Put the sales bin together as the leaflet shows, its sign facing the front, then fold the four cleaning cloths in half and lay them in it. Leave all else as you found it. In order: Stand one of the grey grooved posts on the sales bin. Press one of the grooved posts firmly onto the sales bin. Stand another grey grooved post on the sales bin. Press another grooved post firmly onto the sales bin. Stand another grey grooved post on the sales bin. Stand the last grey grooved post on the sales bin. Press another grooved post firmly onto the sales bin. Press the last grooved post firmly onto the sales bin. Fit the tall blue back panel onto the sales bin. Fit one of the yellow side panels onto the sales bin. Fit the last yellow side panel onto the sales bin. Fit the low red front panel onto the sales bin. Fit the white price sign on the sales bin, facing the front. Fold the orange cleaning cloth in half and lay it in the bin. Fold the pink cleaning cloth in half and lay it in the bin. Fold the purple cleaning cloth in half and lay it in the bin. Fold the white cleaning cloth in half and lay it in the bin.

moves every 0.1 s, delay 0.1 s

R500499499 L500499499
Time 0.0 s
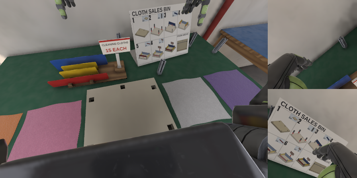C557 R554536358499600500485500599096t515488623i521606624m504606625r487607622l472604602e607533296 L438528353500600500516500401096t515512623i521394624m504394625r487393622l472396602e393518283

hold
Ri501500500r500489501l500498501
Ri502500500m501500500r500458494l502476507
Ri502500500m502500500r502437467l506446496
Rm502500500r503451448l507440468
Rl505463455
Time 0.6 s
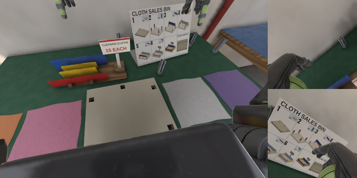C557 R554536358499600500485500599096t515488623i523605624m505606625r489549601l476561605e607533296 L439528353500600500516500401096t515512623i521394624m504394625r487393622l472396602e393517283

Rl501490466
Rl500500486
Rt500501500i500499500m500499500r500501495l500501494
R496504497t500512501i500485501m500488500
R490511494500501500500
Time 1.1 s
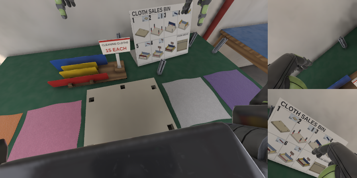C557 R554536358499600500485500599096t515489623i523604625m506605625r490540568l479538561e607533296 L439528353500600500516500401096t515512623i521394624m504394625r487393622l472396602e393517283

R484520490500502500500t500514501i501488500m500488500r500500499
R479527487500502500500t500512500i501490500m500488500
R477531487500503500500t500506500i500495500m500488500
R479531488500503500500t500505500i500495500m500495500
R482530490500503500500t500501500i500499500
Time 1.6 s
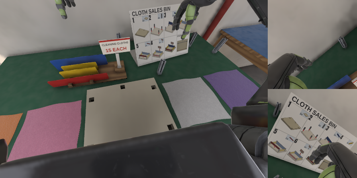C557 R544549353500600500489500599062t515507624i524585625m506584625r490540566l479539560e608536297 L439528353500600500516500401096t515512623i521394624m504394625r487393622l472396602e393517283

R486531492500503500500t501512499i500494500m500496499r500500499l500501499
R490530495500502500500t500503500i500499500m500498500r499500500l501500500
R493529497t500511499i499494499m500493499r500500499l500500499
R495528498t499497500i500502500m500501500r500500501l500500501
R496528498t500496500i500502500
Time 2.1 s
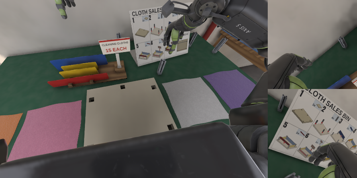C557 R538566351500600500492500600047t515517624i523579625m506579625r490540566l479539559e608541298 L439528353500600500516500401096t515512623i521394624m504394625r487393622l472396602e393517283

R497524498
R498518498
R499510499l501500500
R500504499
hold
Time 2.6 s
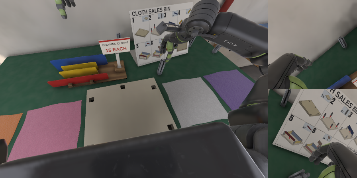C557 R537576350500600500492500600056t515511624i524582625m506583625r490540567l479539560e609546297 L439528353500600500516500401096t515512623i521394624m504394625r487393622l472396602e393517283

hold
Rr500500499
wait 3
R500498499
hold
hold
R500500500
R500504500
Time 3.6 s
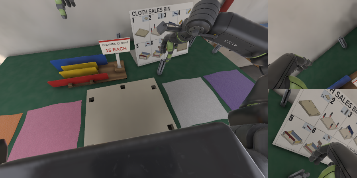C557 R537575350500600500492500600056t515511624i524582625m506583625r490540566l479539560e609546297 L439528353500600500516500401096t515512623i521394624m504394625r487393622l472396602e393517283

R500509499
R500514499500501500500
R501517500
R501519500e502503497
R501519499
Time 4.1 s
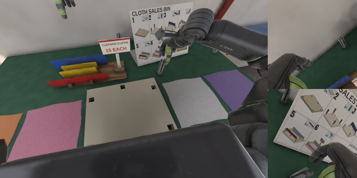C557 R537581350500600500493500600056t515511624i524582625m506583625r490540566l479539560e610548297 L439528353500600500516500401096t515512623i521394624m504394625r487393622l472396602e393517283

R500514499
R500510499500501500500
R500505500
hold
hold
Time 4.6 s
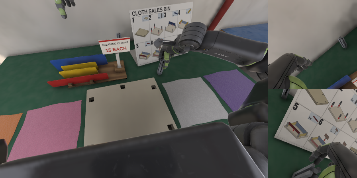C557 R538588351500600500494500600056t515511624i524582625m506583625r490540566l479539560e610549296 L439528353500600500516500401096t515512623i521394624m504394625r487393622l472396602e393517283

hold
Rt500505500i500495500m500495500
hold
Rt500505500i500495500
Rt500504500i500495500m500496500
Rt500504500i500495500m500496500
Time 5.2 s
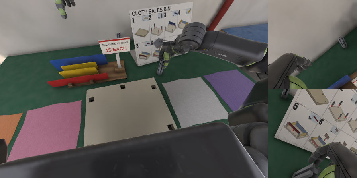C557 R538588351500600500494500600046t515516624i524577625m506578625r490540566l479539560e610549296 L439528353500600500516500401096t515512623i521394624m504394625r487393622l472396602e393517283

Ri500495500m500496500
Rt500504500i500495500m500496500
Ri500496500m500496500
Rt500504500i500496500m500496500
Rt500504500i500496500m500496500
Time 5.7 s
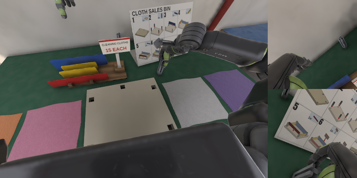C557 R538588351500600500494500600034t515522624i524569625m506571625r490540566l479539560e610549296 L439528353500600500516500401096t515512623i521394624m504394625r487393622l472396602e393517283

Rt500504500i500496500m500496500
Rt499504500i500495500m500496500
Rt499504500i500495500m500496500
Rt500504500i500495500m500496500
Rt500499500i500500499m500496500
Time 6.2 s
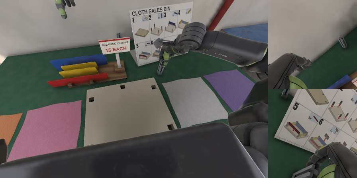C557 R538588351500600500494500600022t515527624i524563626m506565625r490540566l479539560e610549296 L439528353500600500516500401096t515512623i521394624m504394625r487393622l472396602e393517283

R500500499i500501500m500496500
Rt501510498i499495499m500498499l500500499
Rt503528491i498486496m500491496r500500497l500500497
Rt505541482i497480492m499484492
Rt505542479i496477490m499481490r500500497l501500497
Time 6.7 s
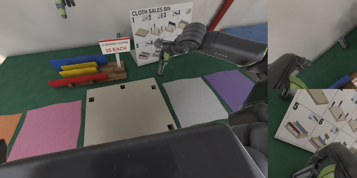C557 R538588351500600500494500600018t515529624i524562625m506563625r490540564l479539558e610549296 L439528353500600500516500401096t515512623i521394624m504394625r487393622l472396602e393517283

Ri496476489m499480489r500500497l501500497
hold
Ri501474489m500481490r500500497l500500498
Rt503534484i504477491m502486493r500500497l500500498
Rt501529488i502480493m503489495l500500498
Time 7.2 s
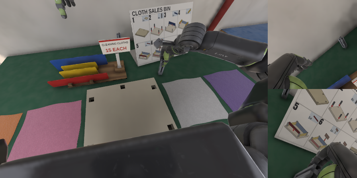C557 R538588351500600500494500600016t516530624i521562625m501560624r490540560l479539554e610549296 L439528353500600500516500401096t515512623i521394624m504394625r487393622l472396602e393517283

Ri498482493r500501498l500501498
Ri498483494r500501498
hold
hold
R499500499m500487494r499501499l500501499
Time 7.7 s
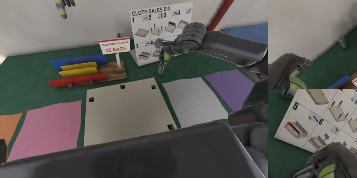C557 R538588351500600500494500600017t514530624i525561626m505562624r490541557l479540552e610549296 L439528353500600500516500401096t515512623i521394624m504394625r487393622l472396602e393517283

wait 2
Rt504530488r500502499
hold
R500499499
R500494499
R500487499
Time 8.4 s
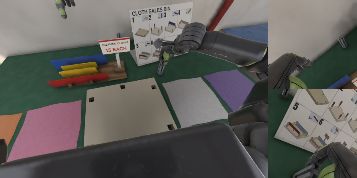C557 R537588351500600500494500600017t514530624i525560626m506562624r490543556l478541551e610549296 L439528353500600500516500401096t515512623i521394624m504394625r487393622l472396602e393517283

R499479499
R498474499500499500500
R495475498500496500500
R489478496500493500500t505532487i496482493m499485494
R476481492500491500500t506536483i495480491m499484492
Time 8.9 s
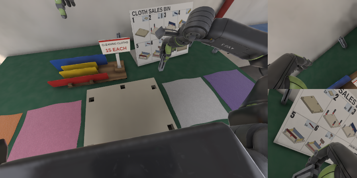C557 R536578350500600500492500600017t514530624i525560626m506562625r490543556l478541551e609546297 L439528353500600500516500401096t515512623i521394624m504394625r487393622l472396602e393517283

R464483488500489500500t506540481i495478490m499481491
R463488487500490500500t507541479i496476489m500481490 L499500499
R470492489500493500500
R483496494m500482491
hold
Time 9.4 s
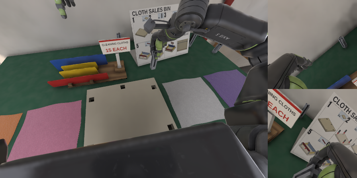C557 R521571345500600499475501597016t514530624i521561626m507561624r490543556l478541551e600542306 L439528353500600500516500401096t515512623i521394624m504394625r487393622l472396602e393517283

hold
hold
hold
Rt504541479
hold
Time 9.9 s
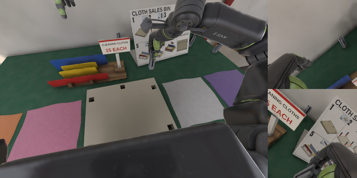C557 R519570345500600499475501597016t515530624i520561626m503560624r490543556l478541551e599542306 L439528353500600500516500401096t515512623i521394624m504394625r487393622l472396602e393517283

R500499500 B499500500
R500499501 B498500500
R499499502501499500500 B497500500
R499499503 B496500500
R499500504500500500500 B495500500
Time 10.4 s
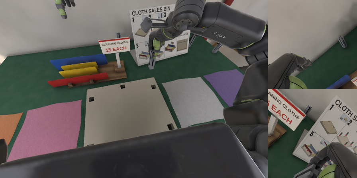C557 R519570345500600500474500597016t515530624i520561626m503561624r490543556l478541551e599542306 L438528353500600500516500401096t515512623i521394624m504394625r487393622l472396602e393517283

R499500505t503541479i499475488 B493500500
R499499506 B492500500
R499499507 B492500500
R499499508i496477490 B491500500
R498500510 B490500500
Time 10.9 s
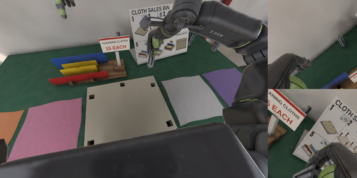C557 R519570349500600500474500597016t512530624i524560625m503562625r490543556l478541551e598542308 L438528353500600500516500401096t515512623i521394624m504394625r487393622l472396602e393517283

R498499510t505538482i496479491m502483492 B489500500
R498499510t504531488i496483493m502486494l500501499 B489500500
R498499511t504530488i496484493m501487494l500501500 B488500500
R498499512 B487500500
R498499513t506530488 B486500500
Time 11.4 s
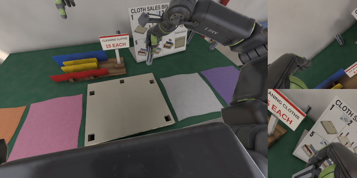C557 R518570355500600500474500597016t511530624i524559625m506563625r490543555l478542550e596543309 L439528353500600500516500401096t515512623i521394624m504394625r487393622l472396602e393517283

R497499513 B486500500
R497499514t507531488i496483493m499485493 B485500500
R497499515t507532487 B484500500
R498499515t507533486i495482492 B484500500
R498499515t507534486m499485493 B484500500
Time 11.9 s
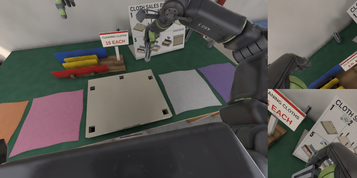C557 R516571363500600499474501597017t512529624i525559625m507562625r490543556l478542551e592543311 L439528353500600500516500401096t515512623i521394624m504394625r487393622l472396602e393517282

R497499515t507535485i496481492m499484493 B484500500
R497499516i498480491 B483500500
R497499516t507536484i498479491 B483500500
R497499516 B482500500
R497499517 B482500500
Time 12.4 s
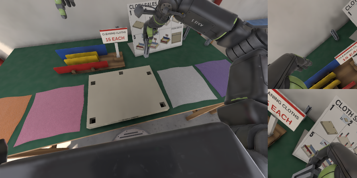C557 R515570372500600499474500597016t513530624i523560625m507562625r490543556l478542551e588543314 L439528353500600500516500401096t515512623i521394624m504394625r487393622l472396602e393517283

R497499516 B483500500
R498499516 B483500500
R497500516 B483500500
R497499516 B483500500
R497499515 B483500500
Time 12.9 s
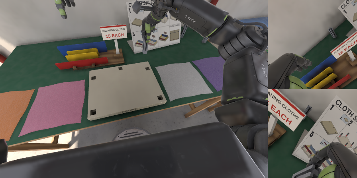C557 R513571381500600499474501597016t514529624i522560625m507561625r490543556l478542551e583543317 L439528353500600500516500401096t515512623i521394624m504394625r487393622l472396602e393517282

R498499516 B483500500
R498499515 B484500500
R498499514 B485500500
R497499514 B485500500
R497499514 B485500500
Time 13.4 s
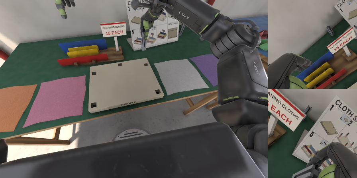C557 R512570390500600500474500597016t514529624i522560625m507561625r490543556l478542551e576543320 L439528353500600500516500401096t515512623i521394624m504394625r487393622l472396602e393517283

R497499513 B486500500
R498499512 B487500500
R498499512 B487500500
R499499511 B488500500
R499499510 B489500500
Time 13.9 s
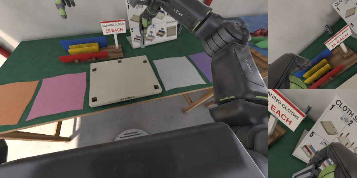C557 R511571398500600499474501597016t514529624i522560625m507561625r490543556l478542551e570542321 L438528353500600500516500401096t515512623i521394624m504394625r487393622l472396602e393517282

R498499510 B489500500
R498499508 B490500500
R499498507 B492500500
R499499507 B493500500
R499500506 B493500500
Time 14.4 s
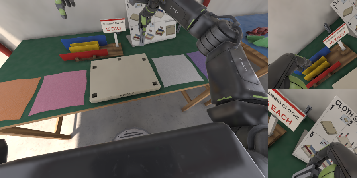C557 R510570403500600500474500597016t514529624i522560625m507561625r490543556l478542551e565541323 L439528353500600500516500401096t515512623i521394624m504394625r487393622l472396602e393517283

R499499504 B494500500
R500498503 B495500500
R500499503 B496500500
hold
R499499500t507536484m498484492
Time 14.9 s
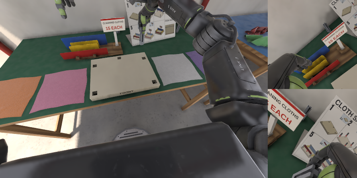C557 R510571406500600500474500597016t514529624i522560625m507561625r490543556l478542551e562541323 L439528353500600500516500401096t515512623i521394624m504394625r487393622l472396602e393517283

B500500500
hold
Rm500486493
hold
hold
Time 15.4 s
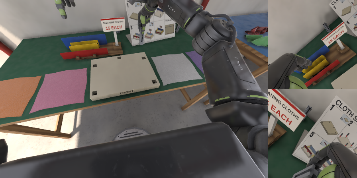C557 R509571406500600500474500597016t516529624i522560626m505560624r490543556l478542551e561541323 L439528353500600500516500401096t515512623i521394624m504394625r487393622l472396602e393517283

R501500494
R502502487
R503504480t504536484
R504505475
R504505473
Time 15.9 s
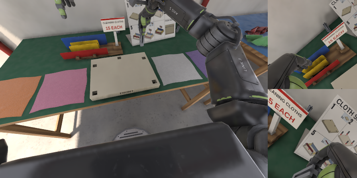C557 R510572402500600500474500597016t516529624i522560626m506560624r490543556l478542551e567542322 L439528353500600500516500401096t515512623i521394624m504394625r487393622l472396602e393517282

R503505472500500500500t504540481i498477489m500485492
R503505473t505542480i498476489m499484492
R503505474
R503504478500500500500t505541479i499476488
R502503484
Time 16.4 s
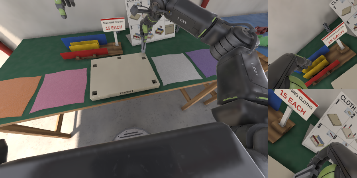C557 R512575388500600501474499597016t515530624i520561625m504560624r490543556l478542551e579545319 L438528353500600500516500401096t515512623i521394624m504394625r487393622l472396602e393517283

R501501491
R500500497
hold
Rt504540480
hold
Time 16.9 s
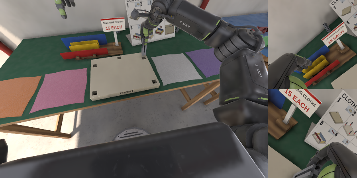C557 R512576384500600501474499597016t515530624i521561625m503560624r490543556l478542551e582545318 L438528353500600500516500401096t515512623i521394624m504394625r487393622l472396602e393517283

R500499496
R500499493
R501500491501499501500
R501501490t503541480
R501503490500499500500
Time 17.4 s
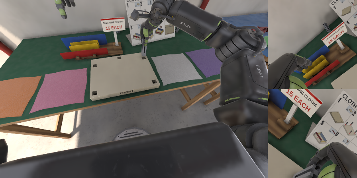C557 R512576382500600501474499597016t515530624i521561625m503560624r490543556l478542551e583545317 L439528353500600500516500401096t515512623i521394624m504394625r487393622l472396602e393517283

R501504492
R501505495t502534485i499479491m502487494
R500504496t501529489i499481493m502489496
Ri498483493m502488495
R500500499t504529489i497485494m500486494
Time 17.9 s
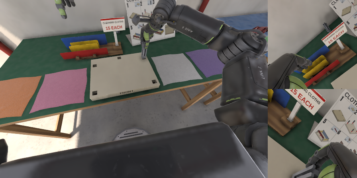C557 R512579378500600501473499596016t511530624i524560625m505562625r490543556l478542551e585547316 L439528353500600500516500401096t515512623i521394624m504394625r487393622l472396602e393517283

hold
Rt506530488m499486493
Rt506531487i497484493m500485493
R500499499500502500500t506532487
R499499499501504499500t506533486
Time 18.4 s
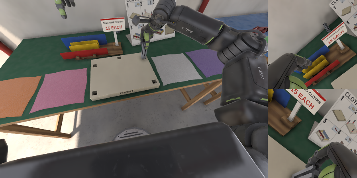C557 R513579378500600501473499596016t511529624i524559625m506562625r490543556l478542551e585547316 L439528353500600500516500401096t515512623i521394624m504394625r487393622l472396602e393517283

R499499498501507499500t507534486i496483493m499484493
R499498498501509498500t507535485m498484492
R499498499502511498500m498483492
R499498499502510498500t507536484i496481492
R499499499501508498500t508537483i496481491
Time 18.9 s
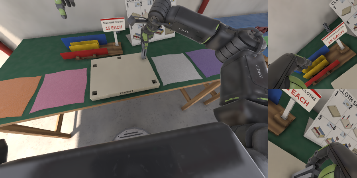C557 R512579378502600503487498599016t512529624i524559625m506562625r490543556l478542551e582546317 L438528353500600500516500401096t515512623i521394624m504394625r487393622l472396602e393517283

R500499499501506499500i496480491m499483491
Rt508538482m499482491
R500499499500501500500t508539481
R500499499t508540481
Ri492478490m502487494
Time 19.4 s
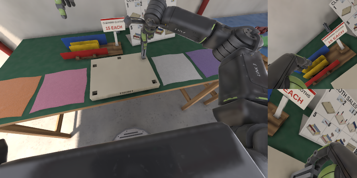C557 R512579378504600504496497600013t514532624i528560625m503559624r490543556l478542551e580545318 L439528353500600500516500401096t515512623i521394624m504394625r487393622l472396602e393517283

Rt507529488i490474489m502494498
Rt506524490m502495499
hold
R501498498t506526489i492477490m500494497
hold
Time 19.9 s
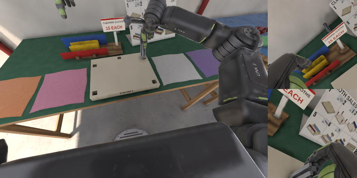C557 R512579378504600503496497600008t513534623i528560626m506555623r490543556l478542551e580545318 L439528353500600500516500401096t515512623i521394624m504394625r487393622l472396602e393517283

hold
hold
R502500498501502501500t498526489i499475490m501497499
R504500496502504503500
R505501495503504504500
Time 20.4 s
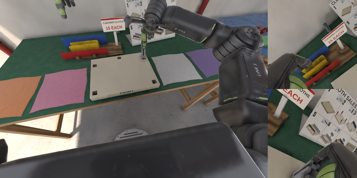C557 R512579378504600504497496600007t519535623i523561626m505553622r490543556l478542551e581545318 L439528353500600500516500401096t515512623i521394624m504394625r487393622l472396602e393517283

R505501495503504504500t503526489i489480492m500495498
hold
R501499498t506525490i489480491m500493497
Ri490477490m500492497
Rt506526489i490476489
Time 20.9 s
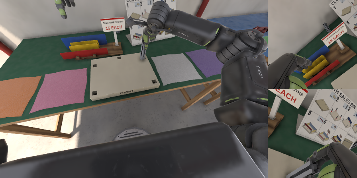C557 R514579377499600507502493600004t514537623i529559626m506554624r490543556l478542551e584546317 L438528353500600500516500401096t515512623i521394624m504394625r487393622l472396602e393517283

Rt506524490m499493497
Rt506519493i490480491m499496498
Rt505516494i491482492m500498499
Rt505513496i490484494m501500500
Rt506512496i490486494m500501500
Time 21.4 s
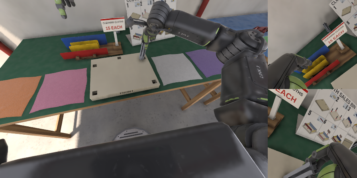C557 R514579377499600507502493600004t514536623i531557626m506554624r490543556l478542551e584546317 L438528353500600500516500401096t515512623i521394624m504394625r487393622l472396602e393517283

Rt505511497i493485494m500502501
Rt503510497i495486495m500504502
Rt501507498i496488496m501506502
R500499499500502499500t501507498m501502501
R500499499501504498500m500501500
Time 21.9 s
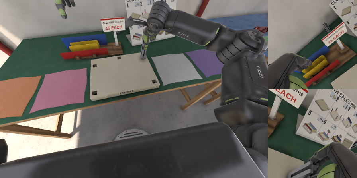C557 R514579377499600507502493600008t516535624i525560627m506556625r490543556l478542551e584546317 L439528353500600500516500401096t515512623i521394624m504394625r487393622l472396602e393517283

R500498498502506497500
R500498498502507497500i497489496
R499498498502508496500t502507498
R500499498502508496500
R499499498501507497500
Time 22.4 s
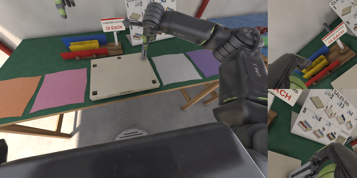C557 R514579376505599510513490599009t515534624i525560627m506556625r490543556l478542551e580545318 L438528353500600500516500401096t515512623i521394624m504394625r487393622l472396602e393517283

R500498499501505498500l501499500
R500498499501503498500
Rr500500501
R500499499500500500500
hold
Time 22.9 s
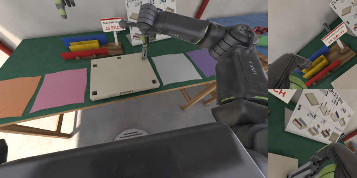C557 R514579376510599511521488597009t515534624i525560627m506556625r490543556l478541551e577544320 L439528353500600500516500401096t515512623i521394624m504394625r487393622l472396602e393517283

hold
R501501499499497501500
R501502500498495502500
R501501501498494502500
R500501501499494502500
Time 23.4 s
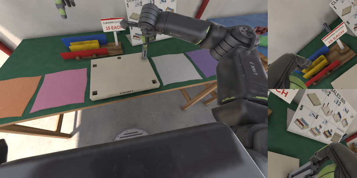C557 R514579376508599509517489598009t515534624i525560627m506556625r490543556l478541551e578544319 L439528353500600500516500401096t515512623i521394624m504394625r487393622l472396602e393517283

hold
R501500500500499500500
hold
R500499499
hold
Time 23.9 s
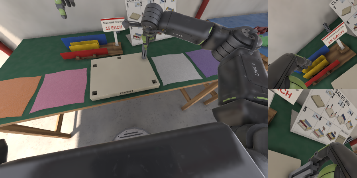C557 R514580377506599508512491599009t515534624i524560627m506556625r490543556l478541551e580545318 L438528353500600500516500401096t515512623i521394624m504394625r487393622l472396602e393517283

hold
R500500499
R500501499
R500502499
R500502499
R500502499500501500500
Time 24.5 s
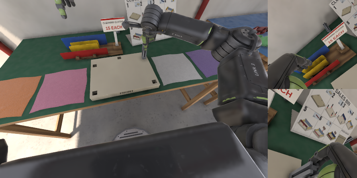C557 R514581377506599509512491599009t515534624i524560627m506556625r490543556l478541551e580545319 L438528353500600500516500401096t515512623i521394624m504394625r487393622l472396602e393517283

R500502499
R500502499
R500502499
R500502499
R500501499500501500500
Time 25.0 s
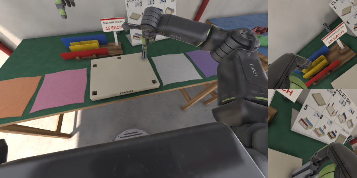C557 R514582377507599508513491599009t515534624i524560627m506556625r490543556l478541551e579546319 L439528353500600500516500401096t515512623i521394624m504394625r487393622l472396602e393517283

R500500499
hold
hold
R500500498t502510497i497487496m501499500l500500501
Rt503514496i497485495m500498499
R501501499
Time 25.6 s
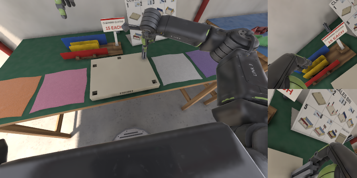C557 R514583377507599508513491599009t515534624i524560627m506556625r490543557l478541551e579546319 L439528353500600500516500401096t515512623i521394624m504394625r487393622l472396602e393517283

R501502499t503515495i497484494m500497499r500500499l500500499
R500503499
R500503499
R499503499t503517495i495483494m500497499
R500503499t503519493i495482493m500496498
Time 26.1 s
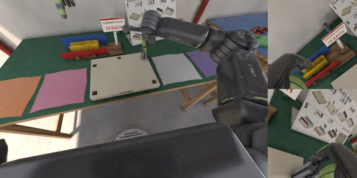C557 R514585377507599508514491599008t515535624i526559627m506555625r490543556l478541551e579547319 L439528353500600500516500401096t515512623i521394624m504394625r487393622l472396602e393517283

R500502499t503520493i495481493
Rt503521492i496480492m500495498
hold
R500501499t504522492
hold
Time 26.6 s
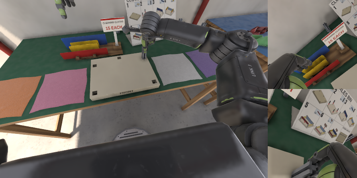C557 R515585377507599508514491599007t516535624i526559627m506554624r490543556l478541551e579547319 L438528353500600500516500401096t515512623i521394624m504394625r487393622l472396602e393517283

Rt502522492i493480492
Rt502526490i493478491m500495498
Rt504531486i493475488m499492496
R500502498t505531486i495474488m500491495
R500503498i494474488
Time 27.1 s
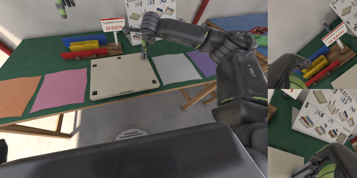C557 R514585377507599509514491599006t516535624i526559627m506554624r490543556l478541551e579547319 L439528353500600500516500401096t515512623i521394624m504394625r487393622l472396602e393517283

R499504498i493474488
R500505499
R500506499
R500507499m499492497
hold
R500507498
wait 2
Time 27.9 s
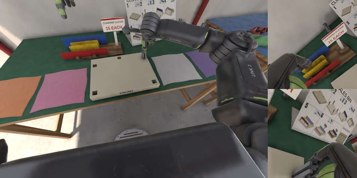C557 R514585377506599509514490599006t515536624i525559627m506554624r490543556l478541551e580548319 L438528353500600500516500401096t515512623i521394624m504394625r487393622l472396602e393517283

Rt505536482i493471485m499489494
R500508499t506539479i492469484m499488493
R500509499t506540478i492468483m499487493
Rm499488494
R499510498
R499511498
hold
R499512498t505541476i493473487m498483489
hold
hold
R500511499
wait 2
R500512499
R500513499
R500514499
R499515499
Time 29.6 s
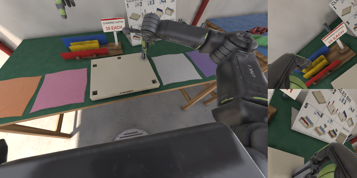C557 R514586378506599510514489598005t516537624i525560627m505554624r490543556l478541551e580548319 L438528353500600501516501401096t515512623i521394624m504394625r487393622l472396602e393518283

R499516499
R500518499
hold
R499519499
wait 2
R500516499t504534482i494475489m500486492
R500514499t504529486i495478491m500488494
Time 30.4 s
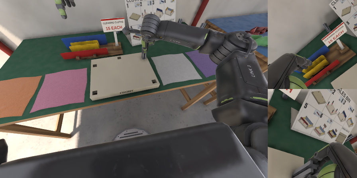C557 R514586378506599511514488598005t515537623i525560627m505554624r490543556l478541551e580548319 L439528353500600501516501401096t515512623i521394624m504394625r487393622l472396602e393518283

R500510499t503525489i495479492m502493496
R499507500t502522491i495480493m502496498
R499504500t501520492i494481493m500496498
R499501500t500519493i494482494m500497498
R499499500t500518493
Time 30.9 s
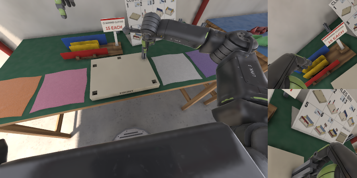C557 R515586377507599509514491599004t517537623i526561627m505551623r490543556l478541551e580548319 L438528353500600500516500401096t515512623i521394624m504394625r487393622l472396602e393517283

R499498500t500518494i495483494m500497499
R499497500t500517494
R500496500
R500496500
hold
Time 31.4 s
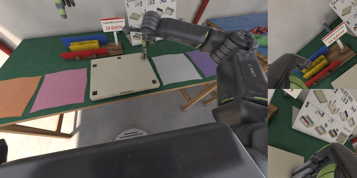C557 R515585377507599508513491599004t517537624i526561627m505551623r490543556l478541551e580547319 L438528353500600500516500401096t515512623i521394624m504394625r487393622l472396602e393517283

Rt500517494i496484495m501498498
R500498499
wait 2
R499497500
R499495500
R500493499
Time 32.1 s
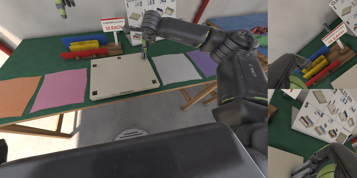C557 R515584377507599508513491599005t517537624i527561627m506551623r490543556l478541551e579547319 L439528353500600500516500401096t515512623i521394624m504394625r487393622l472396602e393517283

R500492499
R500492500
R500492500
R500493499
R500495499
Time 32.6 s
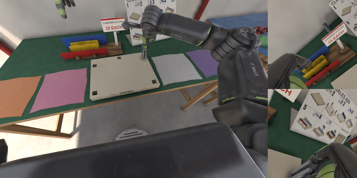C557 R515581377507599508513491599005t517537624i527561627m506551623r490543556l478541551e579545319 L439528353500600500516500401096t515512623i521394624m504394625r487393622l472396602e393517283

hold
R500499499
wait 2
R501500499
hold
R502502498
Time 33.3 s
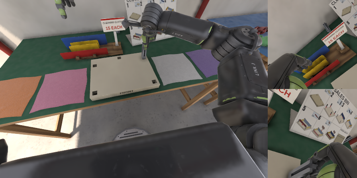C557 R515580377507599508513491599005t517537624i527561627m506551623r490543556l478541551e579545319 L438528353500600500516500401096t515512623i521394624m504394625r487393622l472396602e393517283

R501503498
R501503499
R500503499
R500504499
R500504499
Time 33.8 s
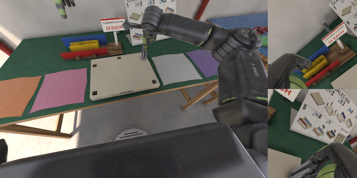C557 R515582377507599508513491599005t517537624i527561627m506551623r490543556l478541551e580545318 L438528353500600500516500401096t515512623i521394624m504394625r487393622l472396602e393517283

R500504500
R500504500
R500503499i495485495m500497498
R500502499
hold
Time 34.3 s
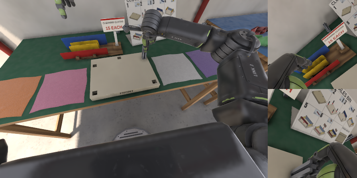C557 R515584377507599508513491599005t517537624i527561627m506551623r490543556l478541551e580547318 L439528353500600500516500401096t515512623i521394624m504394625r487393622l472396602e393517283

hold
hold
R500501500
hold
R500501499
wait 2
R500501499
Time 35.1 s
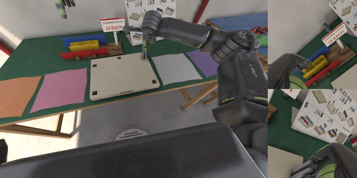C557 R515585377507599508513491599005t517537624i527561627m506551623r490543556l478541551e580547318 L439528353500600500516500401096t515512623i521394624m504394625r487393622l472396602e393517283

R500502499
hold
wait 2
R500501500
R500502500
hold
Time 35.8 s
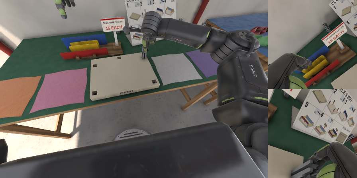C557 R515585377507599508513491599005t517537624i527561627m506551623r490543556l478541551e580547318 L439528353500600500516500401096t515512623i521394624m504394625r487393622l472396602e393517283

hold
R499502499
hold
Ri496486496
R500502499
R500502499
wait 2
R499503499
R499504499
R500504499500499500500
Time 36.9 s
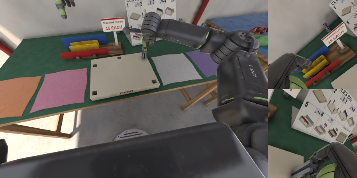C557 R515586377507599508514491599005t517537624i527561627m506551623r490543556l478541551e580548319 L438528353500600500516500401096t515512623i521394624m504394625r487393622l472396602e393517283

hold
hold
R499506499t500521492i495484495m500494497l501500501
R500508499t502533483i493477491m499488493r500500501
R500510499t504540476i492473488m499485490
R499511499t504540476
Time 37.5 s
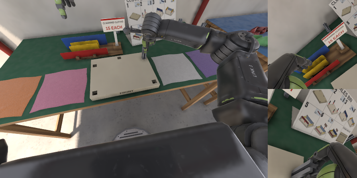C557 R515586377507599509513490599004t518537624i527561627m506551623r490543556l478541551e581548319 L438528353500600501516500401096t515512623i521394624m504394625r487393622l472396602e393517283

Rr500500499
Rt503539477i492470487m500487492
hold
hold
R500512499
R501514499
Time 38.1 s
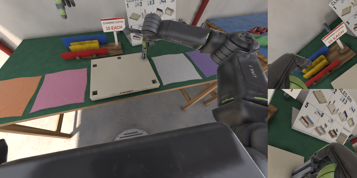C557 R515586377506599510513490599002t517539623i526562627m504550622r490543556l478541551e581548319 L438528353500600501516501401096t515512623i521394624m504394625r487393622l472396602e393517283

R501515499
R501516499
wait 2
R501518499
R501519499
R501520499
R501521499
hold
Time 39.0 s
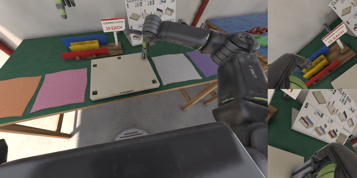C557 R515586378505599511513488599002t517539623i526562627m504550622r490543556l478541551e581548319 L439528353500600501516501401096t515512623i521394624m504394625r487393622l472396602e393518284

hold
R502523499
R502525499
hold
hold
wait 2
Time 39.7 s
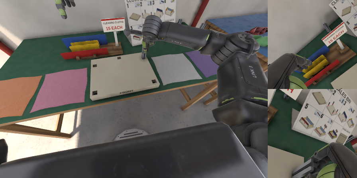C557 R515586378505599512512488598002t517539623i526562627m504550622r490543556l478541551e582549319 L439528353500600501516501401096t515512623i521394624m504394625r487393622l472396602e393518284

hold
hold
hold
hold
hold
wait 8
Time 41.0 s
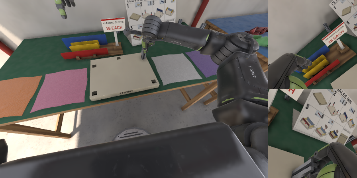C557 R514586377505599512512488599002t517539623i526562627m504550622r490543556l478541551e581549319 L439528353500600501516501401096t515512623i521394624m504394625r487393622l472396602e393518284

R506526500
R506527500
R506528500
hold
R501502503500500500500
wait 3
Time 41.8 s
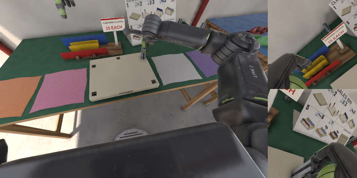C557 R514586377504599512511488599002t517539623i526562627m504550622r490543556l478541551e581548318 L438528353500600500516500401096t515512623i521394624m504394625r487393622l472396602e393517283

hold
R502502500
R502501500t503534482i493473489m501490494l500501499
Rt502530485i494475490m501491495
Rt502527487i493476491m502494496
Rt501525489i491477492m501500500
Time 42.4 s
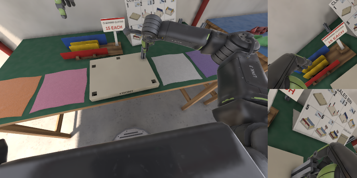C557 R514586377505599511512488599000t518538623i529561627m504546620r490543556l478542551e581548318 L439528353500600500516500401096t515512623i521394624m504394625r487393622l472396602e393517283

Rt499524489i492478492m500501500
Rt499522490m500502501
Rt499521491i494477492
R501500500i493478492
Rt499521491
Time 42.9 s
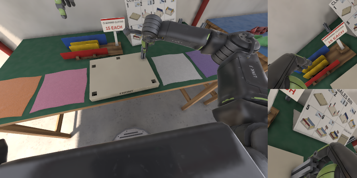C557 R514586377505599511511488599002t518538623i528562627m505547621r490543556l478542551e581548318 L439528353500600500516500401096t515512623i521394624m504394625r487393622l472396602e393517283

hold
R501500500
Rm501501501
hold
R501499500
R500498500
hold
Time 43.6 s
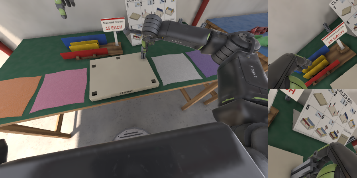C557 R514586377505599511511488599002t518538623i528563627m506548621r490543556l478542551e581548318 L438528353500600500516500401096t515512623i521394624m504394625r487393622l472396602e393517283

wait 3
R500497500m500502501
hold
hold
R501496499
hold
R500496499
hold
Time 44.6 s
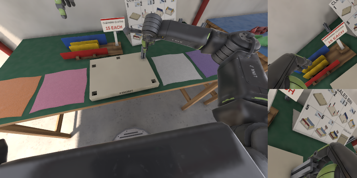C557 R514585377505599511511488599002t518539623i527563627m505548621r490543556l478542551e581548318 L439528353500600500516500401096t515512623i521394624m504394625r487393622l472396602e393517282

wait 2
R500498499t500520492m501503502
Rt500518493i493479493
R500497499m501504502
R500496499t499517493i494479493
Ri494479493m501505502
R500496499t499516494m501505503
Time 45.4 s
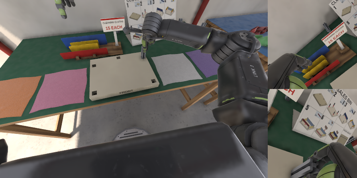C557 R514585377505599511511488599002t518538624i528563627m506548621r490543556l478542551e581547318 L438528353500600500516500401096t515512623i521394624m504394625r487393622l472396602e393517282

R500498499
hold
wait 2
R500497499
R500496499
R500493499
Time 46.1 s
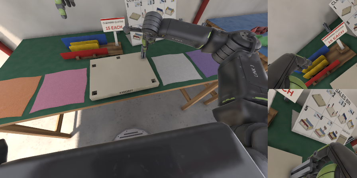C557 R514584377505599511512488599002t518538624i528562627m506548622r490543556l478542551e581547318 L438528353500600500516500401096t515512623i521394624m504394625r487393622l472396602e393517283

R500492499
R500492499
R500493499
R500494499
R500496499
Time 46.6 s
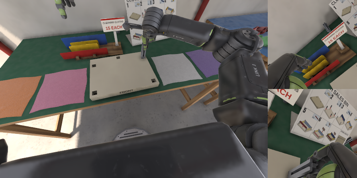C557 R514581377505599512512488599002t519538624i528562627m506548622r490543556l478542551e581546318 L439528353500600500516500401096t515512623i521394624m504394625r487393622l472396602e393517283

R500497499
hold
R500499499
hold
hold
R500500500498499499500
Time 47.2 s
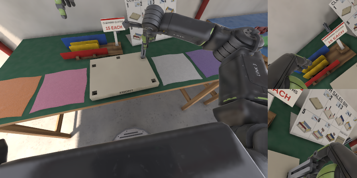C557 R514580377505599512512488599003t519538624i528563627m506548622r490543556l478542551e581545318 L439528353500600500516500401096t515512623i521394624m504394625r487393622l472396602e393517283

R499501501497498498500t500517493m500506503
R498501502497497498500
R498501502497497498500t500514494i493481493m501507503
Rt500512496i494483495m501504502
Rm501502501
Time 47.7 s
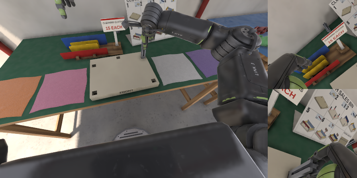C557 R513580378507599507508493599005t518537624i526562627m506552624r490543556l478542551e579545319 L439528353500600500516500401096t515512623i521394624m504394625r487393622l472396602e393517283

hold
Ri496484495
hold
R501500500499499500500
R501501501499498500500
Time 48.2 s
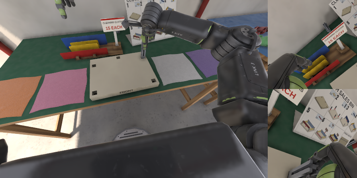C557 R514580378507600507507493599005t518536624i527561628m506551624r490543556l478542551e579545319 L439528353500600500516500401096t515512623i521394624m504394625r487393622l472396602e393517283

R500502500499498500500
R500504500
R501504499500499500500
R501504499
R500504499
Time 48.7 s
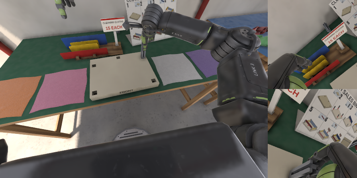C557 R514582378507600505504494600005t518536624i527561628m506551624r490543556l478542551e579545319 L439528353500600500516500401096t515512623i521394624m504394625r487393622l472396602e393517283

R500505499
R500504499
R500502499
R500501499
hold
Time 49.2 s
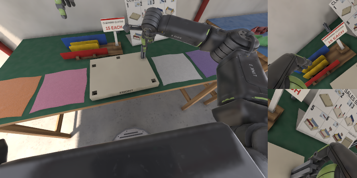C557 R514585378507600505504494600005t518536624i527561627m506551624r490543556l478542551e580547319 L439528353500600500516500401096t515512623i521394624m504394625r487393622l472396602e393517283

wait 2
R501500499
R501501499t501514495i495485495m500502500
R500502499
R500502499
hold
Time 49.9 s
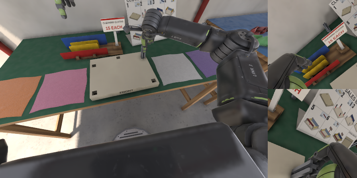C557 R514586378507600505504494600005t518537624i526562627m506551623r490543556l478542551e580547319 L439528353500600500516500401096t515512623i521394624m504394625r487393622l472396602e393517283

Rt501514495m500501501
Rt501516494i496484495
Rt501518493i495483495m500499500
Ri495483494m500499499
R500502499
R501503499
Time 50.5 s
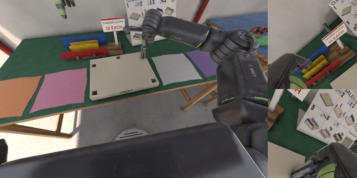C557 R514586378507600506504494600004t518537624i526562628m505551623r490543556l478542551e580547319 L439528353500600500516500401096t515512623i521394624m504394625r487393622l472396602e393517283

R501504499
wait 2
R501506499
R500507499
R501508499
R501509499
hold
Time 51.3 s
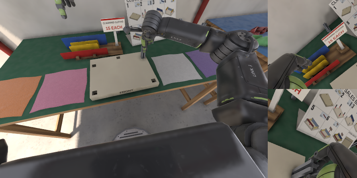C557 R514586379506600507504493600004t518537624i526562627m505551623r490543556l478542551e580548319 L439528353500600501516500401096t515512623i521394624m504394625r487393622l472396602e393517283

hold
R501508499
R501507499
R501505499
R500504499
R500502500
R501501499
R501500499
R501499500
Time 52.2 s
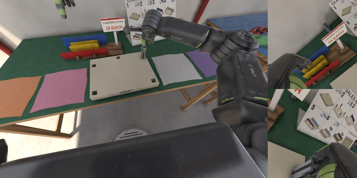C557 R514586378507600506504494600004t518538624i526562627m505551623r490543556l478542551e580547319 L438528353500600500516500401096t515512623i521394624m504394625r487393622l472396602e393517283

hold
R500499499t500518493i496483495
Rt500515494i497485495m501500500
Rt499512495i497486496m501501500
hold
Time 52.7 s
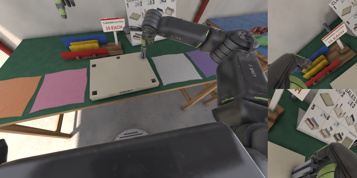C557 R514586378507600505504494600004t518537624i527562627m506551623r490543556l478542551e580547319 L439528353500600500516500401096t515512623i521394624m504394625r487393622l472396602e393517283

R500499499t499513495
R500498499
hold
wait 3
R500498499
hold
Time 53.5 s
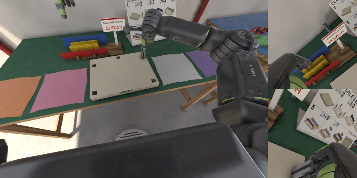C557 R514585378507600505504494600005t518537624i527562627m506552623r490543556l478542551e580547319 L439528353500600500516500401096t515512623i521394624m504394625r487393622l472396602e393517283

hold
hold
R500500499t500519493i495483495m500497499l500499501
R500501499t501524490i495481494m499495497
R501503499
R501504499
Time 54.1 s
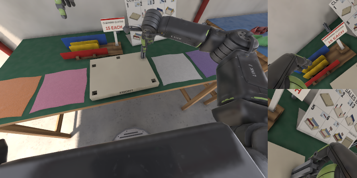C557 R514586378507600505504494600004t518537624i527562627m505551623r490543556l478541551e580547319 L439528353500600500516500401096t515512623i521394624m504394625r487393622l472396602e393517283

R500505499t502526488i494480493m500495497l501501500
R500507499t502529486i494479492m500494497
R500509499t503532484i493477491m500493496
R500511499t503533483i493476491m500492496
R501512499
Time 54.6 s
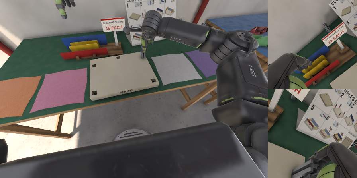C557 R513586379506600507505493600003t517538624i525562627m505550622r490543556l478542551e580548319 L439528353500600501516501401096t515512623i521394624m504394625r487393622l472396602e393517283

R501513499
hold
Rt502530485i494474490m501492495
hold
hold
R498514499
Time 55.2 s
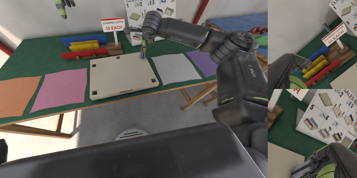C557 R514586379506600507506493600002t520537624i530560627m506547621r490543556l478542551e580548319 L438528353500600501516501401096t515512623i521394624m504394625r487393622l472396602e393517283

R499515498497498498500
R499517498
R499518498
R499518498497497499500
hold
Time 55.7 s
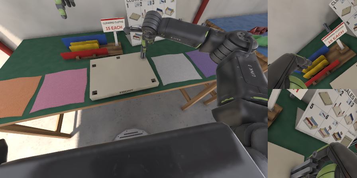C557 R514586379507600506506493600001t520537624i530560627m506545620r490543556l478542551e580548319 L438528353500600501516501401096t515512623i521394624m504394625r487393622l472396602e393518283

hold
R499519498
R500521497497497498500
hold
hold
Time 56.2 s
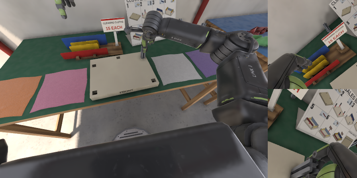C557 R514587380506600506505494600000t520537624i530560627m506544619r490543556l478542551e580548319 L438528353500600501516501401096t515512623i521394624m504394625r487393622l472396602e393518283

R500522498497498497500
R501523498496498497500
hold
hold
R501524498496497497500
R501525499
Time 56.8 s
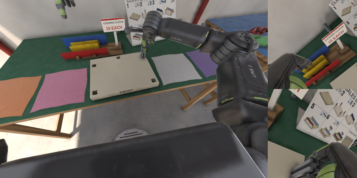C557 R515587380507600506505494600000t520537624i531560627m506543618r490543556l478542551e580548319 L439528353500600501516501401096t515512623i521394624m504394625r487393622l472396602e393518283

Ri489477491m500500501
hold
R503524499
Ri494474490m500501501
hold
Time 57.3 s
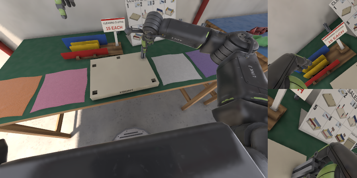C557 R514587380506600506501494600000t519538623i525563628m505542618r490543556l478542551e581548319 L439528353500600501516501401096t515512623i521394624m504394625r487393622l472396602e393518284

R504522500497502496500
R504520500
R504517500498503497500
R504514500
R504511500498502498500
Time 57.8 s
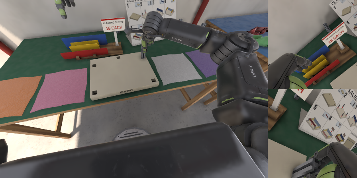C557 R514587379506600506502494600000t519538623i525563628m505542618r490543556l478542551e581548319 L439528353500600501516501401096t515512623i521394624m504394625r487393622l472396602e393518283

R503508500499502498500
R503505500500503498500
R503503501
R503501501500502499500
R503500501
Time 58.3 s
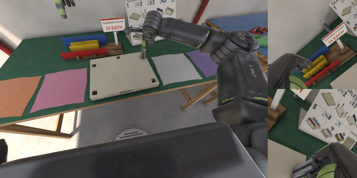C557 R514587378506600505503495600000t519539623i526563628m505543618r490543556l478542551e581548319 L439528353500600500516500401096t515512623i521394624m504394625r487393622l472396602e393517283

R503500501501502499500
hold
hold
R503499501
Rm500499499
hold
hold
R503498501
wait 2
R501499500t500516494i497486496
R500500499t500501500i500499500m500499500
Rt500498500i499502500m500502500
Rt500496500i499504500m500505501
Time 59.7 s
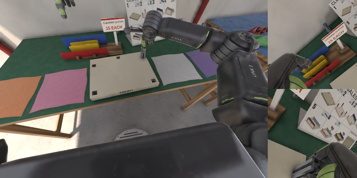C557 R514587378506600505504495600001t519538624i527564628m505543618r490543556l478542551e580548318 L439528353500600500516500401096t515512623i521394624m504394625r487393622l472396602e393517283

Rt499489500i498510499m500515503r500499502l500499501
R500500500t498477500i498520497m500534505r500497503l501498505
Rt497480501i495521496m501537506r500498506l500499503
Ri494519496m502537504r500499503l501498503
Ri496519497m502522500r500500502l501498503
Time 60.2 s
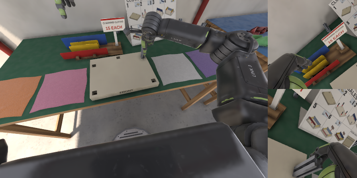C557 R513588378507600505503495600040t517518624i525572625m505573623r490540560l479540555e580548319 L438528353500600500516500401096t515512623i521394624m504394625r487393622l472396602e393517283

Rt499499500i497519499m501502501r500500502
Ri498519500m500491502l500500502
Ri499518500m499489501r500500502l500500502
Rr500500502
Ri500518500m500494500r500500502
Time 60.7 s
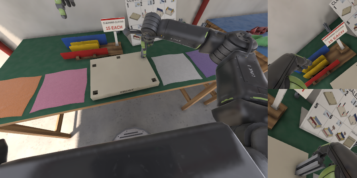C557 R513588377507600504503495600054t515513624i522578623m506585626r490540563l479539558e580548319 L439528353500600500516500401096t515512623i521394624m504394625r487393622l472396602e393517283

Rm500493500r500500502
Ri501518500m501493499
Ri500517500m501493499
R502494503i500516500m501493499
R502490503
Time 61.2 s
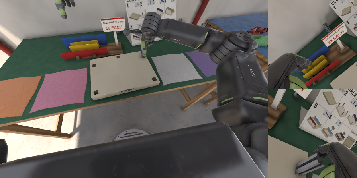C557 R513588378507600505503495600054t515513624i524582625m506583626r491540566l479539559e580548319 L439528353500600500516500401096t515512623i521394624m504394625r487393622l472396602e393517283

R502484503i499514500
R502477503i499513500m501493498
R501477501502499501500i499507500m501495499
R500481500504495502500i500489500m500502500
R499483501505491503500i501486500m500504501
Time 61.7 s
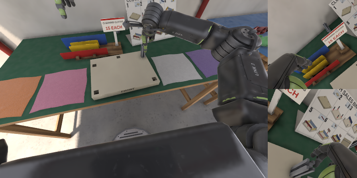C557 R514581379507600506503494600057t515513624i523595625m507575624r491540566l479539559e580545319 L439528353500600500516500401096t515512623i521394624m504394625r487393622l472396602e393517283

R498484501506489504500m500504501
R498487501506490504500i500495500
R498490500505492503500
R499494500503495502500
hold
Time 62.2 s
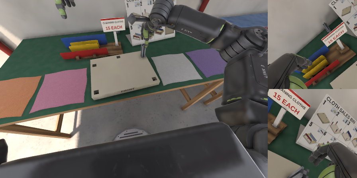C557 R512573380499599516487484598052t515513624i524580625m507580626r491540566l479539559e585544316 L439528353500600500516500401096t515512623i521394624m504394625r487393622l472396602e393517283

R500499499501499501500
hold
R500500499500500500500
hold
Ri500501500
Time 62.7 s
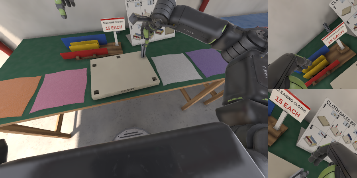C557 R512573380497598517485483597052t515513624i524580625m507580626r491540566l479539559e586545315 L438528353500600500516500401096t515512623i521394624m504394625r487393622l472396602e393517283

Rt516506501i501511500m500505501r500500501
Rt542529493i502529495m500518501r499500517l500500505
Rt552552477i502545484m499544497r496527548l496508530
Rt535566460i501543479m498557484r492578546l488542544
Rt502563456i501529482m498546480r493597514l478575523
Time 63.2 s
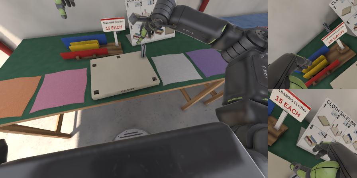C557 R512573380498599517485483597051t567551611i526619616m506614626r488552605l480542581e586545315 L438528353500600500516500401096t515512623i521394624m504394625r487393622l472396602e393517283

Rt485541470m499523485r496574483l485573494
Rt489515490i501508492m499510491r500522488l494536487
Rt496500502i497494506m499498501r501502497l499511492
Rt497486511i491465523m499463517r501475513l500495504
Rt487473513i491431528m500413506r504434510l506463514
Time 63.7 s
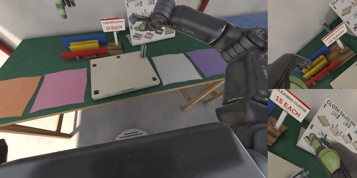C557 R512573380497598517485483597027t561599577i525636605m504645610r483635606l459618590e586545315 L439528353500600500516500401096t515512623i521394624m504394625r487393622l472396602e393517283

Rt475461507i495424514m502408469r506410476l516429497
Rt468458495i499449502m503441453r506433452l517433466
Rt477471493i500479497m502481467r502474455l505462460
Rt487484497i500495499r501497479l505492474
Rt494495498i500496499m500499494r500500492l503500494
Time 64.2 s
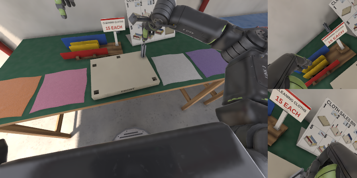C557 R512573380497598517485483597000t526547583i517554626m506544579r490540571l476538566e586545315 L439528353500600500516500401096t515512623i521394624m504394625r487393622l472396602e393517283

Rt497499498i500496499l501500496
Rt498499497i500496499
R501499497 B502500500
R501499495 B504500500
R501499494 B506500500
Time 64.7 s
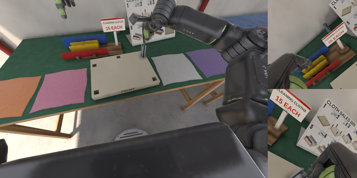C557 R512573380498598517485483597000t521545580i517548625m506543575r490540566l478538560e587545315 L439528353500600501516500401096t515512623i521394624m504394625r487393622l472396602e393517283

R501499493 B507500500
R501499491 B508500500
R501499490 B509500500
R502499489 B510500500
R502500488 B512500500
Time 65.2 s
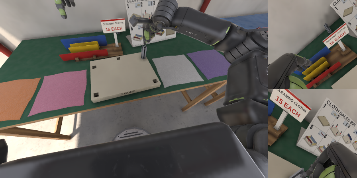C557 R513573375497598517485483597000t521545580i517548625m506543574r490540566l478538560e588545314 L438528353500600500516500401096t515512623i521394624m504394625r487393622l472396602e393517282

R502500487 B513500500
R502499486 B514500500
R503499485 B514500500
R503499484 B515500500
R502499484 B516500500
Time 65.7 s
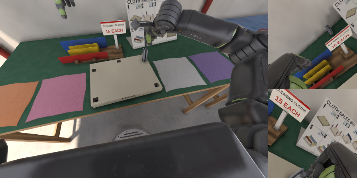C557 R514573368498598517485483597000t521545580i517548625m506543574r490540566l478538560e592544312 L438528353500600500516500401096t515512623i521394624m504394625r487393622l472396602e393517282

R502499484 B516500500
R503500483 B517500500
R503500482 B517500500
R503499483 B517500500
R503499483 B516500500
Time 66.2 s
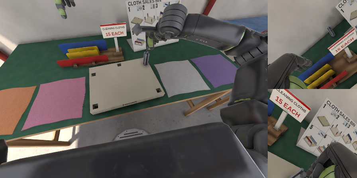C557 R515573360497598517485482597000t521545580i517548625m506543574r490540566l478538560e595544309 L438528353500600500516500401096t515512623i521394624m504394625r487393622l472396602e393517282

R502500483 B516500500
R502500483 B516500500
R503499484 B516500500
R503499485 B515500500
R503500485 B515500501
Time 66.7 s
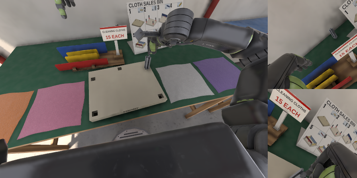C557 R517573351497598517485483597000t521545580i517548625m506543574r490540566l478538560e597544307 L438528353500600500516500401096t515512623i521394624m504394625r487393622l472396602e393517282

R502500486 B514500501
R502499487 B512500500
R502499488 B511500499
R502499489 B510500500
R501499491 B509500500
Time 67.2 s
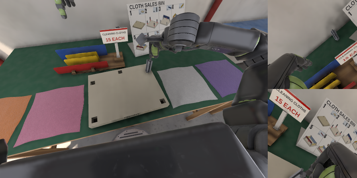C557 R518573344497598517485483597000t521545580i517548625m506543574r490540566l478538560e599544306 L438528353500600500516500401096t515512623i521394624m504394625r487393622l472396602e393517282

R501500492 B508500500
R501499493 B507500500
R500499494 B505500500
R500499496 B503500500
R500499497
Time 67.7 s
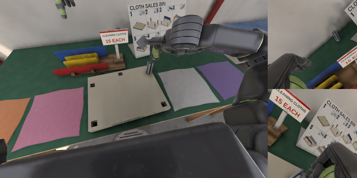C557 R518573341498599517485483597000t521545580i517548625m506543574r490540566l478538560e600543306 L439528353500600500516500401096t515512623i521394624m504394625r487393622l472396602e393517282

hold
hold
R500500499
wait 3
R501501500501500500500
R501503500502500500500
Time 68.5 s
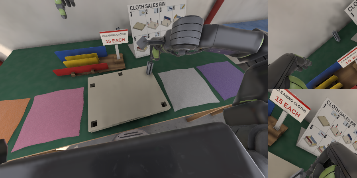C557 R518573341498599517485483597000t521545580i517548625m506543574r490540566l478538560e600543306 L439528353500600500516500401096t515512623i521394624m504394625r487393622l472396602e393517283

R502505500503500501500
R502506500504499501500
R502507500504499501500
R500507499
R500506499501500500500
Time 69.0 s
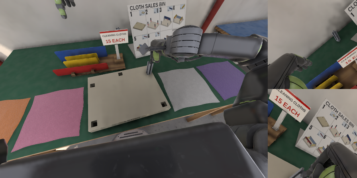C557 R519576342496597522485477596000t521545580i517548625m506543574r490540566l478538560e602546305 L438528353500600500516500401096t515512623i521394624m504394625r487393622l472396602e393517283

R500504499501500500500
hold
hold
R500500500
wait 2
R500501499
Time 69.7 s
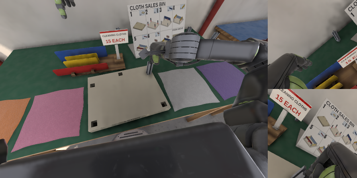C557 R519578342496597524485476596000t521545580i517548625m506543574r490540566l478538560e602547304 L438528353500600500516500401096t515512623i521394624m504394625r487393622l472396602e393517283

R500502499
R500503499
R500505499
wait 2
R500506499
R500507499
R500508499
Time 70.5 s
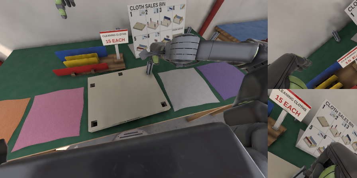C557 R519578342496597525485475596000t521545580i517548624m506543574r490540566l478538560e602547305 L439528353500600501516500401096t515512623i521394624m504394625r487393622l472396602e393517283

R500509500i500501500
hold
R501510499i500501500
Ri500503501
Ri499504502
R500509499
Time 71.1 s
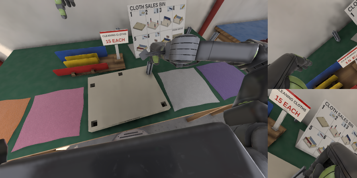C557 R519578342495597526485474595000t521545580i517548624m506543574r490540566l478538560e602548305 L439528353500600501516501401096t515512623i521394624m504394625r487393622l472396602e393517283

R500507499i500501500
R500504500i500499500
R500501500i500501500
R500498500
R499498501i500501500
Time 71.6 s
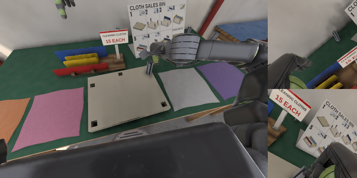C557 R519578342496597524485475596000t521544580i517547624m506543574r490540566l478538560e602547305 L438528353500600500516500401096t515512623i521394624m504394625r487393622l472396602e393517283

R498498503
R498499503
R499501502
R500504500
R500507499
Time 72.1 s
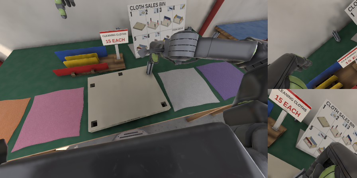C557 R519578343496597524485476596000t521544580i517548624m506543574r490540566l478538560e601547305 L438528353500600500516500401096t515512623i521394624m504394625r487393622l472396602e393517283

R500508499i499503501
R500509499
hold
R501509499i500502501
hold
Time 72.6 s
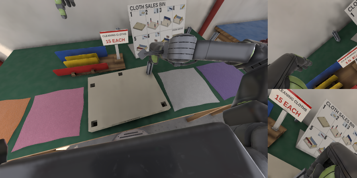C557 R518579344496597525485474595000t521544580i517549625m506543574r490540566l478538560e602548305 L439528353500600501516501401096t515512623i521394624m504394625r487393622l472396602e393517283

Ri500499500
Ri500498499
R500510499
R500512499i500498499
R500513498i500501500
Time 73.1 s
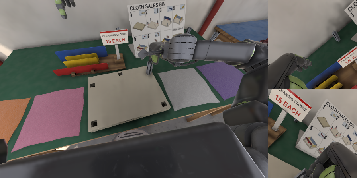C557 R518579344495597525485474595000t521544580i517548624m506543574r490540566l478538560e602548305 L439528353500600501516500401096t515512623i521394624m504394625r487393622l472396602e393517283

R501514498
Ri499502501
Ri500499500
Ri500502501
Ri500499499
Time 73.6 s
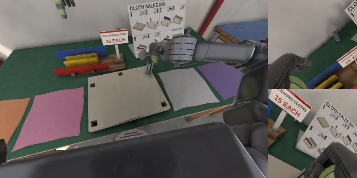C557 R518579344495596526485473595000t521544580i517547624m506543574r490540566l478538560e602548305 L439528353500600501516501401096t515512623i521394624m504394625r487393622l472396602e393518283

hold
R500516499i500500499
R500517499i500501501
Ri501496499
R501518498i501494498
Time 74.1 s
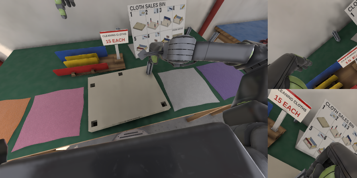C557 R518579344495596526485473595000t521544580i517547623m506543574r490540566l478538560e602549305 L438528353500600501516501401096t515512623i521394624m504394625r487393622l472396602e393518283

R500519499i501495498
Ri501494498
Ri501496499
R501519496i501494498
Ri501494497
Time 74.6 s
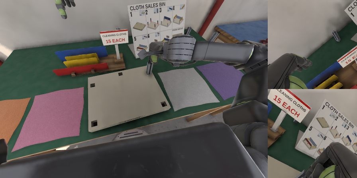C557 R518579345495596527485473595000t521544580i518543623m506543574r490540566l478538560e602549305 L439528353500600501516501401096t515512623i521394624m504394625r487393622l472396602e393518283

R501521497i500496498
R501522498i500495497
hold
R501522497i501496498
hold
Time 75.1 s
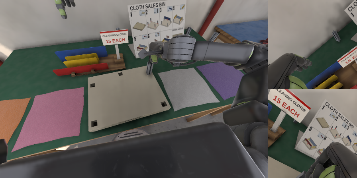C557 R518579345495596527485473595000t521544580i518541621m506543574r490540566l478538560e602549305 L439528353500600501516501401096t515512623i521394624m504394625r487393622l472396602e393518283

hold
R501520496i500496499
R501518497
R501512497
R501505498497500498500
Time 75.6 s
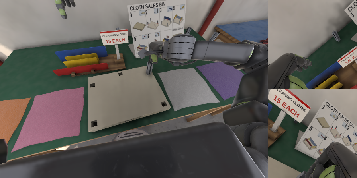C557 R518579346495596526485473595000t521544580i518541622m506543574r490540566l478538560e602549305 L439528353500600501516501401096t515512623i521394624m504394625r487393622l472396602e393517283

R501495500495500498500i501496498
R502485501493500498500i501497498
R503471500489500498500i500499499
R505462500486501497500i499506503
R504464499488500498500i498509504
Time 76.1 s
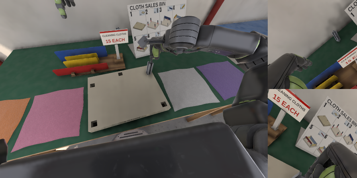C557 R519572345498599514485486598000t521544580i519539621m506543574r490540566l478538560e600544306 L438528353500600500516500401096t515512623i521394624m504394625r487393622l472396602e393517283

R503472499491500499500
R503485499495500499500
R501495499
hold
hold
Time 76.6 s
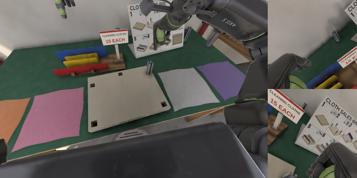C557 R521560344500600500484500599000t521544580i517548624m506543574r490540566l478538560e597537307 L439528353500600500516500401096t515512623i521394624m504394625r487393622l472396602e393517283

hold
hold
hold
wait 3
R500498499 L500498499
R500493499e501491499 L500493499e500493500
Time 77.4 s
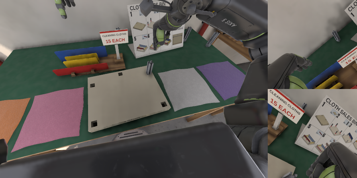C557 R521561344500600500485500599000t521544580i517548624m506543574r490540566l478538560e597537307 L438528353500600500516500401096t515512623i521394624m504394625r487393622l472396602e393517283

R500486499e501483499 L500485499e500485500
R500479499e500478499 L500478499e500479500
R500474499e499477500 L500474499e502477500
R500475500e499478500 L500476499e502478500
R500479499e499481500 L500479499e501481500
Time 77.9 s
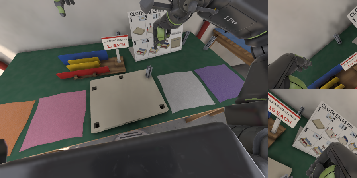C557 R521559344500600500485500599000t521544580i517548624m506543574r490540566l478538560e597537307 L439526353500600500516500401096t515512623i521394624m504394625r487393622l472396602e393518283

R500482499e500483500 L500482499e500483501
R500481499e500482500 L500481499e500482500
R500482499e500482500 L500482499e499482500
R500481499e500481500 L500481499e499481500
R500480499e500480500 L500480499e499480500
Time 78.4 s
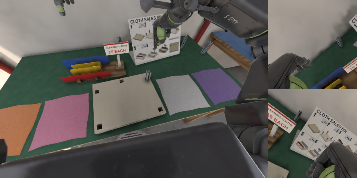C557 R521559344500600500484500599000t521544580i517548624m506543574r490540566l478538560e597537307 L439526353500600500516500401096t515512623i521394624m504394625r487393622l472396602e394518283

R500479499e500479500 L500479499e500479500
R500480499e500479500 L500480498e499480500
R500484499e501481500 L500484498e498481500
R500491499e501489500 L500491499e498489500
hold
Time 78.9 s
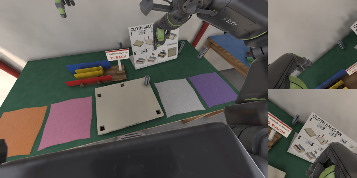C557 R521561344500600500485500599000t521544580i517548624m506543574r490540566l478538560e597537307 L438528353500600500516500401096t515512623i521394624m504394625r487393622l472396602e393518283

hold
hold
hold
hold
B503496500
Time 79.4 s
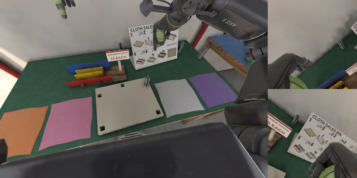C557 R521561344500600500485500599000t521544580i517548624m506543574r490540566l478538560e597537307 L439528353500600500516500401096t515512623i521394624m504394625r487393622l472396602e393518283

B510486500
B519473500
B526462500
B531456500
B532455500
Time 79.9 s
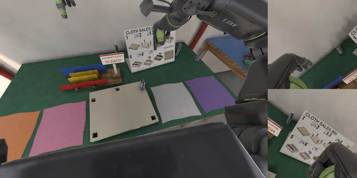C557 R521561344500600500485500599000t521544580i517548624m506543574r490540566l478538560e596537305 L439528353500600501516501401096t515512623i521394624m504394625r487393622l472396602e391518281

B530458501
B524466501
B516478500
B506491500
hold
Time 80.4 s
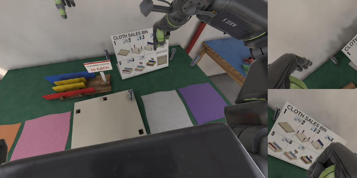C557 R521561343499600500485500599000t521544580i517548624m506543574r490540566l478538560e596537305 L438528352500600500516500401096t515512623i521394624m504394625r487393622l472396602e391517281

hold
hold
hold
hold
hold
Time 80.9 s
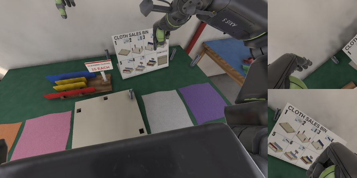C557 R521561344500600500485500599000t521544580i517548624m506543574r490540566l478538560e597537307 L439528353500600500516500401096t515512623i521394624m504394625r487393622l472396602e393517282

hold
B501500500
B508498500
B520495500
B531492500
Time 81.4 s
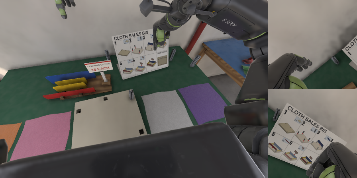C557 R521560344500600501485499599000t521544580i517548624m506543574r490540566l478538560e597537307 L439528353500600501516501401096t515512623i521394624m504394625r487393622l472396602e393518283

B535491500
B530493500
B516496500
hold
hold
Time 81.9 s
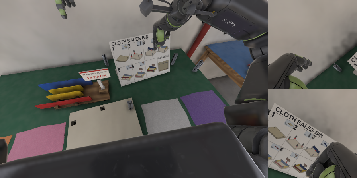C558 R521561343500600499485501599000t521544580i517548624m506543574r490540566l478538560e597537304 L439529352500600500516500401096t515512623i521394624m504394625r487393622l472396602e393517280

hold
hold
hold
hold
hold
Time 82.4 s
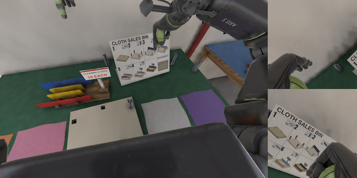C557 R521561344500600500485500599000t521544580i517548624m506543574r490540566l478538560e597537306 L439528353500600500516500401096t515512623i521394624m504394625r487393622l472396602e393517282

hold
hold
hold
hold
Li501500500r500513502l500503502
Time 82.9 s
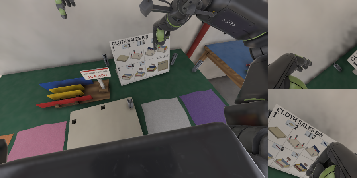C557 R521561344500600500485500599000t521544580i517548624m506543574r490540566l478538560e597537307 L439528353500600500516500401096t515512623i521394624m504394625r487393622l472396602e393517283

Li502500500m501500500r500546492l502524507
Li502500500m502500500r502560468l506556494
Lr503547450l507560465
Lr502519456l504536454
Lr501504477l501507468
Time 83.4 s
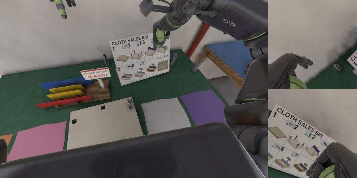C557 R521561344500600500485500599000t521544580i517548624m506543574r490540566l478538560e597537307 L439528353500600500516500401096t515512623i523394624m506394625r490459581l478460583e393517283

Ll500499487
Lt500498501i500503501m500502500r500500497l501499495
L500501500500502501500t500488501i500515501m500512500
L500504503501505502500t500489501
L499508506502509504500t500487500i501511500m500512500
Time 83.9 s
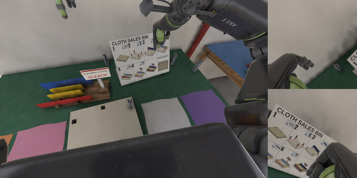C557 R521561344500600500485500599000t521544580i517548624m506543574r490540566l478538560e597537307 L439529353499600500514501401086t515505624i523405626m506401625r490460566l479461560e393518283

L499511509502513506500t500488500i501510500m500512500
L499514511502515506500t500488500i500504500m500512500
L499516512502515506500t500493500i500504500m500505500
L498517512503515506500t500499500i500500499
L498519512503515506500t500488499i500507499m500505499r500500499l500500498
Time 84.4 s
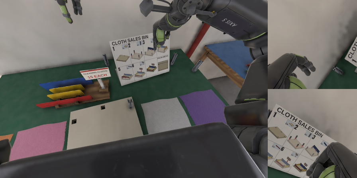C557 R521561344500600500485500599000t521544580i517548624m506543574r490540566l478538560e597537307 L438536360489599505488504401058t515489624i524416626m506416625r490460566l479461560e392523284

L499520513503514506500t499500500i500501500m500501500r500499500l500500499
L499520514503514507500t500501500i500501500m500502500
L499521514502515507500r500500501l500500501
L499523514502515506500
L499524515503515506500e499511503
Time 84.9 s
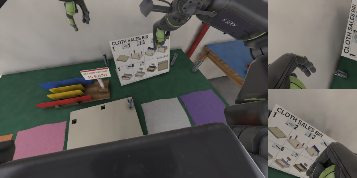C557 R521561344500600500485500599000t521544580i517548624m506543574r490540566l478538560e597537307 L437547368480597514461505408054t515488624i524418625m506419625r490460566l478461560e390530286

L498524515503515506500
L498524515502515506500
L499526516502515506500
L499527517503514506500
L498527517503514506500
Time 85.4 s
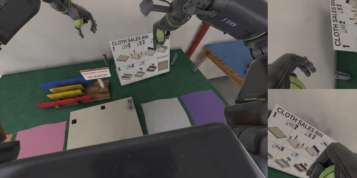C557 R521561344500600500485500599000t521544580i517548624m506543574r490540566l478538560e597537307 L436561378474593524437503423054t515488624i524418625m506419625r490460566l478461560e391537289

L498527517502513506500
L499528518502511504500
L502531521502508503500
L504534524502504502500
L506536526502503501500
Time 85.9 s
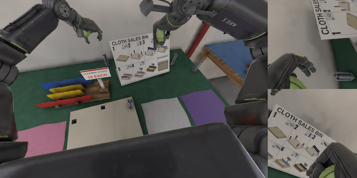C557 R521561344500600500485500599000t521544580i517548624m506543574r490540566l478538560e597537307 L436577389472590533423500436054t515488624i524418625m506419625r490460566l478461560e395546293

L506538525501503501500
L504536521501502501500e522516512
L503533516502502501500e517514508
L501529512e514512506
L499527509
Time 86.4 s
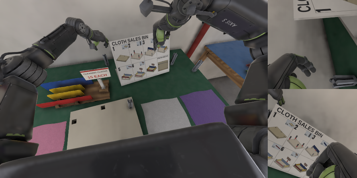C557 R521561344500600500485500599000t521544580i517548624m506543574r490540566l478538560e597537307 L438597401472589536420499440054t515488624i524418625m506419625r490460566l478461560e406555300

L499521506
L500515502
L500508500
hold
hold
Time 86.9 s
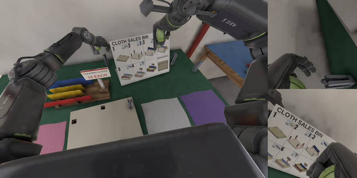C557 R521561344500600500485500599000t521544580i517548624m506543574r490540566l478538560e597537307 L438606404472589537420500440054t515488624i524418625m506419625r490460566l478461560e411560301

hold
hold
hold
L500498498
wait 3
L500503499
L500508500
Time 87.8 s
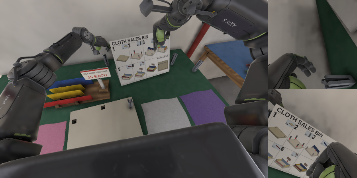C557 R521561344500600500485500599000t521544580i517548624m506543574r490540566l478538560e597537307 L438605404472589537420500440054t515488624i524418625m506419625r490460566l478461560e410560301

L501514501
L501518501499500499500
L501520500
L500519499
L500516498
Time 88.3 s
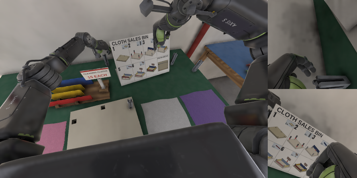C557 R521561344500600500485500599000t521544580i517548624m506543574r490540566l478538560e597537307 L438613404473589536420500440054t515488624i524418625m506419625r490460566l478461560e413564302

L500511499
L500505499
hold
hold
Lt500495500i500505500m500505500
hold
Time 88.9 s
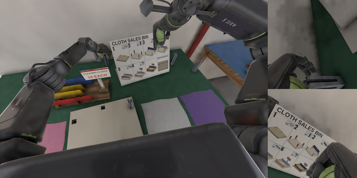C557 R521561344500600500485500599000t521544580i517548624m506543574r490540566l478538560e597537307 L438619404473589536420500440054t515488624i524418625m506419625r490460566l478461560e415567301

Lt500495500i500505500m501505500
Lt500496500i500505500m501505500
Lt500496500m500505500
Lt500496500i500504500m500505500
Lt500496500i500504500m500505500
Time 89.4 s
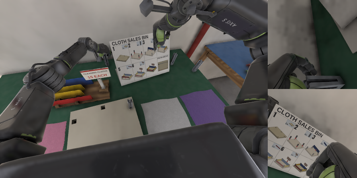C557 R521561344500600500485500599000t521544580i517548624m506543574r490540566l478538560e597537307 L438618404473589536420500440039t515481624i524426625m507427625r490460566l478461560e415567301

Lt500496500i500504500m500505500
Lt500496500i500504500m500505500
Lt500496500i500504500m500505500
Lt500496500i500504500m500505500
Lt499496500i500504500m500505500
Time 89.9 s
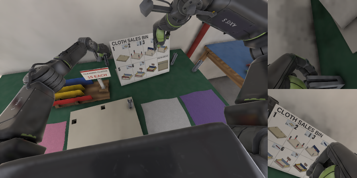C557 R521561344500600500485500599000t521544580i517548624m506543574r490540566l478538560e597537307 L438618404473589536420500440027t516475624i524433625m506435625r490460566l478461560e415567301

Lt499495500i500504500m500505500
Lt499500500i500504501m500500499
L500500499i500504500m500499499
Li500505500
Lt501494499i500501499m500502500
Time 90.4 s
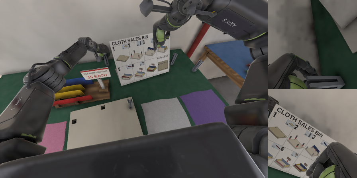C557 R521561344500600500485500599000t521544580i517548624m506543574r490540566l478538560e597537307 L438618404473589536420500440022t515474625i524438626m507437625r490460566l478461560e415567301

Lt501489498i499502499m500505499r500500498l501500498
Lt502485496i499504498m499506498r500500497
Li499506498r500500497l501500497
Lt501492498i499505498m500504498r500500497
Lr500500497l501500497
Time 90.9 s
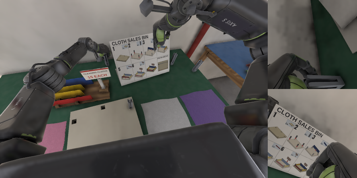C557 R521561344500600500485500599000t521544580i517548624m506543574r490540566l478538560e597537307 L438619404473589536420500440017t515471624i524437625m506439625r490460564l479461558e415567301

Li499506498m500503499r500500497
Li499506499r500500497l500500498
Lr500500497l500500498
hold
hold
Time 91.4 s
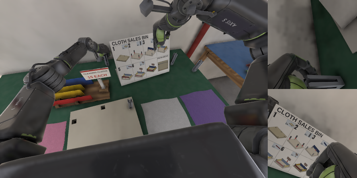C557 R521561344500600500485500599000t521544580i517548624m506543574r490540566l478538560e597537307 L438619404473589536420500440018t515471624i524438626m506440625r490460559l479461553e415567301

L500494499r500499499l500499499
L500488499
L500479499
L500472499i498507498r499499499l500499499
L499465498
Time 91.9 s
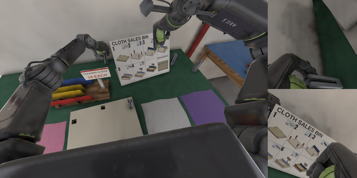C557 R521561344500600500485500599000t521544580i517548624m506543574r490540566l478538560e597537307 L438613404473589536420500440017t515471624i524438626m506440625r490459558l479460552e414565301

L497460497t501491498r500499499l500499499
L494456494t502490498i499508498r500499499l500499499e487476496
L492453491t502489497i499508497m500503499
L489451489r500499499
L488453487500500500500i498509497r500499499
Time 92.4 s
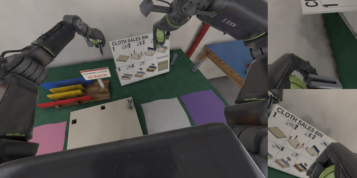C557 R521561344500600500485500599000t521544580i517548624m506543574r490540566l478538560e597537307 L436590402473589536420500440016t514470624i524438626m506441624r490458556l478458551e408554300

L486459486t502490498
L485465484
L482469479
L479472474e473488480
L476475468e469490475
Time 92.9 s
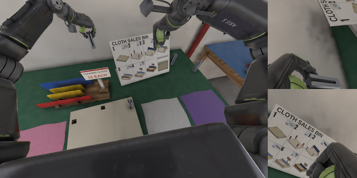C557 R521561344500600500485500599000t521544580i517548624m506543574r490540566l478538560e597537307 L427571393473589536420500440016t514470624i524437626m506442624r490457556l478458551e398546295

L475477464e469492474
L475480461e469496470
L476485460e470498467
L479492460500502500500
L482495460500505500500
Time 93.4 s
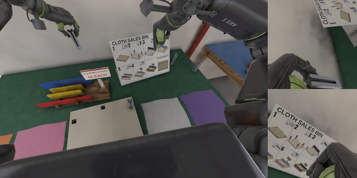C557 R521560344500600500485500599000t521544580i517548624m506543574r490540566l478538560e598537307 L414560373473589536420500440016t514470624i524437626m506442624r490457556l478458551e381542280

L485500460500507500500
L486504459500509499500
L488507457501510499500
L489509456501510499500i498510497m501501500
L491513455500511499500
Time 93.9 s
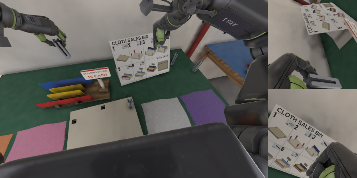C557 R521560344500600500485500599000t521544580i517548624m506543574r490540566l478538560e598537307 L406562352479588542412502453016t514470624i524437626m506442624r490457556l478458551e368546261

L493516456500510499500
L495515464500508500500
L497512474500506500500
L499507486
hold
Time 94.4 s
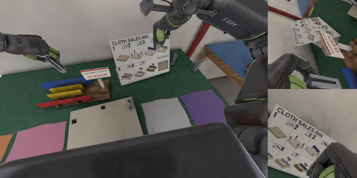C557 R521560344500600500485500599000t521544580i517548624m506543574r490540566l478538560e598537307 L403570334486588545406502466016t514470624i524438626m507441625r490457556l478458551e362550241

hold
hold
hold
L501499499
B497500500
B487500500
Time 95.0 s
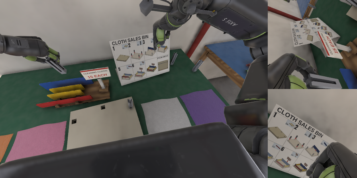C557 R521560344500600500485500599000t521544580i517548624m506543574r490540566l478538560e598537307 L403570333486588545406502466016t514470624i524438626m507441625r490457556l478458551e362550240

B472500500
L501497495501501500500 B458500500
B448500500
B442500499
B439500499
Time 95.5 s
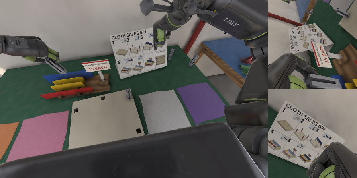C557 R521560343500600500485500599000t521544580i517548624m506543574r490540566l478538560e597537310 L403569333487588545406503467016t514470624i524438626m507441625r490457556l478458551e362550242

B441500499
B448500500
B457500500
Lt503490497 B469500500
B483500500
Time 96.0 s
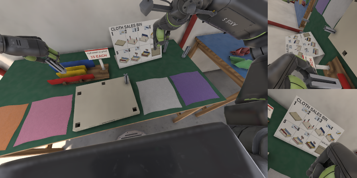C557 R521560344500600500485500599000t521544580i517548624m506543574r490540566l478538560e597537310 L403569333487588545406503467016t514470624i524438626m507441625r490457556l478458551e362550242

hold
hold
L500501502
hold
hold
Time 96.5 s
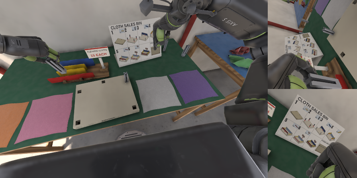C557 R521560344500600500485500599000t521544580i517548624m506543574r490540566l478538560e598537306 L403570333487588545406503467016t515470624i524437626m507441625r490457556l478458551e362550239

hold
hold
hold
L500507499499499499500
L499516499499497499500
L499527498498496498500
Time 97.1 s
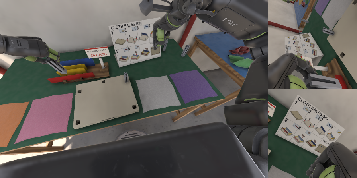C557 R521560344500600500485500599000t521544580i517548624m506543574r490540566l478538560e597537307 L403571333487589545406503466016t515470624i524437626m507441625r490457556l478458551e362550239

L498534498497495497500
L498538499497494496500
L498538499497494496500
L498538498496494497500
L498536499497494497500
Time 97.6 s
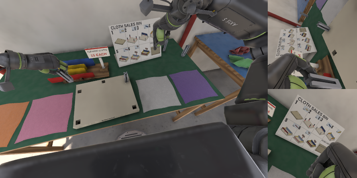C557 R521560344500600500485500599000t521544580i517548624m506543574r490540566l478538560e598537307 L402589333488592538410506457016t515470624i524437626m507441625r490457556l478458551e362554236

L499529499498496497500
L499520499498497498500
L500510499
L501503499
hold
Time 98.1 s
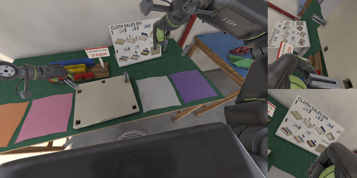C557 R521560344500600500485500599000t521544580i517548624m506543574r490540566l478538560e598537307 L401603332489594533413508451016t515470624i524437626m507441625r490457556l478458551e362556235

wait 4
L501499500
hold
hold
hold
L501499499499501500500
L503500498498504500500
L503503497498506501500
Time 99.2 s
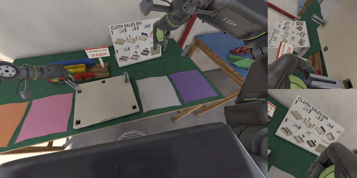C557 R521560344500600500485500599000t521544580i517548624m506543574r490540566l478538560e598537307 L401603332490594533413507451016t515470624i524437626m507441625r490457556l478458551e362556236

L503506496497507501500
L503507495496508500500
L503508495496507500500
L501508497498504501500
L501507497
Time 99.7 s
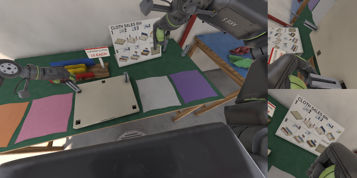C557 R521560344500600500485500599000t521544580i517548624m506543574r490540566l478538560e598537307 L403607330493596528408504462016t515470624i524437626m507441625r490457556l478458551e362557239

L500503498500500500500
L500500499
hold
hold
L501500500
L501501500
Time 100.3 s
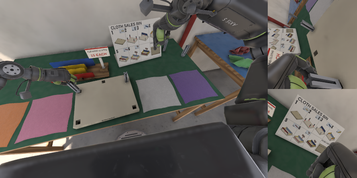C557 R521560344500600500485500599000t521544580i517548624m506543574r490540566l478538560e598537307 L403609330493596528407504463016t515470624i524437626m507441625r490457556l478458551e362558239

L501503499
L501503499
L501504499
L500504499
L500503499
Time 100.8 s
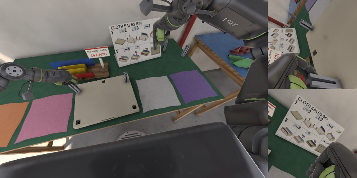C557 R521560344500600500485500599000t521544580i517548624m506543574r490540566l478538560e598537307 L403611330493596528407504463016t515470624i524437626m507441625r490457556l478458551e362558239

Lt502491498
L501500500
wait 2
L500499499
hold
L500500499
L500502499
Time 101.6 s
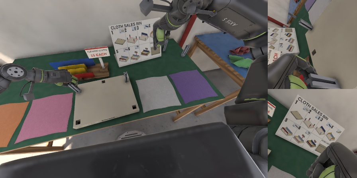C557 R521560344500600500485500599000t521544580i517548624m506543574r490540566l478538560e598537307 L403612330493596528407504463016t515471624i524438626m507442625r490457556l478458551e362559239

L500503499
L501504500
L501504500
L501504499
L500505499
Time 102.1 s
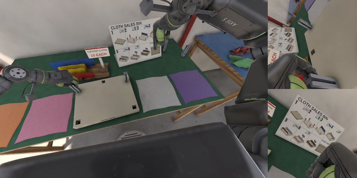C557 R521560344500600500485500599000t521544580i517548624m506543574r490540566l478538560e598537307 L403614330493596528407504463016t515471624i524438626m507442625r490457556l478458551e363559239

L500505499
L501503499
L501502499
hold
hold
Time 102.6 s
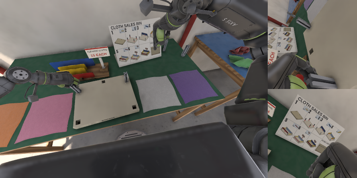C557 R521560344500600500485500599000t521544580i517548624m506543574r490540566l478538560e598537307 L403616330493596528407504463016t515471624i524438626m507442625r490457556l478458551e363560239

hold
L500500499t502492498i498509497m500499500
Lt502494499i498508498e500497502
L501501499
L500502499
Lr500500501
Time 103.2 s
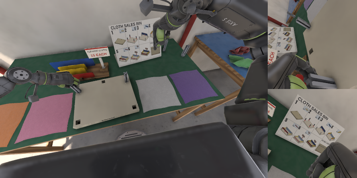C557 R521560344500600500485500599000t521544580i517548624m506543574r490540566l478538560e597537307 L403616330493596528407504463016t515471624i524438626m506441624r490457556l478458551e363559240

Lt502492498i499509497
Lt502491498
Lt502490498i498510497m500501500r500499499
Li498509497
L500502499
L500503499
L500504499
L500504498
L500504498
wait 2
L500502499t502495499i499504499
L500500499t500499500i500500501m500501500
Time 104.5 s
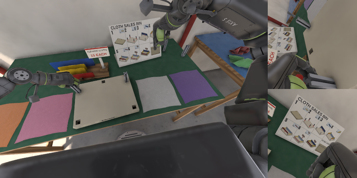C557 R521560344500600500485500599000t521544580i517548624m506543574r490540566l478538560e597537307 L403616330493596528407504463016t514470624i524438626m506442624r490457556l478458551e362559239

L500500499t500502500i500498500m500498500
Lt500504500i500496499m500495500
L500500499t500510500i500490499m500486500r500501502l500501501
Lt501514500i500482499m500477500r500504504l501503503
Li500487500m500477500r500501505l500501504
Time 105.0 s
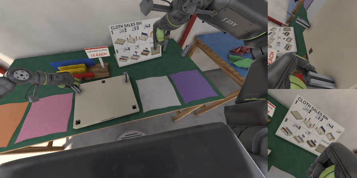C557 R521560344500600500485500599000t521544580i517548624m506543574r490540566l478538560e598537307 L403617330493596528407504463032t514478625i524429625m506432625r490457557l478459551e363559239

Li500495500m500491500r500501503l500501503
Lt500502500m500501501r499499504l501500505
hold
Lm500503500r500499503l501500504
Lr500500502l500500502
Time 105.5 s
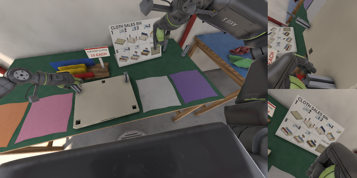C557 R521560344500600500485500599000t521544580i517548624m506543574r490540566l478538560e598537307 L403616330493596528407504463051t515486625i524420625m506420625r490458563l479461558e363559239

hold
Lr500501501
hold
Lr500501501
hold
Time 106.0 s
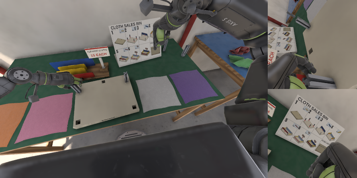C557 R521560344500600500485500599000t521544580i517548624m506543574r490540566l478538560e597537307 L403616330493596528407504463051t515486625i524420625m506421625r490459565l478461559e363559239

L500497499
L500493499
L500486499
L500480498
L500476497
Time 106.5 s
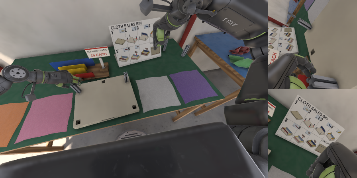C557 R521560344500600500485500599000t521544580i517548624m506543574r490540566l478538560e598537307 L403612330493596528407504463051t515486625i524420625m506421625r490460566l478461560e362558239

L499474496
L497472493
L494469488
L493471486
L493476486
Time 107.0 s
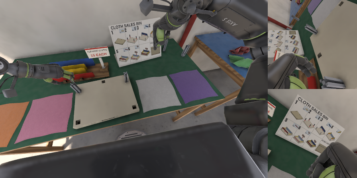C557 R521560344500600500485500599000t521544580i517548624m506543574r490540566l478538560e597537307 L401598326493596528407504463051t515486625i524420625m506421625r490460566l478461560e362555235

L495485491
hold
L500499499
hold
hold
hold
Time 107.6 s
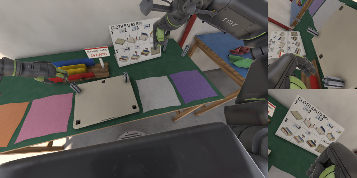C557 R521560344500600500485500599000t521544580i517548624m506543574r490540566l478538560e598537307 L399592323493596528407504463051t515486625i524420625m506421625r490460566l478461560e361553231

Lt501499500i500499500
Lt518490500i500489500m500494502r500500502
Lt544469492i502467494m500475502r500499520l501503506
Lt552448475i502451482m500452495r496469550l496491532
Lt532435459i502456477m499439478r493417542l486454543
Lt496438456i500476484m498455476r493400507l480419518
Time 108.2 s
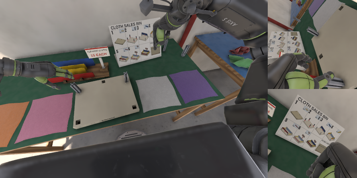C557 R521560344500600500485500599000t521544580i517548624m506543574r490540566l478538560e598537307 L399593323493596528407504463052t568447610i526378615m506381625r488446608l479458583e361553231

Lt483460471i500490492r497435485l485429492
Lt487482486i500495495l492467485
Lt496500501i496509508m500509508r501500499l498494494
Lt498516511i491539524m499548522r502529515l501510508
Lt490531515i491573525m500592504r504573509l508544515
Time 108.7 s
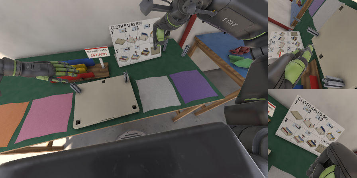C557 R521560344500600500485500599000t521544580i517548624m506543574r490540566l478538560e598537307 L399593323493596528407504463022t557398576i524367607m504355610r483364606l458383590e361553231

Lt478542508i496575512m502590464r506590472l517573493
Lt470542496i500547500m503553453r505562448l516563465
Lt478529494r503523460l518527459
Lt489514496l505504476
Lt496504498i500503499m500501494r500500494l501501492
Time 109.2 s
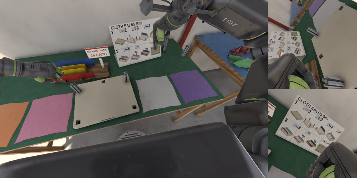C557 R521560344500600500485500599000t521544580i517548624m506543574r490540566l478538560e598537307 L399593323493596528407504463000t525452582i517447626m506456579r490460571l478461565e361553231

L501500500t497503498i500505499l500501497
L502503503499500497500m500500497r500499497l500500498
L502507507498499493500t498502499i500503499
L503511510498498490500
L504513512498498487500
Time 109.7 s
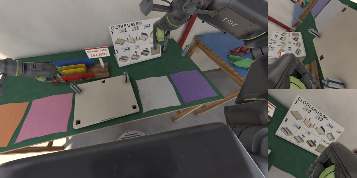C557 R521560344500600500485500599000t521544580i517548624m506543574r490540566l478538560e598537307 L400595325499597526408509462000t521456580i517452624m506457574r490460566l478461560e362554233

L504514511497498486500
L503513510497498486500
L502512508497498486500
L502512506497498486500
L501512504498499488500e502506508
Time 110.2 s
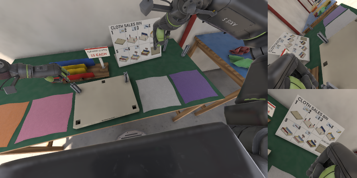C557 R521560344500600500485500599000t521544580i517548624m506543574r490540566l478538560e598537307 L402602330523595521415530458000t521456580i517453624m506456574r490460566l478461560e362558239

L500511502498499490500e501503505
L500510500e501504503
L501509499e501506501
L500506499e500500500
L500505499
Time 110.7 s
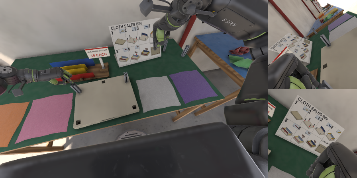C557 R521561344500600500485500599000t521544580i517548624m506543574r490540566l478538560e598537307 L403608331534592519419539456000t521456580i517453624m506456574r490460566l478461560e363562241

Li500502500
hold
Li500501500
hold
Li500499500
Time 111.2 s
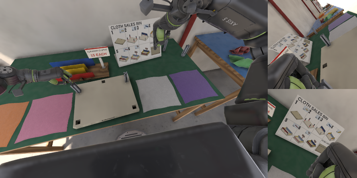C557 R521560344500600500485500599000t521544580i517548624m506543574r490540566l478538560e597537307 L403608332534592519419539456000t521456580i517453624m506456574r490460566l478461560e363561241

L500504499
L500505499i500501500
L501507499i500498501
L501509499
L501511499i500502499
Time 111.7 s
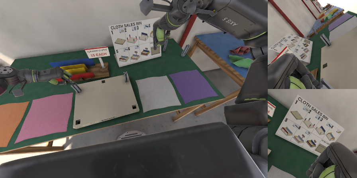C557 R521560344500600500485500599000t521544580i517548624m506543574r490540566l478538560e597537307 L403608332534592519419539456000t521456580i517449626m506456574r490460566l478461560e363561241

L501512499i500504499
L501513499
L500514498
Li501505498
L501514499i501506498
L501514499i501505498
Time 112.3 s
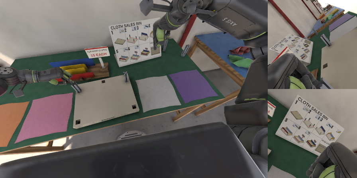C557 R521560344500600500485500599000t521544580i517548624m506543574r490540566l478538560e597537308 L402608332535592520420540456000t521456580i517448626m506456574r490460566l478461560e363561242

Li501507498
L500515498i501506498
L500517498
L500518498i501508497
L500520498
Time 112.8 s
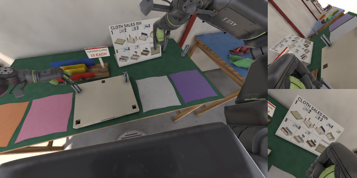C557 R521560344500600500485500599000t521544580i517548624m506543574r490540566l478538560e597537308 L402608332535591520420541456000t521456580i517449625m506456574r490460566l478461560e363561242

L500522498
hold
hold
L500520498
L500517498i502509497
L500511498
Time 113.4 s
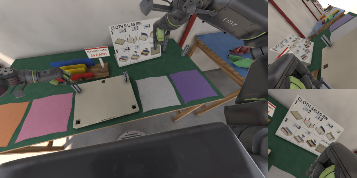C557 R521560344500600500485500599000t521544580i517548624m506543574r490540566l478538560e597537308 L402608332536591521420541456000t521456580i517449626m506456574r490460566l478461560e363562242

L501505498i502511496
L501497499498499502500i501510496
L502490499497498503500
L503480499496495506500
L506473500494492508500i500498501
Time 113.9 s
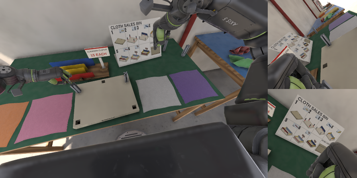C557 R521560344500600500485500599000t521544580i517548624m506543574r490540566l478538560e598537307 L403606331533593518420538454000t521456580i518459622m506456574r490460566l478461560e363560240

L509470500493490509500i499496502
L511468500493490509500i499496502
L514464500493490509500i499496501
L517461500493490509500
L519458500493490509500
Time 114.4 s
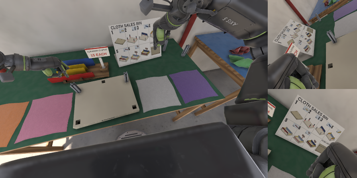C557 R521560344500600500485500599000t521544580i517548624m506543574r490540566l478538560e597537307 L407590331515598511424518437000t521456580i518455624m506456574r490460566l478461560e362554241

Re500500500 L519458500493490508500e504483522
L516464500494492507500i500498501
L512473500495494505500
L507486500
Li499498501
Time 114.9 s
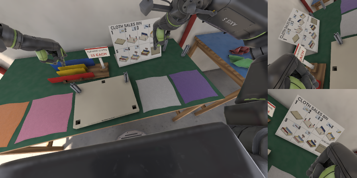C557 R521560344500600500485500599000t521544580i517548624m506543574r490540566l478538560e597537307 L415571331500600500434501425000t521456580i518454624m506456574r490460566l478461560e364547251

L500499499500500500500
Li500499500
Ri500501500
Rt500500508i499509502m500500504
Rt498491530i500528505m499505523 Li500498501
Rt496467542i503542503m499522541
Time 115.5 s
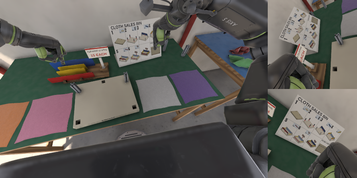C557 R521560344500600500485500599000t521545582i517550625m506543575r490540566l478538560e597537307 L415570331500600500434500425000t521456580i518455624m506456574r490460566l478461560e365546252

Rt495449533i504545498m500554543l501501500
Rt497456513i506530495m501552525 Li499499500
Rt498473500i505516496m502538507
Rm501516500
hold
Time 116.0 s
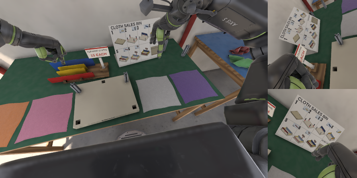C557 R521560344500600500485500599094t516492624i523602626m506599626r490540566l478539560e597537307 L415570331500600500434500425000t521456580i518454624m506456574r490460566l478461560e365546252

Li500498501
Rm500501500
B503495500
B508486500
B514476500
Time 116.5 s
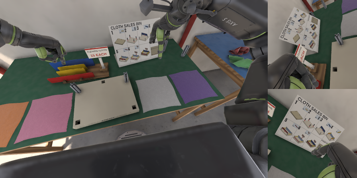C557 R521560344500600500485500599096t515488623i524604625m506606626r490540566l478539560e598537307 L416570331500600500434500425000t521456580i518453624m506456574r490460566l478461560e365547252

B519467500
B524458500
B527452501
B530447501
B531444500
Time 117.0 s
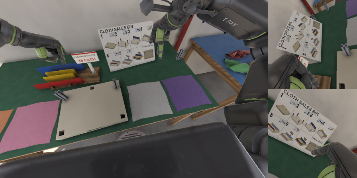C557 R521560344500600500485500599096t515488623i524604625m506606626r490540566l478539560e595537305 L416570331500600500434500425000t521456580i518453624m506456574r490460566l478461560e363546250

B532442500
B533442500
B532444501
B530448500
B526453500
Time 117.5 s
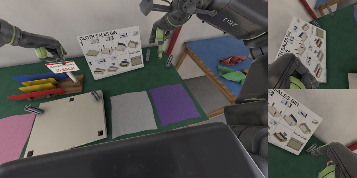C557 R521560344500600500485500599096t515488623i524604625m506606626r490540566l478539560e595537305 L415570331500600500434500425000t521456580i518453624m506456574r490460566l478461560e362546249

B523460500
B518468501
B513477500
B507487500
hold
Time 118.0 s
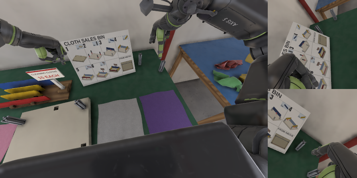C557 R521560344500600500485500599096t515488623i524604625m506606626r490540566l478539560e596537306 L415570331500600500434499425000t521456580i518453624m506456574r490460566l478461560e364546250

hold
hold
hold
hold
hold
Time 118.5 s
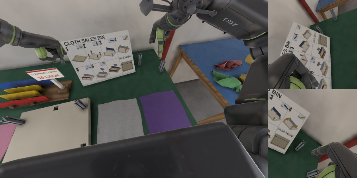C557 R521560344500600500485500599096t515488623i524604625m506606626r490540566l478539560e597537307 L415570331500600500434500425000t521456580i518453624m506456574r490460566l478461560e365546252

hold
hold
hold
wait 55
R507504507500499500500t500511501i500493500m500493499
R515509517500497500500t500516501i500489500m500488499
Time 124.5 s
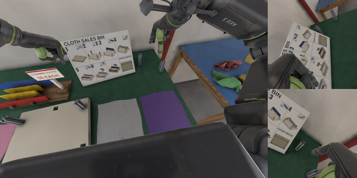C557 R521560344500600500484500599096t515488623i524603625m506606626r490540566l478539560e597537307 L415570331500600500434500425000t521456580i518453624m506456574r490460566l478461560e365546252

R524514527500496500500t500514501i500489500m500488500
R529518533500495500500t500512500i500489500m500487501
R529522533500494500500t500507500i500488500m500487500
R527523531501494500500t500506500i500496500m500490500
R525523529501494500500t500504500i500496500
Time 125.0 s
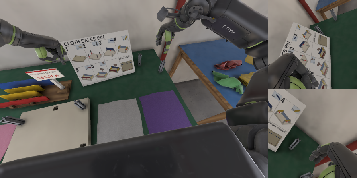C557 R534570360500600499475501597060t515509624i524584625m506585625r490540566l478539560e605544302 L415570331500600500434500425000t521456580i518453624m506456574r490460566l478461560e365546252

R523523527500494500500t500505500m500499500l501500499
R521524524500494500500t501515499i499492500m500495499r500501498l501500498
R519525522501494500500t500504500i500498500m500497500r500501500l500500499
R516525519501495500500t500496500i500501500m500501500r500500501l500500501
R513526516500495500500l500500501
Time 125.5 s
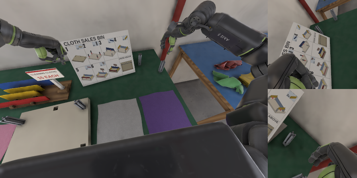C557 R546583374500600500465500594045t516519624i523579626m506579625r490541565l479539559e608550298 L415570331500600500434500425000t521456580i518453624m506456574r490460566l478461560e365546252

R511527514m500502500
R510528512
R508528510
R507528508
R504524506
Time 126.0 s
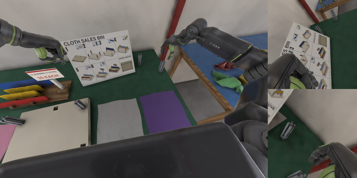C557 R551599381500600499461501592054t515512624i524581626m506581625r490540566l478539560e608556299 L415570331500600500434500425000t521456580i518453624m506456574r490460566l478461560e365546252

R502517503
R501509500
R501502499
hold
hold
hold
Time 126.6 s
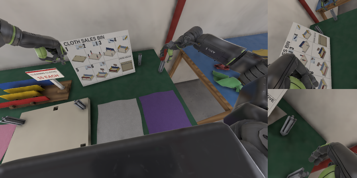C557 R552605383500600500462500592054t515512624i524581626m506581625r490540566l478539560e607559299 L415570331500600500434500425000t521456580i518453624m506456574r490460566l478461560e365546252

hold
R500498499
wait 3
R499503500500503500500
R498507501501505501500
R497513500500507501500
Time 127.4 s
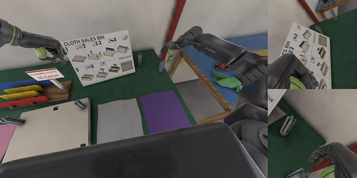C557 R552605383500600500463500593054t515512624i524581626m506581625r490540566l478539560e607559299 L415570331500600500434500425000t521456580i518453624m506456574r490460566l478461560e365546252

R498517500500507500500
R499519500
R500519499
R500515499
R500511499e500500500
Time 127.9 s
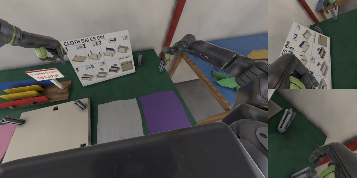C557 R551615383500600500471500596054t515512624i524581626m506581625r490540566l478539560e606562299 L415570331500600500434500425000t521456580i518453624m506456574r490460566l478461560e365546252

R500506499
hold
hold
hold
Rt500506500i500495500m500495500
hold
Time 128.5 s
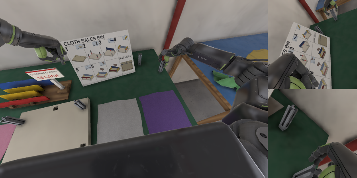C557 R551618383500600500471500596054t515513624i524581626m506581625r490540566l478539560e606562300 L415570331500600500434500425000t521456580i518453624m506456574r490460566l478461560e365546252

Ri500495500m500495500
Rt500504500i500495500m500495500
Rt500504500i500494500m500495500
Ri500494500m500495500
Rt500504500i500494500m500495500
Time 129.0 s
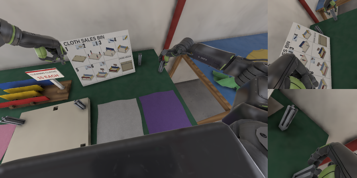C557 R551618383500600500471500596037t515520624i524572626m506572625r490540566l478539560e606562300 L415570331500600500434500425000t521456580i518453624m506456574r490460566l478461560e365546252

Rt500504500i500494500m500495500
Rt500504500i500494500m500495500
Rt499504500i500494500m500495500
Rt499504500i500494500m500495500
Rt500505500i500494500m500495500
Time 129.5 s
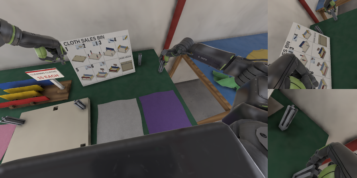C557 R551618383500600500471500596023t515526624i524563626m506564625r490540566l478539560e606562300 L415570331500600500434500425000t521456580i518453624m506456574r490460566l478461560e365546252

Rt501500500i500499499m500495500
Rt501503499i500497499m500499500
Rt501509498i499495498m500499499r500500499l501500499
Rt500514497i499493498m500498498r500500497l501500497
Rm500496498
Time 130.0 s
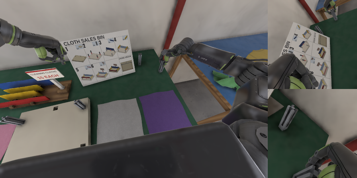C557 R551618383500600500471500596020t515526624i524561626m506562625r490540565l479539559e606562300 L415570331500600500434500425000t521456580i518453624m506456574r490460566l478461560e365546252

Ri499493498r500500497l501500497
Rt502511497r500500497
Rl500500498
Rr500500497l500500498
hold
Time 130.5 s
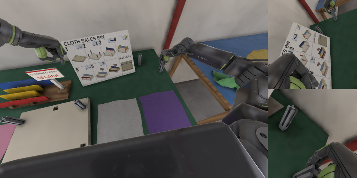C557 R551618383500600500471500596019t515527624i524561626m507562625r490540561l479539555e606562300 L415570331500600500434500425000t521456580i518453624m506456574r490460566l478461560e365546252

Rr500501497l500501498
R501496499
R501490499
R500482499i498492498r500501498l500501498
R500475499
R498471498
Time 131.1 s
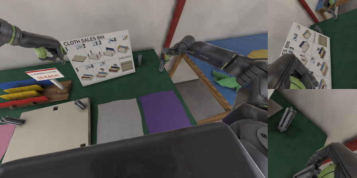C557 R551614383500600500471500596019t515527624i524561626m507562625r490541557l478541552e606561299 L415570331500600500434500425000t521456580i518453624m506456574r490460566l478461560e365546252

R494468496r500502499l500501500
R486466491
R477464486
R469464481
R464466478
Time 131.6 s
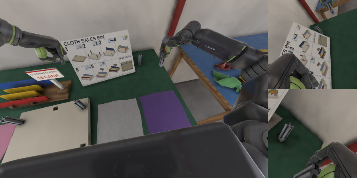C557 R546597380500600500471500596019t515527624i524561626m507562625r490543556l478542551e606555301 L415570331500600500434500425000t521456580i518453624m506456574r490460566l478461560e365546252

R461470476
R462476476
R463482476
R465487476500501500500
R466491476
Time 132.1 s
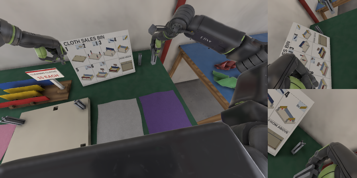C557 R526582368500600500471500596019t515527624i524561626m507562625r490543556l478542551e599550307 L415570331500600500434500425000t521456580i518453624m506456574r490460566l478461560e365546252

R466493475
R465494474
R465494473e476492514
R464494472e473490514
R463495471
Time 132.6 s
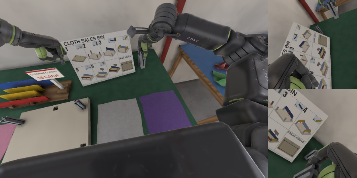C557 R507579355500600500472500596019t515527624i524561626m507562625r490543556l478542551e588547315 L415570331500600500434500425000t521456580i518453624m506456574r490460566l478461560e365546252

R463497470
R463497469499501501500
R466497472
R473498478500500500500
R484499486
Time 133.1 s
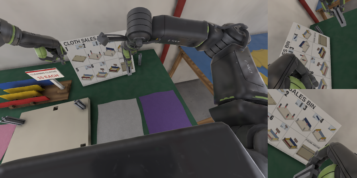C557 R487577339500600500473500596019t515527624i524561626m507562625r490543556l478542551e570543322 L415570331500600500434500425000t521456580i518453624m506456574r490460566l478461560e365546252

R494499493
hold
hold
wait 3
R502500499
hold
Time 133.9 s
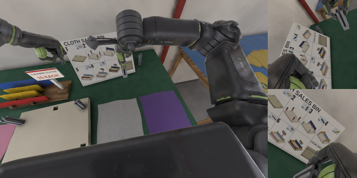C557 R482577336500600500473500596019t515527624i524561626m507562625r490543556l478542551e565542323 L416570331500600500434500425000t521456580i518453624m506456574r490460566l478461560e365546252

hold
hold
B499501500
B497505500
R500499499 B494511500
B490518500
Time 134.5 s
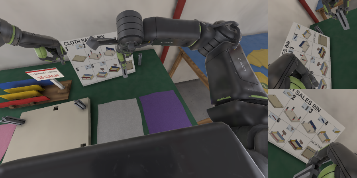C557 R482577336500600500473500596019t515527624i524561626m507562625r490543556l478542551e565542322 L415570331500600500434500425000t521456580i518453624m506456574r490460566l478461560e365546251

B487524500
R499499498 B484529500
B481534501
B478538501
B476543500
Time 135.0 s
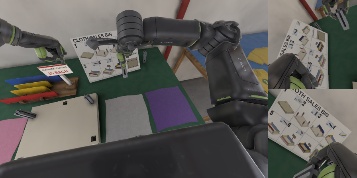C557 R482577336500600500472500596019t515527624i524561626m507562625r490543556l478542551e565542323 L415570331500600500434500425000t521456580i518453624m506456574r490460566l478461560e365546251

B474547500
B471551500
B469555501
B468558501
B467560501
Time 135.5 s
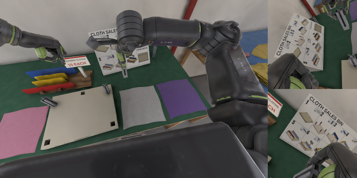C557 R482577336500600500473500596019t515527624i524561626m507562625r490543556l478542551e565542323 L415570331500600500434500425000t521456580i518453624m506456574r490460566l478461560e365546251

B465562500
B465563500
B464563501
B464563501
B464563501
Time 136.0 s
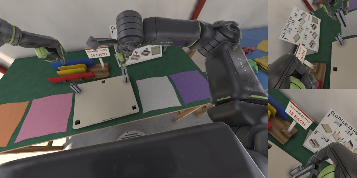C557 R482577336500600500473500596019t515527624i524561626m507562625r490543556l478542551e565542323 L415570331500600500434500425000t521456580i518453624m506456574r490460566l478461560e365546252

B465563501
Rt500510498m499496499 B466561501
B467559500
B468557500
B470554500
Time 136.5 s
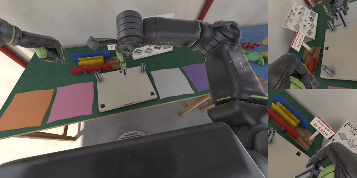C557 R482577336500600500473500596019t514527624i523560626m506561625r490543556l478542551e566542323 L416570331500600500434500425000t521456580i518453624m506456574r490460566l478461560e365546252

B472550501
B474546501
Rt502512498i500493498 B477542500
B479537500
B482532500
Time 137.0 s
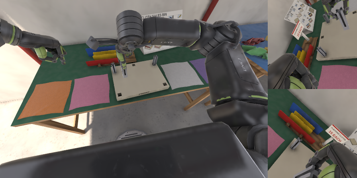C557 R482577336500600500473500596019t514527625i524560626m506561625r490543556l478542551e566542323 L416570331500600500434500425000t521456580i518453624m506456574r490460566l478461560e365546252

B485527500
B488522500
B491515501
B495509501
hold
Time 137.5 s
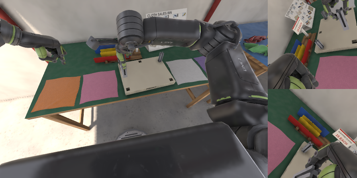C557 R482577336500600500473500596019t514527625i525560626m506562625r490543556l478542551e566542323 L416570331500600500434500425000t521456580i518453624m506456574r490460566l478461560e366546252

hold
hold
hold
hold
R502508500500501500500
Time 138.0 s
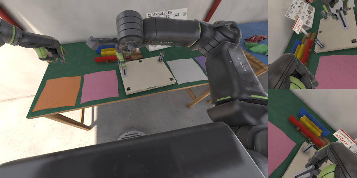C557 R482577336500600500473500596019t514527625i525560626m506562625r490543556l478542551e565542323 L416570331500600500434500425000t521456580i518453624m506456574r490460566l478461560e365546252

R503518502
R505529503500502500500
R505535504501503501500
R505540505501503501500
R506539505501503500500
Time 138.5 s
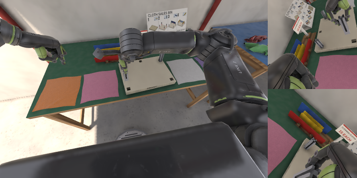C557 R484589338500600500476500597019t514527625i525560626m506562625r490543556l478542551e567548323 L415570331500600500434500425000t521456580i518453624m506456574r490460566l478461560e365546252

R505532504500503500500
R504522503
R502511501 L501499499
R501503500501501500500
hold
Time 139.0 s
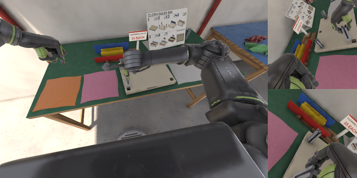C557 R486604340500600500479500598019t514527625i525560626m506562625r490543556l478542551e569556322 L415570331500600500434500425000t521456580i518453624m506456574r490460566l478461560e365546252

hold
R501499495
R502499492
R502500489t503511497i498492497
R502502488
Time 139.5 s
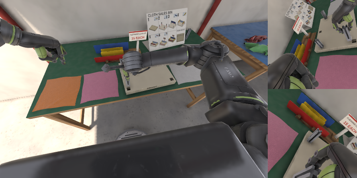C557 R486604339500600501480499598019t514527625i525560626m506562625r490543556l478542551e568556322 L416570331500600500434500425000t521456580i518453624m506456574r490460566l478461560e365546252

R501503489499500501500
R501504492
R501505495500501500500
R501506497
hold
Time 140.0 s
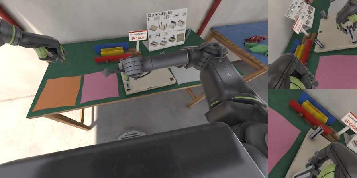C557 R486606334499600501480499598019t515527625i524560626m506561625r490543556l478542551e568558322 L416570331500600500434500425000t521456580i518453624m506456574r490460566l478461560e365546252

hold
hold
R501500500500499500500
R501501500500498499500
R501502500501497499500t501512497
R500502500
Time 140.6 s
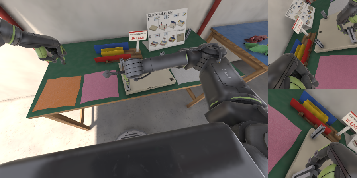C557 R486608334500600501479500598019t515527625i524560626m506561625r490543556l478542551e568559322 L416570331500600500434500425000t521456580i518453624m506456574r490460566l478461560e365546252

R500502499500499500500
R501503499
R501503499
R501503499
R501503499
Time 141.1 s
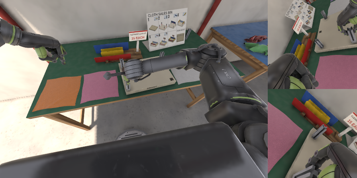C557 R486609334500600501477499597019t515527625i524560626m506561625r490543556l478542551e568559322 L416570331500600500434500425000t521456580i518453624m506456574r490460566l478461560e365546252

R501503499
R501503499
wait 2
R501500499
R502498500
R502497500
R501498501
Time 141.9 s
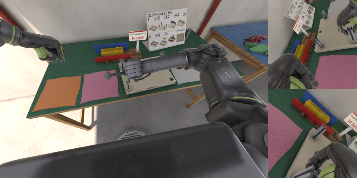C557 R486609335501600501477499597019t515527625i524560626m506561625r490543556l478542551e569559322 L416570331500600500434500425000t521456580i518453624m506456574r490460566l478461560e365546252

R501500500
R501502500
R501504499
R501505499
hold
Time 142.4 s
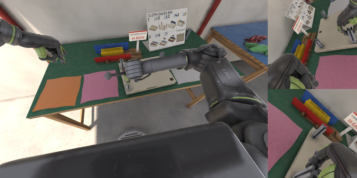C557 R486610335501600501477499597019t515527625i524560626m506561625r490543556l478542551e569559322 L416570331500600500434500425000t521456580i518453624m506456574r490460566l478461560e365546252

hold
hold
R500500499
R500501499
R501503499
R501504499
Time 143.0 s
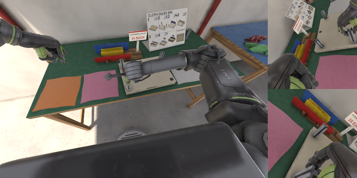C557 R486611335501600501477499597019t515527625i524560626m506561625r490543556l478542551e569560322 L416570331500600500434500425000t521456580i518453624m506456574r490460566l478461560e365546252

R501504499500501500500
R500504499
R500504499
R501504499
R501504499
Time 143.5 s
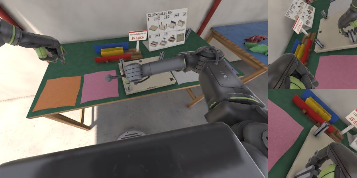C557 R486614335501600501478499598019t515527625i524560626m506561625r490543556l478542551e569562322 L416570331500600500434500425000t521456580i518453624m506456574r490460566l478461560e365546252

R501504499
R501503499
R501502499
R501502499
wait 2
R501500499t501506499i499496499m500499499
R501498499t501500500i500499500m500499500
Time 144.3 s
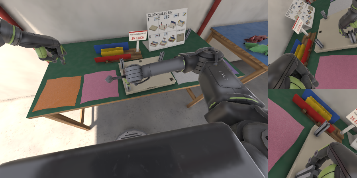C557 R486615335500600501478499598019t514527625i524560626m506561625r490543556l478542551e569562322 L416570331500600500434500425000t521456580i518453624m506456574r490460566l478461560e365546252

R501498499t500498500i500502500m500502500
Rt500496500i500504500m500504500
Rt500491500i501514500m500512500r500499502l500499501
Rt500487499i500518499m500516500r500497503l501498505
Rt500492499r500498506l500499503
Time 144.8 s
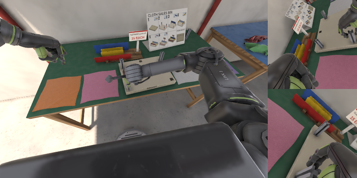C557 R487615335501600501478499598036t514519625i525570626m506570625r490542557l478541552e569562322 L416570331500600500434500425000t521456580i518453624m506456574r490460566l478461560e365546252

Rt500497500i499506500r500499504l501498503
Ri499501500l501498503
R500499499r500500502
hold
Rr500500502l500500502
R501499499r500500502
R501494499
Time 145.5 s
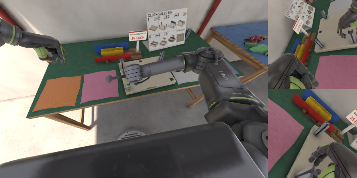C557 R486615335501600501478499598051t514514625i524579625m506579625r490540563l479538558e568562322 L416570331500600500434500425000t521456580i518453624m506456574r490460566l478461560e365546252

R501488500r500500502l500501501
R501481500
R501477499
R501475500
R502476501500501500500
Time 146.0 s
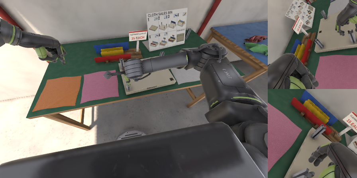C557 R487608335501600501478499598051t514514625i524579625m506579625r490540566l479539560e569558322 L416570331500600500434500425000t521456580i518453624m506456574r490460566l478461560e365546252

R506477502500503500500
R511477504500504500500
R517478507500504500500
R522478510500503500500
R527479512500503500500
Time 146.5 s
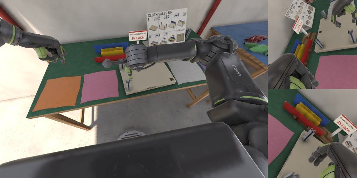C557 R491595337501600501483499599051t514514625i524579625m506579625r490540566l479539560e572551322 L416570331500600500434500425000t521456580i518453624m506456574r490460566l478461560e365546252

R532478514500504500500
R536479516500504500500
R540480518500504500500
R544481520500504500500
R545481521500504500500
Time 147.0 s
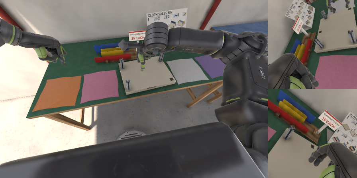C557 R508584345500600500490500599051t514514625i524579625m506579625r490540566l479539560e588546315 L416570331500600500434500425000t521456580i518453624m506456574r490460566l478461560e365546252

R539485518500503500500
R530490513500502500500
R516495507
hold
hold
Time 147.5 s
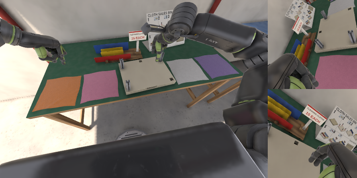C557 R526577354500600500494500600051t514514625i524579625m506579625r490540566l479539560e600545306 L415570331500600500434500425000t521456580i518453624m506456574r490460566l478461560e365546252

hold
hold
hold
B501499500
B504495500
B507489500
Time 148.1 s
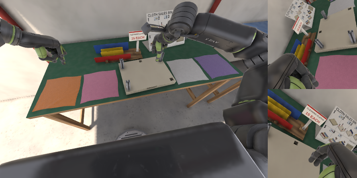C557 R526577354500600500494500600051t514514625i524579625m506579625r490540566l479539560e600545306 L416570331500600500434500425000t521456580i518453624m506456574r490460566l478461560e365546252

B511483500
B515477500
B519472500
B523467500
B526463500
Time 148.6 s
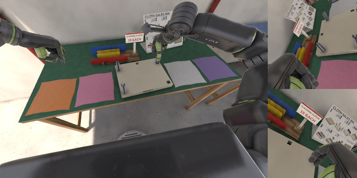C557 R526577354500600500494500600051t514514625i524579625m506579625r490540566l479539560e601545306 L416570331500600500434500425000t521456580i518453624m506456574r490460566l478461560e365546252

B528459500
B531454500
B534450500
R502500500 B536447500
B537445500
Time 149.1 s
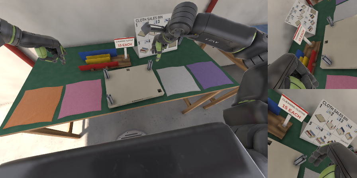C557 R526577354500600500494500600051t514514625i524579625m506579625r490540566l479539560e601545306 L416570331500600500434500425000t521456580i518453624m506456574r490460566l478461560e365546252

B539443500
B540442500
B541440500
B541440500
B541439500
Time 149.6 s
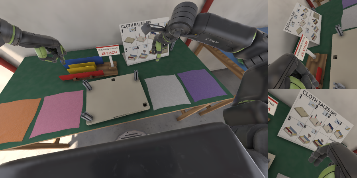C557 R526577354500600500494500600051t514514625i524579625m506579625r490540566l479539560e600545306 L416570331500600500434500425000t521456580i518453624m506456574r490460566l478461560e365546252

B541440499
B540442499
B539443500
B537445501
B535448500
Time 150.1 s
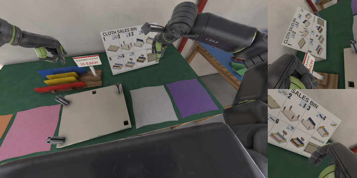C557 R526577354500600500494500600051t514514625i524579625m506579625r490540566l479539560e600545306 L416570331500600500434500425000t521456580i518453624m506456574r490460566l478461560e365546252

B533452499
B531456500
B528459500
B525463500
B521468500
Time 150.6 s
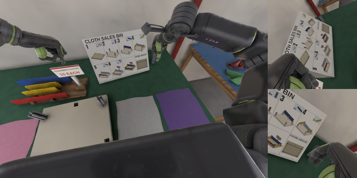C557 R526578354500600500494500600051t514514625i524579625m506579625r490540566l479539560e600545305 L416570331500600500434500425000t521456580i518453624m506456574r490460566l478461560e365546251

B518474500
B515479500
B511485500
B507490500
hold
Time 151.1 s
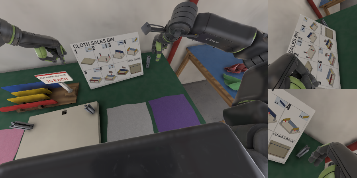C557 R526578354500600500494500600051t514514625i524579625m506579625r490540566l479539560e600545305 L415570331500600500434500425000t521456580i518453624m506456574r490460566l478461560e365546251

hold
hold
hold
hold
hold
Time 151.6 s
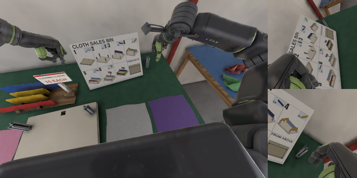C557 R526577354500600500494500600051t514514625i524579625m506579625r490540566l479539560e600545306 L415570331500600500434500425000t521456580i518453624m506456574r490460566l478461560e365546252

hold
hold
R501501511t501499500i500502500m500502500
R502504525500501500500
R502508538500502500500
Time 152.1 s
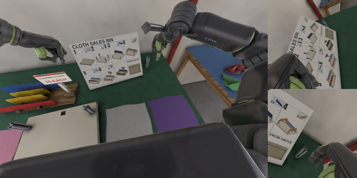C557 R526578357500600500495500600052t515513625i524580625m506580625r490540566l479539560e600545306 L416570331500600500434500425000t521456580i518453624m506456574r490460566l478461560e365546252

R502511545500502500500t500499500
R502515546500503500500
R501516543
R500518537501502500500
R499519531501503500500
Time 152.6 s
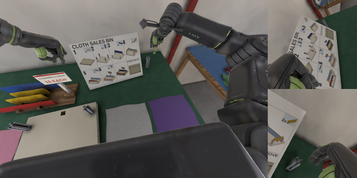C557 R527585380500600499499501600054t515513625i524581625m506581625r490540566l479539560e592548312 L416570331500600500434500425000t521456580i518453624m506456574r490460566l478461560e365546252

R498521526
R497523521
R496527517
R496529514
R496525509
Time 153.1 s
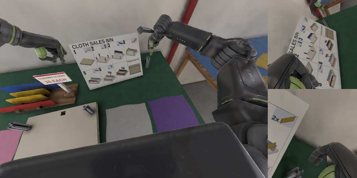C557 R525598393500600499501501600054t515513625i524581625m506581625r490540566l479539560e584553317 L416570331500600500434500425000t521456580i518453624m506456574r490460566l478461560e365546252

R497518505
R498509501
hold
hold
hold
hold
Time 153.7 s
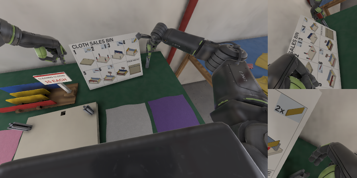C557 R524605395500600500501500600054t515512625i524581625m506581625r490540566l479539560e581557318 L416570331500600500434500425000t521456580i518453624m506456574r490460566l478461560e365546252

R501503500
R502508501500499500500
R502514501
R501517500500498500500
R500518499
R500517499
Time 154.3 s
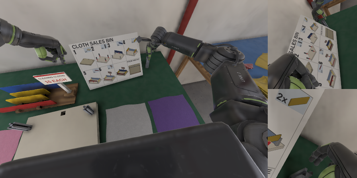C557 R525611396500600500499500600054t515512625i524581625m506581625r490540566l479539560e581560317 L415570331500600500434500425000t521456580i518453624m506456574r490460566l478461560e365546252

R501515499
R500510499
R500505499
hold
hold
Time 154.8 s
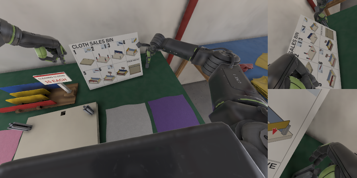C557 R525618396500600500499500600054t515512625i524581625m506581625r490540566l479539560e581563317 L416570331500600500434500425000t521456580i518453624m506456574r490460566l478461560e365546252

hold
Rt500505500i500495500m500495500
hold
Rt500505500i500495500m500495500
Rt500504500i500495500m500495500
Rt500504500i500495500m500495500
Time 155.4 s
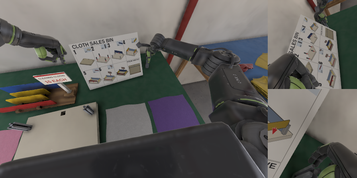C557 R525618396500600500499500600043t515517625i524576625m506576625r490540566l479539560e581563317 L416570331500600500434500425000t521456580i518453624m506456574r490460566l478461560e365546252

Rt500504500i500496500m500495500
Rt500505500i500496500m500495500
Rt500505500i500496500m500495500
Rt500505500i500496500m500495500
Rt500505500i500496500m500495500
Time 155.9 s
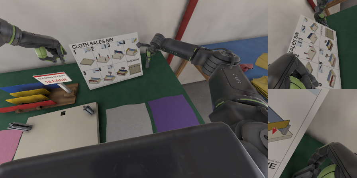C557 R525618396500600500499500600029t515524625i524568625m506567625r490540566l479539560e581563317 L416570331500600500434500425000t521456580i518453624m506456574r490460566l478461560e365546252

Rt500505500i500496500m500495500
Rt500505500i500496500m500495500
Rt499500500i500495500m501500500
Ri500495500
Rt500506499i500499500m500497499
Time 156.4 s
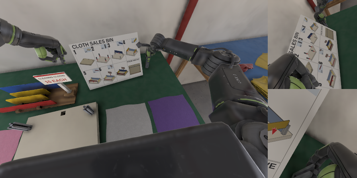C557 R525617396500600500499500600022t515527625i524563626m506564626r490540566l479539560e581563317 L416570331500600500434500425000t521456580i518453624m506456574r490460566l478461560e365546252

Rt501512497i500499499m499495498r500500498l500500498
Rt502515496i499498498m499494498r500500497l501500497
Rt501513497i499496499
Rt501511497i499495499r500500497l501501497
Rr499500497
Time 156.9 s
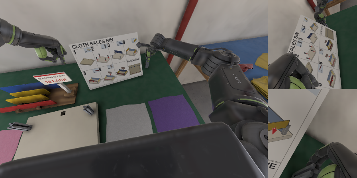C557 R525618396500600500499500600019t516530625i524564625m506563626r491540563l479539557e581563317 L416570331500600500434500425000t521456580i518453624m506456574r490460566l478461560e365546252

Rl500500498
Rr500500497l500500498
hold
Rt500511497r500501497l500501498
hold
R500497499
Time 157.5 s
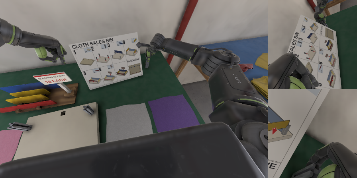C557 R525618396500600500499500600019t515529625i523563625m506563625r490541558l479541553e581563317 L416570331500600500434500425000t521456580i518453624m506456574r490460566l478461560e365546252

R500491499r500501499l500501498
R500483499
R501475499
R501468497r499501499
R502463492
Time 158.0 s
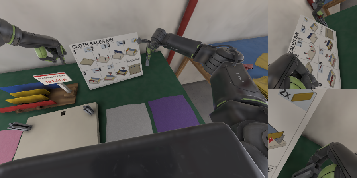C557 R525610396500600500499500600019t515529625i523563626m506563626r490542557l478542551e581560317 L416570331500600500434500425000t521456580i518453624m506456574r490460566l478461560e365546252

R502460483
R502458474
R502462468
R502470467500498500500
R499478465499496500500
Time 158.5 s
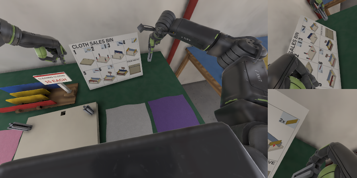C557 R525590384500600500498500600019t515529625i523563626m506563626r489543556l478542551e588551315 L416570331500600500434500425000t521456580i518453624m506456574r490460566l478461560e365546252

R495483464499494500500
R491487462499493500500
R487488460500493500500
R482490457500492500500
R479492454499492500500
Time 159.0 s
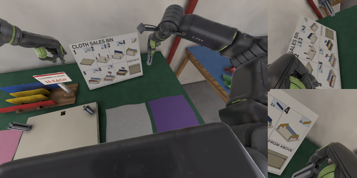C557 R520582364500600501487499599019t515529625i523563626m506563626r489543556l478542551e595548310 L415570331500600500434500425000t521456580i518453624m506456574r490460566l478461560e365546252

R480495458499493500500
R483497466500495500500
R489498478500497500500
R495499490
hold
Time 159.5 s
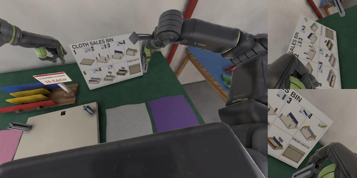C557 R512580347500600501477500597019t515529625i523563626m506563626r489543556l478542551e593546311 L416570331500600500434500425000t521456580i518453624m506456574r490460566l478461560e365546252

hold
hold
B497503500
B491509500
B484515500
B478521500
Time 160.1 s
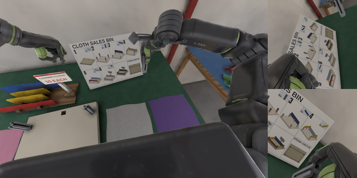C557 R511580347500600500477500597019t515529625i523563626m506563626r489543556l478542551e592546311 L415570331500600499434499425000t521456580i518453624m506456574r490460566l478461560e364546251

B472526500
B466532500
B462536500
Rt500510497i499494498m500493497 B458540500
B454543500
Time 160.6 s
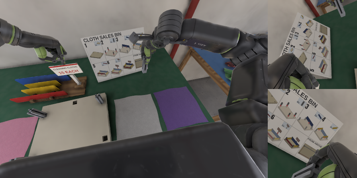C557 R512580347500600500477500597019t515529625i523563626m506563626r489543556l478542551e593546311 L415569331500600500434500425000t521456580i518453624m506456574r490460566l478461560e365546251

B452545500
B450547500
B449548500
B449549499
B450548499
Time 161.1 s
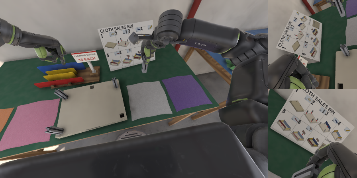C557 R512580347500600500477500597019t515529624i523562625m506563625r489543556l478542551e593546311 L416570331500600500434500425000t521456580i518453624m506456574r490460566l478461560e365546252

B451546500
B453544500
B456542500
B460538500
B464533500
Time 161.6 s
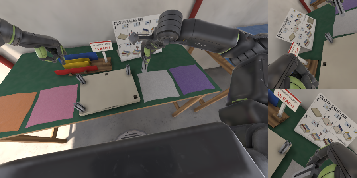C557 R512580347500600500477500597019t515529624i523562625m506563625r489543556l478542551e593546312 L416570331500600500434500425000t521456580i518453624m506456574r490460566l478461560e365546252

B469528500
B475523500
B482518500
B488512500
B494506500
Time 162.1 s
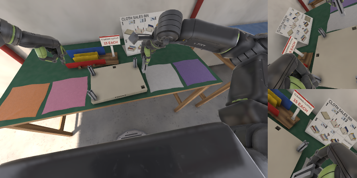C557 R512580347500600500477500597019t515529624i523562625m506563625r489542556l478542551e593546312 L416569331500600500434500425000t521456580i518453624m506456574r490460566l478461560e365546252

hold
hold
hold
hold
hold
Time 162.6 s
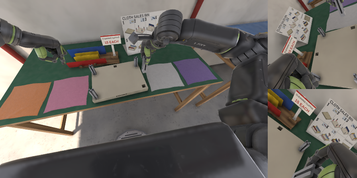C557 R512580347500600500477500597019t515529624i523562625m506563625r489543556l478542551e593546311 L415570331500600500434500425000t521456580i518453624m506456574r490460566l478461560e365546252

hold
hold
R501507499
R501516498
R502527497501499500500
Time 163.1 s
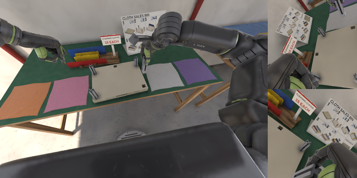C557 R512582347500600500477500597019t515529624i523562625m506563625r489543556l478542551e593546311 L416570331500600500434500425000t521456580i518453624m506456574r490460566l478461560e365546252

R503534497501499499500
R503537497501499499500
R502536497
R502530497501500500500
R502521497501500500500
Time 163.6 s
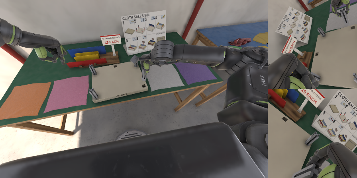C557 R513601346502600501476499597019t515529624i523562625m506563625r489543556l478542551e595555310 L416570331500600500434500425000t521456580i518453624m506456574r490460566l478461560e365546252

R501510498
hold
Rt501511498m500494498
hold
R501500498
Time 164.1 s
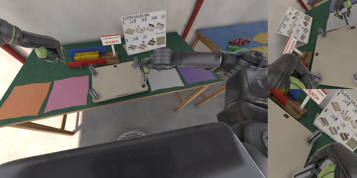C557 R513605346502600502476498597019t515529625i523562625m506563625r489543556l478542551e596558309 L416570331500600500434500425000t521456580i518453624m506456574r490460566l478461560e365546252

R501501491
R501503485
R501507486
R502510490
R501507495
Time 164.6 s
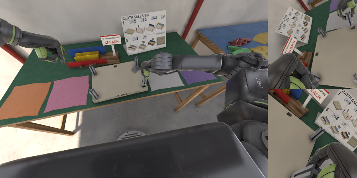C557 R513607341502600502476498597019t515529625i523562625m506563625r489543556l478542551e596559309 L416570331500600500434500425000t521456580i518453624m506456574r490460566l478461560e365546252

hold
R500499499
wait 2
R501500500500500499500
R501501500
R500502499499500499500
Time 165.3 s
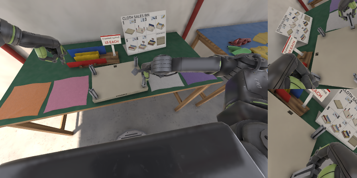C557 R514609340503600502476499597019t515529625i523562625m506563625r489543556l478542551e596560309 L416570331500600500434500425000t521456580i518453624m506456574r490460566l478461560e365546252

R500503499
R500503499
R500503499
R500503499
R500503500
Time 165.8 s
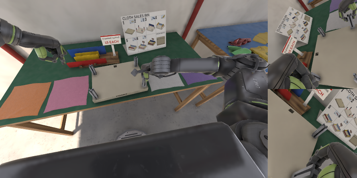C557 R514610340503600501476500597019t515529625i523562625m506563625r489543556l478542551e596561309 L416570331500600500434500425000t521456580i518453624m506456574r490460566l478461560e365546252

R500502500
R501501499
R501501499
hold
hold
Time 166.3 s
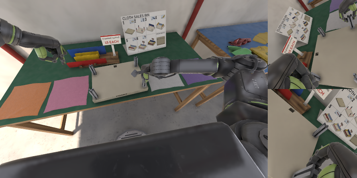C557 R514612340503600501476500597019t515529625i523562625m506563625r489543556l478542551e596561309 L416570331500600500434500425000t521456580i518453624m506456574r490460566l478461560e365546252

R500499499
hold
R500500499
R500501499
R500503499
R501505499
R501505500
R501505500t502511497
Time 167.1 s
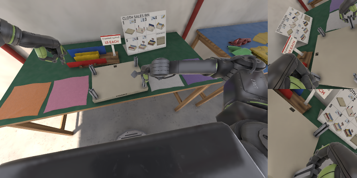C557 R513613340503600501476500597019t515529625i523562625m506563625r489543556l478542551e596562309 L416570331500600500434500425000t521456580i518453624m506456574r490460566l478461560e365546252

R500505499
R500505499
R500504499
hold
R500503498
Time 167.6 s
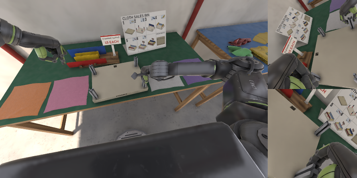C557 R513616341503600502476499597019t516529625i523562625m506562625r489543556l478542551e596563309 L416570331500600500434500425000t521456580i518453624m506456574r490460566l478461560e365546252

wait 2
R501500498t501508498i499496499m500496498
R501498498t500503500i500499500m500498500
Rt500499500i500501500m500501500
Rt500497500i500503500m500503500
Rt500495500i500505500m500505500
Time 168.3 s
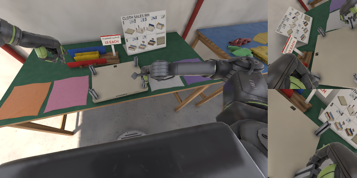C557 R513615340503600501476500597021t515527625i523563625m507563625r489543556l478542551e596563309 L416570331500600500434500425000t521456580i518453624m506456574r490460566l478461560e365546252

Rt500485499i500515500m500516500r500500503l500498504
Rt500488499m500514500r500499504l500499503
Rt500493500r500498507l501498505
Rt500499500l501499503
Rr500501503
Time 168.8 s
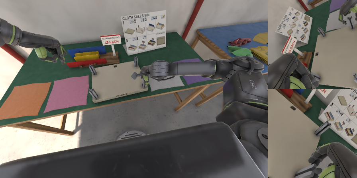C557 R514615340503600501476500597050t515514624i523578625m507579625r490541561l478540554e596563309 L416570331500600500434500425000t521456580i518453624m506456574r490460566l478461560e365546252

Rr500500502l500500502
Rr500500502
R500498500
R500494500r500500501l501500502
R500488499r500499501
R501482499
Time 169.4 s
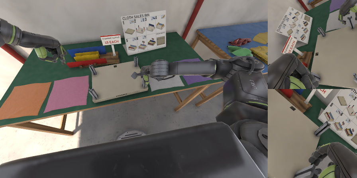C557 R513614341503600501476500597050t515514624i523579625m507580625r490541565l478539558e595563309 L416570331500600500434500425000t521456580i518453624m506456574r490460566l478461560e365546252

R501477499
R501475500500501500500
R503474500500502500500
R508474501499504500500
R513475503499505501500
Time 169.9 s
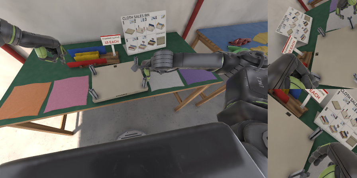C557 R514603341503600501478500597050t515514624i523579625m507580625r490540566l479539559e596557309 L416570331500600500434500425000t521456580i518453624m506456574r490460566l478461560e365546252

R520475505500505501500
R527475507500504501500
R533475509500504500500
R538475510500505500500
R542475511500505501500
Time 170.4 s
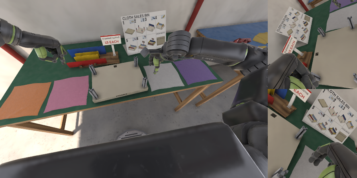C557 R526589344501600500486500599050t515514624i523579625m507580625r490540566l479539559e604551303 L416570331500600500434500425000t521456580i518453624m506456574r490460566l478461560e365546252

R544476512500505501500
R538480510500504501500
R529486508500503500500
R515493504
R505498501
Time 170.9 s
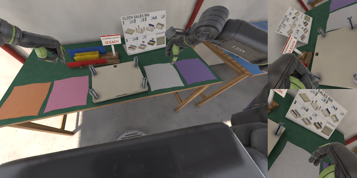C557 R546578349500600500494500600050t515514624i523579625m507580625r490540566l479539559e615548290 L415570331500600500434500425000t521456580i518453624m506456574r490460566l478461560e365546252

hold
hold
L504506496502501498500
L509515493504501496500
L513524489507502494500
L517530486509503492500
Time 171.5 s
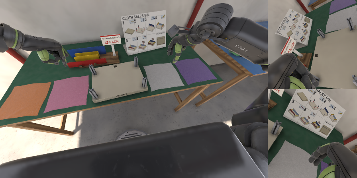C557 R547578350500600500494500600050t515514624i523579625m507580625r490540566l479539559e615548289 L417573330503600503434504425000t521456580i518453624m506456574r490460566l478461560e364548249

L519533484510503491500
L520534484510503490500
L520534484510504490500
L518533485510503491500
L515526488508502492500
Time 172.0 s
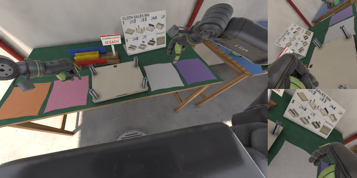C557 R547577350500600500494500600050t515514624i523579625m507580625r490540566l479539559e615548289 L428590323519596519432527432000t521456580i518453624m506456574r490460566l478461560e361554235

L511518492505502494500
L506510496503501497500
hold
hold
hold
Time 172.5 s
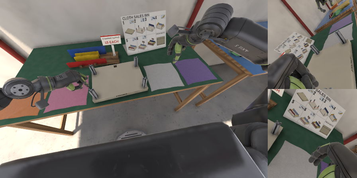C557 R547577350500600500494500600050t515514624i523579625m507580625r490540566l479539559e615548289 L433599319528592527433539437000t521456580i518453624m506456574r490460566l478461560e361555230

L500503500
L501508500
L502513500
L502515499
L501514499
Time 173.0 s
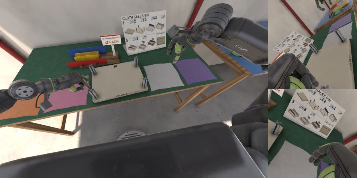C557 R547577350500600500494500600050t515514624i523579625m507580625r490540566l479539559e615548289 L433603320528592527433539437000t521456580i518453624m506456574r490460566l478461560e361556231

L500511500
L500510500
L500509499
L500509499
L500511499
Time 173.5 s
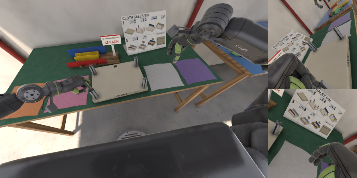C557 R547577350500600500494500600050t515514624i523579625m507580625r490540566l479539559e615548290 L434608320528592528433540437000t521456580i517452625m506456574r490460566l478461560e362557232

L500514499
L499516499498501501500i500502499
L499517498i500503499
L499518499i500502499
Li500503499
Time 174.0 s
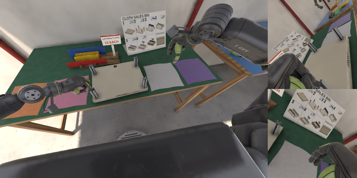C557 R547577350500600500494500600050t515514624i523579625m507580625r490540566l479539559e615548290 L434608320529591529433541438000t521456580i517451625m506456574r490460566l478461560e361558233

L499519499
hold
L498519498
hold
hold
L499514499
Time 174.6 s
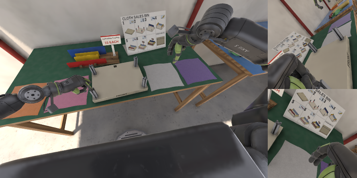C557 R547577350500600500494500600050t515514624i523579625m507580625r490540566l479539559e615548290 L434608321529591529433541438000t521456580i517451625m506456574r490460566l478461560e361558232

L499509498
L499501499
L500491500
L505481502
L512474504
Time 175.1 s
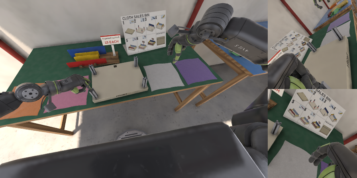C557 R547577350500600500494500600050t515514624i523579625m507580625r490540566l479539559e615548289 L434605320528592527433539437000t521456580i518455624m506456574r490460566l478461560e362557232

L526473508e501496522
L537475512e504500535
L541483513i500498501e507504541
L541493512500501499500
L540499511500502499500
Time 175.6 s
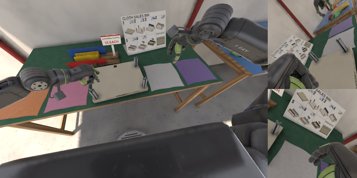C557 R547578350500600500494500600050t515514624i523579625m507580625r490540566l479539559e615548289 L450594325528592526432538438000t521456580i518454624m506456574r490460566l478461560e363557245

L540500512500502500500
L541501512500502500500
L542501511501502500500
L543501511501502500500
L543502511500502499500
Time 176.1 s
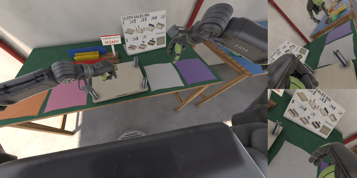C557 R547577350500600500494500600050t515514624i523579625m507580625r490540566l479539559e615548289 L473595331529592525429538441000t521456580i518453624m506456574r490460566l478461560e373564267

L543502511500502499500
L543503511501503500500
L543503511501503500500e533507531
L543504511e535505529
L542504510500502500500e535507525
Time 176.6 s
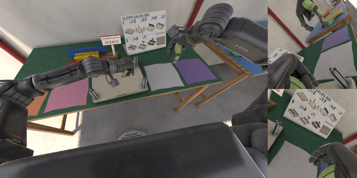C557 R547577350500600500494500600050t515514624i523579625m507580625r490540566l479539559e615548289 L497597337531592524427539444000t521456580i518453624m506456574r490460566l478461560e390570286

L539505509e535508521
L531506507
L522507505
L511504502
L503501500
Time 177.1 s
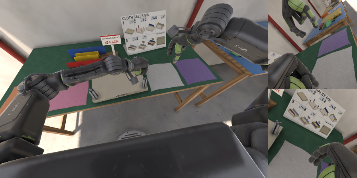C557 R547578350500600500494500600050t515514624i523579625m507580625r490540566l479539559e615548289 L514600341531592523426538445000t521456580i518453624m506456574r490460566l478461560e406573296

hold
hold
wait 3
L498500498
hold
hold
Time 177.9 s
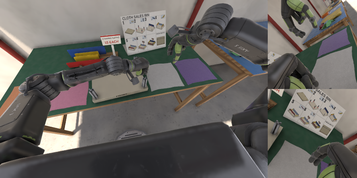C557 R547578350500600500494500600050t515514624i523579625m507580625r490540566l479539559e615548289 L514600341531592523426538445000t521456580i518453624m506456574r490460566l478461560e407574297

hold
L500503499
L500507499
L500511499
L499513498501501499500
L499513498
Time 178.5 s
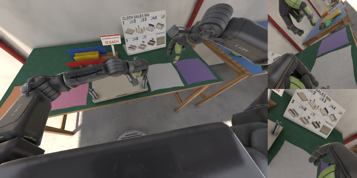C557 R547578350500600500494500600050t515514624i523579625m507580625r490540566l479539559e615548289 L514603342531592523426538445000t521456580i518453624m506456574r490460566l478461560e407576296

L499511499
L500509499
L500508499
L499510499
L499513499i500501500
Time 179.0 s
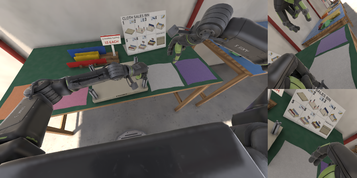C557 R547578350500600500494500600050t515514624i523579625m507580625r490540566l479539559e615548289 L514608341532592524426540446000t521456580i517452625m506456574r490460566l478461560e407579295

L498515500
L498517500
L498518500i500502499
L498519500
Li500503499
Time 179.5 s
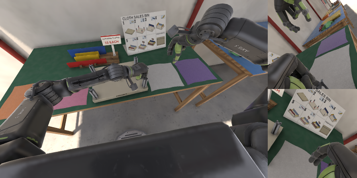C557 R547577350500600500494500600050t515514624i523579625m507580625r490540566l479539559e615548290 L514608342534591525426542447000t521456580i517450625m506456574r490460566l478461560e407581294

L498519500
Li500503499
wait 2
L498515500
L498510500
L499501500
L498491500i500503499
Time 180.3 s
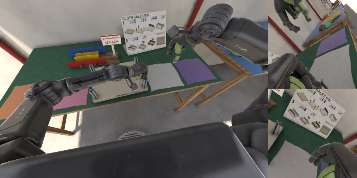C557 R547578350500600500494500600050t515514624i523579625m507580625r490540566l479539559e615548290 L514608341534591525426542447000t521456580i517451625m506456574r490460566l478461560e407580294

L494480501e495481505
L488471502
L475468503i500499500
L464468505
L460473505498497501500
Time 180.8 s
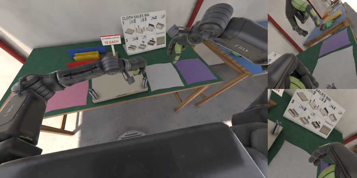C557 R547578350500600500494500600050t515514624i523579625m507580625r490540566l479539559e615548289 L508598342532592524426539446000t521456580i518455624m506456574r490460566l478461560e402571295

L460479504497492501500i499496501
L462484503496488502500
L463486503494486503500
L463486503494485503500i500498501
L462487502494484502500e485486488
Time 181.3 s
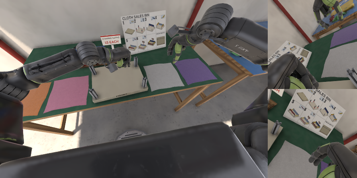C557 R547578350500600500494500600050t515514624i523579625m507580625r490540566l479539559e615548289 L487587345526594522434534432000t521457580i518455624m506456574r490460566l478461560e389562288

L462488502494484502500e484484487
Re500496499 L461488502494484503500
L460489502494484503500
L460490502494485503500
L459492502494485503500
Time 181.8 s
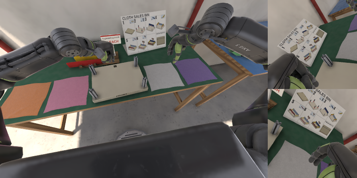C557 R547577350500600500494500600050t515514624i523579625m507580625r490540566l479539559e615547289 L466580347516597518457523413000t521456580i518453624m506456574r490460566l478461560e381554281

L458491502495484503500
L457492501495484503500
L457493500494484503500
L456494500494484503500
L456495500494485503500e492490487
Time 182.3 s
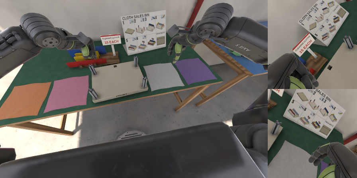C557 R547577350500600500494500600050t515514624i523579625m507580625r490540566l479539559e615547289 L443576348507599511483512402000t521456580i518453624m506456574r490460566l478461560e375550274

L454496500494485503500
L455497499494485503500
L463498499495487502500
L473499499497491501500
L486500499499495501500
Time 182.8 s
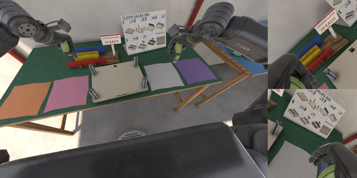C557 R547577350500600500494500600050t515514624i523579625m507580625r490540566l479539559e615547289 L420574348501600501510501401000t521456580i518453624m506456574r490460566l478461560e372546268

hold
hold
L501499499
hold
hold
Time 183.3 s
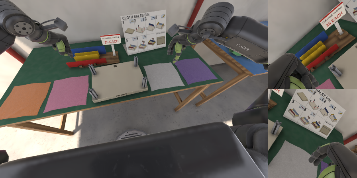C557 R547577350500600500494500600050t515514624i523579625m507580625r490540566l479539559e615547289 L416574348500600500515500401000t521456580i518453624m506456574r490460566l478461560e371546267

R500499499
L501499499
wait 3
Lt500499502i499496501m500500501
Lt499502518i499482504m499499512
Lt497519538i501463504m499491531
Lt495542540i503453501m499463546l501500500
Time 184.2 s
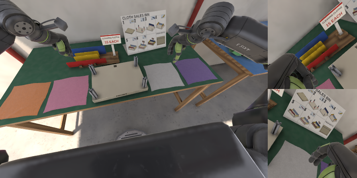C557 R547577350500600500494500600050t515514624i523579625m507580625r490540566l479539559e615547289 L416574348500600500515500401000t520456592i517443627m505457583r490460566l478461560e371546267

Lt495551523i503461497m501441536
Li503478496m501456517
Lt499518498i504487497m501473502
Lm501489499
Lt500503499
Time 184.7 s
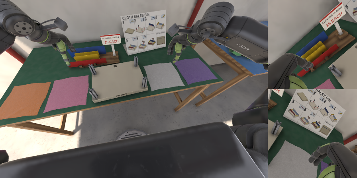C557 R547577350500600500494500600050t515514624i523579625m507580625r490540566l479539559e615547289 L416574348500600500515500401096t515511624i522399626m506398626r490460566l478461560e371546267

hold
B503500500
B511501500
B523503500
B535505500
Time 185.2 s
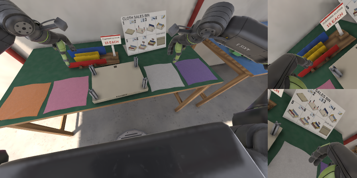C557 R547576350500600500494499600050t515514624i523579625m507580625r490540566l479539559e615547289 L416573348500600500515500401096t515512623i523396625m507394625r490460566l478461560e371546267

B544506500
L499502503 B549507500
B552508500
B552507500
B549506500
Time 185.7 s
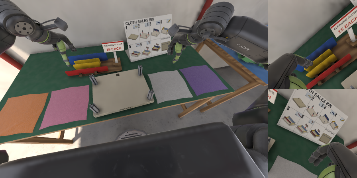C557 R547577350500600500494500600050t515514624i523579625m507580625r490540566l479539559e616547286 L416574348500600500515500401096t515512623i523396625m507394625r490460566l478461560e372546264

B542506500
B534505500
B523503500
B512502500
hold
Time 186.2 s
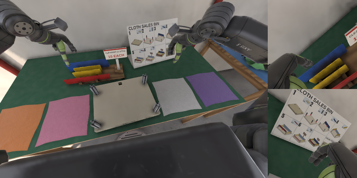C557 R547577349500600500494500600050t515514624i523579625m507580625r490540566l479539559e616547287 L416574347500600500515500401096t515512623i523396625m507394625r490460566l478461560e372546265

hold
hold
hold
hold
hold
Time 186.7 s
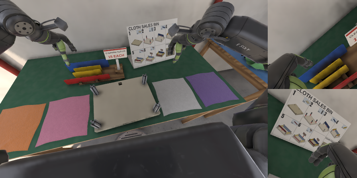C557 R547577350500600500494500600050t515514624i523579625m507580625r490540566l479539559e615547289 L416574348500600500515500401096t515512623i523396625m507394625r490460566l478461560e371546267

hold
hold
hold
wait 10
L496503509t500495501i501502500m500503500
L492506521t500483501i501512500m500512500
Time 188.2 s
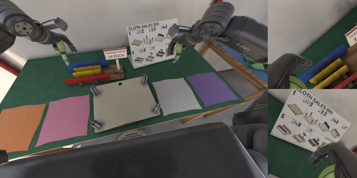C557 R547577350500600500494500600050t515514624i523579625m507580625r490540566l479539559e615547289 L416574348500600500515500401096t515512623i523396625m507394625r490460566l478461560e371546267

L488512533500499500500t500484501m500512500
L487516540t500488500i500508499m500512500
L486518541500499500500t500487500i500510499m500512500
L487519538t500486500i500513500m500512500
L488521534501498500500t500487500i500512500m500512500
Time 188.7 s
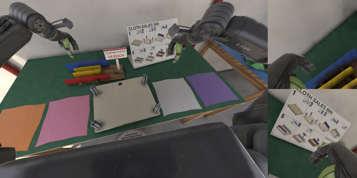C557 R547577350500600500494500600050t515514624i523579625m507580625r490540566l479539559e615547289 L409582367500600499516499401061t515490624i524414625m507413625r490460566l478461560e377549276

L490522530t500490500i500512500m500512500e515507518
L493523525t500492500i500511500m500512500e513506514
L495523522501499501500t500501500i500501500m500501500
L497525518t501495499i499503500m500502499r500500498l501500499
L498526516t500501500i500501500m500501500r500500499l501500500
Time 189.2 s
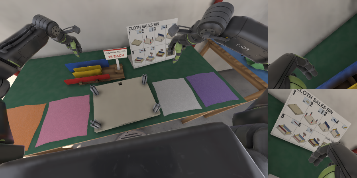C557 R547577350500600500494500600050t515514624i523579625m507580625r490540566l479539559e615547289 L405594382500600499518499402036t515478624i524428625m507426625r490460566l478461560e385553285

L498528513t500496499i500504499m500504499l500500499
L498529510t500499500i500502500m500503500r500500501l500500501
L498524506t500498500m499500500
L499517503t500495499i500502500m500501500r500500499l500500499
L500508500t500500501i500501500r500500501l501500500
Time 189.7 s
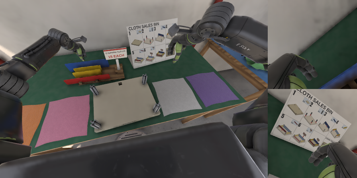C557 R547577350500600500494500600050t515514624i523579625m507580625r490540566l479539559e615547289 L404608388500600500518500402029t515474624i524431625m506430625r490460566l479461560e391560290

L500502499t500496500i500502500m500503500r500500499l500500499
Lt500501500i500501500m500500501r500500501l500500501
Lt500502500i500499500m500501501
L500500499
L500503499
L500506499
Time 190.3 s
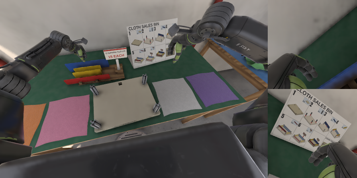C557 R547577350500600500494500600050t515514624i523579625m507580625r490540566l479539559e615547289 L404610389500600500518500402027t515474624i524432625m506432626r490460566l478461560e392561290

L500511499
L500515498500499499500
L500516498
L500515499
L500513499
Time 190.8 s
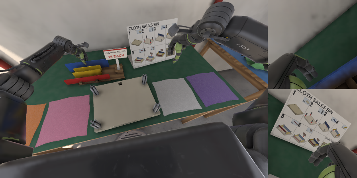C557 R547577350500600500494500600050t515514624i523579625m507580625r490540566l479539559e615547289 L404617389500600500519500402028t515475624i524432625m506432626r490460566l478461560e392564290

L500509499
L500504499
hold
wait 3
Lt500496500i500504500m500506500
hold
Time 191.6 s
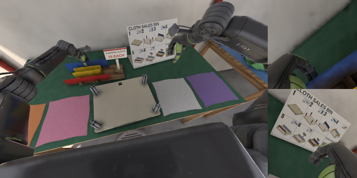C557 R547577350500600500494500600050t515514624i523579625m507580625r490540566l479539559e615547289 L404621389500600500519500402028t515475624i524432625m506432626r490460566l478461560e393567290

Lt500496500i500504500m500506499
Lt500496500i500504500m500506499
Li500504500m500505500
Lt500497500i500505500m500504500
Lt500496500i500505500m500504500
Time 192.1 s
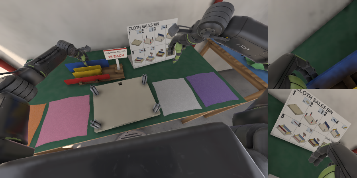C557 R547577350500600500494500600050t515514624i523579625m507580625r490540566l479539559e615547289 L404621389500600500519500402014t515469624i524438625m506442625r490460566l478461560e393567290

Lt500496500i500505500m500505500
Lt500496500i500505500m500505500
Lt500496500i500505500m500504500
Lt500501500i500505500m500499500
Lt500495498i499501499m500503498r500500499
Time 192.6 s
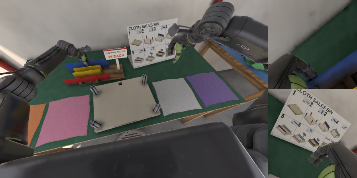C557 R547577350500600500494500600050t515514624i523579625m507580625r490540566l479539559e615547289 L404621389500600500519500402004t515465625i524446626m507447626r490460566l478461560e393567290

Lt501488496i499503498m499506497r500500497l501499498
Lt501482494i498505497m499508496
Li499507497m499508496r500500497l501500497
Lm499509495r500500497l500500497
Lr500500497
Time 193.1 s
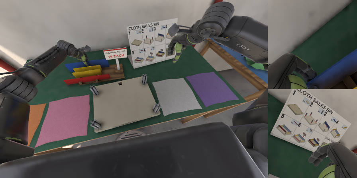C557 R547577350500600500494500600050t515514624i523579625m507580625r490540566l479539559e615547289 L404621389500600500519500402001t515463624i523447625m506447625r490460563l479460558e393567290

Lm499509496r500500497l500500498
Lr500500497l501499498
hold
Lr500499498l500499498
hold
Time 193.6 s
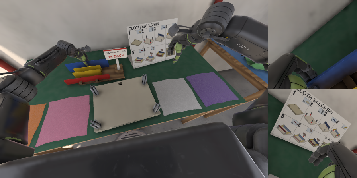C557 R547577350500600500494500600050t515514624i523579625m507580625r490540566l479539559e615547289 L404621389500600500519500402001t515463624i524447625m505447625r490459558l479459553e393567290

hold
L499499499r499499498l500499498
hold
hold
Lr500498499
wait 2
L500497498
L500494498e498494500
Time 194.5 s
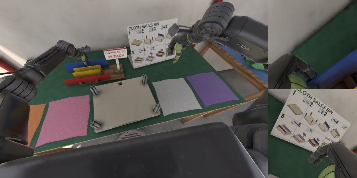C557 R547577350500600500494500600050t515514624i523579625m507580625r490540566l479539559e615547289 L404621388500600500519500402001t515463624i524447625m505447625r490457555l478458551e393567290

L500489499
L500485500
L500482499
L500481499
L498479499
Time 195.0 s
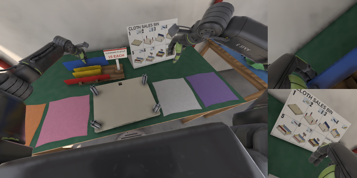C557 R547577350500600500494500600050t515514624i523579625m507580625r490540566l479539559e615547289 L404615388500600500519500402001t515463624i524447625m505447625r490457555l478458551e392563289

L494476499
L489474497
L485473497
L485476497
L489481497
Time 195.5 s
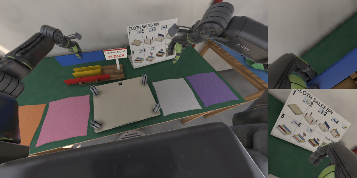C557 R547577350500600500494500600050t515514624i523579625m507580625r490540566l479539559e615547289 L399602388500600500519500402001t515463624i524447625m505447625r490457555l478458551e389558289

L494490498
L498496499
hold
hold
L499488496
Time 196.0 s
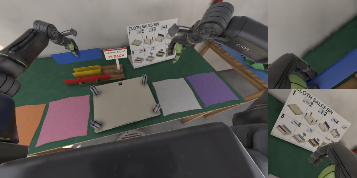C557 R547577350500600500494500600050t515514624i523579625m507580625r490540566l479539559e615547289 L397599387500600500519500402001t515463624i524447625m505447625r490457555l478458551e389556288

L499478492
L500472486e489486491
L501473479
L503477471
L507484463
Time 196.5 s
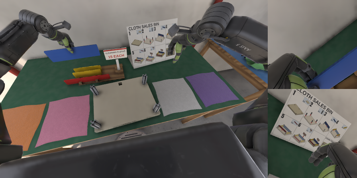C557 R547577350500600500494500600050t515514624i523579625m507580625r490540566l479539559e615547289 L397587380500600500519500402001t515463624i524447625m505447625r490457555l478458551e384552284

L510489457
L511491453
L512494454e480498469
L513496458t501484494i498507497m500509495e485496473
L517498465500500501500
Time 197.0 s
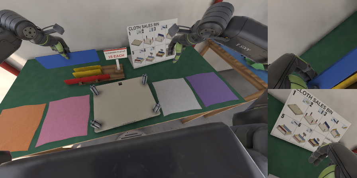C557 R547577350500600500494500600050t515514624i523579625m507580625r490540566l479539559e615547289 L402583358500600501519500402001t515463624i524447625m505447625r490457555l478458551e372551268

L523499469501499501500
L531500473
L537499476501499500500
L543499479501499501500
L546499482501499501500
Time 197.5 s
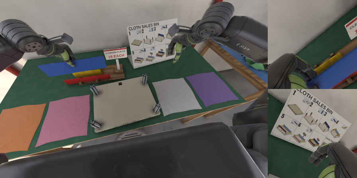C557 R547577350500600500494500600050t515514624i523579625m507580625r490540566l479539559e615547289 L417583343499600503521503402001t515463624i524447625m506448625r490457555l478458551e369550263

L547499485501499501500e516495527
L545500488501498501500e517495529
L546500491e523495533
L547501494
L551503496
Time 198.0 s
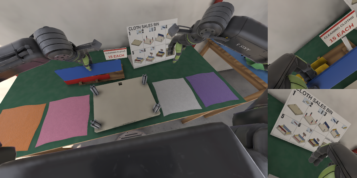C557 R547577350500600500494500600050t515514624i523579625m507580625r490540566l479539559e615546289 L442583336497600505523505403001t515463624i524447625m506448625r490457555l478458551e378548277

L554504498
L552507499
L548508499e539500529
L539508499
L528508499
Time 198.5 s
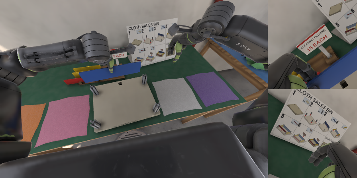C557 R547577350500600500494500600050t515514624i523579625m507580625r490540566l479539559e615547289 L469586335497600504523505403001t515463624i524447625m506448625r490457555l478458551e398548296

L515509499
L504509499
L499507499
L499505499501500499500
hold
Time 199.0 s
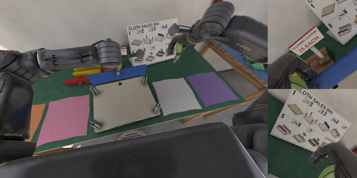C557 R547577350500600500494500600050t515514624i523579625m507580625r490540566l479539559e615547289 L475591335497600504523505403001t515463624i524447625m506448625r490457555l478458551e406551300

hold
hold
L498501498500501499500
L497503498
L496504498499501499500
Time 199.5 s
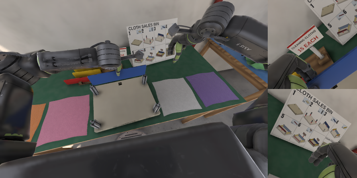C557 R547577350500600500494500600050t515514624i523579625m507580625r490540566l479539559e615547289 L474592335498600505522505403001t515463624i524447625m506448625r490457555l478458551e405552299

L497504497499501499500
hold
hold
hold
hold
L499500499500500499500
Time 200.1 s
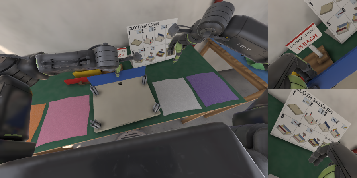C557 R547577350500600500494500600050t515514624i523579625m507580625r490540566l479539559e615547289 L474594335499600504522504402001t515463624i524447625m506448625r490457555l478458551e403553298

L499502499
L499503499501501499500
L500503499
L500503499
L500503499
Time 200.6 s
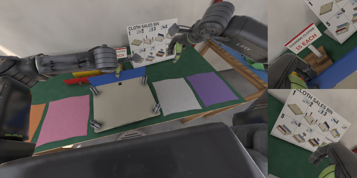C557 R547577350500600500494500600050t515514624i523579625m507580625r490540566l479539559e615547289 L474595335500600505521504402001t515463624i524447625m506448625r490457555l478458551e402554298

L499503499
L499503499
L500502499
hold
hold
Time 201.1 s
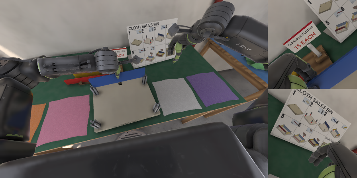C557 R547577350500600500494500600050t515514624i523579625m507580625r490540566l479539559e615547289 L474597335500600505521504402001t515463624i524447625m506448625r490457555l478458551e402555298

hold
L499500499
L499502499
L500504499
L500505499
L500505499
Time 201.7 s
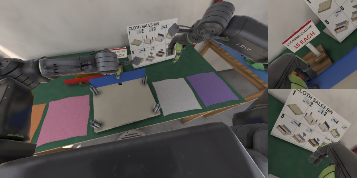C557 R547577350500600500494500600050t515514624i523579625m507580625r490540566l479539559e615547289 L474598335500600505521504402001t515463624i524447625m506448625r490457555l478458551e402556298

L499506499500500501500
L499506498
L500505498
L500504499
L499503500
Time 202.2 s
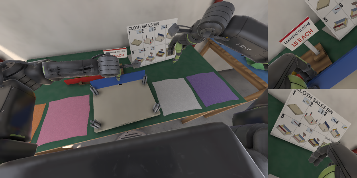C557 R547577350500600500494500600050t515514624i523579625m507580625r490540566l479539559e615547289 L474602335499600504521504402001t515463624i524447625m506448625r490457555l478458551e402558298

L499501499
hold
hold
hold
L500503499e499498500
L500507499
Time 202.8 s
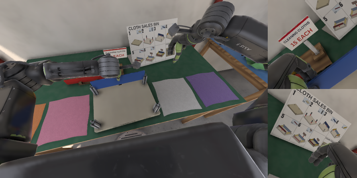C557 R547577350500600500494500600050t515514624i523579625m507580625r490540566l479539559e615547289 L474603335499600504521504402001t515463624i524447625m506448625r490457555l478458551e402558298

L500511499
L500514499
L499514499
L499512499
L500511499
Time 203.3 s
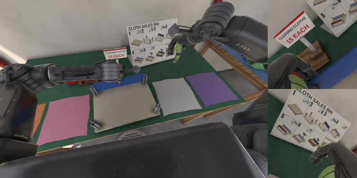C557 R547577350500600500494500600050t515514624i523579625m507580625r490540566l479539559e615547289 L474609335499600504521504402001t515463624i524447625m506448625r490457555l478458551e402561297

L500510499
L500508499500500500500
L499506499
L499505499
L499505499
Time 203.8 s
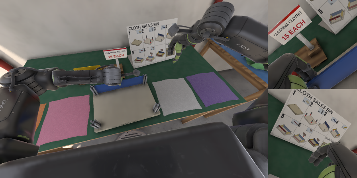C557 R547577350500600500494500600050t515514624i523579625m507580625r490540566l479539559e615547289 L474614335499600504521504402001t515463624i524447625m506448625r490457555l478458551e403564297

L500503499
L500503499
hold
hold
L500504498t501480492i498508497m500510494
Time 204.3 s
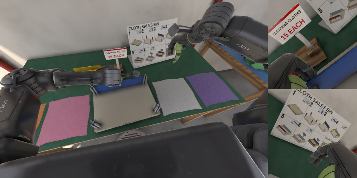C557 R547577350500600500494500600050t515514624i523579625m507580625r490540566l479539559e615547289 L474615335499600505521505402001t515463624i524447625m506448625r490457555l478458551e403565297

L500505498t502472487i497512494m499514491r500500501
L500506498t502471486i497513494
L500508499m498514492
L500510499m497513493
L500511498m498514492r500500499
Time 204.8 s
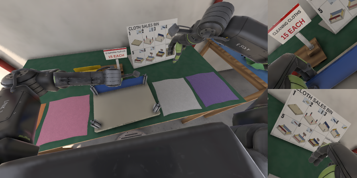C557 R547577350500600500494500600050t515514624i523579625m507580625r490540566l479539559e615547289 L474616335500600505521505402000t515462623i524447624m505448624r490457556l478458551e403566297

L499512498t504472487m499514493
L500512498
hold
hold
hold
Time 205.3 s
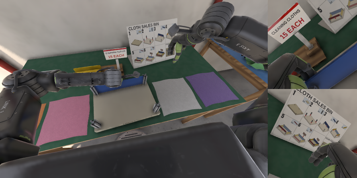C557 R547577350500600500494500600050t515514624i523579625m507580625r490540566l479539559e615547289 L474617335500600505521505402000t514462623i524447624m506448624r490457556l478458551e403566297

L499504498t502485495i498506498m500507497e499498500
L499500498t500501500i500501500m500501500
L499499498t500502500i500498500m500498500
Lt500504500i500496500m500496500
Lt500509500i501488500m500487500r500501502l500501501
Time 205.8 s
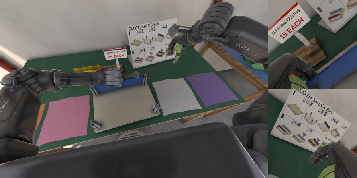C557 R547577350500600500494500600050t515514624i523579625m507580625r490540566l479539559e615547289 L474617335499600504521504402005t515465624i524445625m506446625r490457556l478458551e403565296

Lt500510500i500488500m500487500r500503503l501502505
Lt500506500r500502506l500501504
Lr500501504l501502504
Ll500501504
Lr500500502l501501504
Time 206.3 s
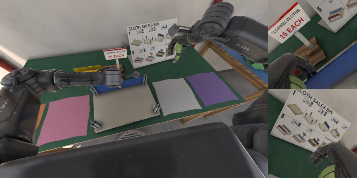C557 R547577350500600500494500600050t515514624i523579625m507580625r490540566l479539559e615547289 L474617335499600504521504402027t515474624i524433625m506433625r490460561l479461556e403565297

L500498500i499500501r500500502l500500503
L500493500r500500502
L500487499r500500502
L500480499r500500502
L498475499r500500502
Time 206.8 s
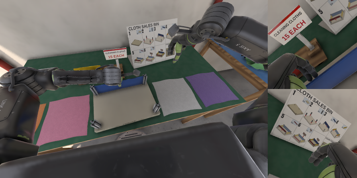C557 R547577350500600500494500600050t515514624i523579625m507580625r490540566l479539559e615547289 L474613335499600504521504402027t515474624i523433626m506432625r490460564l478461559e403564297

L491474501
L481476503e485482493
L468478507
L457481510
L454488512
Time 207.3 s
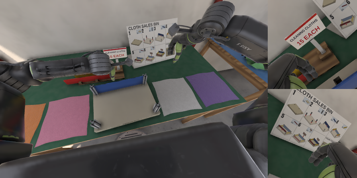C557 R547576350500600500494500600050t515514624i523579625m507580625r490540566l479539559e615547289 L464600337499600504521504402027t515474624i523433626m506432625r490460566l478461559e396556294

L456495514499500500500
L457499516
L457501519499501500500e479498477
L455502521e481497478
L455502523e486499482
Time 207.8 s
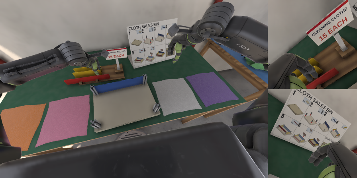C557 R547577350500600500494500600050t515514624i523579625m507580625r490540566l479539559e615547289 L440599347500600502520502402027t515474624i523433626m506432625r490460566l478461559e381555280

L457503523499500500500e490500487
L458502525
L461505524499501500500
L466502525
L473504523
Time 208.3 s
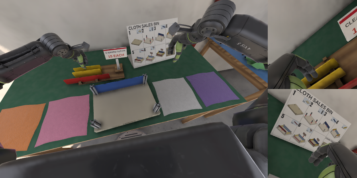C557 R547576350500600500494500600050t515514624i523579625m507580625r490540566l479539559e615547289 L418599360500600500519500402027t515474624i523433626m506432625r490460566l478461559e376554274

L479505522500500500500
L485508520
L489512519
L492516518
L493519516
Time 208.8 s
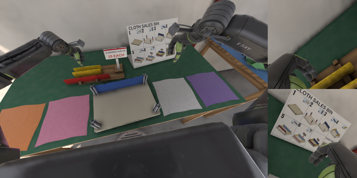C557 R547576350500600500494500600050t515514624i523579625m507580625r490540566l479539559e615547289 L408604372500600500519500402027t515474624i523433626m506432625r490460566l478461559e379556278

L495517512e508504509
L497513508
L499506504
hold
hold
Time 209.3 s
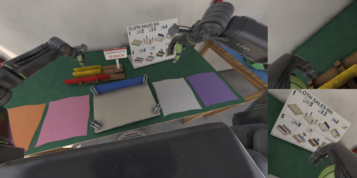C557 R547577350500600500494500600050t515514624i523579625m507580625r490540566l479539559e615547289 L406612377500600500519500402027t515474624i523433626m506432625r490460566l478461559e382559282

hold
hold
L501502499
L501507499
L501512499499500500500
L501516499
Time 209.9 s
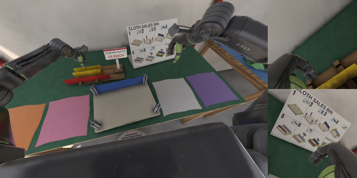C557 R547577350500600500494500600050t515514624i523579625m507580625r490540566l479539559e615547289 L407614377500600500519500402027t515474624i523433626m506432625r490460566l478461559e383560282

L501517499
L500517498
L500513499
L500509499
L500505499
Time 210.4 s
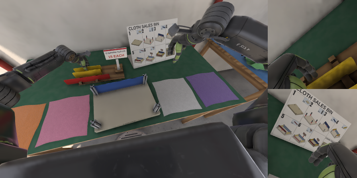C557 R547577350500600500494500600050t515514624i523579625m507580625r490540566l479539559e615547289 L407623377500600499519499402027t515474624i523433626m506432625r490460566l478461559e384564282

hold
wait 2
Lt500496501i500506500m500504501
hold
Lt500496500i500507499m500505500
Lt500495500i500507500m500506500
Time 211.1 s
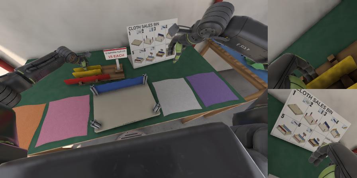C557 R547577350500600500494500600050t515514624i523579625m507580625r490540566l479539559e615547289 L407624377500600499519499402021t515472625i523437626m506435626r490460566l478461559e384565282

Lt500495500m500506500
Lt500495500i500505500m500506500
Lt500495500i500507500m500506500
Lt500495500m500506500
Li500502499m500505499
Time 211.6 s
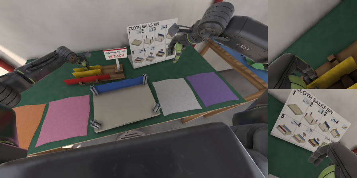C557 R547577350500600500494500600050t515514624i523579625m507580625r490540566l479539559e615547289 L407623377500600499519499402005t515465625i524445626m506444626r490460566l478461559e384565282

Lt501493498i499505498m500503498r500500499
Lt502485495i498507497m499504497r500500497l501500497
Lt502480492i498508496m499506496
Li498507497m499505497r500500497
Lr500500497l501499497
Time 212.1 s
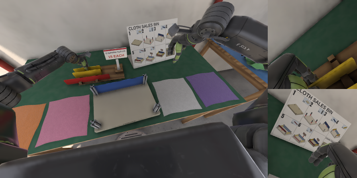C557 R547577350500600500494500600050t515514624i523579625m507580625r490540566l479539559e615547289 L407623377500600499519499402001t515465625i524449626m506448625r490460563l479461557e384565282

Lt502482493i498507497
Li498507496r500500497l500500498
Lm500504498r500500497l500500498
hold
hold
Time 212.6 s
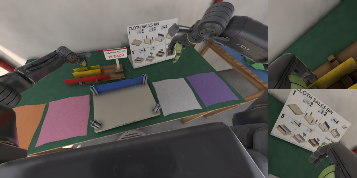C557 R547577350500600500494500600050t515514624i523579625m507580625r490540566l479539559e615547289 L407624377500600499519499402001t515465624i523449626m506448624r491460558l479460553e384565282

L500498499t502481493r499499498l500499498
L500497499
L500494499
L500490499r500498499l500499499
L500486499
L500482498
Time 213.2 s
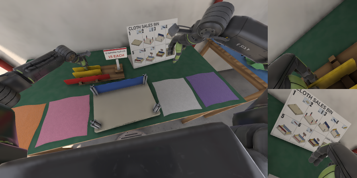C557 R547577350500600500494500600050t515514624i523579625m507580625r490540566l479539559e615547289 L407622377500600499519499402001t514465624i523449626m506448624r490459556l478459551e384564282

L500473497
L500466497e496483499
L501466497
L501471497
L501482498500501500500
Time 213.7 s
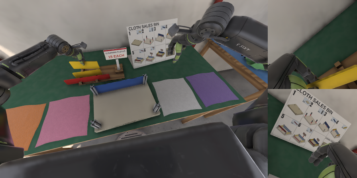C557 R547577350500600500494500600050t515514624i523579625m507580625r490540566l479539559e615547289 L407608377500600499519499402001t513464624i523450625m506446625r490457556l478458551e382557282

hold
L499499499
hold
L500498498
R501499499500499500500 L503493491500502500500
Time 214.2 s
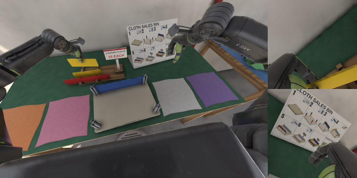C557 R547577350500600500494500600050t515514624i523579625m507580625r490540566l479539559e615547289 L407603376500600499518499402001t513464624i523450625m506446625r490457556l478458551e382556281

R502499499500498500500 L506486483500505500500t505481493i499505497
R503499499500497500500 L511479473500508500500
R504499499500497500500 L516474466500510500500
R505499500500497500500 L519474464500511500500
R505500500500496500500 L521478466500511500500e488490483
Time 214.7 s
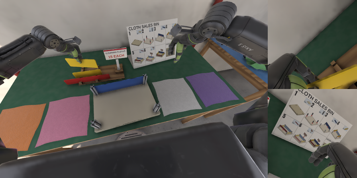C557 R548577350500600500490500600050t515514624i523579625m507580625r490540566l479539559e616547288 L412596366500600500507500400001t513464624i523450625m506446625r490457556l478458551e376553274

R505500500500496500500 L523485470500512500500e491492486
R505500500500496500500 L525491472500513499500e494497490
R504499500501496500500 L528494474499513499500e496499493
R504499500500496500500 L532496476499514500500e499499499
R504499500500496500500 L536496478500515500500e503498503
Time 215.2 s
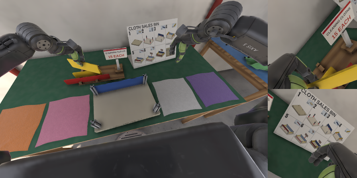C557 R551577351500600500483500599050t515514624i523579625m507580625r490540566l479539559e618547285 L424588350500600500485500401001t513464624i523450625m506446625r490457556l478458551e372550268

R505500500500496500500 L539497480500515500500e504499507
R505500500500496500500 L542497481500515499500e508500512
R504499500500496500500 L545497482500514499500e510499516
R504499500500496500500 L546498484500514500500e514498520
R504499500500496500500 L546498485500515500500e516497522
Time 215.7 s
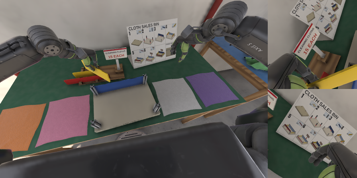C557 R553577351500600500475500597050t515514624i523579625m507580625r490540566l479539559e619548282 L446587339500600500459500409001t513464624i523450625m506446625r490457556l478458551e374550272

R504500500500497500500 L546498485499515500500t506481493i499505497
R504499501501497500500 L546498485500514499500
R505499500500496500500 L545499486500514499500
R505499500500496500500 L544499486500514499500
R504499500500496500500 L546500486500513499500
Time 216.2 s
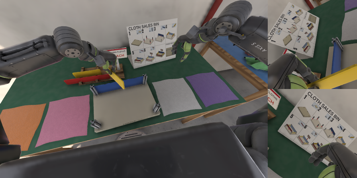C557 R556577351500600500469500595050t515514624i523579625m507580625r490540566l479539559e620548280 L471587332500600500436500423001t514464624i524450625m506446625r490457556l478458551e384549285

R504500500500496500500 L548501486500511499500e531498525
R504500500500496500500 L550502486501510499500e535497525
R504499500500496500500 L552503486501510499500
R504499499500496500500 L551505486501510499500
R504499500500496500500 L548505488501510499500
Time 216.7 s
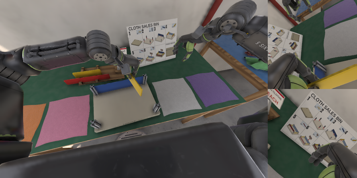C557 R558577352500600500462500592050t515514624i523579625m507580625r490540566l479539559e621548278 L497588324500600501421501439001t514464624i524450625m506446625r490457556l478458551e402549298

R504500500500496500500 L542506490501510499500
R503499500500496500500 L535506492501510499500
R503499500500496500500 L525506496501509499500
R503499500500496500500 L516506499500506500500
R503499500500497500500 L510507500500503500500
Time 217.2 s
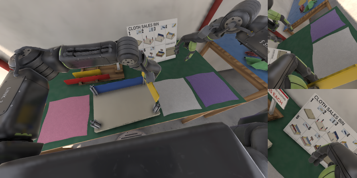C557 R560577352500600500455500589050t515514624i523579625m507580625r490540566l479539559e621549277 L518591320501600502411502454001t514464624i524450625m506446625r490457556l478458551e419552305

R503499499500497500500 L507507500
R503499499500497500500 L504506500
R502499499500498500500 L501504499
R501499499500499500500 L500502499
hold
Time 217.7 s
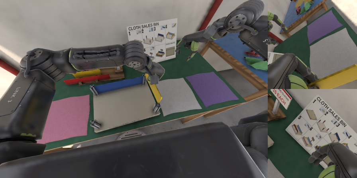C557 R562577353500600500450500587050t515514624i523579625m507580625r490540566l479539559e622549276 L522595320501600502410502457001t514464624i524450625m506446625r490457556l478458551e423554306

R499499499 L499500499
Lt506480492i498505497
hold
hold
R498499499
R497499499
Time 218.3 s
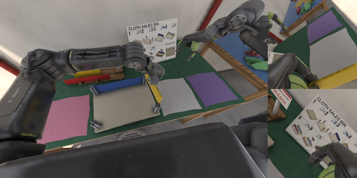C557 R562577353500600500450500586050t515514624i523579625m507580625r490540566l479539559e622549276 L522596320501600502410502457001t514464624i523450625m506446625r490457556l478458551e423554306

hold
hold
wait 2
L498500499501501499500
L498501499
L498502499501501500500
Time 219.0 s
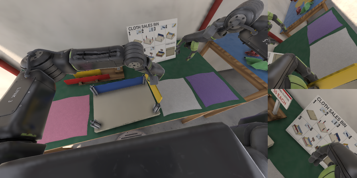C557 R562577353500600500450500586050t515514624i523579625m507580625r490540566l479539559e622549276 L522596320502600502410502457001t514464624i523450626m506446625r490457556l478458551e423554306

L498503499e500498500
L499503499
L499502499
L499503499
L499504499
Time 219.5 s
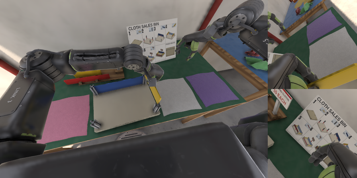C557 R562577353500600499450500586050t515514624i523579625m507580625r490540566l479539559e622549276 L522597320502600503409503458001t514464624i523450626m506446625r490457556l478458551e422554306

L499504499
L499503499
L499503499
L499503499
L499502499
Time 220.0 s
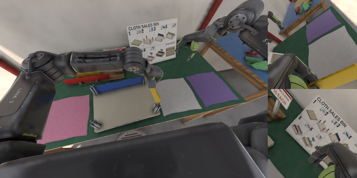C557 R562577353500600500450500586050t515514624i523579625m507580625r490540566l479539559e622549276 L522599320502600503409503458001t514464624i523450626m506446625r490457556l478458551e422556305

L499501499
hold
hold
hold
L499503499
L499507499
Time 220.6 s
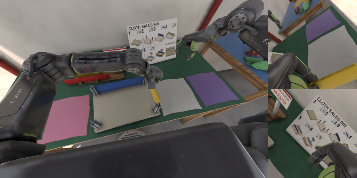C557 R562577353500600500450500586050t515514624i523579625m507580625r490540566l479539559e622549276 L522600320502600503409503458001t514464624i523450626m506446625r490457556l478458551e422557305

L499512499
L499514499
L499515499
L500515499t507480493i499506497
L500514499
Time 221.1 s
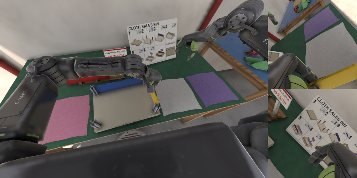C557 R562577353500600500450500586050t515514624i523579625m507580625r490540566l479539559e622549276 L522607320502600503409503458001t514464624i523450626m506446625r490457556l478458551e422561305

L499512499
L499511499
L499510499
L499509499
L499508499
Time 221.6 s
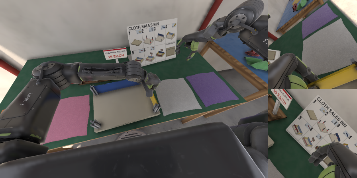C557 R562577353500600500450500586050t515514624i523579625m507580625r490540566l479539559e622549276 L522614320502600503409503458001t515464624i524450625m506446625r490457556l478458551e422565304

L499507499
L499506499
L499505499
L499504499
L499504499
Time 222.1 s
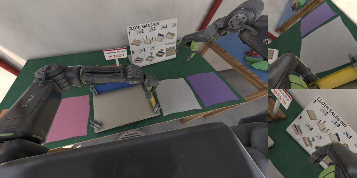C557 R562577353500600500450500586050t515514624i523579625m507580625r490540566l479539559e622549276 L522618320502600503409503458001t515464624i524450625m506446625r490457556l478458551e422567304

L499505499
L499505499500500500500
hold
hold
L499502499t504490497i499503499m500503499e500496501
L499500499t500501500i500499500m500501500e500496501
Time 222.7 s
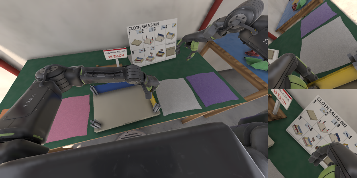C557 R562577353500600500450500586050t515514624i523579625m507580625r490540566l479539559e622549276 L522618321502600503409503458001t515464624i524450625m506447625r490457556l478458551e422568304

L499499499t500502500i500498501m500498500
Lt500503500i500495501m500496500
Lt501508500i500485501m500489500r500501502l500501501
Lt501512499i500479499m500488500r500503503l501502505
Lt501506500i499488498r500502506l500501504
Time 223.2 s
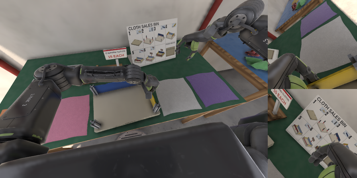C557 R562577353500600499450500586050t515514624i523579625m507580625r490540566l479539559e622549276 L522618320502600503409503458011t514469625i524445627m506441625r490458556l478459551e422566304

Lt500501500i500494499r500501504l501502504
Lt500497500l500501504
Li501500500r500500502l501501504
L499498499r500500502l500499503
L499493499r500500502l500500502
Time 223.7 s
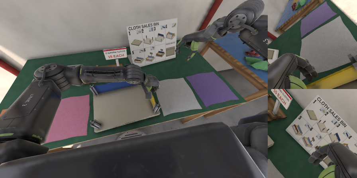C557 R562577353500600500450500586050t515514624i523579625m507580625r490540566l479539559e622549276 L522618320502600503409503458027t515474624i524432625m506433625r490460562l478461558e422566304

L499486499r500500502
L499479499r500500502
L498474499
L493472500499496500500
L485473501499492501500
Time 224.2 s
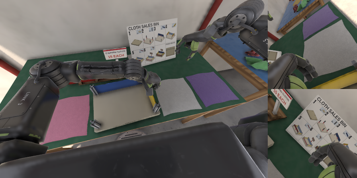C557 R562577353500600500450500586050t515514624i523579625m507580625r490540566l479539559e622549276 L521609320502600503409503458026t515474624i524433625m506433625r490460565l478461560e422562305

L470474503498490501500
L457477505498488501500e466482490
Re500499499 L452483506498487501500
L453490505499486501500
L455494506500486500500
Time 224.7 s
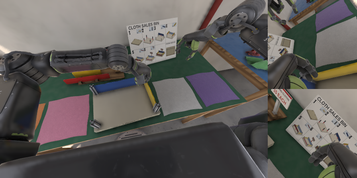C557 R562576353500600499450500586050t515514624i523579625m507580625r490540566l479539559e622548276 L505596323500600500419500441026t515474624i524433625m506433625r490460566l478461560e408553301

L455497507500485500500
L455496508500485500500
L454497508500485501500
L453498508499485501500
L454498509499485501500
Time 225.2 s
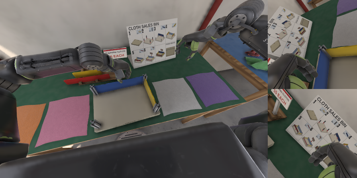C557 R562577353500600500450500586050t515514624i523579625m507580625r490540566l479539559e622548276 L480595327500600500438500421026t515474624i524433625m506433625r490460566l478461560e390552290

L454498510500485500500
L455498511500485500500e477497475
L456499512500485501500e483496479
L457499514500485501500e486497481
R500499499 L458500515500486500500
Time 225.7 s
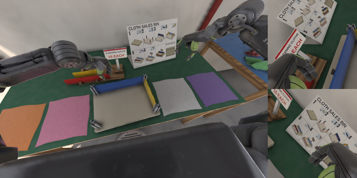C557 R562577353500600500450500586050t515514624i523579625m507580625r490540566l479539559e622548276 L456594333500600500463500407026t515474624i524433625m506433625r490460566l478461560e378552277

L459500518500486500500
L459503521500486501500
L458504525500486501500
L458507527500487500500
L458509529501487500500
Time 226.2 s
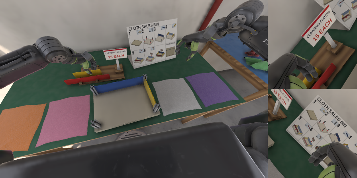C557 R562577353500600500450500586050t515514624i523579625m507580625r490540566l479539559e622548276 L434595345500600499489499401026t515474624i524433625m506433625r490460566l478461560e373553270

L462511529501486500500
L467512528500486501500e505503508
L473513525500488501500e507501511
L479514521501490501500
L485518516501494500500
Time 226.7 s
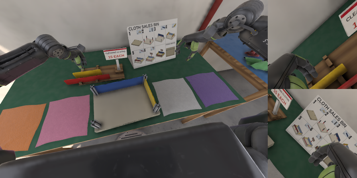C557 R562577353500600500450500586050t515514624i523579625m507580625r490540566l479539559e622548276 L415602360500600499513499401026t515474624i524433625m506433625r490460566l478461560e374555272

L489521513
L493519509
L497514505
L499507502
hold
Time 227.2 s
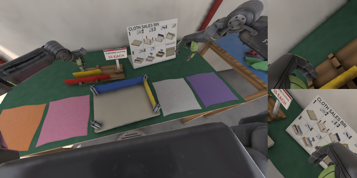C557 R562577353500600500450500586050t515514624i523579625m507580625r490540566l479539559e622548276 L409611367500600499518499402026t515474624i524433625m506433625r490460566l478461560e377559275

hold
hold
L499503498
L499508498500499500500
L500513498
L500516498
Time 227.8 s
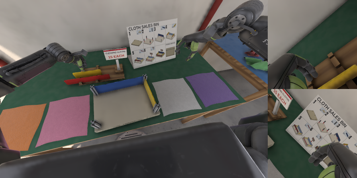C557 R562577353500600500450500586050t515514624i523579625m507580625r490540566l479539559e622548276 L409614367500600500519500402026t515474624i524433625m506433625r490460566l478461560e377560275

L500518499
L500517499
L500514499
L500510499
hold
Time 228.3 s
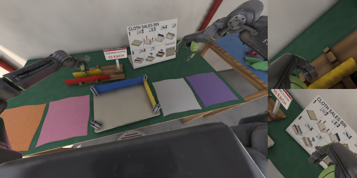C557 R562577353500600500450500586050t515514624i523579625m507580625r490540566l479539559e622548276 L409622367500600500519500402026t515474624i524433625m506433625r490460566l478461560e378564275

L500501499
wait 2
Lt500496500i500504500m500505500
hold
Lt500496500i500504500m500505500
Lt500496500i500505500m500505500
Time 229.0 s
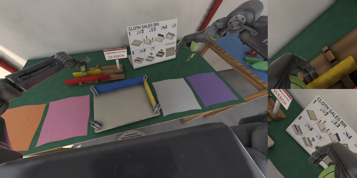C557 R562577353500600500450500586050t515514624i523579625m507580625r490540566l479539559e622548276 L409624367500600500519500402020t515471624i524435625m506436625r490460566l478461560e378565275

Lm500505500
Lt500496500i500505500m500505500
Lt500496500i500505500m500505500
Lt500496500i500505500m500505500
Lt500496500i500505500m500505500
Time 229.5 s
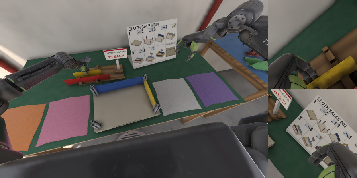C557 R562577353500600500450500586050t515514624i523579625m507580625r490540566l479539559e622548276 L409624367500600500519500402007t515465624i524442625m506444625r490460566l478461560e378565275

Lt500501500i499505500m500501500
Lt500496498i499501499m500502498
Lt501489496i499503498m500505497r500499498l501499498
L500500499t502482494i499505497m500507496r500500497
Li498507497m499508496r500500497l501499497
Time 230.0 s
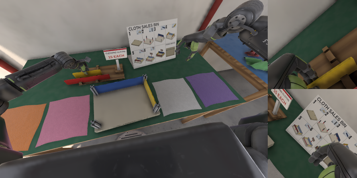C557 R562577353500600500450500586050t515514624i523579625m507580625r490540566l479539559e622548276 L409624367500600500519500402003t515464624i524446625m506446625r490460565l479461559e378565275

Lr500500497
Lr500500497l500500498
Lr500500497l500500498
Lr500500497l500500498
hold
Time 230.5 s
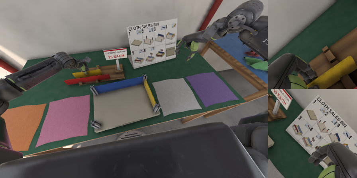C557 R562577353500600500450500586050t515514624i523579625m507580625r490540566l479539559e622548276 L409624367500600500519500402001t515462624i523446625m506446625r490460560l479460555e378565275

Lr500499497l500499498
hold
hold
L500498499r499499499l500499498
L500496499
L500492499
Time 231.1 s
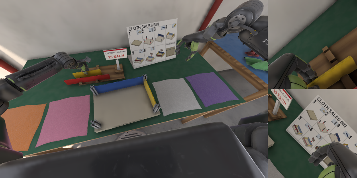C557 R562577353500600500450500586050t515514624i523579625m507580625r490540566l479539559e622548276 L409624367500600500519500402001t515462624i523446625m506446625r490459557l478459552e378565275

L500488499t501485495r500499499e498492500
L500485499
L500478499
L500469498
L500465497
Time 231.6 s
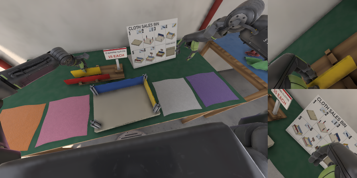C557 R562577353500600500450500586050t515514624i523579625m507580625r490540566l479539559e622548276 L409617367500600500519500402001t515462624i523446625m506446625r490457556l478458551e377561275

L500468496
L500477497
L500489499
hold
hold
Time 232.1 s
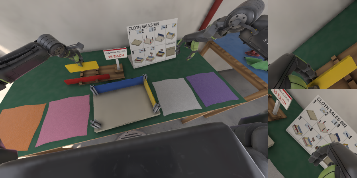C557 R562577353500600500450500586050t515514624i523579625m507580625r490540566l479539559e622548276 L409603366500600500519500402001t515462624i523446625m506446625r490457556l478458551e376556274

hold
hold
L502491492500503500500
L504481484500507500500
L506471476501511500500e487486481
L509468470500514500500
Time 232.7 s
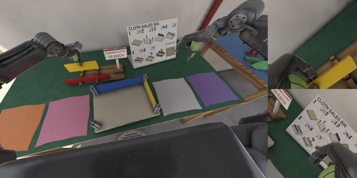C557 R562577353500600499450500586050t515514624i523579625m507580625r490540566l479539559e622548276 L410600363500600500514500401001t515462624i523446625m506446625r490457556l478458551e374555272

L510474469500516500500
L510483470500516500500
L510490471499516500500
L511494472499517499500
L512497474500517499500
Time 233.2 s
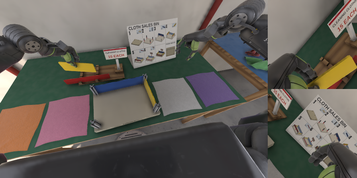C557 R562576353500600500450500586050t515514624i523579625m507580625r490540566l479539559e622548276 L415588347499600500486500401001t515462624i523446625m506446625r490457556l478458551e368550261

L511498474500517500500
L512497475500517500500
L512498476499517500500
L512499476499517500500
L512498476500517499500
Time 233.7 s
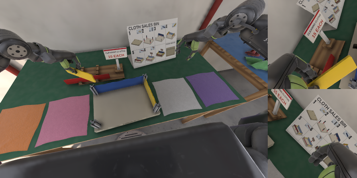C557 R562576353500600500450500586050t515514624i523579625m507580625r490540566l479539559e622548276 L421587334499600500456500410001t515462624i523446625m506446625r490457556l478458551e365550252

L512498477500517499500e496498489
L513499477500517500500e498497492
L513499477499517500500
L513500477499517500500
L513500477500517500500
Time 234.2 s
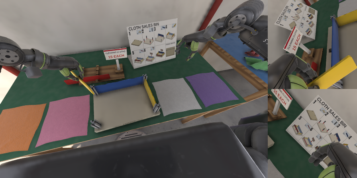C557 R562577353500600500450500586050t515514624i523579625m507580625r490540566l479539559e622548276 L428587321500600500430500429001t515462624i523446625m506446625r490457556l478458551e363551247

L514501475500517500500
L515502475500516499500
L516504475500516499500
L515505477500517500500
L514505479500517500500
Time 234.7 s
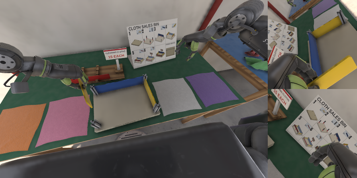C557 R562577353500600500450500586050t515514624i523579625m507580625r490540566l479539559e622548276 L436588308500600501411500454001t515462624i523446625m506446625r490457556l478458551e363552245

L511506483500515500500t500485494i499506498r500499500
L508506487500512500500
L505508491500507499500
L504508493
L502507496
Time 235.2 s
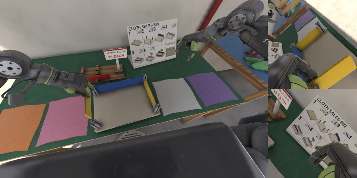C557 R562577353500600500450500586050t515514624i523579625m507580625r490540566l479539559e622548276 L441592300500600501403501477001t515462624i523445625m506446625r490457556l478458551e363553245

L500506498
hold
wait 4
L500500500
hold
hold
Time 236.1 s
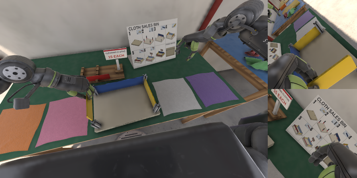C557 R562577353500600500450500586050t515514624i523579625m507580625r490540566l479539559e622548276 L442595299501600501403501477001t515462624i523445625m506446625r490457556l478458551e363554245

hold
L500500500
L500501500499501499500
L500502500499501498500
L500503500499501498500
L499503499500501498500
L500503499500501499500
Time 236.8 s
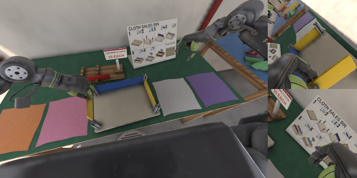C557 R562577353500600500450500586050t515514624i523579625m507580625r490540566l479539559e622548276 L442596300503600500403503478001t515462624i523445625m506446625r490457556l478458551e363554245

L500503499
L500504500
L500504500
L500504500
L500504499
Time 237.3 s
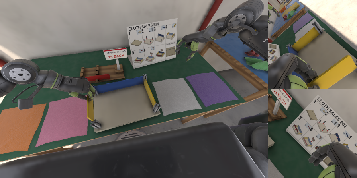C557 R562577353500600500450500586050t515514624i523579625m507580625r490540566l479539559e622548276 L442598300504600500402504478001t515462624i523445625m506446625r490457556l478458551e363555244

L500504499
L500503499
L500502500
L499501500
hold
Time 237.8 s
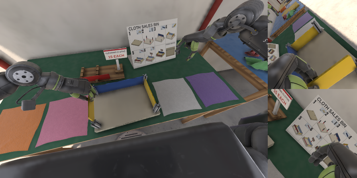C557 R562577353500600500450500586050t515514624i523579625m507580625r490540566l479539559e622548276 L442600299504600500402504478001t515462624i523445625m506446625r490457556l478458551e363556244

L500500499
hold
hold
L500503500
L500507500t500486495i499507497
L500512499
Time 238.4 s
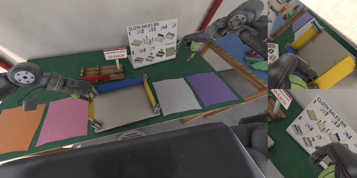C557 R562577353500600500450500586050t515514624i523579625m507580625r490540566l479539559e622548276 L442601300504600500402503478001t515462624i523445625m506446625r490457556l478458551e363556244

L500515499e500500500
L500516499
L500514500500500499500
L500513499
L499513499500500500500
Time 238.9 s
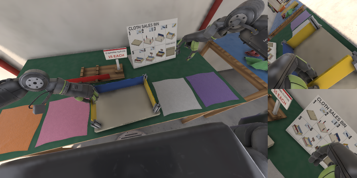C557 R562577353500600500450500586050t515514624i523579625m507580625r490540566l479539559e622548276 L442609299504600500402504478001t515462624i524446625m506446625r490457556l478458551e363557244

L500512500
L500510500
L500509499
L500508499
L500507499
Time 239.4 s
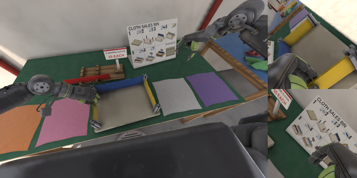C557 R562577353500600500450500586050t515514624i523579625m507580625r490540566l479539559e622548276 L442615299504600500402504479001t515462624i524446625m506446625r490457556l478458551e363559244

L500506500
L500506500
L500505500
L500504499
hold
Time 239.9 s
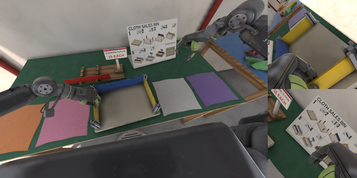C557 R562577353500600500450500586050t515514624i523579625m507580625r490540566l479539559e622548276 L442618300504600500402504478001t515462624i524446625m506447625r490457556l478458551e363560245

hold
L499501499t500489497i499505499m500505498
L499499499t500496499i500502499m500502499
Lt500501500i500499500m500499500
Lt500503500i500497500m500497500
Lt500505500i500495500m500495500
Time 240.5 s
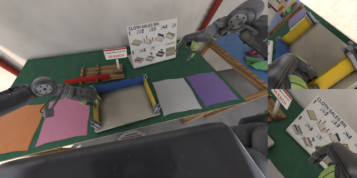C557 R562577353500600500450500586050t515514624i523579625m507580625r490540566l479539559e622548276 L442617299504600500402504478003t515464624i524445625m506446625r490457556l478458551e363560244

Lt500511500i500488500m500487500r500502504l500502504
L500499500t500508500i500490500m500489500r500501503l500501503
Lm500493500r500502506l501502505
Lr500501504l501500503
Lr500500504l500500503
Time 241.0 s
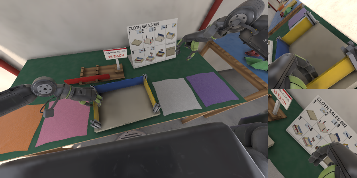C557 R562577353500600500450500586050t515514624i523579625m507580625r490540566l479539559e622548276 L442617299504600500402504479025t514473624i524433625m506433625r490459560l478460555e363560244

R499499500t500505500i501494500m500494500 L500499500r500500502l500500502
R494498502i501490500m500490500 L500493500r500500502
R488497504500501500500t500505500i500495500m500495500 L500486499r500500502l500500501
R480495507500502500500t500504500i500496500m500495500 L500479499r500500502l501500501
R475494508501503500500t500504500 L500475500r500501501
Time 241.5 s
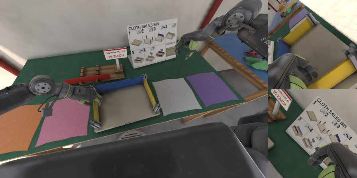C557 R560576354500600499450500587038t515519624i524571625m507572625r490540566l479539559e621548278 L442614299504600500402504479026t514474624i524433625m506433625r490459565l478460558e363559244

R472494510501503500500t500504500i500498500 L498476501500496500500r500501501
R472494510500503500500 L497478503500491501500l500501501
R472495509500503500500t500507499i499496500m500496499r500501498l500500498 L493480507500487502500
R472495509500503500500t499501500i500500501m499500500r500501500l501500500 L489481512500485502500
R473496509500503500500i500501500m500501500r500500501l500500501 L486484516499483501500
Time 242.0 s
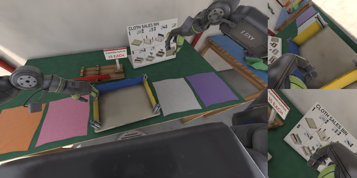C557 R545573359500600500455500589029t516525624i524568625m507568625r490540566l479539559e614547291 L440602301503600500406503467026t514474624i524433625m506432625r490460566l479461560e363555242

R472496509500503500500l500500501 L484487519499483501500
R472497509501503500500t500499500 L485491519500483502500
R472497508501503500500 L486495519500484502500
R473497508500503500500 L488498518500484501500
R473497508500503500500 L488499518501483500500
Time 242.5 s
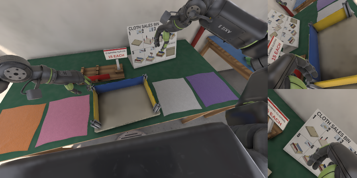C557 R530571364500600500460500592030t515524624i524569625m507569625r490540566l478539560e603545303 L432596311500600500420500440026t514474624i524433625m506432625r490460566l479461560e362553242

R472498508 L488500518501483500500e500497502
R472498508501502500500 L489501519500483501500e501496507
R473499508500503501500 L489501520500484501500
R473499508500504501500 L489501520500484500500
R472499507500503500500 L489501520501483500500
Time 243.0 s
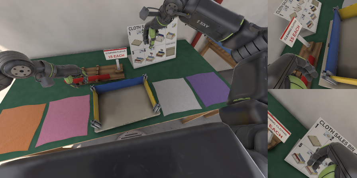C557 R515571369500600499465500594030t515524624i524569625m507569625r490540566l478539560e591543313 L426597322500600500442499418026t514474624i524433625m506432625r490460566l479461560e363553245

R472499507501503500500 L489501521501483500500
R472499507501503500500 L489501521500483500500
R471499508500503500500 L490502520500484501500
R468500508500503500500 L490502520500483501500
R467501507501503500500 L491502519500483500500
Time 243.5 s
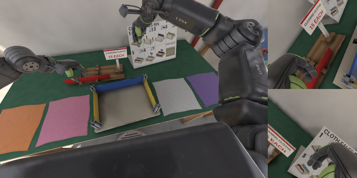C557 R500571374500600499470501596030t515524624i524569625m507569625r490540566l478539560e576541320 L420598333500600500470500404026t514474624i524433625m506432625r490460566l479461560e365554251

R467502507501503500500 L491502519501483500500
R468502507500503501500 L492503518501484501500
R468503507500503501500 L493503517500484501500
R470503506501503500500 L494503517500484500500
R472503505501503500500 L494503516501485500500
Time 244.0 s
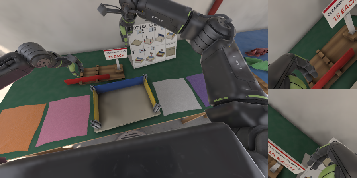C557 R482572378500600499476501597030t515524624i524569625m507569625r490540566l478539560e558540324 L415600344500600499501499400026t514474624i524433625m506432625r490460566l479461560e368555259

R475504505500503500500 L495505514501488501500e506500513
R479505505500503500500 L496511512500493501500e506501512
R483505504501503500500 L496517512
R487507503 L496524511
R490508502 L497526510
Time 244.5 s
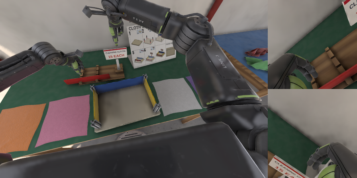C557 R469574381500600500482501598030t515524624i524569625m507569625r490540566l478539560e542540324 L412605352500600499519499402026t514474624i524433625m506432625r490460566l479461560e371556266

R494509502 L499524507
R497506501 L499517505
R499503499500500501500 L500508502
hold
hold
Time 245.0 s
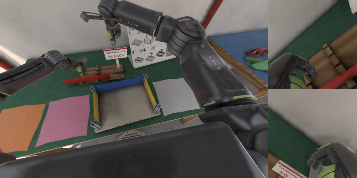C557 R465578382500600500482500598030t515524624i524569625m507569625r490540566l478539560e539541324 L411615356500600499519500402026t514474624i524433625m506432625r490460566l479461560e373561268

hold
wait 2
R502499500
R503499500 L502498499
R503499499
hold
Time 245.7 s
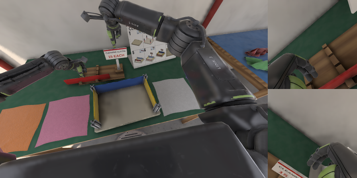C557 R466578383500600500482500598030t515524624i524569625m507569625r490540566l478539560e539542324 L411615356500600500519500402026t514474624i524433625m506432625r490460566l479461560e373561268

R501499499
hold
R501501499 L501501500
R501504499 L502505500
R501509499 L502510499
R501514499 L502514499
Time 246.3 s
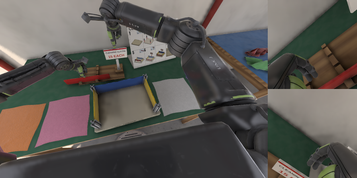C557 R466580383500600500482500598030t515524624i524569625m507569625r490540566l478539560e539542324 L412617356500600500519500402026t514474624i524433625m506432625r490460566l479461560e373561268

R501517499 L502517499
R501517499 L501519499
R501515499 L500516499
R501512499 L501513499
R501507499 L501507499e501500501
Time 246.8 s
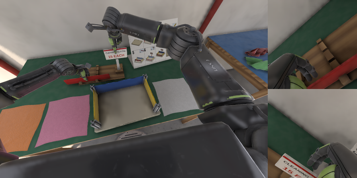C557 R466588383500600500482500598030t515524624i524569625m507569625r490540566l478539560e540546324 L412626356500600500519500402026t514474624i524433625m506432625r490460566l479461560e374565268

L501503499
hold
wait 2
Rt500505500i500495500m500495500 Lt501495500i500504500m500504500
hold
Rt500505500i500495500m500495500 Li500504500m500504500
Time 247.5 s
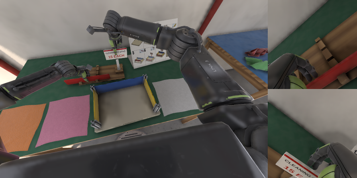C557 R466590383500600500482500598028t515525624i524568625m507568625r490540566l478539560e540548324 L412628356500600500519500402024t515473624i524434625m506433625r490460566l479461560e374566269

Rt500504500i500495500m500495500 Lt500496500i500504500m500504500
Rt500504500i500495500m500495500 Li500504500m500504500
Rt500504500i500495500m500495500 Lt500497500i500505500m500504500
Rt500504500i500495500m500495500 Lt500496500i500505500m501504500
Rt500504500i500495500m500495500 Lt500496500i500505500m501504500
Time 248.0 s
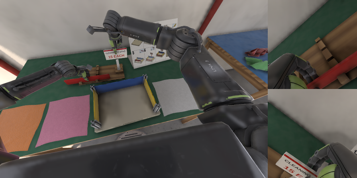C557 R466590383500600500482500598012t515533624i524560625m507560625r490540566l478539560e540548324 L412628356500600500519500402011t515467624i524441625m506440625r490460566l479461560e374566269

Rt500504500i500495500m500495500 Lt500496500i500505500m500505500
Rt500504500i500494500m500495500 Lt500496500i500505500m500505500
Rt500502499i500499499m500499499 Lt500501500i499500500m500505500
Rt501509497i499497498m499497498r500500498l501500499 Lt500494498i499503499m500502499
Rt502516494i498495497m499494496r500500497l501500497 Lt501487495i498505497m499503497r500500497l501499498
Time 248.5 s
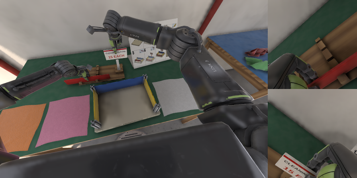C557 R466590383500600500482500598004t515536625i524554626m507554626r490540566l478539560e540547324 L412628356500600500519500402004t515464625i524446626m507446626r490460566l479461560e374566269

Rt502517494i498493497m499492496r500500497 Lt502481493i498508497m499506496
Ri498492497r500500497l501500497 Li498508497r500500497l501500497
Rr500500497 Lt502484494r500500497l500500497
Rr500500497l500500498 Li499509496r500500497
Rr500500497l500500498 Lr500500497l500500498
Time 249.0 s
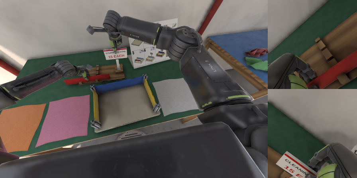C557 R466590383500600500482500598001t515538624i523554625m506554625r490540562l479539556e540548324 L412628356500600500519500402001t515462624i523446626m506446625r490460562l479461556e374566269

Lm499507496r500500497l500499498
Rr500501497l500501498
L501499499r500499498l500499498
hold
Rt501515494r500501499l500501499
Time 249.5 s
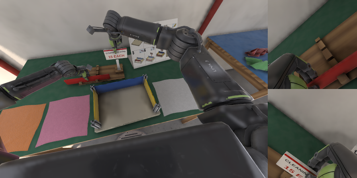C557 R466590383500600500482500598001t515538624i523554625m506554625r490541558l478540553e541548324 L412628356500600500519500402001t515462624i524446625m506446625r490460558l479459553e374566269

R501497499 L501497499r499499499l500499498
R501495499 L501495499
R501493499r500501499l500501499 L501493500
R501492499 L501491499i497509497r500499499
R501490499 L501489499
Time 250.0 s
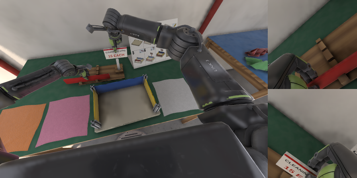C557 R466589383500600500482500598001t515538624i523554625m506554625r490542557l478542551e540547324 L412626356500600500519500402001t515462624i524446625m506446625r490459557l478458551e374565269

R501488499 L500487499
R501486499 L500486499
R501486499 L501486499
R501484499 L501484499
R501480499500500499500 L501479500
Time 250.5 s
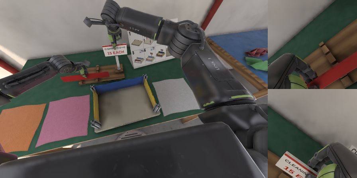C557 R466582383500600500482500598001t515538624i523554625m506554625r490542556l478542551e540544324 L412620356500600500519500402001t515462624i523446626m506446625r490458556l478458551e373563268

R501476499 L500473499
R500472499 L501469498
R500467499 L501465498e498485500
R501464499 L501461499e498483500
R502466499 L501463498e500485502
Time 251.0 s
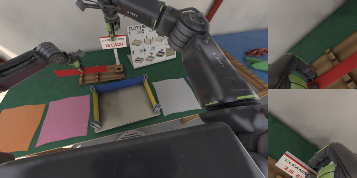C557 R466568383501600500482500598001t515538624i523554625m506554625r490542556l478542551e538536323 L412604356500600500519500402001t515462624i523446626m506446625r490458556l478458551e373557268

R501472499 L501469498e500489501
R501481500 L501479499e500491501
Le500497500
hold
R501499499 L501499499
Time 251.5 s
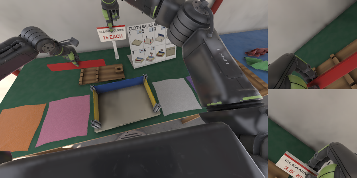C557 R466558383501600500482501598001t515538624i523554625m506554625r490542556l478542551e535530321 L412593355500600500519500402001t515462624i523446626m506446625r490458556l478458551e372552268

hold
B497500500
B486500500
B471500500
B457500500
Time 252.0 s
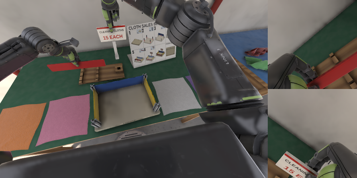C557 R466559382501600499482501598001t515538624i523554625m506554625r490542556l478542551e535530321 L412594354500600499519499402001t515462624i523446626m506446625r490458556l478458551e372552268

L502495494501500500500 B448500500
B443500499
L501500501 B444500499
B451500499
Lt501485494m500506497r500499499 B462500500
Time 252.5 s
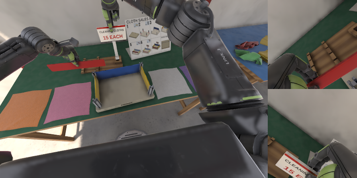C557 R466558383500600500482500598001t515538624i523554625m506554625r490542556l478542551e534530324 L412593355500600500519500402001t515462624i523446626m506446625r490458556l478458551e372553271

Rt500515495r499501499 B477500500
hold
hold
L508500498 B500500500
L517497488501499500500
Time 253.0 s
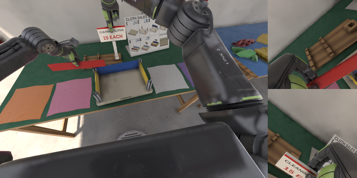C557 R466558383501600500482500598001t514538624i523554625m506554625r490543556l478542551e535530320 L412593355500600500519500402001t515462624i523446625m506446625r490457556l478458550e372553268

L527493479502498500500
L534494476501498500500
L538496478501498500500i498510496
L539497479501498500500
L538497479501498500500
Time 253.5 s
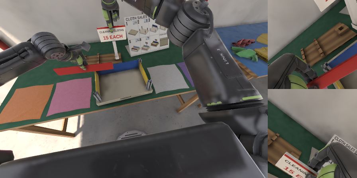C557 R466558383501600500482500598001t514538624i523554625m506554625r490543556l478542551e535530321 L428592345500600502522502403001t515462624i523447625m506445625r490457556l478458550e374553270

L539498480501498500500e514497520
L540498481501498500500e517496523
L541499482e521497526
L545501483500499500500
L548502483
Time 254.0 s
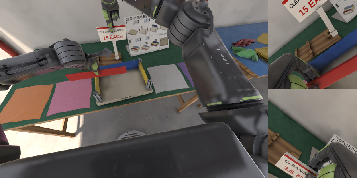C557 R466558383501600500482501598001t514538624i523554625m506554625r490543556l478542551e535530321 L449591335500600504525504403001t515462624i523447625m506445625r490457556l478458550e382551281

L549503484
L548505485e538494530
L542505487e535489524
L535504490500500499500e532487518
L525506492e524489512
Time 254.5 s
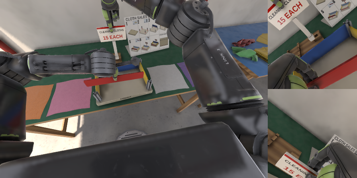C557 R466558383500600500482500598001t514538624i523554625m506554625r490543556l478542551e535530321 L473594327500600504526504403001t515462624i523447625m506445625r490457556l478458550e401550297

L516506495e516491507
L511506497
L507507497
L505505498
L502505499
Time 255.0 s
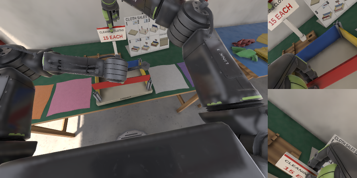C557 R466558383500600500482500598001t514538624i523554625m506554625r490543556l478542551e535531321 L481598325501600504526504403001t515462624i523447625m506445625r490457556l478458550e410547301

hold
hold
hold
hold
L501500498t503485495
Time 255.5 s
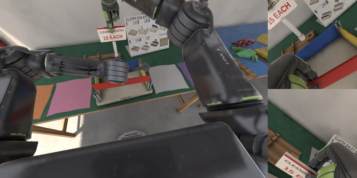C557 R466558383500600500482500598001t514538624i523554625m506554625r490543556l478542551e535530321 L481599325501600504526504403001t515462624i523447625m506445625r490457556l478458550e410548302

L501500497501499500500
L501501497501498500500e503496501
L501501497501498501500e505492502
L502501497501497501500e507492502
L502502497501497500500e506492502
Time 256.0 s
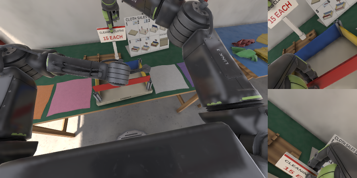C557 R466559383500600500482500598001t514538624i523554625m506554625r490543556l478542551e535531321 L481600324500600505528505404001t515462624i523447625m506446625r490457556l478458550e412548302

L501503497
L500501499501499500500
L500505498
L501503499
L501503499
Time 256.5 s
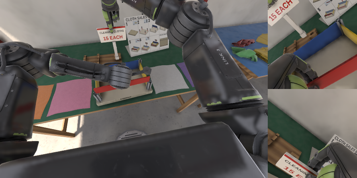C557 R466559383500600500482500598001t514538624i523554625m506554625r490543556l478542551e535531321 L481602324500600506531506405001t515462624i523447625m506446625r490457556l478458550e414546303

L500504499
L500504499
L500504499
L500503499
L500502499
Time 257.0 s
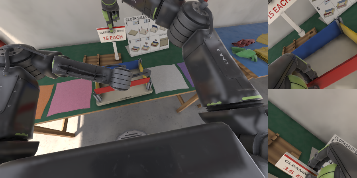C557 R466559383500600500482500598001t514538624i523554625m506554625r490543556l478542551e535531321 L481604324500600506531506405001t515462624i523447625m506446625r490457556l478458550e414548303

hold
hold
hold
L501503499
L501508499i498510495
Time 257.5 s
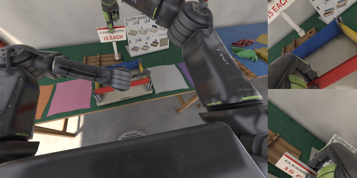C557 R466559383500600500482500598001t514538624i523554625m506554625r490543556l478542551e535531321 L481605324500600506531506405001t515462624i523447625m506446625r490457556l478458550e414548303

L500512499
L500514499
L500515499
L501515499
L500513499
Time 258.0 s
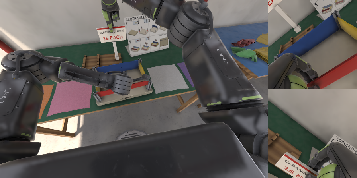C557 R466559383500600500482500598001t514538624i523554625m506554625r490543556l478542551e535531321 L481612324500600506531506405001t515462624i524447625m506446625r490457556l478458550e414552303

L500512499e500506500
L500511499e501505500
L501510499e501503501
L500509499
L500508499
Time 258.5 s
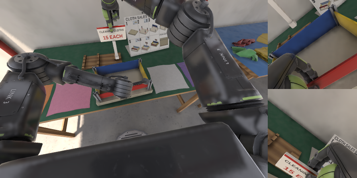C557 R466557383500600500482500598001t514538624i523554625m506554625r490543556l478542551e535529321 L481618324500600506531506405001t515462624i524447625m506446625r490457556l478458550e415554303

L500506499
L501506499
L500505499
L500505499
L500504499
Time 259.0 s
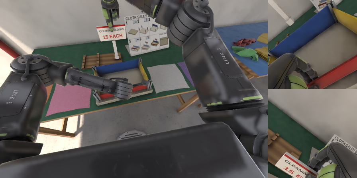C557 R466557383500600500482500598001t514538624i523554625m506554625r490543556l478542551e534530321 L481621324500600506531506405001t515462624i524447625m506446625r490457556l478458550e415556303

hold
hold
L501501498t502488496i498508497m500504498
L500499498t501496499i499503499m500501499
Lt500501500i500499500m500499500
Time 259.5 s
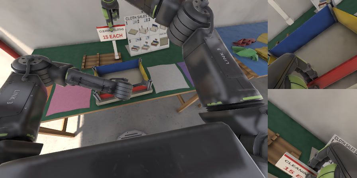C557 R466557383500600500482500598001t514538624i523554625m506554625r490543556l478542551e534530321 L481621324500600506531506405001t515462624i524447625m506445625r490457556l478458550e415557303

L501499499t500503500i500497500m500497500
Lt500505500i500495500m500495500
Lt500513500i501484500m500487500r500502504l500501503
Lt500510500i500487500r500501504
Lr500502507l501502506
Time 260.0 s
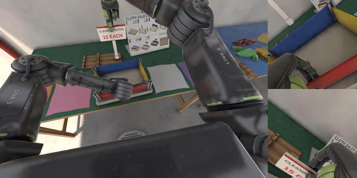C557 R466557383500600500482500598001t514538624i523554625m506554625r490543556l478542551e534530321 L482621324500600506531506405022t515472624i525435625m506435625r490458558l478459552e415557303

Ll501501503
Lr500500504
Re503497501 L500499499r500500502l500500502
R500500499 L500495499r500500502
R499501500501499500500 L500489500r500500502
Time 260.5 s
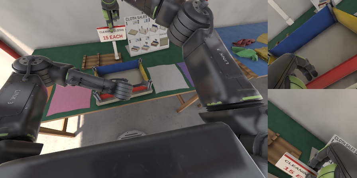C557 R466558383500600500482500598001t514538624i523554625m506554625r490543556l478542551e535531321 L481622324500600506531506405030t515476624i524431625m506431625r490460564l479461557e415558303

R499505500500498500500 L500484499l500500502
R498504500501498501500 L500477499r500500501
R498506501501498501500 L500475499
R499507501501498500500 L499475500
R500508501500498500500e502503501 L496475500e493482498
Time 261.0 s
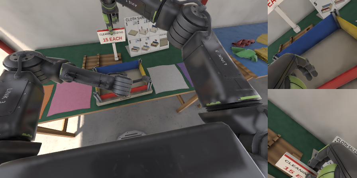C557 R465562384500600501479499598001t514538624i523554625m506554625r490543556l478542551e535532322 L481612324500600506531506405030t515476624i524431625m506431625r490460566l478461559e414553303

R499509500500497501500e503506502 L490473501
R499509499501497501500 L480471503
R499510499 L471472504
R499511499501499500500 L466477504
R500512499500499500500 L465483504499502500500
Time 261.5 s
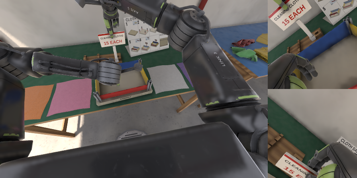C557 R464567384499600502475498597001t514538624i523554625m506554625r490543556l478542551e537535322 L471598326500600506531506405030t515476624i524431625m506431625r490460566l478461559e405544299

R501514499 L466488505499504500500e462491473
R501516499 L466491504499506500500
R501517499 L466493504498507501500
R500517499 L465494504498507501500
R500516499 L464495504498507500500
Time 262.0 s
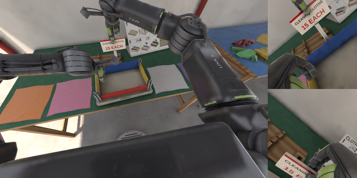C557 R464576384499600502474498597001t514538624i523554625m506554625r490543556l478542551e539540323 L453592329500600503522503402030t515476624i524431625m506431625r490460566l478461559e385540284

R501513499t502515494 L463496503498507500500
R501510498 L461496503499507501500
R501508498 L462497504499507501500e478503464
R501505499 L468498503499506500500e484502470
R501503500 L477499502499504500500e490500479
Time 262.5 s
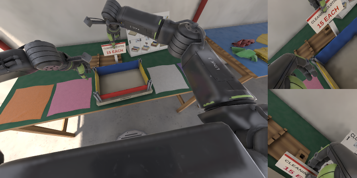C557 R464583384499600502474498597001t515538624i523554625m506554625r490543556l478542551e540543324 L432591331500600500509500400030t515476624i524431625m506431625r490460566l478461559e371543265

L488499500e496500490
R501500499 L497499499500501501500
hold
L501500499500500500500
hold
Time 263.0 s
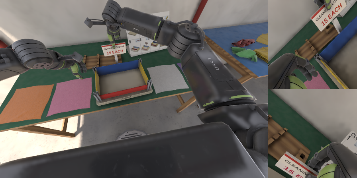C557 R464583384499600502474498597001t515538624i523554625m506554625r490543556l478542551e540544324 L428590332500600500506500400030t515476624i524431625m506431625r490460566l478461559e368543259

R501499499501499500500
R502500499501499501500
R503501500
R502502500501499501500
R501502499
R501502498
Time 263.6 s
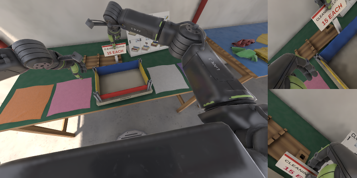C557 R465584385498600503473496596001t515538624i523554625m506554625r490543556l478542551e541545324 L427590332500600500506500400030t515476624i524431625m506431625r490460566l478461559e368543259

R501502499
R501502499
R501502499
R501502499
R501502499
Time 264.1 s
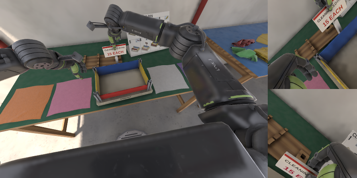C557 R465585384498600503473496596001t515538624i523554625m506554625r490543556l478542551e542545324 L428590332500600500506500400030t515476624i524431625m506431625r490460566l478461559e368543259

R501501499
hold
hold
R501500499
R501501499
R501503499
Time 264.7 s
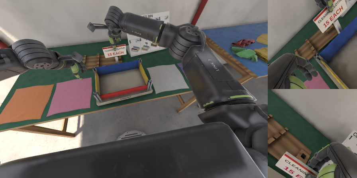C557 R465587384498600503473496596001t515538624i523554625m506554625r490543556l478542551e542546324 L428590332500600500506500400030t515476624i524431625m506431625r490460566l478461559e368543259

R501504499
R501504499
R500504499
R500504499
R501504499
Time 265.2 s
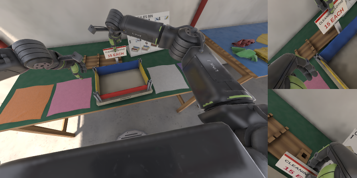C557 R465589385498600503473496596001t515538624i523554625m506554625r490543556l478542551e542547324 L428590332500600500506500400030t515476624i524431625m506431625r490460566l478461559e368543259

R501504499
R501504499
R501503499
R501505499
R501506500
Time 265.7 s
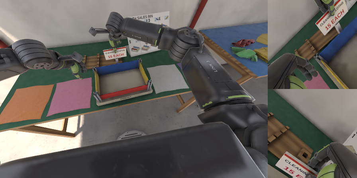C557 R465591385498600504473496596001t515538624i523554625m506554625r490543556l478542551e542548325 L427590332500600500506500400030t515476624i524431625m506431625r490460566l478461559e368543259

R501507499
hold
hold
hold
R502507499t502523490i498488495m499488494r500500501
R502509499t503529486i497485493m499485492
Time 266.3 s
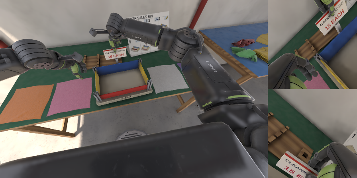C557 R464591385497600504473495596001t515538624i523554625m506554625r490543556l478542551e542549325 L427590332500600500506500400030t515476624i524431625m506431625r490460566l478461559e368543260

R501511499t503530486
R501513499
Rr500500499
R502513499t505531485
hold
hold
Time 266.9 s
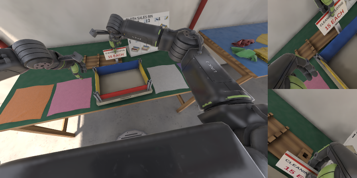C557 R464592385497600505473495596000t515538623i524553625m506553624r490543556l478542551e542549325 L427590332500600500506500400030t515476624i524431625m506431625r490460566l478461559e368543260

R501506499t503524490i497489496m499489495
R501501499t501508497i499496498m500496498
R501500500t500499500i500501500m500501500
Rt500497500i501503500m500503500
Rt500496500i500505500m500505500
Rt500483500i501516500m500519500r500500503l501498504
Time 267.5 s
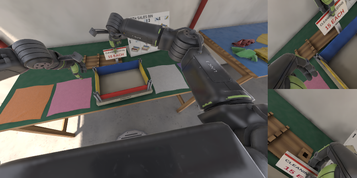C557 R465592385498600503473496596005t515536624i524555625m506555625r490543556l478542551e542548325 L427590332500600500506500400030t515476624i524431625m506431625r490460566l478461559e368543259

Rt500473500i500526500m500527500r500499504l500499503
Rt500479500i500523500r500498507l501498506
Rm500512500r500499504l500499503
Rr500501503l500500503
Rr500500502l500500502
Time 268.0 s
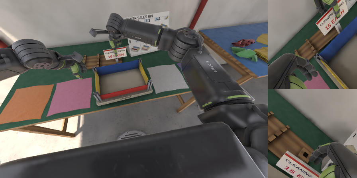C557 R465592385498600503473496596058t515511624i524583625m507583625r490541562l478539556e542549325 L428590332500600500506500400030t515476624i524431625m506431625r490460566l478461559e368543259

Rr500500502
hold
R501498499r500499501l501500501 Lt500507500i499493500m500493500
R501492499r500499501 L501500499t500515500i499485500m500485500
R501484499 L502501499
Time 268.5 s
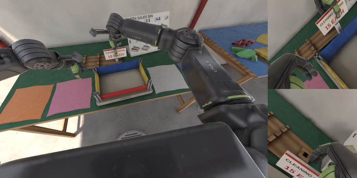C557 R465592385498600503473496596060t514509624i524584625m507584625r490541565l478539559e542548325 L427590332500600500506500400033t515477624i524429625m506429625r490460566l478461559e368543259

R501477499r500500501 L503503499500500499500i500492500m500492500
R501475498 L503504499500500498500
R502476495 L502504499
R504481488 L503503499500499499500
R510485473 L503503498500499499500
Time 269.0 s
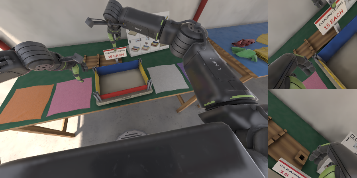C557 R465581384498600503472496596060t514509624i524584625m507584625r490540566l479539559e542543324 L428592332502600500506500400060t515491624i523416625m506416625r490460566l478461559e368544259

R516489458e529496501 L503504498501500498500
R519496454499501501500 L503504498
R519503457498502502500 L503503499500499499500
R519512461497502502500 L503504499500499499500
R520518462497502503500 L503504499
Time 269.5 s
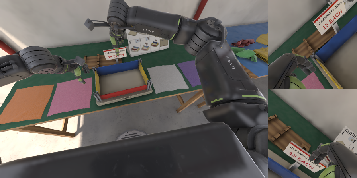C557 R472578365496600503474496596060t514509624i524584625m507584625r490540566l479539559e556542324 L430595331504600500507500400060t515491624i523416625m506416625r490460566l478461559e368545259

R519522463497502503500 L503503499501500498500
R516524464497502502500 L503503499
R510528467497501502500 L503503499500500498500
R507529471498501501500 L503504498
R504526478 L502503499500499499500
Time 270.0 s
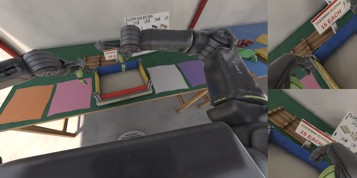C557 R480590346491600499477499597060t514509624i524584625m507584625r490540566l479539559e567548323 L431597331507600501508500400060t515491624i523416625m506416625r490460566l478461559e368546259

R503520485 L501502499
R501511492
R501503496
hold
hold
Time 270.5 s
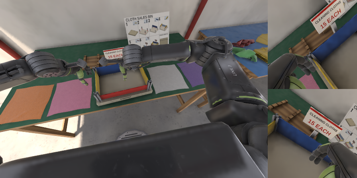C557 R481599339491600498478500598060t514509624i524584625m507584625r490540566l479539559e568553323 L431598331508600501508500400060t515491624i523416625m506416625r490460566l478461559e368547259

hold
hold
B500503500
B500509500
B500516500
R498500499 B500522500
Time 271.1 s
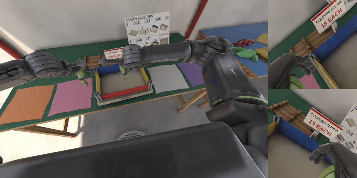C557 R481599339491600498478500598060t514509624i524584625m507584625r490540566l479539559e568553323 L431598331508600501509500400060t515491624i523416625m506416625r490460566l478461559e368547259

B500528500
B500534500
B500540500
B500544500
B500549501
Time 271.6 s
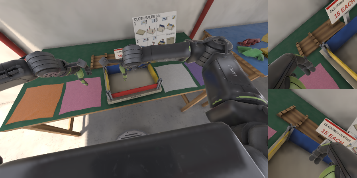C557 R481599339491600498478500598060t514509624i524584625m507584625r490540566l479539559e570553323 L431598331508600501509500400060t515491624i523416625m506416625r490460566l478461559e370547260

B500553501
B500556500
R499499499 B500559500
B500562500
B500563500
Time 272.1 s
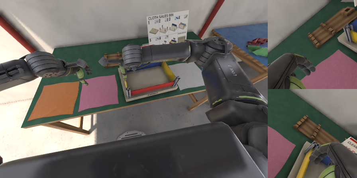C557 R481599339491600498478500598060t514509624i524584625m507584625r490540566l479539559e571553323 L431598331508600501508500400060t515491624i523416625m506416625r490460566l478461559e371547260

B500564500
B500565500
B500565500
B500564501
B500563501
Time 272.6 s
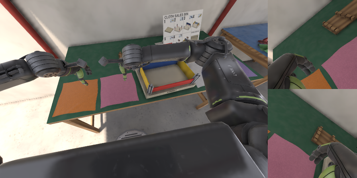C557 R481599339492600498478500598060t514509624i524584625m507584625r490540566l479539559e572553323 L431598331508600501508500400060t515491624i523416625m506416625r490460566l478461559e371547260

B500561500
B500558500
L502499499 B500554500
B500550500
B500546500
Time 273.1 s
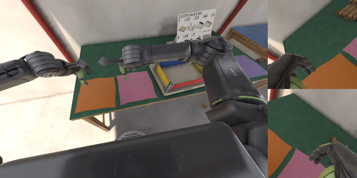C557 R481599339492600498478500598060t514509624i524584625m507584625r490540566l479539559e571553323 L431599331508600501509500400060t515491624i523416625m506416625r490460566l478461559e371547260

B500542500
B500536500
B500530500
B500524501
B500518500
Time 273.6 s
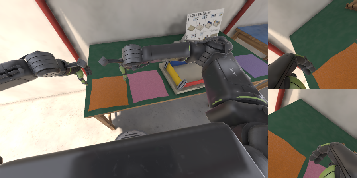C557 R481599339492600498478500598060t514509624i524584625m507584625r490540566l479539559e570553323 L432598331508600501508500400060t515491624i523416625m506416625r490460566l478461559e370547260

B500512500
hold
hold
hold
hold
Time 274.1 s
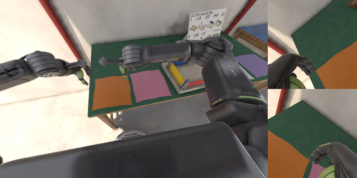C557 R481599339492600498478500598060t514509624i524584625m507584625r490540566l479539559e568553323 L431598331508600501508500400060t515491624i523416625m506416625r490460566l478461559e368547259

hold
R500508499 L500508499
R500517499 L500517499
R500528500 L500528499
R499535499 L500535500
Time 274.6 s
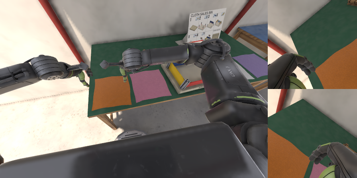C557 R481604339491600498478500598060t514509624i524584625m507584625r490540566l479539559e568555323 L431603331508600501508500400060t515491624i523416625m506416625r490460566l478461559e368548260

R499539499 L500539500
R500539500 L500539499501501500500
R500538500 L499539499e502515502
R499537499 L499537499e503512504
R499531499500501500500 L500531500e503512504
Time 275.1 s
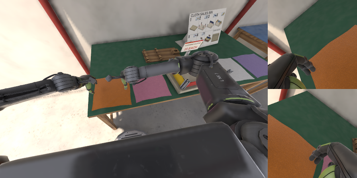C557 R480625340492600498478500598060t514509624i524584625m507584625r490540566l479539559e567566321 L431625331508600501508500400060t515491624i523416625m506416625r490460566l478461559e369557261

R500522499 L501522499
R500510499 L500511499
hold
hold
R501500499
hold
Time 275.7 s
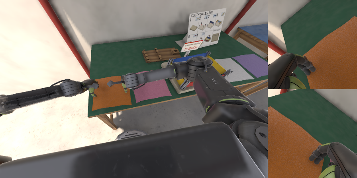C557 R480633340492600498479500598060t514509624i524584625m507584625r490540566l479539559e566572320 L431633332508600501508500400060t515491624i523416625m506416625r490460566l478461559e370561262

L501500500
R501501500 L501501500
R501503500 L501502499
R501504499501500501500 L501503499
R501504499 L501504499
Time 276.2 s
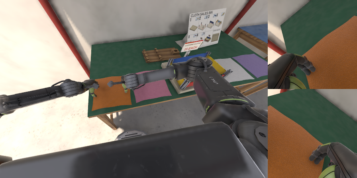C557 R480635340492600498479500598060t514509624i524584625m507584625r490540566l479539559e566572320 L431634332508600501508500400060t515491624i523416625m506416625r490460566l478461559e370562262

R501504499 L501504500
R501504499 L501503500
R500504499 L501503499
R500503499 L501503499
L501502499
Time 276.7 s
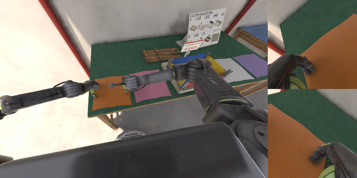C557 R480637340491600499479499598060t514509624i524584625m507584625r490540566l479539559e566574320 L431636332508600501508500400060t515491624i523416625m506416625r490460566l478461559e370563263

R501501500
Rm500500501
R501500499
hold
L500500500
R501502499m499500500 L500501500
L500502499
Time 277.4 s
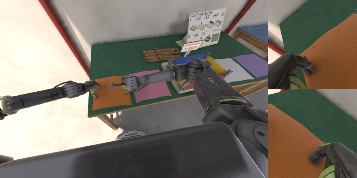C557 R480637340491600499479499598060t514509624i524584625m507584625r490540566l479539559e566574319 L431637332508600501508500400060t515491624i523416625m506416625r490460566l478461559e370563263

R501502499 L500502499
hold
Lm500500501
hold
Rt501506501i500494501m500495501 Lt500494500i500505500m500505501
R501502499500501500500 L501501499501500500500
R501503499501501500500i500495500m500495500 L501502498i500505500m500505500
R501503498501500500500t500504500i500495500m500494500 L501502498501500500500t500496500i500505500m500505500
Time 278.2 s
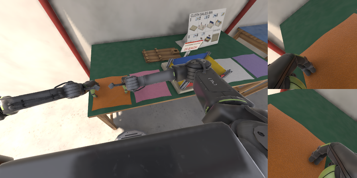C557 R480637340491600500479498598054t515512625i524580626m506583626r490540566l479539559e566574319 L431637332508600503508502400054t515487624i523419625m506417626r490460566l478461559e370564263

Ri500494500m500494500 Lt500496500i500505500m500505499
Rt500504500i500495500m500495500 L500502499t500496500i500505500m500505500
Rt500504500i500494500m500494500 Lt501496500i500504500m500505500
Rt500505500i500494500m500494500 Lt501495500i500504500m500505500
Ri500494500m500494500 Li500504500m500505500
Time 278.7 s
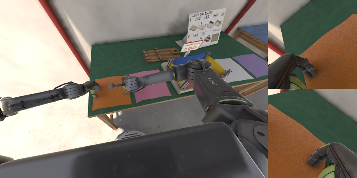C557 R480637340491600501479497598044t515514625i524572626m506574626r490540566l479539559e566574320 L431637332508600503507503400045t515486624i523427625m506425625r490460566l478461559e370564262

Rt500506500i500494500m500494500 Lt501500500i500504500m500505500
Rt500502500i500494500m500493500 Li500504500m500505500
Ri500494499m500498499 Li500504500m500505500
Ri500494500 Lt500499500i500504500m500506500
Ri500495500 Li500504500
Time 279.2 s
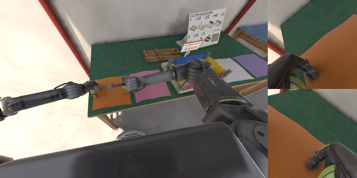C557 R480637340490600501479497598038t515514625i524562625m507571626r490540566l479539559e566574320 L431637332508600503507503400040t515487624i523433625m507430626r490460566l478461559e370564262

Ri500495500 Li500504500m500506499
Ri500494500 Li500504500m500507499
Ri500494500 Li500504500
Ri500494500 Li500504500m500506500
Ri500494499 Li500505500m500505500
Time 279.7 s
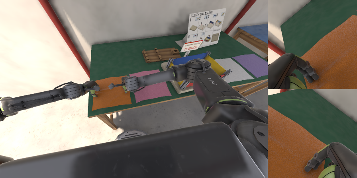C557 R480637340491600501479497598032t515515625i524553626m507570625r490540566l479539559e566574320 L431637332508600503507503400033t515486624i523439625m507437625r490460566l478461559e370564262

Rt501509499i499497499m500497500 Li500505500m499506500
Rt501518497i498495497m500493498r500500497l500500498 Li500505500m499501499
Rt502527494i497492496m499489496 Li500505500
Rt502527494i498494497m499490497r500500497l501500497 Li500505500
Rt501518495i499497498m500493498r500500497 Li500505499
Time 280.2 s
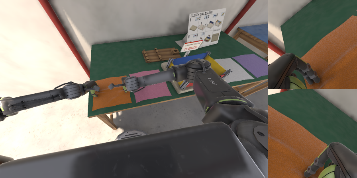C557 R480638340491600500479498598010t516527623i521541622m506563623r490540564l479540558e566574320 L431637332508600504507503400027t515485624i524446626m506440625r490460566l478461559e370564262

Rt502517496i499496498m500496500l501501498 Li500506499
Rt502517496m500497500r500500497l500500498 Lt501489500i499503499m500504499r500500499
Rt502516495m500497500l500500498 Lt501480497i498505497m500508497r500500497l501500497
Rt502516495m500496500r500501497l500500498 Lt502473495i497508497m500511496
Rt502516495m500496500l500501498 Lt502476494i498508497m500509496r500500497
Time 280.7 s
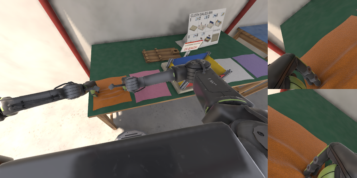C557 R480638340491600501479497598000t515534623i523544624m506554622r490540560l479540554e566575320 L431637332508600503507502400016t515480624i523454624m506443624r490460565l479461559e370564262

Rm500496499r500501498l500501498 Lt501486496i498507497m499506498r500500497l501500498
Rt502516495r500501498 Lt501487496i497509496m499505499r500500497l501500498
Rm500496498l500501499 Lt501486496m500505500r500500497l500500498
Rr499501499l500501499 Lm500505499r500500497l500500498
Rr499501499 Lt502485495m500505498l500500498
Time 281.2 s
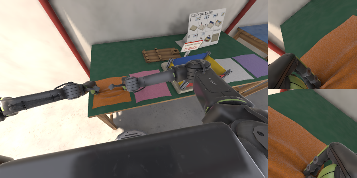C557 R480638340490600501479497598000t515537622i524545624m506553623r490542557l478541552e566575319 L431637332508600503507503400000t515466622i523455624m506453622r490460560l479461555e370564262

Lm499506498r500499497l500499498
hold
R501500500 L500500499t501484495l500499499
R501499500 L500499499r499499499l500499499
R501497500 L500497499
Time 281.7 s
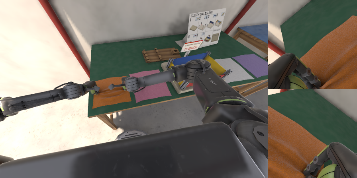C557 R480638340491600501479497598000t515537622i524545624m506553623r490542556l478542551e566575319 L431637332508600503507503400000t515465622i524454624m505455622r491459557l479459552e370564262

R501495500 L500495499t502484495m500505498r499498499l500499499
R501493500m499496498 L500494499
R500492499t503514495 L501493500
R500492499 L501491500
R500490500 L500490500
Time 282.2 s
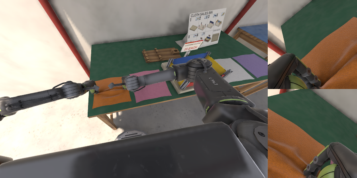C557 R480635340491600501479497598000t514539622i524545624m506552622r490542556l478542551e566573320 L431635332508600503508503400000t515464623i524454624m505455623r490457556l478458551e370563262

R501489500 L500489499
R501488499 L500488499
R501487499 L501486499
R500488499 L501487499
R500490499 L500490499
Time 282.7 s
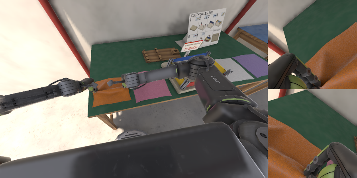C557 R480629340491600501479497598000t513539622i524545624m506552622r490542556l478542551e567570320 L431629332508600503508503400000t515464623i524454624m505455623r490457556l478458551e369561261

R500494499
hold
L501499499
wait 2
R501497499 L501496500
R501493499 L501493500e500493502
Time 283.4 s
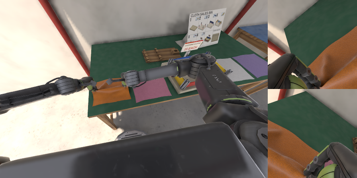C557 R480627340491600501479497598000t513539622i524545624m506552622r490542556l478542551e567569321 L431627332508600503508503400000t515464623i524454624m505455623r490457556l478458551e369560260

R501487500 L501488499
R501483500 L500483499
R500480499 L500480499
R500479499 L500479499
R501478499 L500477499
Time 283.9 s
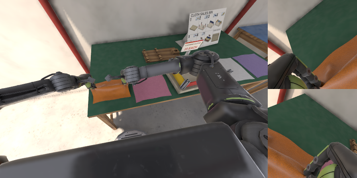C557 R480620340491600501479497598000t513539622i524545624m506552622r490542556l478542551e567565321 L431619332508600503508503400000t515464623i524454624m505455623r490457556l478458551e368556260

R501477500 L501477499
R501476500 L501476499
R501475499 L501475500
R501474499 L500474500
R500474499 L500473500
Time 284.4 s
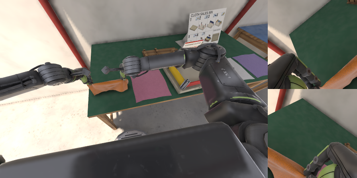C557 R480607340490600501479497598000t513539622i524545624m506552622r490542556l478542551e568558322 L431607332508600503508503400000t515464623i524454624m505455623r490457556l478458551e367551259

R500473500 L500473499e500488499
R501471500 L501472499e500487499
R501470500 L501470499e500487499
R501470499 L501470499e501489500
R500466500 L500466500e501485499
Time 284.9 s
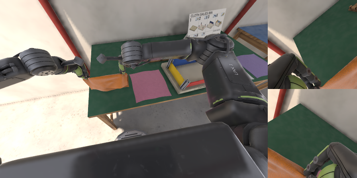C557 R480593340491600501479497598000t513539622i524545624m506552622r490542556l478542551e568550323 L431593332508600503508503400000t515464623i524454624m505455623r490457556l478458551e367546258

R501467499 L500466499e502486500
R501464499 L501464499
R501464500 L501464499
R500470500 L500470500
R500477499 L500477499
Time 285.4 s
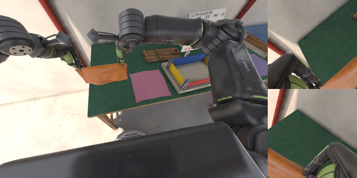C557 R480574340490600501479497598000t513539622i524545624m506552622r490542556l478542551e567540322 L431574332508600503508503400000t515464623i524454624m505455623r490457556l478458551e368538258

R501486499 L501486499
hold
hold
hold
hold
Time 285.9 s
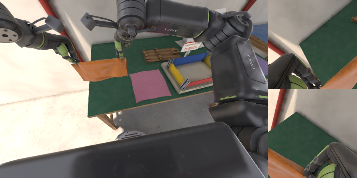C557 R480568340490600501479497598000t513539622i524545624m506552622r490542556l478542551e566536322 L431568332508600503508503400000t515464623i524454624m505455623r490457556l478458551e369536259

L500499499
hold
hold
hold
hold
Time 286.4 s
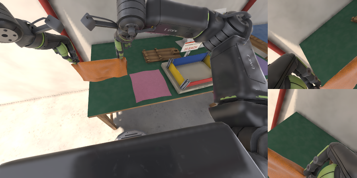C557 R480568340490600501479497598000t513539622i524545624m506552622r490542556l478542551e566536322 L431568332508600503508503400000t515464623i524454624m505455623r490457556l478458551e369536259

hold
hold
hold
hold
hold
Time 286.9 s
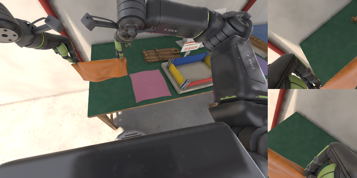C557 R480568340490600501479497598000t513539622i524545624m506552622r490542556l478542551e566536322 L431568332508600503508503400000t515464623i524454624m505455623r490457556l478458551e369536259

hold
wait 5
B500498500
B500491500
B501481500
B501471500
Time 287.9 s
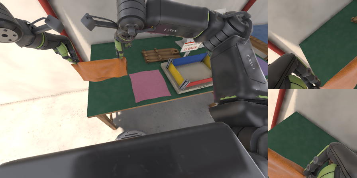C557 R480568340491600501479497598000t513539622i524545624m506552622r490542556l478542551e566536322 L431568332509600503508503400000t515464623i524454624m505455623r490457556l478458551e369536259

B502462500
B502454500
B502447500
B502442500
B503438501
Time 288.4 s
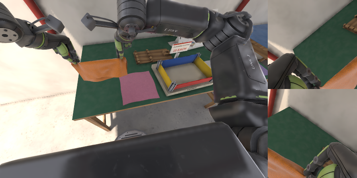C557 R480568340490600501479497598000t513539622i524545624m506552622r490542556l478542551e564536321 L431568332509600503508503400000t515464623i524454624m505455623r490457556l478458551e366536258

B503435501
B502433500
B502433500
B503436500
B503439500
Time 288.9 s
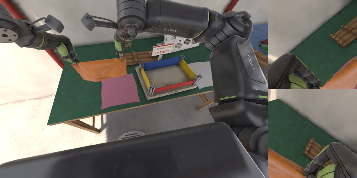C557 R480568340490600501479497598000t513539622i524545624m506552622r490542556l478542551e562536321 L431568332508600503508503400000t515464623i524454624m505455623r490457556l478458551e365536258

B502443500
B502449500
B502456500
B501465500
L498500499 B501473501
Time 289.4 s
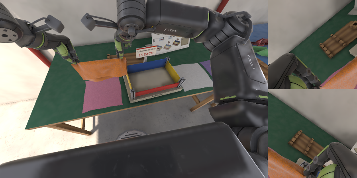C557 R480568340490599500479497598000t513539622i524545624m506552622r490542556l478542551e563536321 L431567332508600503508503400000t515464623i524454624m505455623r490457556l478458551e366536258

R498499498501500499500 B501483500
B501492500
hold
hold
hold
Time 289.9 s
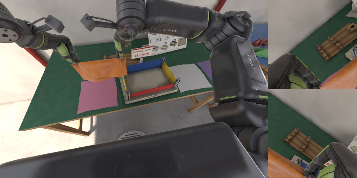C557 R480568340491600501479497598000t513539622i524545624m506552622r490542556l478542551e566536322 L431568332508600503508503400000t515464623i524454624m505455623r490457556l478458551e369536259

hold
hold
hold
hold
hold
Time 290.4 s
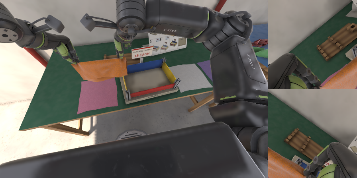C557 R480568340491600501479497598000t513539622i524545624m506552622r490542556l478542551e566536322 L431568332508600503508503400000t515464623i524454624m505455623r490457556l478458551e369536259

hold
hold
hold
hold
hold
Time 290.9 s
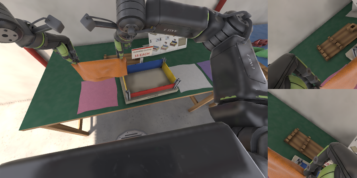C557 R480568340491600501479497598000t513539622i524545624m506552622r490542556l478542551e566536322 L431568332508600503508503400000t515464623i524454624m505455623r490457556l478458551e369536259

hold
hold
hold
R510499502 L510499501
R520500505500499500500 L521499503500499500500
R532500508500498500500 L533499506500498500500
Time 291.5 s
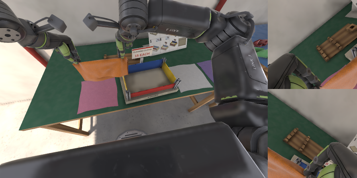C557 R483568341491600501479497598000t513539622i524545624m506552622r490542556l478542551e568536322 L434568332509600503508503400000t515464623i524454624m505455623r490457556l478458551e370535260

R539500511500497500500 L539500507500497500500
R541500512500497500500 L541500508500497500500
R539500512500497500500 L540500509e528487533
R536500512 L537500509501498500500
R534500512500498500500 L535499509501497500500
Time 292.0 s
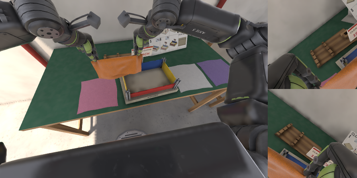C557 R502568347491600501474497596000t513539622i524545624m506552622r490542556l478542551e586540315 L454568337508600503512502401000t515464623i524454624m505455623r490457556l478458551e381530277

R533500512500498500500 L533500509
R531500513501498500500 L532500509500498500500
R529501513 L530501509
R527501512500499499500 L528501510501499500500
R525501511500498500500 L525501510501499500500e525495514
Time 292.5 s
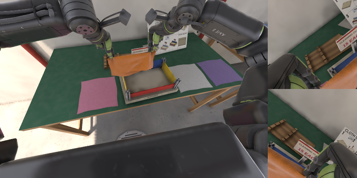C557 R519569354491600501471496596000t513539622i524545624m506552622r490542556l478542551e600544306 L471568342508600504516503401000t515464623i524454624m505456623r490457556l478458551e396527290

R523501511 L523501510501499500500
R521501511 L521501509501499500500
R519501511 L519501510
R517503511501499500500 L517503511
R516504511 L516505511501500500500
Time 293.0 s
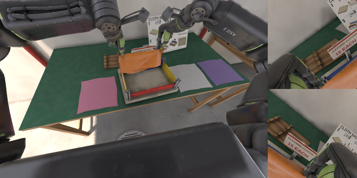C557 R531570361490600501469496595000t513539622i524545624m506552622r490542556l478542551e606546300 L483569348507600505518504402000t515464623i524454624m505456623r490457556l478458551e409526297

R515508512502500500500 L515509511502500500500
R514514512503500500500 L514513512503500500500
R512518512503500500500 L513517512504500501500
R510519512504500501500 L510520512504499501500e514508507
R506519511 L506520511503500501500e509507505
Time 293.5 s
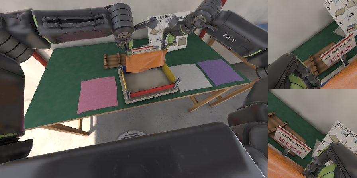C557 R539577368490599505468492594000t513539622i524545624m506552622r490542556l478542551e610550296 L491576355506599509518508402000t515464623i524454624m505456623r490457556l478458551e418529301

R503518509503500501500 L503518509503500500500
R500516508 L500516508
R499515507502501500500 L498515507502500500500
R497513506502500500500 L498514506
R497513506502500501500 L498513506502500501500
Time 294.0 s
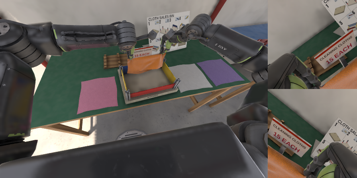C557 R540587374489599509469488594000t513539622i524545624m506552622r490542556l478542551e610554295 L492586361505599513518512402000t515464623i524454624m505456623r490457556l478458551e421534303

R498513506 L498513506
R498512505501500500500 L498513505501500500500
R497512504501500500500 L497512505
R497511504 L497511504501500500500
R498509503 L497509503
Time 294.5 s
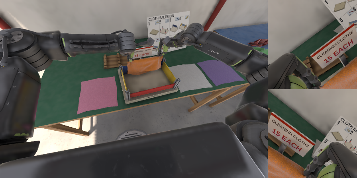C557 R539594377488599511469486594000t513539622i524545624m506552622r490542556l478542551e609556296 L491593365505599515518514403000t515464623i524454624m505456623r490457556l478458551e421539304

R498506501 L498506501
R498502500 L498503500
hold
hold
hold
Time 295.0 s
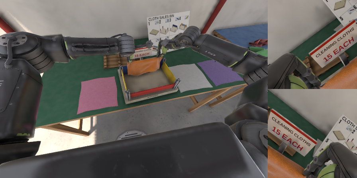C557 R539596378488599511469486594000t513539622i524545624m506552622r490542556l478542551e608558297 L490596366505599516518515403000t515464623i524454624m505456623r490457556l478458551e421541305

hold
hold
R498499499 L498499499
hold
R498499499
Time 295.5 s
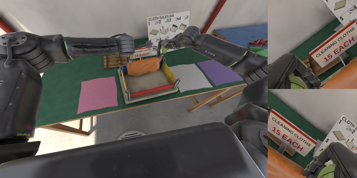C557 R538596378488599511469486594000t513539622i524545624m506552622r490542556l478542551e608558297 L490596366505599516518515403000t515464623i524454624m505456623r490457556l478458551e421541305

hold
hold
hold
R500501498 L499502498
R500504498 L500505498
R500508497 L500508497e500501500
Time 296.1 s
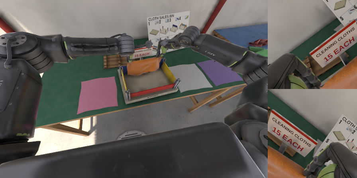C557 R538597378488599511469486594000t513539622i524545624m506552622r490542556l478542551e608558297 L490596366505599516518515403000t515464623i524454624m505456623r490457556l478458551e421541305

R500510496 L500509496
R500510495 L500509495
R500508494 L501509494
R501507492 L501508492
R502507491499500500500 L502507490499500500500
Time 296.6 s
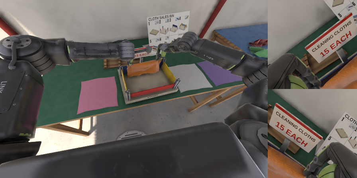C557 R538601377488599511469486594000t513539622i524545624m506552622r490542556l478542551e609559296 L490601364505599516518515403000t515464623i524454624m505456623r490457556l478458551e421543305

R503507489498500499500 L502506489498500499500
R502506488498500499500 L502506488498500499500
R502505487 L502506488498500499500
R503505488498500500500 L502505488498500500500
R503506488498500499500 L503505488498500500500
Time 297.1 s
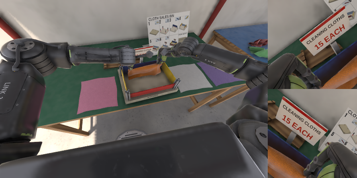C557 R540605371489599509469488594000t513539622i524545624m506552622r490542556l478542551e611560293 L492605359506599513518512402000t515464623i524454624m505456623r490457556l478458551e421545305

R502506488498500499500 L503506488498500499500
R502506488498500499500 L502507487498500499500e500500500
R502505487498500500500 L502506487498500500500
R502505487498500500500 L503505488498500500500
R503506488498500499500 L503506488498500499500
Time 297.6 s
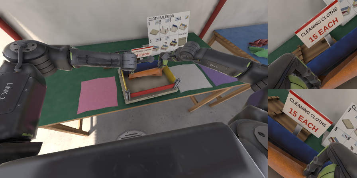C557 R541609365490599505469492595000t513539622i524545624m506552622r490542556l478542551e614560290 L493609352506599509518508402000t515464623i524454624m505456623r490457556l478458551e421546305

R503506488498500499500 L502506488498500499500
R502506488498500500500 L502506488
R501506487498500500500 L502507487498500500500
R502507488498500499500 L503508487498500500500
R502508488 L503507488498500499500
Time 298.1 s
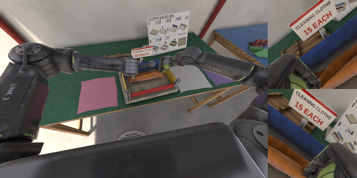C557 R543613359490600501469496595000t513539622i524545624m506552622r490542556l478542551e616560287 L495613346507600506518504402000t515464623i524454624m505456623r490457556l478458551e422549305

R502507488498500500500 L503507489
R502507488 L502507489499500499500
R502507489499500499500 L502507489498500500500
R501507489498500499500 L502507490498500500500
R501506490 L503507490e504501501
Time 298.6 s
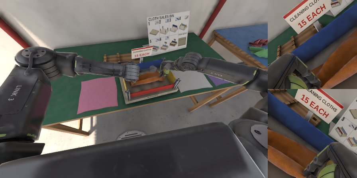C557 R544617353491600498469499595000t513539622i524545624m506552622r490542556l478542551e617560284 L496617340508600502518501402000t515464623i524454624m505456623r490457556l478458551e422552306

R502506490499500500500e502498496 L502507490499500499500
R502507490499500499500e502497497 L502507490498500499500
R501506491498500499500 L502507491
R500507491 L502507491498500500500
R501506491499500500500 L502506491
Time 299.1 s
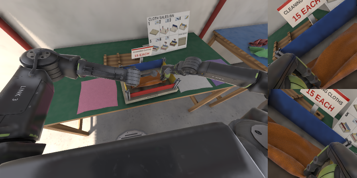C557 R546621348492600495469502595000t513539622i524545624m506552622r490542556l478542551e619559282 L498621336509600500518498402000t515464623i524454624m505456623r490457556l478458551e424553306

R501506491499500500500 L502506491499500499500
R501505493499500499500 L501505493499500499500
R501504495499500499500 L500504496
hold
L499500498
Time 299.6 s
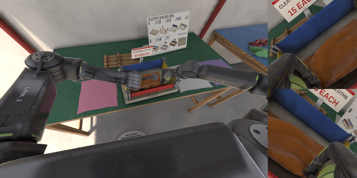C557 R546624344493600493469504595000t513539622i524545624m506552622r490542556l478542551e619560281 L499624332510600497518496402000t515464623i524454624m505456623r490457556l478458551e424556306

hold
R499499499
hold
R499498499
R499495499 L499495499
R500490499 L499490499
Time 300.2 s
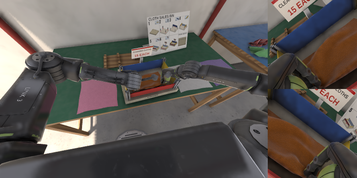C557 R546624344493599493469505595000t513539622i524545624m506552622r490542556l478542551e619560280 L499624332509600497518496402000t515464623i524454624m505456623r490457556l478458551e424556306

R500485499 L499485499
R500480499 L499480499
R500478499 L499478499
R500477499e501497498 L499477498e499484500
R500477498e502492498 L499476498
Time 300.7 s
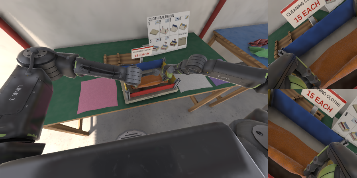C557 R547615344493599493469505595000t513539622i524545624m506552622r490542556l478542551e620558279 L499615332510600497518496402000t515464623i524454624m505456623r490457556l478458551e423552306

R501476497e501491498 L500475498
R501473497 L500474497499500500500
R500472496499500500500 L500472496
R500470495498500500500 L500471494499500500500
R501469494498500499500 L501469493498500499500
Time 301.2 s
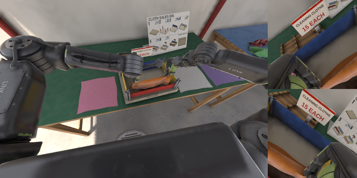C557 R547602343493599492469505595000t513539622i524545624m506552622r490542556l478542551e621554278 L499601330510599497518495402000t515464623i524454624m505456623r490457556l478458551e422543305

R502471492498500499500 L501470492
R502473491498500499500 L501473491498500500500
R502477491498500499500 L502477490498500500500
R502480490497500499500 L502480490497500499500e502488498
R503484486497500499500 L503483486497500499500e501488498
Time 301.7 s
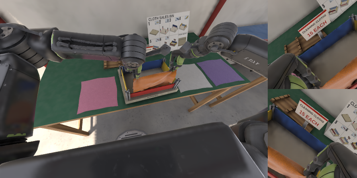C557 R548587338494599488469509595000t513539622i524545624m506552622r490542556l478542551e621551277 L500587326510599493518491402000t515464623i524454624m505456623r490457556l478458551e422536304

R503486483497500499500 L503485483496500499500
R504489480496500499500 L504489480496501499500
R505491480496500499500 L505492480496500499500
R504496481496500499500 L504497482497500499500
R503502484496500499500 L503502484497500499500
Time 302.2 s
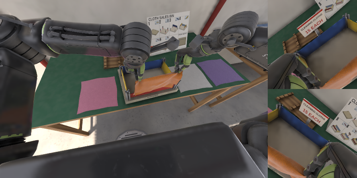C557 R551581329495598482469516594000t513539622i524545624m506552622r490542556l478542551e623549274 L503581316512598486518484403000t515464623i524454624m505456623r490457556l478458551e424532304

R502507486497500499500 L503507486497500499500
R502511488498500499500 L502511488497500499500
R501512492 L501512492
R500512496499499500500 L500512496
R499513498 L500513498
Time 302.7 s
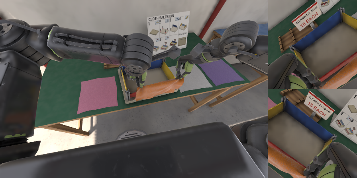C557 R552586323497597478469520593000t513539622i524545624m506552622r490542556l478542551e624549269 L504586310513597482518480404000t515464623i524454624m505456623r490457556l478458551e425534305

R499514499 L500514499
R499514499 L499515499
R499514499 L499515499
R499512499 L499513499
R499509500 L499509499
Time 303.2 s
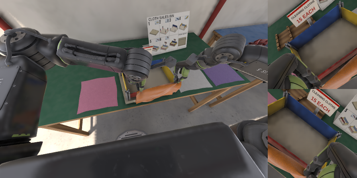C557 R552594323497597477468520593000t513539622i524545624m506552622r490542556l478542551e625550268 L504594310513597482518480404000t515464623i524454624m505456623r490457556l478458551e426539306

L499504499
R499501499 L499501500
hold
hold
hold
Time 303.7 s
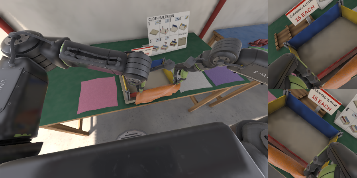C557 R552596323497597478469520593000t513539622i524545624m506552622r490542556l478542551e625551267 L504596310513597482517480404000t515464623i524454624m505456623r490457556l478458551e426541306

hold
hold
L499500500
hold
hold
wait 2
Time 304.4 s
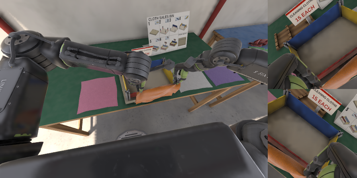C557 R552596323497597478469520593000t513539622i524545624m506552622r490542556l478542551e625551267 L504596311513597482518480404000t515464623i524454624m505456623r490457556l478458551e426541306

hold
hold
R499501502 L498501501501500500500
R498503504501500500500 L498503503
R497505506502500500500 L497505506502500500500e499498499
R497506508502500501500 L497507508502500501500
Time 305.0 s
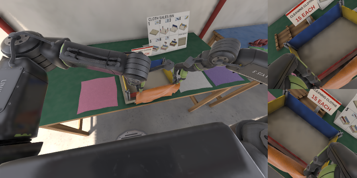C557 R552597324497597478469520593000t513539622i524545624m506552622r490542556l478542551e625551268 L504597311513598483518480404000t515464623i524454624m505456623r490457556l478458551e426541306

R497507509503500501500 L497507509502500501500
R497507509 L497508509502500501500
R496507510503500500500 L496507510503500500500
R496507510503500501500 L496507510503500500500
R496507510503500501500 L496507510503500501500
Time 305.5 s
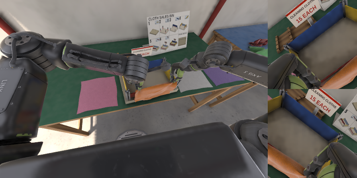C557 R551601329496598482468515594000t513539622i524545624m506552622r490542556l478542551e624552271 L503600317512598487518485403000t515464623i524454624m505456623r490457556l478458551e425541306

R496507510503501501500 L496507511503500501500
R496507511503501501500 L496507511503500500500
R496507511504500501500e498499506 L496507511504500500500
R496506511504500501500 L496507510504500501500
R497506511504500501500 L496508510503500501500
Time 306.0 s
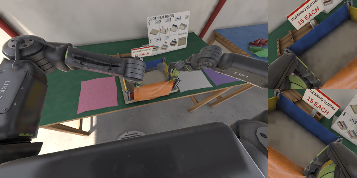C557 R549605336494599488469510594000t513539622i524545624m506552622r490542556l478542551e623553274 L501605323511599492518490402000t515464623i524454624m505456623r490457556l478458551e424544306

R497508510503500500500 L496508510503500501500m500505497
R496507510503500501500 L496507511504500501500
R496506510503500501500 L496507511
R496507510504500501500 L497507510503500500500
R496507511504500501500 L496507510504500501500m501502499
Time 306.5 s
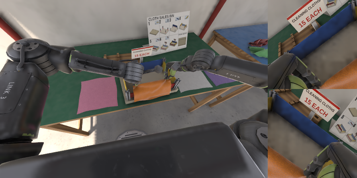C557 R547609342492599494468504595000t513539622i524545624m506552622r490542556l478542551e622555277 L499609330509600498518496402000t515462622i524454624m504458622r490457556l478458551e423546306

R496507511504500501500 L496507510504500501500
R496507510503500501500 L496507511504500501500m501503498
R496506510503500501500 L496507510503500501500
R496506510503500501500 L497507510503500501500e501502501
R497507510504500500500e496505506 L497507510503500500500e501501501
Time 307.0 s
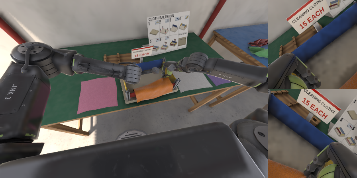C557 R546613348490600500468497595000t513539622i524545624m506552622r490542556l478542551e620557280 L497613336507600504518503402000t515460622i523455624m505457622r490457556l478458551e423548306

R497507510504500500500e497507505 L497507510503500500500t502488496i498504498m500503498
R497508509503500501500 L496507510503500501500
R496504510504500501500 L496504510504500501500i497505497
R496506510503500501500 L496507510504500501500t502491497i498504498m500502499r500499499
R496505510503500501500 L497507510503499500500t500500499i500499500m500497501r500499498l500499498
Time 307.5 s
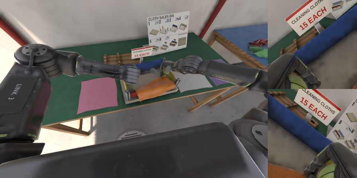C557 R544618355490599506468491594000t513539622i524545624m506552622r490542556l478542551e618560283 L496617342506599510517509402000t515460622i523454624m506456623r490457556l478458551e424550306

R497505509503500501500 L497506509503500500500t500506501i502496501m500495502r500499499l500500499
R497505509503500501500 L497505509503500501500m499495502r500501502l501501502
R496505510503500501500 L496505509503500501500t500504501r500502504l501502504
R496504510503500500500 L497505509503500501500t500498499i501498500m500500499r500502504l501501504
R497504509503500500500 L497504509503500501500t501489496i499502498m500505497
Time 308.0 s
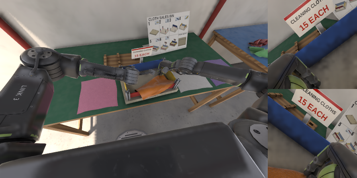C557 R542621361488599511468486594000t513539622i524545624m506552622r490542556l478542551e616562286 L495621348505599515517514403000t514465623i523454624m505451625r490458557l478459552e424553306

R497504509504500501500 L497504509503500500500t502483494i498504498m500508496r500499500l501500500
R497504508504500501500 L497504509503500500500t502488496i499502499m500505498r500499497l500499498e501502500
R497503508503501501500 L497504508504500501500t501503502i502493502m500495502r500502507l500502506e501500500
R497503509503500501500 L497503508504500501500t501501502m500495502r500502508e504500501
R497503509503500501500 L497503508503500501500e501503500
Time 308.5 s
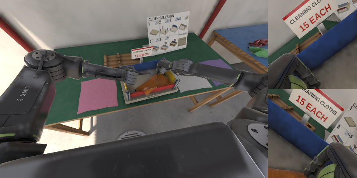C557 R541624366487598516469480593000t513539622i524545624m506552622r490542556l478542551e614565288 L493624354503598521517520404000t514463622i522455624m506453624r490459559l478460554e425555306

R497503507503500500500 L497503508502500500500t500498501e501505500
R497499507503500500500 L497500507503500500500t500497500e500500500
R498502504502500500500 L497502504t500496500
R499499502 Lt501496500
Lt501496500i501497501m500501500
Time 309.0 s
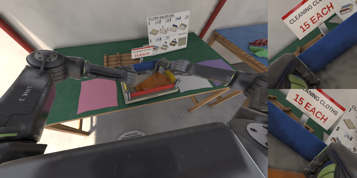C557 R540625371486597521469476592000t513539622i524545624m506552622r490542556l478542551e612567290 L492624358502597525517524404000t514461624i523452625m506449625r490460566l478461560e425555306

Lt502493497i499501499m500504498r500500499l501500499
Lt502496499i500500499m500503499r500500497l501500497
hold
Lr500500497
L500498498i501496501m500501500l500499499
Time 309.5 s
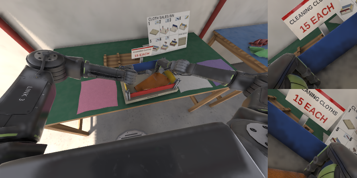C557 R540625371486597521469475592000t513539622i524545624m506552622r490542556l478542551e612567290 L492624358502597525517524405000t514460624i523453625m506450625r490460563l479461557e425555306

L501495496499499499500t501504500i502491502m501493501r500499500l500499500
L503490493498498498500t501514500i503481501m501484500r500500502l500500502
L504487488497497497500t501520500i502477501m500480500r500501503
L506488485496496496500t500516500i500482500m500483500r500500502
L507493484495494496500i498489499r500500502l500500502
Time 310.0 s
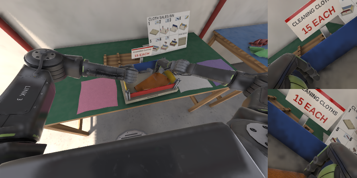C557 R540625371486597521469475592000t513539622i524545624m506552622r490542556l478542551e612567290 L493621355504597522520521404021t515472625i525437626m507435625r490460564l479461558e425553306

L509497483494493496500
L510499482494493496500
L510500482494493496500e508503501
L511501481494493496500e509503501
L511502482495493496500e510505501
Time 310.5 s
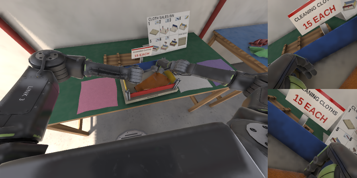C557 R540625371486597521469475592000t513539622i524545624m506552622r490542556l478542551e612567290 L498620346510599513533509406040t515481625i523426625m507426626r490460566l478461560e428555307

L509503484496494497500e508506501
L507501489497496498500e507503501
hold
L500499498
hold
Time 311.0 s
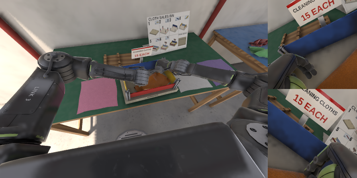C557 R540625371486597521469475592000t513539622i524545624m506552622r490542556l478542551e612567290 L503621340513599507542501409040t515481625i523426625m507426626r490460566l478461560e432557307

hold
L500502499500501500500t500496500i500503500m500503500
L500506499499502500500t500494499m500503499l501500499
L500510499498503500500t501482496i500508498m499508497r500500498l501500498
L500511499498504500500t500494499i500503499m500503499r500500499l500500499
L500511499498505501500t501488497i499507499m500507499r500500498l500500498
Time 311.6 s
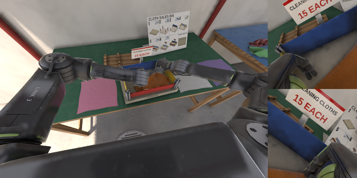C557 R540625371486597521469475592000t513539622i524545624m506552622r490542556l478542551e612567290 L503623339513599505539500408027t515473623i523430625m506430624r490460566l479461559e432558307

L500509499498505501500t500508502i500498501m500498502r500500501l500500501
L500507499
L500505499499501500500i501496501
L500504499
L500504499
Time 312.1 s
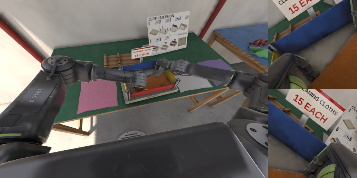C557 R540625371486597521469475592000t513539622i524545624m506552622r490542556l478542551e612567290 L503628339512599502533497406029t515475624i523431625m506432625r490460566l479461559e432560307

L500505499m500498501
Lt500501500
Lm501496502
hold
Lm501495502
L500504498
Lt500496500i500505500m500501502
L500503498499500499500m500502502
L500503498497500498500t500496500i500506500m500503501
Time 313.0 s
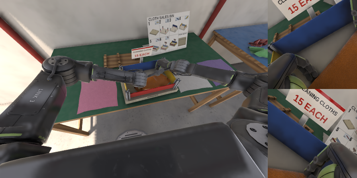C557 R540625371486597521469475592000t513539622i524545624m506552622r490542556l478542551e612567290 L503628340512599502533498406027t515475624i524433626m506433624r490460566l479461559e432561307

Lt500496500i500506500m500504501
L501504496t500496500i500506500
Li500506500m500503501
L501503495t499497500i500506500m500504501
Lt499496500i500506500
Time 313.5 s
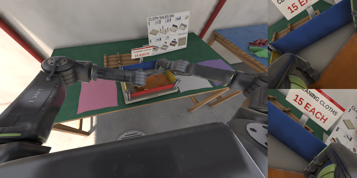C557 R540625371486597521469475592000t513539622i524545624m506552622r490542556l478542551e612567290 L503628340513599500533496406014t516469624i524442626m506437624r490460566l479461559e431561307

L500503496i500506500m500504501
L500503496t500496500i500507499m500504501
Lt500495500i499507499m500504501
L500504496t500495500i499505499m500504501
L500504496t500494500m500505500
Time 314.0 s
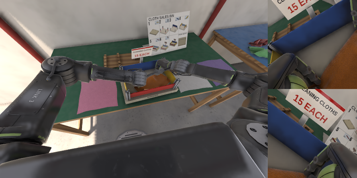C557 R540625371486597521469475592000t513539622i524545624m506552622r490542556l478542551e612567290 L504628339513599500533495406003t516465625i524451625m506443625r490460566l479461559e431561307

Lt499494499m500505500
Lt499493499m500504500
Lt499492499m500504500
Lm500504500
Lt500490497i499503499m500503499
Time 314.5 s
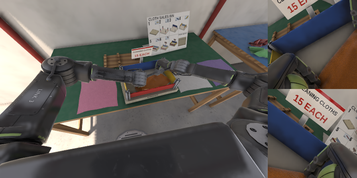C557 R540625371486597521469475592000t513539622i524545624m506552622r490542556l478542551e612567290 L504628339514599500533495406000t516461626i524452625m506448625r490460566l479461559e431561307

Lt502474488i496511495m499511494r500500498l500500498
Lt504460478i494518491m498517489r500500497l501500497
Lt505458475i494519490m497519488r500500497
Lr500500497l501499497
Lr500500497
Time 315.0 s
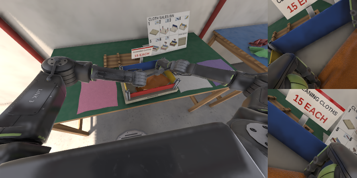C557 R540625371486597521469475592000t513539622i524545624m506552622r490542556l478542551e612567290 L504628339514599499533495406000t515459625i523454624m507448625r490460563l479461557e431561307

Lr500500497l500500498
L499502498r500500497l500500498
L499501498l500500498
L499499498r500499498l500499498
L499496498l500499498
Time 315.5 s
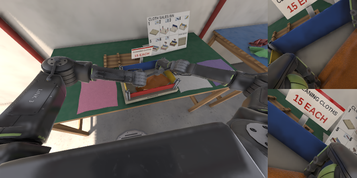C557 R540625371486597521469475592000t513539622i524545624m506552622r490542556l478542551e612567290 L504628339514599499533495406000t515459625i523454624m507448625r490460559l479460553e431561306

L499494499r500499498e501493501
L499493499t505461478i494516491m498518490l500499499
L499493500t504468484i496513493m498514492r499499498l500499499
L498493502t503476490i497509496m499511495l500499499
L496492503t502479492i497508497m500509496r499499499
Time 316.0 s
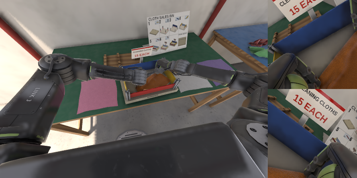C557 R540625371486597521469475592000t513539622i524545624m506552622r490542556l478542551e612567290 L504625339514599499533494406000t515458625i523453625m506448625r490459556l478458551e431558307

L496492504t502479491r500498500
L496493504m498510495
L497495503i498510496
L498497501t502478491
hold
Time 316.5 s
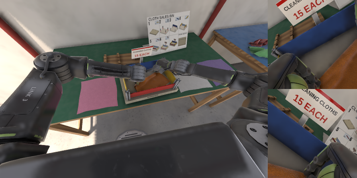C557 R540625371486597521469475592000t513539622i524545624m506552622r490542556l478542551e612567290 L502622341514599499533494406000t515459625i524454624m505449625r490457556l478458550e429557307

Li496507497
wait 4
L500499498
hold
hold
hold
L498499501502501501500
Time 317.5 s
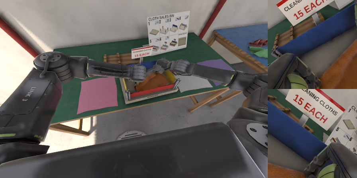C557 R540625371486597521469475592000t513539622i524545624m506552622r490542556l478542551e612567290 L502622341514599499533494406000t515458625i524454624m504448625r490457556l478458550e429557307

R499498499 L496498503503502502500
R499497500501500501500 L494496505504502502500
R498497500502500501500 L493496507506502503500
R498498500 L493497508507503503500
R498497500502500500500 L493498508507503503500
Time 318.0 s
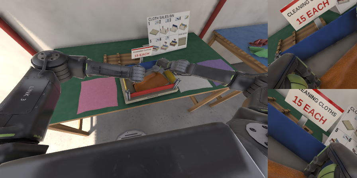C557 R540624371485596523469474591000t513539622i524545624m506552622r490542556l478542551e612567290 L500621344510599506530503405000t515458625i524454624m504448625r490457556l478458550e429555307

L493498508506503503500
R499499500502500500500 L494499508506503504500
R499500501 L494500509506503503500
R498500501501500501500 L494501509506502502500
R498500501502500501500 L494501509506502502500e499496500
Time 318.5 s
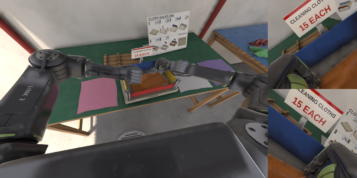C557 R539624372485596525469471591000t513539622i524545624m506552622r490542556l478542551e612568290 L496621350505598517524515404000t515458625i524454624m504448625r490457556l478458550e428554307

L495501509506503503500
R499500501 L495501509506503503500
R498500501501500500500 L495503509506502502500
R498500501502500500500 L495503509506501502500
R499500501 L496503509506501502500
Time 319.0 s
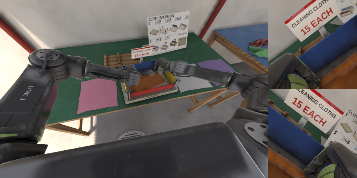C557 R538624373484595527469469590000t513539622i524545624m506552622r490542556l478542551e612569290 L494622356501596527519527405000t515458625i524454624m504448625r490457556l478458550e427554307

R499500501 L496504509506501501500
R499500500501500500500 L496504508505501501500
R499500500 L496503507504501501500
R499499500 L497503505503501501500
L498502502502500500500
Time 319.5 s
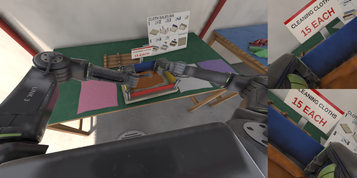C557 R538625374484594529470467589000t513539622i524545624m506552622r490542556l478542551e611570290 L492624361499593536516535408000t515458625i524454624m504448625r490457556l478458550e428556306

hold
hold
R500500498 L500499497
R500500497 L500499496499500500500
R500500495499500500500 L501500495498500500500
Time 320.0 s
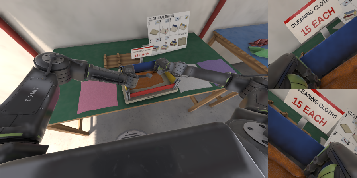C557 R538625374484594529470467589000t513539622i524545624m506552622r490542556l478542551e611570290 L492625361499593537516536408000t515458625i524454624m504448625r490457556l478458550e428557306

R501500494498500500500 L501500494498500499500
R501500493498500500500 L501501493498500499500
R501500493498500499500 L500501494498500500500
R501500493498500499500 L500500494498500500500e500497500
R501500494 L501500494498500499500e499497500
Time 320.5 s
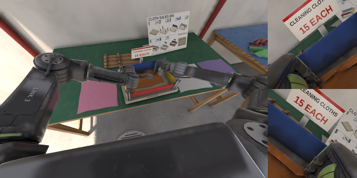C557 R539626371484595526469471591000t513539622i524545624m506552622r490542556l478542551e612569289 L493626358500594533517532407000t515458625i524454624m504448625r490457556l478458550e428558306

R501501494498500500500 L501500494498500499500e499499500
R501501494498500499500 L501501493497500499500
R500499495 L500500495
R500500496499500500500 L500500496499500500500
R500500497499500500500
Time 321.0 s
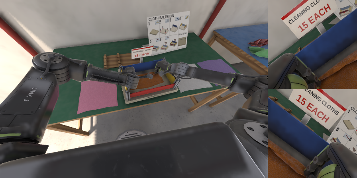C557 R539626368485596523469473591000t513539622i524545624m506552622r490542556l478542551e613568288 L493626356501596529517529406000t515458624i524454624m504449625r490457556l478458550e427557306

hold
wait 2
R499498499t504511496i497495497m500497499 Lt502482493i497506497m501507496r500501501l500501501
R499497499t503502499i500505501m500504501r500499502l500500502 L499498499t501495497i501495501m501498498r500501502l501502503
R499497499t502492502i501516502m501512503r500498505l501497505 L499497499t500510500i500485501m502489500r500501505l501502506
R500497499t502488503i502517502m501513503r500498509l501497507 L499496499t500515500i501482502m501486501r500502506
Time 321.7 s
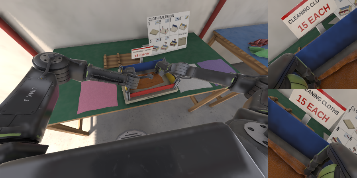C557 R540626368485596522469474591000t513540622i524549625m506555623r490542557l478542552e613568288 L493626355501596529517528406000t515458624i524451625m505447624r490458558l478460552e427557306

Rt501488502i500516500 Lt500515500i500489499m501488501r500501504
Rt500494501i499508500r500500504l500500504 Lt500508500i500492499m500495500l500500502
Rr500500502 Lr500500502l500500502
hold
Lr500500502l500500502
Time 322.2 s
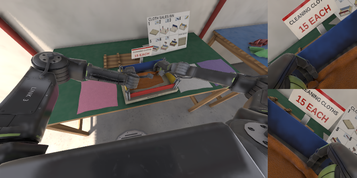C557 R540625368485596522469474591024t515527625i524567626m507566626r490540566l478539560e613568288 L493625355501596529517528406024t515473624i524434625m506434625r490459563l478460558e427557306

Rl501500500 Lr500500502
hold
Lr500501501l501501500
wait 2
R499495498499500499500 L500496498498500499500
R499492497497500499500 L500493496496500499500
R500491495495500499500 L499491495494500498500
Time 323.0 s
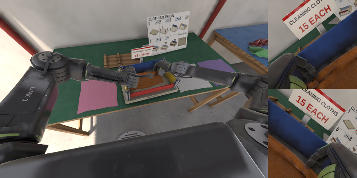C557 R540624368486597521469475592024t515527625i524567626m507566626r490540566l479539560e613567288 L494624355502596527517526405025t515473624i524434625m506434625r490460566l479461559e427556306

R501492493494500498500 L499491494493500498500e496490500
R501494491493500498500e501490502 L500493492493500498500
R501497490493500498500 L501497490493500498500
R502498490494500498500 L500499490494500498500
R502503488494500498500 L500503489494500498500
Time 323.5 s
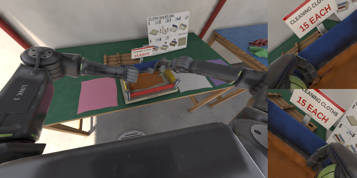C557 R540622364488599510469487594024t515527625i524567626m507566626r490540566l479539560e614563289 L494622351505599515518514403024t515473624i524434625m506434625r490460566l479461559e425552306

R502504488495500499500 L500504488494500499500
R503505488495500499500 L500506488494500499500
R503505490495500499500 L501506490496500499500
R501505492496500499500 L501505492497500499500
R500503495 L500502495498500499500
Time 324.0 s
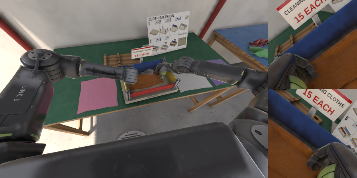C557 R542625358490600500468497595024t515527625i524567626m507566626r490540566l479539560e615562288 L495625345507600505518504402024t515473624i524434625m506434625r490460566l479461559e423554306

L499500498
hold
hold
R499500500 L500501499
R499501500
R499502500 L499502500
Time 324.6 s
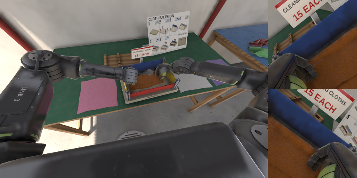C557 R542625357491600499468498595024t515527625i524567626m507566626r490540566l479539560e615562288 L495625345508600504518502402024t515473624i524434625m506434625r490460566l479461559e423554306

R500503501500500499500 L499503501
R500504501 L499504501
R500504501 L499504500500501500500
R499503501 L499504500
R499503501 L499503501
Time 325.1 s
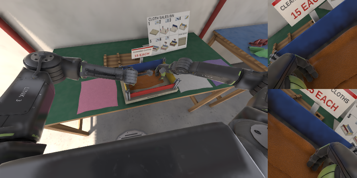C557 R542628358491600499468498595024t515527625i524567626m507566626r490540566l479539560e614563289 L495627345508600503518502402024t515473624i524434625m506434625r490460566l479461559e423556306

R499502501 L499503500
R500502500
R500502500499500500500 L499503500499500500500
hold
Rm499502500 Lt500499500m500499501
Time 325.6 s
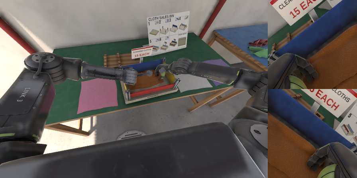C557 R542628359491600499468498595024t515527625i524567626m507565625r490540566l479539560e613564290 L494628346508600503517502402024t515473624i524434625m506434625r490460566l479461559e423556306

Rt500501499 Lt500497500i500501500m500501500
Rt500506499i500494499m500496500 Lt501491498i499504499m500503499r500500498l500499499
Rt500506500i500494500 Lt502481494i499509497m500508497r500500497l500500498
Rt500504500i500495500 L499502499t503472490i498513496m499513495r500500497l501500497
Rt500504500i500495500m500496500 Lt502478491i499511497r500500497l501500497
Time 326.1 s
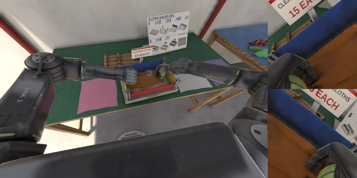C557 R542628359491600499468499595016t515531624i524562626m506562625r490540566l479539560e613564290 L494629346507600503517501402005t516460621i523441623m506440623r490460564l479461558e423556306

Rt500505500i500494500m500496500 Lt501493497i499505499m500504499r500500497
Ri500494500m500496500 Lt499500501i500502500m500500501r500500497l500500498
Rt500505500i500494500m500495500 Li500503500r500500497l500500498
Rt500506499i500494499m500495500 Lm500501501l500499498
Rt500506499i500494499m500495500 Lt500498500i500504500r500499498l500499498
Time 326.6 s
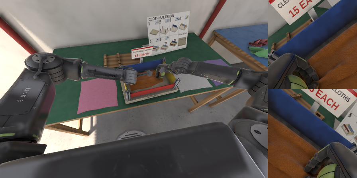C557 R542628359491600499468499595006t516535625i524553626m506557625r490540566l479539560e613563290 L494629346508600503517501402000t516456621i523442624m505444622r491460559l479461554e423557306

Rt499506500i500495499m500495500 Lt500496499i499504499m500503500l500499498
Rm500495500 Lt500492497i499506498m500504499r499499498
Ri499496499m500494500 Lt501488495i499508497m500506498l500499499
Rt499502499m500493499 Lt501485494i498509497m500507497r500499499
Rt500511496i498496498m499495497 Lt502482492i498511496m500508496r500498499l500499499
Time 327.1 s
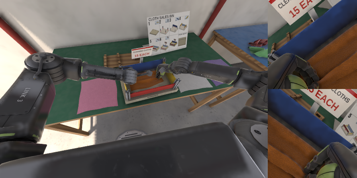C557 R542628359491600499468498595000t515537626i525550626m507553627r490540566l479539560e613563290 L494629346508600503517501402000t517456621i524443624m506446623r490459557l478459551e423557306

Rt502524491i496490496m498490494r500500497l500500498 Lt502479490i498513495m500510495
Rt503535484i495486493m498486491
Rt504536483i494484492m498484491r500500497l501500497
Ri495483492r500500497 Lt501479489i496514494m498511495
Rl501501498
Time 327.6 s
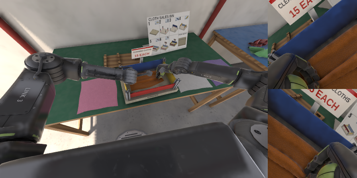C557 R542628359491600499468498595000t515540625i525549625m507552625r490540563l479539557e613564290 L494629346508600503517501402000t518456622i525443625m507446623r490457556l478458551e423557306

Ri494485493r500500497l500500498
Rl500500498
Rr500501497l500500498
Rr500501497l500501498
Rl500501498
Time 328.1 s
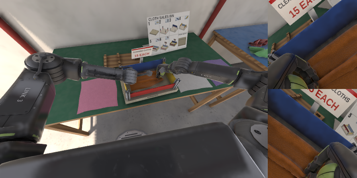C557 R542628359491600499468498595000t515540625i523549625m508552626r490540559l479540554e613563290 L494629346508600503517501402000t517456621i523443625m505447623r490457556l478458551e423556306

Rr500501498l500501498
hold
Rr500501499l500501499
Rr500502499
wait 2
R500502499
R500501499 L499499499
R500500498 L499498498
R500498498 L500497498
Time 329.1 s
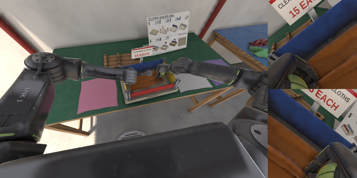C557 R542628359491600498468499595000t515541625i523549625m508552626r490543556l478542551e613563290 L494628346508600503517501402000t517456621i523443625m505447623r490457556l478458551e423556306

R501497498 L500496498t502478489
R501496498 L500495498
R500496498 L499495498
R500496498m497485491 L499495498i498515494
R500496498 L500496498
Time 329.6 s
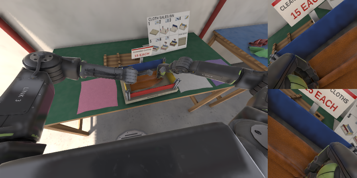C557 R542627358491600498468499595000t515541625i522549625m508552626r490543556l478542551e614563289 L494627345508600503517501402000t517456622i523443625m505447623r490457556l478458551e423556306

R500496498 Lm500510495
L500498499
hold
L499499499
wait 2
L500500498
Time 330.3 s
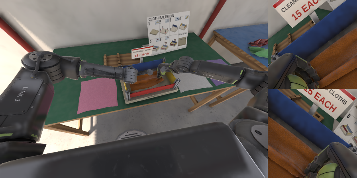C557 R542626358491600498468499595000t515541625i522549625m507552625r490543556l478542551e614562289 L495626345508600503517501402000t517456622i524443625m506448623r490457556l478458551e423555306

R499499497 L500500496
R500500496 L501500494
R501500495 L501499493
R500499495 L501499493e503496501
R500499494 L501500493e503496501
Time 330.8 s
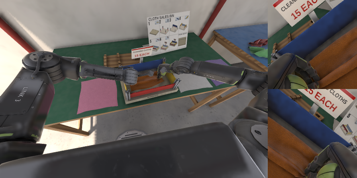C557 R543626357491600498468499595000t515541625i522549625m507552625r490543556l478542551e615562288 L495626343508600503517501402000t517456622i524443625m506448623r490457556l478458551e423555306

R500499494 L502500493e500501500
R500499495 L501499493e501501500
R500500495 L501500493
R501501495 L501500493
R501500495 L502499493
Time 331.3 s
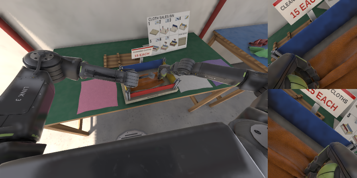C557 R543626354491600498468499595000t515541625i522549625m507552625r490543556l478542551e616562287 L496626339508600503517501402000t517456622i524443625m506448623r490457556l478458551e424555306

R500499495 L501499494
R499499496 L501500495
R500499497 L500500495
hold
hold
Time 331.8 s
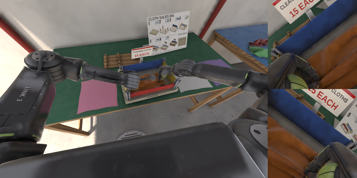C557 R544626353491600498468499595000t515541625i522549625m507552625r490543556l478542551e616562285 L497626337508600503517501402000t517456622i524443625m506448623r490457556l478458551e424555306

R499499499
hold
Rt504532484 L500499499i496515494
R499499498t503522490i499492496m499492494r500499502l500499501 L500499498t500487494i497509496m500504497r500501502l500501501
R500498497t501501497i501507500m499506498r500499504l501499503 L501498496t498505501i499497500m500492501r500501503l501502505
Rt500486500i501517501m499515500r500497507l501497506 L501498495t498517502i500490500m500485502r500502508l501502507
R500498498t499482501i500518500m499516501r500498508l501498507 L500498495t497521503i500489501m500484503r500501505l501501506
Rt499484501
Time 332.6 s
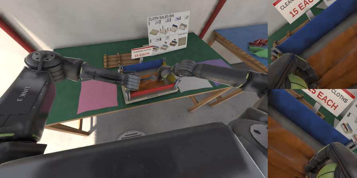C557 R544626352491600498468499595003t516540623i524557626m506558624r490541560l479540554e617562285 L497626336508600503517501402006t516461622i523440625m506441624r490459560l479460555e424555306

Rt500494500i500505499m500504500r500500502l500500502 Lt500506501m500497500r500500502l500500502
Rr500500501l500500501
Ri500499500 Lr500500502
Lr500500502
hold
hold
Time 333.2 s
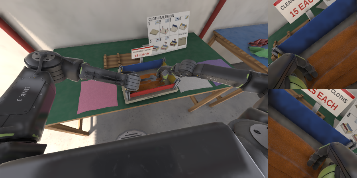C557 R544626352491600498468499595028t515525624i524568625m506569625r490540566l479539560e617562285 L497626335508600503517501402029t515475625i523431626m506432625r490460566l479461559e424555306

R500497498 L499497500
R500494496500501500500 L499494501
R501489495 L498490502500501499500
R501486495500501500500 L498487503
R501485496 L498485502
R501484496499499499500 L498483502500499500500
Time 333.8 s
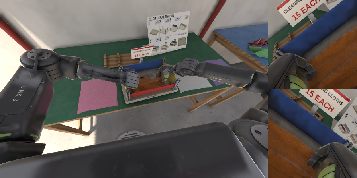C557 R544622350491600498469499595028t515525624i524568625m506569625r490540566l479539560e618560283 L497622337508600502517501401029t515475625i523431626m506432625r490460566l479461559e423553306

R500482497e501496499 L498481501e500486500
R498480499500499500500e501492500 L499480500
R498478500e501492500 L498478499
R497476501 L497477500
R496475500 L496476500
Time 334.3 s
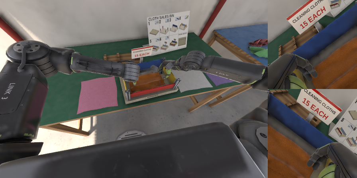C557 R544612350491600498468499595028t515525624i524568625m506569625r490540566l479539560e619556282 L496612337508600503518501402029t515475625i523431626m506432625r490460566l479461559e422546305

R495474500 L496474501
R496478500 L496478501
R497483500 L497483500
R498491500 L498491499
hold
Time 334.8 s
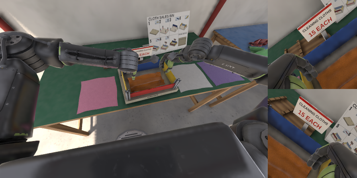C557 R543600350491600498468500595028t515525624i524568625m506569625r490540566l479539560e618554284 L495600338508600502518501402029t515475625i523431626m506432625r490460566l479461559e419540304

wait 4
R500500499
hold
hold
R499500499
hold
R498499499 L498499499t500498499i500502499
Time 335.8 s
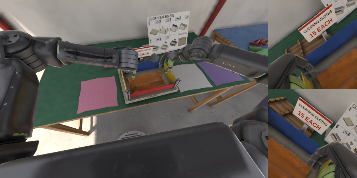C557 R543600350491600497468500595028t515525624i524568625m506569625r490540566l479539560e618554284 L495599338508600502518501402029t515475625i523431626m506432625r490460566l479461559e419540304

R492497498t500505499i500497499m500498499r500500499l500500499 L491497498t500498500i500501500m500501501
R483496496t500501500i500499500m500501500r499500500l500501500 L483496497t500499500m500501500
R472494494t500505499i499497500m500498500r500500499l500501499 L472495495e475493490
R464493493500501500500t501510498i499496499m500495499r500500497l501501498 L463494495
R460494493t500498500i500501500m500499500r500500501l501500501 L459494494
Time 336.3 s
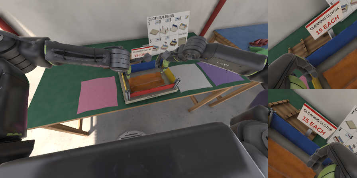C557 R534598349491600498468500595022t515529624i523565625m506568625r490540565l478540559e615555289 L486598337508600503518501402026t515474624i523432626m506433625r490460566l479461559e412539302

R458496493t500495501l500500501 L458496493499501500500
R457497493500501500500r500500502 L458497493
R456499492 L456499493500501500500e461499471
R454500492 L453500493e460499466
R450500492501501500500 L450500493e459504461
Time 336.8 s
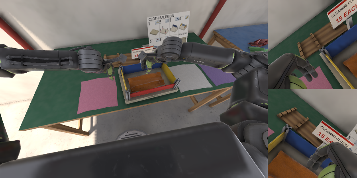C557 R511597346492600497470500595026t515527624i524567625m506567625r490540566l478540559e600556305 L463597334509600502516501401026t515474624i523432626m506433625r490460566l479461559e391538289

R448501491 L448502493500501501500e462507458
R448502491 L448503492e464507454
R450503492 L449503492e471506454
R452503492500501500500 L452503493500501500500e475506454
R456504492 L455503494
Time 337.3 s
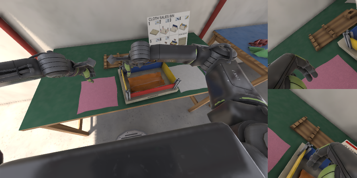C557 R484598342492600498471500596026t515527624i524567625m506567625r490540566l478540559e575558320 L435598331508600502515501401026t515474624i523432626m506433625r490460566l479461559e372541266

R460504493 L459504494
R467506494500501501500 L466506494
R472508495 L472509495
R477515496 L476515497
R479523496 L479522497501501501500
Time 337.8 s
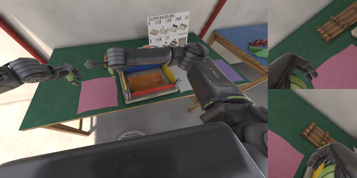C557 R464602339492600498472500596026t515527624i524567625m506567625r490540566l478540559e554560324 L416602329509600502514501401026t515474624i523432626m506433625r490460566l479461559e364545247

R482530496501500501500 L482529497
R486532496 L485532497
R491528497501501500500 L490529497501500500500
R494521498501501500500 L495521498
R498511499 L498510499
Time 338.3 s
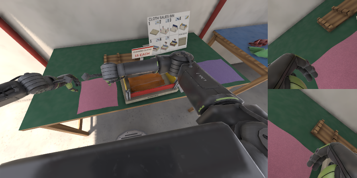C557 R456617338492600499473498596026t515527624i524567625m506567625r490540566l478540559e545567323 L408618327508600503513502401026t515474624i523432626m506433625r490460566l479461559e363551242

L500503499
hold
R501499499
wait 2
R502499499 L502498500
L503498501
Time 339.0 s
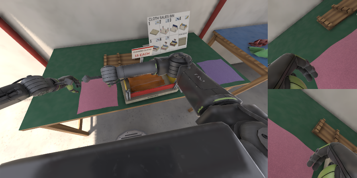C557 R456619338491600500473498596026t515527624i524567625m506567625r490540566l478540559e544569323 L407619327508600503513502401026t515474624i523432626m506433625r490460566l479461559e363551241

R502499500
hold
hold
hold
R501507499 L501506499e500498503
R501514500 L501514499
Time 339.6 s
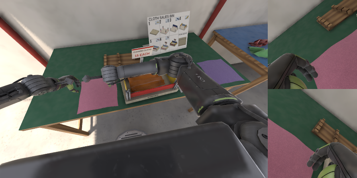C557 R456619338491600500473498596026t515527624i524567625m506567625r490540566l478540559e544569323 L408619328508600503513502401026t515474624i523432626m506433625r490460566l479461559e363551242

R501522500 L501521499
R502526500 L501526498500501500500
R502524500 L500524498
R501520500500500501500 L501520499
R501514499 L501514499
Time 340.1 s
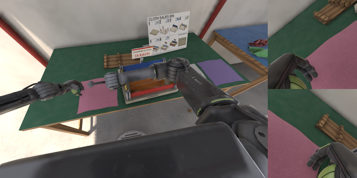C557 R456631338492600500473498596026t515527624i524567625m506567625r490540566l478540559e544574321 L407631328508600503513502401026t515474624i523432626m506433625r490460566l479461559e363554245

R501510499 L501509499
R501506500 L501506499
R501505499 L501505500
R501505499 L501504500
R501504499 L501503499
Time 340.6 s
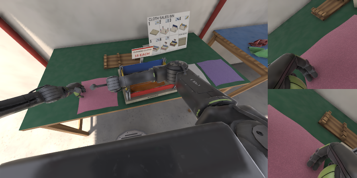C557 R456636338491600500473498596026t515527624i524567625m506567625r490540566l478540559e544577320 L407636328508600503513502401026t515474624i523432626m506433625r490460566l479461559e364556247

hold
L500501499
hold
Rm500500501
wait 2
R501502499t500504500i500496500m500495500 Lt500496500i500506499m500504500
hold
Rt500505500i500496500m500495500 Li500506500m500504500
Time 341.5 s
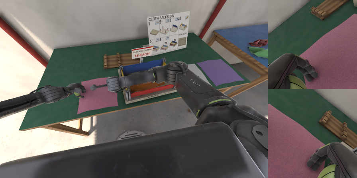C557 R456637339491600500473497596025t515526624i524566625m506566625r490540566l478540559e544578320 L407637328508600503513502401025t515473624i523434626m506433625r490460566l479461559e364557247

Rt500504500i500496500m500500499 Lt500495500i500504500m500505500
Rt500504500i500496500 Lt500494500i500504500
Rt500504500i500495500m500501500 Lt500499500i500505500m500505500
Rt500504500i500495500 Lt500499499i500504500m500505500
Rt500504500i500495500 Li500505500m500505500
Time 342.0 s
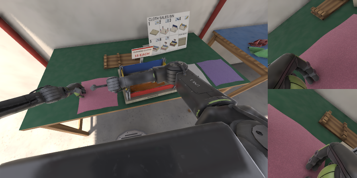C557 R456637338491600500473497596015t515533624i524559625m506566625r490540566l478540559e544578320 L407637328508600503513502401016t515472625i523442625m506440625r490460566l479461559e364556247

Rt500505500i500495500 Li500505500m500505500
Rt500506500i500495500 Li500505500m500506500
Rt500501499i500495500 Li500505499m500501499
Ri500494499 Li500505499
Rt501505499i500498500m500499500 Lt501488497i499505498m500507497r500500499l500500499
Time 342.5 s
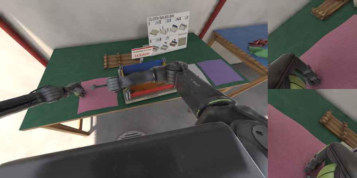C557 R456637338491600499473498596010t515534625i524552626m506566625r490540566l478540559e544578320 L407637328508600504512503401009t515471624i524450625m506444626r490460566l479461559e364557247

Rt502518495i498495497m500494498r500500498l501500499 Lt500495500i500502499m500505500r500501500l500500501
Rt503530489i496490495m499488495r500500497l500500497 Lt500496501i500501500
Rt504534483i496487492m499485493r500500497l501500497 Lt499499502m500499501l500500501
Ri496487493r500500497 Lt500496500
Rt507524487i497487493m500493498r500500497l501501498 Lt500494500r500499500
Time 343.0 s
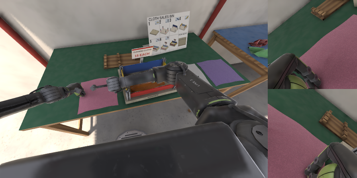C557 R456638338491600500473498596000t512547621i522546624m506556621r490540563l479540557e544578320 L407637328508600504512503401000t515465625i524453625m506448625r490460566l478461560e364557247

Rt503494504i502502501m501502504r500500504l500499503 Lt500493500
Rt502494505
Rm501500502 Lt500491499
Rt502500501m500498501 Lt500490498i499502499m500502499
Rm500497501 Lt502479492i497509497m499509496r500500498l501500498
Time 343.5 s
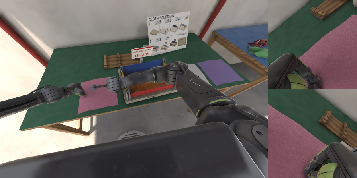C557 R456637338491600500473498596000t513547624i524547624m506557624r490540566l479539559e544578320 L407637328508600503513502401000t515461626i524452625m506446626r490460566l478461560e364556247

Rm500497501 Lt504468484i495514493m499514492r500500497
Ri500502501m500496501 Lt505465481i494517492m499514492r500500497l501500497
Rm500495500 Li494516492r500500497
Rm500495500 L501499500500500500500t506472484r500500497l501500497
Rm500494500 Lr500500497
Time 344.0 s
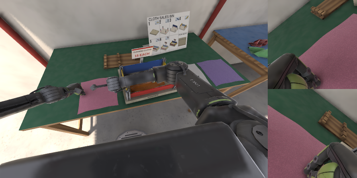C557 R456637339491600500473497596000t513546624i524549625m506555626r490540566l479539559e544578320 L407637327508600503513502401000t514451623i523453625m504452623r490460563l479461557e364557247

Rt502499500i499499500m500498499 Lr500500497l500500498
Rt503513495i497492497m499493496r500501498l500501499 Lr500500497l500500498
R501499499500500500500t505526488i495487494m499487492r500500497l500500497 Ll500500498
Rt506533483i494483492m499483491r500500497l501500497 Lr499499498l500499498
R501499500t506531483r500500497l501501497
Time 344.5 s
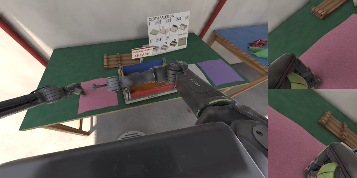C557 R456637339491600500473497596000t513547624i523547625m508554625r490540564l479539557e544577320 L407637327508600503513502401000t515451623i524453625m505452623r491460558l479460553e364557247

Rr500500497l501501497 Ll500499499
Rr500500497 Lr500499499l500499499
Ri495488493r500500497l500500498 Ll500499499
Rr500500497l500500498 Lr500499499l500499499
Ri495488494l500500498 Lr500498499
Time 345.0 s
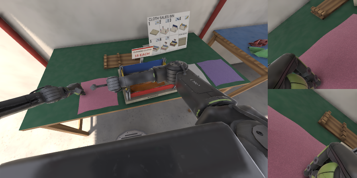C557 R456637339491600500473497596000t513549623i523544623m504553625r491540560l479540553e544577320 L407637327508600503513502401000t515451623i524453625m505452623r490458557l478459551e364557247

Rt506527485r499501498l500501498
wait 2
Rr500501499l500501499
Rt502502499i499501500m502496498r500501498
Rt501499500i500503501m501498499r500501498l500501498
Rt501504499i500499500m501496498r500502499l500501500
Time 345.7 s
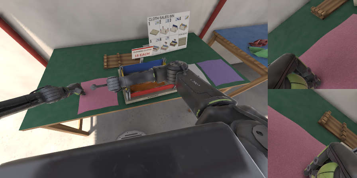C557 R456637339491600500473497596000t514550623i524546624m505553625r490541556l478542551e544577320 L407637327508600503513502401000t515451623i524453625m505452623r490457556l478458551e364557247

Rt503517492i497490496m500489494r500501501l500499502
Rt505528485i494485493m499483490
Rt505528484m499483490l501500501
Rt504527485i494488494
Rt504526485r500501499l500501499
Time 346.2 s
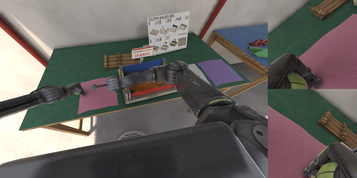C557 R456637339491600500473497596000t515551622i524545624m507553626r490542557l478541552e544577320 L407637327508600503513502401000t515451623i524453625m505452623r490457556l478458551e364557247

Rl500500499
Ri495487493
hold
hold
Ri495488494
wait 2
Rt501503499i499500500m500495498
Rt501500499i501502500m500497498r499501498l500501499
Rt503521489i497489495m499487493r499501499
Rt505527485i495485493m499484490
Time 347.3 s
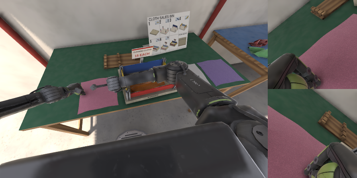C557 R456637339491600500473497596000t514550622i523547624m506554626r490544555l478542550e544577320 L407637327508600503513502401000t515451623i524453625m505452623r490457556l478458551e364557247

Ri497485493r500500501l500499501
Rm502483490
hold
Rl501500500
Rr500499500
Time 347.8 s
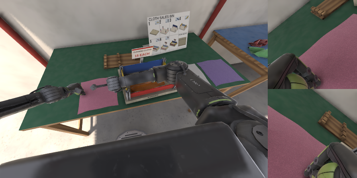C557 R456637339491600500473497596000t513551622i522544623m505553626r490544556l477542551e544577320 L407637327508600503513502401000t515451623i524453625m505452623r490457556l478458551e364557247

Ri496488494
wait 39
R501498499t505518490i498493496m500488492r500500501l500499501 L501498499t504480489i496510495m501507496r500500501l500500501
R501497499t503493501i502512503m501507499r500500503 L501497499t501505499i501492501m501489501r500502504l501502504
R501496500t503472503i504532503m502524500r500498508l501497505 L501495499t500531503i501471502m501469503r500503508l501502506
R500496500t502458503i502537502m503528500r500498508l501498508 L501494500t499540503i500471501m500466503r500502505l501502506
R500496499t502463503m502522500 L500494500i500479500m500475501
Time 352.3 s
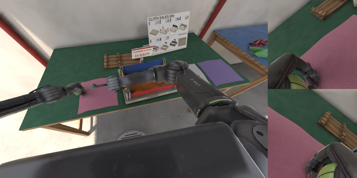C557 R456636339491600500473497596014t514537623i525563627m505569625r490541561l478539554e545577320 L407636327508600503513502401019t515467624i525435627m506432626r490460562l479460556e364556246

R501496499t500481500i499513499r500499503 L500495499500500501500t500515499i499487498r500500502l500501502
R501496500 L501496498l500500502
R501496500500500499500 L501496498499500502500r500500502
R501497500500500498500 L500496498t500501500r500500502
R501497499500500498500 L500497498500500501500
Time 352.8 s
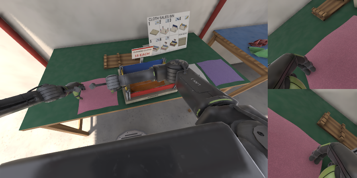C557 R456634339492600500473498596060t515510624i524584626m507584625r490540566l478539559e544576321 L407634327506600502513501401060t515490624i524416625m506415625r490460565l479461560e364556246

R502498499500500498500 L500498498500499501500
L500498498
L501499499500500501500
L501499499
hold
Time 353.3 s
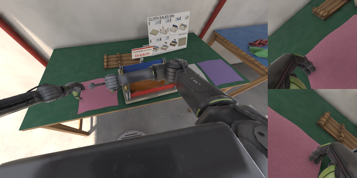C557 R457634339494600500473498596060t515509624i524584626m507584625r490540566l479539559e543575321 L407634327505600502513501401061t515491624i524416625m506415625r490460566l479461560e364555246

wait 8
R501500500 L501500499
R501501500 L501502499
R501503499 L501503500
R501504499 L501504500
R501505499500500499500 L501504499
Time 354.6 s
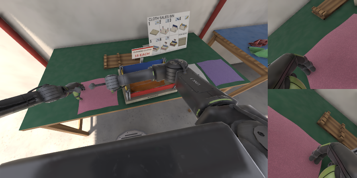C557 R457635339494600500473498596060t515509624i524584626m507584625r490540566l479539559e543575321 L407635327505600502513502401061t515491624i524416625m506415625r490460566l479461560e364556246

R502505499 L501505499
R501504499 L500504499
R501504500 L500504499
R501503500 L501503499
R501503499 L501503499499500500500
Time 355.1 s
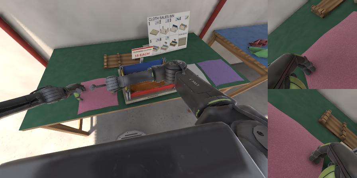C557 R457637339495600500473498596060t515509624i524584626m507584625r490540566l479539559e543577320 L407637327505600502513502401061t515491624i524416625m506416625r490460566l479461560e364557247

hold
L501503499
Lt500499500
Rm499500501
Rt500507500i500494500m500494501 Lt500494500i500506500m500506501
Rt500513500i500488500m500488500 Lt500488500i500513500m500512500
Ri500488500m500488500 Li500512500
R502503499499500500500t500503500i500492500m500499500 Lt500489500i500511500m500499500
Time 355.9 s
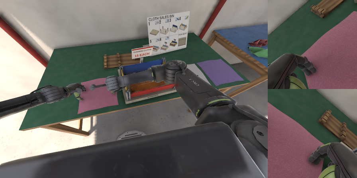C557 R457637339495600501473498596053t515512625i524578626m507582626r490540566l479539559e543577321 L407637327504600502513502401053t515487625i524422625m506417626r490460566l479461560e364557247

Rt501512499i499495499m500495499r500500499l500500499 Lt500501500i500504500
Rt502523495i499491497m499489497r500500497l501500497 Lt501501500m500498500
R501503500t503531492i498488496m499484496 Lt501490498i499504499m500508499r500500499l500500499
Rt502526492i499489497m499486496r500500497l501501497 Lt502479496i499509498m500513498r500500497l501500497
Rt501514495i499491498m500489497r500500497 Lt503470492i498512496m500516496
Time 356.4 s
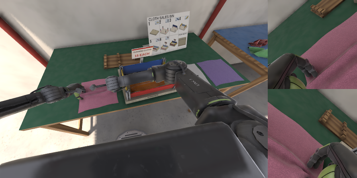C557 R457637339495600500473499596016t516535621i523562623m506569623r490540563l479539557e543577320 L407637327505600502513501401042t514483624i524432625m506421625r490460566l479461560e364557247

Ri500493500m500492499l500500498 Lt502476493i499512497m500515497r500500497l501500497
Rt500504499r500500497l500500498 Lt501486495i499509498m500511498r500500497
Rt500500502i500495500m500499502l500500498 Lt501493498i499508499m500508499r500500497l500500498
Rt499498503i500497500m500500502r500501497l500501498 Lt500496500i499507499m500504500r500500497l500500498
Rt499496503l500501498 Lt500500501i500506500m500502501r500500497l500499498
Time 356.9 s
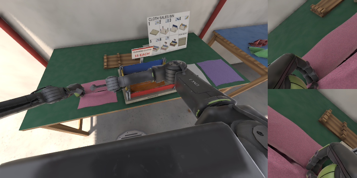C557 R457638339495600500473499596000t517543619i523557624m506558622r490540559l479540554e543577320 L407638327505600502513501401001t517457619i522443623m506440622r490460561l479461555e364557247

Rt499496502i500498500r500501498 Lt499502502i500504500m500500501l500499498
Rt499497501m500501501r500502499 Lt499503502m500500501r500499498l500499498
Rt499496501r500501501l500500501 Lt499504502i500502500m500500501
Ri500500501r500500502l501500502 Lt499505502m500500501r499498500l500499499
Rt500496502i500501501m500502502r500500503l501499503 Lt499504502m500499501l500500501
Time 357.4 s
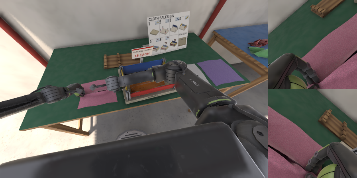C557 R457637339495600500474499596004t516538622i523555624m506558623r490542558l478541552e543577320 L407637327505600502513501401004t516462622i523445625m506440624r491459557l479459552e364557247

Rr500500503 Lt499503501r500499502l500500502
Rr500499503l500499503 Lr500500503l501501503
Rt500504499i500497499m500498500 Lt500496499i500504499m500502500r500501503
Rt501513495i499492497m500494497l500500501 Lt501487496i499508498m500507498r500501501
Rt503522490i498488495m500489495r499501498l500501498 Lt502478491i498513495m499511496r500500498l500499499
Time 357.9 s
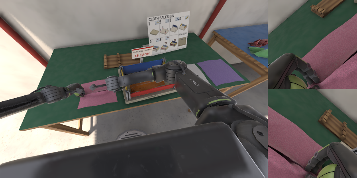C557 R457637339495600500473499596003t515538623i523554624m506558624r490541562l479539556e543577320 L407637327505600502513501401004t516463623i523446625m506441624r490459561l479460555e364557247

Rt503522490i497488495r500500497l501501498 Lt502478490i497513494m499511495l500500498
Rr500500497l501501498 Lt502477490i497514494r500499497l500499498
Rm499492496r500501497l500501498 Ll500499498
Ri498487495m499491496l500500498 Lm500510496r500499498l500499498
Rt503521490r500501498l500500498 Lt501476490
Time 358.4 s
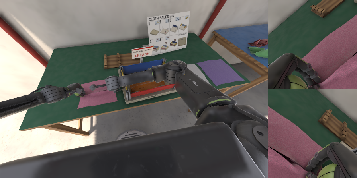C557 R457637339495600500473499596000t515541622i522553624m507555623r490542558l479541553e543577320 L407637327505600502513501401000t517461623i525448625m506444623r490458557l478459552e364557247

Rt503522490r500501498l500501498
Ri497487495m499490496 Lt501476489i494514494m499511495r499499499
R500501498500499500500 Lt501476489
Rt503523490 L501501498i496515494m498511495
R501499499t503524489i497486494 L501499498500499500500i498516494
R501497499499498500500m499490495 L501497498t502475489
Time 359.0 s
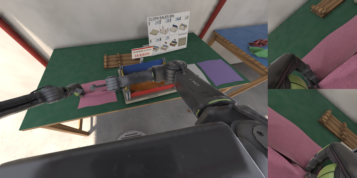C557 R457637339495600500473498596000t515540623i523552625m507554624r490543556l478542551e543577320 L407637327505600502513501401000t516461623i522447625m507445624r490457556l478458551e364557247

R501494499 L501494499500498500500m500510495
R501491500500498500500t503525489 L501492499t503474488i497517493m500510495
R501490500 L501490500500498500500
R501490499 L500489500
R501488499500499500500i496486494m498489494 L501487499i492512495
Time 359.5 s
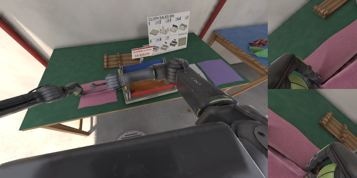C557 R457634339495600499470499595000t516541623i524552625m507554624r490543556l478542551e544575321 L407634326505600502516501401000t516460623i527451625m507447624r490457556l478458551e364556246

R501486500 L501486499t502474488i492513494m499511495
R501484500 L501484500i494515493
R501483499 L501483500i499517493
R501484500 L501484499
R500487500 L501486499
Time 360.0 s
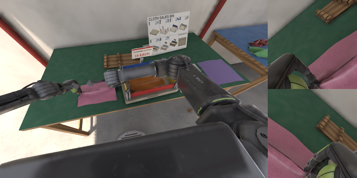C557 R457627339495600499469499595000t516541623i525552625m507554624r490543556l478542551e545570322 L407627326505600502517501401000t518460623i520451625m508448624r490457556l478458551e363554244

R500491499i495486494 L501491499t501474488
hold
hold
Rt503525488 L501499500
hold
R501498499 L501497499
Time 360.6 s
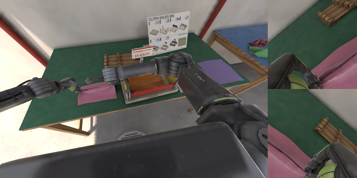C557 R457623339495600499469499595000t515541623i523552626m507553624r490543556l478542551e544568323 L407623326505600502517501401000t518460623i523452625m508448624r490457556l478458551e363553243

R501495499 L501495499
R501490499 L502491499
R500487499 L503487499
R500484499 L503484499e499493500
R501483499 L502482499
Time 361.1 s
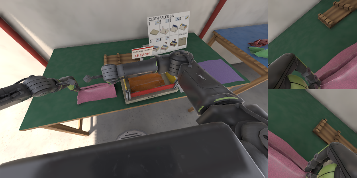C557 R457619339495600499469499595000t515541623i523552626m507553624r490543556l478542551e544567323 L408619326505600502517501401000t518460623i523452625m508448624r490457556l478458551e363552242

R502482498e502495501 L502482499
R502482498 L502482499499500500500
R503481498 L503481498
R503480498 L504480498
R504479498 L504479497
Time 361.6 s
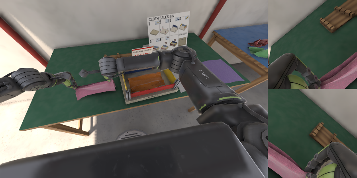C557 R457610338495600499469499595000t515541623i523552626m507553624r490543556l478542551e545563324 L409609326505600501517500401000t518460623i523452625m508448624r490457556l478458551e363549241

R504479498 L504479497
R505478498 L505478498
R505478498 L505477498
R505480498 L505479498
R504484498 L504484497
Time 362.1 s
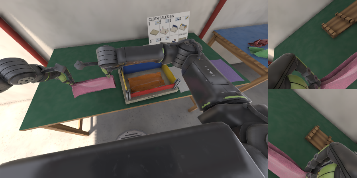C557 R459598337495600499469500595000t515541623i523552626m507553624r490543556l478542551e546556325 L410598325505600501517500401000t518460623i523452625m508448624r490457556l478458551e363547241

R503489498 L503490498
hold
hold
hold
L501499499
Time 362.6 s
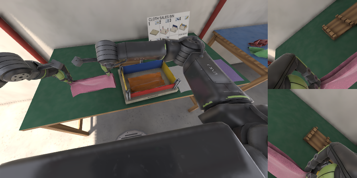C557 R460595337495600499469500595000t515541623i523552626m507553624r490543556l478542551e547554325 L411594324505600501517500401000t518460623i523452625m508448624r490457556l478458551e363546241

hold
hold
hold
hold
hold
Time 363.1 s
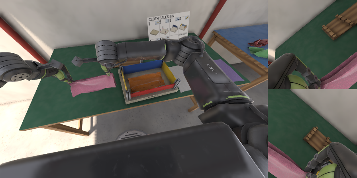C557 R460595337495600499469500595000t515541623i523552626m507553624r490543556l478542551e547554325 L411594324505600501517500401000t518460623i523452625m508448624r490457556l478458551e363546241

hold
hold
hold
hold
R503491499 L503491499
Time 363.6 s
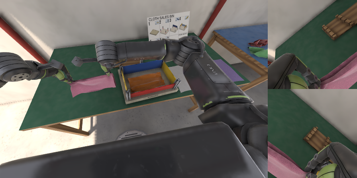C557 R460595337495600499469500595000t515541623i523552626m507553624r490543556l478542551e547554325 L411594324505600501517500401000t518460623i523452625m508448624r490457556l478458551e363546241

R506482499 L506482499
R510473498 L510473498499500500500
R514469497499500500500 L514469496e503486509
R517470496 L517471495
R520476494499500499500 L520476494499499500500
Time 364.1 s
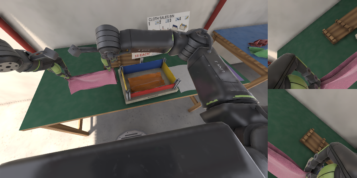C557 R464583336495600498469500595000t515541623i523552626m507553624r490543556l478542551e550548325 L416583323505600500517499401000t518460623i523452625m508448624r490457556l478458551e363542243

R524483492499500499500 L524482492
R527487490499500500500 L527487490498500500500
R532490486498500500500 L532490486
R536491482e531502496 L536490482498500500500
R539493481498499499500 L539491481e512480523
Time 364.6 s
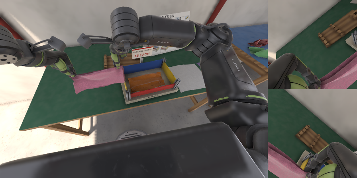C557 R478575330495600496469503595000t515541623i523552626m507553624r490543556l478542551e561544324 L430575318505600498517497402000t518460623i523452625m508448624r490457556l478458551e366536251

R541494483 L541493483498500499500
R542495487498500499500 L542495487498500499500
R541497491498500499500 L541497491498500499500
R540498497498500499500 L540498497498500499500
R538499502498500499500 L539499502e531482533
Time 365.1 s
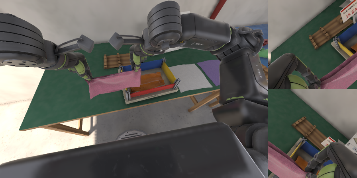C557 R500573323496600493469506595000t515541623i523552626m507553624r490543556l478542551e580545318 L451572311506600495518494402000t518460623i523452625m508448624r490457556l478458551e376525267

R539500505498500499500 L540500505498500499500
R540501506498500499500 L540500506
R541501506498500499500 L541501506498500500500
R541501505 L541501506
R539501505498500499500 L539501505499500499500
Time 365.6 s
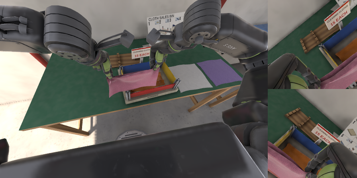C557 R521573326497599489469509595000t515541623i523552626m507553624r490543556l478542551e601548305 L473573313507599491518490402000t518460623i523452625m508448624r490457556l478458551e395518285

R537501505 L537501505499500499500e535494518
R534502504498500499500 L534502504498500499500e533495515
R531504503498500499500 L532504503498500499500
R530506502498500499500 L530506502498500499500
R529509500497500499500i497485493 L528509500498500499500
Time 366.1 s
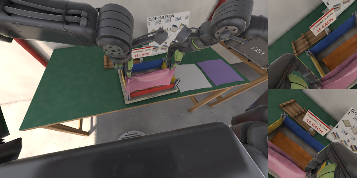C557 R540575328498599486469513594000t515541623i523552626m507553624r490543556l478542551e616550288 L492574316508599488518487403000t518460623i523452625m508448624r490457556l478458551e414515295

R525510497497500499500 L524511497498500499500
R519512494497500499500i496486494 L519512495497500499500
R513514491498500499500m499489495 L513514491497500498500
R508516488497500499500i493488495 L509516488497500498500
R505517489 L505518489
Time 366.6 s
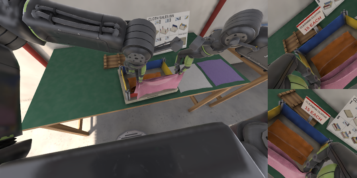C557 R552582326499598481469518593000t515541623i526550625m507553624r490543556l478542551e622550274 L503581313510598483518481403000t518460623i523452625m508448624r490457556l478458551e426518300

R503517492t503526488i494487494 L503518492499500500500
R501517495499500500500 L501517495
R499516498i497485493 L499517498e501506503
R498516499 L498516499e501505502
R499515499m497489494 L499515499e501507503
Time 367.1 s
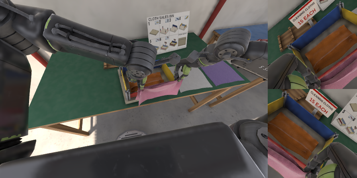C557 R553591323500598478469520593000t516541623i527550625m508553624r490543556l478542551e624551269 L504591310510598481518480404000t518460623i523452625m508448624r490457556l478458551e429523302

R499512499i492488495m497488494 L500512499e501507503
R499508500 L499509500e501504502
R499504499 L499505500
Ri497484493 L499501499
hold
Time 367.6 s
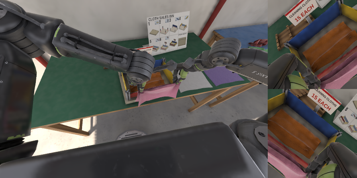C557 R553596323500598478469521593000t514542623i521552626m505552624r490543556l478542551e625551268 L504596310510598481518480404000t518460623i523452625m508448624r490457556l478458551e430526303

hold
hold
hold
hold
R498499500 L498500499
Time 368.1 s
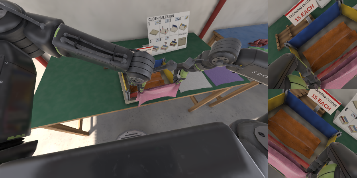C557 R553596323500598478469520593000t514541623i518554626m505552624r490543556l478542551e625551268 L504596310510598481518480404000t518460623i523452625m508448624r490457556l478458551e430526303

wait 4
R499500499
hold
hold
hold
R499501501 L498501502
R498502504501500500500 L498503504501500500500
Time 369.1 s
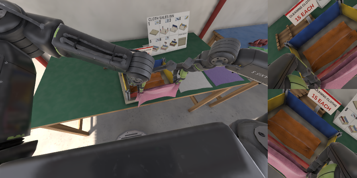C557 R553596323500598478469520593000t514541623i518554626m505552624r490543556l478542551e625552268 L504596310510598481518480404000t518460623i523452625m508448624r490457556l478458551e429526303

R497504507502500500500 L497505507502500500500
R496506509503500501500 L497506509502500500500
R496507509 L496506510502500501500
R496507510503500501500 L496506510503500501500
R496506510503500501500 L496507510503500501500
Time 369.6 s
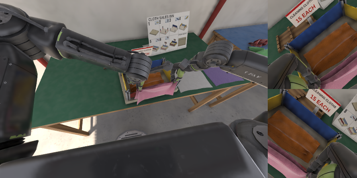C557 R551600328499598482469517594000t514541623i518554626m505552624r490543556l478542551e624553271 L503599315509598484518483403000t518460623i523452625m508448624r490457556l478458551e429528304

R496506510503500500500 L496507510503500500500
R496506511503500500500 L497507510503500500500
R496507511503500501500 L496507511503500501500
R496507511504500501500 L496507511504500501500
R496507510504500501500 L496507511504500501500
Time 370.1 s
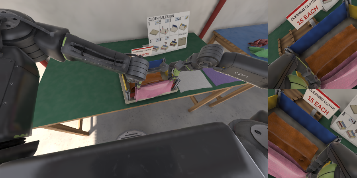C557 R550604334497599487469511594000t514541623i518554626m505552624r490543556l478542551e623555274 L501603322507599490518488402000t518460623i523452625m508448624r490457556l478458551e428530304

R496506510503499501500 L496507511503500501500
R496506511503500501500 L497507511503500501500
R496507511504500501500 L496507510504500500500
R496507511504500501500 L496507510504500500500e501501500
R496506511504500501500 L496507511503500501500
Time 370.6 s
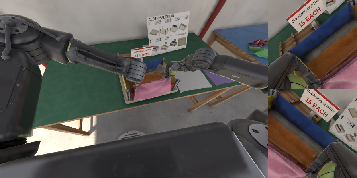C557 R548608341496600493468505595000t514541623i518554626m505551624r490543556l478542551e621557276 L499607328506600496518495402000t518460623i523452625m508448624r490457556l478458551e428532305

R496506511504500501500 L496507511503500501500
R497507511503500501500 L496507511504500501500
R496507511503500501500 L496507511504500501500
R496506510504500501500 L497506511504500501500
R496506510504500501500e496501506 L496506510503500501500
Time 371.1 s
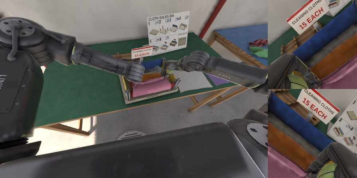C557 R546611348494600500468499595000t514541623i518554626m505551624r490543556l478542551e620560279 L498611335504600502518501402000t518460623i523452625m508448624r490457556l478458551e429534305

R496506510503500500500 L496506510503500500500
R496505511504500501500 L496506511504500500500
R497506511504500501500 L496507511504500501500
R496506510503500501500 L496506510503500501500
R496506510503500501500 L497505510503500501500
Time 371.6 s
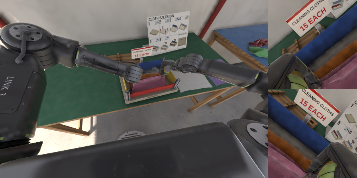C557 R545615354493600506468492595000t514541624i518553626m505551624r490543556l478542551e618561282 L496615341503600508518508402000t518460623i523452625m508448624r490457556l478458551e429537306

R496505510504500501500 L496506510503500501500
R497504510504500501500 L496506510504500501500
R497504510503500500500 L496505509504500500500
R497505510503500500500 L497504509503500500500e497511501
R496505509503500501500 L496504510503500501500e496514501
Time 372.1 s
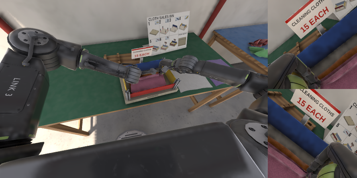C557 R543618360492599511469487594000t514541624i518553626m505551624r490543556l478542551e616564285 L495618347502599514518514403000t518460623i523452625m508448624r490457556l478458551e430540306

R497504509503500501500 L496504509503500501500
R497503509503500501500 L497504509503500500500
R497503509503500501500 L497504509503500500500
R496503508503500501500 L497504508503500501500
R496503508503500500500 L497503508503500501500
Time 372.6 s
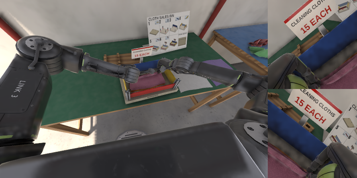C557 R542621366490598516469481593000t514541624i518553626m505551624r490543556l478542551e614567287 L493621353500598519517519403000t518460623i523452625m508448624r490457556l478458551e429545307

R497503508503500500500 L497503508503500501500e498508500
R498502507503500501500 L497502506e496512500
R498500504 L497501504e497510500
R499499502 L498500502501500500500e499504500
Le499504500
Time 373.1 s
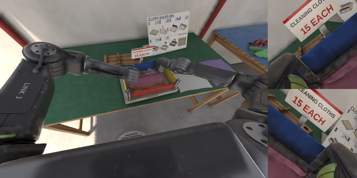C557 R540622370489597520469477592000t514541624i518553626m505551624r490543556l478542551e613569289 L492622357499597522517522404000t518460623i523452625m508448624r490457556l478458551e428549307

L500499499
hold
R499499499 Lt501474488
Rt503517493i503488495m501497497r500499502l500499501 Lt500483493i498506497m497505496r500501502l500501501
R499499500501500500500t502498499i504501498m501509500r500498506l501499503 L499500500501500500500t498501499i502489502m499493500r501503504l501502503
R499499501t501485500i503515499m501517501l501497506 L499500501t497514501i501481501m499484501r500502508l501502507
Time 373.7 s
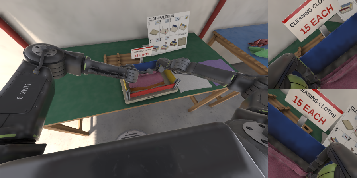C557 R540623370489597520469477592000t514541624i519554626m505552624r490542556l478542551e612569289 L492622357499597523517522404000t518460623i523452625m508448624r490457556l478459551e428550307

R498500501501500500500t499482501i502518500m501517502l501498507 L499500501501500500500t498517501i501482501m500483501r500501505
R498499501i502514500m501510501r500500502 L499499501i500486498m499490501
R499499501501500500500t500494501i501504500m500503500r500500502l500500502 L498499501501500500500t500506500r500500502l500500502
Rt500499500r500500502l500500501
Ri500499500r500500502 L499500499i500499500r500500502
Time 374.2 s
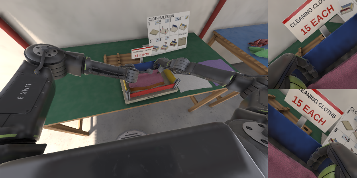C557 R540623371489597522469476592032t515524624i524570625m507570625r490541563l479539559e612570289 L492622358499597524517524404030t515476624i524431625m506430625r490459564l479461558e428550307

Rr500500502
hold
Rr500500501
hold
hold
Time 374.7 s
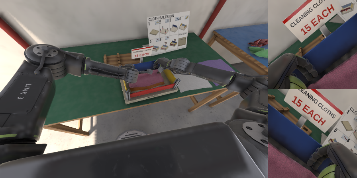C557 R540623371489597522469476592031t515524624i524570625m506570625r490540565l479539559e612570289 L492623358499597524517524404031t515476624i524430625m506430625r490460566l478461559e428550307

hold
R499497499 L500497499
R499495499 L500494499
R500491498 L499490499
R500487498499500500500 L499487498499500500500
R499484498 L499485498
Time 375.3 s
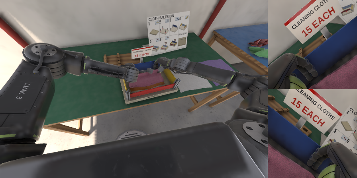C557 R540621371489597522469476592031t515524624i524570625m506570625r490540566l479539559e612569289 L492621358499597524517524404031t515476624i524430625m506430625r490460566l478461559e428549307

R499482498499500499500 L500483498498500499500e498487499
R500481497498500499500 L500481497498500499500
R501478495497500499500 L500478495497500499500
R502476493496500499500 L501476492496500499500
R502474491495500499500 L502474490495500499500
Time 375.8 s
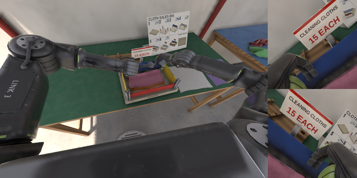C557 R540611370489598518469479593031t515524624i524570625m506570625r490540566l479539559e613565289 L492611357500598521517520404031t515476624i524430625m506430625r490460566l478461559e426543306

R502472489495500498500 L502472489495500499500e498482497
R502471488494500498500 L502470489495500499500e497480496
R502474489495500498500 L502474489495500498500e497484496
R502481491496500499500 L501482491496500499500
R501490495 L500490495
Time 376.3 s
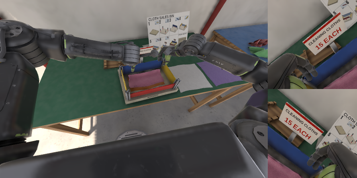C557 R542597364492599509469489594031t515524624i524570625m506570625r490540566l479539559e614559289 L494597352502599512518511402031t515476624i524430625m506430625r490460566l478461559e424534304

R499495498 L500496498499500500500
R499499499
hold
hold
hold
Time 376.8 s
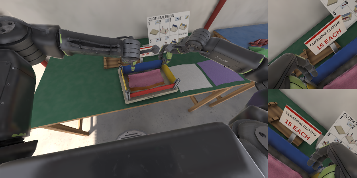C557 R542595363492599507469491594031t515524624i524570625m506570625r490540566l479539559e614558289 L494595351502600509518509402031t515476624i524430625m506430625r490460566l478461559e423532304

B500499500
B500495500
B500490500
B500484500
B500479500
B499474500
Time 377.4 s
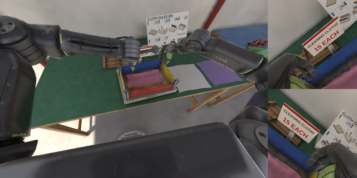C557 R542595363492599507469491594031t515524624i524570625m506570625r490540566l479539559e615558289 L494595351502600509518509402031t515476624i524430625m506430625r490460566l478461559e424532304

B499470500
B499465501
B500460501
B499456500
B499453500
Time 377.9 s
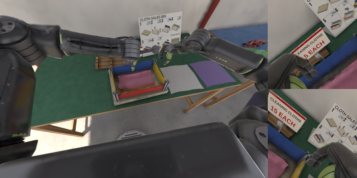C557 R542595363492599507469491594031t515524624i524570625m506570625r490540566l479539559e615558290 L494595351502600509518509402031t515476624i524430625m506430625r490460566l478461559e424532304

B499449501
B499446501
B499444500
B499442500
B499440501
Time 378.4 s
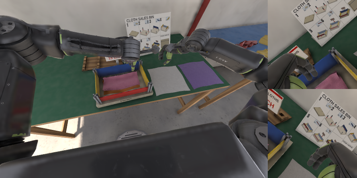C557 R542595363492599507469491594031t515524624i524570625m506570625r490540566l479539559e614558289 L494595351502600509518509402031t515476624i524430625m506430625r490460566l478461559e423532304

B499438501
B499437501
B499436500
B499436500
B499437501
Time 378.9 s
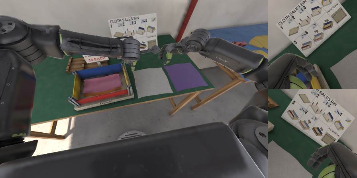C557 R542595363492599507469491594031t515524624i524570625m506570625r490540566l479539559e614558289 L494595351502600509518509402031t515476624i524430625m506430625r490460566l478461559e423532304

B499438501
B499440501
B499442500
B499444501
B499445501
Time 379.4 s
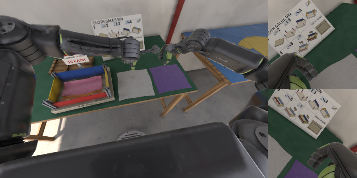C557 R542595363492599507469491594031t515524624i524570625m506570625r490540566l479539559e614558289 L494595351502600509518509402031t515476624i524430625m506430625r490460566l478461559e423532304

B499449501
B499452500
B499456500
B499460500
B499465500
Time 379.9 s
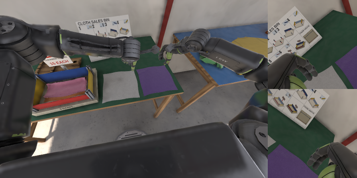C557 R542595363492599507469491594031t515524624i524570625m506570625r490540566l479539559e614558289 L494595351502600509518509402031t515476624i524430625m506430625r490460566l478461559e423532304

B499469500
B500474501
B500479501
B500484500
B500489500
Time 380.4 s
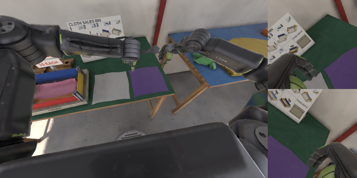C557 R542595363492599507469491594031t515524624i524570625m506570625r490540566l479539559e614558289 L493595351502600509518509402031t515476624i524430625m506430625r490460566l478461559e423532304

B500495500
hold
hold
R499508500t500492500i500508500m500508500 L500508501t500507500i500493500m500492500
R501518502499501500500t500485500i500515500m500515500 L502518504499501500500t500514500i500485500m500485500
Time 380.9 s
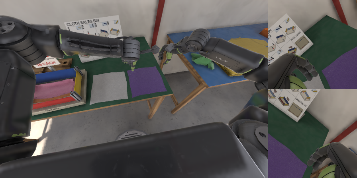C557 R542595363492599507469491594031t515524624i524570625m506570625r490540566l479539559e614558289 L494595351502600509518509402031t515476624i524430625m506430625r490460566l478461559e423532304

R501528503498502499500 L502528506498502499500t500513500
R501533504497502499500i500507500 L501534507498502499500
R500535503497502499500 L501536507498502499500e505521504
R500533503498502499500 L502533506498502499500e505519503
R500531502498502499500 L501531504497502499500e503518502
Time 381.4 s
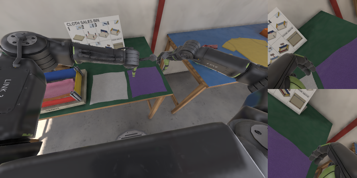C557 R543610365493600503471495596060t515510624i524584625m506585625r490540566l479539559e613563291 L495610354503600506515505401060t515490624i524416625m506416625r490460566l478461559e425542306

R500529501498502499500 L500529503e504519502
R499527500 L500526501499501499500e502516501
R499525499499501500500e498507501 L500525499e503515501
R500522499e497509501 L500524499e503515500
R499518499 L500520499500500500500e503513500
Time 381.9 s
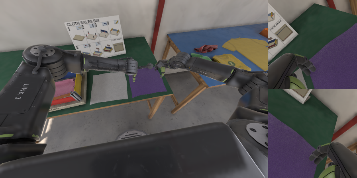C557 R543626366495600500474499597060t515509624i524584625m506585625r490540566l479539559e610568292 L495626356505600502512501401060t515491624i524415625m506416625r490460566l478461559e427551307

R499516499 L499516499e503510500
R500510499 L499510499
R500504499 L499504499
hold
hold
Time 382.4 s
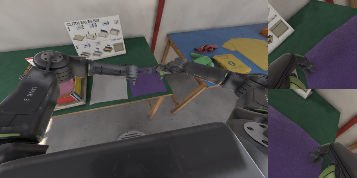C557 R543633366495600500474499597060t515509624i524584625m506585625r490540566l479539559e609571292 L496633356505600502512501401060t515491624i524415625m506416625r490460566l478461559e429556307

hold
R499500499 L499500499
R499501499 L499501499
R499502499 L500503499
R499503499 L500504499
R500504499 L500505499
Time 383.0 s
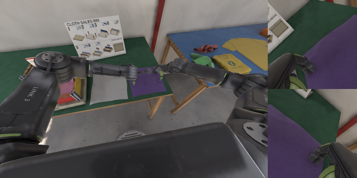C557 R543634366495600500474499597060t515509624i524584625m506585625r490540566l479539559e609571292 L496634356505600502512501401060t515491624i524415625m506416625r490460566l478461559e429557307

R500505499 L499505499
R499504499 L499504499
R499504499 L499503499
R500503499 L500503499
R500502498 L500503498
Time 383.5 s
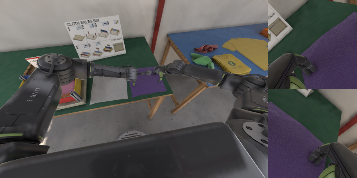C557 R543637366494600500474499597061t515509624i524584625m506584625r490540566l479539559e609572293 L495637356505600502512501401060t515491624i524415625m506416625r490460566l478461559e429558307

R500502498
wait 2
Rt500513501i500488500m500488501 Lt500487500i500512500m500512500
Rm500488500
R500503498t500512500i500488500m500492500 Lt500487500i499512500m500501500
Rt501504499i500498499m500498499 Lt500497500m500495500
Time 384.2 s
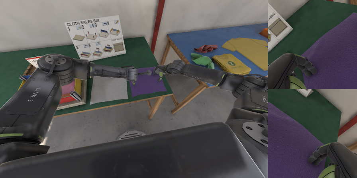C557 R543637366494600500474498597048t514514625i524575626m506579626r490540566l479539559e609572293 L496637356505600502512502401047t515485624i524425625m506421625r490460566l478461559e429559307

R500504500t502516497i499493498m500494498r500500498l500500498 Lt500503500i500505500
Rt502527493i499488497m500488496r500500497 Lt501496499i500502499m500504499
Rt503531492i499487497m500487496l501500497 L499503500t502484497i499507498m500511498r500500498l501500498
Rt502525493i499490498m500490498r500500497 Lt503473494i499511497m500515497r500500497
Rt501513496i499491498m500492499r500500497l501501497 Lt503471493i499511497m500514497r500500497l501500497
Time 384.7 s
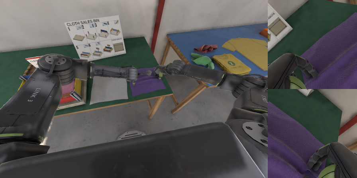C557 R543638366495600500474499597011t516537620i523562623m506565622r490540563l479539557e608573293 L496637356505600502512501401039t514482624i523433625m506423624r490460565l479461559e429559307

Rt500506499i499492499m500494500 Lt502479494i499511498m500510498r500500497
Rt500501501r500500497l500500498 Lt501489497i499509499m500508499r500500497l501500498
Rt499498502i500496500m500499501l500500498 Lt500494499r500500497l501500498
Rt499496502i500497500m500500501r499501497l500500498 Lt500498500i499506499m500502501r500500497l500500498
Rt499494503i500498501m500501502l500501498 Lt499501501i500505499m500500502l500500498
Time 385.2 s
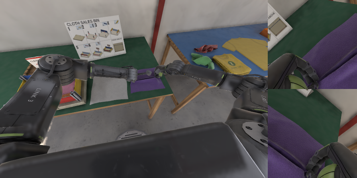C557 R543638367494600500474498597000t517544619i523557623m506558622r491540559l479540553e609573293 L496637356505600502512502401000t517456619i523443624m506441621r490460560l479461555e429559307

Rt499494503 Lt499504502i500504500m500499502r500499497l500499498
Rt499494502r500501500l500501500 Lt499505502i500503500l500499498
Ri500499500m500500501r500501502l500500501 Lt499505502m500499501l500499499
Rt500497501r500500503l500500502 Li500501500r499499501l500499500
Rt500497501m500501501r500499503l501499503 Lt499504501m500498501r500499502l500500502
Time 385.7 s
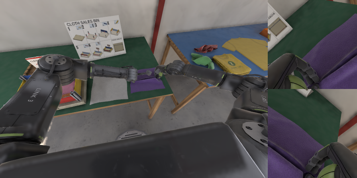C557 R543637367494600500474498597006t515537623i523556625m506558624r490542558l478541552e609573293 L496637356505600502512502401004t516462622i523446624m506440623r490459557l479460552e429559307

Rt501504499i500497499m500498499r500499503l501499503 Lt500497499i500503499m500501500r500500503
Rt501513496i499492498m500494498r500500501l500500501 Lt501487496i499507498m500505499
Rt503522491i498488495m499490495r500501498l500501499 Lt502478491i498512495m500509496r500500499
Rt502519492i498487495m499491496l500501498 Lm500509496l500499498
Rt502518492i498487495m499491496r500501497l501501498 Lt502482492i497513495r500499498
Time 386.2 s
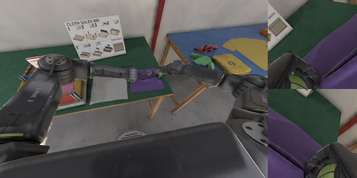C557 R543637367494600501474498597000t516542622i523555625m506555623r490541561l478540555e609573293 L495637356505600502512502401000t516458622i524446624m506444622r490459559l478460554e429559307

R500502497t502518492r500501497l500501498 Lt502482492m499506498r500499498
Rt503519491i497487495m500491496l500501498 Ll500499499
Rt503520491m500491496 Lt502481492i496514495m499507498r499499498
Rm499490496r500501499l500500499 Lt502481491
Ri496488495 Lt502480491i496515494m500507497
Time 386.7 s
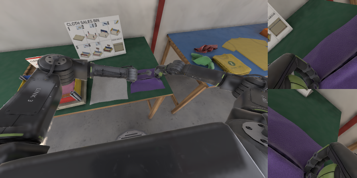C557 R543637367494600500474498597000t516542622i525552624m506554623r490543557l478542551e609573293 L496637356505600503512502401000t516457622i523447625m505447622r490457556l478458551e429559307

Rt503521490i496487495 Li497516494m500507497
Rm500490495 Lt503479491
Lt503479490m500508496
Rt503522490i495488495 Lt502479490
Lt501478490
hold
Ri496487494m501490495 Lm499508496
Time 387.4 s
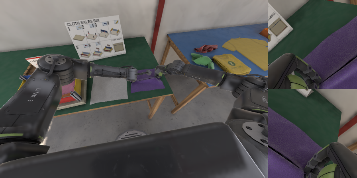C557 R543637367494600500474498597000t515542622i524551625m505553624r490543556l478542551e609573293 L495637357505600503513502401000t517457622i527449626m506448623r489457556l478458551e429559307

Li493515494
R501502498 L500502497
R501500498t503522490i497486494 L500501498m500508496
R501498499 L500498498t502478489i493516493m500509496
R501495499500499499500 L500495497
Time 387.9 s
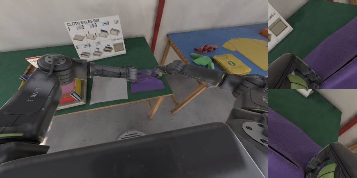C557 R542637366494600500474498597000t515542622i523552625m507553624r490543556l478542551e609573293 L495637356505600503513502401000t517456623i526449626m505448623r489457556l478458551e429559307

R501492499i497485494m498489495 L500492498500499500500t502477489
R500489499t503522490 L500490499
R499488499t503523489m498489494 L500488499
R499487499500499500500i496486494m498489494 L499488499m500509496
R499487498 L499487499e500490501
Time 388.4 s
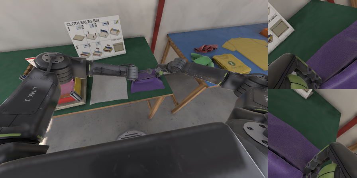C557 R543633366495600500473499596000t516543623i524550625m507552624r490543556l478542551e609571292 L496633356505600502513502401000t517456623i527450626m505448623r489457556l478458551e429557307

R499486498t503523489 L499486499m500510495e498488500
R499484498 L499484498t502476489
R499483499 L499484498
R498488498 L499488498
R498489498 L499488499i492515493
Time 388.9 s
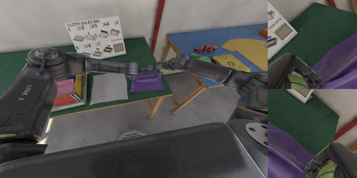C557 R542627366495600500472499596000t516545622i524548625m506552624r490543556l478542551e610569292 L496627355505600502513501401000t517456623i527450626m506448624r489457556l478458551e428553307

R499493498
Rm499488494 L499498498t502476488
Li493517493
hold
Rt501521490
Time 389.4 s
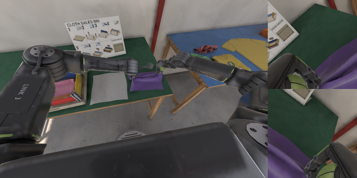C557 R542624365495600500472499596000t517545622i525549625m508552625r490543556l478542551e610568292 L495624355505600502513501401000t516456623i526450626m506448624r489457556l478458551e427551306

hold
Ri495487494
hold
Rt501522489
Rm496487493
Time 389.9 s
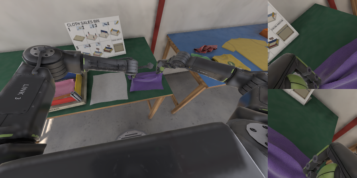C557 R542624365495600500472499596000t517545622i526547625m509552625r490543556l478542551e610568292 L495624355505600502513501401000t517456623i526450626m506448624r489457556l478458551e427551306

L500499499
hold
R499498499 L500498499
R499495499 L499495499
R499490499 L499490499
R499485498 L499485498
R498481497 L499481497
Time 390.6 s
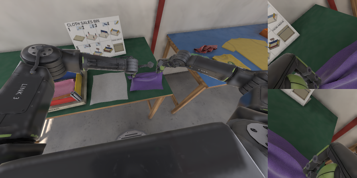C557 R542621365495600500472499596000t517545622i526547625m509552625r490543556l478542551e610567292 L495621355505600502513501401000t517456623i526450626m506448624r489457556l478458551e427550306

R498478496 L498478497e498485499
R497477496 L497477496499499500500e497483498
R497475496 L496475495e494484497
R495473495499500500500 L495473494e491484496
R493471494 L493470493e489483495
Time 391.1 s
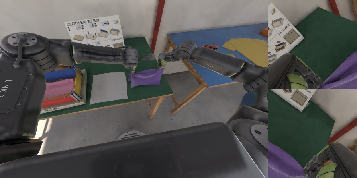C557 R541608364495600500472499596000t517545622i526547625m509552625r490543556l478542551e611563293 L494608354505600502514501401000t517456623i526450626m506448624r489457556l478458551e424542306

R489469492 L490470492499500500500e488482494
R487469491499500499500 L487469491e484481492
R485470490 L485469490499500499500e483482491
R483473489498499500500 L484473488498500499500
R482475487 L482476487
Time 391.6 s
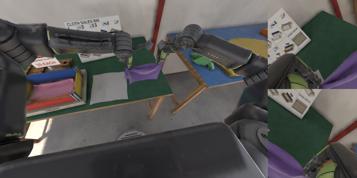C557 R535593360495600498472501596000t517545622i526547625m509552625r490543556l478542551e609559296 L488592349506600500514499401000t517456623i526450626m506448624r489457556l478458551e417532302

R478477485499500499500 L478477484499499500500
R473478483499500499500 L473478482498499500500
R469480481498499500500 L469480480
R466481480498499500500 L466481479498500500500e469490478
R465483480498500499500 L465483478498499500500e468491475
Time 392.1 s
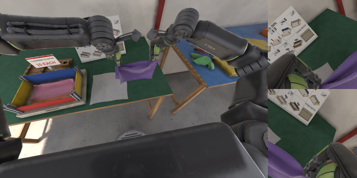C557 R521581351496600495471504596000t517545622i526547625m509552625r490543556l478542551e602555304 L475581340506600497515496401000t517456623i526450626m506448624r489457556l478458551e404526294

R464485480498500499500e471487521 L464486479498499500500e467495473
R464489480498499500500 L464489480498500500500
R465491482498499500500 L465491481498500500500
R465493483 L466492482498500500500
R465493484499500500500 L466493483498500499500
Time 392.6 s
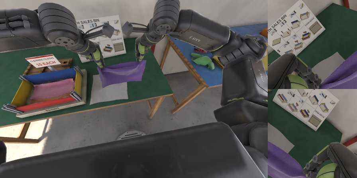C557 R502575341497600491470507595000t517545622i526547625m509552625r490543556l478542551e586549315 L456574330507600494516493402000t517456623i526450626m506448624r489457556l478458551e386524280

R465494484499500500500 L465495484
R464495484498500500500 L464495484498499500500e475506466
R463496484 L463495484
R463496485499499500500 L463496484498500500500
R463497486499499500500 L463497485498500500500
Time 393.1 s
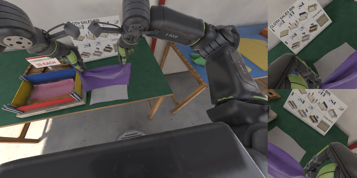C557 R482573333497599489470510595000t517545622i526547625m509552625r490543556l478542551e567545323 L436572322508599492517490402000t517456623i526450626m506448624r489457556l478458551e372529263

R465497487499500500500 L465497486
R472498489499500500500 L472498489499500500500
R481499492e482493500 L481499492
R492500496e492492499 L491500496
R499499499e499498500
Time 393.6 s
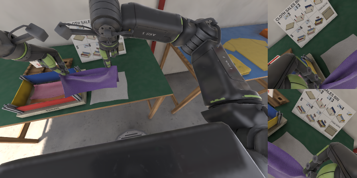C557 R467572328498599487469512595000t517545622i526547625m509552625r490543556l478542551e550541325 L421572316508599490516488402000t517456623i526450626m506448624r489457556l478458551e365536247

Re500501500 L502499500
hold
hold
hold
hold
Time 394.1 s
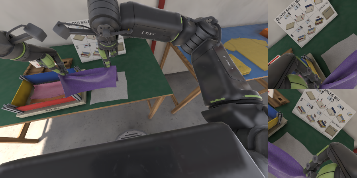C557 R467571328498599487470512595000t517545622i526547625m509552625r490543556l478542551e550540324 L421571316508599489516488402000t517456623i526450626m506448624r489457556l478458551e365536246

R502500499 L502499499
R503500499 L503499499
hold
hold
hold
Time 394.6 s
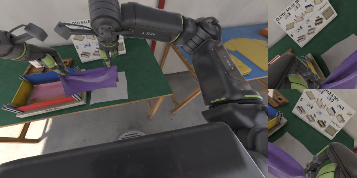C557 R467572328498599487469511595000t517545622i526547625m509552625r490543556l478542551e550540324 L421571316508599489517488402000t517456623i526450626m506448624r489457556l478458551e365536247

hold
hold
hold
hold
B500504500
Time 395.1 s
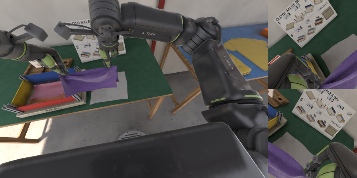C557 R467572328498599487470512595000t517545622i526547625m509552625r490543556l478542551e550540324 L421571316508599489517488402000t517456623i526450626m506448624r489457556l478458551e365536247

B500511500
B499521500
B498531500
B498539500
Rt501522489 B498545500
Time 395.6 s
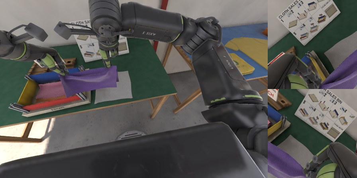C557 R467572328498599487469511595000t517545622i526547625m509552625r490543556l478542551e552540325 L421571316508599489517488402000t517456623i526450626m506448624r489457556l478458551e366536247

B498550500
B498554499
L500500499 B498557499
B497558500
B497558500
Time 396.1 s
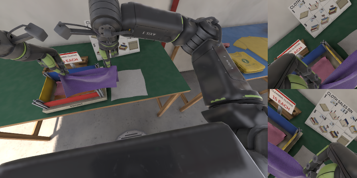C557 R467572328498599487469512595000t517546622i526547625m509552625r490543556l478542551e553540325 L421571316508599489517488402000t517456623i526450626m506448624r489457556l478458551e368536247

B497556500
B498552499
B498548500
B498542500
B499534500
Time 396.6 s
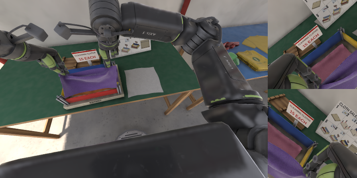C557 R467572328498599487470512595000t517546622i526547625m509552625r490543556l478542551e553540325 L421571316508599489517488402000t517456623i526450626m506448624r489457556l478458551e368536247

B499526499
B499517500
B499508500
hold
hold
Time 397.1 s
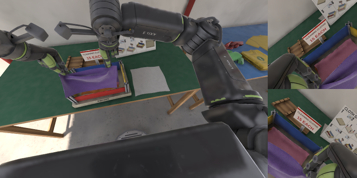C557 R468572328498599487470512595000t517546622i526547625m509552625r490543556l478542551e551540325 L422571317508599489516488402000t517456623i526450626m506448624r489457556l478458551e366536247

hold
hold
hold
hold
L502499499
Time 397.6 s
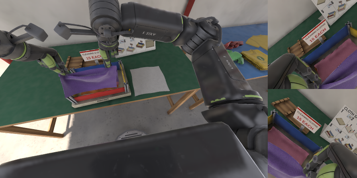C557 R467572328498599487470512595000t517546622i526547625m509552625r490543556l478542551e550540324 L421571316508599489516488402000t517456623i526450626m506448624r489457556l478458551e365536247

hold
hold
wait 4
R501500499 L501500499
R502503495499500500500 L500503495499500500500
R502507491498500500500 L500507490498500500500
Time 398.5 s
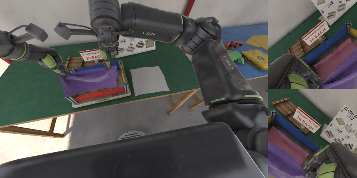C557 R467572328498599487470512595000t517546622i526547625m509552625r490543556l478542551e550540324 L421571316508599489516488402000t517456623i526450626m506448624r489457556l478458551e365536247

R501511486497500499500 L500511485497500500500
R501515483496500499500 L500514482497500499500
R502516482496500499500 L501516482497500499500
R503515482497500499500 L503515483496499499500
R503515484497500500500 L503514485
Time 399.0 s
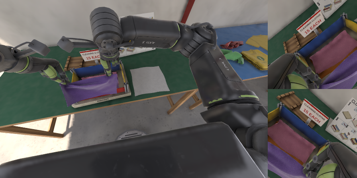C557 R468579320499598481470518594000t517546622i526547625m509552625r490543556l478542551e550544325 L421579308509598484516483403000t517456623i526450626m506448624r489457556l478458551e364539242

R503514486498499500500e501502500 L503514487498500500500
R503514491e504496500 L502514491
R502514496499500500500e504498500 L502514496499500500500
R501514499 L501515499
R501515500 L501515499
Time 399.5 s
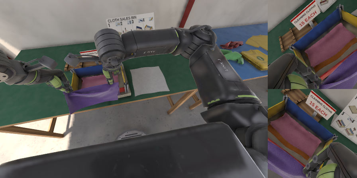C557 R469587315500598478469520593000t517546622i526547625m509553626r490543556l478542551e550545325 L422587303510598481517480404000t516456623i526450626m506448624r489457556l478458551e363542239

R501514500m496486492 L501514499
R501514499 L501514499
R501511499t501522489 L501511500
R501508500 L501507500
R501504500 L501503499
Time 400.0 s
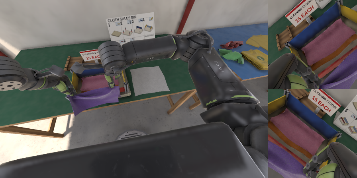C557 R469594315500598478470521593000t518546622i527548625m509553626r490543556l478542551e551549325 L422594304510598481517479404000t516456623i526450626m506448624r489457556l478458551e362544239

hold
hold
Rm496485492
hold
hold
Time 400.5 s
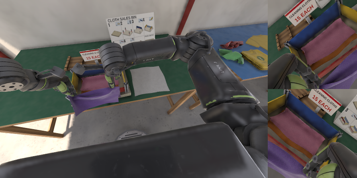C557 R469595315500598478470521593000t517547622i526547625m508553626r490543556l478542551e551550325 L422595303510598481517480404000t517456623i526450626m506448624r489457556l478458551e362545239

hold
hold
hold
hold
hold
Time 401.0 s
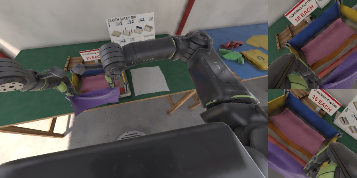C557 R469595315500598478470521593000t517547622i526547625m508553626r490543556l478542551e551550325 L422595303510598481517480404000t517456623i526450626m506448624r489457556l478458551e362545239

hold
hold
hold
hold
hold
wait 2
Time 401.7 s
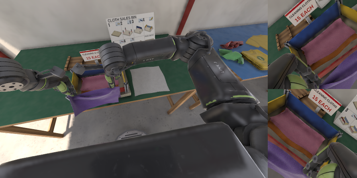C557 R469595315500598478470521593000t517547622i526547625m508553626r490543556l478542551e551550325 L422595303510598481517480404000t517456623i526450626m506448624r489457556l478458551e362545239

hold
R500501501 L500501501
R499503504501500500500 L499503504501500500500
R499505507502500500500 L499505507
R499507508502500501500 L499506509502500501500
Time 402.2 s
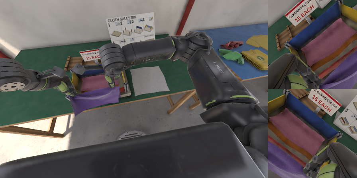C557 R468596317500598479470520593000t517547622i526547625m508553626r490543556l478542551e551550325 L422596305510598482517480403000t517456623i526450626m506448624r489457556l478458551e362545239

R498507510502500501500 L498507510503500501500
R498507510502500501500 L498507510503500501500
R498506510503500501500 L498507510503500501500
R498507510503500501500 L498507511
R498507511503500501500 L498506511503500500500
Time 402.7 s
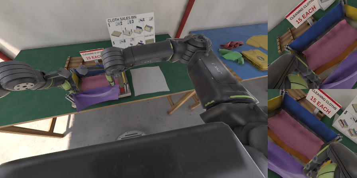C557 R467600322498599484469515594000t517547622i526547625m508553626r490543556l478542551e551552325 L420600311508599486517485403000t517456623i526450626m506448624r489457556l478458551e363546241

R498507511503500501500 L498506511504500501500
R498506511503500501500 L498506511504500501500
R498506511503500501500 L498506511503500501500e501497505
R498506512504501501500 L498506512503500501500e501498506
R498506512504501501500 L497506512504500501500
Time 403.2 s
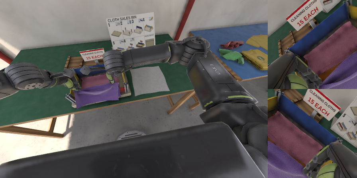C557 R465604329497599489469510595000t517548622i526547625m508553626r490543556l478542551e551554325 L419603317507599491517490402000t517456623i526450626m506448624r489457556l478458551e363546244

R497507511504500501500 L497507511504500501500
R497507511503500501500 L498506511504500501500
R498506511503500501500 L498506511503500501500
R498506511504500501500 L498506511503500501500
R498507511504500501500 L498506511504500501500
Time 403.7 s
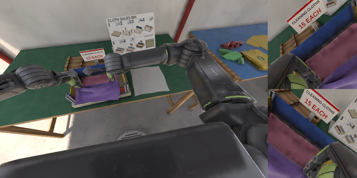C557 R463608336496600495469503595000t517548622i526547625m508553626r490543556l478542551e551556325 L417607324506600497517497402000t517456623i526450626m506448624r489457556l478458551e364547247

R498507511504500501500 L498507511504500501500
R498506511504500501500 L498506511504500501500
R498506511503500501500 L497506512504500501500
R498506511503500501500 L498506511504500501500
R498506511504500501500 L498506511503500501500
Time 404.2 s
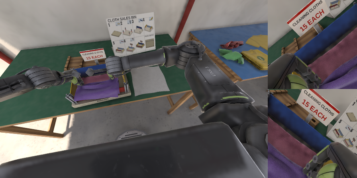C557 R462612343494600502469497595000t517548622i526547625m508553626r490543556l478542551e550558325 L415611331504600504517504402000t516456623i526450626m506448624r489457556l478458551e364549250

R498505510504500501500 L498505510503500501500
R498505511503500501500 L497505511503500501500
R497505511503500501500 L498505511504500501500
R497505510503500501500 L498505511
R498504510503500501500 L498504510503500501500
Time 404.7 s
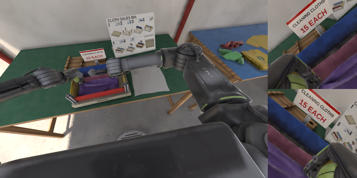C557 R460615349493599508469490595000t517548622i526547625m508553626r490543556l478542551e549560324 L414615338502599510517510402000t516456623i526450626m506448624r489457556l478458551e365551253

R498504510503500501500 L498503510503500501500e502500506
R498503510503500501500 L498503510503500501500e502499506
R498503510503500501500 L498502510503500501500
R499503510503500501500 L498502509503499500500
R499502509503500501500 L498502509503499500500
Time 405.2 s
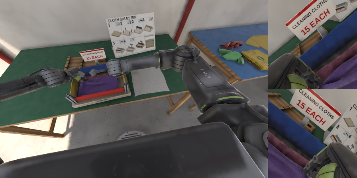C557 R459617355492599513469485594000t517548622i526547625m508553626r490543556l478542551e548561324 L412617344501599515517514402000t516456623i526450626m506448624r489457556l478458551e367552256

R498501509503500501500 L498501509503500501500
R498501509 L499501509503500501500
R499501507502500501500 L499500507
R499500504 L499500505502500500500
R500499502
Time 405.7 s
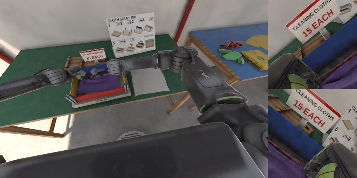C557 R458619360490598517469481593000t517548622i526547625m508553626r490543556l478542551e547563324 L411618349501598519517519403000t516456623i526450626m506448624r489457556l478458551e367553258

hold
hold
hold
R501500500501500500500
R501500501 L501500500
R500500502502500501500
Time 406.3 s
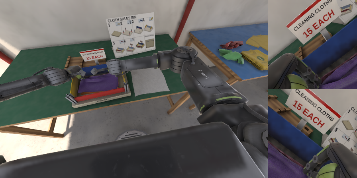C557 R457619361490598518470480593000t517548622i526547625m508553626r490543556l478542551e546563324 L411618349501598520517520403000t516456623i526450626m506448624r489457556l478458551e367554258

R500499503503500501500 L502500500501500501500
R501499504503500501500
R500500504503500501500
R501500504503500501500 L501500499501500500500
R500500504503500501500
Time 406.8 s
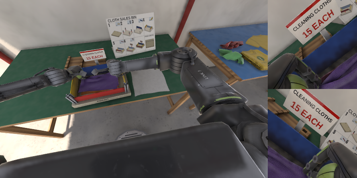C557 R457619364489597522470475592000t517548622i526547625m508553626r490543556l478542551e546563324 L411618349500598521517521404000t516456623i526450626m506448624r489457556l478458551e368554259

R501499503 L501500500
R501499502501500500500
R501499501501500500500
hold
hold
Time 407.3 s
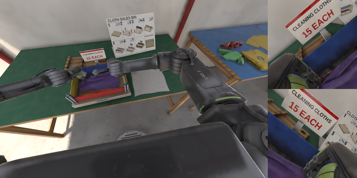C557 R457619365488596525470472591000t517548622i526547625m508553626r490543556l478542551e546564324 L411619350500598521517521404000t516456623i526450626m506448624r489457556l478458551e368554259

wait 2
Rt501517492i494490496m497487493r500499500 L501499500501500501500t502480490i494513494m500508495r500500501l501501500
Rt500502498i496500499m498498496r500499502l501498502 L500499501502500501500t500495497i498501499m500498499r501502503l501502502
R501498500t500485502i498515501m500510499r500499505l501497505 L500499502t499513501i498487500m500487501r500501505l501502506
Rt500479503i500518501m502515500r500498506l501498508 L500499502501500500500t498520502i499481501m500483502r500501505l501502507
R501498499t501481503i500516500 L501499502t499521502i499482500m501485502r500501504
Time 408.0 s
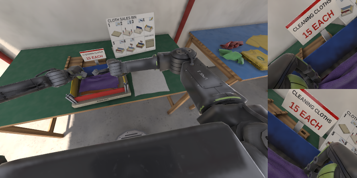C557 R457619365488596525470472591000t514545622i524551626m505554624r490542559l479540553e546564324 L411619350499597523517523404000t516457622i525446626m506444624r490459559l478460554e368555259

Rr500500502 L500499501501500500500t500511500i499491499m500494500r500500502
Ri499504500m500502500r500500502 Lt500503500i499499499m500499500r500500502l500500502
L501499500501500500500r500500502l500500501
Rr500500502 Lr500500502
Rr500500502 L501499499
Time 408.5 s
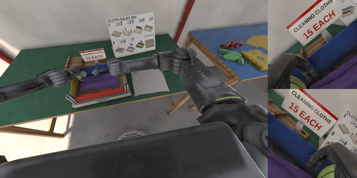C557 R457618365488596525470472591026t515526625i523567626m506567625r490541564l479539559e546564324 L411619351499597524517524404031t515476624i524431625m506430625r490459564l478461560e368555259

Lr500501501
Rr500499501 Lr500501501
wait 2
R500496499 L501497499
R500494499 L501494499
R501490499 L501490499
R502488499 L501488499
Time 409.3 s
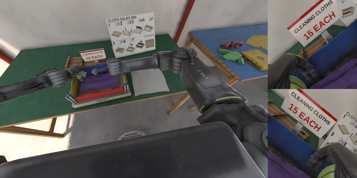C557 R457617365488596525470472591027t515526625i523567626m506567625r490540566l479539559e546563324 L411618351499597524517524404030t515476624i524431625m506431625r490460566l479461560e368555259

R501485499 L501485498
R501484497498500500500 L501484497499500500500
R502483495495500499500 L501483496496500499500
R504481493493500498500e501493501 L503481494493500499500e500485501
R506480489492500498500e504488501 L505479491493500499500e500484499
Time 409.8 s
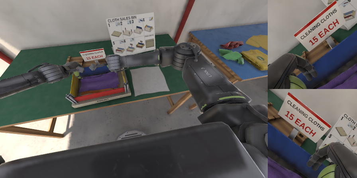C557 R457610364489597522470476592027t515526625i523567626m506567625r490540566l479539559e547558324 L411610350500598522517522404030t515476624i524431625m506431625r490460566l479461560e367552258

R508479486491500498500e507485501 L508478488493500498500
R510477483492500498500 L508476485492500498500
R511477481492500497500 L509475484492501498500
R509481482493500498500 L509480485494501499500
R507485487495500499500 L506484488496500499500
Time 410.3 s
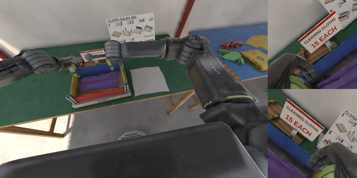C557 R461599356493600507469491595027t515526625i523567626m506567625r490540566l479539559e550552325 L414599343503600508517508402030t515476624i524431625m506431625r490460566l479461560e367544256

R504492493 L504491493
R502497497499500499500
hold
hold
hold
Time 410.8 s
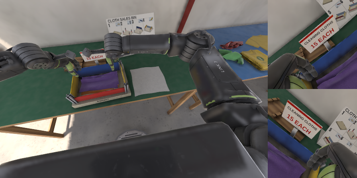C557 R463595352494600502469496595027t515526625i523567626m506567625r490540566l479539559e552549325 L416595340504600505517504402030t515476624i524431625m506431625r490460566l479461560e367543256

hold
R500499498
hold
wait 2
R498506497
R494513494
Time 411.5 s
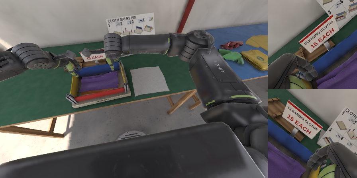C557 R463595352494600502469496595027t515526625i523567626m506567625r490540566l479539559e551549325 L416595340504600505517504402030t515476624i524431625m506431625r490460566l479461560e367543256

R491521491
R491526490
R492527492
R495525494500500501500
R498523496
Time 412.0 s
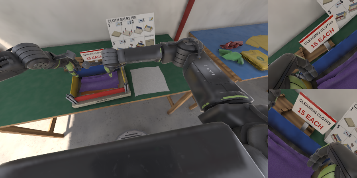C557 R458608348494600502469496595027t515526625i523567626m506567625r490540566l479539559e547555325 L416595340504600505517504402030t515476624i524431625m506431625r490460566l479461560e367543256

R500522498
R501521499
R501519499
R501514499
R501509499
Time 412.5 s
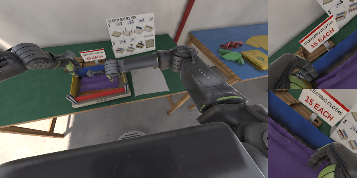C557 R457620348494600502469496595027t515526625i523567626m506567625r490540566l479539559e546562324 L416595340504600505517504402030t515476624i524431625m506431625r490460566l479461560e367543256

R501504499
R501501499
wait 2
R501500499
R501501499
R501503499
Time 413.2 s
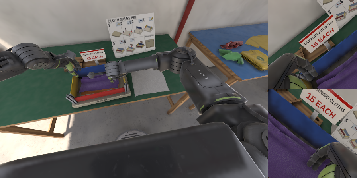C557 R457622348494600502469496595027t515526625i523567626m506567625r490540566l479539559e546563324 L416595340504600505517504402030t515476624i524431625m506431625r490460566l479461560e367543256

R501504499
R501504499
R501503500
R501503500
R501504499
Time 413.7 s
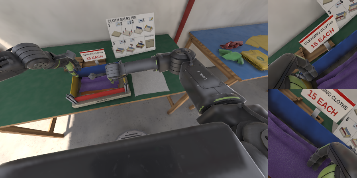C557 R458624348494600502469496595027t515526625i523567626m506567625r490540566l479539559e545564324 L416595340504600505517504402030t515476624i524431625m506431625r490460566l479461560e367543256

R501503499
R501502499
hold
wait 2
R500500499
R500502499
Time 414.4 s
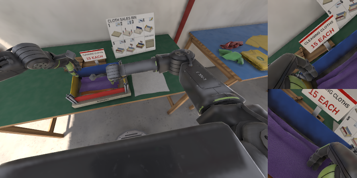C557 R458626348494600502469496595027t515526625i523567626m506567625r490540566l479539559e545565323 L416595340504600505517504402030t515476624i524431625m506431625r490460566l479461560e367543256

R501503499
R501502499
hold
R501500499
hold
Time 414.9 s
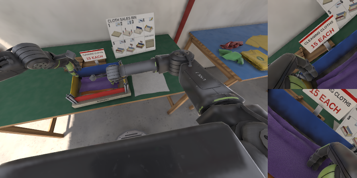C557 R457627348494600502469496595027t515526625i523567626m506567625r490540566l479539559e545566323 L416595340504600505517504402030t515476624i524431625m506431625r490460566l479461560e367543256

hold
R501500500
R501501501
R501501502
R500500503501500500500
R501499504
R502499504501500500500
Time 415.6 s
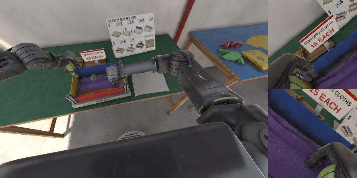C557 R457627349494600502469496595027t515526625i523567626m506567625r490540566l479539559e545566323 L416595340504600505517504402030t515476624i524431625m506431625r490460566l479461560e367543256

R502500505501500500500
R502500505t500501500
hold
R501499501
Rt500501499
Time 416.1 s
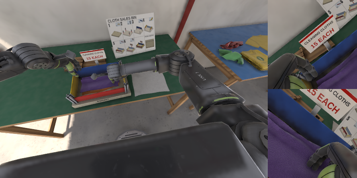C557 R458627351494600503469495595027t515526625i523567626m506567625r490540566l479539559e545566323 L416595340504600505517504402030t515476624i524431625m506431625r490460566l479461560e367543256

hold
R501500499
hold
Rt500504500i500494499m500495500
R501498499t500503501i500494500
R501497499t500503501i500494500m500495500
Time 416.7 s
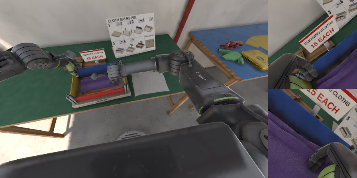C557 R458627352494600503469495595022t515528624i523564625m506565625r490540566l479539559e545566323 L416595340504600505517504402030t515476624i524431625m506431625r490460566l479461560e367543256

Rt500504500m500497500
Rt500505499i500497499m500497499
Rt501515495i499492497m500493497r500500498l500500498
Rt502523491i498488496m499489495r500500497
Rt502517494i499491498m499492497l501500497
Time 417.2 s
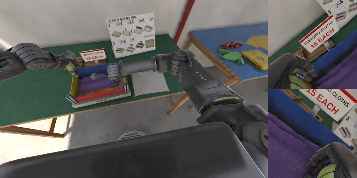C557 R458627351494600503469495595001t516540622i523555624m506557623r491540565l479539558e545566323 L416595340504600505517504402030t515476624i524431625m506431625r490460566l479461560e367543256

Rt499490504i501507502m500506503r500500502l500500502
R501498499r500500502l500500502
R501496499
R500495499
hold
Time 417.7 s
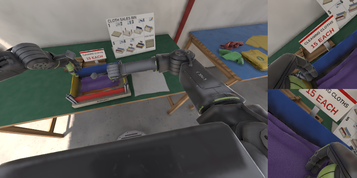C557 R458626351494600503469495595011t515534624i523560625m506560625r491540566l479539559e546565323 L416595340504600505517504402030t515476624i524431625m506431625r490460566l479461560e367543256

R501498499t500499500
hold
hold
R507491500t500488500i500512500m500512500 L509499501t500511500i500488500m500489500
R516483501t500478500i500522500m500522500 L518499502t500513500i500487500m500487500
R526473504500501500500 L528498504500501500500
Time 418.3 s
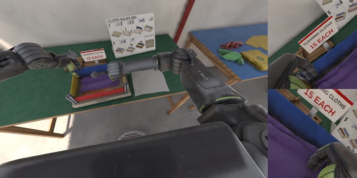C557 R460623352494600503469495595025t515527624i524567625m506567625r491540566l479539559e547564324 L418595341504600505517504402042t515481625i524424626m506424626r490460566l479461560e367543257

R532468505499501500500 L535498506
R535466505 L539498507499501500500
R536469505 L539499507e518494531
R537472505499501499500 L538499507500501500500e519493529
R537474505 L537499507500501500500e522494529
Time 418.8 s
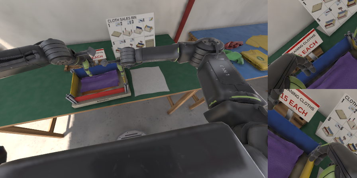C557 R477607354494600502470496595056t515511624i524582625m506582625r491540566l479539559e563554323 L437595344504600504516503401056t515489624i524418625m506418625r490460566l479461560e375541271

R537477505499501500500 L537499507500501500500
R537480505 L538499507500501500500
R538484505 L538499507500501500500
R538487506500501499500 L538499507
R539492506499502499500 L538499508500501500500e530497524
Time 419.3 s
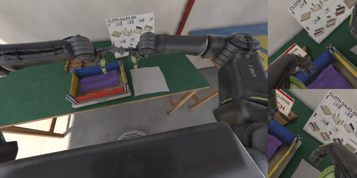C557 R497597357494600502472497596056t515511624i524582625m506582625r491540566l479539559e582548318 L457595348504600503514502401056t515489624i524418625m506418625r490460566l479461560e388539286

R539495506 L539500508e532496523
R542498506 L540501508500501499500e532498521
R544499507500501500500 L541501508500501499500
R546502507 L541502508500501500500
R546502508500501500500 L539502508500501500500
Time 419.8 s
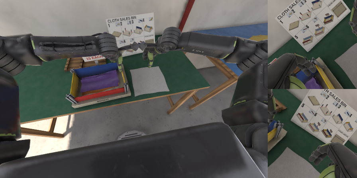C557 R520595361494600501474498597056t515511624i524582625m506582625r491540566l479539559e599548307 L478595353505600502512502401056t515489624i524418625m506418625r490460566l479461560e405538298

R545503507 L535503507500501500500
R541504506500501499500 L531504506500501500500e530502510
R534506505 L526507505e527503508
R528509505499501500500 L522510504500501499500e521506506
R523516504 L518517503
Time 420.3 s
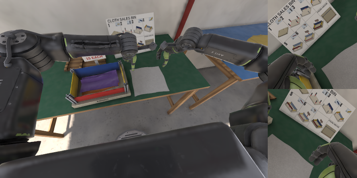C557 R542598365494600500475498597056t515511624i524582625m506582625r491540566l479539559e611549294 L496598357504600502511501401056t515489624i524418625m506418625r490460566l479461560e422540305

R519522503500501500500 L515522503
R513523501 L511521502501500500500
R508517500 L507516500
R503509499 L502508499
hold
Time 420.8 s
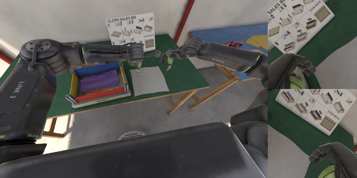C557 R550608367494600500476499597056t515511624i524582625m506582625r491540566l479539559e614553290 L502608358505600502510501400056t515489624i524418625m506418625r490460566l479461560e430547307

hold
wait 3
R498498499 L498499499
R497498499 L497499498
hold
hold
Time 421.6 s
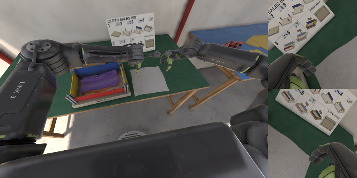C557 R549608367494600500476499597056t515511624i524582625m506582625r491540566l479539559e614553290 L502608358505600502510502400056t515489624i524418625m506418625r490460566l479461560e430547307

hold
R498507498 L499507499
R498517498 L499517498500501500500
R498526499 L499526497
R498531498500501499500 L499531497e503515500
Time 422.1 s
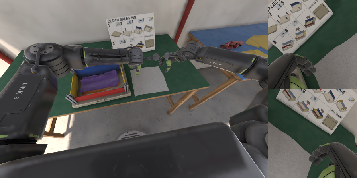C557 R549613367494600500476499597056t515511624i524582625m506582625r491540566l479539559e614554291 L502613358505600502509501400056t515489624i524418625m506418625r490460566l479461560e430549307

R497532498 L499532497e504514500
R498529499 L499529498
R499527498 L499527498
R500523499 L499523498
R499517499 L499517499
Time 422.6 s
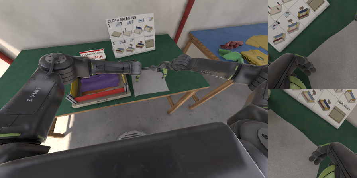C557 R548630366495600500477499597056t515511624i524582625m506582625r491540566l479539559e612560293 L501630357505600502509501400056t515489624i524418625m506418625r490460566l479461560e431558307

R499511499 L499511499
L499505499
hold
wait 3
R499500499 L499500499
R499502499 L499501499
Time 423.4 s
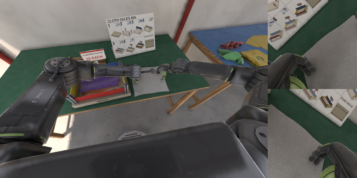C557 R548634366495600500477499597056t515511624i524582625m506582625r491540566l479539559e611562293 L501634357505600502509501400056t515489624i524418625m506418625r490460566l479461560e432562306

R499503499 L499503499
R500504499 L500504499
R500504499 L500504499
R499504498 L500504499
R499504498 L499504498
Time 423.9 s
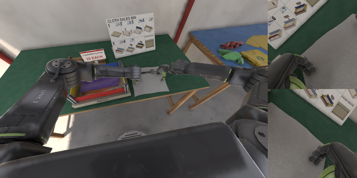C557 R549637366495600500477499597056t515511624i524582625m506582625r491540566l479539559e610563294 L501636357505600502509501400056t515489624i524418625m506418625r490460566l479461560e432563306

R499504499 L499504498
R499503499 L499504499
R500504499500500500500
R500504499 L500503499
hold
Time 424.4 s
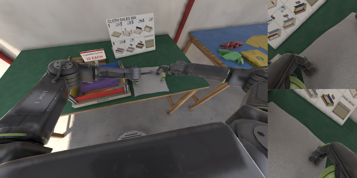C557 R548638367495600500477498597057t515511624i524582625m506582625r491540566l479539559e610563294 L501638358505600502509502400056t515489624i524418625m506418625r490460566l479461560e433564306

hold
Rt500508500i500494500m501495500 Lt501493500i500506500m500506500
Rt500513500i500488500m500489500 Lt501487500i500512500m500512500
Ri500488500 Li500512500
Rt500502500i500499500m500499500 Lt501494499i500502499m500502499
Rt501514498i500497499m500496499r499501499l500500499 Lt501482497i499506499m500507498r500499498l500500498
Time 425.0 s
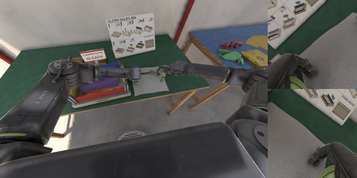C557 R548638367495600500477498597045t515514625i524572625m506575625r491540566l479539559e610563294 L501637358505600502509502400043t515484625i524429626m506425626r490460566l479461560e433564307

Rt502525495i499492498m500491497r500500497l500500497 Lt503472493i499511497m500511496r500500497l501500497
Rt503532492i499487497m500487496r500500497l501500497 Lt503469492i499513497m500513497r500500497
Rt503529492i499489498m500489497r500500497 Lt502478493i499511497m500510497r500500497l501499497
Rt502518494i499490498m500491498r500500497l501501498 L499501500500500500500t501489497i499509499m500508499r500500497
Rt500508498i499491498m500493499r500500497l500501498 L499500498t500496500i499507499r500500497l500500498
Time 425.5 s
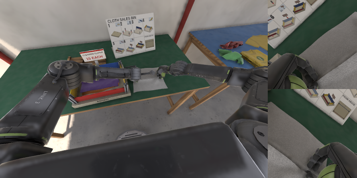C557 R548638367495600500477499597005t517543618i523562623m506563621r490540562l479539556e610564294 L501638358505600502509501400000t517455617i523440623m506438621r490460562l479461556e433565306

Rt500503501i499493499m500495500r500500497l500500498 Lt500501502i500505500m500502501r500500497l500500498
Rt499498502i500495500m500497501r500500497l500500498 Lt499503502m500501501l500499498
Rt499495503i500497500m500499501l500501498 Lt499506503i500503500m500500501r500499497l500499498
Rt499494503i500497500m500500501r500501498l500501498 Lt498507503m500500501l500499498
Rt499493503i500499500m500500501 Lt499507503m500499502r500499499l500499499
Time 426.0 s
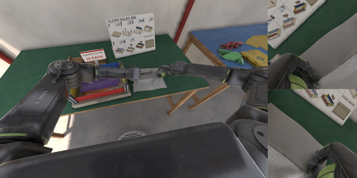C557 R548638367495600501477498597000t517545619i523558624m506559623r491540558l479540553e610564294 L501638358505600502509502400000t517456620i523442624m506441623r490459558l479459553e433565306

Rt499494503i500500501m500501502r499502500l500501499 Lt499505502i500501501r500499501l500500501
Rt499494502l500500501 Lt499504501r500499502
Rr500501502l500500502 Lr500500503l501501503
Ri501500501r500500503l501499503 Lt500502501r500501503l501501503
Rt500496502r500499503l501499503 Lr500501503
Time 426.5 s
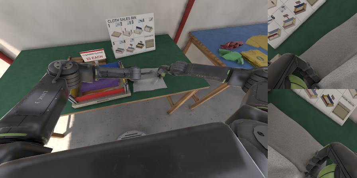C557 R548638367495600501477498597005t516539622i523557624m506559624r490542558l478541553e610564294 L501638358505600502509502400007t515464623i523443625m506441624r490458559l478459553e433565306

Rt499496502r500499503l501499503 Ll500501502
Rr500499503 Lr500500502
Rl500500502 Ll500500502
Rt500502499i500497499m500498499 Lt500496499i500503499m500502500
Rt501511496i499493498m499493498r500500499l500500499 Lt501487496i499508498m500506498r499500499l500500499
Rt502520492i498489496m499489496r500500497l500500498 Lt502478491i498513495m499510495r499500497l500500498
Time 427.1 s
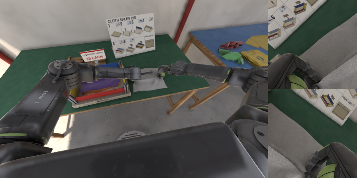C557 R548638367495600501477498597003t516539623i524556625m506558624r490541563l479540557e610564294 L501638358505600502509502400005t515463623i524443625m506442625r490459563l479461558e433564306

Rt502520491i497489496m499490496 Lt503478490i497514495m499511495l501499498
Rt502519491i497488495r500500497l501501498 Li497513495r500500497l501499498
Rm500491495r500501497l501501498 Lm500509496r500499497l501499498
Rm500491496l500501498 Lt503480491m500509496l500500498
Rt503518492i498487495r500501498l500500498 Li498513495m500510496r500499497l500500498
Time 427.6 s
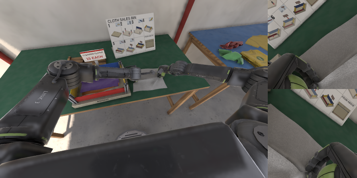C557 R548638367495600501477498597000t515545621i523555625m506554623r490541559l479541554e610564294 L501638358505600502509502400000t515457622i523446625m506445623r490459559l479459554e433565306

Rr500501498l500501498 Lt503479490l500499498
Li497514494r500499498
Rt503519491i497486494m500490495r499501499 Lt502478490m499511495r500499499l500499499
Rr499501499
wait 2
R500504497
R500503497 L499502498
R500501497 L500500498
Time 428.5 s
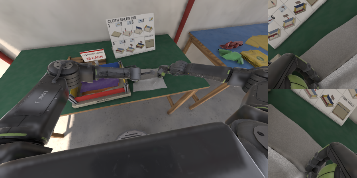C557 R548638367495600501477498597000t516545621i523555625m506554624r490543556l478542551e610563294 L501638358505600502509502400000t516457622i524446625m507446624r490457556l478458551e433564306

R500498497499499500500 L500497499500499500500i496514494
R500495498 L500494499e503494502
R501492498500499500500e502494499 L500491499500499500500
R501489499500499500500e502493499 L500490498500499500500i498515494
R500487499e502493499 L500488499
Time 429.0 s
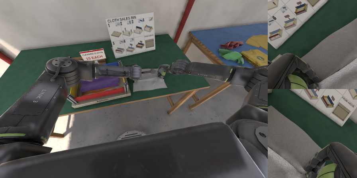C557 R548635366494600500476499597000t516545621i522554625m507553624r490543556l478542551e611562293 L502635357505600502510501401000t515458622i522446625m507446624r490457556l478458551e433562306

R500488499 L500488499
R500487499 L500487499t502477489m498511494
R500486499 L500486499
R500484499 L501485499
R500484499 L501484499
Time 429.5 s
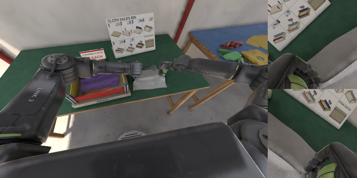C557 R549629366494600500475499597000t516545621i522554625m507553624r490543556l478542551e612559292 L502628357505600502511502401000t516458623i525448625m506447624r490457556l478458551e432559307

R501483500 L501483500
R501483500 L501483500
R501486499 L501486499
R500489499 L500490499
R500494499 L499494499
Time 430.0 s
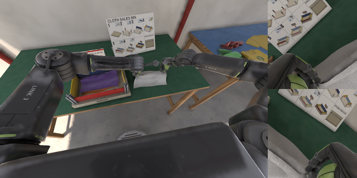C557 R550621367494600500475499597000t516545621i522554625m507553624r490543556l478542551e613556291 L503621358505600502511501401000t516458623i525448625m505447624r490457556l478458551e432555307

R499497499
hold
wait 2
R500494499 L500494499
R500489498 L500489499e502491501
R500482498 L500482498
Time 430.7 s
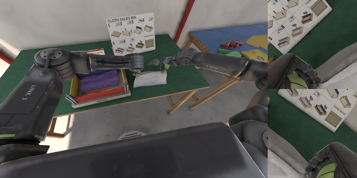C557 R550619367494600500475499597000t516545621i522554625m507553624r490543556l478542551e614556291 L503619358505600502511501401000t516458623i525448625m505447624r490457556l478458551e432554307

R501478498 L500477497
R500474498 L500474497
R499474497e502489498 L500474497
R500473496499499499500 L500474496499500500500
R500473496 L499473496
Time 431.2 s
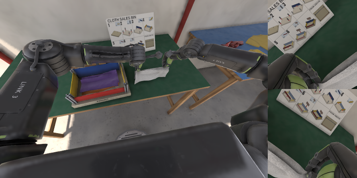C557 R550608366494600500475499597000t516545621i522554625m507553624r490543556l478542551e615552289 L504607357505600502511501401000t516457623i525448625m505447624r490457556l478458551e431546307

R499473495 L499472495
R498470494 L498469493499499500500
R494467491499500500500 L494467490e493480496
R490465488 L490465488e488477494
R486466486498499499500 L486466485499499499500
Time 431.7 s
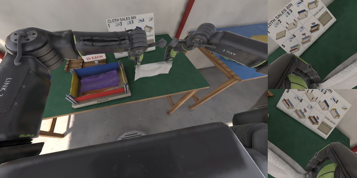C557 R549592363495600498475500597000t516545621i522554625m507553624r490543556l478542551e615548288 L503592354505600500512500401000t516457623i525448625m505447624r490457556l478458551e429538306

R484469485498499499500 L484469483498499499500
R482476484498499499500 L482476483498499500500
R480482483 L480483482498499500500
R476487482498499500500 L476487480498499500500
R471489480498498500500e489489512 L472489478498499500500
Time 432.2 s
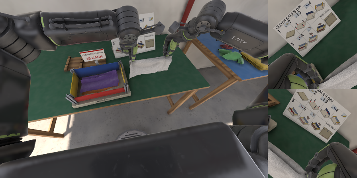C557 R541578355496600495473503596000t516545621i522554625m507553624r490543556l478542551e613543292 L494578345506600498513497401000t516457623i525448625m505447624r490457556l478458551e419530302

R467491479498498499500 L468491476498499500500
R464492478498498499500 L464492475498498499500e466494482
R462493478498498500500 L462494475498498499500
R461494478 L461495475498499500500
R461496480499499500500 L461496478498499500500
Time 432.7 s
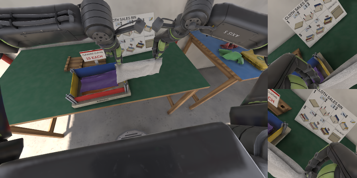C557 R523573345497600492470507595000t516545621i522554625m507553624r490543556l478542551e604538301 L477573333507600495516494401000t516457623i525448625m505447624r490457556l478458551e402527294

R462498482498499500500 L462498481498499500500
R461499483 L461500483498500500500
R461500485499500500500e465487519 L461500484
R460500486499500500500 L460500485498500500500
R460500486499500500500 L459501486
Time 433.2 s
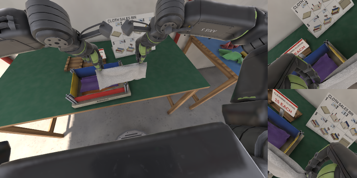C557 R502573335497599489469509595000t516545621i522554625m507553624r490543556l478542551e588532312 L456573323508599492517491402000t516457623i525448625m505447624r490457556l478458551e383531279

R461501486499500500500 L461502486e473509462
R464502487499500500500 L463502486499500501500e476508462
R467503486498500500500 L467502486498500500500
R470504486498500500500 L470503486497500500500
R472506485498500499500 L472506486497500500500
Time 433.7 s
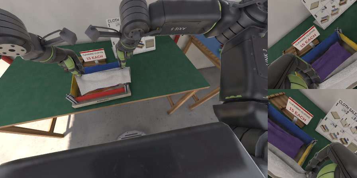C557 R481574328498599487469512594000t516545621i522554625m507553624r490543556l478542551e568528320 L436574316508599490517489402000t516457623i525448625m505447624r490457556l478458551e369536260

R475509485498500499500 L474509485497500500500
R480512485497500500500 L480512484497500500500
R487513486497500500500 L487513485497500499500
R494515485497500499500 L493515485497500499500
R499516484497500499500 L498517484497500500500
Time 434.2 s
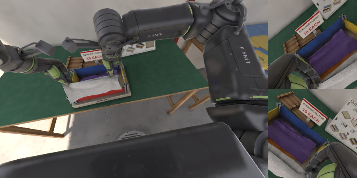C557 R469579321499598482470517594000t516545621i522554625m507553624r490543556l478542551e554529322 L423579309509598484517483403000t516457623i525448625m505447624r490457556l478458551e364542245

R501517487 L500517487498500500500
R501518492498499500500 L501517492
R501518496 L501517496
R501517498 L501517499
R501517499 L501517500
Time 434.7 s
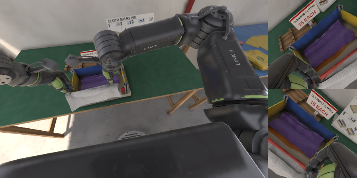C557 R468589315500598478469521593000t516545621i522554625m507553624r490543556l478542551e551534323 L422589303510598481516480403000t516457623i525448625m505447624r490457556l478458551e362546240

R501516499 L501516499
R501513500 L501512499
R501508500 L500509499
R501504500
L501501499
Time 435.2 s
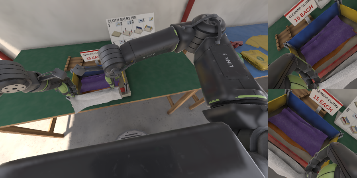C557 R468597315500598478469521593000t516545621i522554625m507553624r490543556l478542551e551538324 L422597303510598481516480403000t516457623i525448625m505447624r490457556l478458551e362548239

hold
hold
hold
L501499500
R503500500 L502499500
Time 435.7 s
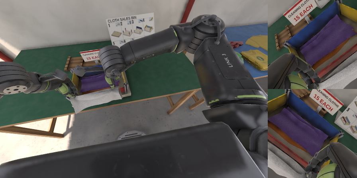C557 R468597315500598478469521593000t516545621i522554625m507553624r490543556l478542551e551538324 L422597303510598482516480403000t516457623i525448625m505447624r490457556l478458551e362548239

hold
hold
L501500500
hold
hold
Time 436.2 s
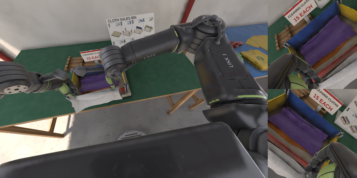C557 R469597315500598478469521593000t516545621i522554625m507553624r490543556l478542551e551539324 L423597304510598482516480403000t516457623i525448625m505447624r490457556l478458551e362548240

hold
hold
hold
hold
hold
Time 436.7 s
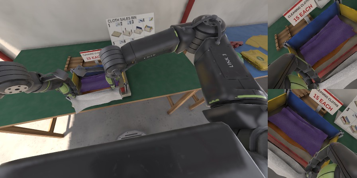C557 R469597315500598478469521593000t516545621i522554625m507553624r490543556l478542551e551539324 L423597304510598482516480403000t516457623i525448625m505447624r490457556l478458551e362548240

hold
hold
hold
hold
hold
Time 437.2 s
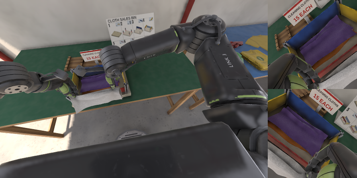C557 R469597315500598478469521593000t516545621i522554625m507553624r490543556l478542551e551539324 L423597304510598482516480403000t516457623i525448625m505447624r490457556l478458551e362548240

R501501501501500500500 L500500501
R500502504 L499502504
R499504507501500501500 L499504507501500500500
R499506509502500501500 L498506509502500501500
R499507510503500501500 L498507510502500501500
R498506510503500501500 L498506510503500501500
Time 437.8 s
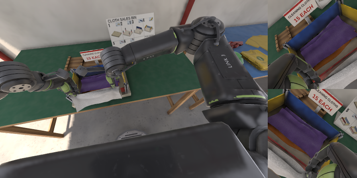C557 R468599318500598480469519593000t516545621i522554625m507553624r490543556l478542551e551540324 L422599307509598483517482403000t516457623i525447625m505447624r490457556l478458551e362549241

R498506510 L498506510503500501500
R498506510503500500500 L498506510503500500500e502499503
R498506511503500501500 L498506510503500500500
R498506511503500501500 L498506510503500501500
R498507511503500501500 L498506511503500501500
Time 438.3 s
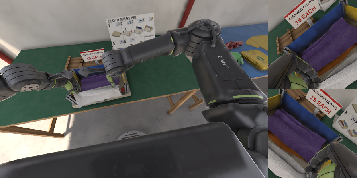C557 R466603325499599485469514594000t516545621i522554625m507553624r490543556l478542551e551542325 L420603313509599488517486402000t516457623i525448625m505447624r490457556l478458551e363549243

R498506511504500501500 L498506512504500501500
R498506511504500501500 L497506511504500501500
R498506511503500501500 L497506511503500501500
R498507511503500501500 L498506510503500501500
R498507511503500501500 L498506510503500501500
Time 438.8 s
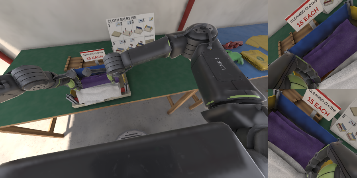C557 R465607331497600491469508595000t516545621i522554625m507553624r490543556l478542551e550544325 L419606319507600493517492402000t516457623i525448625m505447624r490457556l478458551e363551245

R498506510503500501500 L498506511503500501500
R498506510504500501500 L498507511504500501500
R498506511504500501500 L497507511504500501500
R497506511503500501500 L497506511503500501500
R498506511503500501500 L498505511503500501500
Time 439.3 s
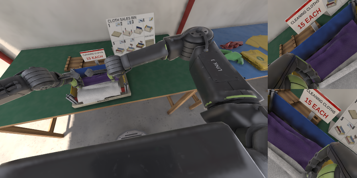C557 R463610338496600497469502595000t516545621i522554625m507553624r490543556l478542551e549547325 L417610326506600499517498401000t516457623i525448625m505447624r490457556l478458551e364553248

R498506511503500501500 L498505510503500501500
R498506510503500501500 L498506510503500501500
R498506510503500501500 L498506510503500501500
R498506511503500501500 L498505511503500501500
R498505511503500501500 L498505511503500501500
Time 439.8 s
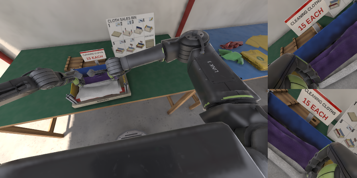C557 R462614344494600502469496595000t516545621i522554625m507553623r490543556l478542551e548549325 L416614332504600504517504401000t516457623i525448625m505447624r490457556l478458551e365555251

R498505510503500501500 L498505510503500501500e501499505
R499505509503500501500 L498504510503500500500
R498504509503500501500 L498503510503500501500
R498503510503501501500 L498504509503499501500
R498503509503500501500 L498503509503499501500
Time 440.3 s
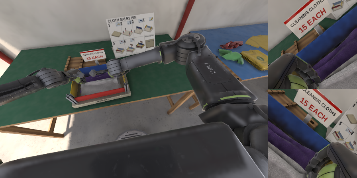C557 R460617350493600507469491595000t516545621i522554625m507553623r490543556l478542551e547552325 L414617339503600509516509402000t516457623i525448625m505447624r490457556l478458551e366555254

R498503509503500501500 L498503509503500501500
R499503509503500501500 L498502509503500501500
R499502508503500501500 L498502508503500501500
R499501507 L499501506503500501500
R499501504502500501500 L500501504502500500500
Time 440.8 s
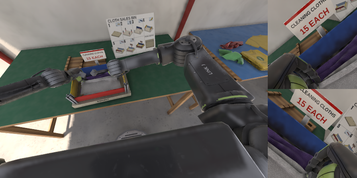C557 R459619356492599512469486594000t516545622i522554625m507553623r490543556l478542551e545554325 L413619344501599515517514402000t516457623i525448625m505447624r490457556l478458551e367557256

R500500502 L500500502
hold
hold
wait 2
R501499500i498487495 L500499500t502478490
R501499501t501510495i500494497m499497497r500499502l501499501 L500499501501500500500t501487494i497506497m500503497r500501502l501501501
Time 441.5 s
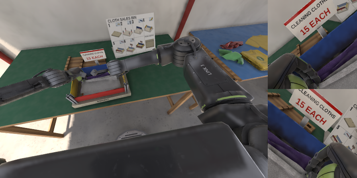C557 R458619357491599514469484594000t516545622i522554625m507553623r490543556l478542551e545554325 L412619345501599516517516403000t516457623i525448625m505447624r490457556l478458551e367558256

R501499502501500500500t500492501i501506500m500508501r500499504l501497503 L500498502t500505500i499493500m501492501r500501504l501503503
R501499502t499480503i501515501m500516502r501497507l501498507 Lt499518502i500483501m501484502r500502508l501502507
R501499501t499477503i500516500m500516502r500499507 L500498501501500501500t499521502i500483500m501483502
R500499501t500485502i500511500l500500504 L500499502i499489500m500490501l500500504
R500499502i500504500r500500502 L500499502t500506501m500497500r500500502
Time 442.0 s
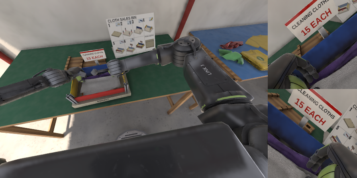C557 R458619359491599515469483594024t515529624i523567625m506567625r490540563l479539557e545554325 L412619347501598517517517403024t515471624i525433626m506433625r490460563l479461557e367558256

R500499502501500501500t500499500r500500502l500500501 L500499501t500501500r500500502l500500501
L501499500501500500500
L501499500
hold
hold
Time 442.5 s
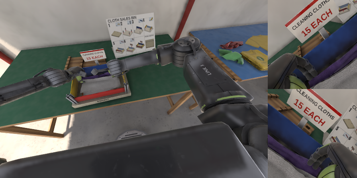C557 R458619360490598515469482594033t515523624i523571625m506571625r490540566l479539559e545554325 L411619348501598518517518403032t515477624i523429625m506429625r490460566l478461559e367558257

L501499499
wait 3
R501497499 L501497499
R501494499 L501494499
R501490499 L501490499
R502488498499500499500 L501487498499500500500
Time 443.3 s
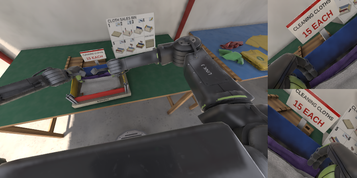C557 R458618360490598515469482594033t515523624i523571625m506571625r490540566l479539559e545554325 L411617347501598518517518403032t515477624i523429625m506429625r490460566l478461559e367558257

R502486498 L501486497
R502485498499500500500 L500485497499500500500
R502484497499500500500 L500484497498500500500
R502482495498500499500 L501483495497500499500
R503482492497500499500 L503482492497500499500
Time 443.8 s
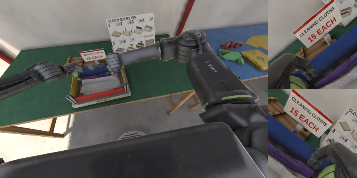C557 R459610359491599513469485594033t515523624i523571625m506571625r490540566l479539559e546549325 L411610346501599516517515403033t515477624i523429625m506429625r490460566l478461559e366555256

R504481489496500499500 L503481488497500499500
R505480486495500499500 L504480485496500499500e497489494
R506479484495500499500 L504479483494500499500
R507478482494500498500 L504478482493500499500
R507478481493500498500 L505479480493501498500
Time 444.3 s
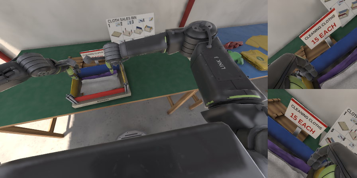C557 R461600352493600505469493595033t515523624i523571625m506571625r490540566l479539559e549542325 L413600339503600508517507402033t515477624i523429625m506429625r490460566l478461559e365550253

R505481483494500499500 L505481482494500498500
R505486487496500499500 L504486487496500499500
R503493493 L502492493
L501497497499500500500
hold
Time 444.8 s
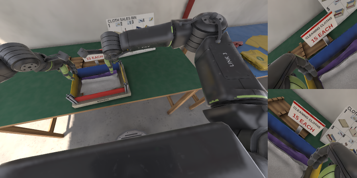C557 R463593345495600497469501595033t515523624i523571625m506571625r490540566l479539559e551537324 L414593332505600500517499401033t515477624i523429625m506429625r490460566l478461559e364547250

R501499499
Rt500494500i500506500m500506500 Lt500506500i500494500m500494500
R506497497t500482500i500518500m500518500 L501497498t500518500i500482500m500482500
R511494496499501500500t500475500i500525500m500525500 L500494495499500500500t500525500i500475500m500475500
R517491494 L499491492
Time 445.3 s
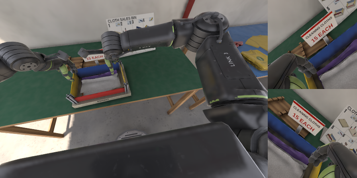C557 R464592344495600497469501595057t515512625i523583626m506583625r490540566l479539559e551537324 L414592332505600500517499401056t515488624i523417626m506417626r490460566l478461559e365547250

R521489492499502500500 L498489491499500500500
R523488491498502500500m500502500 L498488490499500500500
R523488491498502500500 L498488490498500500500
R523489492498502499500 L498488490
R523489492498502499500 L497488490498500500500
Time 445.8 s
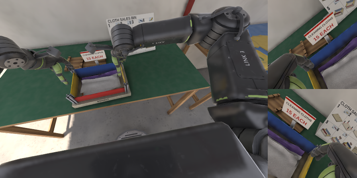C557 R475587340495600494473504596085t515497624i523597626m506597625r490540566l479539559e561534322 L413587327506600497517496402085t515503624i523403626m506403625r490460566l478461559e364546247

R523488492499502500500 L497488490
R523488491499502500500 L498488490498500500500
R523489491498502500500 L498488490
R523488491498502499500 L498489490498500499500
R523488491498502499500 L498489490
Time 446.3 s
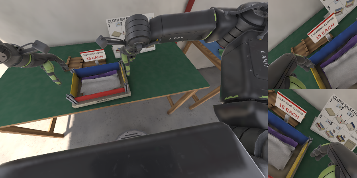C557 R487581336495600492477507597085t515497624i523597626m506597625r490540566l479539559e572531319 L411581322506600494517493402085t515503624i523403626m506403625r490460566l478461559e363545243

R523489492498502500500e520491489 L498488490499500500500
R523489492499502500500e521493489 L498488490498500500500
R523489491499502500500 L497488490
R523489492498502499500 L497488490499500500500
R522489493498502499500 L498489490498500500500
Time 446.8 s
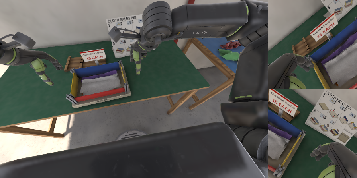C557 R499575331495599489480510598085t515497624i523597626m506597625r490540566l479539559e583528313 L409574317507599491517490402085t515503624i523403626m506403625r490460566l478461559e362544240

R518490493499502500500 L498491492
R513493495499501500500 L499493495
R507497497 L500496497
hold
hold
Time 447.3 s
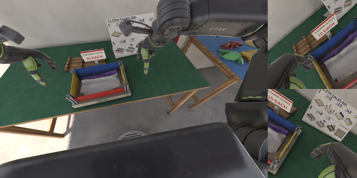C557 R506571329495599487482512598085t515497624i523597626m506597625r490540566l479539559e591527309 L408571314507599490517489402085t515503624i523403626m506403625r490460566l478461559e362543238

R500499500
hold
hold
hold
hold
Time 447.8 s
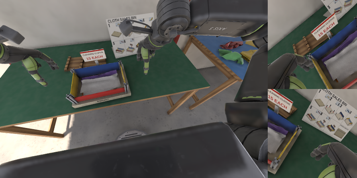C557 R506571329495599487482512598085t515497624i523597626m506597625r490540566l479539559e591527309 L408571314507599490517489402085t515503624i523403626m506403625r490460566l478461559e362543238

hold
hold
hold
hold
hold
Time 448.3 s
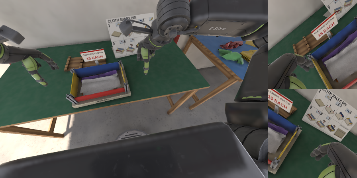C557 R506571329495599487482512598085t515497624i523597626m506597625r490540566l479539559e591527309 L408571314507599490517489402085t515503624i523403626m506403625r490460566l478461559e362543238

done
